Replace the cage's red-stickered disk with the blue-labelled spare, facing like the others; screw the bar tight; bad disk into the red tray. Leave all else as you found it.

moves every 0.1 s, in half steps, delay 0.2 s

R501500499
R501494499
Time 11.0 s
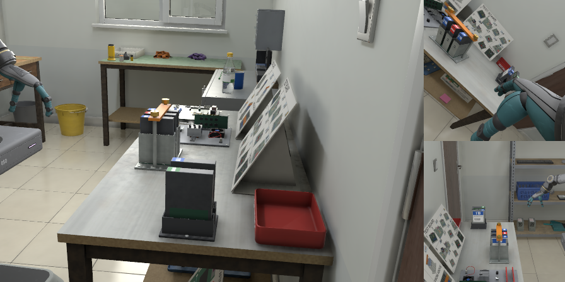C518 R390562502500600500599500486081t513490603i518589604m503590605e315499561

R501480499e500482500
R501462499e500464500
R500446500e500448500
R500440500e500444500
R500444500e500444500
R503458500e501450499
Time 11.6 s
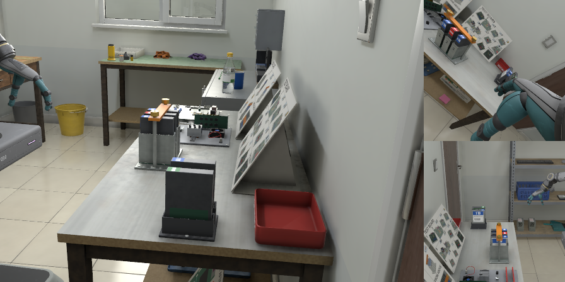C518 R390557501500600500599500486081t513490603i518589604m503590605e315495561

hold
hold
R501498499
hold
hold
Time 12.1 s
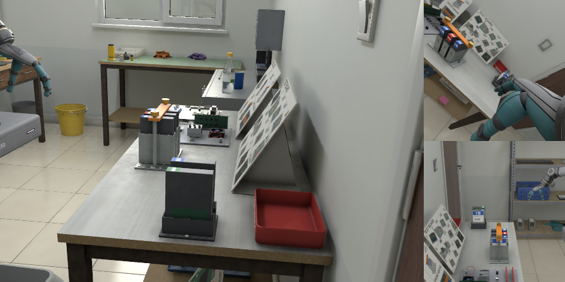C518 R390549502500600500599500486081t513490603i518589604m503590605e315486561

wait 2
B505503501
B515510503
B527519505
B538527508
B547532509
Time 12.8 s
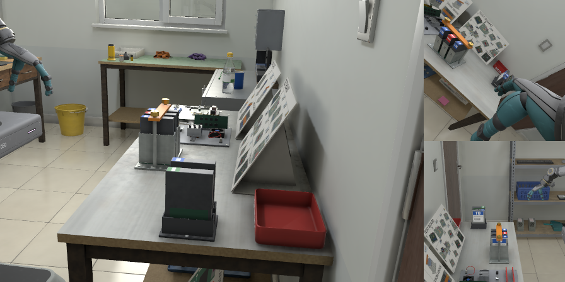C518 R394549503500600500599500487081t513490603i518589604m503590605e321486564

B552535510
B553536510
B549534510
B543530509
B534523507
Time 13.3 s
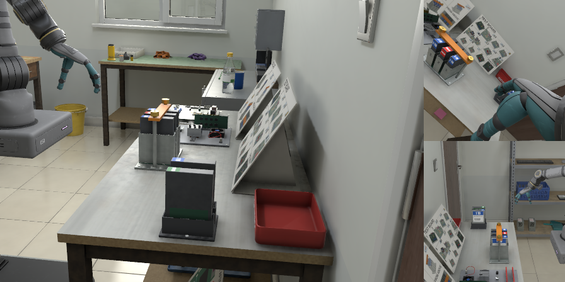C518 R419549518500600500599500490081t513490603i518589604m503590605e342486575

B523515504
hold
hold
hold
hold
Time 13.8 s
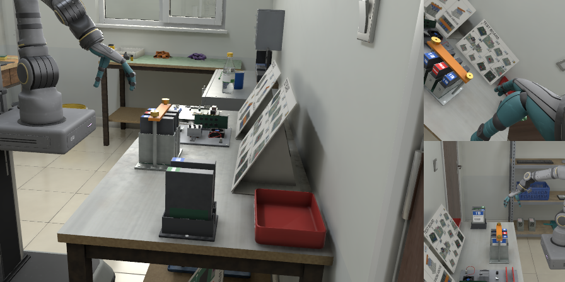C518 R437549529500600500600500492081t513490603i518589604m503590605e358486584

hold
hold
hold
Ri501500500m501500500
Ri502500500
Rm502500500
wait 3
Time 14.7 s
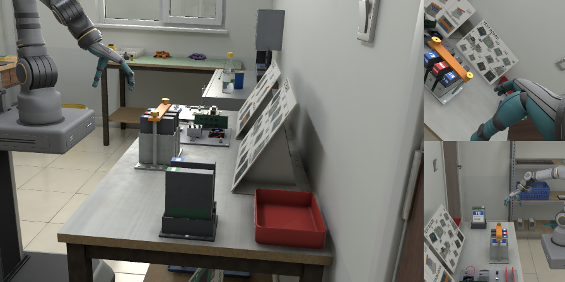C518 R436549528500600500600500492081t513490603i520589604m505590605e358486584

hold
R520506517500520500500t500503501i500494501m500497500
R541514533500540500500t500508501i500488501m500491500
R567522556500564500500t500511501i500486501m500488500
R580526568500578500500t500512500i500489500m500488500
R588528577500586500500t500511500i500489500m500488500
R590528578499588499500t500511500i500490500m500488500
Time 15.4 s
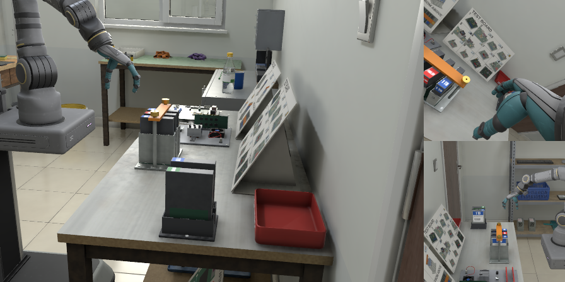C518 R442551534499600500595501469066t513499605i520576606m505580605e357486586

R584528572499582499500t500511500i500496500m500489500
R575524562499572496500t500504500i500496500m500495500
R552514542499550496500t500504500m500497500
R531504523t500501500
Rt501512498i500493499m500493498
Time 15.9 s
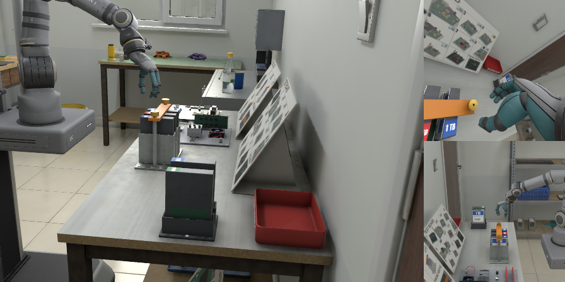C518 R458557548498600500564501423040t513512605i520565606m505565605e367486588

Rt500501500i500499500m500499500
Rt500499500i500501500
Rm500503501
R500502500500510500500
R500506500500528500500
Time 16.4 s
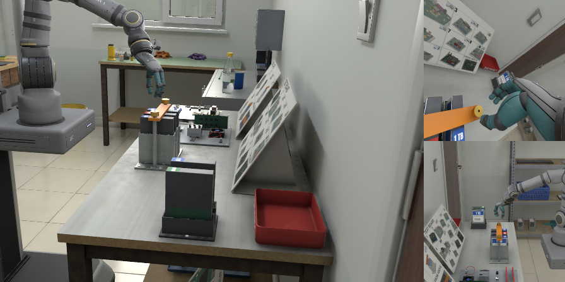C518 R461557550500600500558500419034t513516604i520562605m506563605e370486585

R500510500501550501500
R500512497500574500500
R502512496500594500500
R502514496499606499500e592542381
R502516496499612499500e604552409
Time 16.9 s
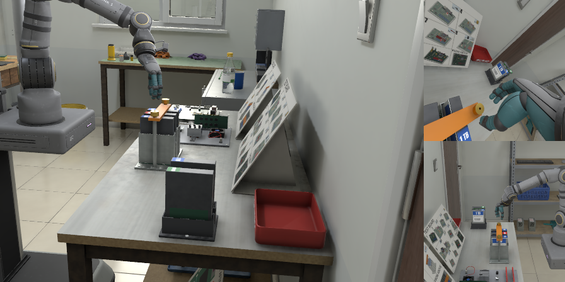C518 R460559550499600501533501406036t513515604i520563605m505564605e374486577

R500520497499614501500e605558437
R500520497499614501500e598558460
R499520499500612503500e589556479
R499516499499602501500e572544499
R499514499499586501500e554532515
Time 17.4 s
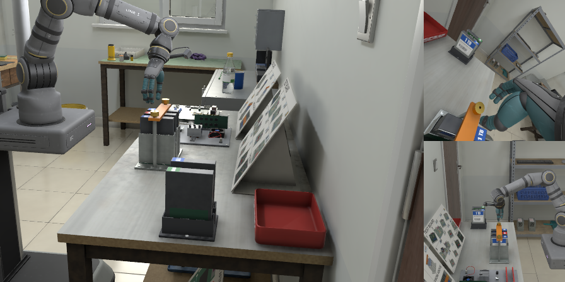C518 R461562550501600501457501410036t513515604i520563605m505564605e393496559

R500510500499564501500e537520520
R500504500500538500500
hold
hold
R500500497
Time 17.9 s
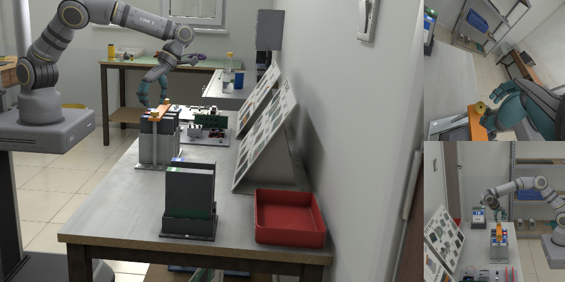C518 R461564550500600500418500442036t513515604i520563605m505564605e404502560

hold
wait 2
R503518494t500503500i500499500m500499500
R506536489t500509499i500496499m500496499e513508505
R505546487t500504500i500498500m500498500
R505542493t500499500
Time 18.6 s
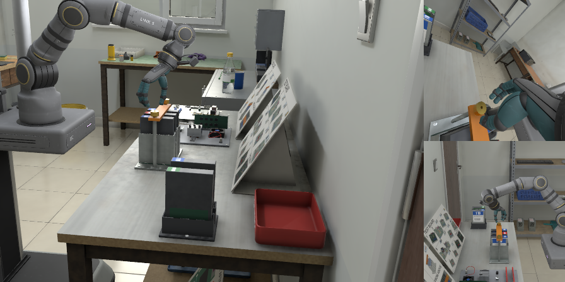C518 R461566549500600500418500443034t513516604i520563605m505563605e404502560

R502528496
hold
Rt500499500
hold
hold
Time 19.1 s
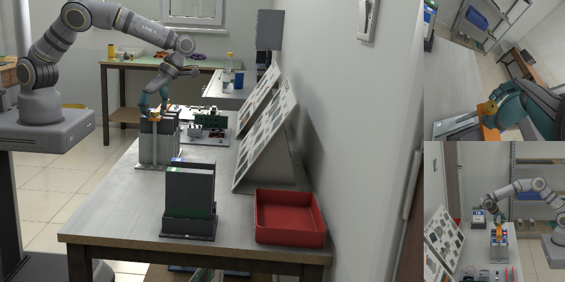C518 R462572548500600500418500443032t513517604i520561605m505561605e406504561

Rt500504500i500495500m500495500
hold
Rt500504500i500495500m500495500
Rt500504500i500494500m500495500
Ri500495500m500495500
Rt500504500m500495500
Ri500497499m500498499
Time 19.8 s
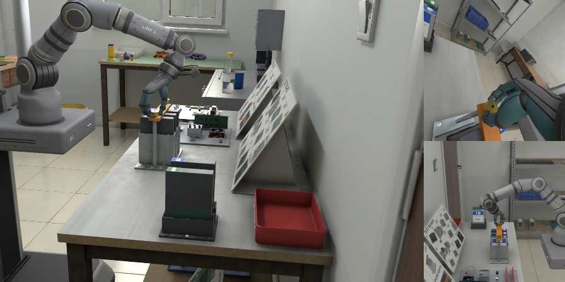C518 R462572548500600500418500443021t513521604i520555606m505556605e406504561

Rt501511497i499494498m500495497
Rt501519494i499490497m499492496
Rt502520493i498490496m499491496
R500498500500490500500t501520493i498488496m499489496
R500498500500472500500
R500498500500440500500
R500498500500402500500
R500498500500374500500
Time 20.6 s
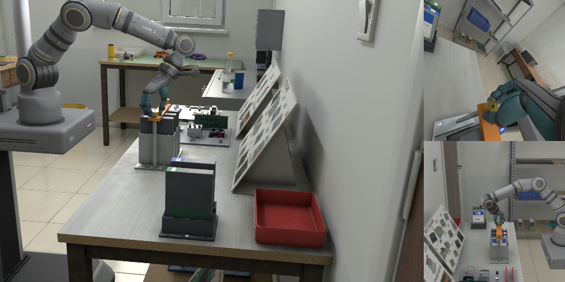C518 R462572548500600500421500439016t513524604i520553605m505553605e406503561

R500498500500358500500
R500498500500354500500
R500498500500354500500
R499498501500356500500
R499500501500362500500
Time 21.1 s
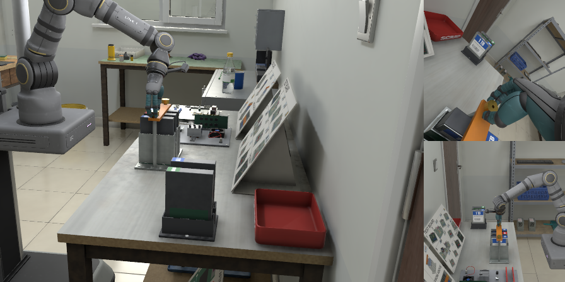C518 R462572548500600501500501400016t513524604i520552605m505553605e386490568

R499500501500372500500
R499498501500394497500
R500498500500414497500
R499498499500428497500
R499498499500434500500
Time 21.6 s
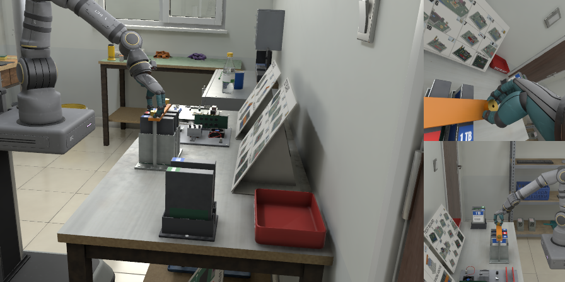C518 R461572548499600500574501433016t514525604i520553606m505554606e374486577

R500500497500434500500t500518494
R500500497501434499500
R501498499501430499500
R501498499504428499500
R501498499503412500500
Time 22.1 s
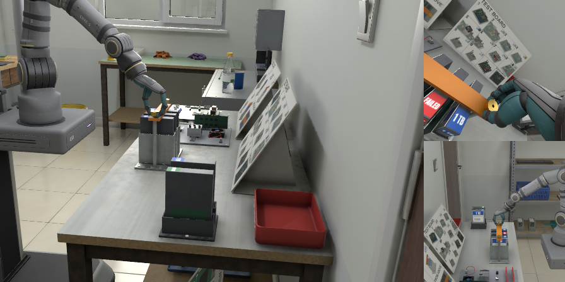C518 R461572548499600499597501476016t514525604i520553606m505554606e372486577

R501498499503390500500e532518422
R501498499503370500500
R501498499504358499500
R501498499504354499500
R501498499503352500500
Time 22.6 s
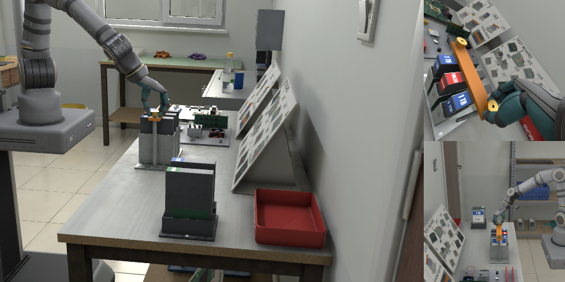C518 R461572548499600498592501540016t513524604i520553606m505553606e377488566

R501498499503352500500
R501498499503352503500
R501498499503352503500
R501498499500352503500
R501500499500352503500
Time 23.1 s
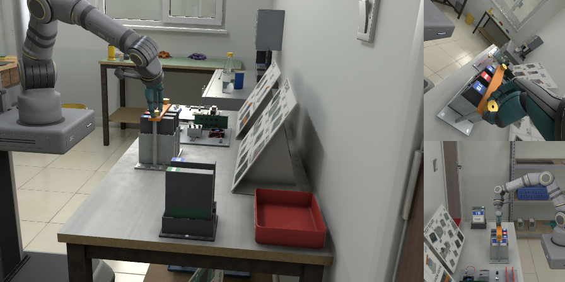C518 R461572548501600499513501599016t513524604i520552605m505553605e391500547

R500500500500354503500
R501498501500382503500
R501498501500426503500
hold
hold
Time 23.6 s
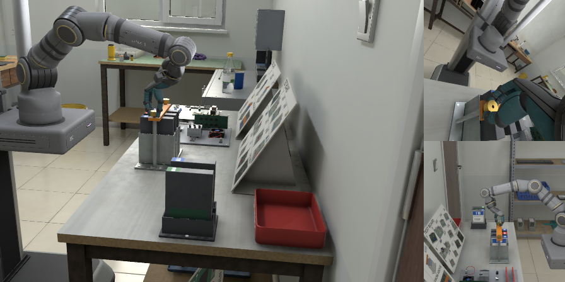C518 R461572548501600500423501564016t513524604i520552605m505553605e407513547

hold
hold
R500498500500506500500t499514496i499492498m500493497
R500498500500514500500t500504499i500498499m500498499
R500498500500538500500t500499500i500501500m500501500
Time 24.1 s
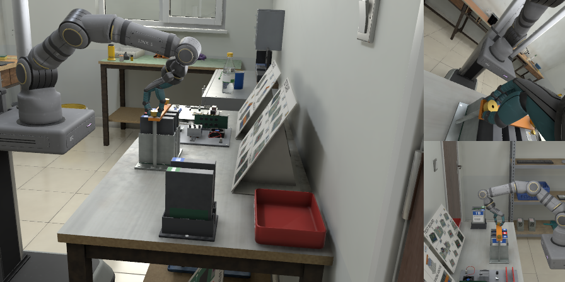C518 R461572548500600500415500552016t513524604i520552605m505553605e409514548

R500500500500562500500t500499500i500501500m500501500
R500500500500594500500t500499500i499502500m500502500
R501500499500618500500t500498500i499502500m500502500
R501498499503634500500t500495500i499507500m500506500
R501498499503640500500m500505500
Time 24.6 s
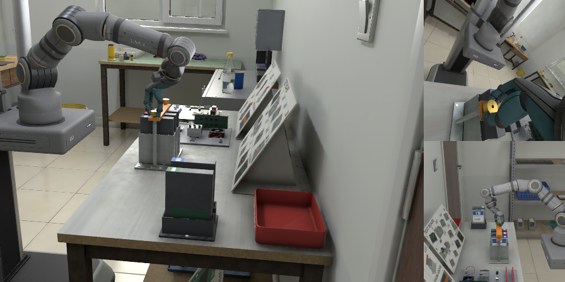C518 R461572548500600499439501580021t513521605i520555606m505556606e406512546

R499498499501642499500t500498500i500504500
R499498499500642500500
R499498499500642500500t500501500i500499500
R499500499501642499500
R500500497501640499500
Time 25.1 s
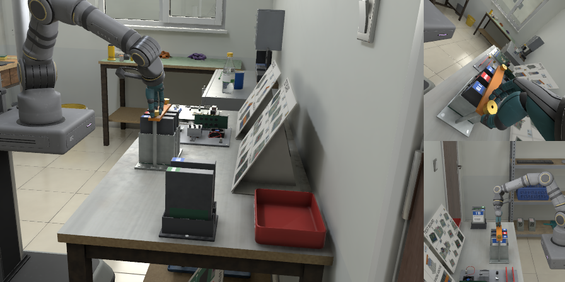C518 R462572548500600500541501591030t513518605i520561606m505561606e387496550

R499500499500640500500
R499500499500632500500
R499500499500626500500
R499500499499610499500
R501498499499592499500
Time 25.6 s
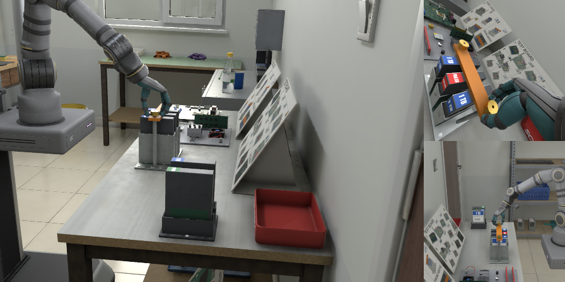C518 R461572548499600500596501528029t513518605i520560606m505561606e377488566

R503498500499576499500
R503498500500568500500
R501498501500566500500
R501498501500570500500
R501498499499572499500
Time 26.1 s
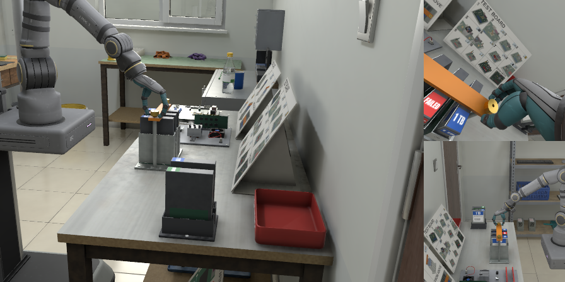C518 R461572548499600500595501467029t513518605i520560606m505561606e372486577

R503498497499574499500
R504498496499586499500
R503498497499606499500
R503498497499626499500e572522440
R503498497497638500500
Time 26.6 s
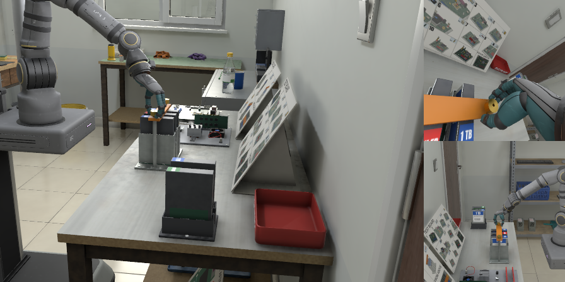C518 R461572548499600501566502424029t513518605i520560606m505561606e374486576

R502498496497642500500
R501500499499642501500
R500502500499642501500
R499502501500642503500e598568468
R499502501500640503500
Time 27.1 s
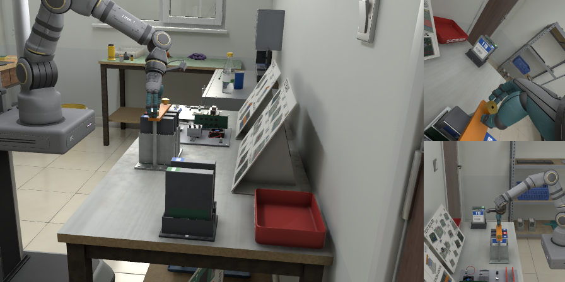C518 R462572548501600501477501403029t513518605i520560606m505561606e391493565

R497502500500640503500e574562489
R499502499500628503500e561550507
R500500500499610501500e545538516
R500498500500592500500e532528514
R500498500500578500500e525520518
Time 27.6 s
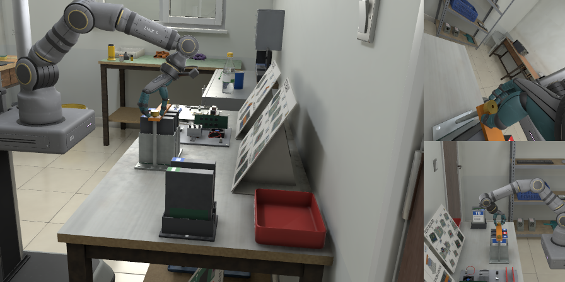C518 R461572548500600500407500464029t513518605i520560606m505561606e408505562

R501498499500556500500e517512519
R501500499500532500500
hold
hold
hold
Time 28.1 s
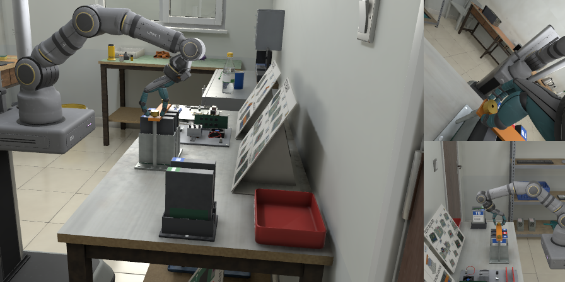C518 R462572548500600500400500508029t513518605i520560606m505561606e413509565

Rt500502500i500497500m501497500
Rt500505500i500494500m501494500
Rt500505500i500494500
R500498500t500505500i500493500m500494500
Rt500504500i500498499m500493499
Rt500506498i500495498m500496498
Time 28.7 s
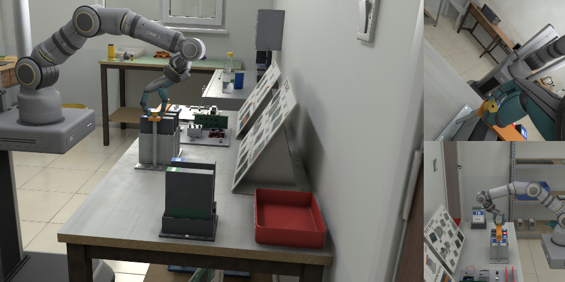C518 R462572548500600500400500508021t513522605i520555606m506556606e414509565

Rt501513496i499492497m499494496
Rt502517494i499490497m499492496
Rt501513496i498492498m499493497
R500498500500484500500e499496514
R500498500500464500500
R500498500500428500500
R500498500500396500500
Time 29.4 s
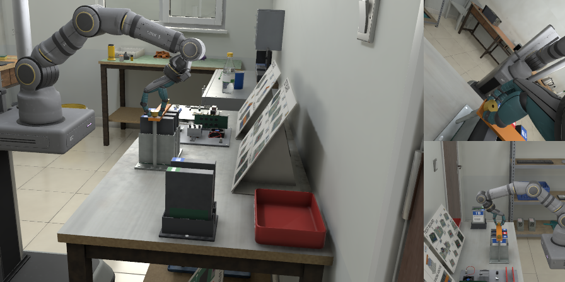C518 R462572548500600500400500504017t513524604i520554606m505554605e414509566

R500498500500372500500t500513496i499491497
R500498500500360500500t500515495i499490497m500493497
R500498500500356500500t500517494i499489496m500492496
R500498500500354500500t501518494m500491497
R500498500500356500500
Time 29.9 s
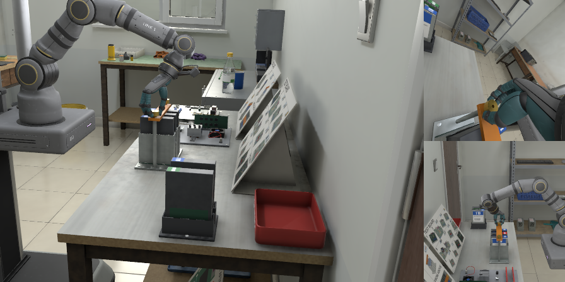C518 R462572548500600500425500434017t513524604i520553605m504554605e407501572

R500498500500356500500
R500498500500356500500
R500498500500356500500
R500498500500364500500
R499498501500374500500
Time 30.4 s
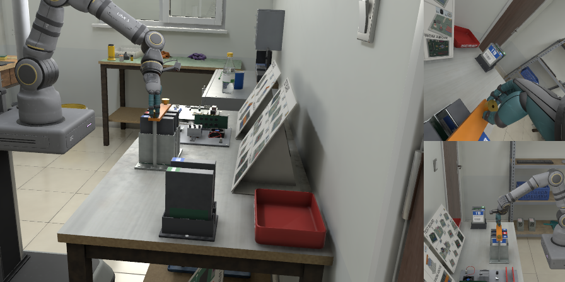C518 R462572548500600501516501401016t513524604i521553605m504553605e388490576

R499498501501386499500
R500498500500404497500
R500498500500422497500
R501498499500432497500
R501498499500438500500
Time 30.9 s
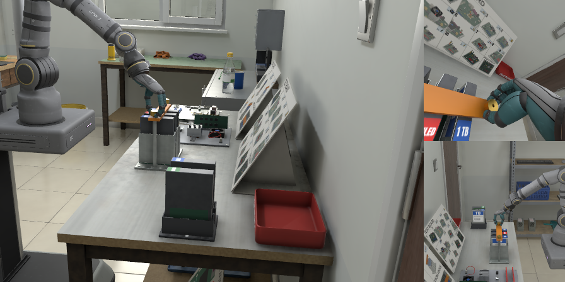C518 R461572548499600500584501446016t513526604i521554605m504554606e373486577

R501498499500434500500
R501498499503430500500
R501498499503424500500
R501498499504418499500t500516494i497488496m501490495
R503498500503400497500
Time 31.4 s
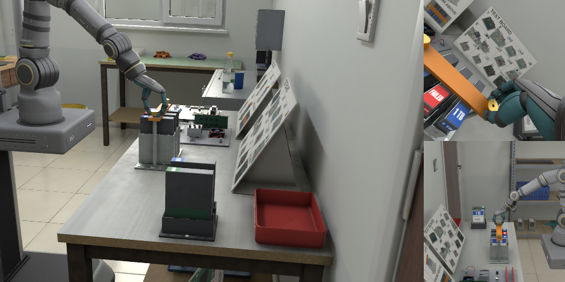C518 R461572548499600499599501489016t513526604i521554605m504554606e373486576

R503498500504380499500
R503498500503364500500
R503498500503356500500
R501498499503356500500t502518494m500491496e586552431
R500498500503356500500
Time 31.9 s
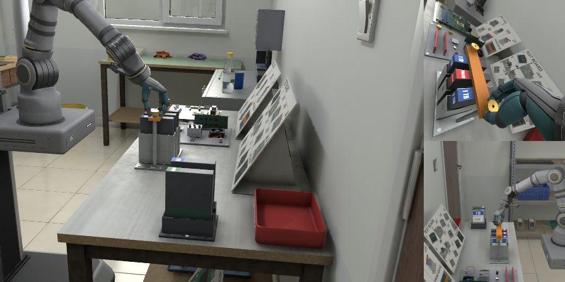C518 R462572548500600499572501569017t512524604i520553605m506554605e386490566

R501498499503356500500
R501498499503356500500
R501498499501356501500
R500498500501356501500
R500498500500356503500
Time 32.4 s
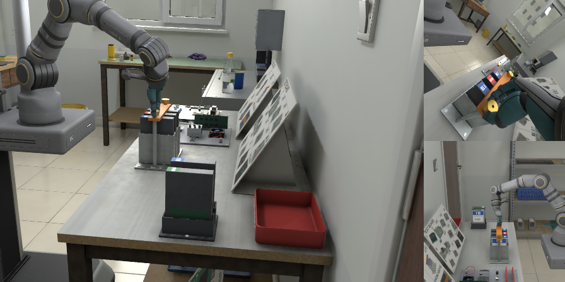C518 R462572548501600499490501599017t513524604i520553605m506554605e399500557

R500498500500366503500
R501496499500406503500
hold
R500498500501482501500
R500498500
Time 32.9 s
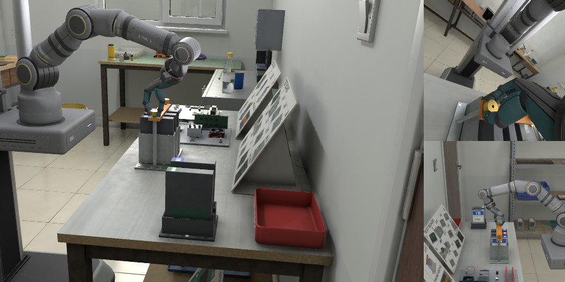C518 R461572548500600500417500555017t513524604i520553605m506554605e411510558

hold
Rt501518494i499490497m499492497
R500498500500504500500t500509498i499495499m500496499
R500498500500510500500t500499500i499500500m501500500
R500498500500528500500i499501500m500501500
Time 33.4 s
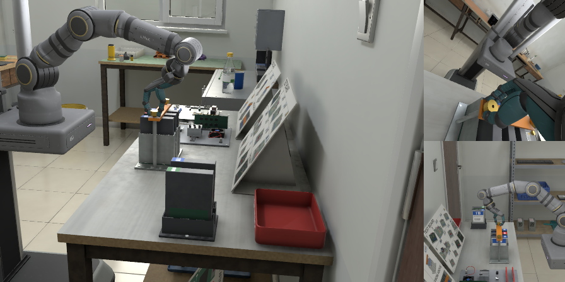C518 R462572548500600500415500552017t513524604i520553605m506554605e412511558

R500498500500552500500t500499500i500501500m500502500
R501498499500582500500t500498500i500502500m500502500
R499498499500610500500t500497500i500503500m500503500
R499498499500628500500t500497500
R499500499500638500500i500503500m500502500
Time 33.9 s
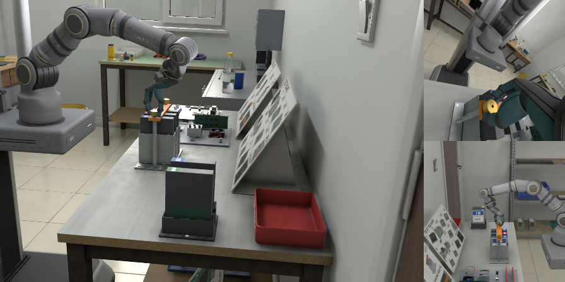C518 R462572548500600500435500576023t512521604i520556606m506557605e410510557

R500498500500640500500
R501498499501642499500m499501500
R500498500501642499500i500501500
R499500499501642499500
R499500499500642500500
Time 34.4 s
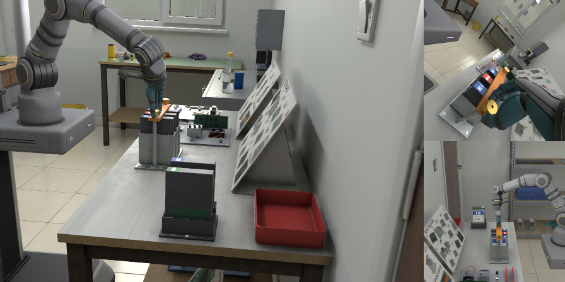C518 R462572548500600499524501597028t512519604i520559606m506559605e397498557

R499500499500640500500
R499498499500636500500
R499498499500628500500
R499498499499618499500
R500498500499598499500
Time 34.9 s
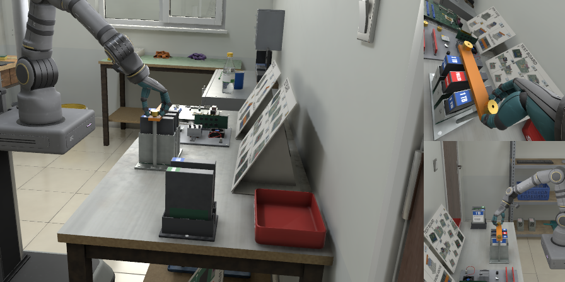C518 R461572548499600500594501534029t512519604i520560606m505560605e380488569

R503498500499582499500
R504498502499570499500
R504498502499566499500
R503498500500568497500
R501498499499572499500
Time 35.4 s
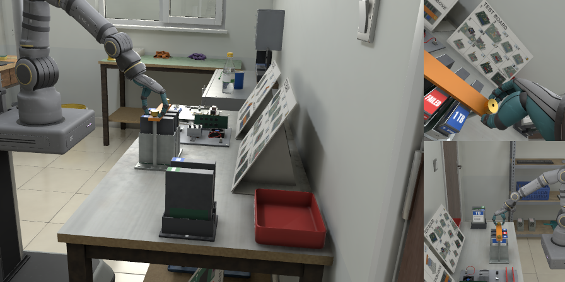C518 R461572548499600500596501471029t512519604i520560606m505560605e372486576

R503498497499576499500
R503498497499584499500
R504498496499602499500
R503498497499620499500
R503498497499634499500
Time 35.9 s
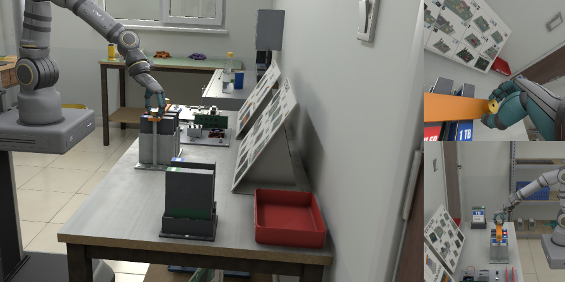C518 R461572548499600501569501427029t512519604i520560606m505560605e374486577

R501498499497640500500
R500500500499642501500
R500502500499642501500
R500502500501642501500
R500502500501642501500
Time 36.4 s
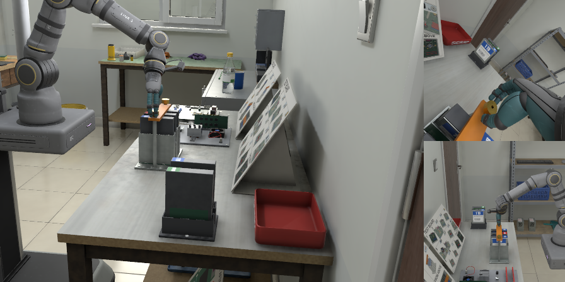C518 R462572548501600500483500402029t512519604i520560606m505560605e390491575

R500502500501642501500
R500502500501640501500
R499500499501640501500
R499500499501626501500
R499498499501588501500
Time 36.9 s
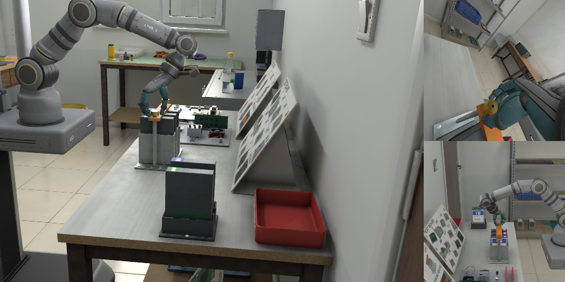C518 R462572548501600500408501461029t512519604i520560606m505560605e409503571

hold
hold
R500500500
R500500500500500500500
hold
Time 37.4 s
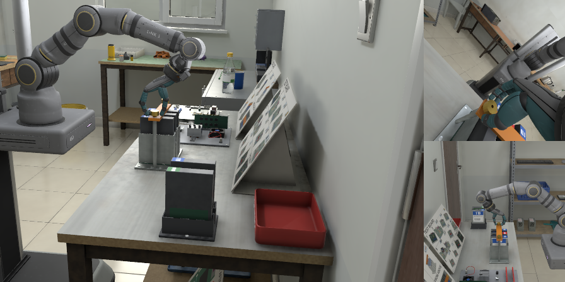C518 R462572548500600500400500508029t512519604i520560606m505560605e414509567

Rt500501500i500498500m500499500
Rt500505500i500494500m500495500
hold
Rt500504500i500494500m500495500
Rt500499500i500494500m500495500
Ri500499500m500495500
Rt500502500i500497499m500499500
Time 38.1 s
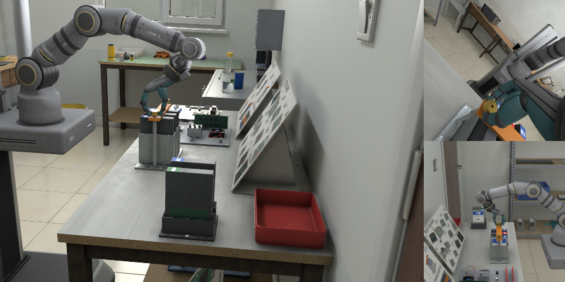C518 R462572548500600500400500508020t512522604i520554606m505554606e414509567

R501500499t501510498i499493498m500496498
Rt502518495i498489496m500493496
Rt502514496i498491497
hold
R501500499500486500500t502514496i499490497
R501498499500466500500t502517495i499489497m499492497
R501498499499432499500t502519494i498488496m499491496
R501498499499398499500
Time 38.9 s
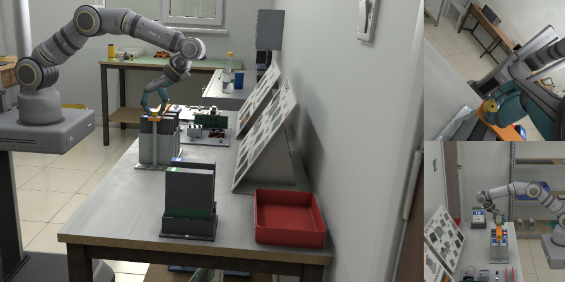C518 R461572548500600500400500505016t512523604i520553606m505552605e414509567

R500500497500374500500
R501498499500360500500t503518494
R501498499500356500500
R501498499500354500500
R501498499499354501500
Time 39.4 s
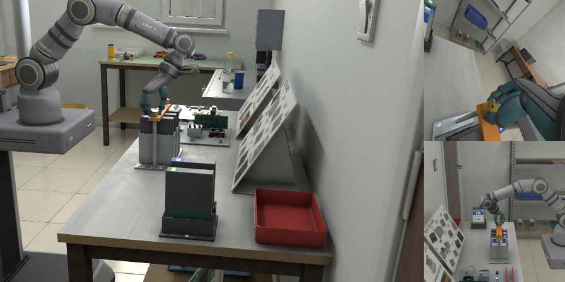C518 R461572548500600501423501436016t512524604i520553606m504552605e407502573

R501498499497356500500
R501498501499356499500
R501498501500358500500
R501498501500362500500
R501500501500372500500m500493497
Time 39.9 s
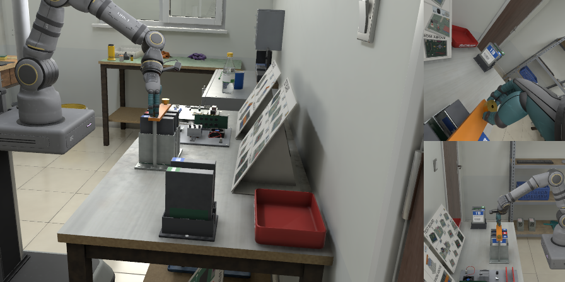C518 R461572548500600500514500401016t512523604i520553606m504551605e388490576

R500500503501384499500
R500500503501402499500
R501500501501418499500
R500500500500430500500t501517494i498486495m501491496
R500500500500434500500
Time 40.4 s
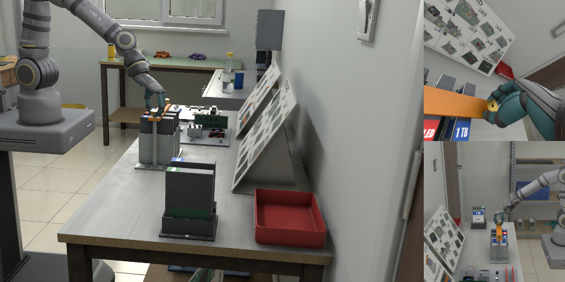C518 R461572548499600500583501444016t512525604i520554606m504553605e373486577

R500500500500432500500
R500500500501428499500
R501500501503424500500
R501498501503418500500
R501498501503398500500
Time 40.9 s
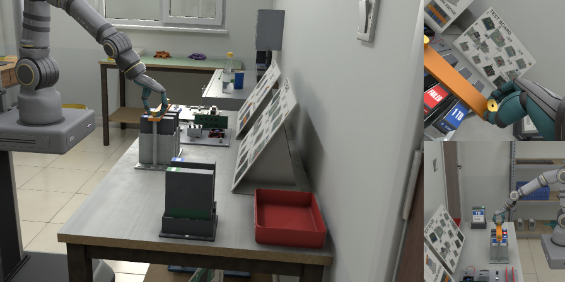C518 R461572548499600499599501489016t512525604i520554606m506553605e373486576

R501498501503378500500
R501498501504364499500
R501498501504358499500
R499498501503356500500
R499498501503354500500
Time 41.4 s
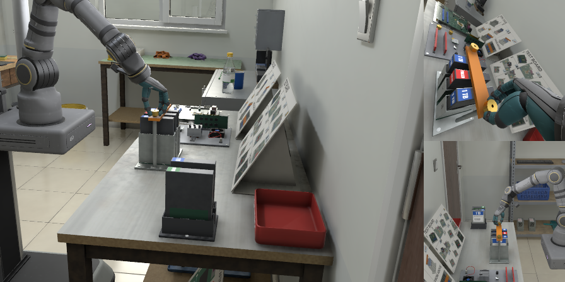C518 R462572548500600499579501561016t511524604i520553606m506553605e383489569

R499498501501356501500t503518494m499492497
R499500499501356501500
R499500499500358500500
R499500499500358500500
R499498499500358500500
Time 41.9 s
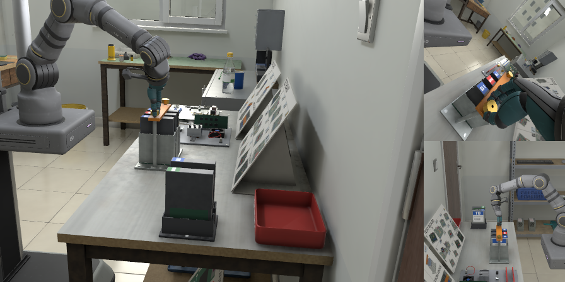C518 R462572548500600500489500599016t512524604i520553606m505552605e400500559

R499498499501368501500
R500498500500406503500
hold
R500498497500482500500t503513497i499490497m500495498
R500498497
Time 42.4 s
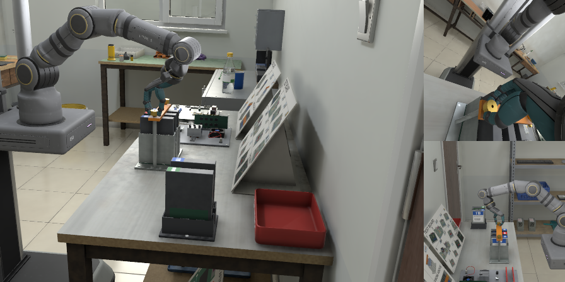C518 R462572548500600500417500555016t512524604i520553606m505552605e412510559

hold
Rt503514496
R500500497500504500500t501507498i499495498m500497499
R500500497500510500500t500499500i499500500m499500500
R499500499500530500500i500501500m500501500
R499500499500554500500t500498500i500502500m500502500
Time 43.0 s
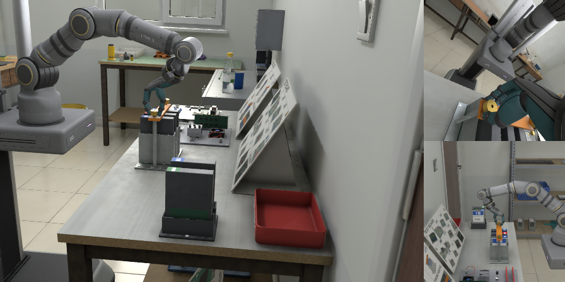C518 R462572548500600500414500552017t512523604i521553606m505553605e413511560

R499500499500584500500t500498500i500502500m500502500
R500500500500610500500t501497500i500503500m500503500
R501498499500628500500t501496500i500506500m500505500
R500498500500636500500t501498500i499504500
R500498500500640500500
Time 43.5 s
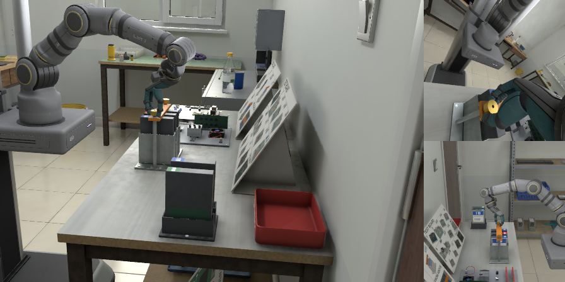C518 R461572548500600500441500581023t512520604i521556606m505556606e409508557

R500498500501642499500
R500498497501642499500
R499498499501642499500
R499498499500642500500
R500498500500642500500
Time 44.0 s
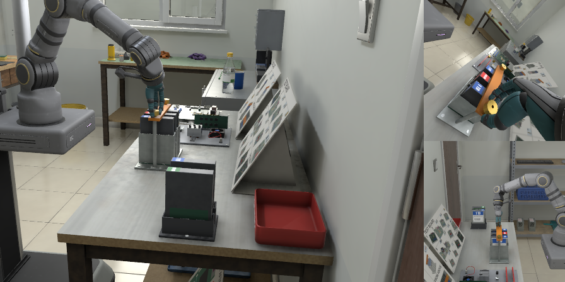C518 R462572548500600500533500594029t512518604i520560606m505560606e394496560

R500498500500636500500
R499500499499628499500
R499500499499616499500
R500498500499598499500
R503496500499582499500
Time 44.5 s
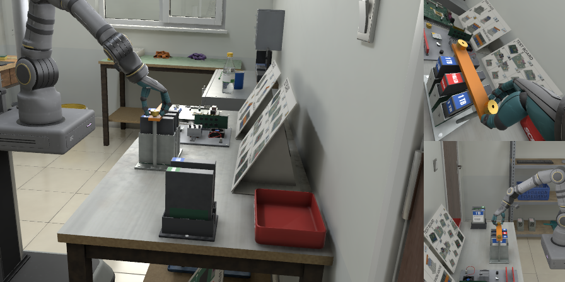C518 R461572548499600500597501526029t512518604i520560606m505560606e378487572

R503496500499570499500
R504498502499566499500
R503500500501570499500
R503500500500574500500
R503498497499578499500
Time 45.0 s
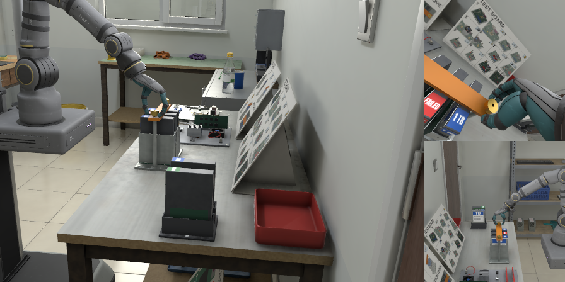C518 R461572548499600500594501467029t512518604i520560606m505560606e372486577

R504496496499586499500
R504496496497604497500
R504498496499624499500
R503498497497636500500
R501500499497642500500
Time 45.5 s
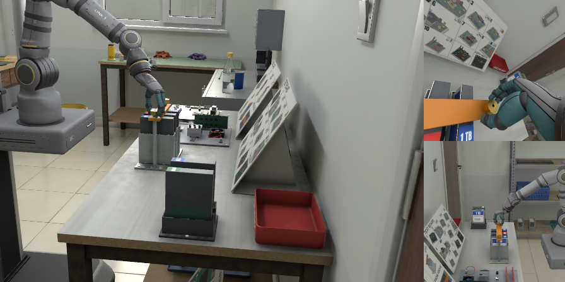C518 R461572548499600501562501422029t512518604i520560606m505560606e375486577

R500500500499642501500
R499502501499642501500
R499502501501642501500
R499502501501640501500
R500500500501640501500
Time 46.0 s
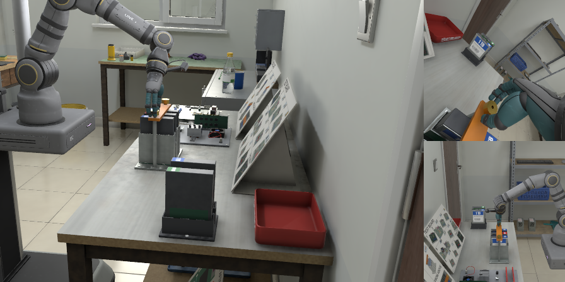C518 R462571548501600500471500404029t513518604i520560606m505560606e395493575

R500500500501640501500
R500500500501640501500
R501500499501624501500
R500500497501584501500
hold
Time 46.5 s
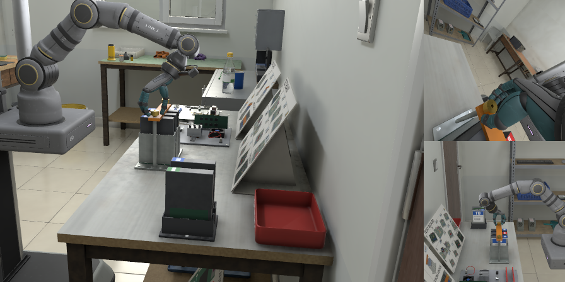C518 R462572548501600500404500472029t513518604i520560606m505560606e411505571

hold
R500500500500502500500
hold
Rt500502500i500497500m500498500
Rt500505500i500493500m500494500
Rt500505500
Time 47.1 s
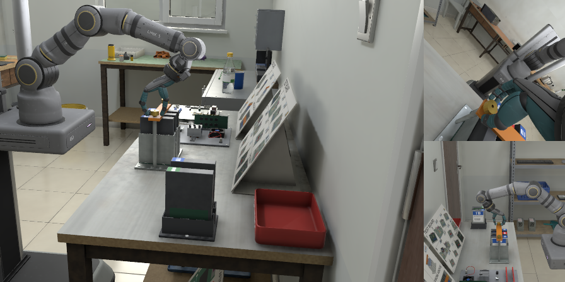C518 R462572548500600500400500508029t513518604i520560606m505560606e414510568

Rt500505500i500493499m500494499
Rt500504500i500498499
Rt500505499i499495499
Rt501513496i499492497m500494497
Rt502520493i498488496m500490496
hold
R500498500500484500500i498488497m500490496
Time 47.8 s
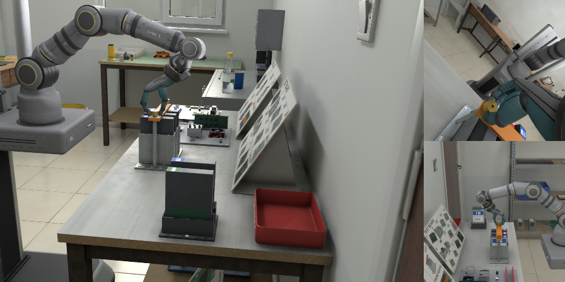C518 R462572548500600500400500508017t513524604i520553605m505554605e414510568

R500498500500464500500
R500498500500428500500e481474517
R500498500500396500500
R500498500500372500500
R500498500500360500500
R500498500500356500500
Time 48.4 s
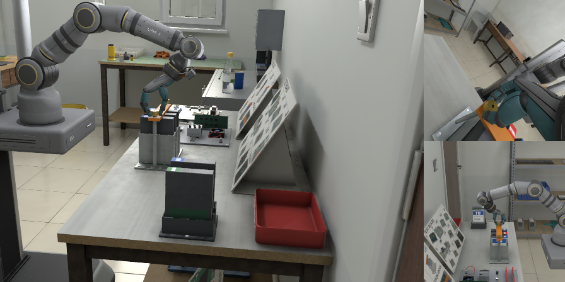C518 R462572548500600500403500477016t513524604i520553606m506554605e412506570

R500498500500354500500
R500498500500356500500
R500498500500356500500
R500498500500356500500
R500498500500356500500
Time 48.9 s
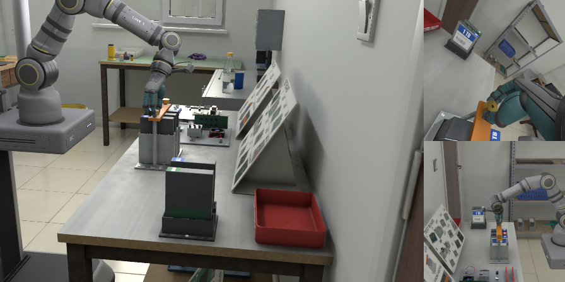C518 R462572548500600500466500406016t513524604i520552606m506553605e396493576

R500498500500364500500
R499500501501372499500
R499500501501386499500
R500498500501404499500
R500498500501420499500
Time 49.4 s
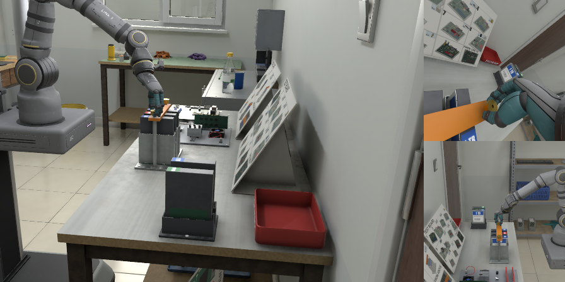C518 R461572548499600500559501420016t513524604i520553606m506553605e376486577

R500498500500432500500
R500500500500436500500
R500500500500434500500
R500500500501428499500
R501498499503424500500
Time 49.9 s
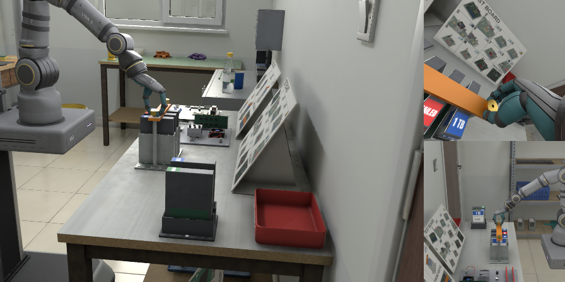C518 R461572548499600499594501467016t513525604i520553606m506554605e372486577

R501498499504416499500
R501498499504398499500
R501498501504378499500
R501498501503362500500
R501498501503356500500
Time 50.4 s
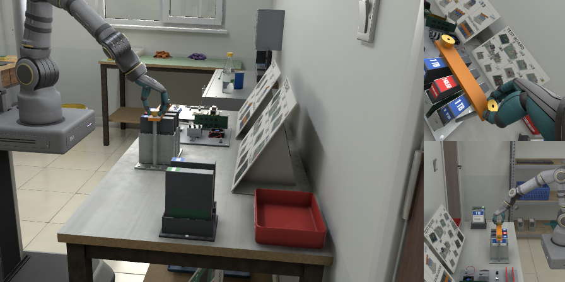C518 R461572548499600499598501521016t513525604i520553606m506554605e377487573

R500498500503356500500
R500498500503356500500
R500498500503356500500
R500500500500356500500
R500500500500358500500
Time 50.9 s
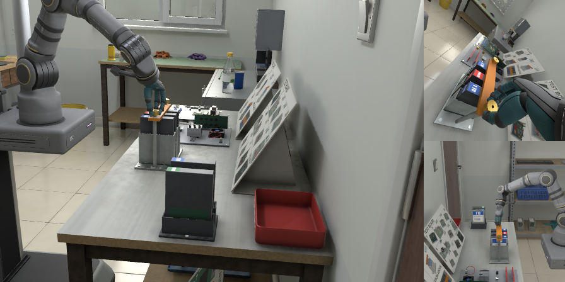C518 R462572548500600499537500593016t513524604i520552606m506553605e394495562

R500500500500358500500
R500498500500358500500
R501498499500370500500
R500498500499410501500
hold
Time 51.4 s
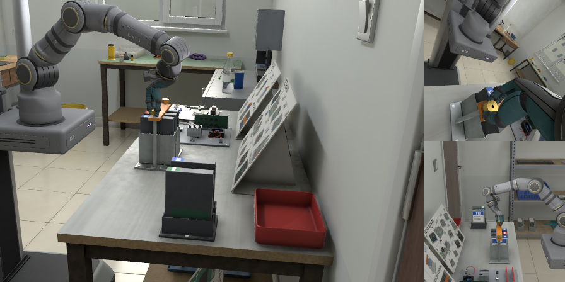C518 R462572548501600500441500581016t513524604i520552606m506553605e409508558

hold
hold
R501498499500500500500
hold
hold
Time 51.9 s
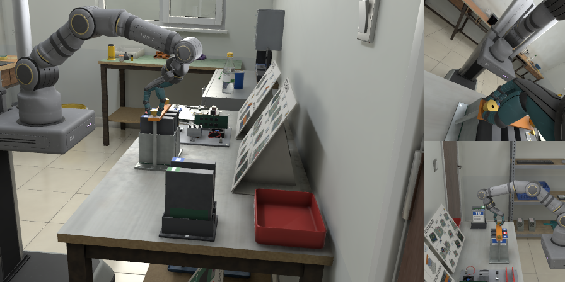C518 R461572548500600500415500552016t514524604i520552606m506553605e412510560

R500498500500506500500t500517494i498490496m499492497
R500498500500514500500t500508498i499495499m500496499
R500498500500538500500t500499500i500501500m501500500
R500500500500564500500m500501500
R500500497500594500500t501499500i500502500m500502500
R501500499500618500500t501498500i500502500
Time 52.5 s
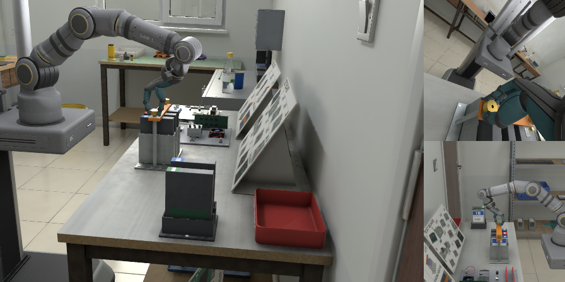C518 R462571548500600500418500558018t513523604i520553606m506554606e412510559

R501498499501632499500t501496500i500504500m500503500
R500498500501638499500t500495500i499507499m500505499
R499498499501640499500t499497500i499505499m500504499
R499498499500642500500t499500500i500502499
R499498499500642500500m499500500
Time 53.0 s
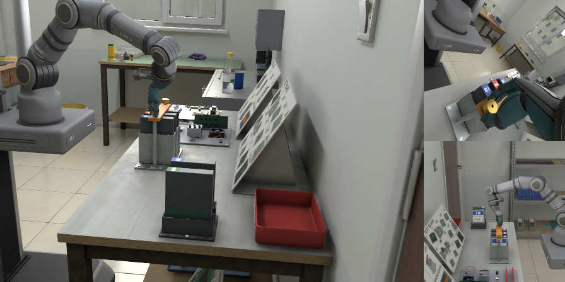C518 R462572548500600500482500598027t514519604i520558606m506558605e403503557

R500498500500642500500
R499498499501640499500
R499498499501638499500
R499500499499632499500
R499500499499626501500
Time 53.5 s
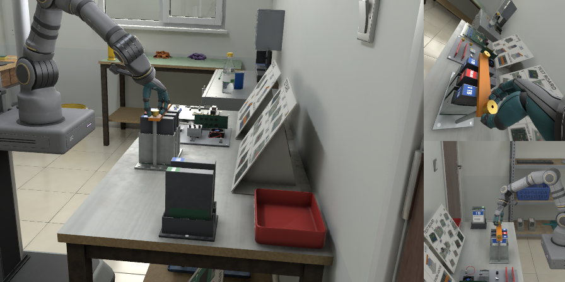C518 R462572548499600500573501568029t513518604i520560605m505560605e386490566

R500500500497610500500
R501498499499592499500
R503498500499576499500
R504498502500568497500
R504498502500566497500
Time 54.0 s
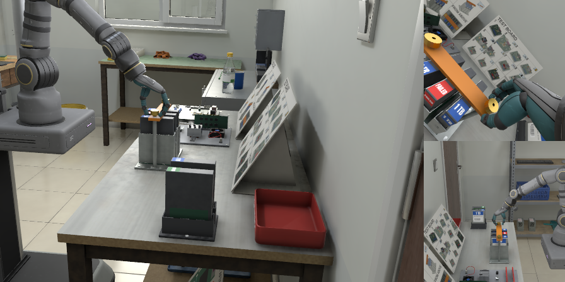C518 R461572548499600500600501491029t513518604i520560605m505560605e373486575

R504498502499570499500
R503498500500576500500
R503498497499580499500
R503498494499594499500
R503498494499612499500
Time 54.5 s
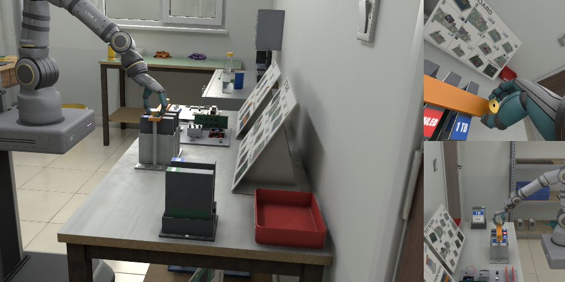C518 R461572549499600501584501446029t513518604i520560605m505560605e372486577

R503498497497630500500
R501498499497638500500
R500498500497642500500
R500500500499642501500
R500502500500642500500
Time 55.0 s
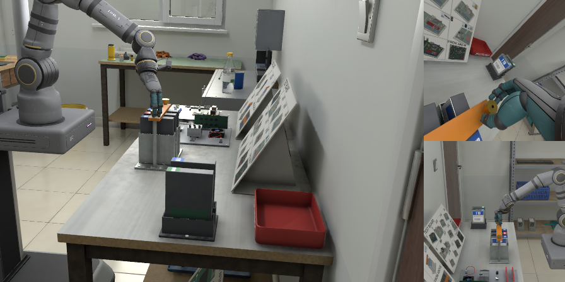C518 R462571548500600501522501402029t513518604i520560605m505560605e384488576

R500502500501642501500
R500502500501640501500
R500500500501640501500
R500500500501640501500
R500500500501638501500
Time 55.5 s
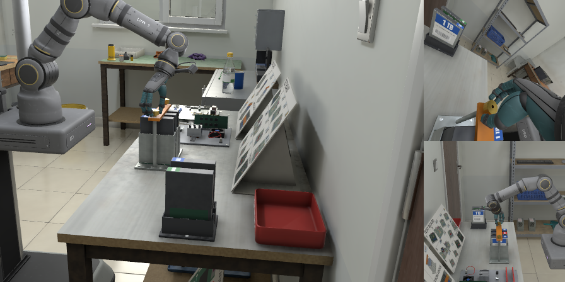C518 R462571548501600500430501429029t513519604i520560605m505560605e404499574

R500500500501608501500
R500500497501566501500
hold
R499500499500508500500
hold
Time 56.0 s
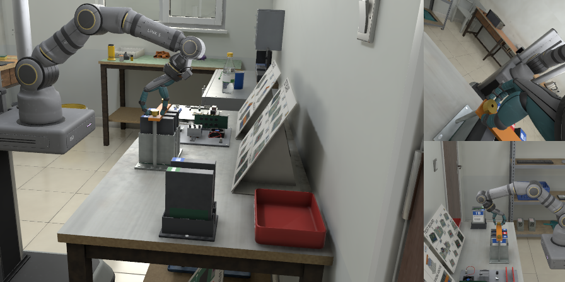C518 R462571548500600500400500505029t513519604i520560605m505560605e414509569

hold
Rt500503500i500497500m500497500
Rt500505500i500496500m500496500
Ri500496500m500496500
Rt500504500i500496500m500496500
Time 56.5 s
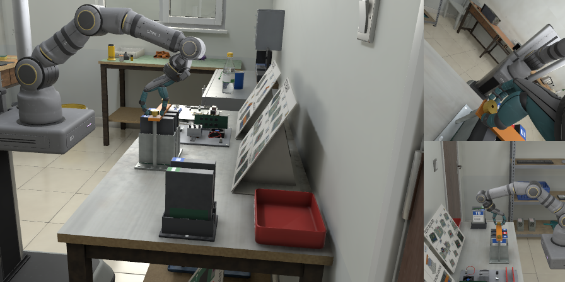C518 R462571548500600500400500508026t513520604i520559605m505558605e414509568

Rt500499500i500496500m500496500
Ri500496500m500496500
Rt500505499i499499500m500499500
Rt501514497i499495499m500496498
Rt502521494i498492497m500492496
Ri498491497
R500500500500494500500t502520493i498489496m500490496
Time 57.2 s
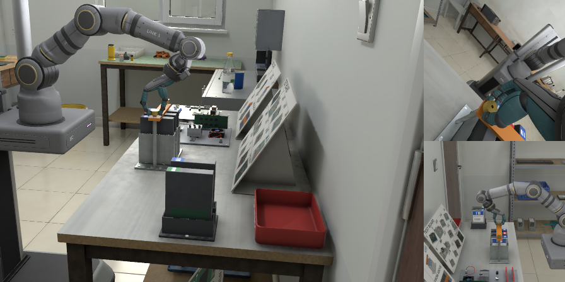C518 R461571548500600500400500508018t513523604i520555605m505554605e414509568

R500498500500476500500e494494500
R500498500500452500500
R499498499500418500500
R499498499500390500500
R500498500500370500500
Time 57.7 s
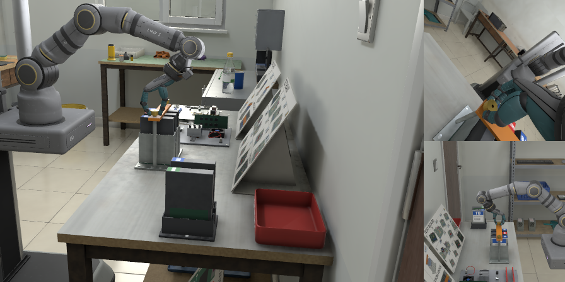C518 R462572548500600500400500493016t514525604i520554605m505553605e413508569

R501498499500364500500
R501498499500362500500
R501498499500362500500
R501498499500362500500
R500498500500362500500
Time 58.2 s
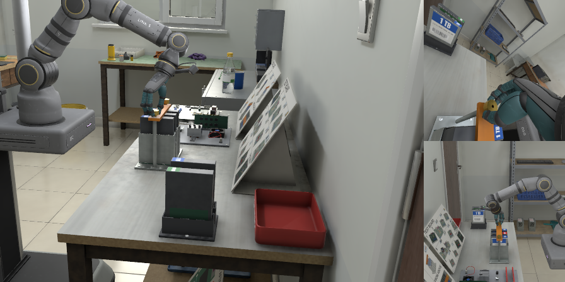C518 R462572548500600500443501418016t513525604i520554605m505553605e403498575

R500498500500362500500
R500498500500362500500t500520493i499490497
R500498500500362500500
R500498500500370500500
R500498500500390497500
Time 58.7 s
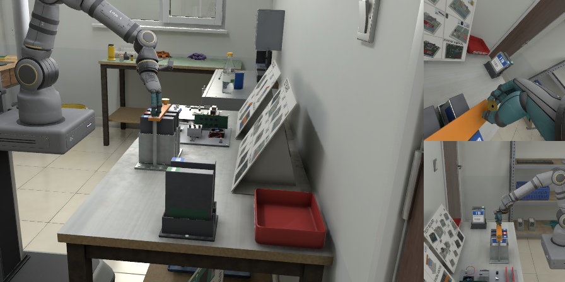C518 R461571548499600501536501407016t513525604i521554605m505553605e383488577

R500498500500412497500
R500498500500426497500
R501498499500434500500
R501498499500434500500t502518494
R501498499500434500500
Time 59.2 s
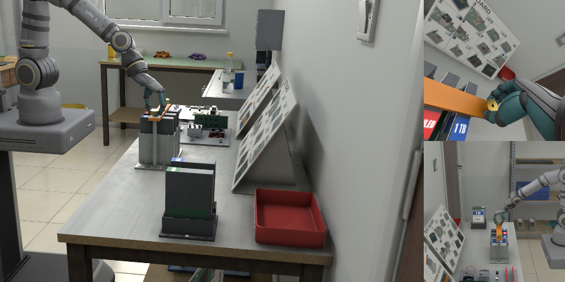C518 R461571548500600500588500453016t512526604i521554605m505554605e372486577

R501498499501434499500
R503498500503432500500
R503498500503414500500
R503498500503390500500
R503498500504372499500
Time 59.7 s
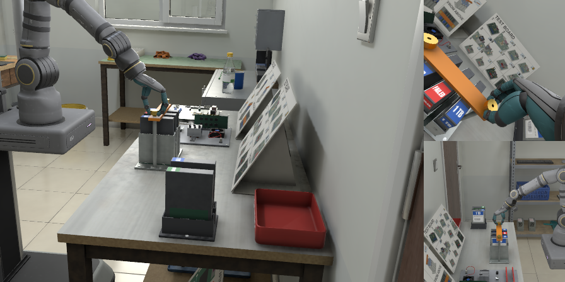C518 R461571548499600499600501497016t512526604i521554605m505554605e373486576

R503498500504364499500
R503498500504362499500
R503498500503360500500
R500498500503360500500
R500498500503366500500
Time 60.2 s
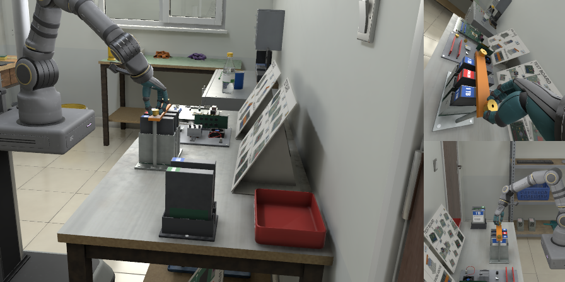C518 R461571548500600499565501576016t512525604i521554605m505554605e386490567

R500492500503402500500t503519493i497490497
R500482500500444500500
R500474500
R500470500
R500476500
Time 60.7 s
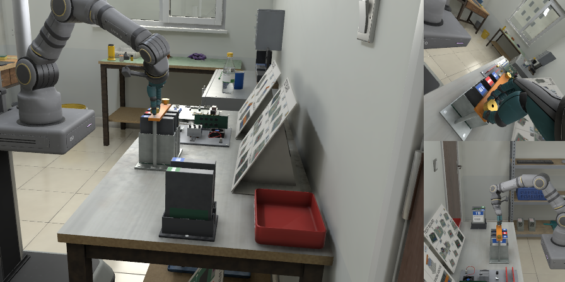C518 R461569548500600500499500600016t513525604i520554605m505554605e400500559

hold
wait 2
R501500499
hold
R500492497501510501500
R496476493500528500500
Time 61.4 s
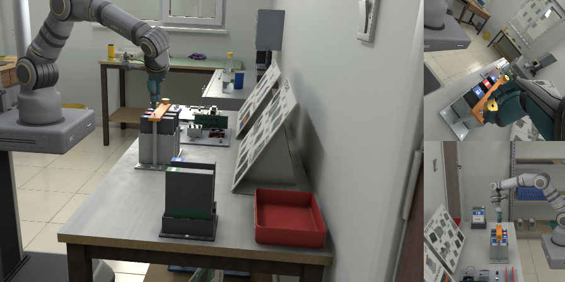C518 R461566548500600500498500600016t513525604i520554605m505554605e400499560

R487464480500552500500
R474464462500576500500
R462472443500596500500
R452482430501608499500
R447494424501614499500
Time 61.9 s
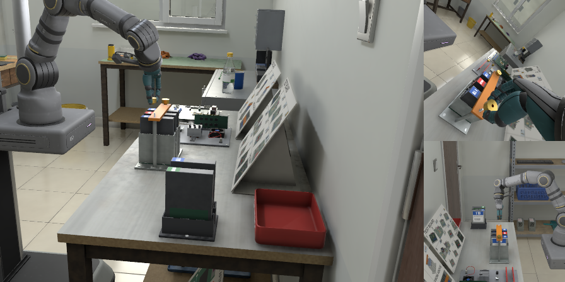C518 R459561544500600500527501596016t513525604i520554605m505554605e395496561

R446508422500616500500
R452536430500608500500
R463572447500592500500
R476604465500572500500
R487626482500550500500
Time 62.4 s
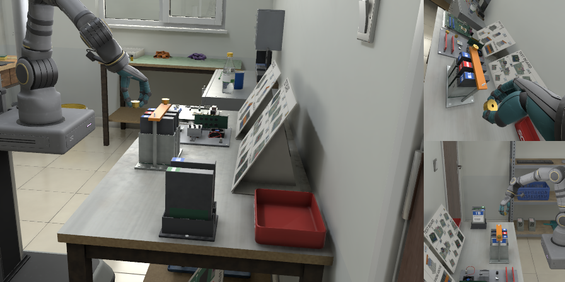C518 R449563530500600500587500549016t513525604i520554605m505554605e379488567

R496636493499534501500
R499638499499522501500
R500638500499514501500
R500634500
R501624501
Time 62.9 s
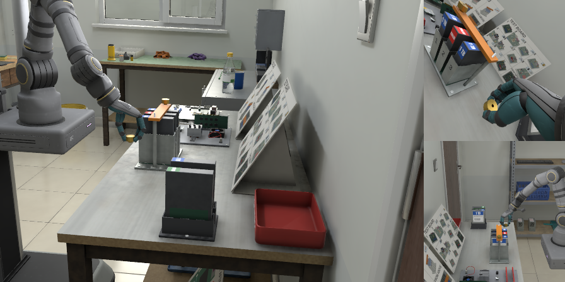C518 R447588526500600501598500519016t513525604i520554605m505554605e382490564

R501604501
R501580501
R500556500
R501538501
hold
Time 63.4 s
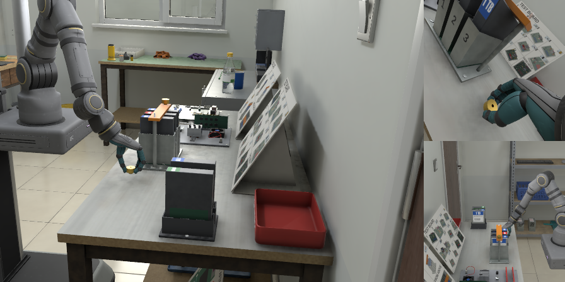C518 R447610526500600500599500517016t513525604i520554605m505554605e393498553

hold
hold
hold
hold
hold
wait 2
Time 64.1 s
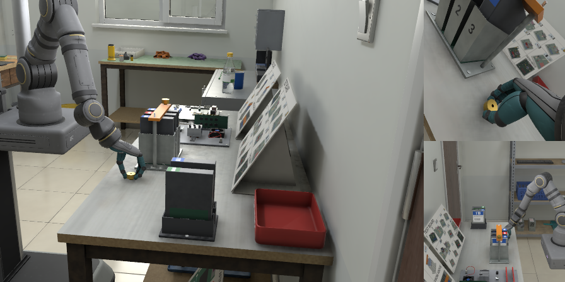C518 R447614527500600500598500517016t513525604i520554605m505554605e395501551

Rt500511497i499494498m500495498
Rt500501500i500499500m500499500
Rt500499500i500501500m500501500
Rt500499500i500502500m500502500
Rt500499500i500502500m500502500
Rt500498500i500503500m500503500
Rt500493500i499506500m500507500
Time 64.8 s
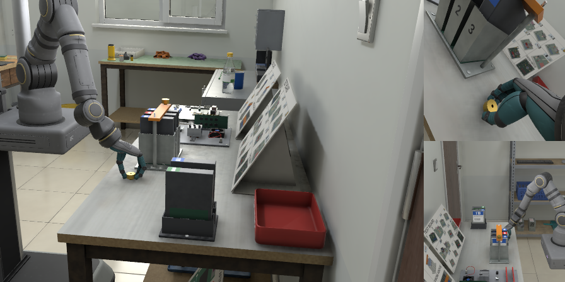C518 R447614527500600500598500517021t513523605i521556606m505556605e395501551

Rt500494500m500506500
hold
Ri500501500m500501500
hold
hold
R501486499
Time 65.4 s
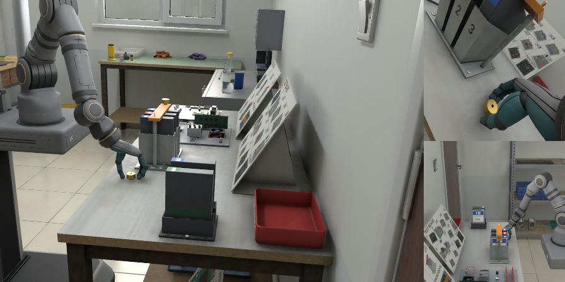C518 R447614527500600500598500517033t513516605i520562606m505562605e395501551

R501458499500502500500
R501422499500504500500
R500392500500508500500
R500370500500516500500
R500360500500526500500
R500358500500538500500
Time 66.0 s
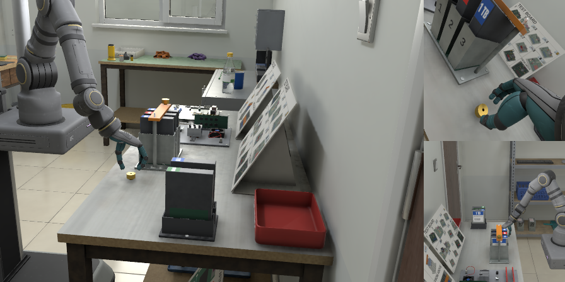C518 R447604526500600500599500516033t513516605i520562606m505562605e391496556

R500356500501548501500
R503360506501558501500
R505368514501568501500
R511382527500574500500
R516412548500578500500
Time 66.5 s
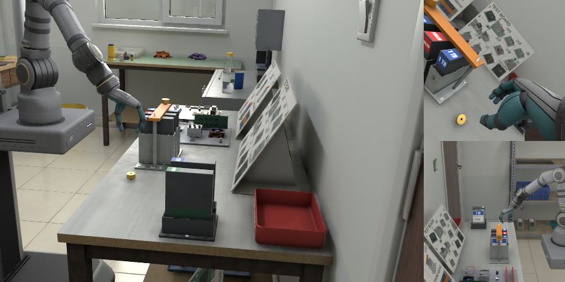C518 R447576527500600500599500490033t513516605i520562606m505562605e373487572

R522442566500578500500
R527468583500580500500e491502559
R533486599500582500500
R536498611500588500500
R539504624499592499500
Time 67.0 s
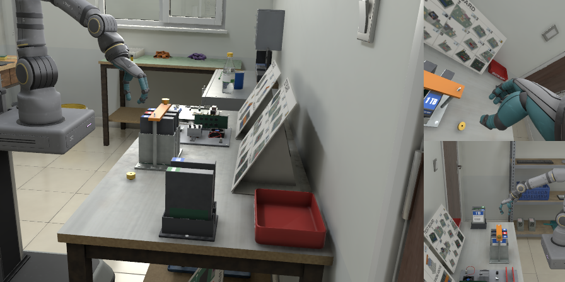C518 R450558537499600501581501442033t513516605i520562606m505562605e362486584

R542506632499596499500
R544502635497598497500
R546500637497598497500
R544502635499600499500
R542512632500600500500
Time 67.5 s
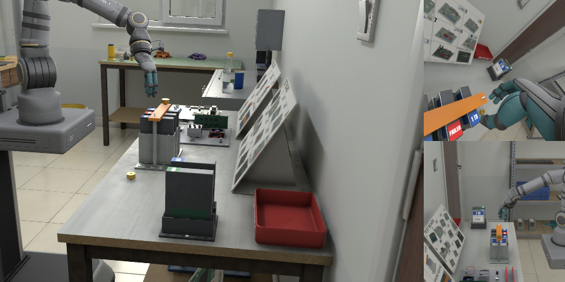C518 R457559562499600501531501405033t513516605i520562606m505562605e373486580

R533532613499598501500
R524550589499588501500e618576547
R511558554499566501500e573552550
R506556527500542500500e538530541
R501548510500522500500e517514525
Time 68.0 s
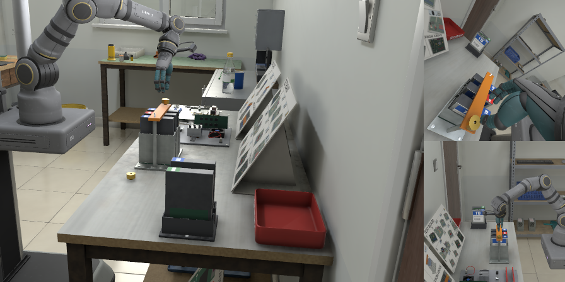C518 R465562586500600500464500407033t513516605i520562606m505562605e405500572

R500540500e511508515
R499526499e504502507
hold
hold
hold
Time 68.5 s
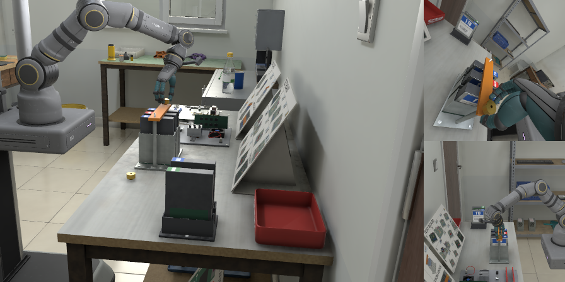C518 R465572590500600499447500415033t513516605i520562606m505562605e411504578

hold
R501500499
Rt500504500i500496500m500497500
Rt500506500i500494500m500495500
Ri500494500m500495500
Rt500505500i500494500m500495500
Rt500505500i500494500m500495500
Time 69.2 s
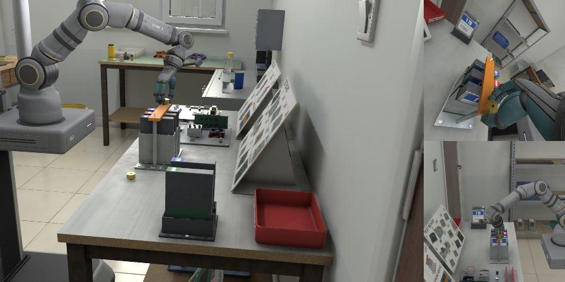C518 R466572590500600500447500415026t513520605i520558606m505559605e411504578

Ri500499500m500497500
Rt500502499i499496499m500498499
Rt501510497i499492498m500495498
Rt501517494i498488496m500491496
Rt502519493i498488496m500490496
R500498500500496500500t502520493i498488496m499490496
R500498500500480500500
R500498500500458500500i498488496
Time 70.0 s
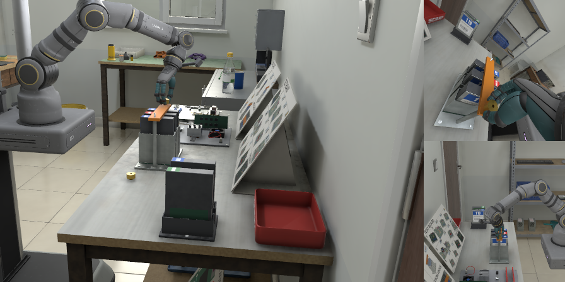C518 R466572590500600500447500415017t513525604i520554606m506555605e411504578

R499498499500420500500
R499498499501388501500
R500498497500364500500
R501498499500354500500
R501498499500352500500
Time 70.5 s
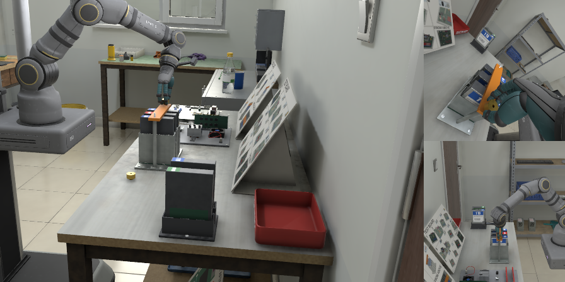C518 R466572590500600500480500402016t513525604i521553606m504554605e405499578

R500498500500352500500
R499498499500358500500
R499500499500364500500
R500498500500382500500
R501498499501404499500
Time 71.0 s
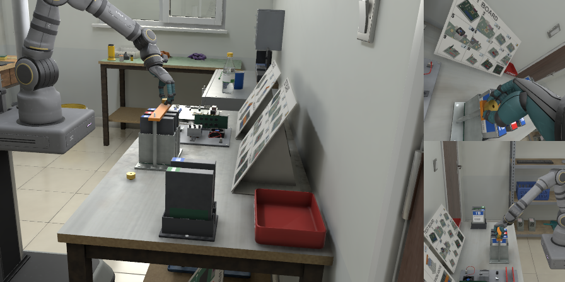C518 R465572590499600500573501432016t513525604i521553605m504554605e381488578

R501498499501422499500
R503498497501432499500
R503498497501434499500
R503498497501432499500
R503498497500428497500
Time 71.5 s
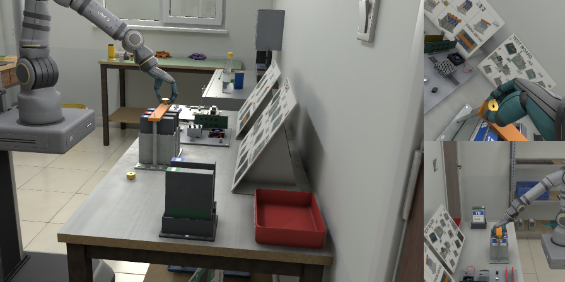C518 R465572590499600500600501494015t513526604i521553605m504554605e372486581

R504498499500426497500t500518493
R503498500501418499500
R503498500500396500500
R503498500500374500500e573524434
R503498500501358499500
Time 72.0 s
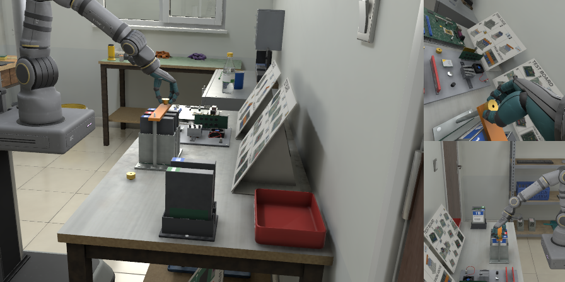C518 R465572590500600500591500542016t514525604i521553605m504554605e375486578

R503498500503352500500
R501498499503350500500
R501498499501350501500
R501498499500350500500
R503498500499350501500
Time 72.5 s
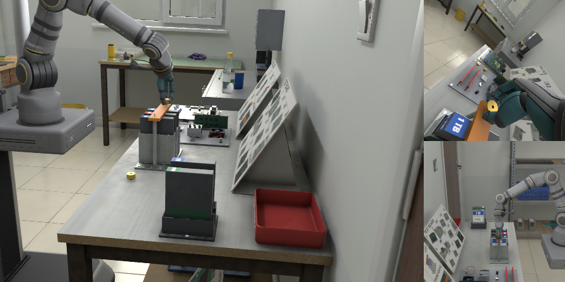C518 R465572590500600500520500598016t513524604i521552605m504553605e392493564

R503498500499350501500
R503498500499352501500
R501498501499352501500
R501498501499366501500
R501498501499406501500
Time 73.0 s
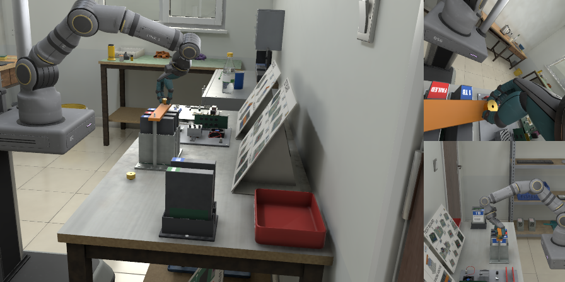C518 R465572590500600501425500566016t514524604i521552605m504553605e412509562

Rt499520493m501493497
hold
hold
hold
R500498500499504499500t498518494m500493497
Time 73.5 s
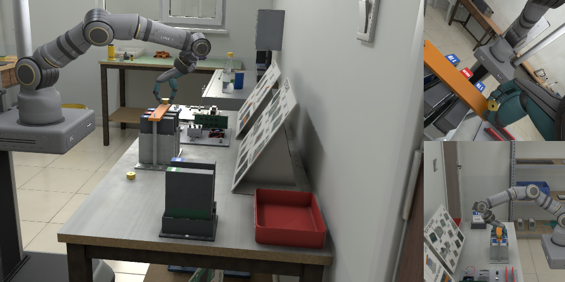C518 R465572590500600501401499511016t514525604i521553605m505553605e418514569

R500498500499514499500t499508498i499495499m500497499
R500498500499538499500t500499500i500501500m500501500
R500498500499564501500i500501500
R500498500499594501500t500499500i500502500m500501500
R500498500499618501500t500498500i499502500m500502500
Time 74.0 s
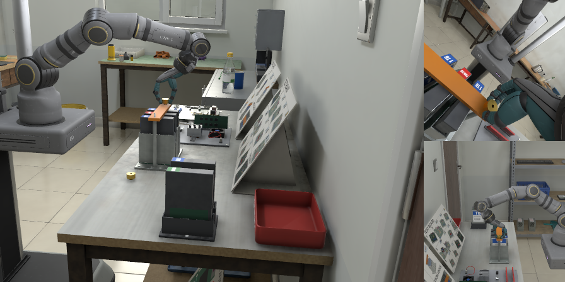C518 R465572590500600501402500522019t514523604i522554606m505555605e417514568

R500498497500634500500t500497500i500503500m500504500
R500498497500642500500t500496500i499505500m500504500
R500498497500644500500t500496500m500503500
R500498497501644501500t499499500
R500498497501644501500
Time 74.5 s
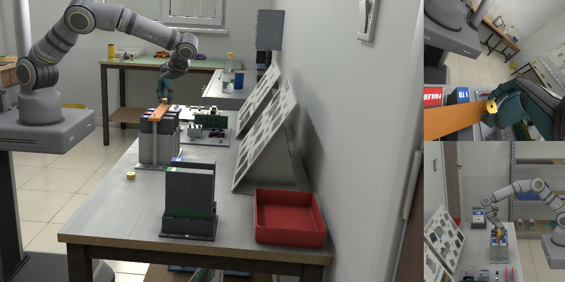C518 R465572590500600500451500587027t514519604i521559606m505559605e408505561

R499500496500642500500
R499500496500642500500
R499500496500642500500
R499500496500636500500
R499500496500628500500
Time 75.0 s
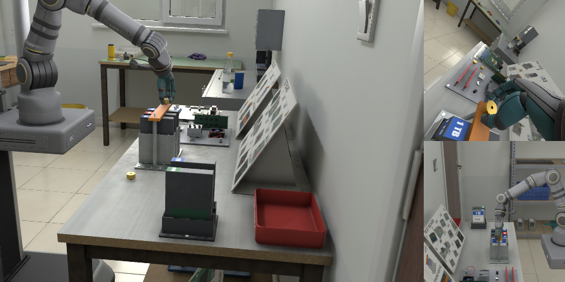C518 R466572590500600500547500589029t513518604i520561606m505560605e388491566

R500500497499610499500
R501498499499592499500
R501498501500576497500
R501498501501568499500
R501498501501568499500
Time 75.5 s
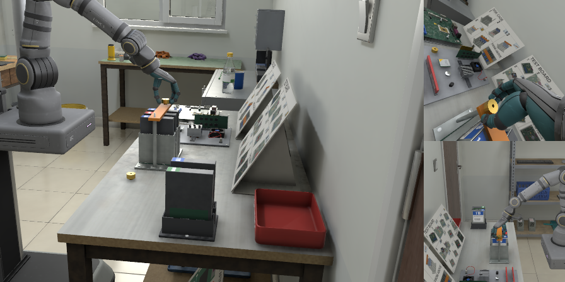C518 R465572590499600500596501527029t513518604i520561606m505560605e374486579

R501498501500570500500
R501498499499572499500
R503498497499574499500
R504498496499584499500
R503498497499604499500
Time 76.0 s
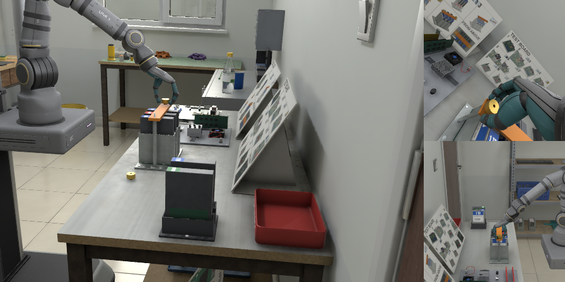C518 R465572590499600500598501480029t513518604i520561606m505560605e372486581

R503496497499624499500
R503496497497636497500
R503498497499642499500
R501500499499644499500e625558492
R499502499499644501500
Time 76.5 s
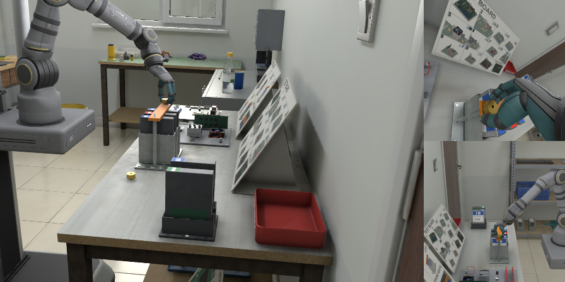C518 R465572590500600501556501417029t513518604i520561606m505560605e384489577

R499502499499642501500
R499504499500642503500
R499504499500642503500e571562528
R499502499500632503500e553550535
R500500500499612501500e535536536
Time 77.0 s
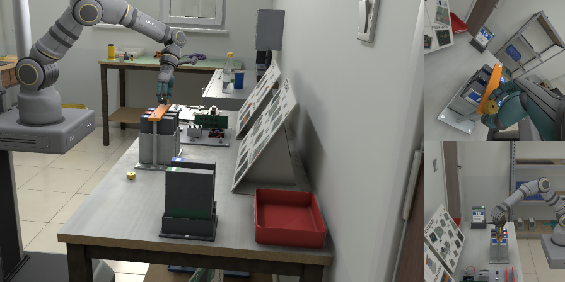C518 R466572590501600501460501408029t513518604i520561606m505560605e406501578

R500498500499594501500e523526531
R500498500500580500500e514518536
R500498500500560500500e505512536
hold
hold
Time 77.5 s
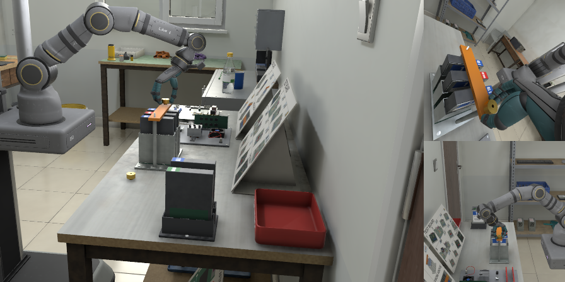C518 R465572590500600500408499460029t513518604i520561606m505560605e414508584

R500500497501504499500
R500500497
hold
R500498497500500500500t500504500i500494499m500496500
Rt500505500m500495500
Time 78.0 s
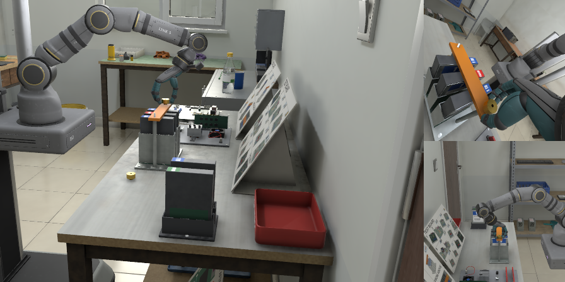C518 R465572590500600500405500470029t513518604i520561606m505560605e414509587

Rt500505500i500494500m500495500
Rt500504500i500496500m500495500
R500500500t500499500i500501500m500495500
Rt500504499i499497499m500498499
Rt501512496i499494498m500496497
Rt501515496i499492498m500495497
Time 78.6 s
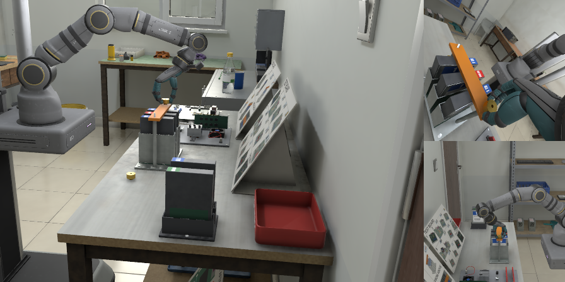C518 R465572590500600500405500470020t513522605i521555605m505554606e414509587

R501500499500494500500m500494497
R500498497500476500500t501512497m500494498e492494518
R500498497500450500500i498492498
R500498497500414500500
R500500497500384500500
R501500499500364500500
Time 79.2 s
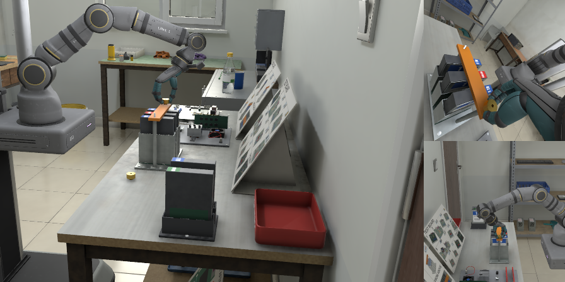C518 R465572590500600500411500455017t512524604i520554605m506554605e413508589

R501498499500358500500t502513496
R501498499500356500500t503515495i499491497m499493497
R501498499500356500500t503517494i499490497m499492497
R501498499499354499500t503518494m499491497
R501498499500354500500i499490497m500492497
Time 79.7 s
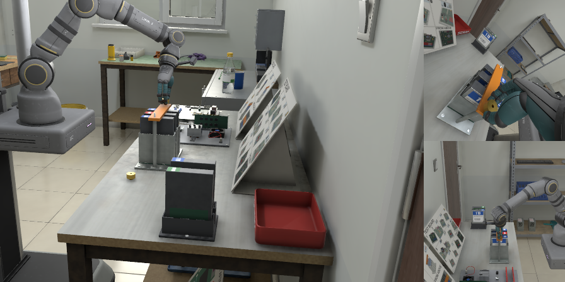C518 R465572590500600501483500401017t512524604i520554605m505553605e401497591

R503498500500354500500
R501500501500358500500
R501500501500366500500
R501500501501376499500
R501500501501392499500
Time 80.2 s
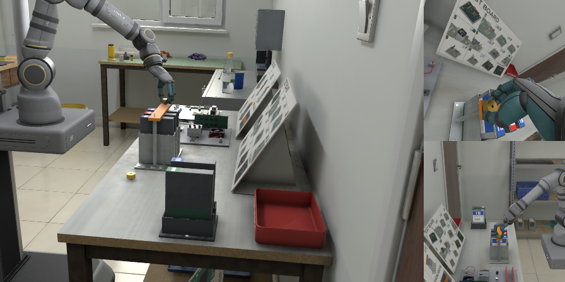C518 R465572590499600500575500434016t512524604i520554605m505553605e381488584

R501500501501410499500
R501500501501426499500
R501500501500434500500
R501500501500434500500
R501500501500430500500
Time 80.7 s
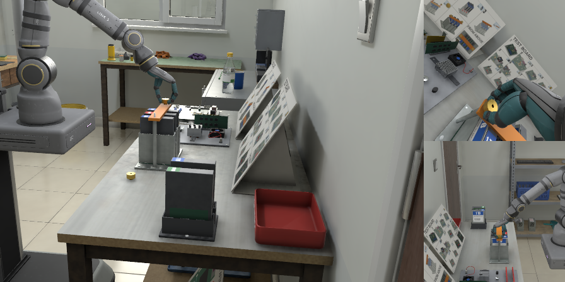C518 R465572590499600500600501497016t512525604i520554605m505553605e372486580

R501500501500424500500
R501498501501422499500
R501498501501408499500
R501498501501388499500
R501500501501370499500
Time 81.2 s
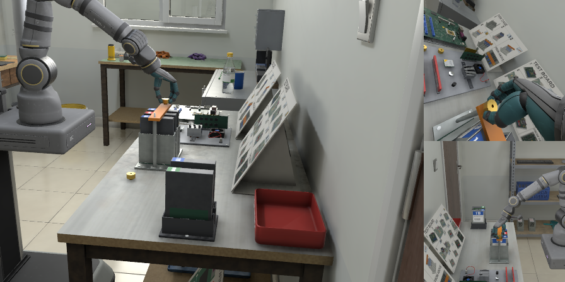C518 R465572590499600500587501550016t512525604i520554605m505553605e376486579

R501500501501358499500
R501500501501356499500
R500500503500354500500
R499500501500354500500
R499500501500354500500
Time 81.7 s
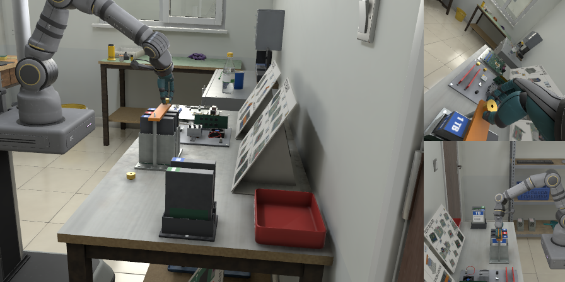C518 R466572590500600500520500598016t513524604i520554605m505552605e391491577

R500500500500354503500
R500500500499354501500
R499500499499354501500
R499500499499356499500
R500500500499380501500
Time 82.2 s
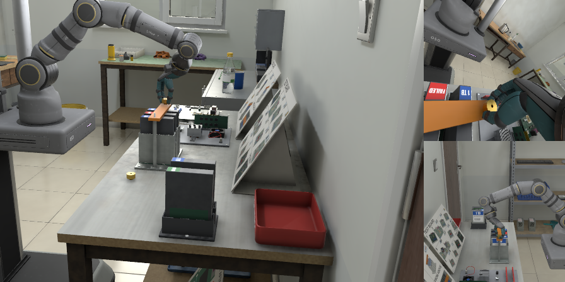C518 R465572590500600501427500568016t513524604i520554605m505552605e410504576

R501498499499422501500
hold
hold
hold
hold
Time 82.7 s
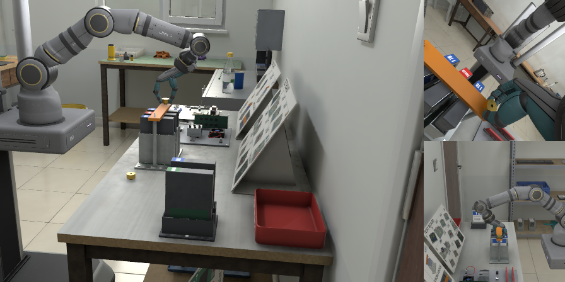C518 R465572590499600501401499511016t514524604i520554605m505552605e416510581

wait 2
R500500497499506499500t500510498i499495499m500497499
R500500497499514499500t500499500i500499500m500499500
R500500497500538500500i500501500m500501500
R500500497500562500500t500499500i500502500m500501500
R501500499500594500500t501499500i500502500m500502500
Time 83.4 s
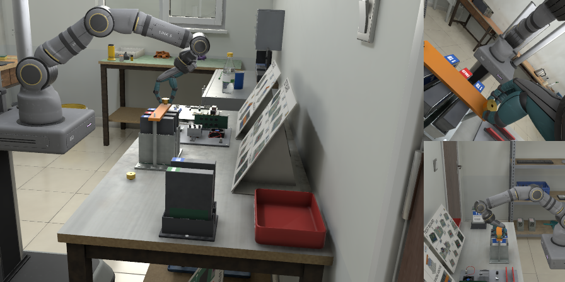C518 R465572590500600500401500513018t513524604i521555606m505553605e416510581

R499498499500618500500t501498500i500503500m500502500
R499498499501634499500t500496500i500504500m500505500
R499498499501642499500m500505500e431438484
R501498499501644499500t499498500m500503500
R501498499503644500500
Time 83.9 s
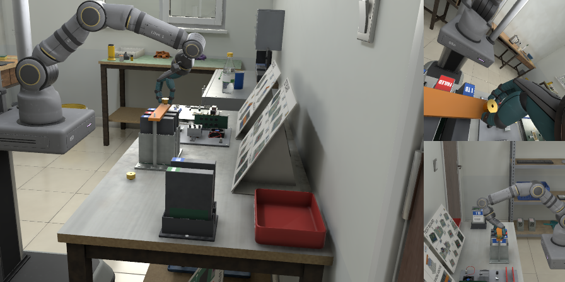C518 R465572590500600499427501569025t513520604i521558606m505557605e411505576

R500498497503642500500
R500498497500642500500i499500500
R499498499500642500500
R499498499500640500500
R499498499501634499500
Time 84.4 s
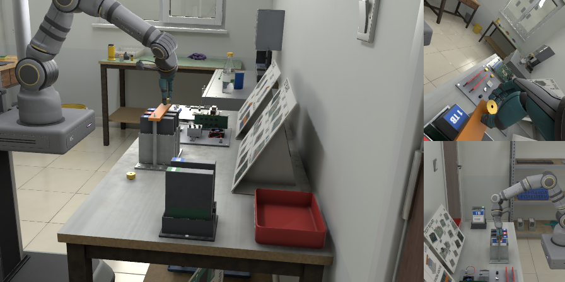C518 R466572590500600500519500598029t513518604i520560606m505560605e394492576

R497500497500626500500
R500498497499610499500
R501498499499592499500
R503496500500576497500
R503498503500568497500
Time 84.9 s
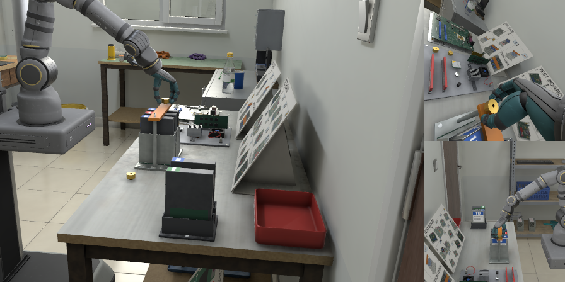C518 R465572590498600500590502544029t513518604i520560606m505560605e375486579

R501498501501566499500
R501498501500568500500
R504498499500572500500
R506498497499576499500
R504498496499590499500
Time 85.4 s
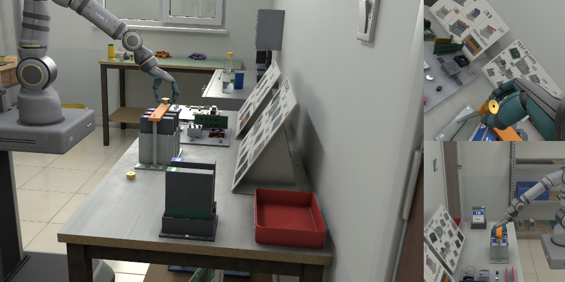C518 R465572590499600500600501495029t513518604i520560606m505560605e372486580

R503498497499610499500
R503498497499628499500
R504498499497638497500
R501500499499642499500
R500500500497642500500
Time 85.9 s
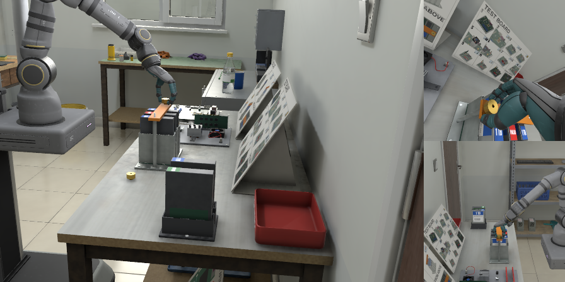C518 R465572590499600501576501435029t513518604i520560606m505560605e379487583

R497500500499644501500
R499502499499642501500
R499502499500642500500
R500502500500642500500
R500500500501642501500
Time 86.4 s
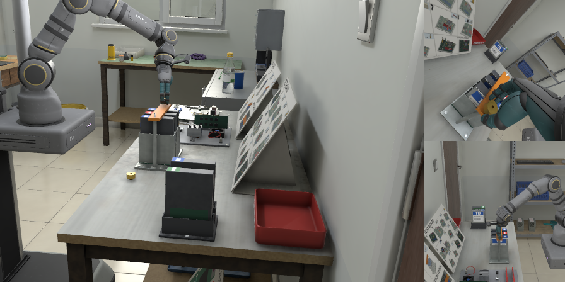C518 R465572590500600500487500401029t513518604i520560606m505560605e398496589

R500500500501642501500
R500500497501616501500
R500500497501574501500
R500498497501534501500
hold
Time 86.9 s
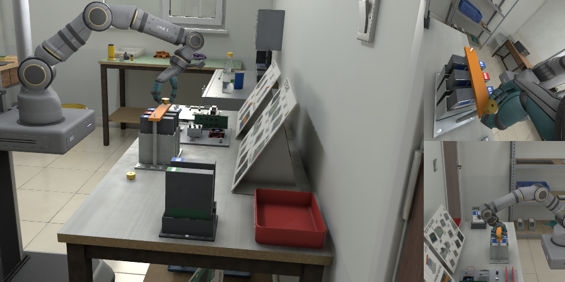C518 R465572590500600500410500455029t513518604i520560606m505560605e413508590

hold
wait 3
R499500499
R497500497
hold
hold
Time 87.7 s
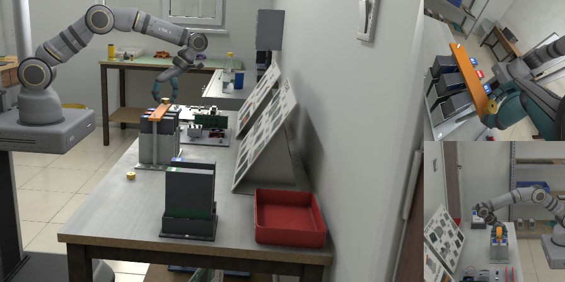C518 R465572590500600500405500469029t513518604i520560606m505560605e414509589

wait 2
Rt500505500i500494500m500495500
hold
Rt500505500i500494500m500495500
Rt500499500i500494500m500495500
Rt500499500i500497500m500495500
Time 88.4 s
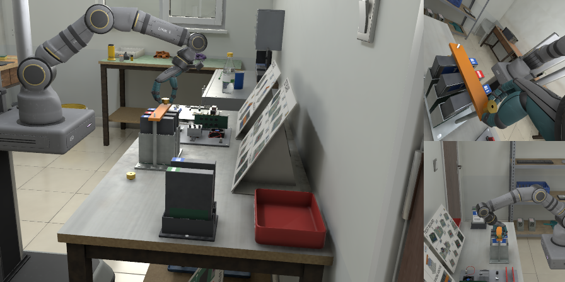C518 R465572590500600500405500469022t513521604i520556606m505556605e414509589

Rt500504499i500497499m500498499
Rt501513497i499494498m500496498
Rt502520494i499491497m500493496
R501500499500490500500t502521493i498490496m500491496
R501500499500472500500i498489496m499490496
R500498500500440500500
R500498500500404500500
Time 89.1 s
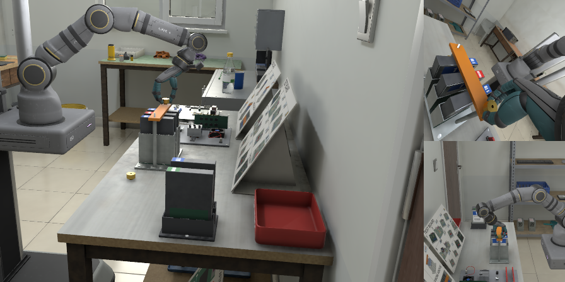C518 R465572590500600500405500468017t513524604i520553605m506553605e414509589

R500498500500376500500
R500498500500360500500
R500498500500356500500
R500498500500354500500
R500498500500354500500
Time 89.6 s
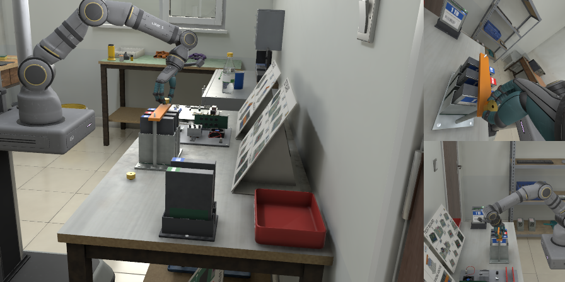C518 R465572590500600500442500419016t514524604i520553605m504553605e407502591

R500498500500354500500
R499498499500354500500t500519493
R499498499500354500500
R499498499500360500500
R499498499501368499500
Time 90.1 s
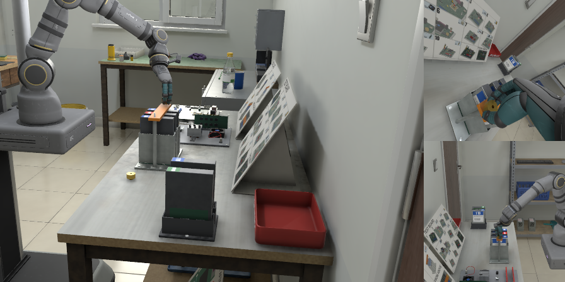C518 R465572590499600500539500408016t514524604i520553605m504553605e388490587

R497500500501380499500
R499498499501398499500
R499498499501416499500t499518494i499488496
R500498497501430499500
R500500497501436499500
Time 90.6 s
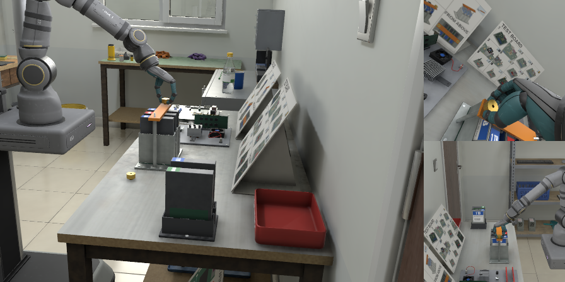C518 R465572590499600500597501474016t513525604i520553605m504554605e372486581

R500500497500434500500
R500500497500430500500
R500498497501426501500
R501498499503422500500
R501498499504404502500
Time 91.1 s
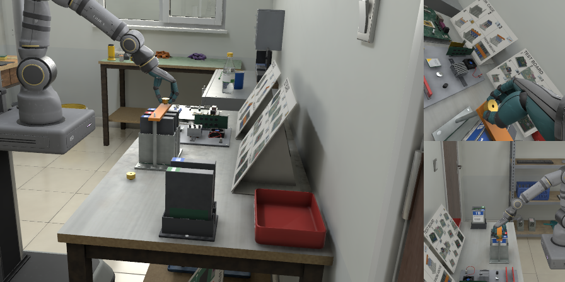C518 R465572590500600499597501523016t513525604i521553605m504554605e372486579

R501498499503384500500
R501498499504366502500
R501498499503358500500
R501498499504354502500
R501498499504354502500
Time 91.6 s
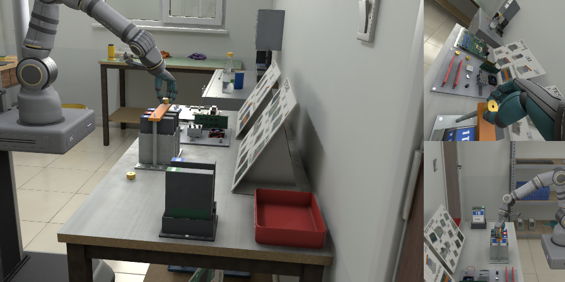C518 R465572590500600498560501580016t512524604i521552605m504554605e383488578

R501498499503354503500
R501498499501356501500
R501498499500356503500
R501498499500354503500
R501498499500354503500
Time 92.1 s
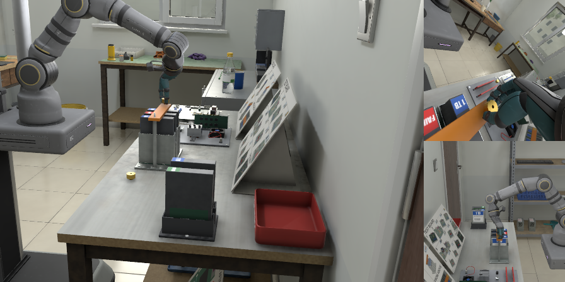C518 R465572590501600500464501593016t512524604i521552605m504553605e404499576

R500498500500358503500
R500498500500392503500
R500498500500436503500t502519494i497489496m501489495
hold
hold
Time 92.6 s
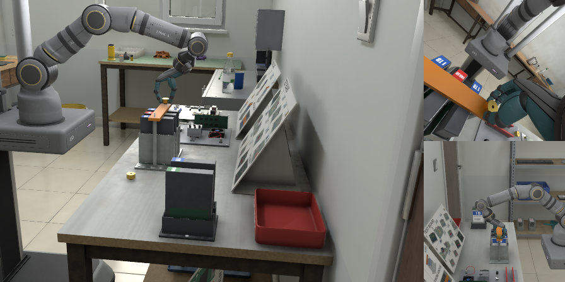C518 R465572590501600500402501522016t512524604i521552605m504553605e415509581

hold
hold
R500498500500506500500t501512497i499494498m499494498
R500498500500514500500t500502500i500499500m500499500
R501498499500538500500t500499500i500501500m500501500
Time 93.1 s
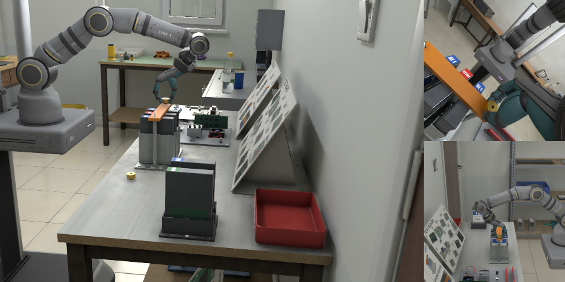C518 R465572590500600500401500511016t513523604i520552605m506553605e416510582

R501500499500564500500t500499500i500501500m500501500
R501500499500594500500t500498500i500502500m500502500
R500500500500618500500t500498500i499502500m500502500
R500498500500634500500t500496500i499506500m500505499e449448479
R499498499500640500500t500498500i499506499
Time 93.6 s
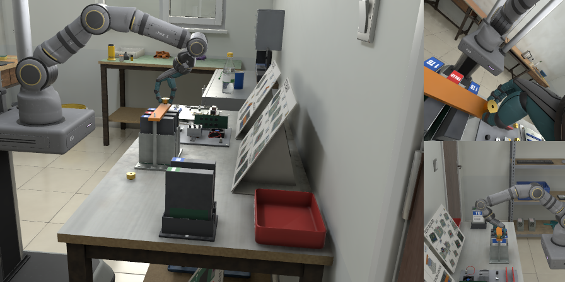C518 R465572590500600500411500547022t512521605i521555606m506556606e414508579

R500498497501642499500i500504500
R500498497501642499500m499501500
R500498497501642499500
R500498497501642499500i500499500
R499498499501642499500
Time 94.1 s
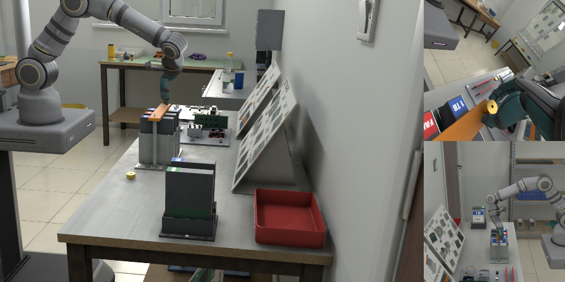C518 R465572590500600499489501599029t512519605i520561606m506561605e402497576

R497498497501640499500
R499498499500634500500
R497500497500626500500
R500500497500610500500
R501498499500592497500
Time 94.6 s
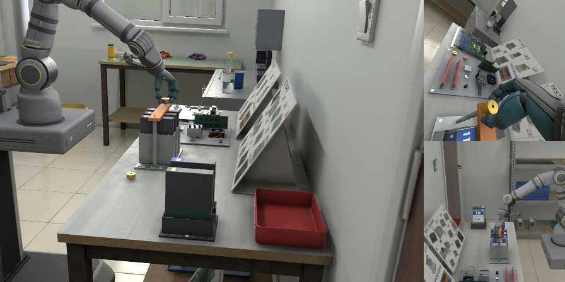C518 R465572590499600499576501565029t512519605i520560606m505561605e381487578

R504498502500576497500
R504498502500568497500
R503498503500566500500
R501498501500568500500
R503498500500574500500
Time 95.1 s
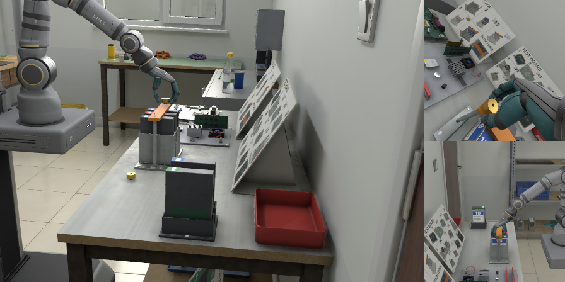C518 R465572590499600500600501509029t512519605i520560606m505561605e372486580

R503498497500576497500
R504498496500590497500
R504498496499608499500
R503498497499628499500
R503498497499638499500
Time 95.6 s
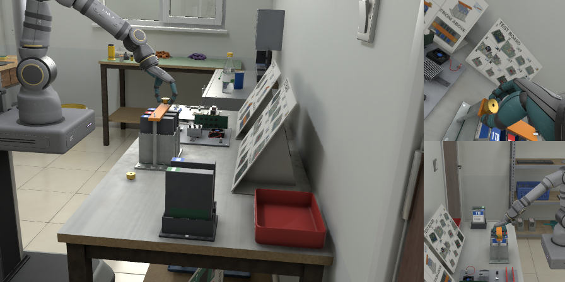C518 R465572590499600501590501457029t512519605i520560606m505561605e373486581

R501498499499642499500
R500500500499642501500
R500500500499644501500
R499502499499644501500
R499502499499642501500
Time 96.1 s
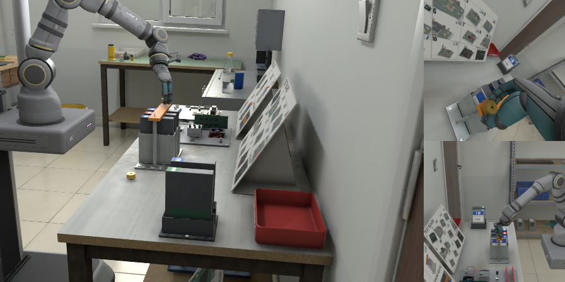C518 R465571590501600501517501402029t512519605i520560606m505561605e390491587

R499502499501642501500
R500500500501640501500
R500500500501640501500
R500500500500616503500
R500500497501576501500
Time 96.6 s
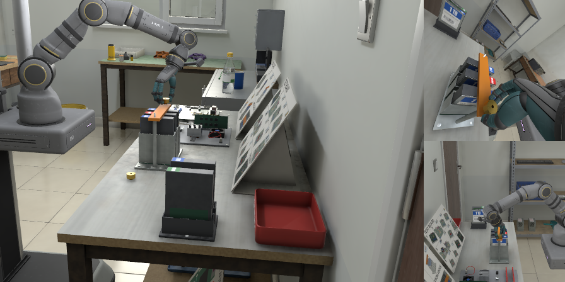C518 R465572590501600500426501432029t512519605i520560606m505561605e408503591

hold
hold
R500498497500502500500
hold
hold
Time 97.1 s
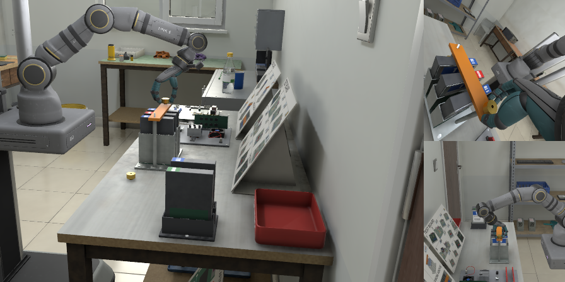C518 R465572590500600500405500470029t512519605i520560606m505561605e414509589

R500500500t501503500i500496500m500498500
Rt501505500i500494500m500496500
Rt500505500i500494500m500496500
Rt500505500i500494500m500496500
Rt500499500i500499500m500496500
Rm500496500
Rm500495500
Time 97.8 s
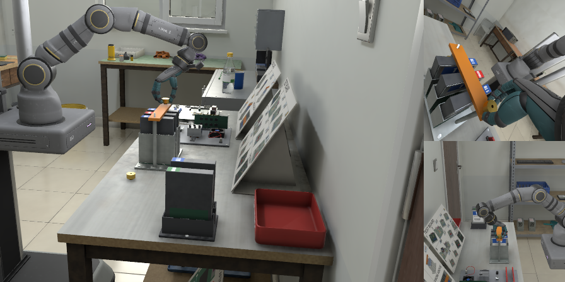C518 R465572590500600500405500469020t513523605i520555606m505556605e414509589

Rt500505499i500495499m500499500
Rt501511497i499492498m500497498
Rt501516496i499490497m500494497
R501500499500496500500
R501500499500480500500
R500500497500458500500
R500498497500422500500
R499498499500390500500
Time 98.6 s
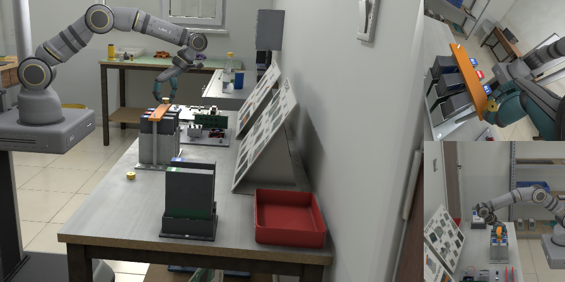C518 R465572590500600500406500467017t513524604i521554606m505553605e414509589

R500498500500368500500
R500498500500358500500
R501498499500354500500t502516495i498490497m500493497
R501498499500354500500t502518494i498489496
R500498500500354500500t503520493i497488496m500492496
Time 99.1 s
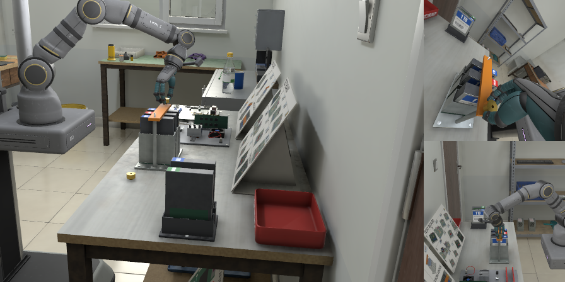C518 R465572590500600500451500413017t512524604i521553606m505553605e405501591

R500498500500356500500
R500498500500356500500m500492497
R500498500500356500500i498488496
R500498500500364500500
R500500500501372499500
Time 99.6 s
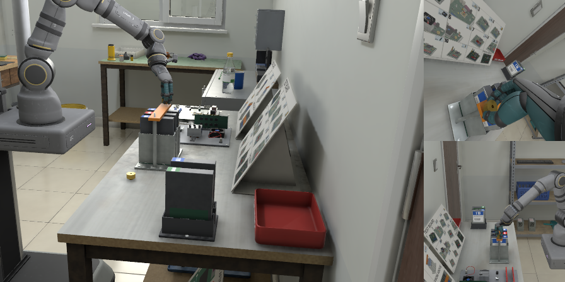C518 R465572590499600500548500412016t513524604i520553606m505553604e385489586

R500500500501388499500
R500500500501406499500
R500498500501422499500
R500500500500432500500
R501500499500434500500
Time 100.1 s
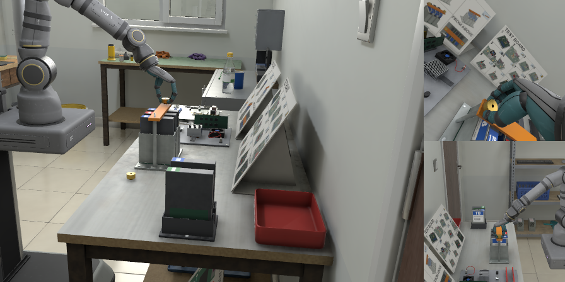C518 R465572590499600500598501481016t513525604i520554606m505554605e372486581

R500500500500432500500t501518494
R500500500503426500500
R500500500503424500500
R501498501503412500500
R501498501503392500500
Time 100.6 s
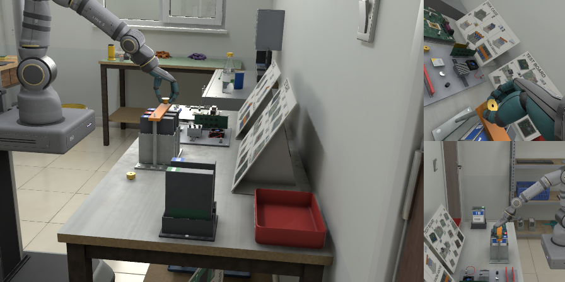C518 R465572590500600499596501528016t514525604i521554606m505554605e373486579

R501498501503372500500
R501498501504360502500
R500498500504354502500
R500500500501354501500
R500500500501354501500
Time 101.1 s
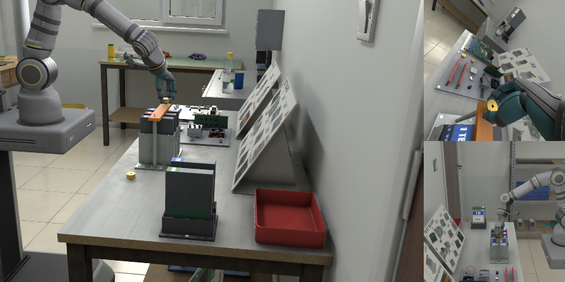C518 R465571590500600499550501586016t513525604i520554606m505554605e386489578

R500500500501356501500
R499500499501356501500
R499500499500356500500
R499500499500356500500
R499500499500356500500
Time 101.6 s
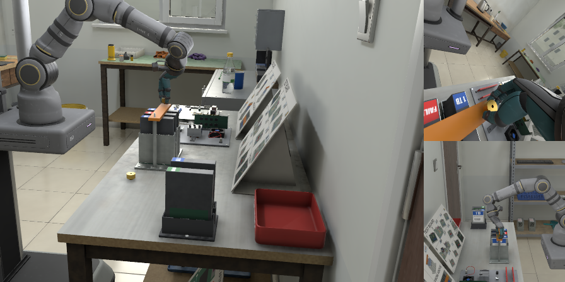C518 R465571590500600500452500588016t513525604i520553606m505553605e407501576

R500498500500376500500
R500498500499420501500
R500498500499462501500
R499500499500488500500t501514496i498490497m500495498
Rt501513496
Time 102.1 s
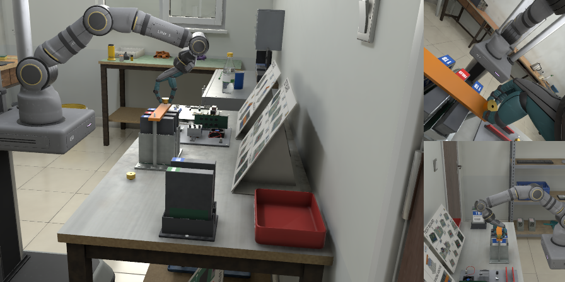C518 R465571590500600500401500516016t513524604i520553606m505553605e415509581

hold
Ri498491497
Rt501512497i499493498m500496499
R501498499500506500500t500504499i500497499m500499499
R501498499500514500500t500499500i500501500m500501500
R501500499500536500500t500499500m500501500
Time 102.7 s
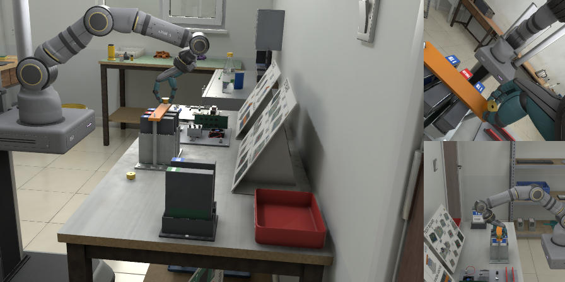C518 R465571590500600500401500510017t513524604i520553606m505553605e415510582

R500500497500560500500t500498500i499501500m500502500
R500500497500592500500t500498500i500502500m500502500e481478479
R499498499500616500500t500495500i500506500m500505500
R499498499500632500500t500496500
R499498499501640499500t500498500i500503499
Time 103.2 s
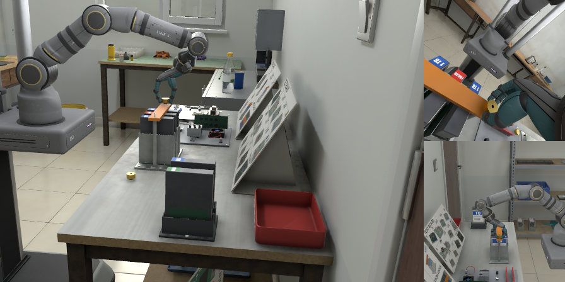C518 R465572590500600500407500538022t513521605i520556606m505556605e414508580

R500498497503642500500
R501498499503642500500
R500498497503642500500
R499498499500642500500
R499498499500642500500
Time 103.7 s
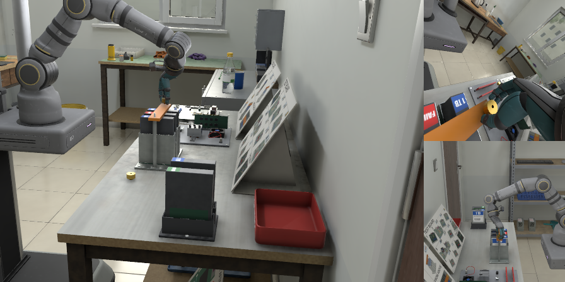C518 R465572590500600500477500597030t512518605i520560605m505560605e402497576

R499498499500640500500
R500500497501636499500
R499500499500628500500
R499500499499614499500
R500498500499594499500
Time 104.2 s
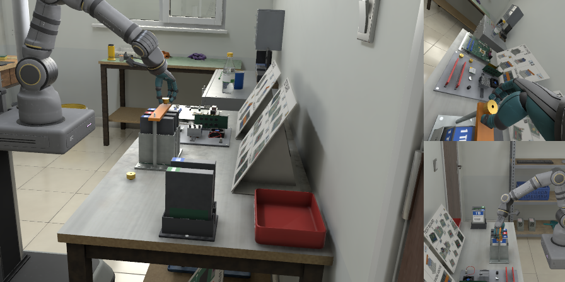C518 R465572590499600500569501572030t512518605i520560605m505560605e382488578

R503496500500578497500
R504496502500568497500
R503498503501566499500
R503498503500570500500
R503498500500574500500
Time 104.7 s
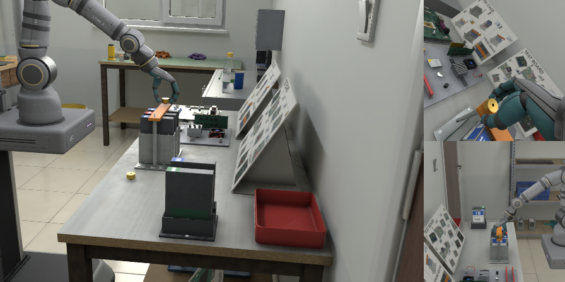C518 R465572590499600500599501514030t512518605i520560605m505560605e372486580

R504498496499578499500
R504498496497588497500
R504498496499608499500
R503498497499626499500
R503498497499638499500
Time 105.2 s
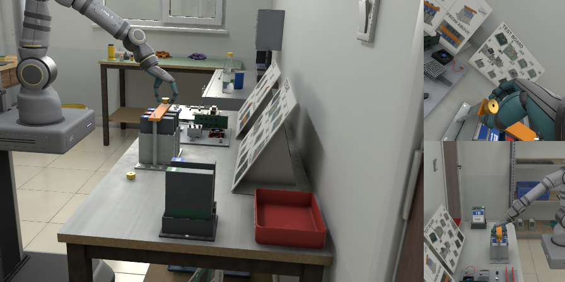C518 R465572590499600500593501463030t512518605i520560605m505560605e373486581

R501500499499642499500
R500500500497644500500
R499500501499644501500
R497502500499644501500
R499502499500642500500
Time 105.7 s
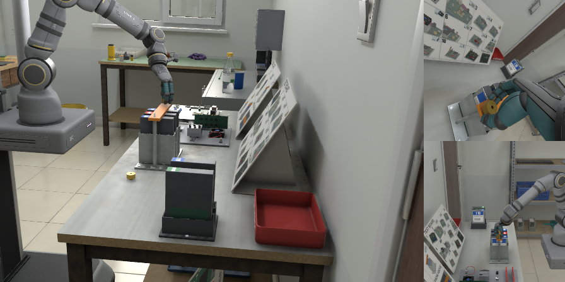C518 R466571590501600501527500404030t512518605i520560605m505560605e390491586

R499502499500642500500
R500500500501640501500
R500500500501640501500
R501500499501616501500
R500500497501576501500
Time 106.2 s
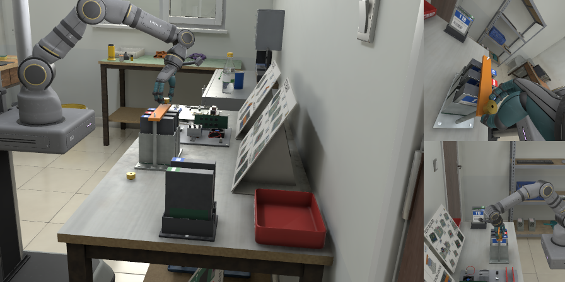C518 R465571590501600500433500426030t512518605i520560605m505560605e408503590

R500498497
hold
hold
hold
Rt500504500i500498500m500498500
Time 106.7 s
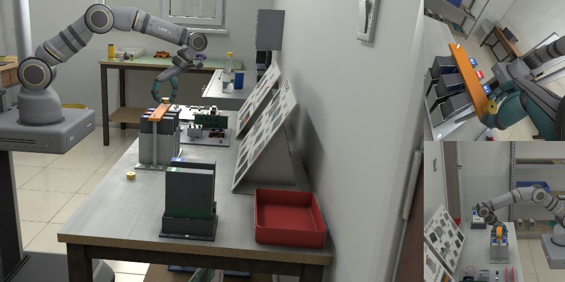C518 R465571590500600500405500469030t512518605i520560605m505560605e414509588

Rt500506500i500496500m500495500
Rt500506500
Rt500505500i500496500m500495500
Rt500499500i500496500m500495500
Ri500496500m500495500
Ri500496501m500501500
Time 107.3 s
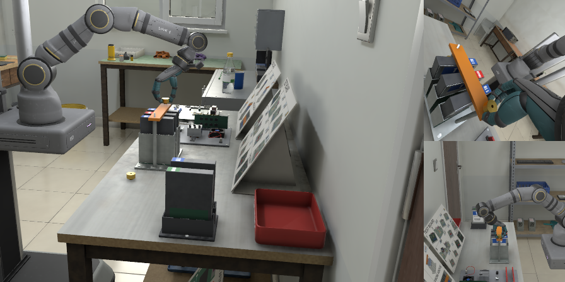C518 R465571590500600500405500469021t512522605i520556605m505555605e414509588

Rt501507499i499500500m500498499
Rt501515496i499497498m500495497
Rt501517495i499495497m500492497
R500500497500496500500t501515496i499494498
R500500497500480500500t502514496i499493498
R500500497500458500500
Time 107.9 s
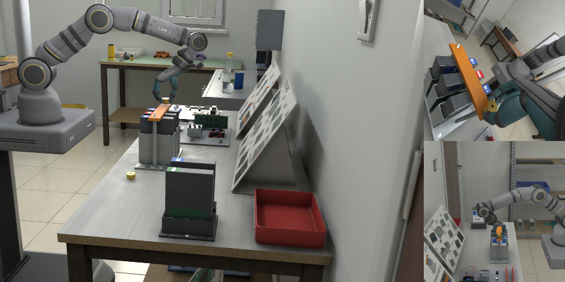C518 R465571590500600500405500469017t512524604i520554605m505553605e414509588

R499500499500422500500t502515496
R500498497500390500500t502516495i499493498m499492497
R500498497500368500500
R500498497499358499500t502517495
R500498497499356499500t502518495i499492498m500492497
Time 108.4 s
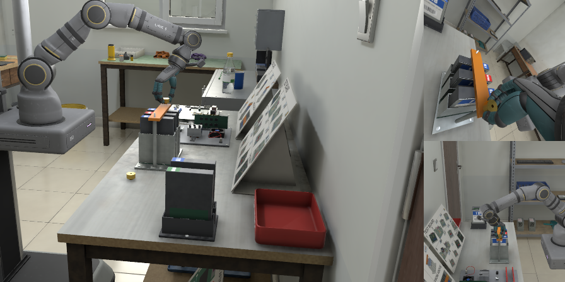C518 R465571590500600501428500431017t513524604i520554605m505553605e410505590

R500498497499354499500t502520493i498491497m500491496
R501498499500354500500
R501498499500354500500t501520493
R501498499500356500500
R501498499500358500500
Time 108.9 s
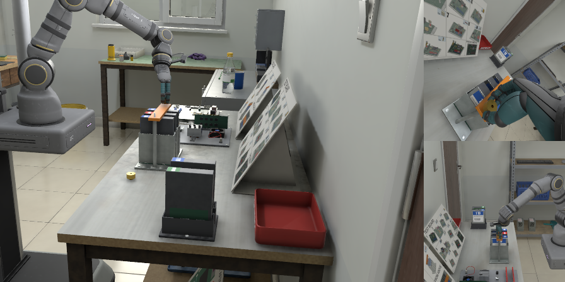C518 R465571590500600500530500405016t513524604i519554605m504552605e389491587

R500498500500366500500
R500498500500374500500
R500498500501388499500
R500498500501406499500
R501498499501422499500
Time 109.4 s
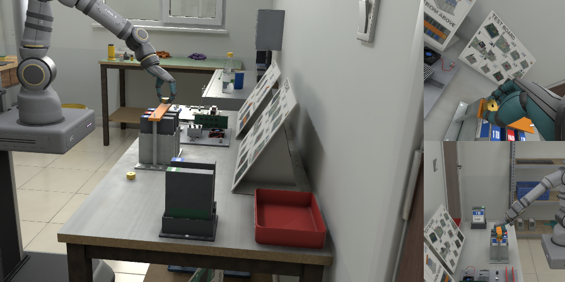C518 R465571590499600500592501460016t513525604i519555605m504553605e375486582

R501498499501432499500t500518494i499489497
R501498499501434499500
R501498499501432499500
R503498500500426500500
R503498500503424500500
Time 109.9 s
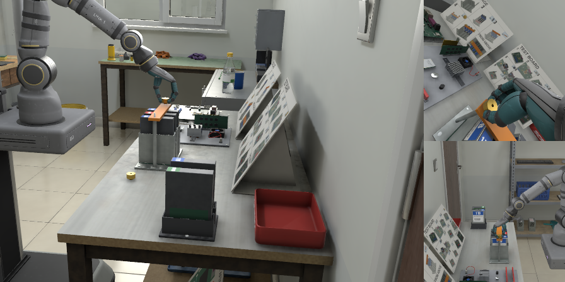C518 R465571590500600499599501514016t513525604i520555605m504553605e371486580

R501498501503412500500
R501498501503392500500
R501498501503372500500
R501498501504360502500t500517494m500489496
R501498501504356502500
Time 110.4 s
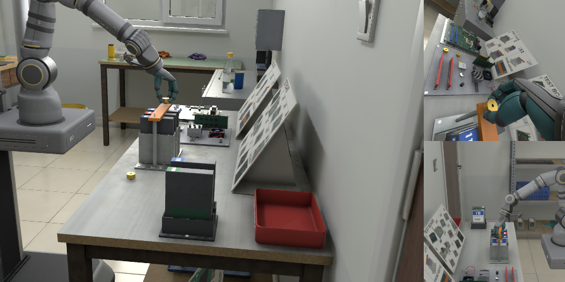C518 R465571590500600498573501568016t512525604i520555605m504553605e378487579

R501498501504354502500
R501494499503374500500
R501486499501418501500
R500476497t502519494i499492498m501491496
R499470499
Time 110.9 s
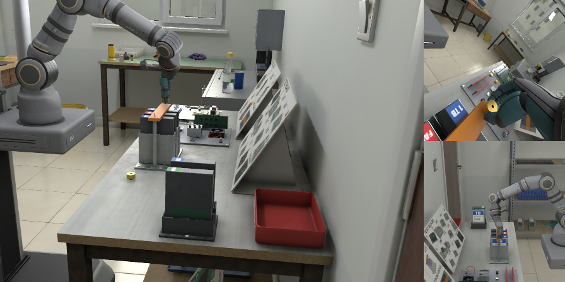C518 R465571590500600500485500599016t511524604i520553605m504552605e399495577

R499472499500498500500
R500482500
hold
hold
hold
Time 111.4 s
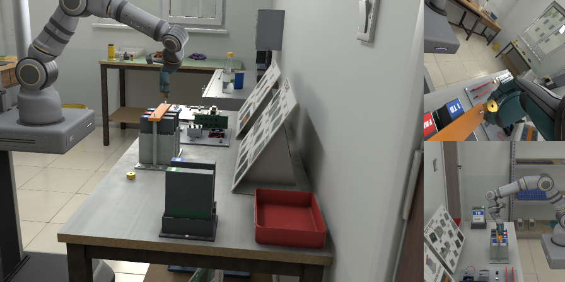C518 R465566590500600500476500597016t511524604i520554605m506553605e401496577

hold
R501482489500520500500
R501466475500542500500
R502460439500564500500
R500468405500576500500t503519493m499490495
R503480376500582500500
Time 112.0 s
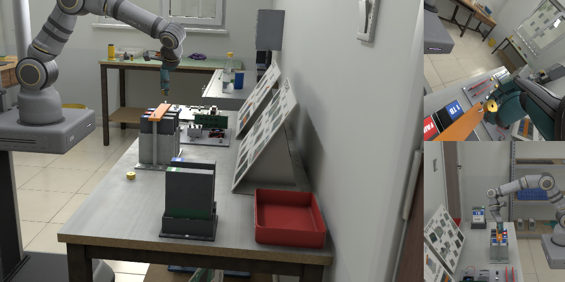C518 R465563588500600500488500599016t511524604i520554605m506553605e399495576

R504488361500582500500
R504492359500580500500
R503494357500580500500
R503494357500580500500
R503496357500580500500
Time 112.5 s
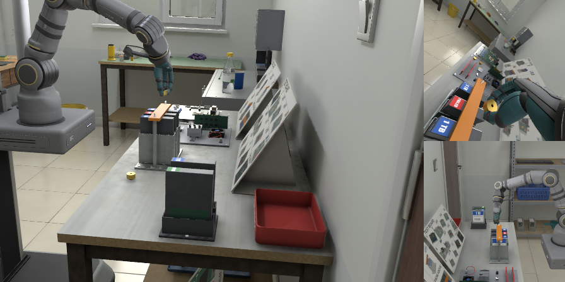C518 R466560563500600500543500590016t512525604i520554605m505553605e391491572

R504504359500582500500
R504518364499582499500
R503552390499576499500
R503588419499566499500
R501620456500554500500
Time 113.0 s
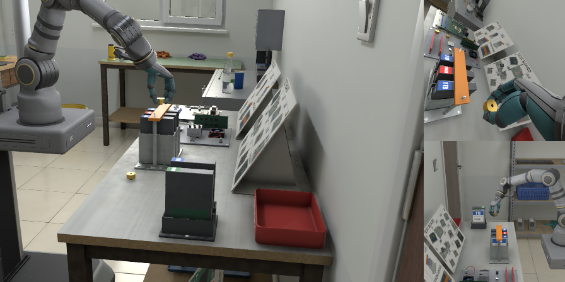C518 R467561535500600501585500553016t512525604i520554605m505553605e390492568

R501636480499542501500e536520492
R500642494499530501500
R500642500497522500500
R500640503
R499636501
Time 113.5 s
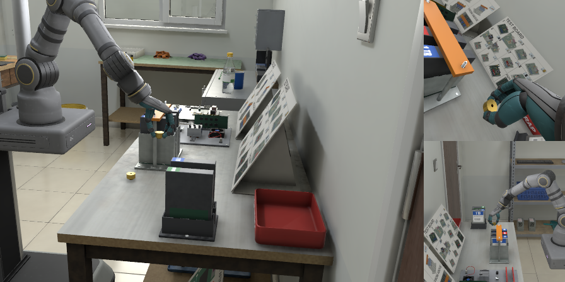C518 R467585527500600501598500521016t512525604i520554605m505553605e395495565

R500618503500502500500
R499596501
R500568503
R499546501
R501526501
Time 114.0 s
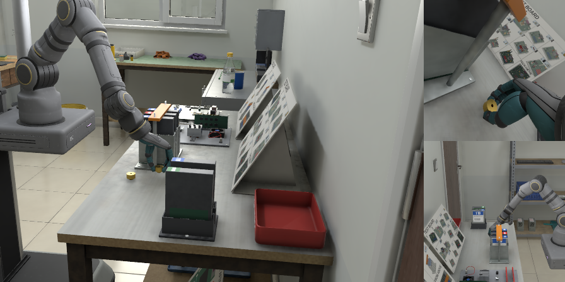C518 R467609527500600500599500517016t512525604i520554605m505553605e405504558

R500512500
hold
hold
hold
Rt501510497i499495498m500495498
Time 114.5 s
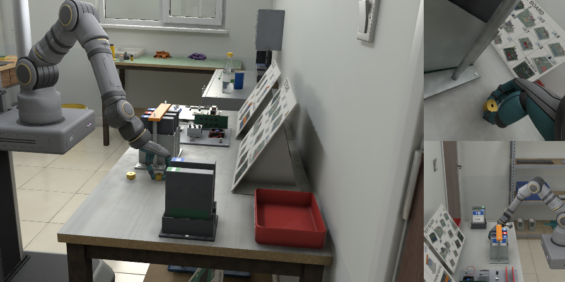C518 R467614527500600500599500517016t512525604i520554605m505553605e407507555

Rt500499500i500499500m500499500
Ri500501500m500501500
Rt500499500i500502500m500502500
Rt500499500i500503500m500502500
Rt500498500i500503500m500503500
Rt500492500i500508500m500509500
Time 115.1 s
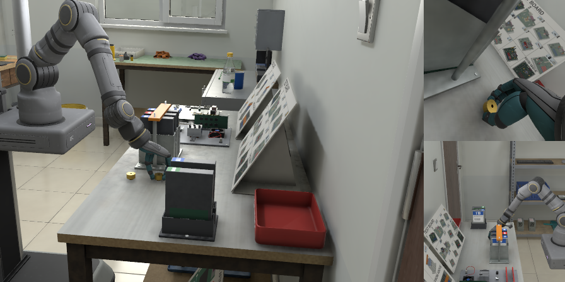C518 R467614527500600500599500517020t512522604i520555605m505554605e407507555

Rt501491500i500508500m500510500
Rt501493500
hold
hold
hold
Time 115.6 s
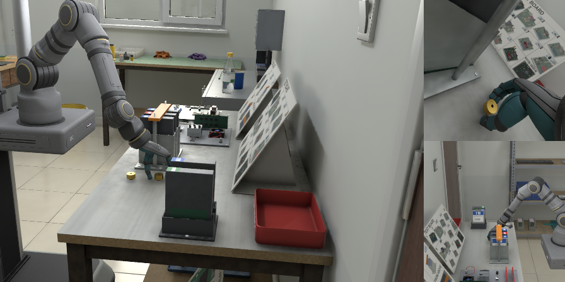C518 R467614527500600500599500517038t512514604i520564605m505565605e407507555

R500484500
R500454500
R500416500
R500386500
R500366500500502500500
R500358500500506500500
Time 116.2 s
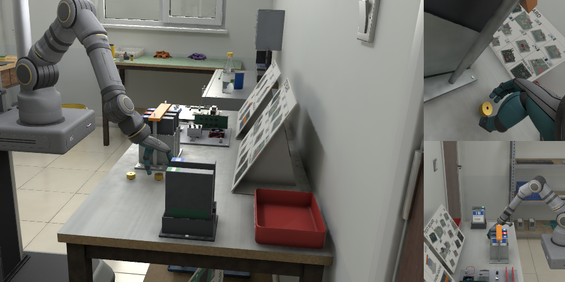C518 R467608527500600500599500517040t513513604i520565605m505566605e405504557

R500354500500510500500
R500354500500512500500
R501356510501516501500
R499364528501518501500
R497388559501520501500
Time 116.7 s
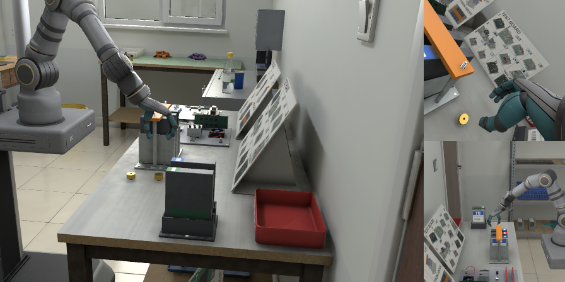C518 R467580527501600500599499513040t513513604i520565605m505566605e393493567

R491426594500518500500
R490464623500516500500
R488490638500514500500
R489504642501514501500
R490512641501514501500
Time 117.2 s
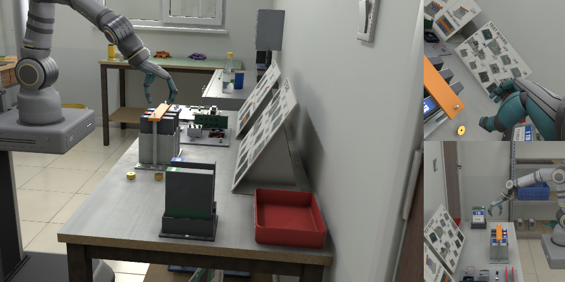C518 R466560540500600500600500501040t513513604i520565605m505566605e376487575

R491526621
R493544587500508500500
R496548549
R498536521
hold
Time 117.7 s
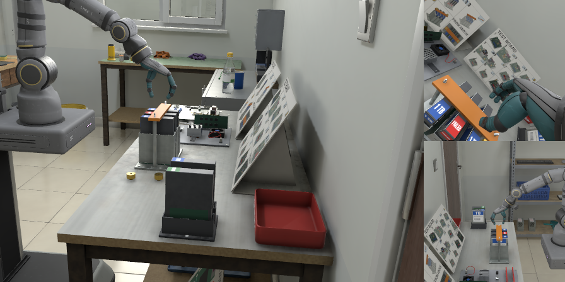C518 R464563566500600500600500492040t513513604i520565605m505566605e366486578

hold
hold
R501500499
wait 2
R503500500
hold
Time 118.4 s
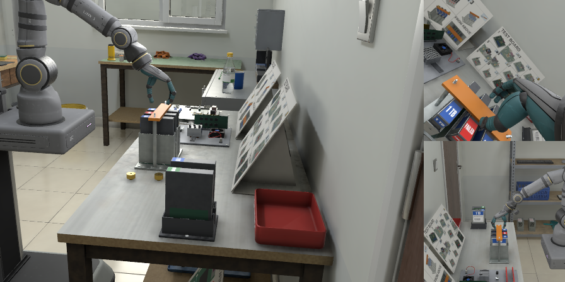C518 R463567569500600500600500491040t513513604i520565605m505566605e368486578

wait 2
R501518499t500498500i500503500m500502500
R501536499t500497500m500503500
R500546497
R500540497
R500524497
hold
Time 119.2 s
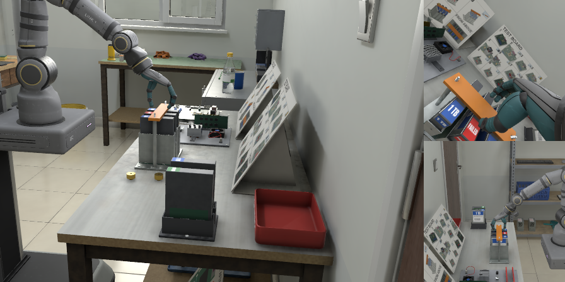C518 R464572569500600500600500491045t513511604i520568605m505568605e370486578

hold
hold
Rt500504500i500497500m500497500
Rt500506500i500495500m500495500
Ri500495500m500495500
Rt500505500i500494500m500495500
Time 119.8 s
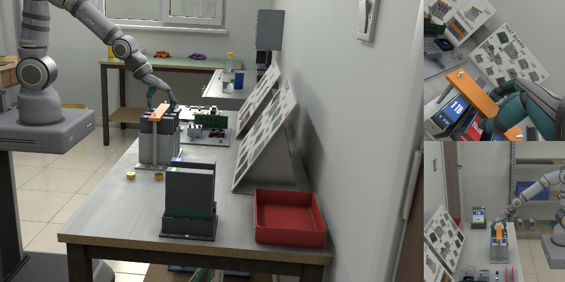C518 R463575569500600500600500491044t513511604i520568605m505568605e372486578

Rt500504500i500494500m500495500
Ri500494500m500495500
Rt500499500i500499500m500495500
Rt500504499i499497499m500499499
Rt501511498i499495498m500497498
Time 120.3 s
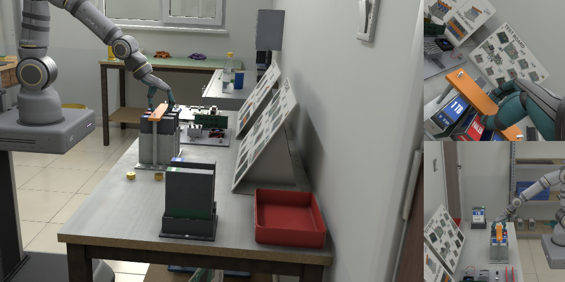C518 R463575569500600500600500491031t513516605i520560606m505560605e372486578

Rt501517497i499492498m500494498
Rt501517496i499492498
R500490500i499491498m500493498
R501482499
R501472499
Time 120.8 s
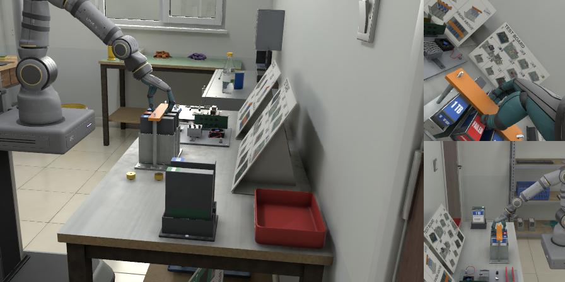C518 R463575569500600500600500491029t513518604i520559605m506560605e372486578

R501468499
R501456499
R506446492
R521440470500496500500
R538444441500492500500
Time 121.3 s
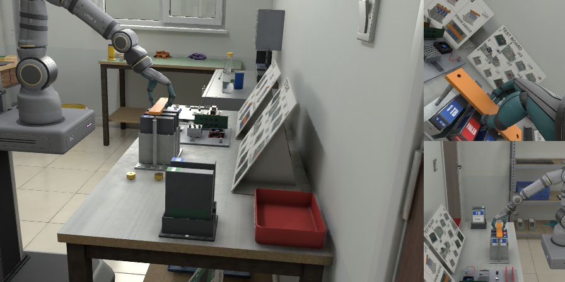C518 R464569569500600500600500491029t512518604i520559605m506560605e369486578

R557460414500486500500
R569476397500484500500
R575488389500484500500
R576494388500484500500
R575494386501482499500
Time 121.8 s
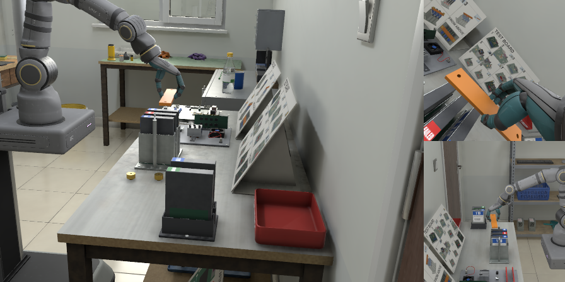C518 R473560555499600500600501498029t512518604i520559605m506560605e375486577

R575494386500482497500
R575494386500482497500
R572500389499484499500
R566522400499486499500e587578438
R554552416499488499500
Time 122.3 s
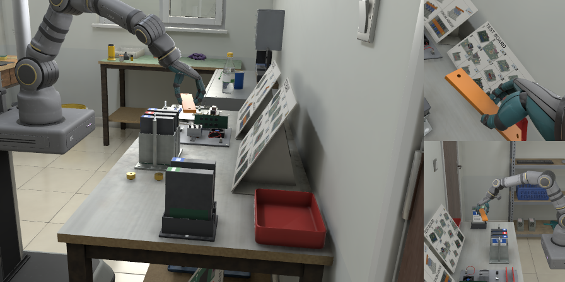C518 R488559533499600500599501511029t512518604i520559605m506560605e396494569

R535586447
R518612473
R508626490
R501632499
R500634500
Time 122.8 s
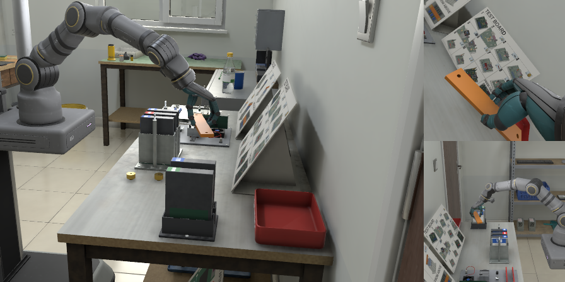C518 R497573519500600500599500517029t512518604i520559605m506560605e410509558

R499632501
R500628500
R497620500
R499600499
R500576500
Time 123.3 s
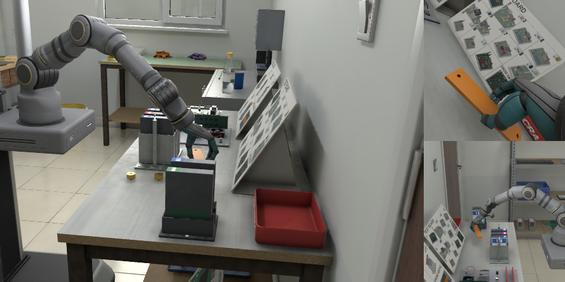C518 R497600519500600500599500517029t512518604i520559605m506560605e414517554

R500554500e515532492
R500538500
R500522500t502516497m499492498
hold
hold
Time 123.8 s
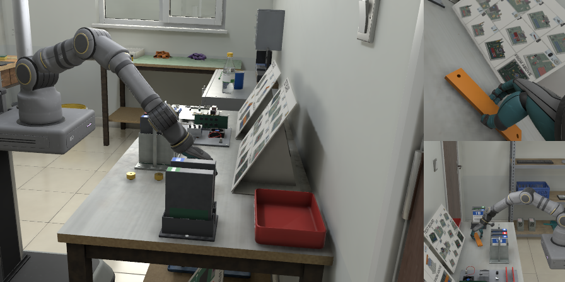C518 R497614519500600500599500517029t512518604i520559605m506560605e417525550

hold
Rt502512497i499493499m500494498
Rt501504500i500498500m500498500
Rt500499500i500501500m500501500
R500502500t500499500
Rt500499500i500502500m500502500
Rt500498500i500502500m500503500
Rt500496500i500505500m500505500
Rt500495500
Rt500495500i500504500m500504500
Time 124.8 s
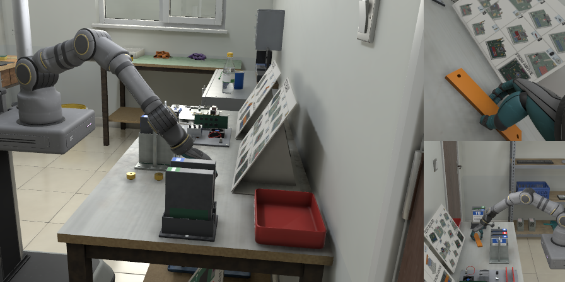C518 R497614519500600500599500517035t513515604i520563605m505563605e418525550

Ri500503500
R500496500t500497500
R500472500
R500440500t500499500
R500402500500498500500t500502500i500499500m500499500
R500378500
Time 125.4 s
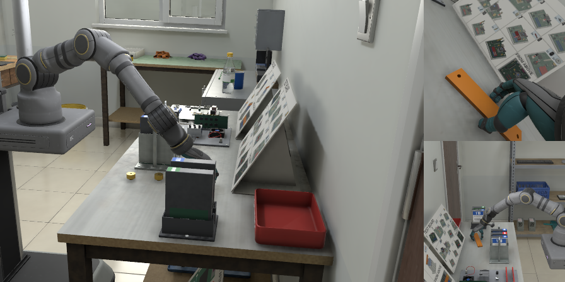C518 R497614519500600500599500517044t512510604i520567605m505567605e418525551

R500364500500492500500t500503500
R500358500500484500500
R500356500501474501500t500501500
R499356501501464501500
R492360510501454501500
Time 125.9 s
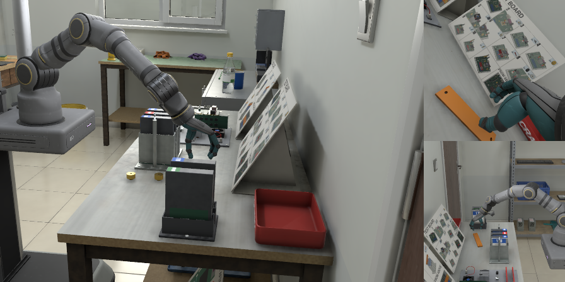C518 R497590519501600500598500520041t512512605i520566605m505566605e413515554

R483370523501446499500
R463402555503438497500
R444440581503432497500
R428474606504430496500
R422494617504430496500e458442540
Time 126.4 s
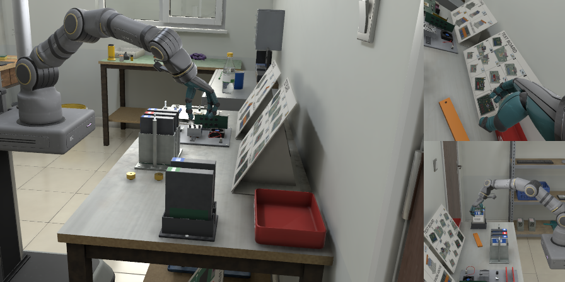C518 R495563523501600500587499550041t513513605i520566605m505566605e410512553

R420502621507430496500e460446542
R420506621507430496500
R420508621509430498500
R422510619507430499500
R424520615507434499500
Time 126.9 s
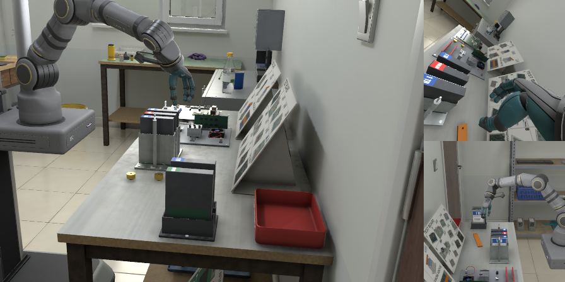C518 R480560545503600504554495584041t513513605i520566605m505566605e402501560

R431532606506440500500
R450552575506456500500
R471562542
R488552516
R497530506
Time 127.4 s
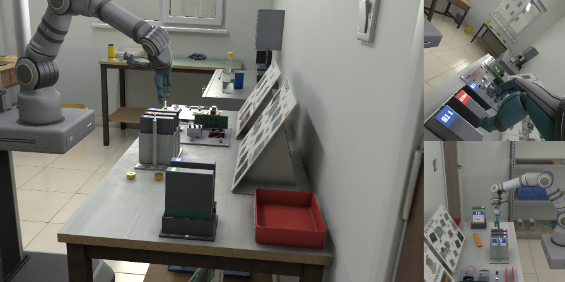C518 R465565566502600508513491599041t513513605i520566605m505566605e396495566

hold
hold
hold
hold
R500506500t500505500i500495500m500495500
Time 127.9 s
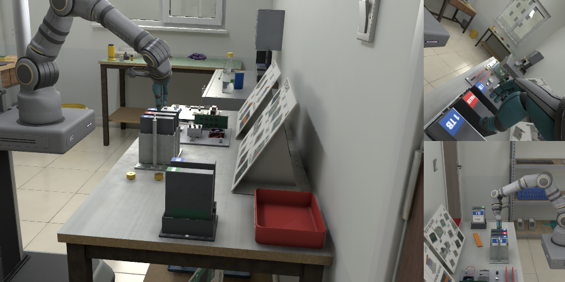C518 R464571569501600510509490599041t513513605i520566605m505566605e398496565

R499510499
R499518499t500505500i500495500m500495500
R499520499t500501500i500499500m500499500
R500524500t500505499i500497499m500498499
R500524500t500501500i500498500m500498500
R500524500t500504500m500498500
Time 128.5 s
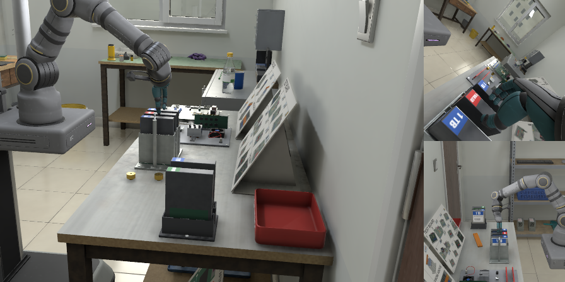C518 R463574569501600510509490599031t513518605i520561605m505561605e399497565

R500524500t501509498i499496499m500496499
R500518500t500499500i499500500m500500501
Ri500501500
Rm500501501
hold
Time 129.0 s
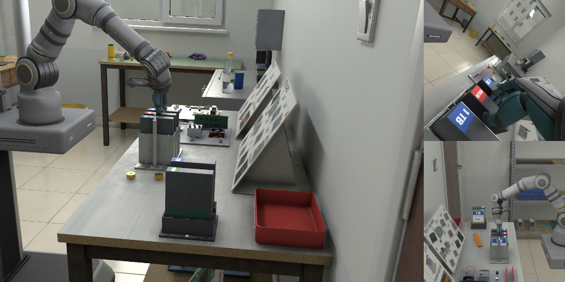C518 R463579569501600510509490599025t513521604i519559605m505558605e400498564

Rm500502500
hold
Rt500504500i500496500m501500500
R500504500
R500506500t500504500i500496500
Rt500504499i500499499m500498499
Rt501514496i499494498m499493498
Rt502524492i498489497m499489496
R500498500t503525491i498488497m499488496
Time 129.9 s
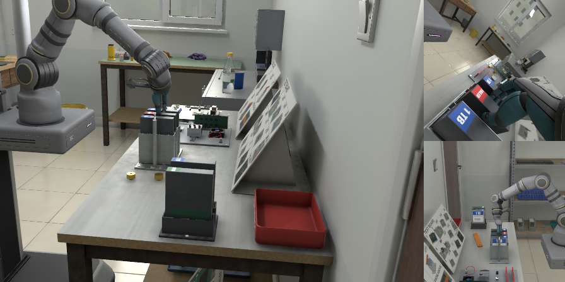C518 R463579569501600510509490599022t513522604i520557605m506557605e400498564

R500490500i499487496m499487495
R500474500
R500450500t503525490
R500426500m500488495
R500408500
R500402500
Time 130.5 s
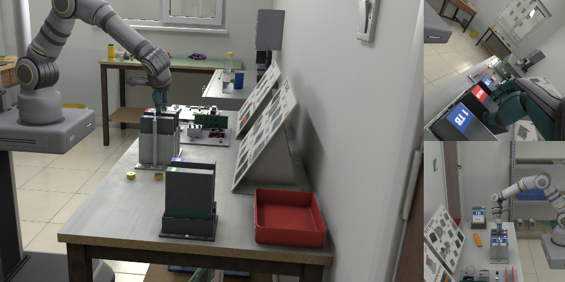C518 R463577569501600510509490599020t513523604i520556605m505556605e399497565

R500400500
R500402500
R500402500
R500402500
R499402499
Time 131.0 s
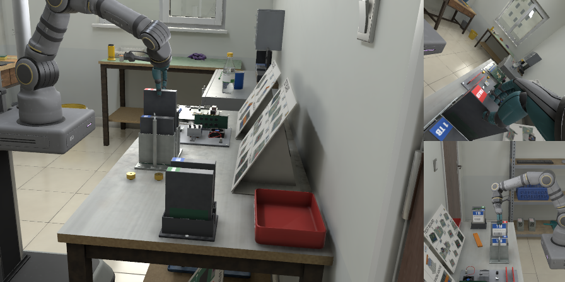C518 R463558569501600509509491599020t513523604i521556605m506556605e394494567

R500406497
R500410497
R500428500
R500454500
hold
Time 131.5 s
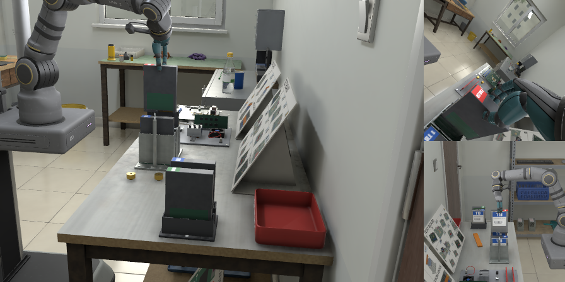C518 R463539569501600509509491599020t513523604i521556605m506556605e392492568

hold
hold
hold
B501495500
B502487500
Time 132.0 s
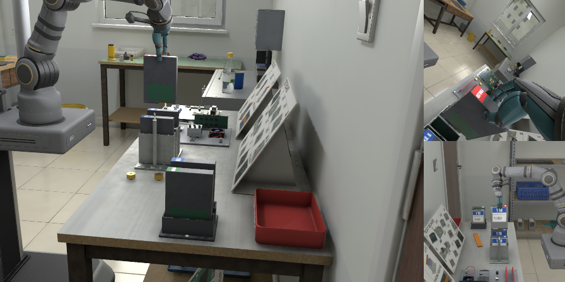C518 R463534569501600510509490599020t513523604i521556605m506556605e392492568

B504477500
B505467500
R499498496 B507458500
B508449499
B509442499
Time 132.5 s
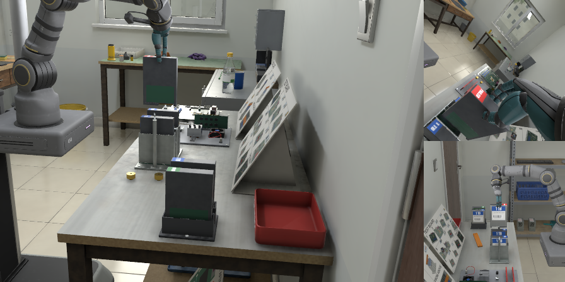C518 R464534561501600509509491599020t513523604i521556605m506556605e392492559

B510437500
B511432500
B512429499
B512426499
B512426500
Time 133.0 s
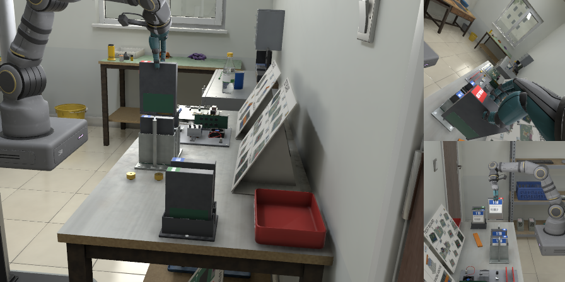C518 R466534531501600509509490599020t513523604i521556605m506556605e394492530

B512427500
B511429500
B511433499
B510438499
B509445500
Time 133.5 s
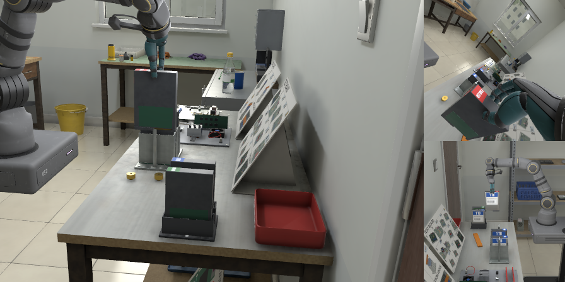C518 R469534494501600510509490599020t513523604i521556605m506556605e397492493

B507452500
B506460500
B505469500
B504479500
Rt504525490 B502490500
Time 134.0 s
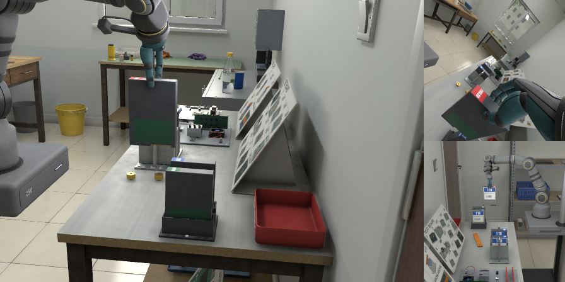C518 R471534466501600510510490599020t513523604i521556605m506556605e399492466

hold
hold
R527492506500518500500
R556490506500538500500
R587486510500558500500
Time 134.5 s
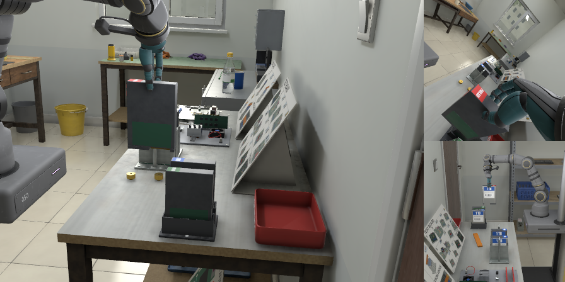C518 R471534461501600510510490599020t514523604i521556605m506556605e400492460

R604486514500570500500
R613486514501576499500
R615488514500578497500
R616494511500578497500
R616504511500578497500
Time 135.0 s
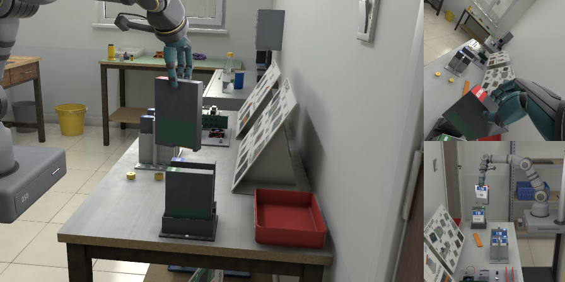C518 R487533463503600508544491589020t514523604i521556605m506556605e403494461

R611522510500574497500
R606538507500572497500
R597554506500568497500
R592566503499564499500
R585576501499560499500
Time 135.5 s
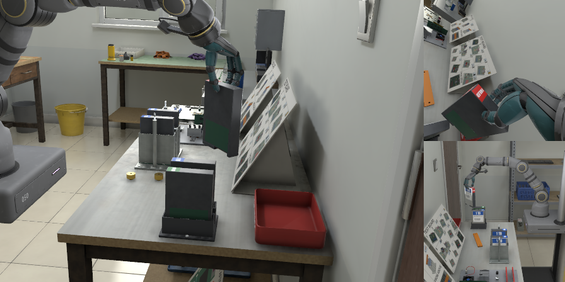C518 R510536466507600505583491555020t514523604i521556605m506556605e411498465

R578580500499556499500
R568576500500550497500
R555566501500540497500t501525490
R535544500499526496500
R518520499499514499500
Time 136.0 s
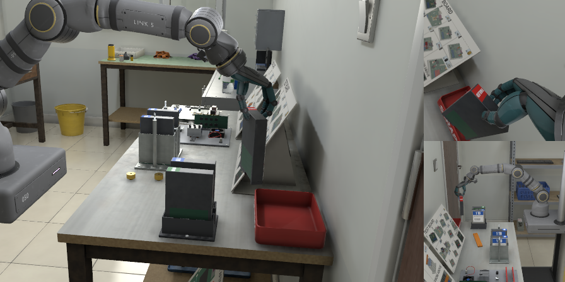C518 R527551466508600502598492517020t514523604i521556605m506556605e421506471

R506502497499506499500
hold
hold
hold
hold
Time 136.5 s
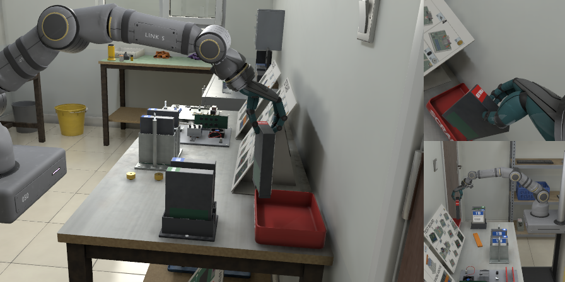C518 R532557466509600501599491505020t513523604i521556605m506556605e424510473

hold
R494494497
hold
hold
hold
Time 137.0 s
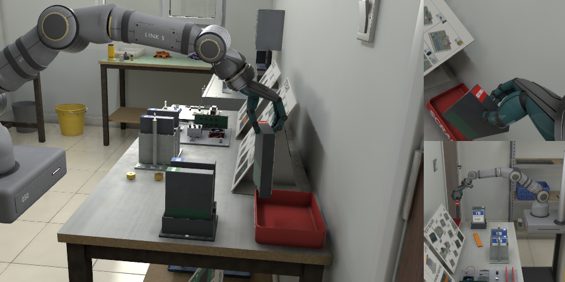C518 R532557466509600500599491505020t513523604i521556605m506556605e424510473

hold
R515510492500504500500
R529524484499508501500
R535542476500516503500
R531550477500524503500
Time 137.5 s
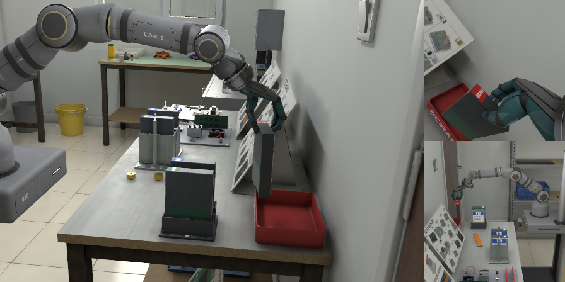C518 R532557466509600500599491505020t513523604i521556605m506556605e424510473

R519560485
R512566495500514500500
R504566499
R500560500500502500500
R499546499
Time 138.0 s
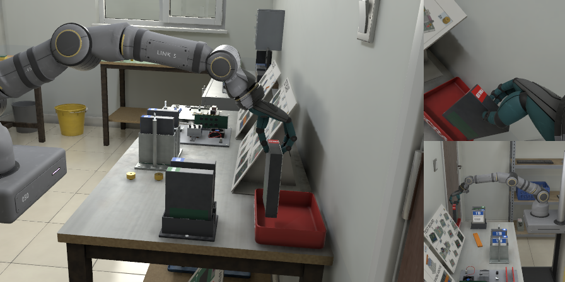C518 R538569463507600499599493493020t513523604i521556605m506556605e430519473

R499532499
R499520499
R497516500
R497510500
hold
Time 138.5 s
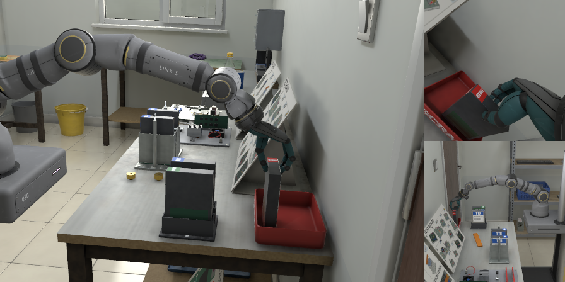C518 R538579463507600499599493492020t513523604i521556605m506556605e432522474

hold
R499500499t502520493i498491498m499491497
Rt500507498i499497499m500497499
Rt500499500i500501500m500501500
Rt500499500m500501500
Rt500498500i501502500m500502500
Rt500498500i500502500m500502500
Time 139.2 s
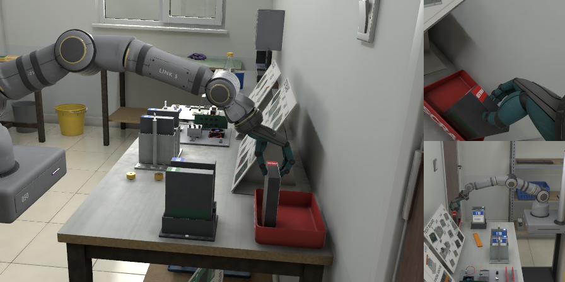C518 R538581463508600499599492492023t513522604i520557605m506557605e432522474

Rt500493500i500506500m500505500
Rt500494500m500505500
Ri500503500m500503500
Rt500499500
R500494500
R500472500
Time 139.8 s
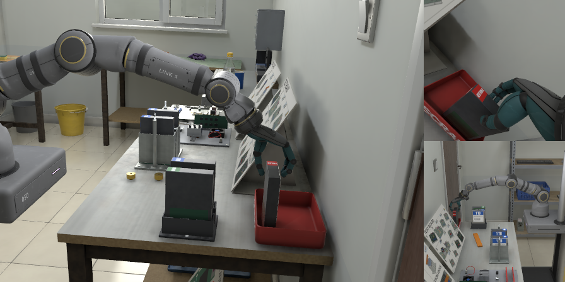C518 R538581463507600499599493492036t513515604i521564605m506563605e432522474

R497446500500496500500i499500500
R486434499500482500500
R472438499500462500500
R453458502500436500500
R442478504500416500500e470462438
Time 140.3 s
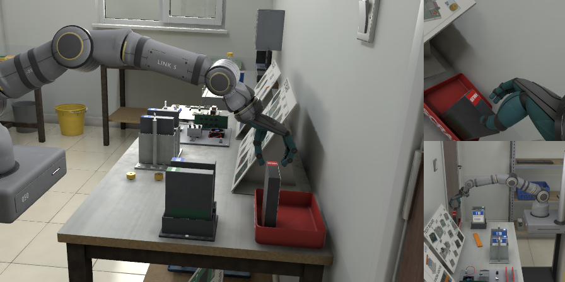C518 R537573463507600499600493497036t513515604i520564605m506563605e431520473

R430494506501404499500
R425502509501398499500
R410498511503396497500
R396490516504396499500
R384480518504396499500
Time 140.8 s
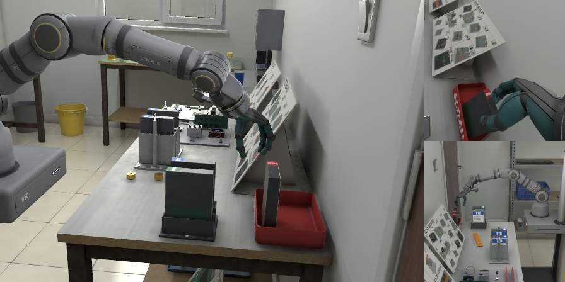C518 R524570464507600503585493553036t513515604i520564605m506563605e425513462

R384474521503398500500
R393478519501404501500
R407490517503416503500
R433516512503440503500
R459536508503464503500
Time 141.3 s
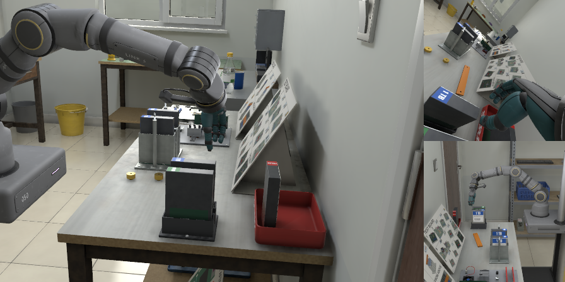C518 R503566468504600508531491595036t513515604i520564605m506563605e420509454

R481536503
R493522501500492503500
hold
hold
hold
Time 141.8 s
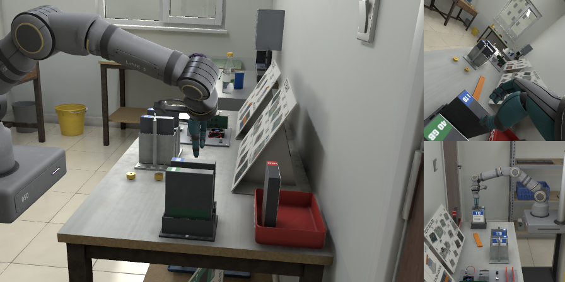C518 R496571469501600510510490599036t513515604i520564605m506563605e420510452

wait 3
R501500499
hold
hold
R500500500
hold
hold
R497516500t500503500m499499500
R494532500t500507499i500497500m499497499
R494542500t500502500i500499500m500499500
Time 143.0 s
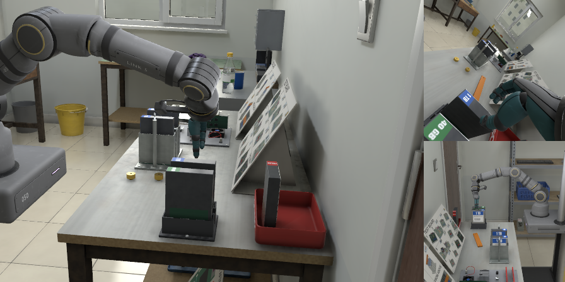C518 R496571469501600509509491599036t513515604i520564605m506563605e421511453

R496538501t500498500
R497530500
R500524500m500501500
R500516500
hold
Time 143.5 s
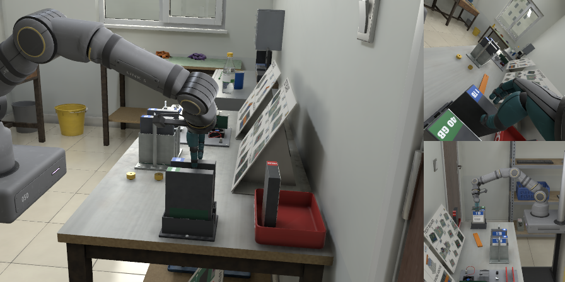C518 R495579469500600510509490599033t513516604i520563605m506562605e422512452

hold
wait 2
Rt500505500i500496500m500495500
hold
Ri500496500m500495500
Rt500504500i500496500m500495500
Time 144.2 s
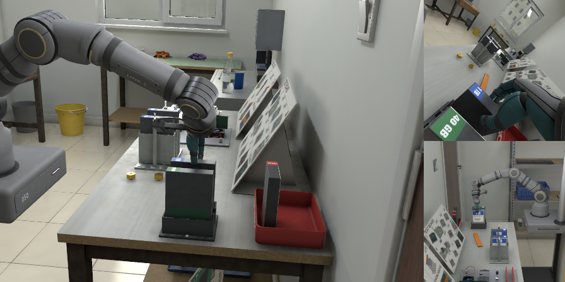C518 R495580470501600509509491599032t513517604i520562605m505562605e422513452

Ri500496500m500495500
Rt500499500i500496500m499500500
Rt500504499i500499500m500498499
R500500497t501515496i499495498m500493497
Rt502525492i499490497m500488496
Rt502526490i499488496m499487494
R499494499i499487496m499486494
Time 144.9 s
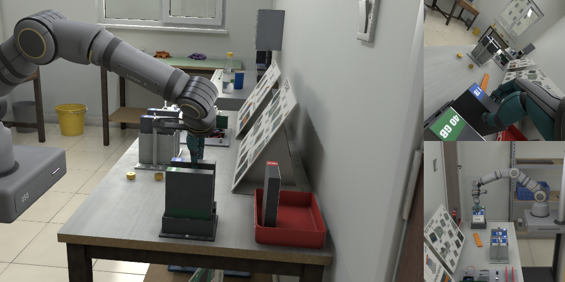C518 R495580470501600509509491599021t513522604i520556605m506556605e422513452

R500486500
R500470500
R500448500
R500424500
R499402499
R494390500
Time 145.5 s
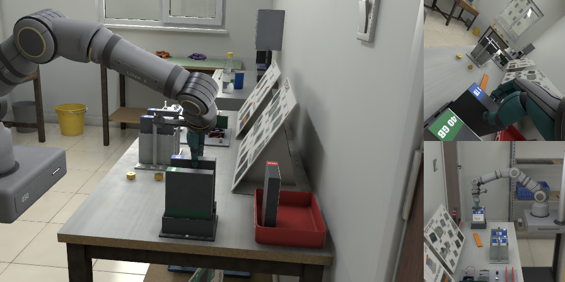C518 R495577469500600509509491599020t513523604i520556605m506556605e421512452

R487384501
R476386503
R464390503
R453394502
R445398499
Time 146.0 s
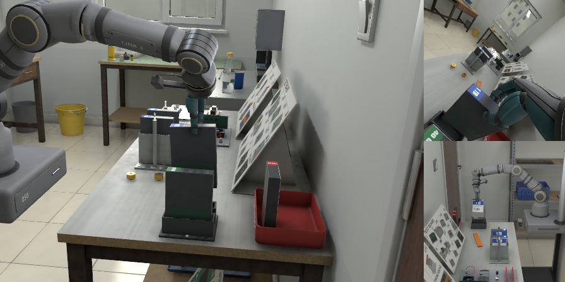C518 R494557470501600509509491599020t513523604i520556605m506556605e417506454

R434410490
R422426479
R415446469t503525491
R418462466
R436476471
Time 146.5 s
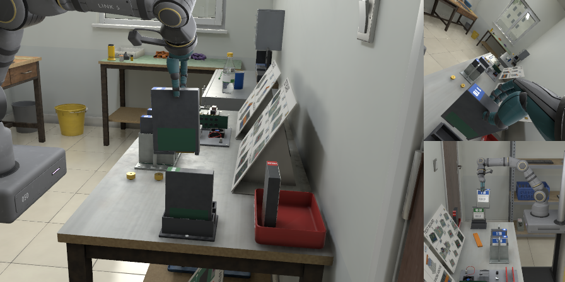C518 R482538469501600509509491599020t513523604i520556605m506556605e407497456

hold
R483494491
hold
R499496499
hold
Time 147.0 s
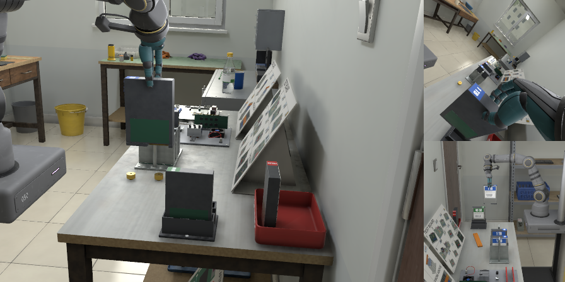C518 R471533464501600509509491599020t513522604i520555605m506555605e397492458

hold
B499504500
B498513500
B497524500
B495534500
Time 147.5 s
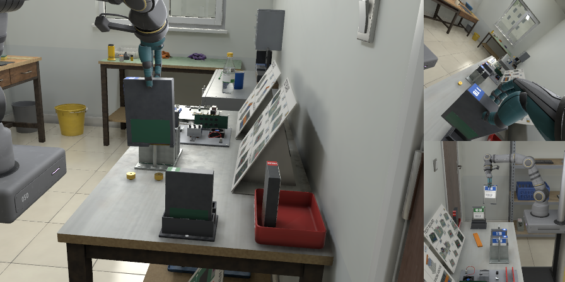C518 R471533464501600510509490599020t513522604i520555605m506555605e397492458

B494543500
B492551500
B492558500
B491564500
B490569499
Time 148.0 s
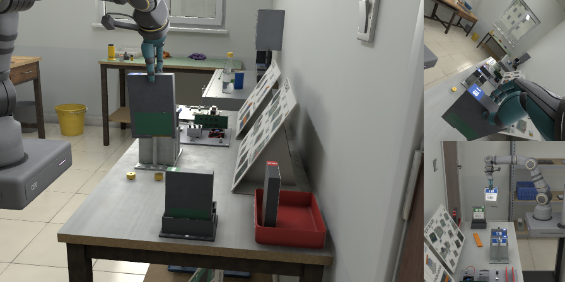C518 R470533482501600510509490599020t513522604i520555605m506555605e396492476

B489572499
B489574500
B489574500
B489573500
B490570500
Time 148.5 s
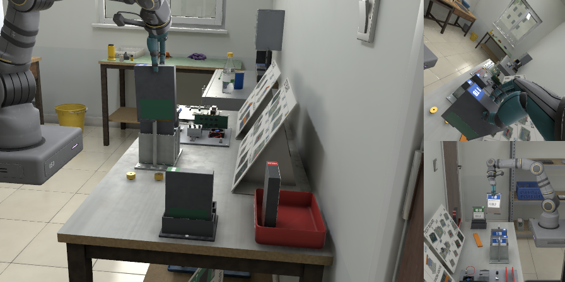C518 R467533517501600509509491599020t513522604i520555605m506555605e394492511

B491566500
B491560500
B492553500
B493545500
Rt504526490m499487495 B495536499
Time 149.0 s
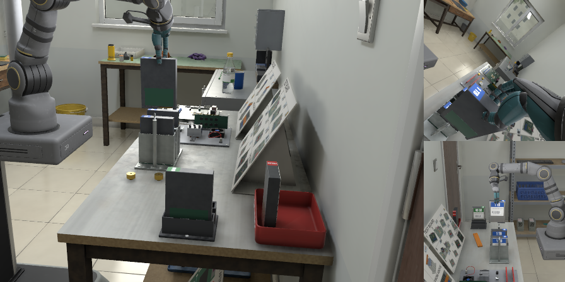C518 R466533551501600509509491599020t513522604i520555605m506555605e392492545

B496526499
B498516500
hold
hold
hold
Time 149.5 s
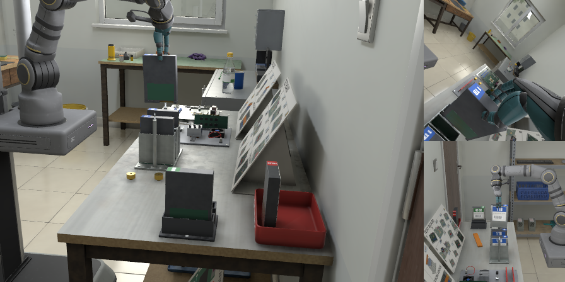C518 R464533568501600509509491599020t515522604i520555605m505555605e391492562

hold
hold
Rt501526490i498487496m499488495
hold
hold
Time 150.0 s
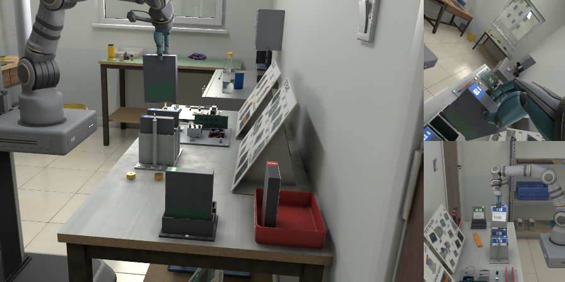C518 R465533568501600509509491599020t515522604i520555605m505555605e391492563

hold
hold
hold
hold
hold
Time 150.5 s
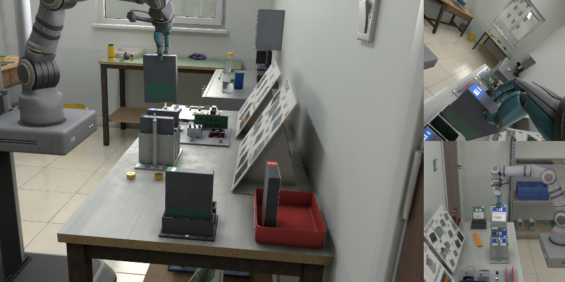C518 R465533568501600509509491599020t514522604i520555605m505555605e391492563

R501518499500496500500
R503540497500492500500
R503560497500490500500
R501568499
R501568499
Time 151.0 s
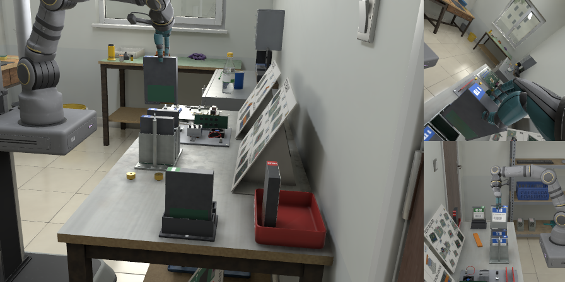C518 R465536568501600509508491599020t514522604i520555605m505555605e392492562

R499566499
R499556499
R499542499
R494528500t501526490m500488495
R492520500
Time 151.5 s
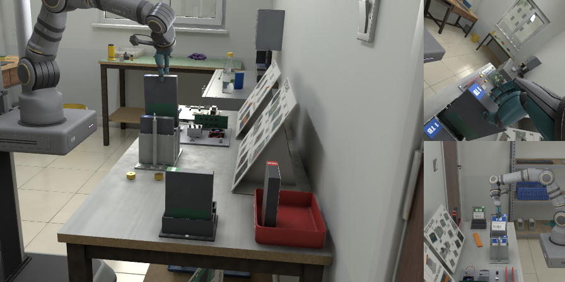C518 R465550568500600509505491599020t514522604i520555605m505555605e394493561

R487514501
R487512501
R490512501
R494514500
hold
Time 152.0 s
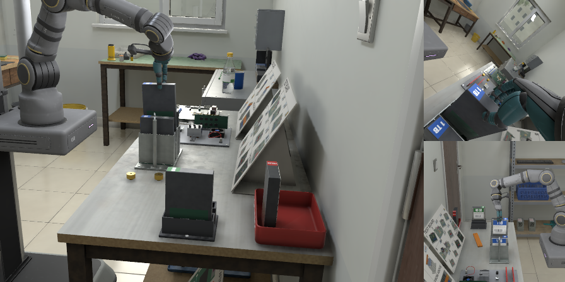C518 R464555568500600509505491599020t513522604i520555605m505555605e393493561

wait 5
R500496500
R499496501
hold
hold
R500496500
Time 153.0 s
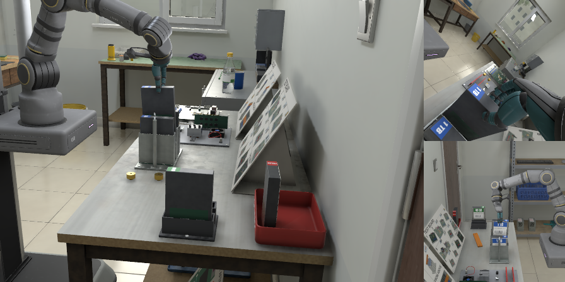C518 R463558568500600509505491599020t513522604i520555605m505555605e393493561

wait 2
R506506500
R510516502499500501500
R513530502
R511540503497500500500
R507548502
R503554500
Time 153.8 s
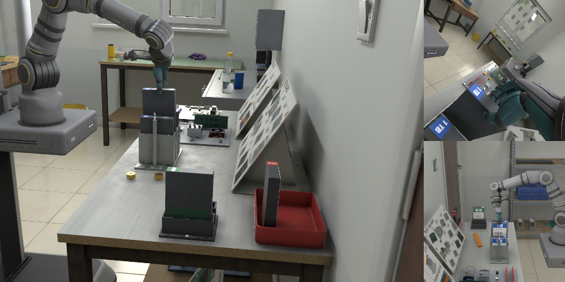C518 R464560569500600509505491599020t513522604i520555605m505555605e394494560

R501554499
R499554499
R500550500
R500544500
R500534500
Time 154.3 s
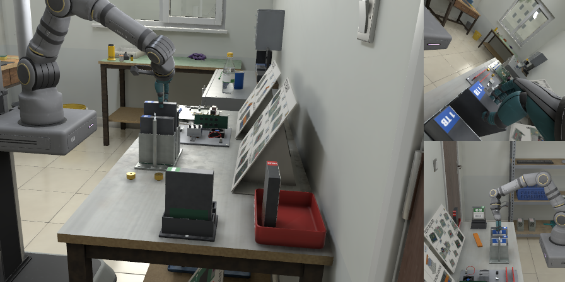C518 R465571569500600508505492600020t513522604i520555605m505555605e398496558

R499526499
hold
hold
hold
R500502500t500520494i498490497m500491497
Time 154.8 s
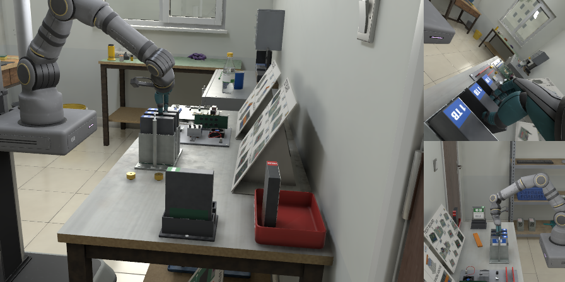C518 R465579569500600508505492600020t513522604i520555605m505555605e400498557

Rt500507498i499497499m500497499
Rt500499500i500501500m500501500
Rt500499500i501501500
Rt500499500i501502500m500502500
Rt500498500i500502500m500503500
Rt500498500i500503500m500505500
Rt500498500i500501500m500505500
R500496500t500497500m500506501
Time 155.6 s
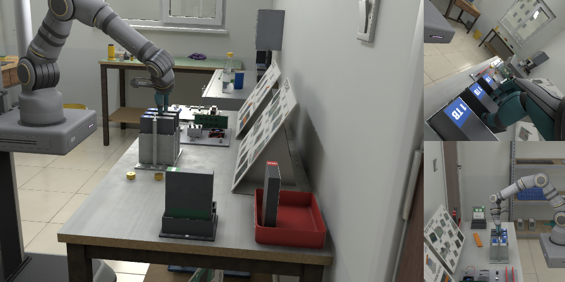C518 R465579569501600508505492600024t514520604i520558605m505556605e400498557

R501470501m500506501
R501440499499500501500m500507501
R506406492496506501500
R514394477494516500500t500501500m499500500
R534410445494536500500m500498500
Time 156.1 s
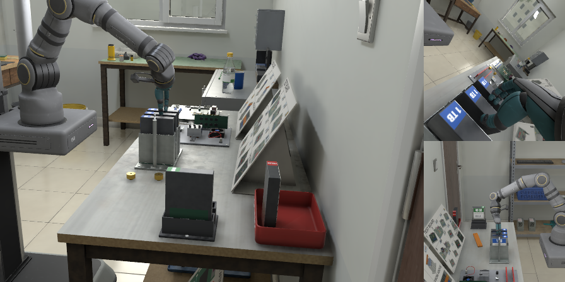C518 R465574569500600508505492600031t513517604i520559605m505562605e399497558

R554440416496556501500t499502500
R569468392497572503500
R575484381497578503500m500499500
R577490379496580501500
R578492378496580501500
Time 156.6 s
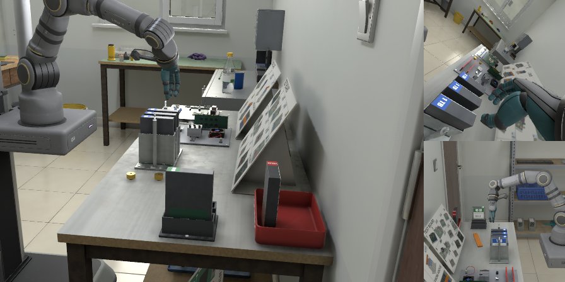C518 R474559555501600504536496593028t513519604i520559605m505560605e396495558

R578492378496582501500
R577496379496582501500
R572516386497582500500
R564544398497578500500
R546584429497566500500
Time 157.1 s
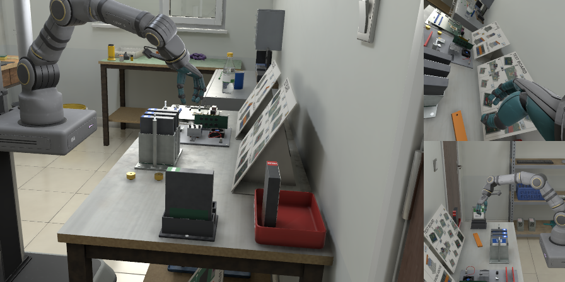C518 R489558531500600501580500560028t513519604i520559605m505560605e402502552

R526614460499552501500
R511634485499536499500i500501500
R502644496499528499500
R499644499499518499500
R497640500
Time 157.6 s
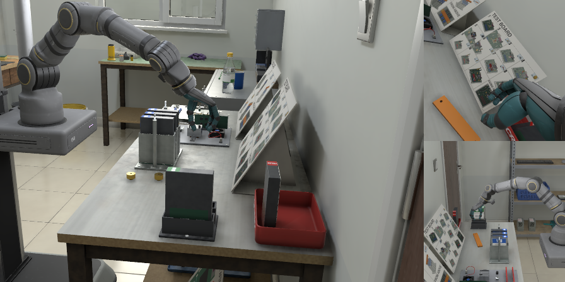C518 R497576519500600501597500524028t513519604i520559605m505560605e408508550

R499622501
R500600500500502500500
R500564500
hold
hold
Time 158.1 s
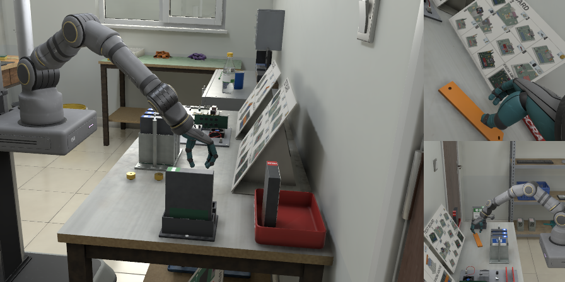C518 R497603519500600501598500517028t513519604i520560605m505560605e413517545

hold
R500500500
hold
R500506500t500494500i500505500m500506500
R500518500t500491500i500509500m500509500
R499532501
R499544501
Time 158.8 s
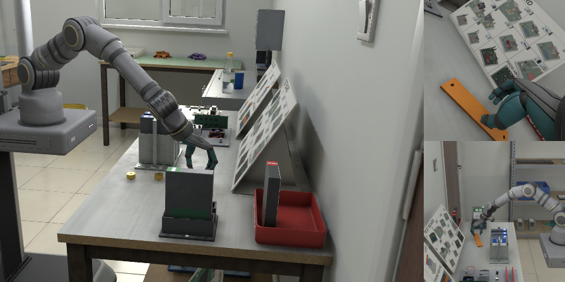C518 R497605519500600500599500517034t512516604i520563605m505563606e413517544

R499546501
R500542500
R500530500
hold
hold
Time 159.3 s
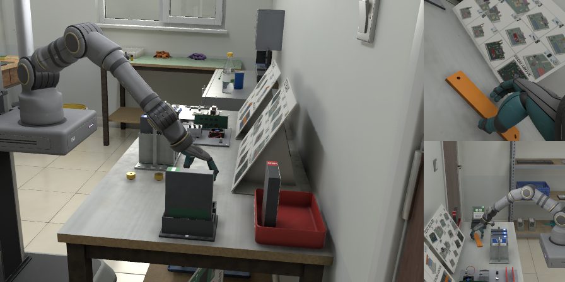C518 R496613520500600501598500517046t512510604i520569605m505569605e414521542

R500502500
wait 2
Rt500506500i500495500m500495500
hold
Rt500506500i500495500
Rt500505500i500495500m500495500
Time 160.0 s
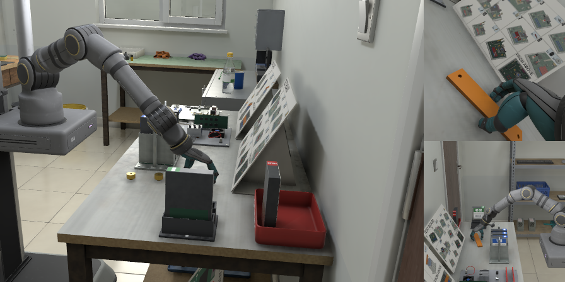C518 R497614520500600500599500517042t512512604i520566605m505567605e414523541

Ri500495500m500495500
Rt500504500i500495500m500495500
Rt500505500i500495500m500495500
Rt500501500i499499500m500499500
Rt501507499i499498499m500498499
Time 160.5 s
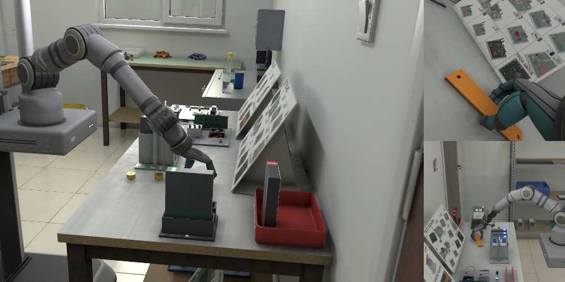C518 R496614520500600500599500517032t512515605i521559606m505560605e414523541

Rt501514497i499495498m500495498
Rt502518495i499492498m500493497
Rt501517496m500493498
R503494500t501517496i499492499m500492498
R503482500
R503460500
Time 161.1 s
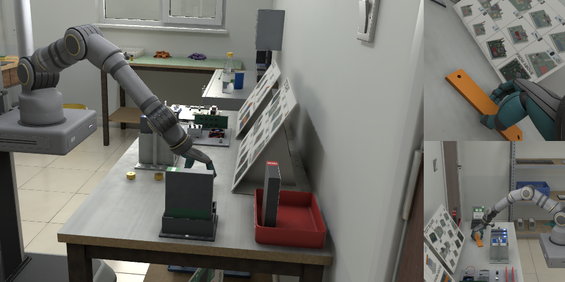C518 R496614520500600500599500517029t513517604i520559605m506559605e414523541

R500434500
R500410500
R500392500
R500382500
R500376500e481448539
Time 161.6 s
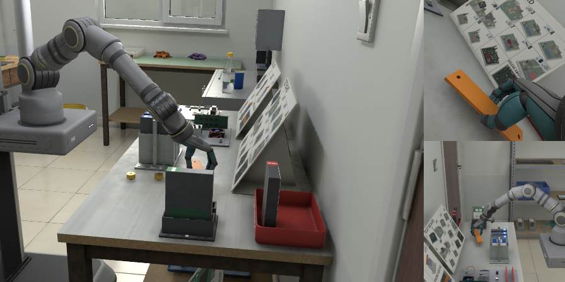C518 R497604520500600500599500517029t512517604i520559606m506559605e413518544

R500374500
R500372500
R499372501
R499372501
R488384514499502501500
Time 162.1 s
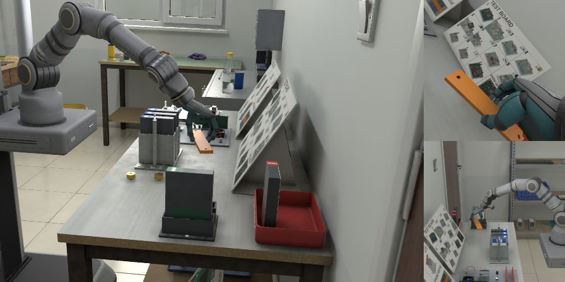C518 R497579520500600500598500517029t512517604i520559606m506559605e409508550

R474402537500506500500
R457432563500510500500
R445464585500514500500
R436488599500514500500
R431502603501514501500
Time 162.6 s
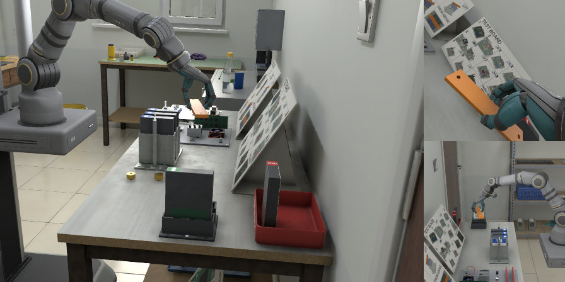C518 R492559526500600500599500514029t512517604i520559606m506559605e402499557

R430506604501514501500
R430508604501516501500
R431508603501516501500
R431508603501516501500
R431510603500514503500
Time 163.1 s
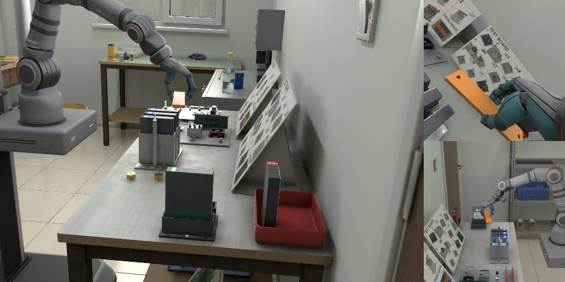C518 R479559547501600500600499503029t512517604i520559606m506559605e385488570

R433514601500514503500
R442526585500512500500
R460544558500510500500
R480548532
R494534511501502501500
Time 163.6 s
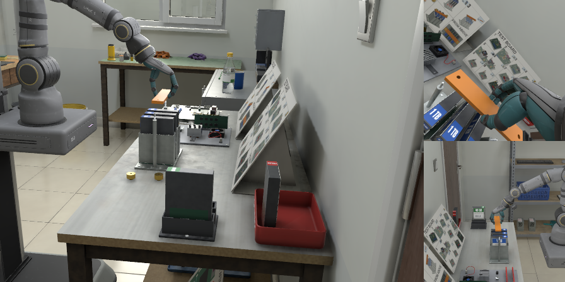C518 R465562566500600500600500493029t512517604i520559606m506559605e368485577

R500516503
hold
hold
hold
hold
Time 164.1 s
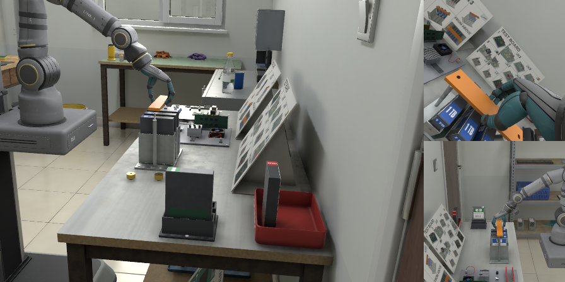C518 R463568569500600500600500491029t512517604i520559606m506559605e368485577

hold
R501500499
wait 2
R504502499500502500500
R506506500500504500500
R506512500
R503520500
R501524499
R501526499
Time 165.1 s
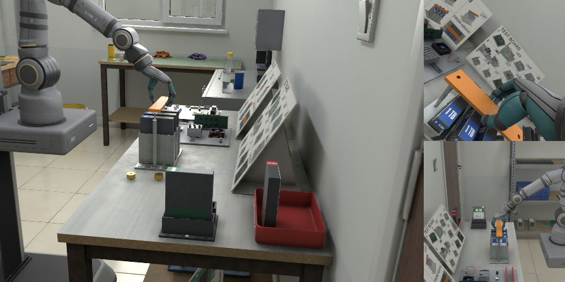C518 R464569569500600500599500490029t512517604i520559606m506559605e369485577

R501528499
R500526500
R500520500
hold
hold
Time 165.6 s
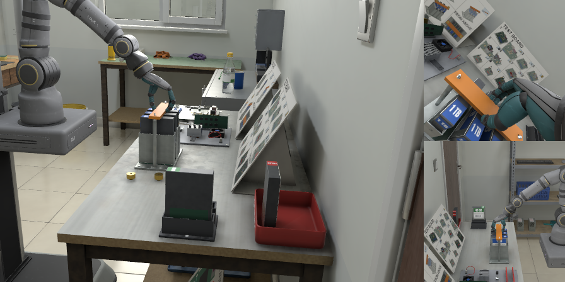C518 R464574569500600500599500490029t512517604i520559606m506559605e372485577

hold
Rt501512498i500494499m499494498
Rt500504499i500498499m500498499
Rt500499500i500501500m500501500
Rt500499500i500501500m500501500
Rt500498500i500502500m500502500
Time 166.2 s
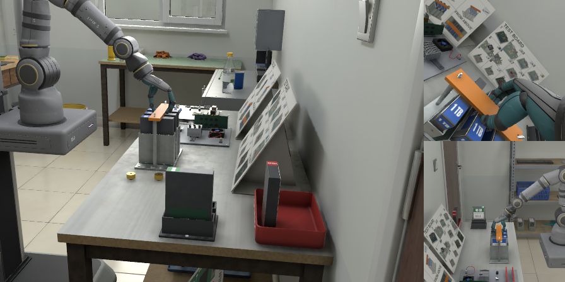C518 R464575569500600500599500490030t512516604i520559605m506560605e372485576

Rt500498500i500503500m500503500
Rt500496500i500505500m500505500
Ri499505500
Rt500498500i499505500m500504500
Rt500501500
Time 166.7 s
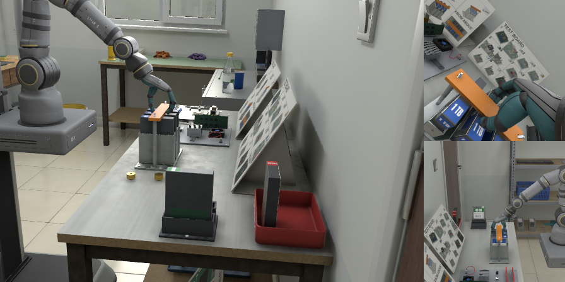C518 R464575569500600500599500490038t512513604i520563605m506564605e372485576

R501496499
R501470499500498500500m501501500
R502440493500494500500
R503418470500488500500i501500500m500499500
R506416441500482500500i501499500
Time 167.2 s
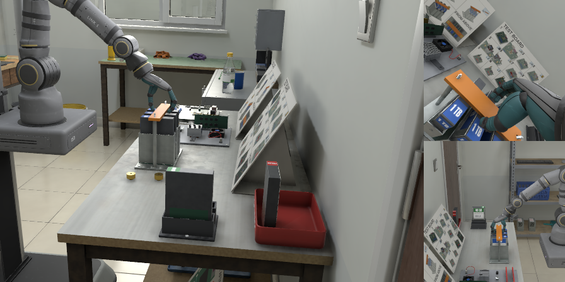C518 R464573569500600500600500490041t512513604i519567605m506567605e372485576

R509436406500480500500
R512460379500480500500
R511480363500480500500
R511492355500480500500
R511508358500480500500
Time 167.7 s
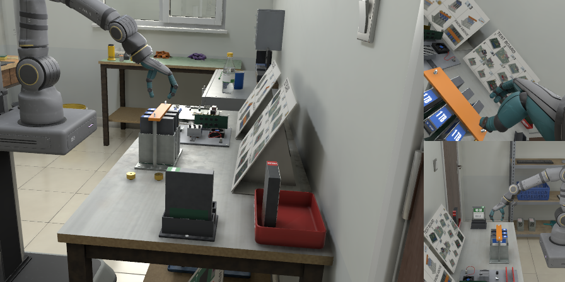C518 R465560554500600500600500502040t512513604i520566605m506566605e369485575

R511530369500482500500
R508568404499486499500
R504604442499490499500
R501630475499492499500
R499642490
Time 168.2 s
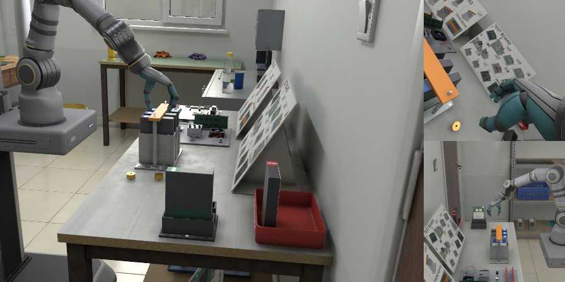C518 R467565529500600501599500514040t512513604i520566605m506566605e384488568

R500644497
R499640499
R499622501499500501500
R499600501
R499564501
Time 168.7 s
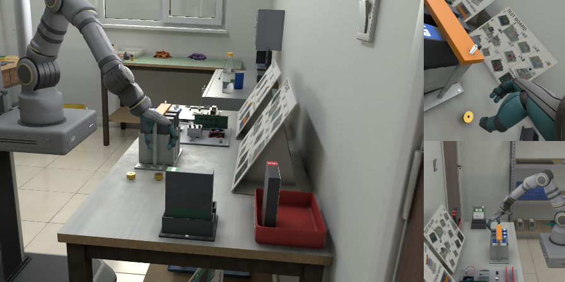C518 R468593527500600500599500517040t512513604i520566605m506566605e396495559

hold
hold
hold
hold
hold
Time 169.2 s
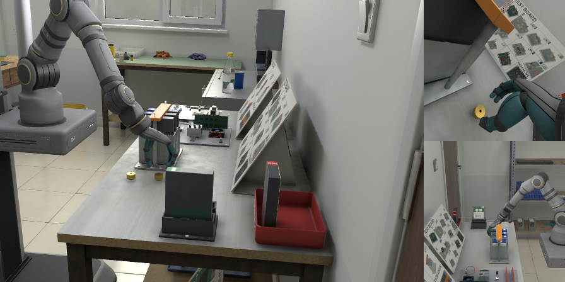C518 R467604527500600500599500517040t512513604i520566605m506566605e402500554

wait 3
R500518503t501501500i500499500
R500536503t501506500i500497500m499497500
R500546503t500502500i500498500m500498500
R500542500t500504500i500498500m500498500
R500534500t500509498i499495499m500495499
R500528500t500502500i500498500m500499500
R500518500t500497500i500501500
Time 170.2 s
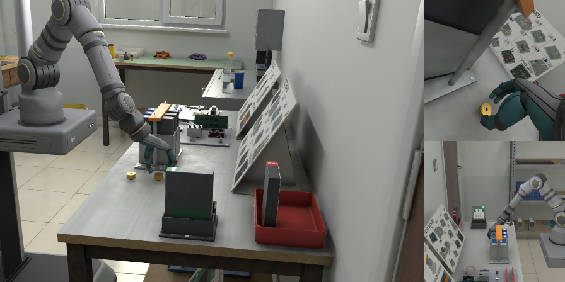C518 R467610527500600500599500517035t513516604i520564605m506563605e404503552

R500510500t500495501i500502501
Ri500501500
hold
hold
Rt500505500i500495500m500496500
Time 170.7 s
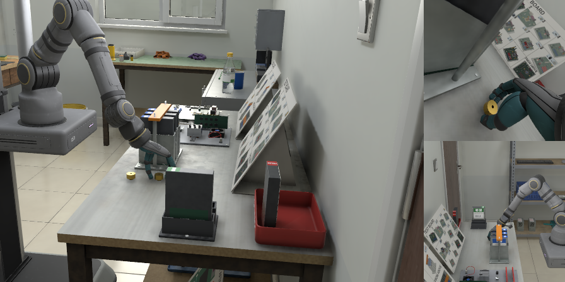C518 R467614527500600500599500517034t513516604i520562605m506562605e405505550

hold
Rt500505500i500495500m500495500
Rt500504500i500495500m500496500
R500500500t500504500i500495500m500496500
Rt500504500i500495500m500496500
Rt500499500i500500499m500498500
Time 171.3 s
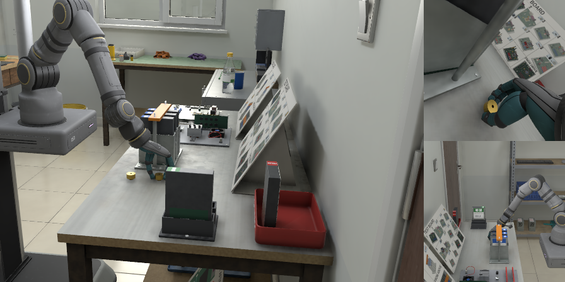C518 R467614527500600500599500517021t513522605i520556605m506556605e405505550

Rt501507498i500497499m500497499
Rt501515495i499493498m499494497
Rt502521493i499490497m499492496
R500490500
R500474500500498500500i498490497m500491497
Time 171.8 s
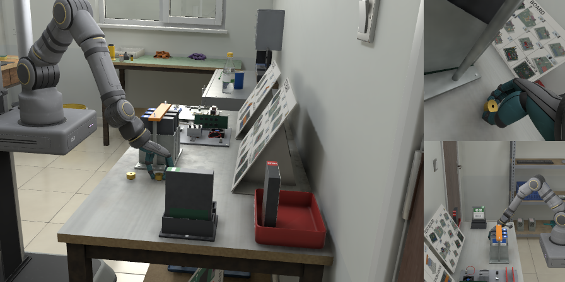C518 R467614527500600500599500517018t513524604i520554605m505555605e405505550

R500446500500496500500t501515495i498492497m500492497
R500418500500494500500t501512496i499493498m500494498
R501392499500490500500
R501374499500484500500
R501364499500472500500t501514496
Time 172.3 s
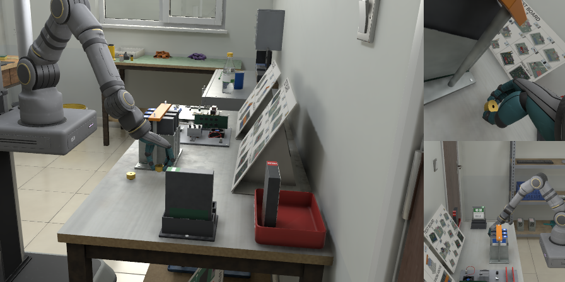C518 R467605527500600500598500519017t513524604i520553605m505555605e403501553

R500360500500460500500t502516495i498492498m500492497
R500358500501446501500t502518494i498491497
R500358500501436501500t502519494m500491496
R498366513501424501500
R497380535501408501500
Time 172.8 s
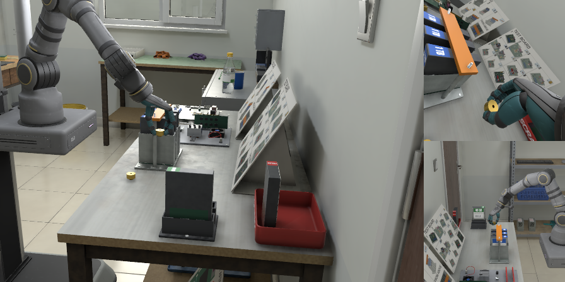C518 R468577528501600500591500543017t512525604i520553605m505555605e394494560

R497410571501396501500
R498448605501390501500
R498482626500388500500
R499500639500388500500
R499506642501390501500
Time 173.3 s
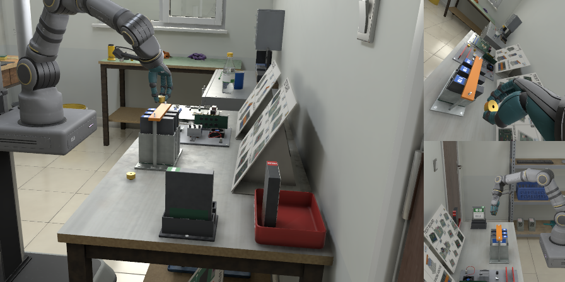C518 R467558542500600499539501592016t512525604i520553605m506554605e396495560

R497508643501390501500
R497508643501392501500
R497508643503392500500t503517495i498492498m499492497
R496510636503390500500t503515495i499493498m499493497
R497514624501386501500t503517495i499492498m499492497
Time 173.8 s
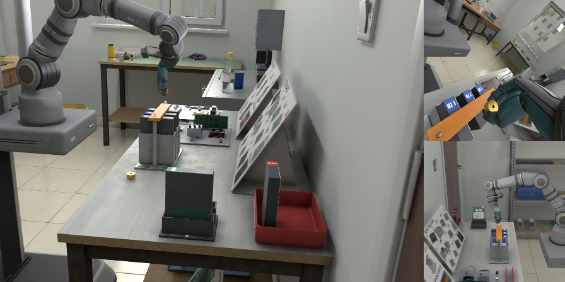C518 R466559568500600499471501596016t512525604i520553605m506554605e402497564

R497522598500386500500t503519494i498490497m500491497e553540552
R500532565500386500500i498490497
R500536535500396500500t502518494
R499534514501410501500m500491496
R498524504501434501500
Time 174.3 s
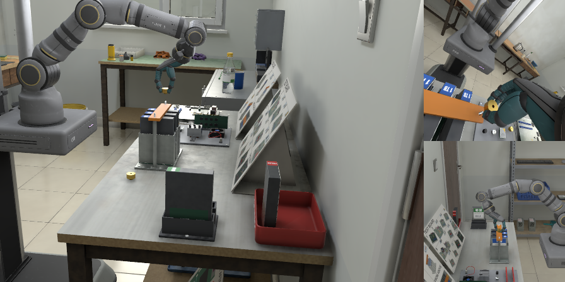C518 R465563589500600500411500546016t513525604i520553605m505554605e412504573

hold
R500504497500484500500t501512497i499493498m500494498
hold
Rt501513496
R500500500
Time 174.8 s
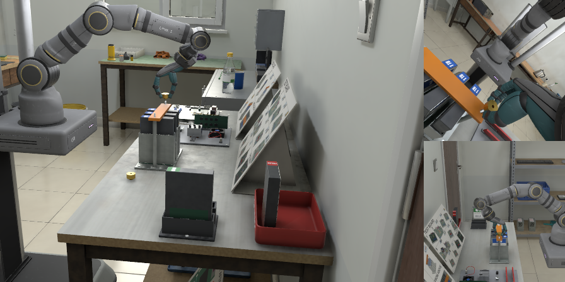C518 R465567590499600500401499511017t513524604i520553605m506554605e416508577

hold
hold
R499500499
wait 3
R500500497
R500504497
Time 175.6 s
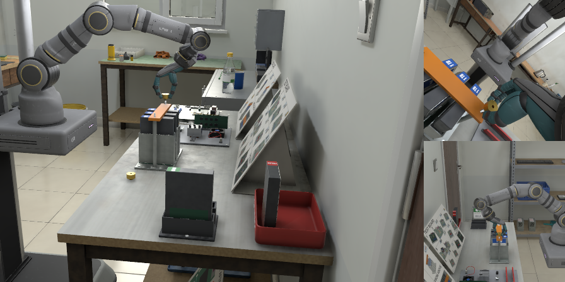C518 R465568590500600500401500511017t513524604i520553605m506555605e416508577

R500510497
R500514497
R500518497
R500518497
hold
hold
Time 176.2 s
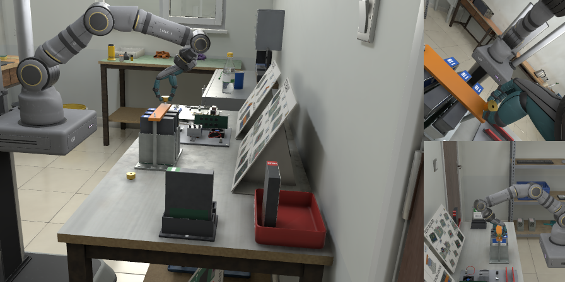C518 R465570590500600500401500511017t513524604i520553605m506555605e417508577

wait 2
R499500499500504500500
R499500499500520500500
R499500499500542500500
R500502500500578500500
R500500500500610500500t502515496m499493497
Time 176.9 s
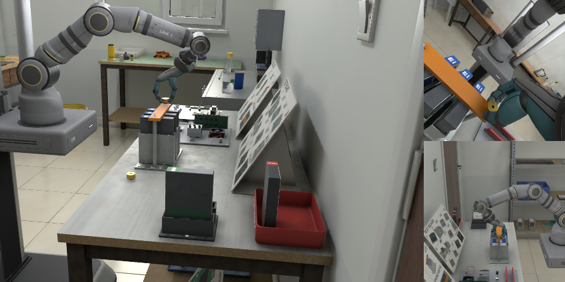C518 R465571590500600500401500514017t513524604i520553605m506554605e417508576

R500500500500632500500t503517495i499493498m499492497
R500500500500642500500t503518494i498492497
R500500500500644500500t503519493i498491497m500491496
R501500499501644499500t502517494i498492497m500492497
R501500499501644499500t502519493i499491497m500491496
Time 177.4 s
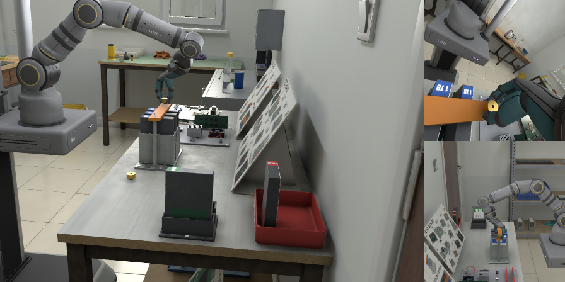C518 R465571590500600500434500575016t513524604i520553605m505554605e410502571

R501500499501644499500
R501500499500644500500
R501500499500644500500m499492497
R501500499500640500500
R500500497500634500500
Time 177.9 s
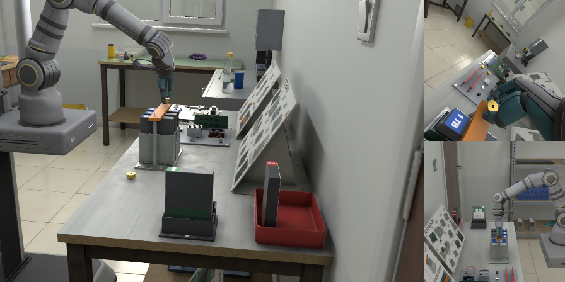C518 R465571590500600500529500596016t513524604i521552605m506554605e391490572

R502500496500616500500
R502500496501594499500
R502500496500576497500
R501500499499568499500
R501500499500566500500
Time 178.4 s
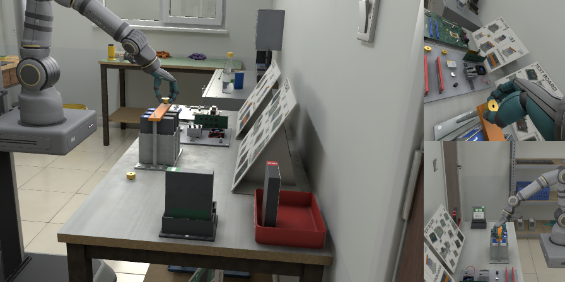C518 R465572590499600500595501533016t513525604i521553605m505555605e373486577

R501500499500566500500
R503500497500568500500
R502500496497570500500t502517494m500490496
R502500496497580500500
R502500496497602500500
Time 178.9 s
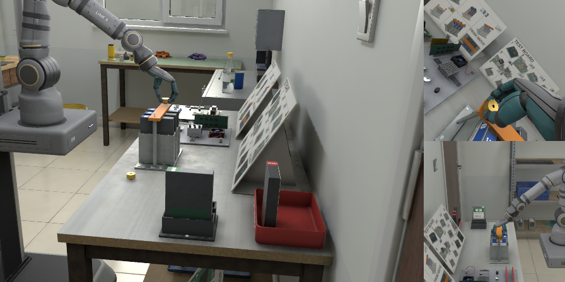C518 R465572590500600501600500491016t513526604i521553605m505555605e371486579

R502500496499622501500
R502500496497638500500
R502500496497644500500
R500500497497646500500e620542516
R500500497499646501500
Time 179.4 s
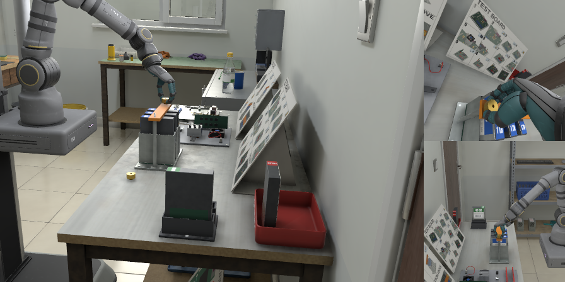C518 R465572590500600501570501429016t513525604i521553605m506555605e381487579

R500500497499646501500
R499500499500644503500
R497500497500644503500
R497500497500642503500
R497500497500640503500e557554513
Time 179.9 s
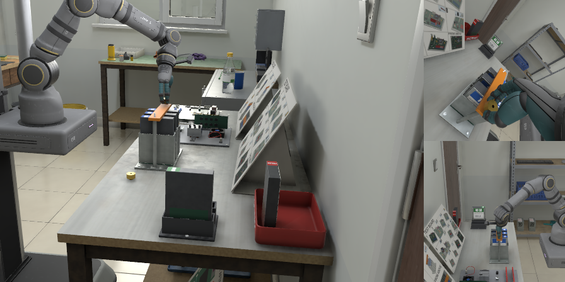C518 R466572590501600501475501403016t513525604i521553605m506555605e404497582

R497500500499626501500e537540523
R499500501500586500500
hold
hold
hold
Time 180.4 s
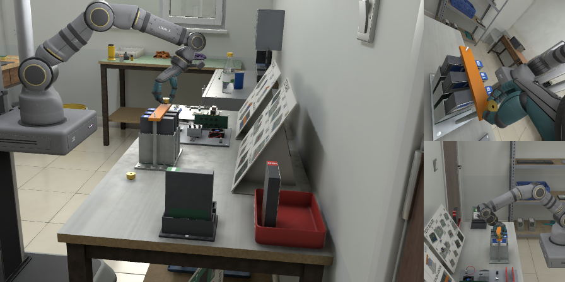C518 R465572590500600500408500461016t513524604i521552605m506554604e414507585

hold
R500500500500494500500t501513496i498494498m499495498
R500500500500484500500t500503500i500499500m500499500
R499500501500462500500t500499500i500501500m500501500
R499500501500436500500t500499500i500501500m500501500
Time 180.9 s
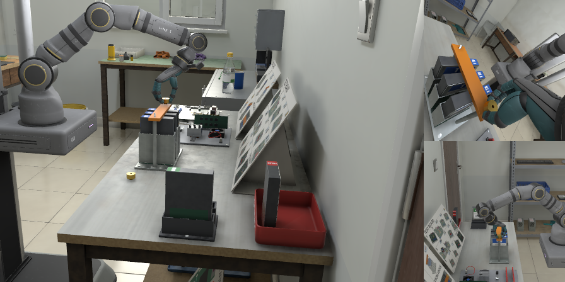C518 R465572590500600500406500466017t513524604i520553605m506554605e415507585

R500500500501404499500t500499500i500502500m500502500
R499500499501378499500t499498500i500502500m500503500
R500500497500364500500t499497500i500503500m500504500
R500498497500358500500m500502500
R501498499500356500500i500503500m500501500
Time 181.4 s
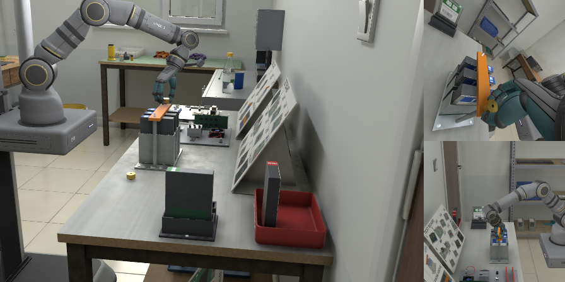C518 R465572590500600501437501422023t514521604i521556605m506557605e410503588

R500496500500356500500m500501500
R500498500499356499500i499502500
R499498499499358499500
R499498499499358499500
R499498499500360500500
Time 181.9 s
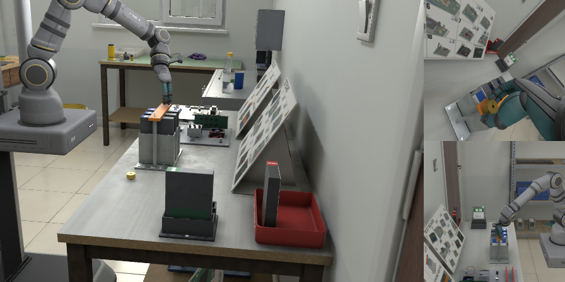C518 R465572590500600500532500405028t513519604i520560605m506559605e393491585

R499498499500372500500
R499500499501386499500m499501500
R499500499501398499500
R501498499501412499500
R504496496501424499500
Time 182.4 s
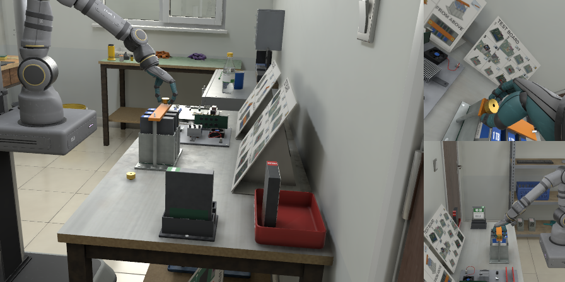C518 R465572590499600500597501474029t513519604i520560605m505560605e373485579

R504496496501434499500
R504498496500436500500
R503500497500430500500
R503500500500422500500
R503498500503414497500
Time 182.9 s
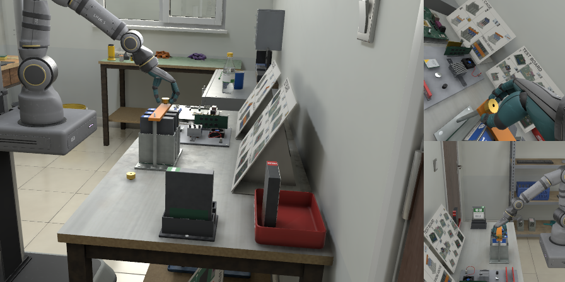C518 R465572590499600500598501518029t513519604i520560605m505560605e372485577

R503496500503402497500
R504496499503384497500
R503498500501370499500
R503500500501360499500
R501500499501358499500
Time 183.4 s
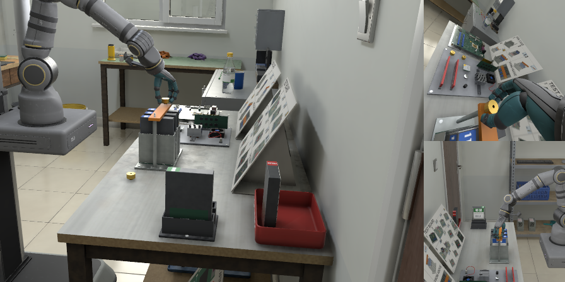C518 R465572590499600500566501575029t513519604i520560605m505560605e380487577

R500500497500358500500
R500502497501358501500
R499502499501358501500
R499502499501358501500
R499500499500358500500e568558525
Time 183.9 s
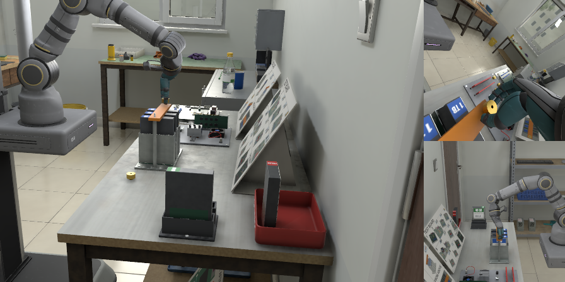C518 R465572590500600500474500596029t513519604i520560605m505560605e401495576

R499500499500360500500
R500500500499360501500
R500498500499382501500
R501498499499424501500
hold
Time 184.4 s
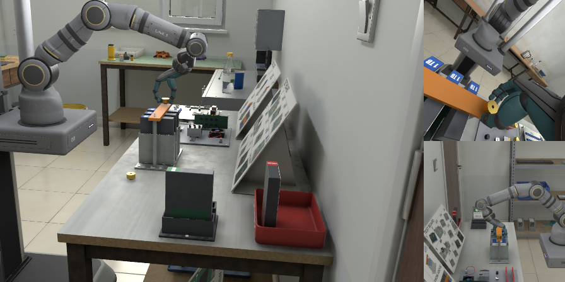C518 R465572590500600501405500531029t513519604i520560605m505561605e415506580

hold
hold
hold
Rt499505500i500495500m500496500
hold
Ri500495500m500496500
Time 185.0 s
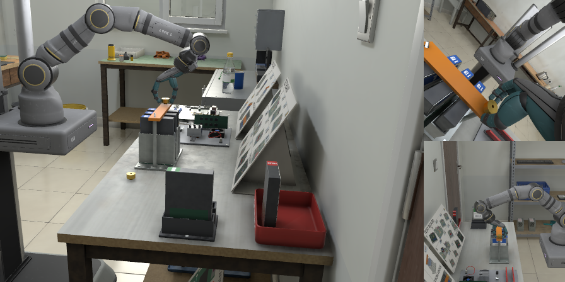C518 R465572590500600500400500508029t513519604i520560605m505560605e416508583

Rt500504500i500495500m500496500
Rt500499500i500499500m500496500
Rm500496501
Rt500502499i500497499m501500500
Rt501510498i499494499m500497499
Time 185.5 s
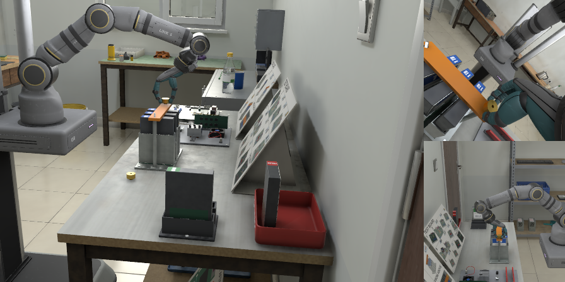C518 R465572590500600500400500508020t512522605i520555606m505554605e416508583

Rt502516496i499491498m500494497
hold
R500500500500510500500t501515496i499491497m500494497
R499500499500528500500i498490497
R499500499500560500500t501516495
R499500499500596500500t502516495
R500500500500624500500t503517495
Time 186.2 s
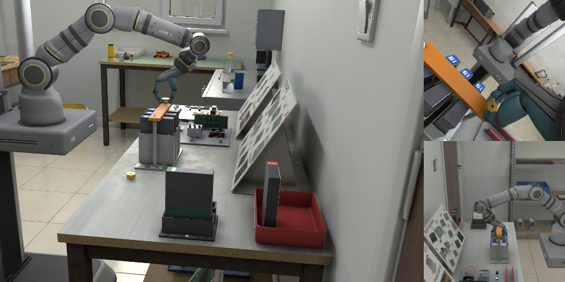C518 R465572590500600500401500516017t512524604i520553606m505553605e416508582

R500500500500638500500t504518495m499493498
R500498500500644500500t504520493i498489496m499492497
R500498500501646499500t504521493
R499498499501646499500t504521493m500493497
R500498497501644499500
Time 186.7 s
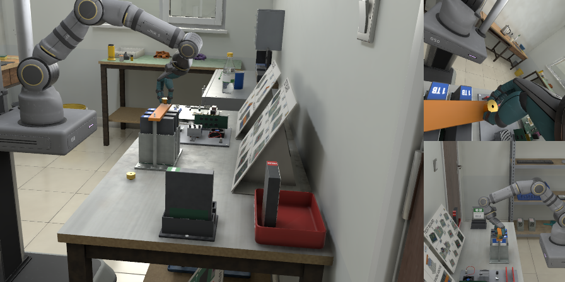C518 R465572590500600499440501580016t511524604i520553605m505553605e410501577

R500500497500644500500
R499500499500644500500
R499500499500642500500
R499500499501636499500
R499500499500624500500
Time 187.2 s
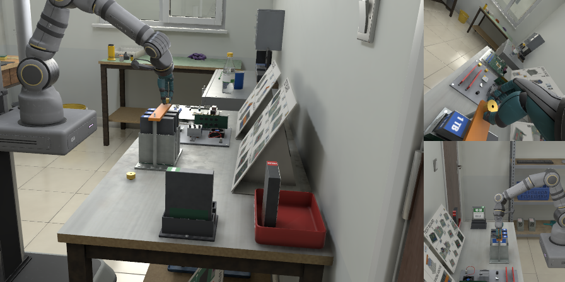C518 R465572590500600499546501589016t511524604i520553605m505553605e386488576

R499500499500604500500
R499500499499584499500
R500500500499570499500t506519493i498487496
R500500500499564499500
R501500501500562500500
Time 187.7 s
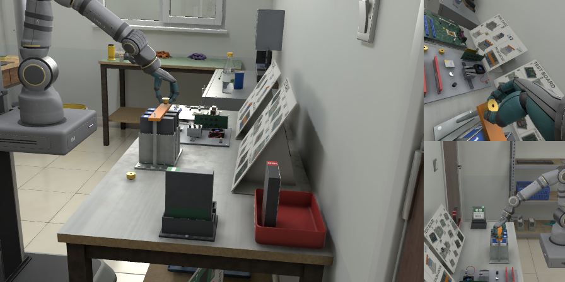C518 R465572590499600500594501535016t511526604i520554605m505554605e374486577

R501500501500564500500
R501500501499566499500
R501500501497568500500
R501500501497582500500
R503500500497604500500
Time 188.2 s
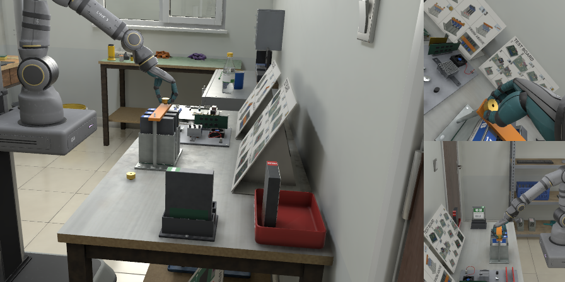C518 R465572590499600501599501490016t512526604i520555606m505554605e372485578

R503498500497626500500
R503498500497640500500
R503498500496644501500
R503500500496646501500
R501500499497646503500
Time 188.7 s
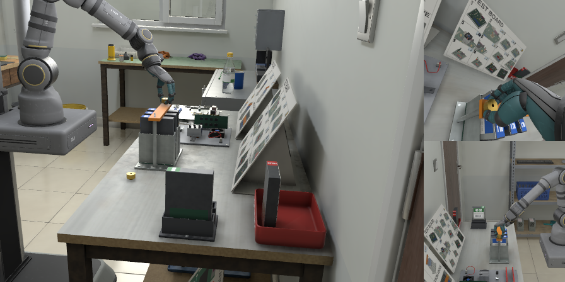C518 R465572590500600502567501426016t513526604i520555606m505554605e381487581

R501500499497646503500
R501500499499644501500
R501500499499644501500
R501500499499644501500
R500500497500646503500
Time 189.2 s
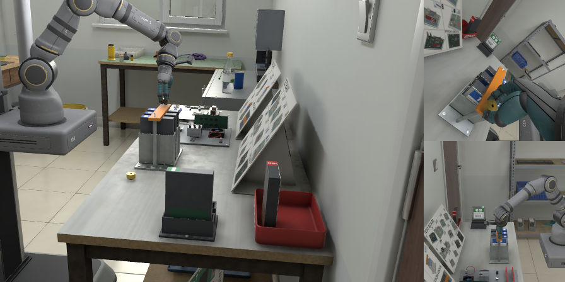C518 R465572590501600501472501404016t513525604i520554606m505553605e402497586

R500498497500620503500t503520493i498486495m500494498e547544501
R500498497500578503500
hold
hold
hold
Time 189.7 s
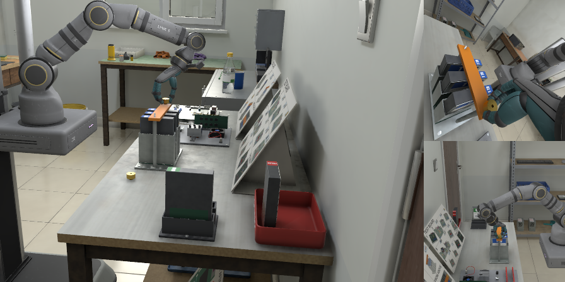C518 R465572590501600500407501462016t513525604i520554605m505553605e414506587

hold
R500500497500494500500t503515495i498490497m500495498
R500500497500484500500t501505499i499497499m500498500
R500500497500462500500t500499500i500501500m500501500
R500500497500436500500t500499500i500501500
R500500497500406500500t500499500i500502500m500502500
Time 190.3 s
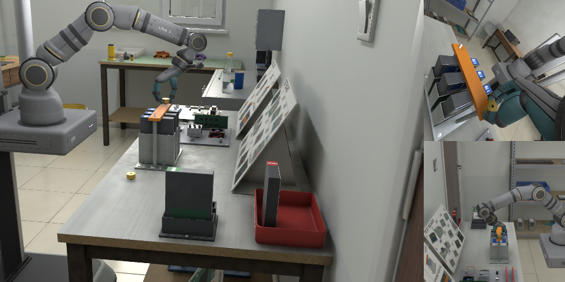C518 R465572590500600500407500464017t512524604i520554606m505553605e414507587

R501498499500382500500t500498500i500502500m500503500
R500498500500366500500t500496500i500505500m500506500
R500498500500360500500t500495500m500505500
R499498499500358500500t500497500m500503500
R500498500500358500500t500499500i500501500
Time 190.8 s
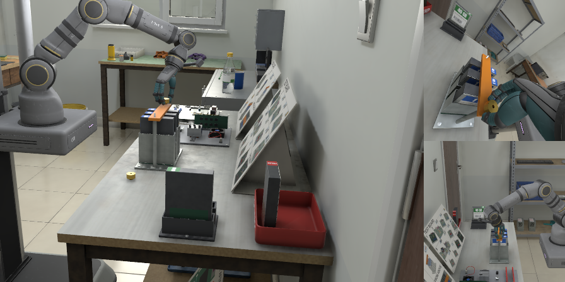C518 R465572590500600500446500416024t513520605i520558606m505557605e407500589

R500498500499358499500
R500498500499358499500t500501500
R499498499500358500500
R499498499500362500500
R499498499500372500500
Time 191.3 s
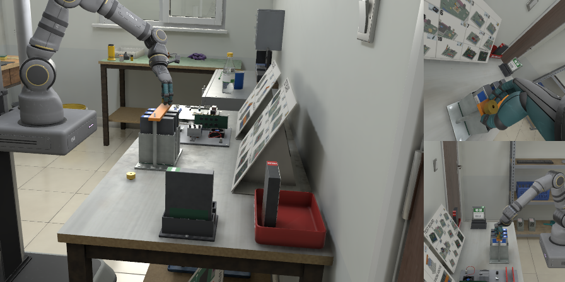C518 R465572590500600500541500409030t513518605i520561606m505560605e388489584

R499500499501386499500
R499500499501398499500
R501498499501414499500
R504496496501426499500
R504496496501434499500
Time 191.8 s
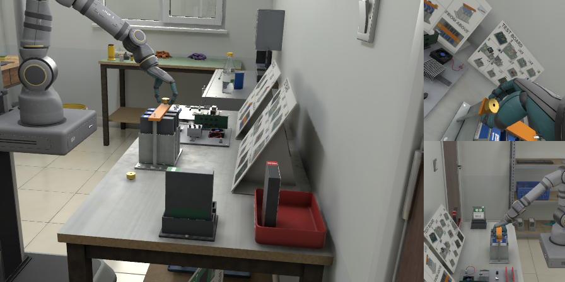C518 R465572590499600500597501474029t513519605i520561606m505560605e373486578

R504498496500434500500
R503500497500430500500
R503500500501422499500
R503498500503414497500
R503496500503402497500
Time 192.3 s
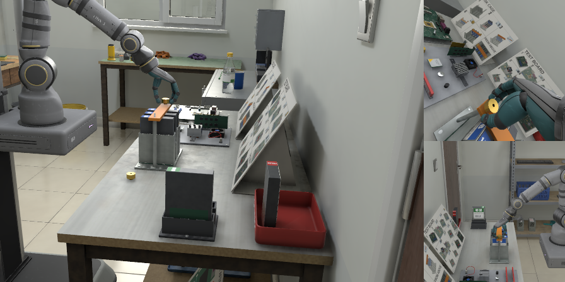C518 R465572590499600499597502523029t513519605i520561606m505560605e373486577

R504496499501384499500
R504498499501370499500
R503500500501360499500
R500500500501358499500
R499500499501358499500
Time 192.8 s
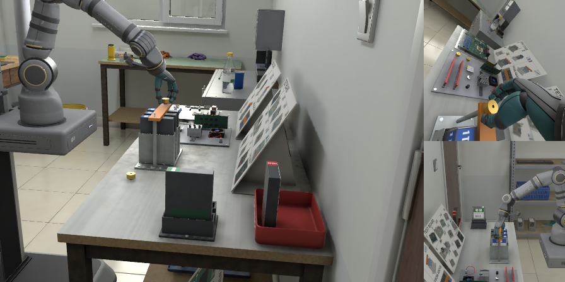C518 R465572590499600499559501581029t513519605i520561606m505560605e384488577

R500500497501358501500
R500500497501358501500
R500502497500358503500
R499502499500358500500
R499500499500360500500
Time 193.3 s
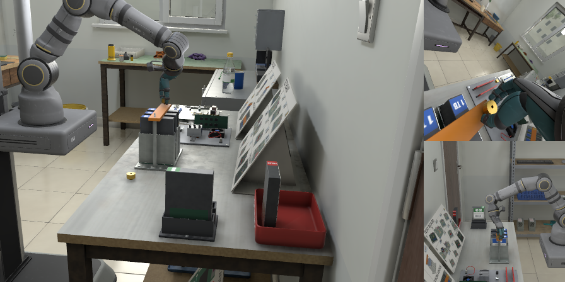C518 R465572590501600500464500593029t513519605i520561606m505560605e405498577

R500500500500360500500
R500498500499384501500
R500498500499424501500
R500498500
hold
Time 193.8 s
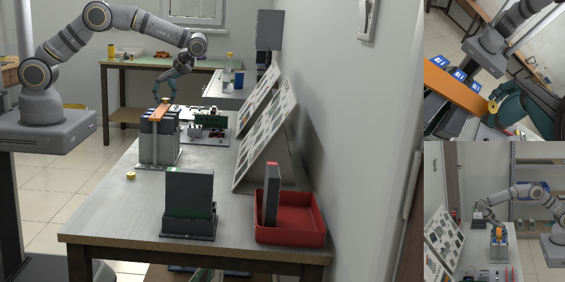C518 R465572590500600501403500523029t513519605i520561606m505560605e416507581

hold
hold
Rt500503500i500496500m500498500
Rt500505500i500494500m500495500
Rt500505500i500494500
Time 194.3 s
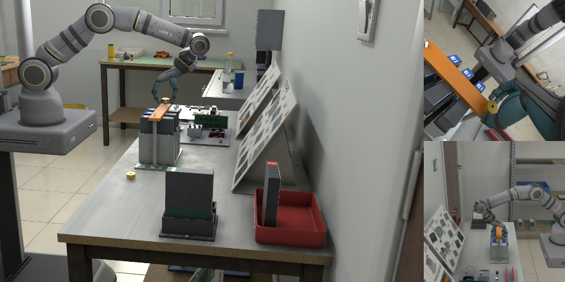C518 R465572590500600500400500508029t513519605i520560606m505560605e416508583

Rt500505500i500493500m500495500
Rt500499500m500495500
Rt500501500i499497499m500499500
Rt501509498i499495498m500497499
Rt502518495i498492497m500494497
R500500500500504500500t502522492i498489496m500491496
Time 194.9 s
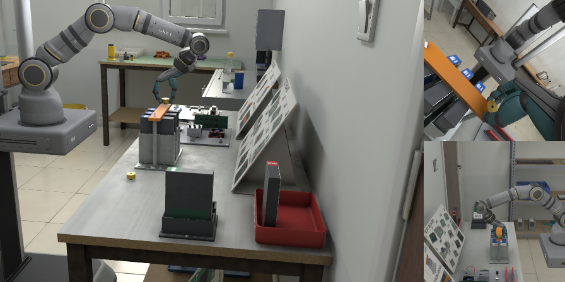C518 R465572590500600500400500508020t513522605i520554606m505555606e416508583

R500500500500520500500t502520493
R499500499500542500500t502520493i498488496m499491496
R499500499500578500500
R499500499500610500500t501517494i498490497m499492497
R499498499500632500500t501515495i498491497m500494498
R500498500501642499500t502516495
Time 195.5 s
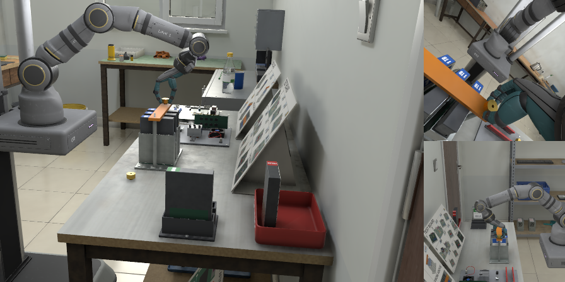C518 R465572590500600500404500527016t513524604i521553605m505553605e416507581

R500498500501644499500t503518494i498490497m500493497
R500498500501646499500t503520493m500492497
R501498499501646501500t503521493i498489497
R501498499501646501500
R501498499501644501500
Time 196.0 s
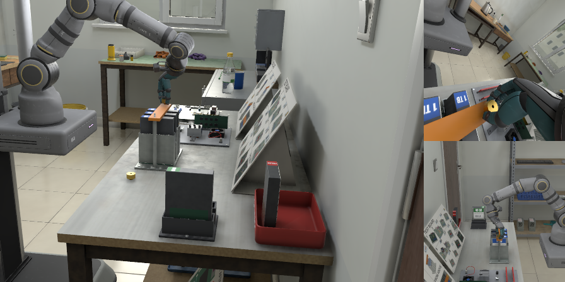C518 R465572590501600499467501594016t512524604i521552605m505553605e404497576

R499500499500642500500
R499500499500638500500
R499500499499632499500
R499500499499614499500
R499500499499594499500
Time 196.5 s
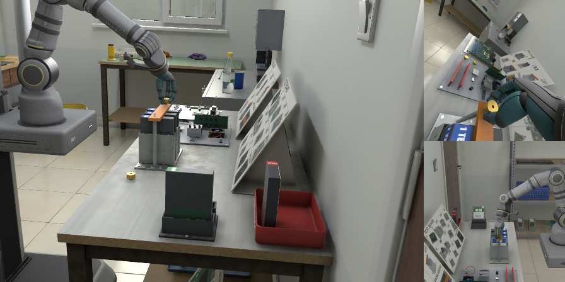C518 R465572590499600500562501578016t511524604i521552606m505554605e384488576

R500500497499576499500t506520493i497488496m500490496
R501500499500566500500
R500500500500564500500
R500500500500564500500
R500500500499566499500
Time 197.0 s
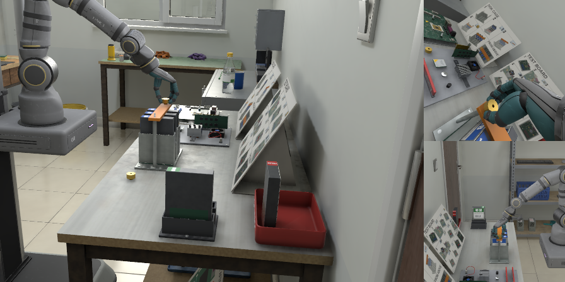C518 R465572590499600500598501521016t512525604i521553606m505554605e373486577

R501500499497568500500
R501500499497572500500
R501500499497592500500
R501500499497616500500
R501500499497634500500
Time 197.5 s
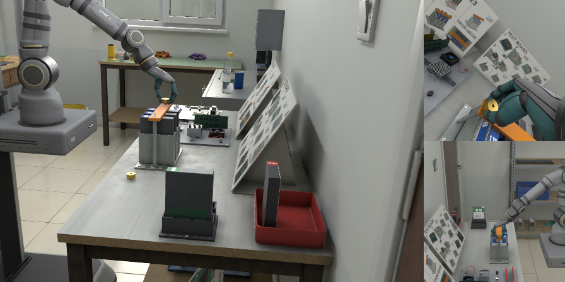C518 R465572590500600501597501475016t512526604i521553606m505555605e373486578

R501500499496644501500
R501500499496646501500
R501500499497646503500
R501500499499646501500
R501500499499646501500
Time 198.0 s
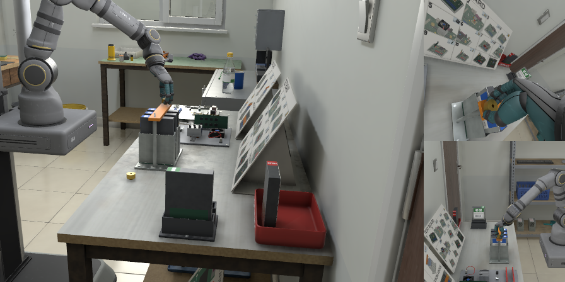C518 R465572590500600501542501409016t513525604i521553606m505554605e388489583

R501500499499646501500
R500500497498644504500
R500500497500644503500
R500500497500636503500
R501500499500600503500
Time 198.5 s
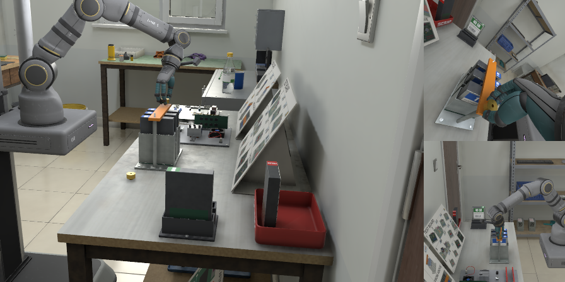C518 R465572590501600500445501417016t513525604i521553606m505554605e407500587

R500500497500556503500
hold
Rt502517494i497488495m500493497
Rt502514496i497490496m500494498
hold
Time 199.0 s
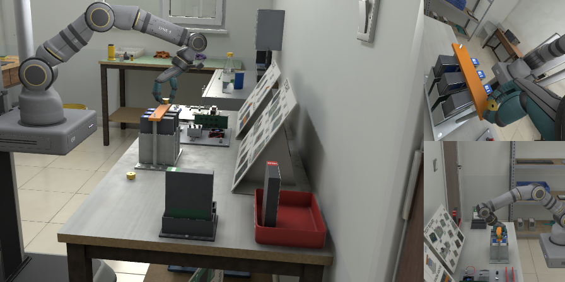C518 R465572590500600500406500466016t514525604i521553606m505553605e415507586

Rm500495498
Rt502511497i499493498m500496499
R500498500500494500500t501504499i500498499m500499499
R500498500500486500500t500499500i500501500m500501500
R500500500500462500500t500499500i500501500m500501500
R500500500500438500500t500498500i500502500m500502500
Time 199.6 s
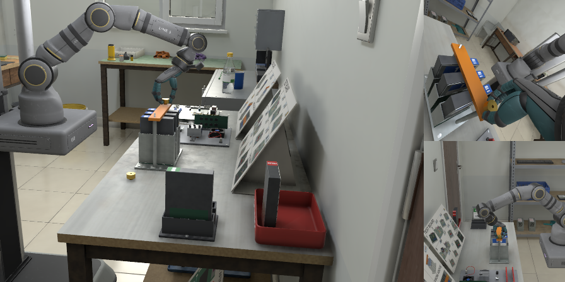C518 R465572590500600500406500466017t513523605i521553606m505554605e415507586

R500500500500406500500t500498500i500502500m500502500
R500498497500382500500t500495500i499506500m500505500
R500498497500366500500t499496500m500504500
R499496499500360500500t499498500i500503500
R500498500500358500500
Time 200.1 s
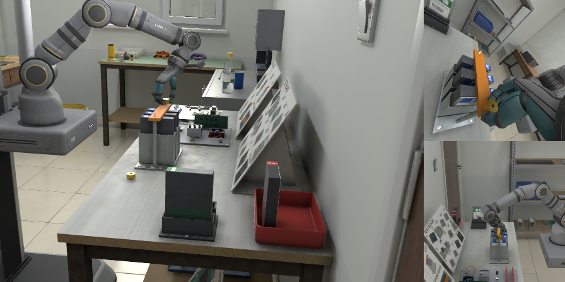C518 R465572590500600500431500428025t514520605i520557606m505557605e410503588

R500498500500358500500
R499498499500358500500
R499498499499358499500
R499498499499358499500
R499500499500360500500
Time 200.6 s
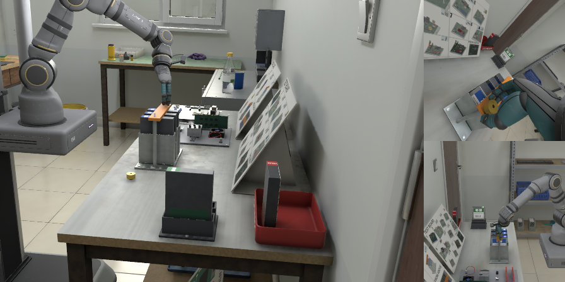C518 R465572590500600501522501403030t513518605i520560606m505560605e393491585

R499498499500372500500
R499498499503386500500
R501498499501400499500
R503498497501414499500
R504498496501426499500
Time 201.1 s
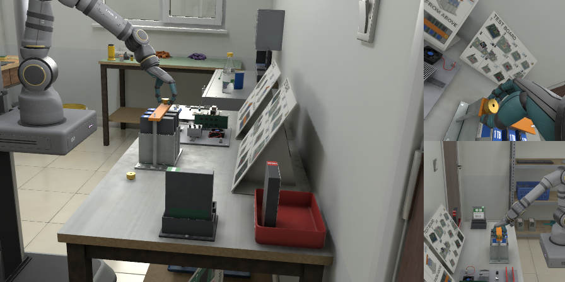C518 R465572590499600500595501468030t513518605i520560606m505560605e373486579

R504498496501432499500
R503498497501434499500
R503500497500430500500
R501498499501422499500
R503498500500414497500
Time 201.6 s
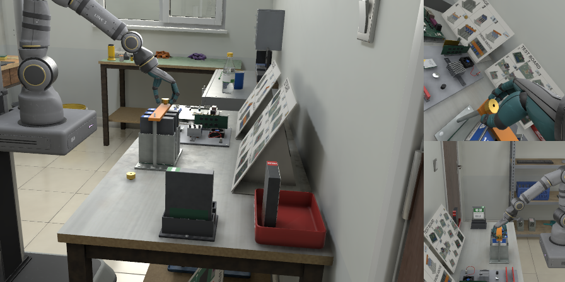C518 R465572590499600500599501514030t513518605i520560606m505560605e372486577

R504496502503402497500
R504496502501386499500
R503498500501370499500
R503500497501360499500
R500500497501358499500
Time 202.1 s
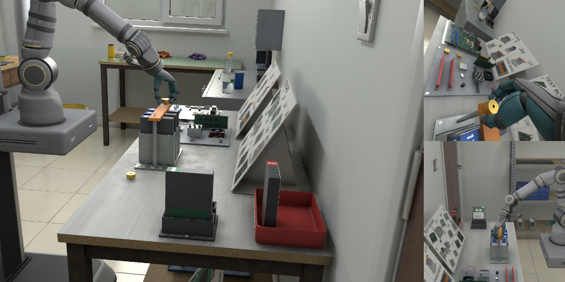C518 R465572590499600500573501568030t513518605i520560606m505560605e381487577

R500502497501358501500
R499502499501358501500
R500502497501358501500
R500500497500358500500
R500500497500358500500
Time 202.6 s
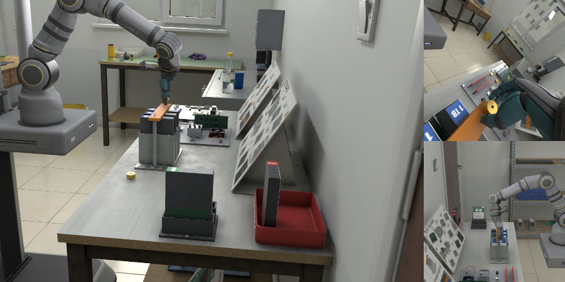C518 R465572590500600500484500599030t513518605i520560606m505560605e401495576

R500500500499358501500e554552532
R500500500499360501500
R499498501499382501500
R500498500499426501500
hold
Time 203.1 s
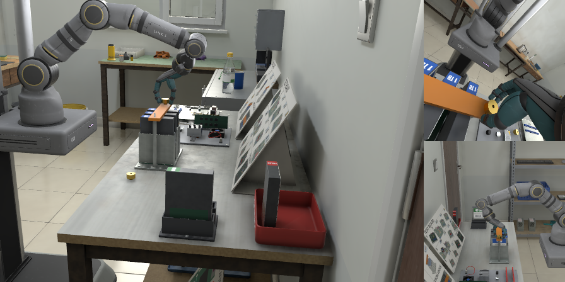C518 R465572590500600500408500540030t513518605i520560606m505560605e415506580

R501500499500490500500
hold
hold
R499498499
Rt500504500i500496500m500497500
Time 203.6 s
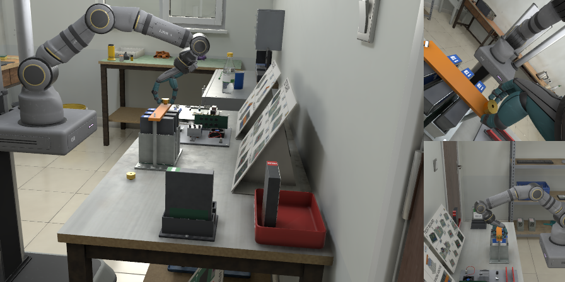C518 R465572590500600500400500508030t513518605i520560606m505560605e416508582

Rt500506500i500493500m500495500
Rt500506500
Rt500503500i500493500m500495500
Rt500500499i499493499m500495500
Ri499498499m500495500
Rt500507498i499496498m500499499
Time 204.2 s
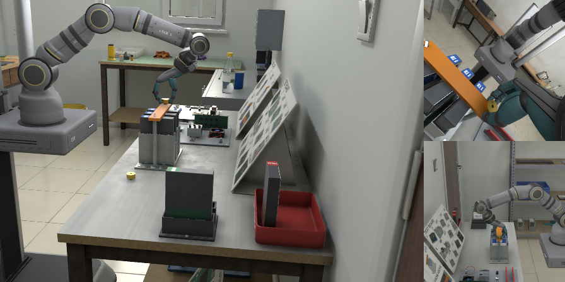C518 R465572590500600500400500508020t513522605i521554606m505555605e416508582

Rt501516497i499493498m500497498
Rt502522494i498489497m500493496
Rt502522493i498488496m500491496
R499500499500502500500t502518494i498489496m499493497
R499500499500520500500t503515496i498490497m499494498
R499500499500542500500
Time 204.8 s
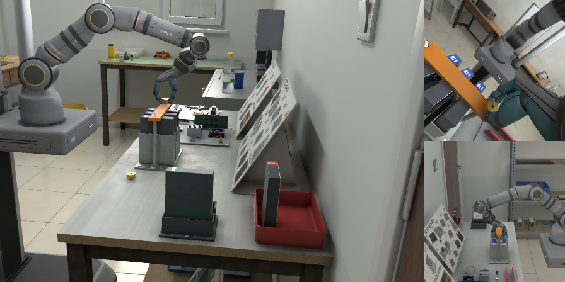C518 R465572590500600500400500508017t512524604i520553606m506553605e416508582

R500500500500580500500
R500500500500610500500t503516495
R500500500500632500500t503519494i498489496m500493497
R500500497500642500500t503517495i499490497m500495498e443448479
R500500497500644500500t503518494i498489496m500494497
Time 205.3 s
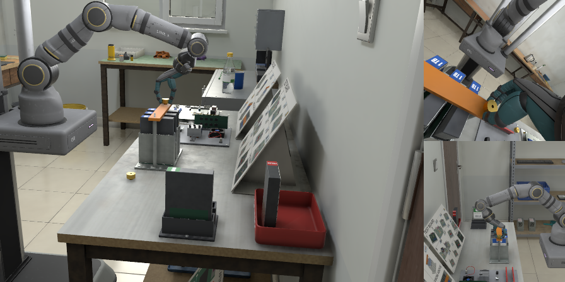C518 R465572590500600500414500550017t512523605i520553606m505553605e413504578

R500500497501646499500t503521493m500493497
R499498499501646499500i498488496m500492497
R499498499501646499500t504521493i498488496
R499498499501644501500
R499500499501644501500
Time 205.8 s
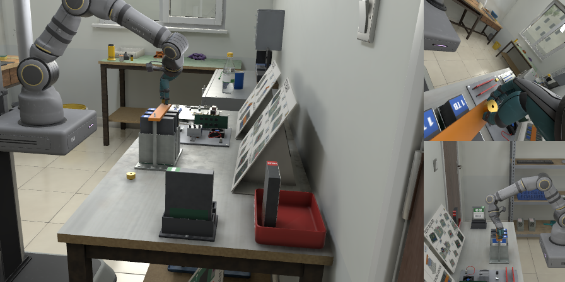C518 R465572590500600499497501600016t511523604i521552606m505553605e397492576

R499500499500638500500
R499500499499632499500
R499500499499614499500
R497500500499594499500
R497500500499576499500
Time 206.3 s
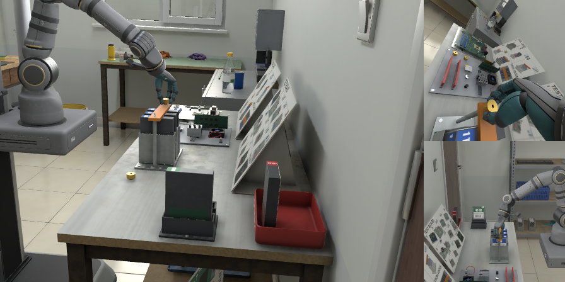C518 R465572590499600500576501565016t511524604i521553606m505553605e380487577

R499500501499566499500
R499500501500562500500
R499500501500564500500
R500500500500566500500
R500500500497568500500t505519493i497486495m499490495
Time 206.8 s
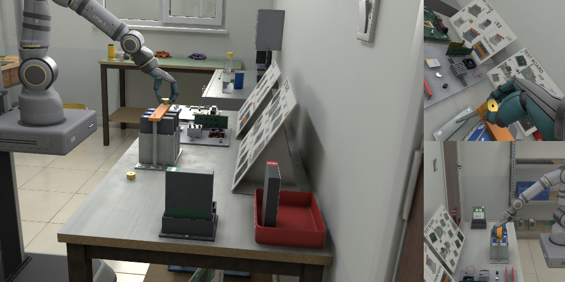C518 R465572590499600500599501512016t512525604i521553606m505554605e372486577

R500500500497572500500
R500500500497592500500
R501500501497616500500
R503498500497634500500
R503498500494642500500
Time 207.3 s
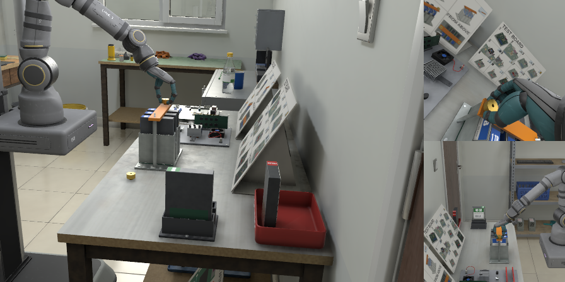C518 R465572590499600502593501463016t513525604i520554606m505553604e374486579

R503498500496644501500m500492497
R500500500496644501500
R500500500499646501500
R500500500499646501500
R500498500499646501500
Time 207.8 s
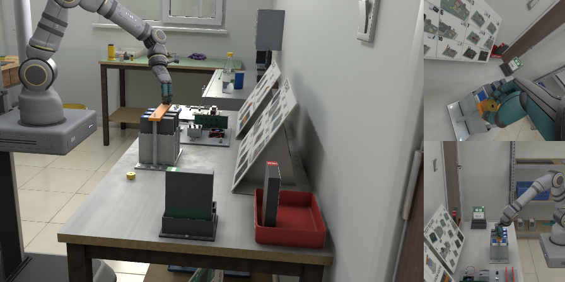C518 R465572590500600501523501403016t513524604i520553606m505552604e392491584

R501500499497644503500
R501500499498644504500
R501500499500636503500
R501498499500600503500
hold
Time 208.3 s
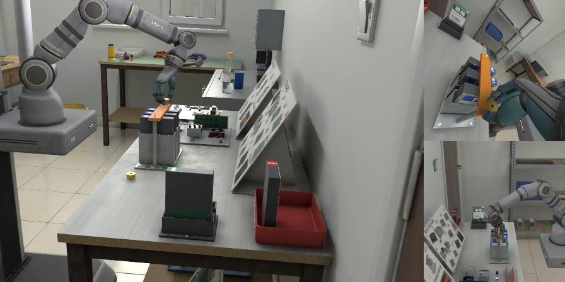C518 R465572590501600500429501430016t513524604i520553606m505552604e410503588

hold
Rt502517495i498488496m500494498
Rt501514496i499489496m500496498
Ri499489497
hold
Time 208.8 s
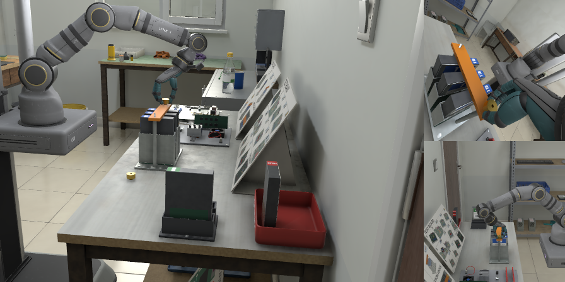C518 R465572590500600500406500467016t513524604i520553606m505552604e415507586

hold
R500498497
hold
hold
R500498497500494500500t501507498i499495498m500498499
R500498497500486500500t501500500i500501500m500499500
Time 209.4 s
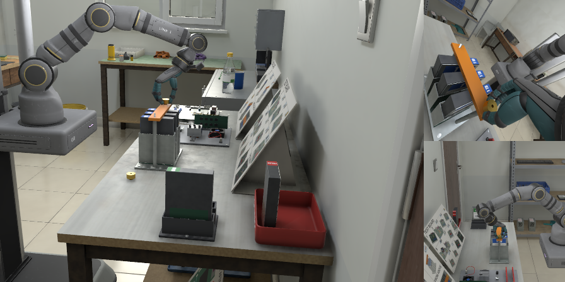C518 R465572590500600500406500467017t513523604i521553606m505553604e415507586

R500498497501462499500t500499500m500501500
R500498497501438499500t500499500i500502500m500502500
R500498497501406499500t500498500i500502500m500503500
R501498499500382500500t500497500i500503500m500503500
R501498499500366500500t500496500i499507500m500505500
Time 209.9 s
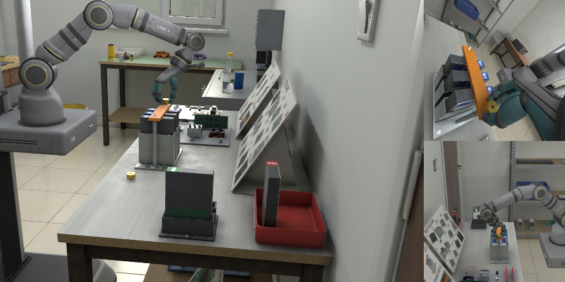C518 R465572590500600500415500447021t513521604i521555606m505555605e413506587

R500498500499360499500t500498500i499505499
R499498499499358499500
R499498501499358499500i499500499m501501500
R499498499500358500500
R500498500500358500500
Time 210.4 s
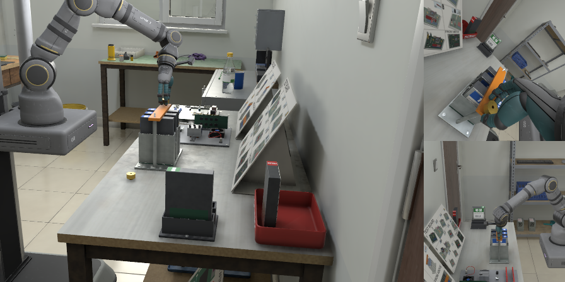C518 R465572590500600501492501400030t513518604i520561605m505560605e400496588

R499500499500358500500
R499500499500360500500
R499500499499372499500
R499498499501386499500
R500498500501400499500
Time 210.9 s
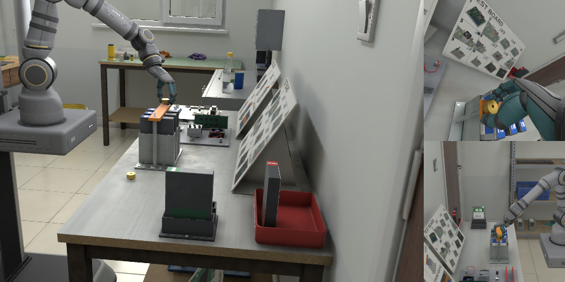C518 R465572590499600500579501439029t513518604i520560605m506560605e381487581

R503498497501414499500
R504498496501426499500
R504498496501434499500
R502498496500436500500
R503498497500430500500
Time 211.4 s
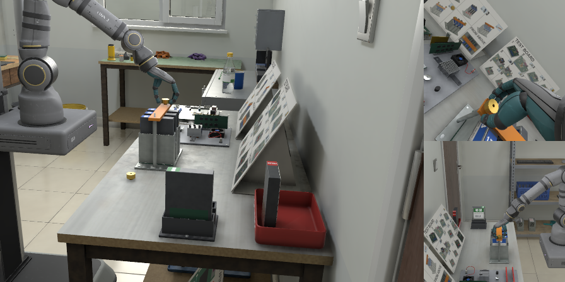C518 R465572590499600500600501500029t513518604i520560605m506560605e372486578

R503498497500422500500
R504498502501416499500
R504498502503404497500
R504498502503388497500
R503498500503372497500
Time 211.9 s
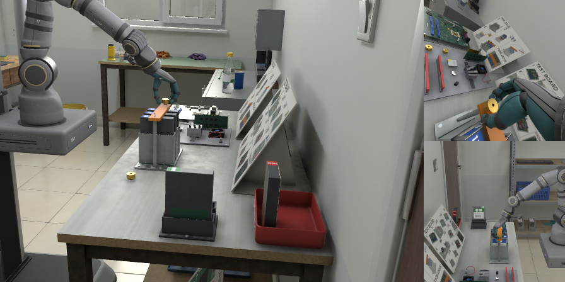C518 R465572590498600499587502549029t513518604i520560605m506560605e376486577

R501498499501362499500
R500500497501358499500
R500500497500356500500
R500502497501356501500e603558506
R499500499501358501500
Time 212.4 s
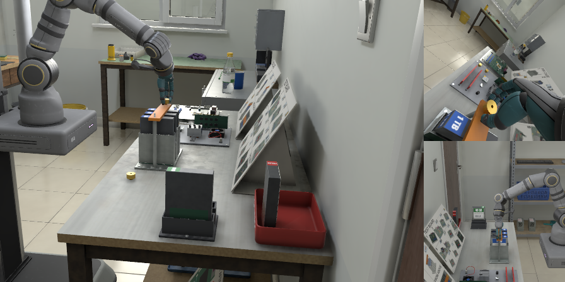C518 R465572590501600500506500600029t513518604i520560605m506560605e397493576

R499500499500358503500
R499500499499358501500
R500500500499358501500
R500500500500360500500
R500500500500380500500
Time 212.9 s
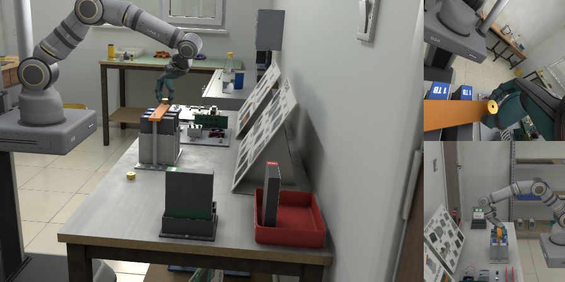C518 R465572590500600500425500566029t513518604i520560605m506560605e411502578

R500500500500420500500
hold
hold
hold
hold
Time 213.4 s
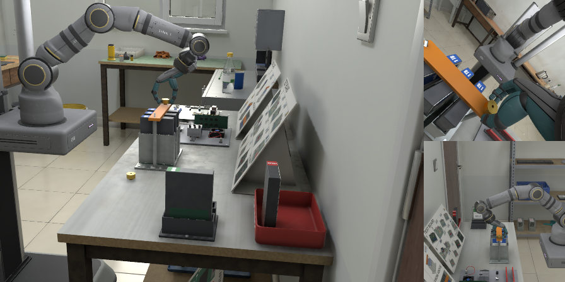C518 R465572590500600501400500508029t513518604i520560605m506560605e416508583

Rt500502500i500499500m500499500
Rt500505500i500496500m500496500
Rt500505500
Rt500505500i500496500m500496500
Rt500504500i500497500m500496500
Rt500499500i500496501m500496501
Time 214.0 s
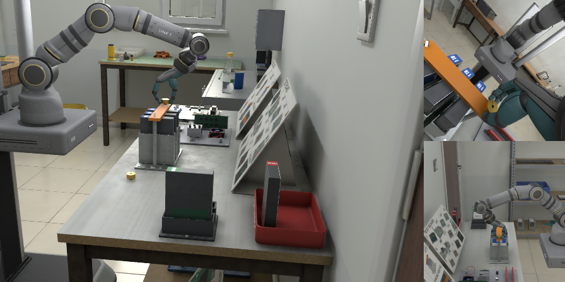C518 R465572590500600500400500508022t513522605i520557605m506557605e416508583

Rt500500499i500501500m499500500
Rt500508498i500498499m499498499
Rt501517495i499495498m500494497
Rt502521493i499491497m500491496
R499498499500502500500
R499498499500518500500
R499498499500540500500m500491497
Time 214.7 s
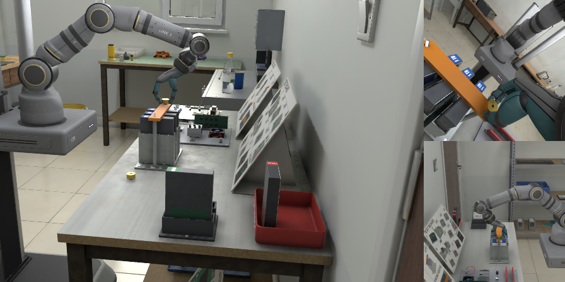C518 R465572590500600500400500508017t513525604i520555605m505555605e416508583

R499498499500576500500
R499498499500608500500
R499498499500630500500
R499498499501640501500
R499498499501644501500
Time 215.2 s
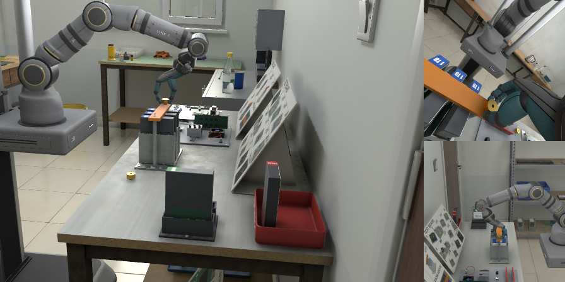C518 R465572590501600500408501540017t513525604i520554605m506555605e415506580

R499498499503646500500
R499498499501646499500
R500498500501646499500
R500498500500646500500
R500498500500644500500
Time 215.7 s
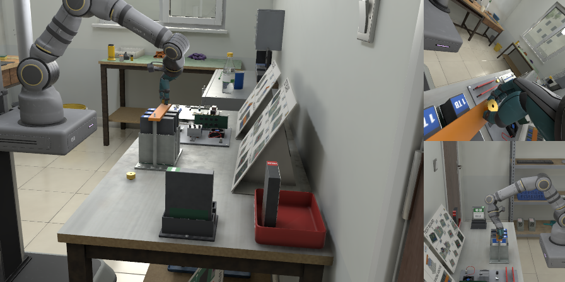C518 R465572590500600500493500600017t513525604i520554605m506555605e397493575

R500498500500642500500
R499498499500636500500
R499498499501618499500
R500498497501596499500
R501498499500578497500
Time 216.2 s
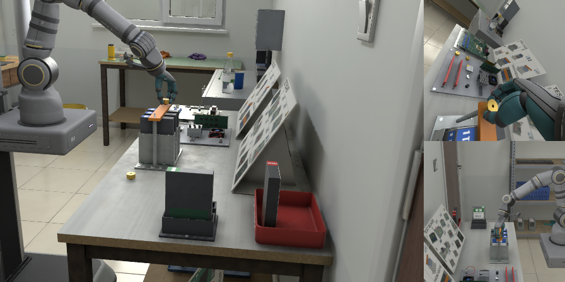C518 R465572590499600499574501567017t512525604i521554605m506555605e381487576

R501498499499568499500t504518494m499490495
R501498499499564499500
R501498499500564500500
R501498499501566499500
R501498499501568499500
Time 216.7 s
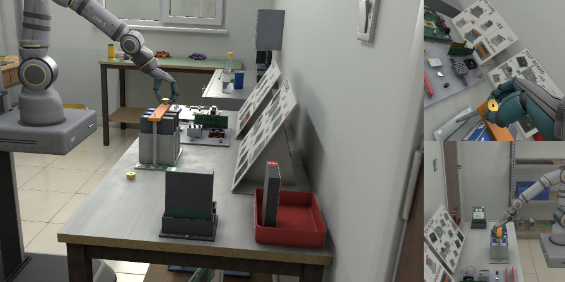C518 R465572590499600499599501515016t513526604i521555605m505555605e373485577

R501498499500572500500
R503498497499590499500i498490497m500490496
R503498497499614499500
R503498497499634499500
R503496497499644499500t508517494
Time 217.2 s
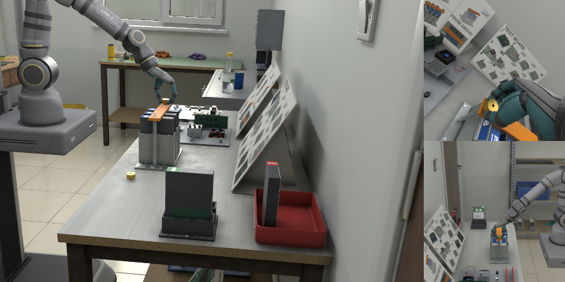C518 R465572590499600500594501467016t511526604i521555605m505555604e374486579

R503498497499646499500e602534538
R501498499499646499500t511519494i498492498
R501498499500646500500
R503498500499642501500t515519493m499493497
R503498500500606503500t517519494i497491497
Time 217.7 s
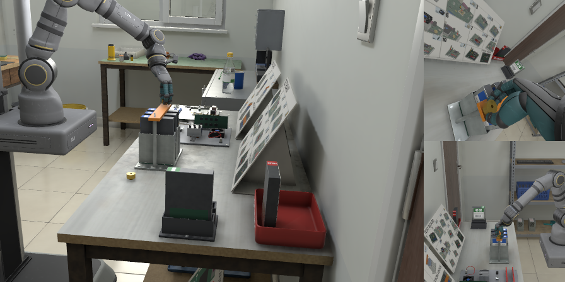C518 R465572590500600500528500404015t506525603i521552604m506553604e391490584

R507498499500562500500t509519494m499494498
R507498499
hold
hold
hold
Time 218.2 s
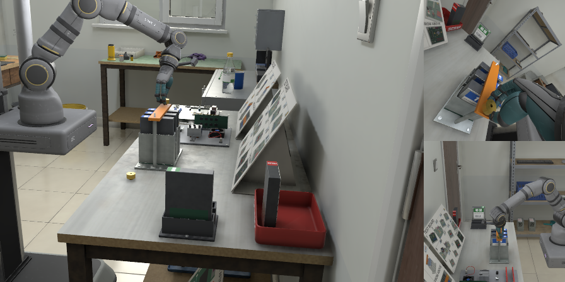C518 R464572590500600499463499407008t502531602i520553605m504550603e404498589

Rt512512497i499492498m500495499
Rt512502500i499498499m501501500
Rt510490502i500506500m501509501
Rt509485503i500509501m501512502
Rt511484503i500508501m500512502
Rt511488501m500506500
R501500499501500501500t505495501m500501500
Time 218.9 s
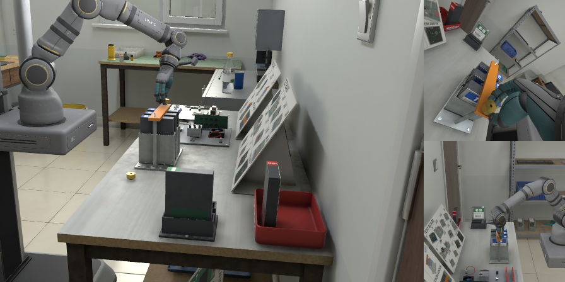C518 R465572590501600499462500407020t506524603i520558605m505557604e404498589

Rt501500500i500500499
R501490499501494501500t498502500
R499468499500480500500
R499448496500458500500
R496436487500432500500
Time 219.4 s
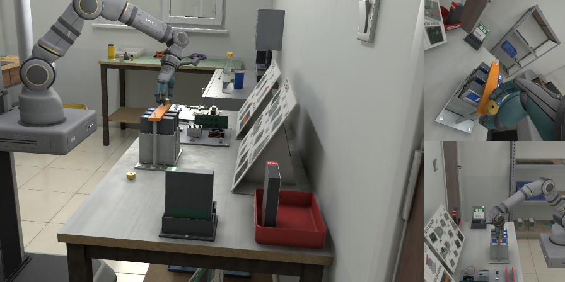C518 R465572590500600500462500407034t514515605i520562605m505562605e404498589

R490442466500412500500
R481456431500402500500
R469472401500400500500
R465484378500404500500
R461492371500406500500
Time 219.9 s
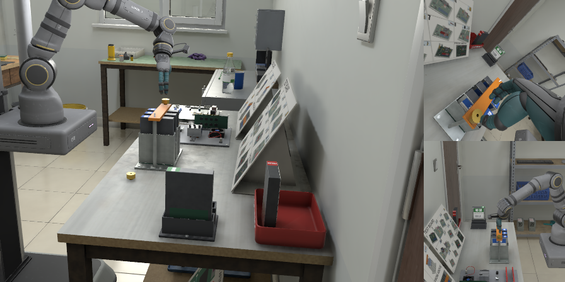C518 R464562586500600500507500400033t513516604i520562605m505562605e390490584

R460494366500408500500
R460494366500410500500
R461494368500410500500
R463492369499410499500
R464492368499412499500
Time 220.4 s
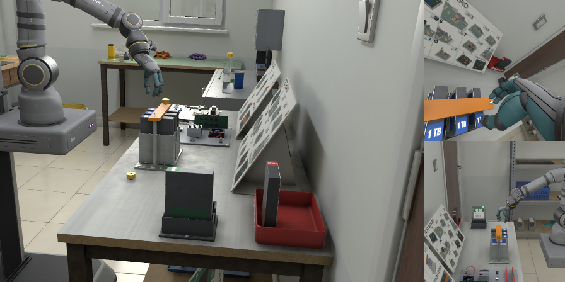C518 R457560560499600501567501426033t513516604i520562605m505562605e364485576

R467500374497414497500
R470522384497418497500
R474548400497424497500
R481584431497436500500
R488612460499450501500
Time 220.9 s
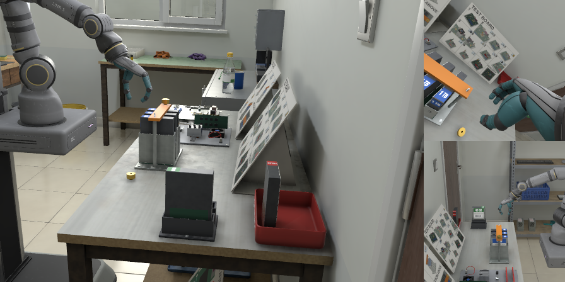C518 R449560533500600501598500483033t513516604i520562605m505562605e354488561

R495632483499464501500
R497640494499474501500
R500640500499482501500
R500634500499488501500
R501616501
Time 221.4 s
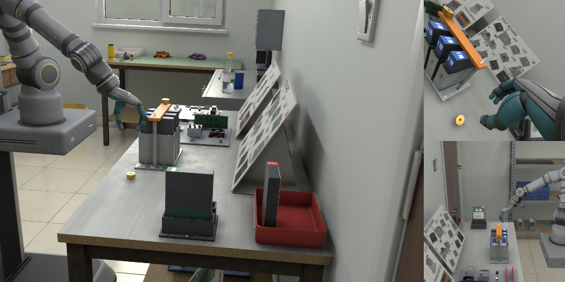C518 R447580526500600501599500512033t513516604i520562605m505562605e358495543

R499594501
R500560503
hold
hold
hold
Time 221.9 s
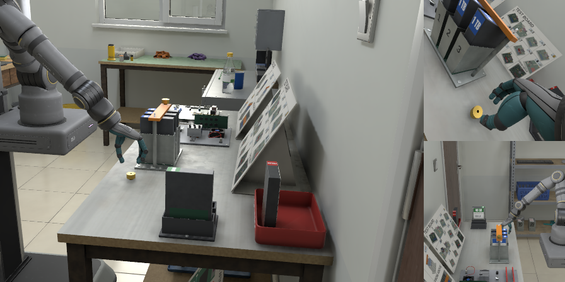C518 R447603526500600500598500517033t513516604i520562605m505562605e364505530

hold
hold
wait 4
R503518503m500501500
R503536503
R503546503
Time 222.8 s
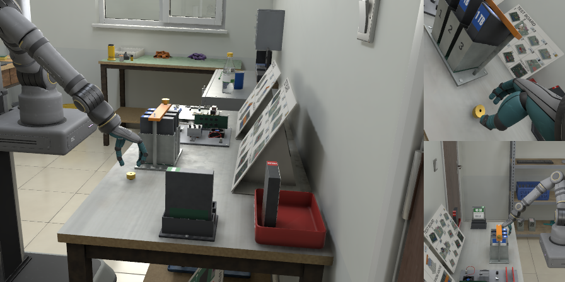C518 R447604526500600500598500517033t513516604i520562605m505562605e364505530

R501544501
R500536500
R500530500
R500520500
hold
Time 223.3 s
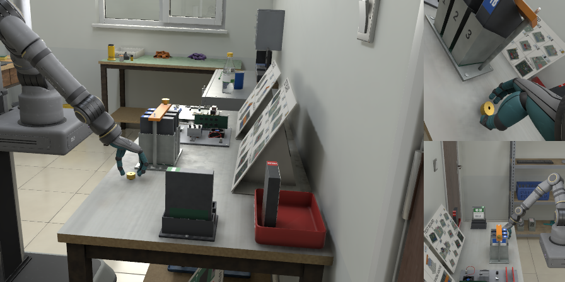C518 R447612527500600500598500517034t513516604i520562605m505563605e367509526

hold
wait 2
Rt500505500i500496501m500495500
hold
Rt500505500i500495500m500495500
Rt500504500i500494500m500495500
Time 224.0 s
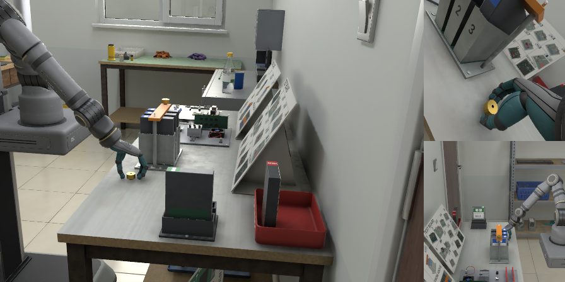C518 R447614527500600500598500517032t513517604i520561605m505562605e368510525

Rt500504500i500494500m500495500
Rt500504500i500494500m500495500
Rt499500500i499498500m500499500
Rt500508498i499495498m500497498
Rt501516495i498492497m500493497
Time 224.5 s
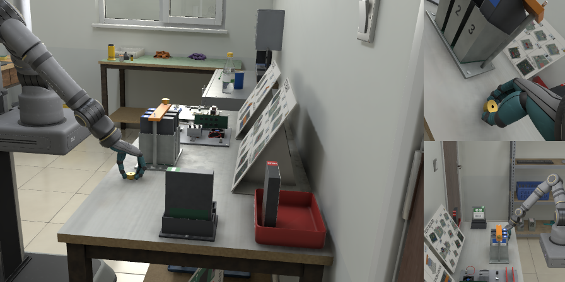C518 R447614527500600500598500517019t513522605i521554606m505555606e368510525

Rt502521493i498490496m499491496
R503490500
R503474500t503520493i498489496m500491496
R501450501500498500500
R500424500500496500500
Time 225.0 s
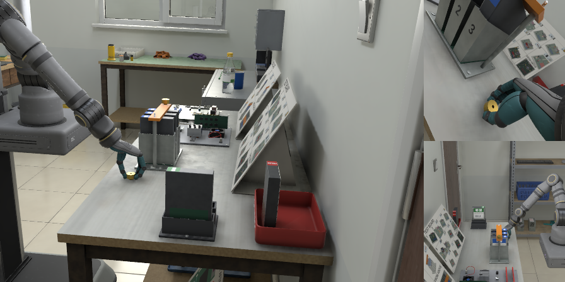C518 R447614527500600500598500517016t513524604i520553605m505554605e368510525

R500398500500492500500
R500380500500486500500
R500370500500478500500
R500366500500468500500
R501364499501458501500
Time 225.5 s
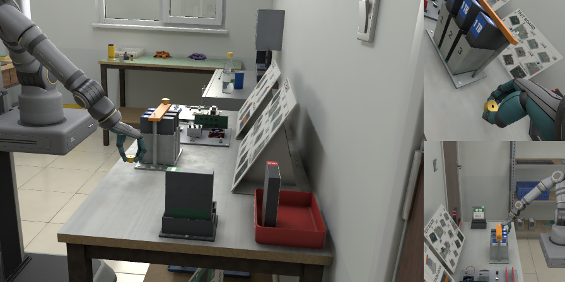C518 R447598527500600500598500521016t513524604i520553605m505553605e362503532

R501362499501450501500
R505368506503436500500
R511380515501422499500
R520406528503406500500
R529438538501394501500
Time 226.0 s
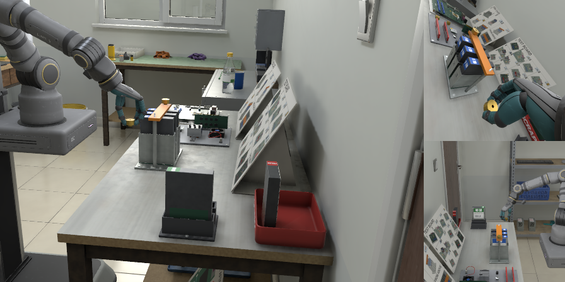C518 R447571527500600499588501548016t513524604i520553605m505553605e355501536

R535470547501388501500
R540492553500384500500
R541504557500384500500t501519493i499489497
R542510559500386500500
R541514557500386500500
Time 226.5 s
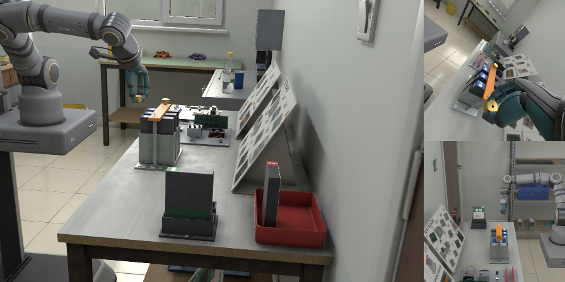C518 R452558534500600500535500594016t513524604i520553605m505553605e370510525

R537518553500386500500e632542529
R529524544499386501500
R521530532499390501500
R513534520499400501500e580518546
R507534510500414500500e554494548
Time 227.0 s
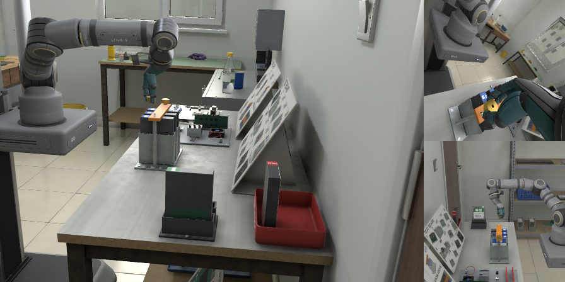C518 R460561545501600500456500590016t513524604i521553606m506553605e396520527

R503526503500438500500e533478543
R500514500500464500500
hold
hold
hold
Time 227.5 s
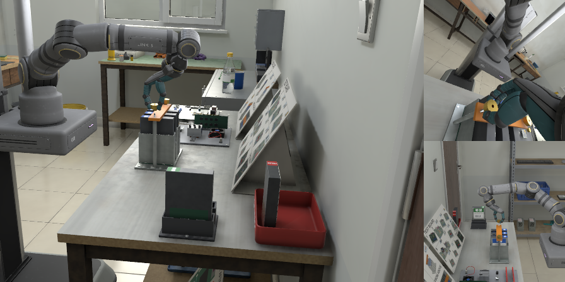C518 R462567548500600501415500553016t513524604i521553606m506553605e408521535

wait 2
R501500501
R501504501
R501510501
R500518500
R500520500
R500520500t503519493i497489496m499491497
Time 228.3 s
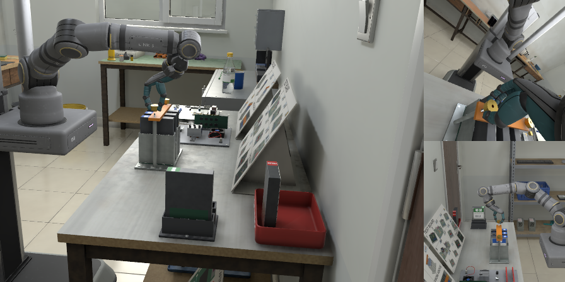C518 R462568548500600500414500551016t513524604i521553606m506553605e408520536

R500514500
hold
hold
hold
hold
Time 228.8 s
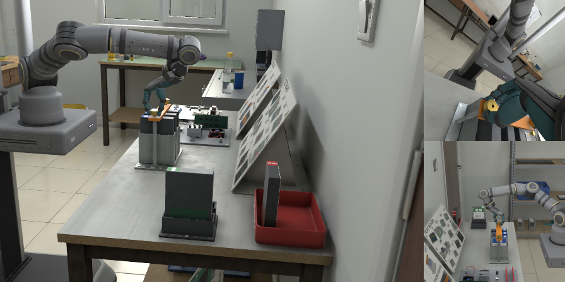C518 R462572548500600500414500551016t514525604i521553606m505553605e408522535

R500500500500504500500
R500500500500520500500
R500500500500542500500
R500500500499578499500
R500500500499610499500e435470467
R500500500500632500500
R501500499501642499500e398442479
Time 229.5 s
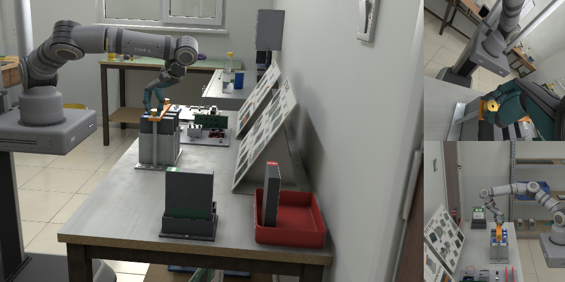C518 R462572548500600500425500567016t514524604i521553605m505553605e406521533

R501500499503644500500
R501498499501646499500
R501498499501646499500e393414543
R500498500500646500500
R501498501500644500500t501520493m500493497
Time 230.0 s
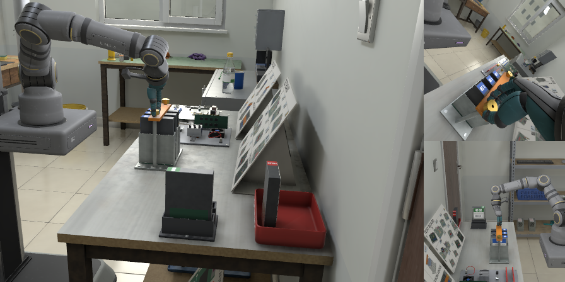C518 R462572548500600500511500599016t514524604i521553605m505553605e386510529

R501498501501640499500e447410629
R501500499501624499500
R501500499501608499500
R501498499500594500500
R501498499499584501500
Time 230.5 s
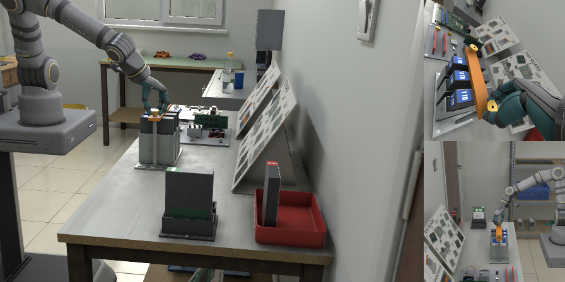C518 R462571548500600500589500545016t513524604i521552605m505553605e370492549

R501502499499578501500
R501502499501572501500
R501500499500570500500
R500500500500572500500
R500500500500576500500
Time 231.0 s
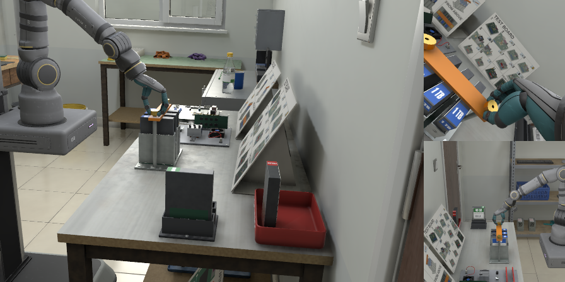C518 R462572548499600500599500486016t512524604i521552605m505553605e371486570

R501500499501580499500
R501498499499586499500t503519494i497488496m500491496
R501498499499602499500
R501498499499622499500
R501498499499636499500
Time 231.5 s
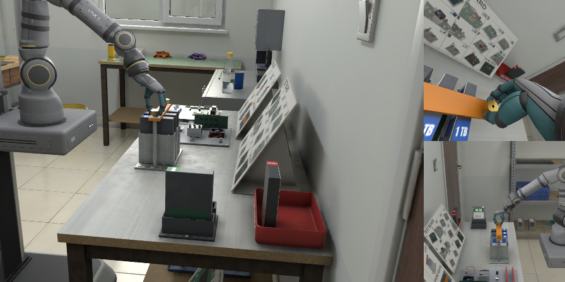C518 R462572548499600501579501439016t512525604i521553605m505554605e373485574

R501498499499644499500
R501498499499644501500
R500500500500644500500e614554548
R500500500500644500500
R500498500500644500500
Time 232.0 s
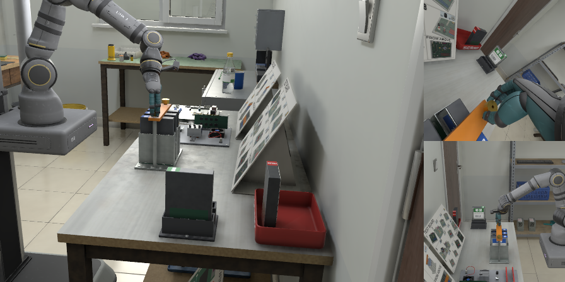C518 R462572548500600500500500400016t512524604i520552605m505553605e389489582

R500498500500644500500
R500498500500644500500
R500500500500644500500
R500498500503636500500
R503498500503598500500
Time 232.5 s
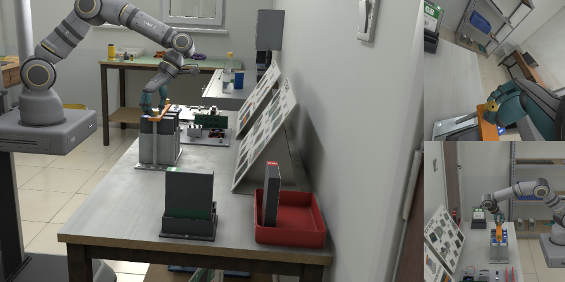C518 R462572548500600499415500447016t512524604i520552605m505553605e410503586

hold
R501498501500520500500
R500498500500504500500
hold
hold
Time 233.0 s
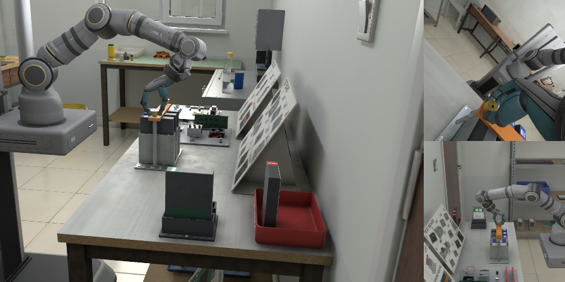C518 R462572548500600500400500508016t513525604i520553606m505554605e418510580

R500498500500492500500t502510497i499494498m500496499
R500498500500484500500t500501500i500500501m500499500
R500500500500462500500t500499500i500501500m500501500
R501500499501438499500t499499500i500501500m500502500
R501500499501406499500t499498499i500502499m500502499
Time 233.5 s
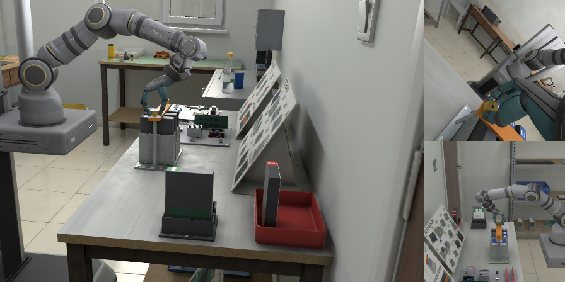C518 R462572548500600500400500506018t513524604i521554606m505554605e418510580

R501498499500382500500t499497500i500502500m500503500
R500498500499366499500t500495500i499506500m500505500
R500498500497360500500t500497500i499505499m500504500
R500498500500356500500i499503499m501502500
R500498500499356501500
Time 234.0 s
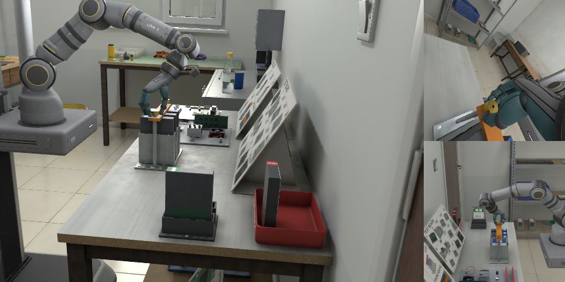C518 R462572548500600500416500446025t512520604i521558606m505558605e410503586

R500500500500356500500
R500500500500358500500
R500500500500358500500
R499500501500360500500
R499500501499366499500
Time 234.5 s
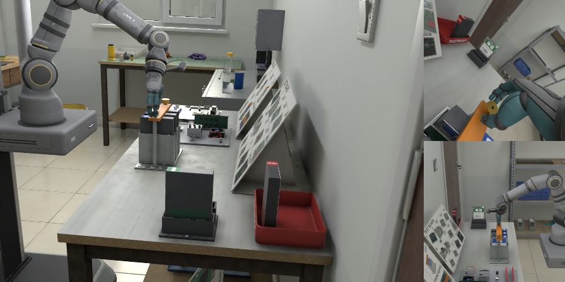C518 R462571548500600500500500400029t513519604i520560605m506560605e390490584

R499500501501376499500
R500500500501388499500
R501498499501402499500
R502496496500414497500e479500468
R503494494500420497500
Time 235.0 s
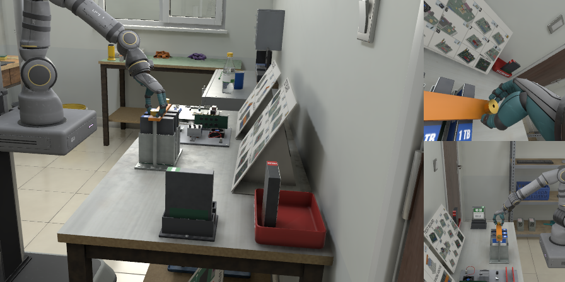C518 R461572549499600500580501440029t513519604i520560605m506560605e373486574

R503496494500418497500e485508427
R502498496499412499500
R500502497500406500500
R499504499500392500500
R500506497501376501500
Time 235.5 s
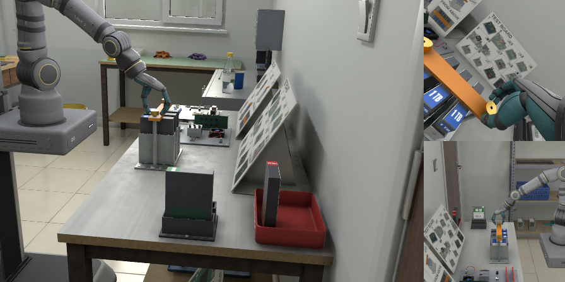C518 R462571548500600500600500495029t513519604i520560605m506560605e369487563

R500504497500364500500
R500504497500360500500
R500504497500360500500
R501502499500360500500
R501502499499358501500e615580472
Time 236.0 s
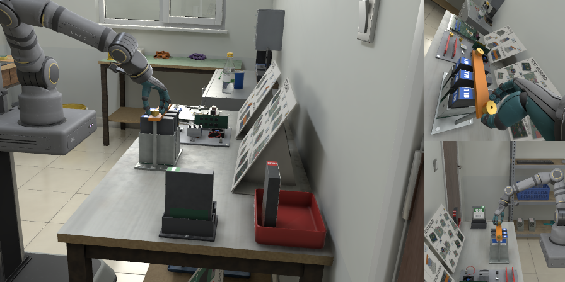C518 R462571548500600500570500572029t513518604i520561605m506560605e370503532

R501500499499358501500
R500500500499358501500e622548524
R500498500500358500500
R501496501500358500500
R501496501500364500500e585520552
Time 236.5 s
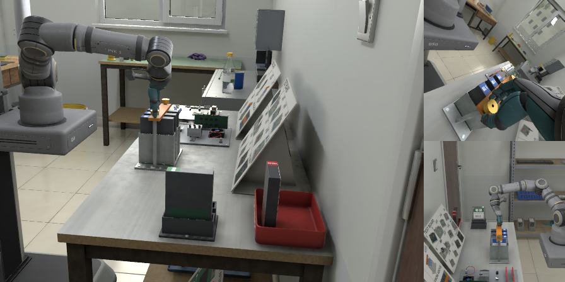C518 R462572548500600500478500598029t513518604i520561605m506560605e393520525

R501494501499400501500
R500494500497442500500
hold
hold
hold
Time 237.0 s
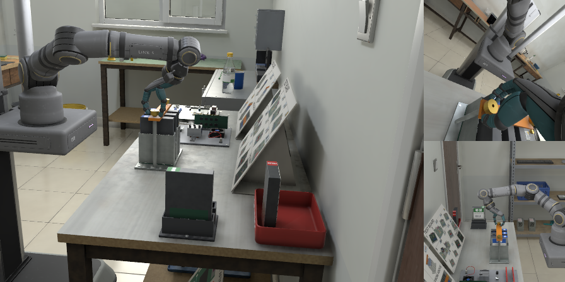C518 R462572548500600501414499551029t513518604i520561605m506560605e408524533

hold
Rt500505500i500496500m500495500
hold
Ri500496500m500495500
Rt500504500i500496500m500495500
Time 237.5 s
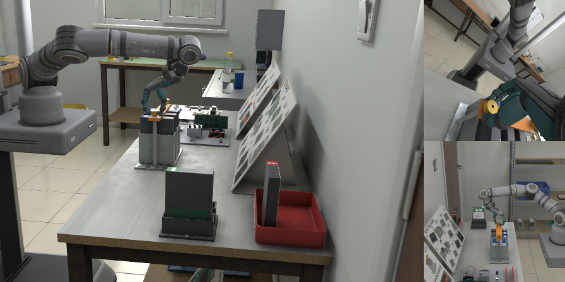C518 R462571548500600500412500548025t513521604i520559605m506558605e408524534

Rt500499500i500496500m500499500
Ri500496500
Rt500504499i500499500m500497499
Rt501512497i499496498m499493497
Rt501515496i499494498m499492497
hold
R501500501500508500500
R501500501500526500500m500492497
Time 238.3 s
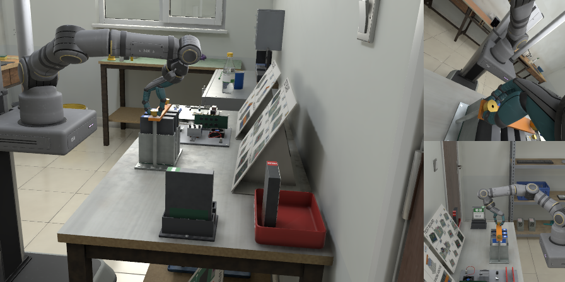C518 R462571548500600500412500548017t513524604i520554605m505554605e408524534

R500500500500556500500
R500500500500594500500e449480471
R500500500500622500500t500513496i499494498
R500500500503638500500t501514496
R501500499503644500500t501516495i499493498m499491497
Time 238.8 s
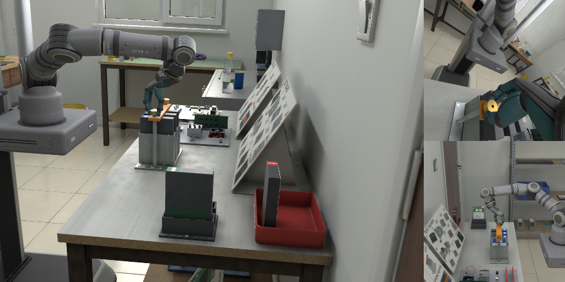C518 R462572548500600499433501574017t513524604i520554605m506554605e405523531

R503498500501646499500t501518494i499493498m499490496e381434491
R503498500501646499500i499492498
R503498500501646499500t501518494
R503498500501646499500e403404572
R503500500501644499500
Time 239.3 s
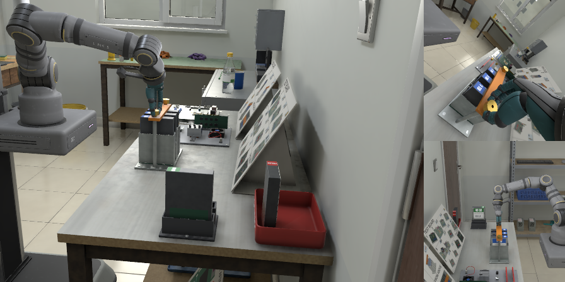C518 R462571548500600499527501596017t513524604i520553605m505554605e384512527

R503498500500644500500
R501496499501644499500
R503498497500636500500
R502500496499616499500
R500502497500594500500
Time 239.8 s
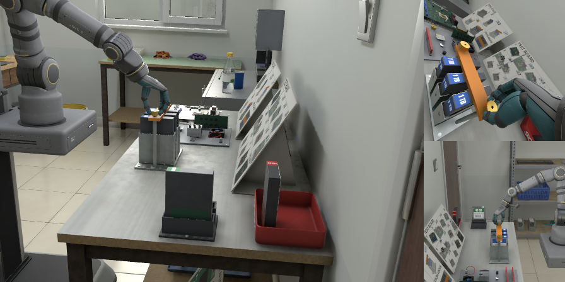C518 R462571548500600500596500528017t512524604i520552605m505554605e368492547

R500504497500580500500
R501502499501576501500
R501502499500576500500
R501500499500580500500
R501500499499584499500
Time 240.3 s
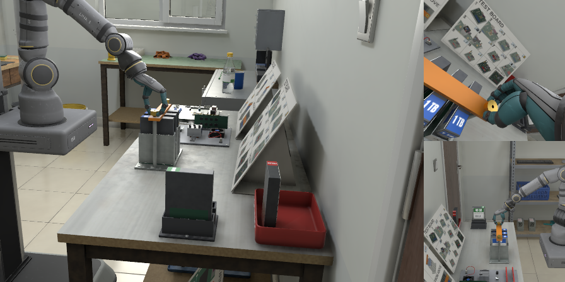C518 R462572548499600500594501465016t512524604i520553605m505554605e370485571

R500500497499600499500
R500500497499620499500
R500500497499636499500
R500500497499644501500e605530559
R500500497499646501500
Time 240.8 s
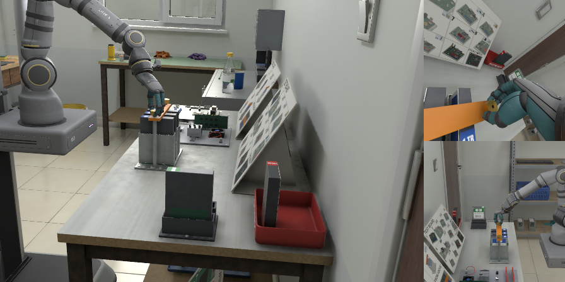C518 R462572548500600501551501414016t512524604i520552605m505554605e376486576

R499500499499646501500
R500500500500646500500
R500500500500646500500
R500500500501646501500
R500500500501646501500
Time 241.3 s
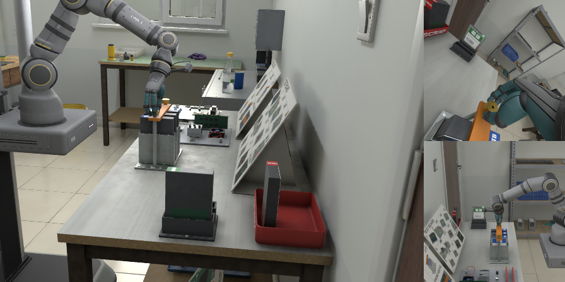C518 R462572548501600500454500411016t512524604i520552605m505553605e398494587

R500500500503646500500
R500500503503640500500
R501498501503604500500
R501498501501560501500
hold
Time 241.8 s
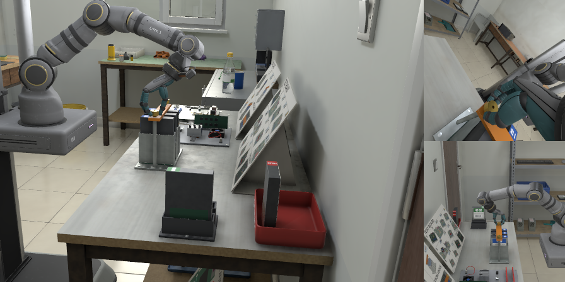C518 R462572548500600499400500491016t511524604i520552605m505554605e416508583

hold
hold
Rt503519494
R501498501501496499500t502511497i499497499m500495498
R501498501501492499500t500501500i500499500m500499500
R503498503501476499500t500499500i500501500m500501500
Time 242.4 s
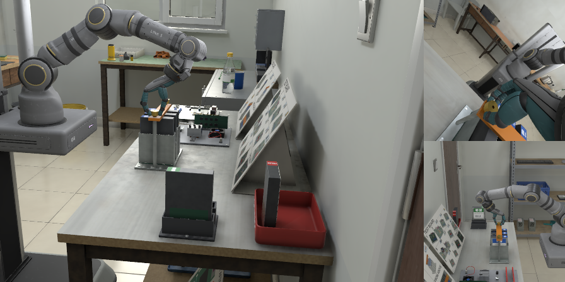C518 R462572548499600499400499509016t511524604i520552605m505554605e419511580

R503500503501452499500t500499500i500501500m500501500
R503498503501424499500t500498500i500502500m500502500
R501498501501394499500t500498500i500503500m500503500
R500496500500374500500t500496500i500504500m500504500
R500496500500362500500t500497500
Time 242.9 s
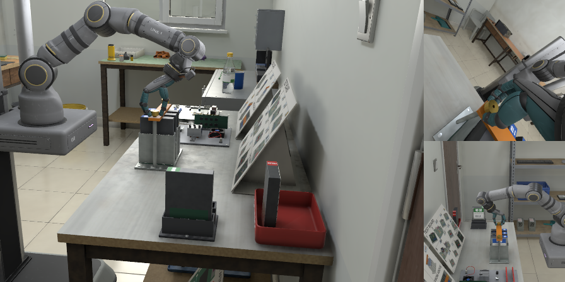C518 R462572548500600500404500473022t511521604i520556605m505557605e415507584

R501496501500358500500
R500498503500356500500t501500500i500502500
R500498503500356500500t501500500
R499498501500356500500
R500498500500358500500
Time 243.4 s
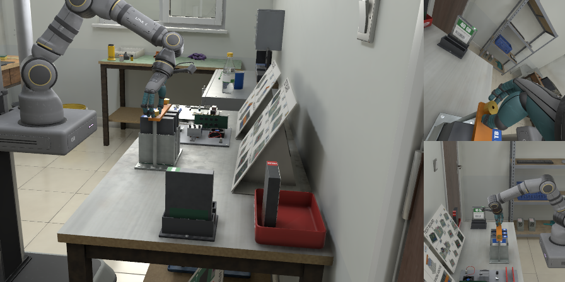C518 R462572548500600500459500409028t512519604i520559605m505560605e401496588

R500500500500358500500
R501500501500362500500m501500500
R500500503501372499500
R499500501501380499500
R499498499501394499500
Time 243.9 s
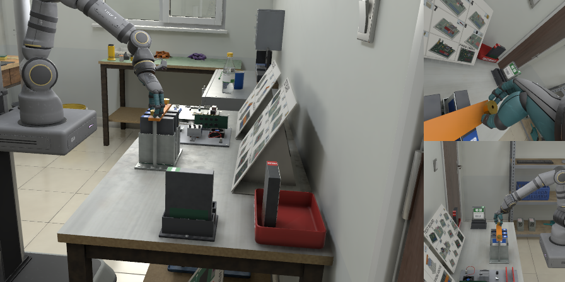C518 R462572548499600500554501416029t512519604i520560605m505560605e380487578

R502496496500406497500e469500466
R503494494500416497500
R504494496500416497500e481508428
R503496494500408497500
R500500497500398500500
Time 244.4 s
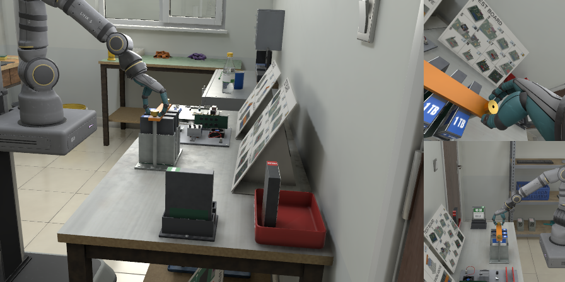C518 R461572548499600500596501471029t512519604i520560605m506560605e370486571

R500506497500384500500
R500508497499372501500
R500506497500364500500
R500506497500360500500
R500504497500358500500
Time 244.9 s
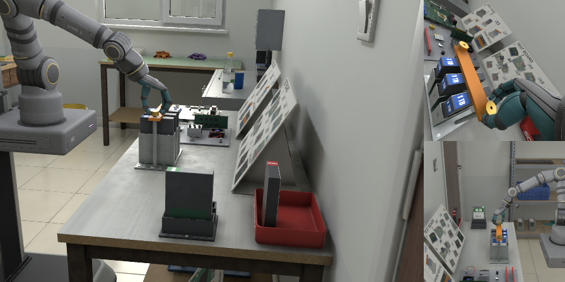C518 R462571548500600500589500546029t512519604i520560605m506560605e366495542

R501502499500358500500
R501502499500358500500
R500500500499358501500e626560505
R500500500499358501500
R500498500499358501500
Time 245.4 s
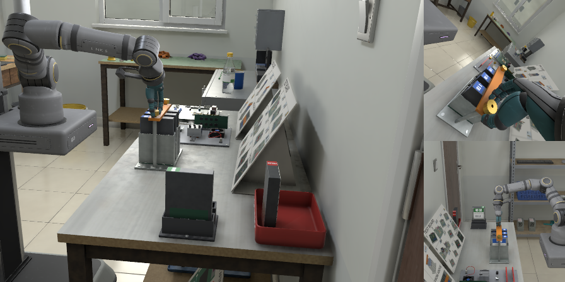C518 R462572548501600500510500600029t512518604i520560605m506560605e382517522

R501496501499358501500e606520555
R500496500499362501500e589504562
R501494501499394501500
R501494501500438500500
hold
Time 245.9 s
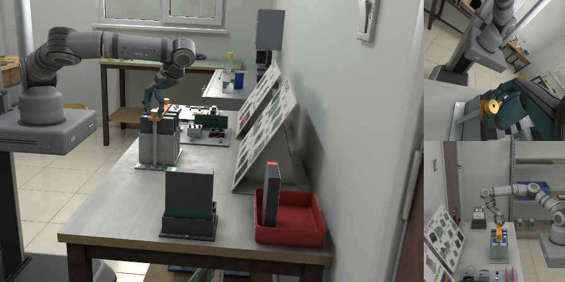C518 R462572548500600500422500563029t512518604i520560605m506560605e405525530

hold
hold
hold
Rt501504500i500496500m500495500
hold
Rt500504500i500496500m500495500
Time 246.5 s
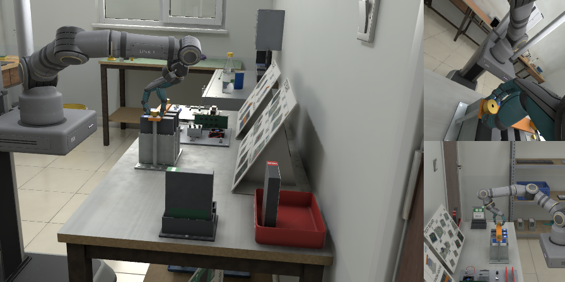C518 R462572548500600500412500548029t512518604i520560605m506560605e409525534

Rt500504500i500496500m500495500
Ri500496500m500499500
Rt500501500i500499500m500498499
Rt501509498i499496499m499495498
Rt502516495i498493498m499491497
R500500500500506500500t502519494i498491497m499490496
R500498500500524500500t502519494i499489497m500489496
R499498499500552500500
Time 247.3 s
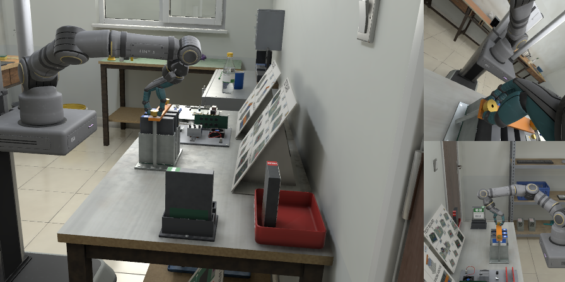C518 R462572548500600500412500548017t513524604i520555605m505554605e408524534

R500498497500590500500t502519493e452480471
R500500497500620500500m499490496
R500500497500638500500
R499498499500644500500
R500498500501646501500e380434490
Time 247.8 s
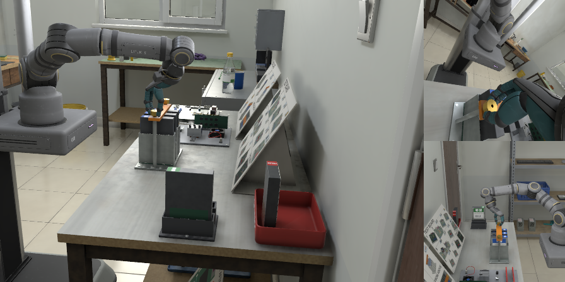C518 R462572548500600500438500579016t512525604i521554605m506553605e402522530

R500498500503646500500
R500498500501646499500
R500498500501646499500
R500498500501646499500
R500498500501646499500e444394635
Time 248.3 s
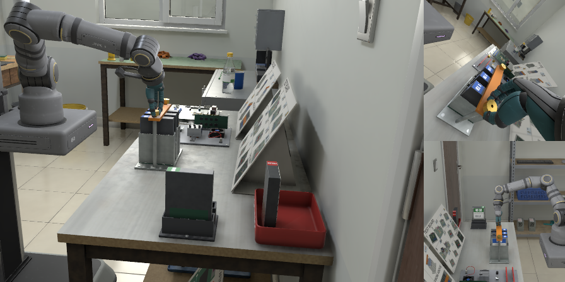C518 R462572548500600500534501594016t512524604i521553605m505552605e380509528

R500496500500646500500t504520493i498491497
R500498500500638500500
R500500500500618500500e514444668
R500502500500598500500
R500502500500582500500
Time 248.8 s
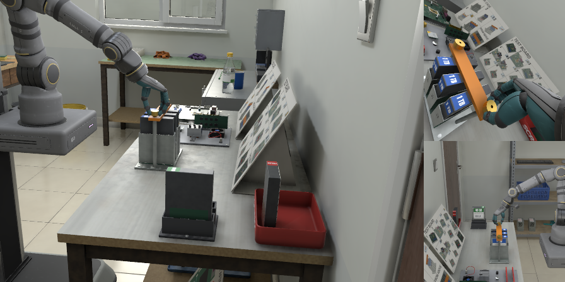C518 R462571548500600500598500521016t511524604i520553605m505553606e368489554

R501502501500576500500
R501500501500576500500
R501500501500578500500
R503500500499582501500
R503500500497598500500
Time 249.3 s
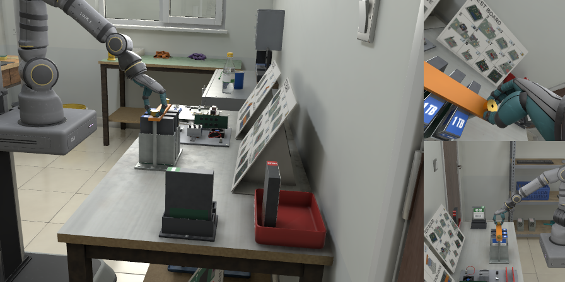C518 R461572548500600501592500460016t512524604i520553605m505553606e371485572

R503498500497618500500
R503498500497634500500
R503498500497642500500e602530559
R503498500499644501500t505520494
R503498500499646501500
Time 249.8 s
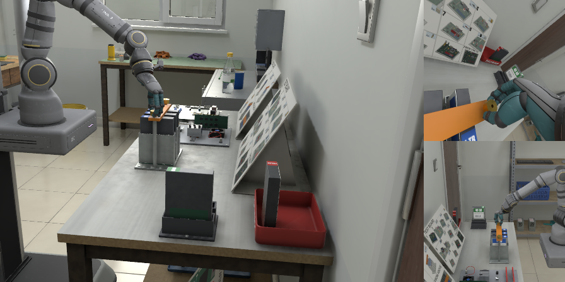C518 R461572548500600501544501410016t512524604i520553605m505552605e380486578

R503500500499646501500
R503500500499646501500
R503500500500644500500
R503500500500644500500
R504500499501644501500
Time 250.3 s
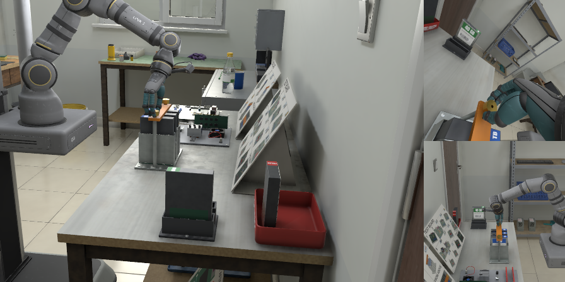C518 R461572548500600500446500416016t512524605i520553605m505552605e402496588

R503500497501642501500
R503500497501608501500
R503498497501564501500
hold
hold
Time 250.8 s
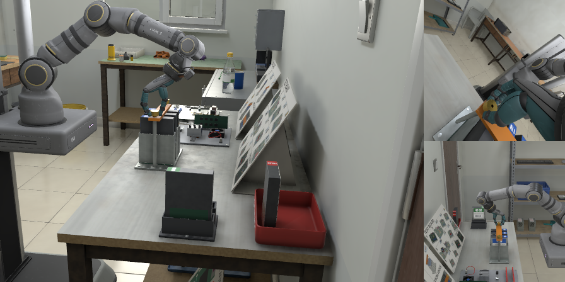C518 R462572548500600500400500497016t513524605i520553605m505552605e417509582

hold
hold
R500500497500494500500t502512496i499494498m500494498
R500500497500484500500t500502500i500499500m500499500
R500500497500462500500t500499500i500501500m500501500
R500498497500436500500t500499500i500501500m500501500
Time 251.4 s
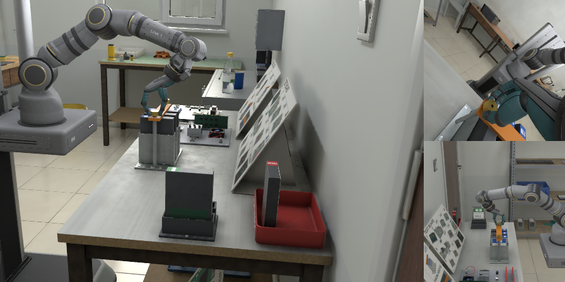C518 R462572548500600500400500508016t513524604i520554605m505553605e418511581

R501498499500404500500t500499500i500502500m500502500
R501498499500380500500t500498500i500502500m500502500
R501498499500366500500t500495500i500505500m500506500
R501498499500360500500t500496500i500504500m500506499
R500496500500358500500t500498500
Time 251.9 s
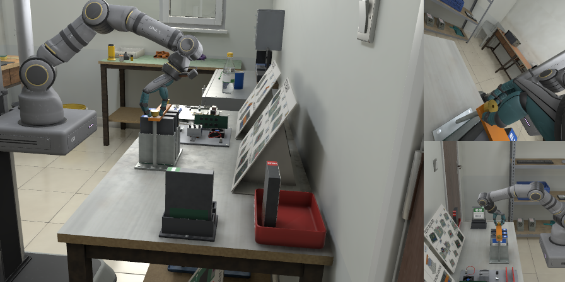C518 R462572548500600500407500463022t513522605i521557606m505556606e414506586

R500496500500358500500m500501500
R500498503500356500500
R501500501500358500500
R500500503499358499500
R500500500499360499500
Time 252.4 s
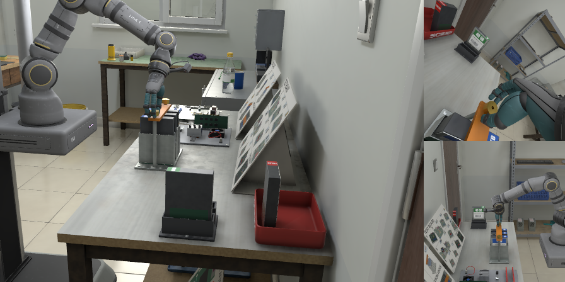C518 R462572548500600501480501402030t513518605i521561606m505561605e394492586

R499498501499368499500
R500500500500376500500
R500498500501388499500
R501498499501400499500
R502496496500412497500e476500462
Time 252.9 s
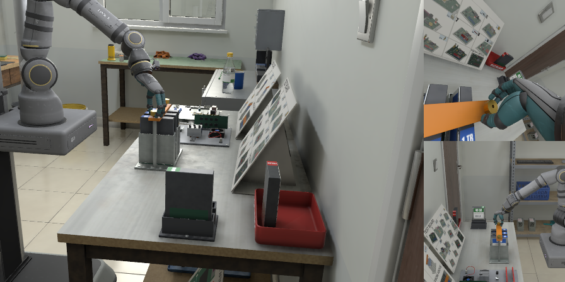C518 R462572548499600500569500427030t513518605i521561606m505561606e375486575

R503494494500418497500
R503494494499410499500e477516400
R502498496500402500500
R500504497500388500500
R500508497501376501500
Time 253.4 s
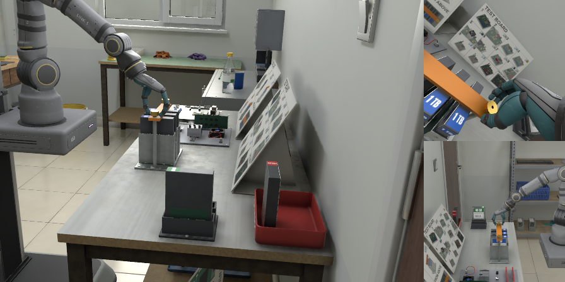C518 R462571548500600500599500484030t513518605i521561606m505561606e369486566

R500508497500366500500
R500506497500362500500
R500504497500360500500
R501502499500358500500
R501502499500358500500e615586463
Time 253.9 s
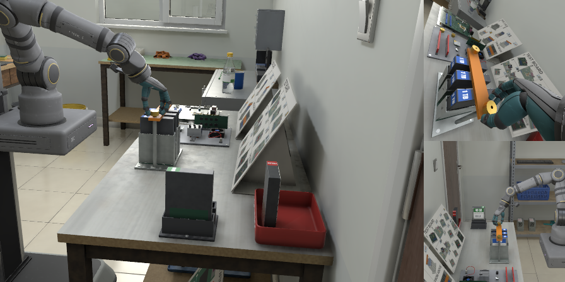C518 R462571548500600500577500564029t513518605i521561606m505561606e368503532

R501502499500358500500
R500500500499358501500e625550519
R500498500499358501500
R501496501499358501500e614528551
R501496501499360501500e598512560
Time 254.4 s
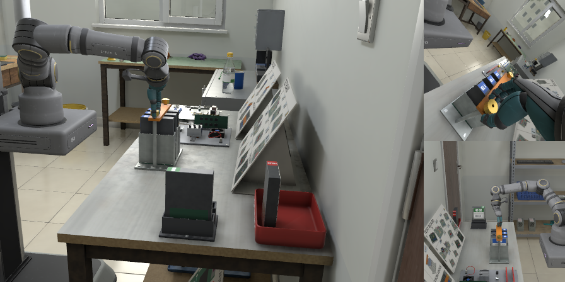C518 R462572548501600500488500599029t513518605i521561606m505561606e390521523

R501494501500380500500
R500494500500420500500
R500494500
hold
hold
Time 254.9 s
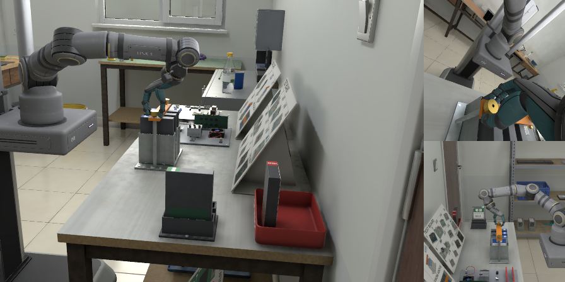C518 R462572548500600501415499553029t513518605i521561606m505560606e408525532

hold
Rt500503500i499497500m500497500
Rt500506500i499494500m500494500
Rt500506500i500494500
Rt500505500i500494500m500494500
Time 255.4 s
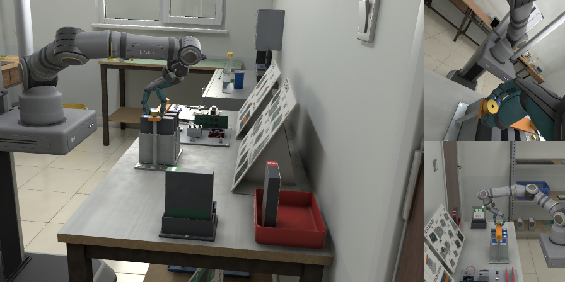C518 R462572548500600501412499548028t513519605i520560606m505560606e409525533

Rt500500499i500499500m500494500
Rt501507498i499496498m500497498
Rt501515495i499492497m500494496
Rt502519494i499490497m500493496
R501498499500502500500t501514496i499492498m500494498
R500498500500518500500m500494498
R500498500500540500500t501514496e483490491
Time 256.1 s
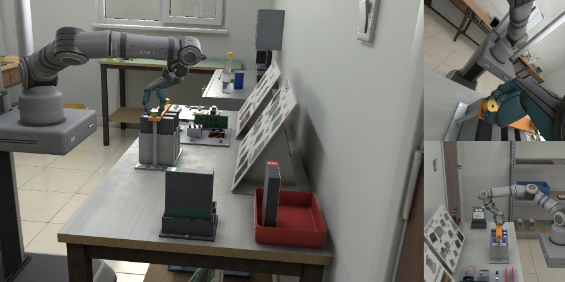C518 R462572548500600501412500548017t513525604i520555605m505554605e408525533

R500500500499576499500m500493497
R500500500499608499500t502515495
R499500499500630500500i498491497
R499498499501640501500t503517494i498490497m499493497e394452466
R500498500503644500500t504519494m499492497
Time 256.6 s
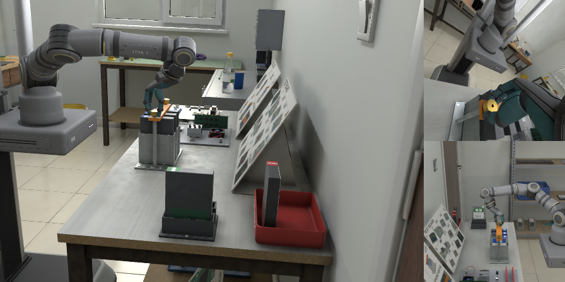C518 R462572548501600499441501580017t512525604i521555605m506554605e400521528

R500498500501646499500i498490497
R500498500501646499500
R500498500501646499500t504520493e393408554
R500498500501646499500
R501498501501646499500
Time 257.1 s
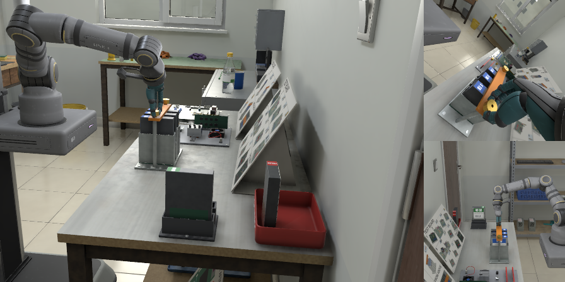C518 R462572548500600499526501597016t512525604i520554605m505553605e381511527

R501498501501646499500
R501496501501642499500
R501498501500624500500
R500500500500604500500
R501502501500586503500
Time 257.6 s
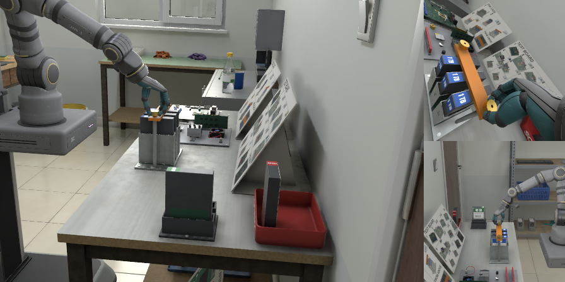C518 R462572548500600500596500528016t512524604i520554605m505553605e368491550

R501502501501578501500
R501502501501576501500
R501500501500576500500
R503500500497578500500
R503500500497590500500
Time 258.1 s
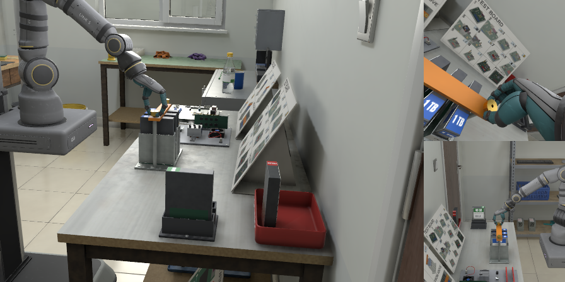C518 R461572548500600501593501464016t512525604i520554605m505553605e371485572

R504500499497610500500
R504498499497628500500
R504498499497640500500e596524559
R504498499499644501500
R503498500499646501500
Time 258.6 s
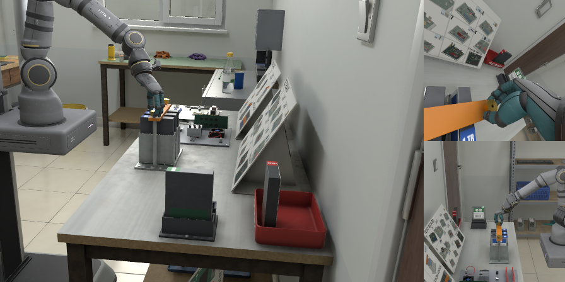C518 R461572548500600501550501414016t512525604i520554605m505553604e378486577

R503498500499646501500
R503500500499644501500
R503500500500644503500
R501500499501644501500
R501500499501644501500t506520493m500494498
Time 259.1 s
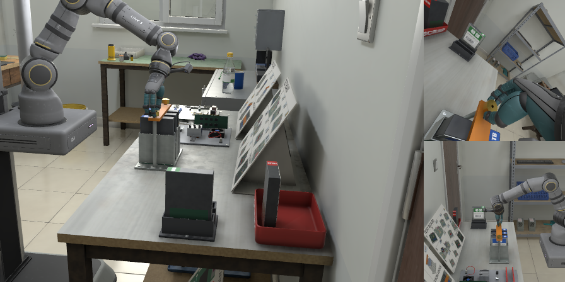C518 R461572548501600500453500412016t511525604i520554605m505552604e400495588

R501498499501644501500
R501498499501624501500
R501498499501582501500
hold
hold
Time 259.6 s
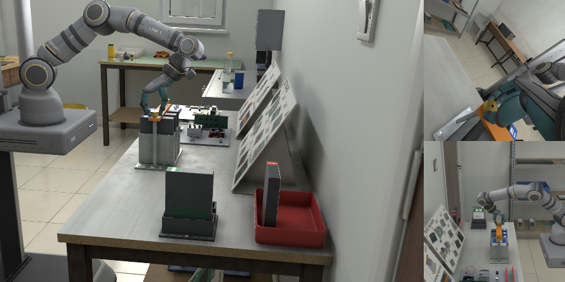C518 R462572548500600500400500491016t512525604i520554605m505553605e417509583

hold
hold
R501498499500494500500t505516495i499491497m500495498
R501498499500484500500t502506498i500497499m500498499
R501498499500462500500t500499500i500501500m500501500
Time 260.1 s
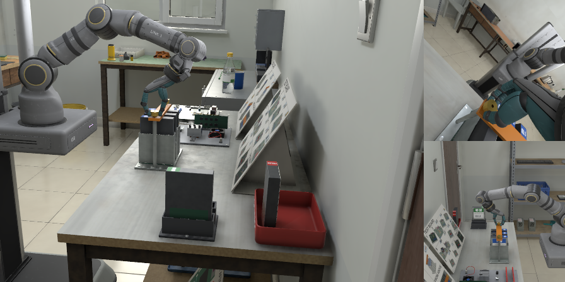C518 R462572548500600500400500509016t512525604i520554605m505553605e419511581

R500498497500436500500t500499500m500501500
R501498499500404500500t500498500i499502500m500502500
R501496499500378500500t500498500i500502500m500502500
R500496500500364500500t500495500i500505500m500505500
R500496500500358500500t500496500i500503500m501505500
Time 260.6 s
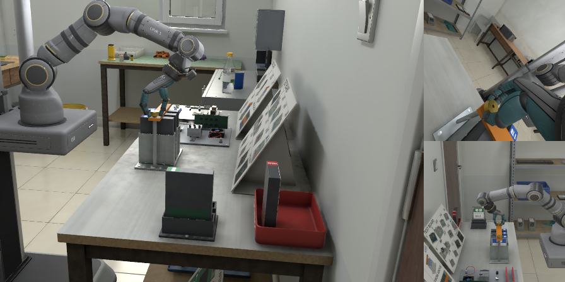C518 R462572548500600500404500472021t512522604i520557605m505555605e416508584

R500496500499358501500
R501498501499356501500t501499500m500501500
R501498501499356501500
R501498501500356500500
R500498503500358500500
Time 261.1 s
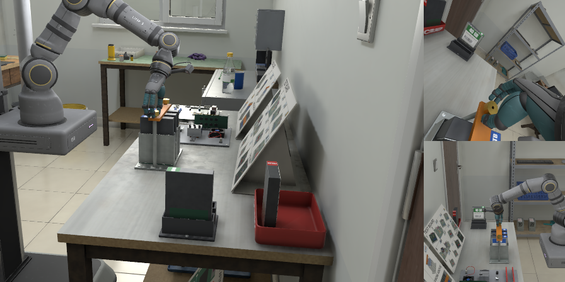C518 R462572548500600500470500405029t512518604i520560605m505560605e399495588

R499498501500360500500
R500500503500368500500
R500500500501376499500
R500500500501388499500
R500498497501402499500
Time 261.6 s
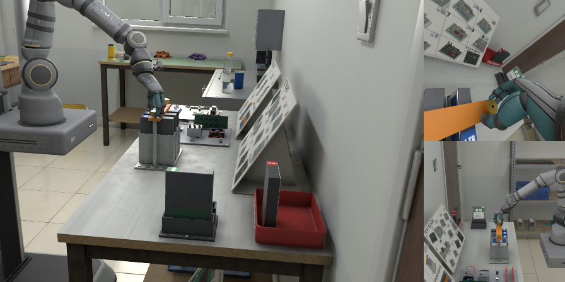C518 R462572548499600500562501422029t513518604i520560605m505560605e378486577

R502496496500412497500e476502462
R503494494500416497500
R504494496500408497500e474518394
R503498497499398499500
R500504497500386500500
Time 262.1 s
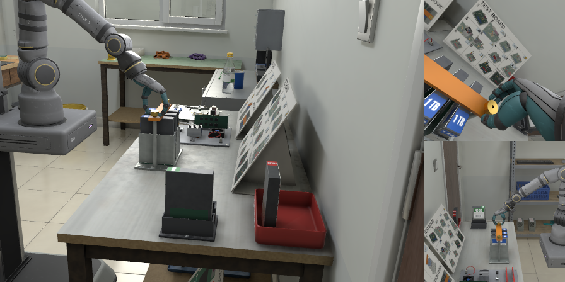C518 R462572548500600500597500478029t513518604i520560605m505560605e370486570

R500508497499374501500
R500506497500364500500
R500506497500360500500
R500504497500358500500
R500504497500358500500
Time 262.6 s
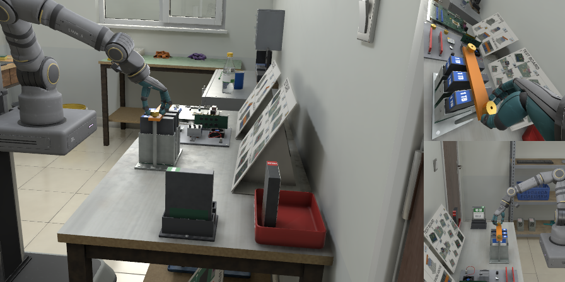C518 R462571548500600500582500558029t513518604i520560605m505560605e367499537

R501502499500358500500
R501500499499360501500e625562498
R500498500499360501500
R500496500499358501500
R501498501499358501500e611528551
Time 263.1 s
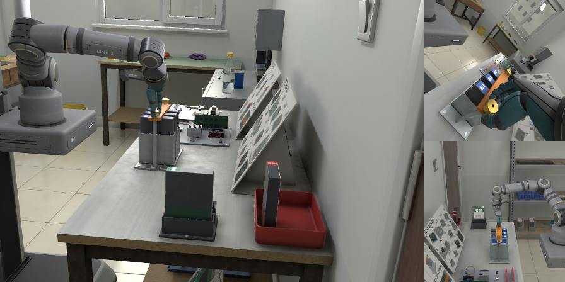C518 R462572548501600500496500600029t513518604i520560605m505560605e385520522

R501498501499358501500e597510563
R501496501499382501500
R501494501500424500500
hold
hold
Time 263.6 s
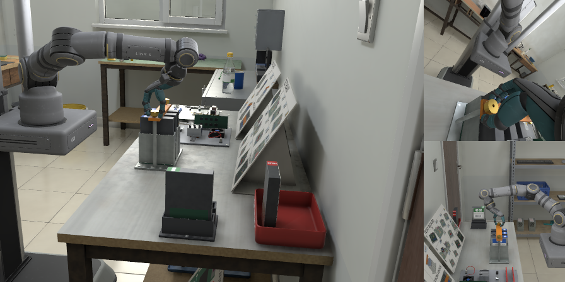C518 R462573548500600501417499556029t513518604i520560605m505560605e407525531

hold
hold
R500498500t500502500i500498500m501498500
Rt500505500i500495500m501496500
hold
Rt500504500i500495500m500496500
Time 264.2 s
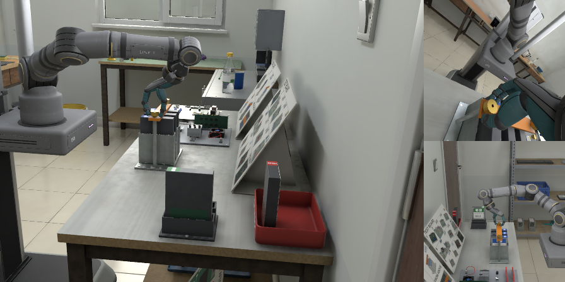C518 R462572548500600500412500548027t513519604i520559605m505559605e409525533

Rt500504500i501500500m500496500
Rt500499500i500499500m500501500
Rt500506499i499495499m500498499
Rt501512497i499492498m499495498
R500500500500504500500t501510497i499494498
R500500500500520500500t501511497i499493498
R500500500500542500500t501512496m500495498
R500498500500578500500t501513496i499491498m500494498e459484475
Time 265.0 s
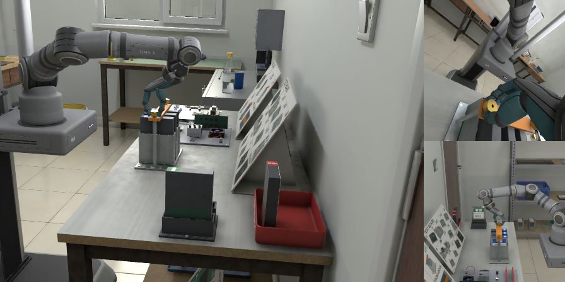C518 R462572548500600500413500549018t513524604i520555605m505555605e408525533

R500498500500610500500t502514496
R499498499500632500500
R500498500500642500500
R500498500501644501500t503516495i498490497m500494498e383438482
R500498500503644500500t503518494i497489496m500493497
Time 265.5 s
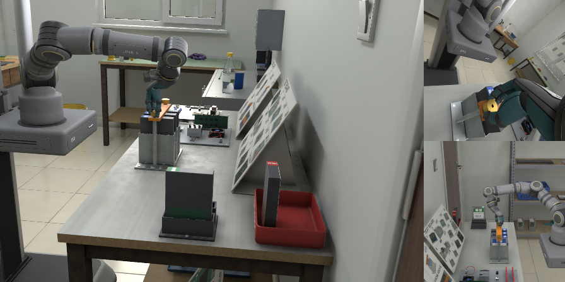C518 R462572548500600499459501591017t512525604i521554606m505554604e400522528

R500498500501644499500t503519493
R500498500501644499500
R500498500501644499500
R500498500501644499500e435396621
R501496501500644500500
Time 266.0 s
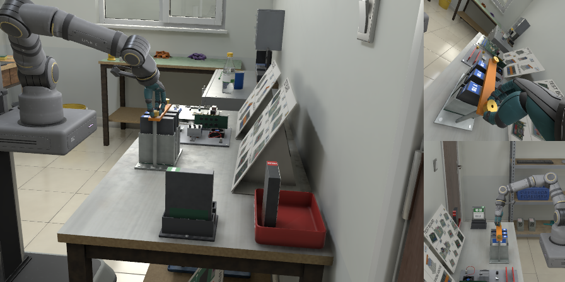C518 R462572548500600500555501583016t512524604i520554605m505553604e377507529

R503496500500642500500
R501498499499624499500
R501500499499602499500t506519494
R500502500500584500500
R500502500501576501500
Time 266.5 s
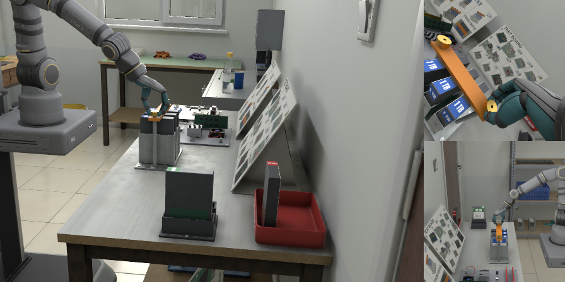C518 R462572548500600500600500496016t511525604i520554605m505553604e369487565

R501500501501574501500
R503500500500574500500
R503498500497574500500
R503498500497584500500
R503498500497604500500
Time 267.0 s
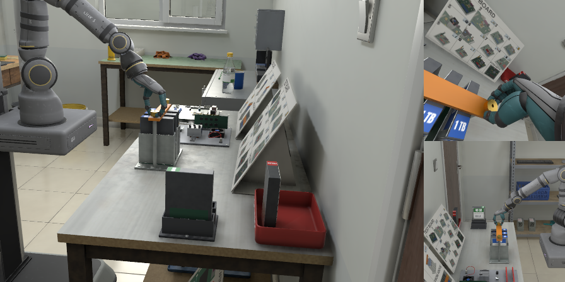C518 R461572548499600501587501451016t511525604i520554605m505553604e371486573

R504498499497624500500
R504498499497638500500
R503498497497644500500
R501498499499646501500
R501498499499646501500t509519493m500493498
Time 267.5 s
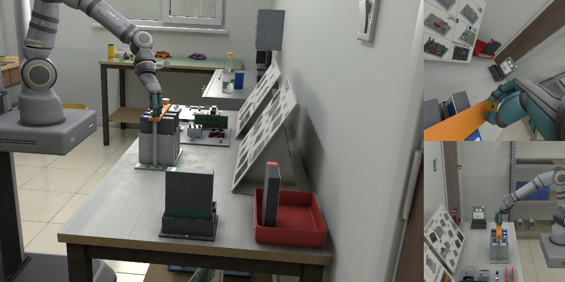C518 R462572548500600501517501402016t509525604i520553605m505553604e386488581

R501498499499646501500
R501498501499628501500t512519493
R501498501499586501500t514519493m499492497
hold
Rt517519493m499491496
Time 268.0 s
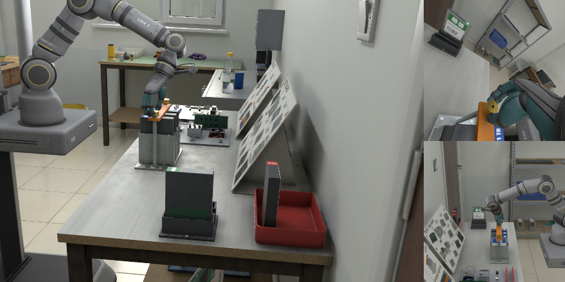C518 R462572548500600500436500423015t505526603i520552605m506554605e403497586

hold
R501496499
Rt513516495m499492497
Rt506506499i499496499m500497499
Rt500499500i500501500m500501500
hold
Rt501498500i500502500m500502500
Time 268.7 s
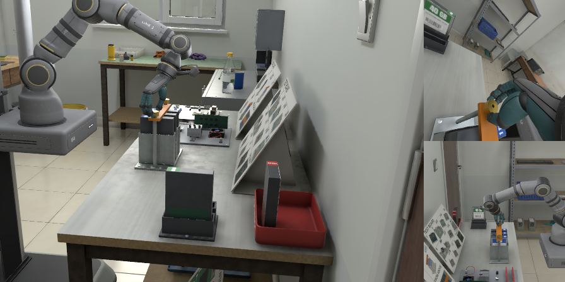C518 R462573548500600500428500431015t504526603i521553605m505554604e407500586

Rt502498500i500502500m500502500
Rt502495500i500505500m500505500
Rt506488501i500511500m500511500
Rt507489501i499509500m500508500
Rt506493501
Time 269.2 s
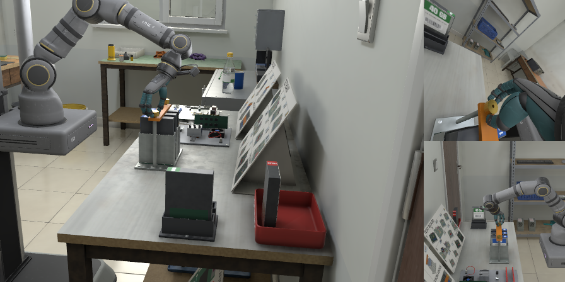C518 R462572548500600500427500431024t505522603i521558605m505559605e407500586

Rt503498501
Rm500500501
R500498500
R500478500500494500500t501500500
R497452500500484500500
R490434507500464500500
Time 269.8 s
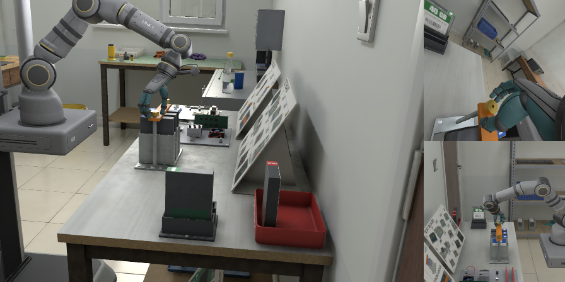C518 R462572548500600500427500431040t512513604i520565605m505566605e407500586

R478430514500442500500
R466438522501426501500
R458446528501416501500
R455452530501414501500
R456454532500412500500
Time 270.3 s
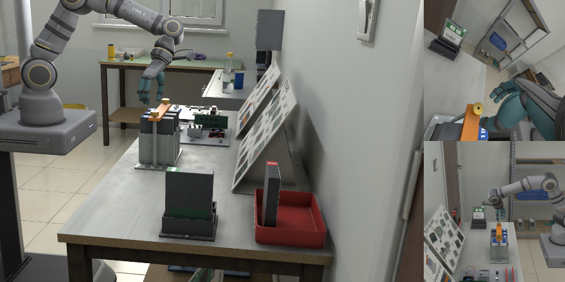C518 R459561550500600500448500414040t512513604i520565605m505566606e396493585

R456454532500412500500
R457456530500412500500
R460460528500420500500
R465464524499432501500
R478476517499452501500
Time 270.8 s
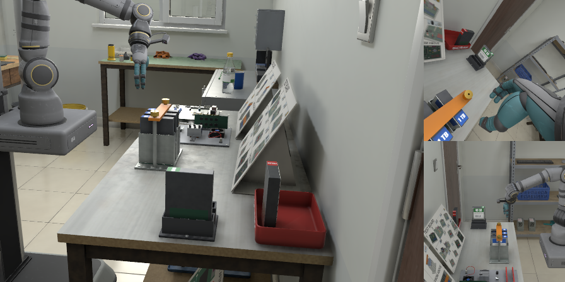C518 R450551557500600500508500400040t512513604i520565605m505566606e369485574

hold
R497496503
hold
hold
hold
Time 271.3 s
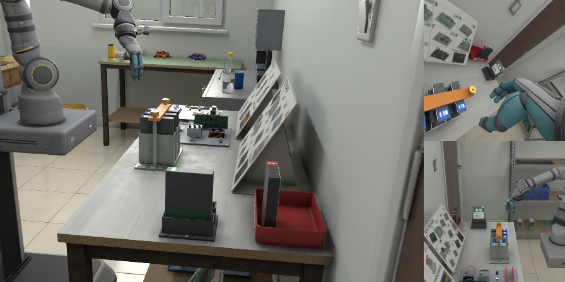C518 R445547560500600499540499408040t512513604i520565605m505566606e357487566

hold
hold
hold
hold
hold
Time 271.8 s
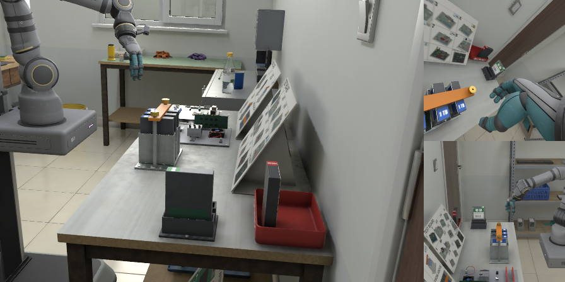C518 R445547560500600499539500408040t512513604i520565605m505566606e357487566

hold
hold
hold
hold
hold
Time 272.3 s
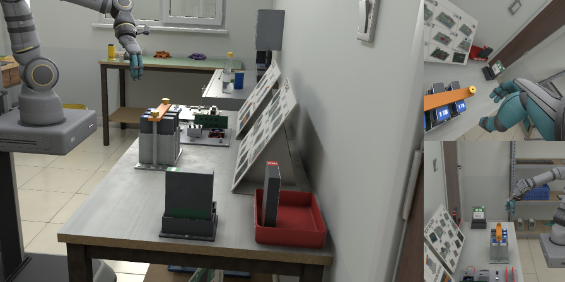C518 R445547560500600500539500408040t512513604i520565605m505566606e357487566

done
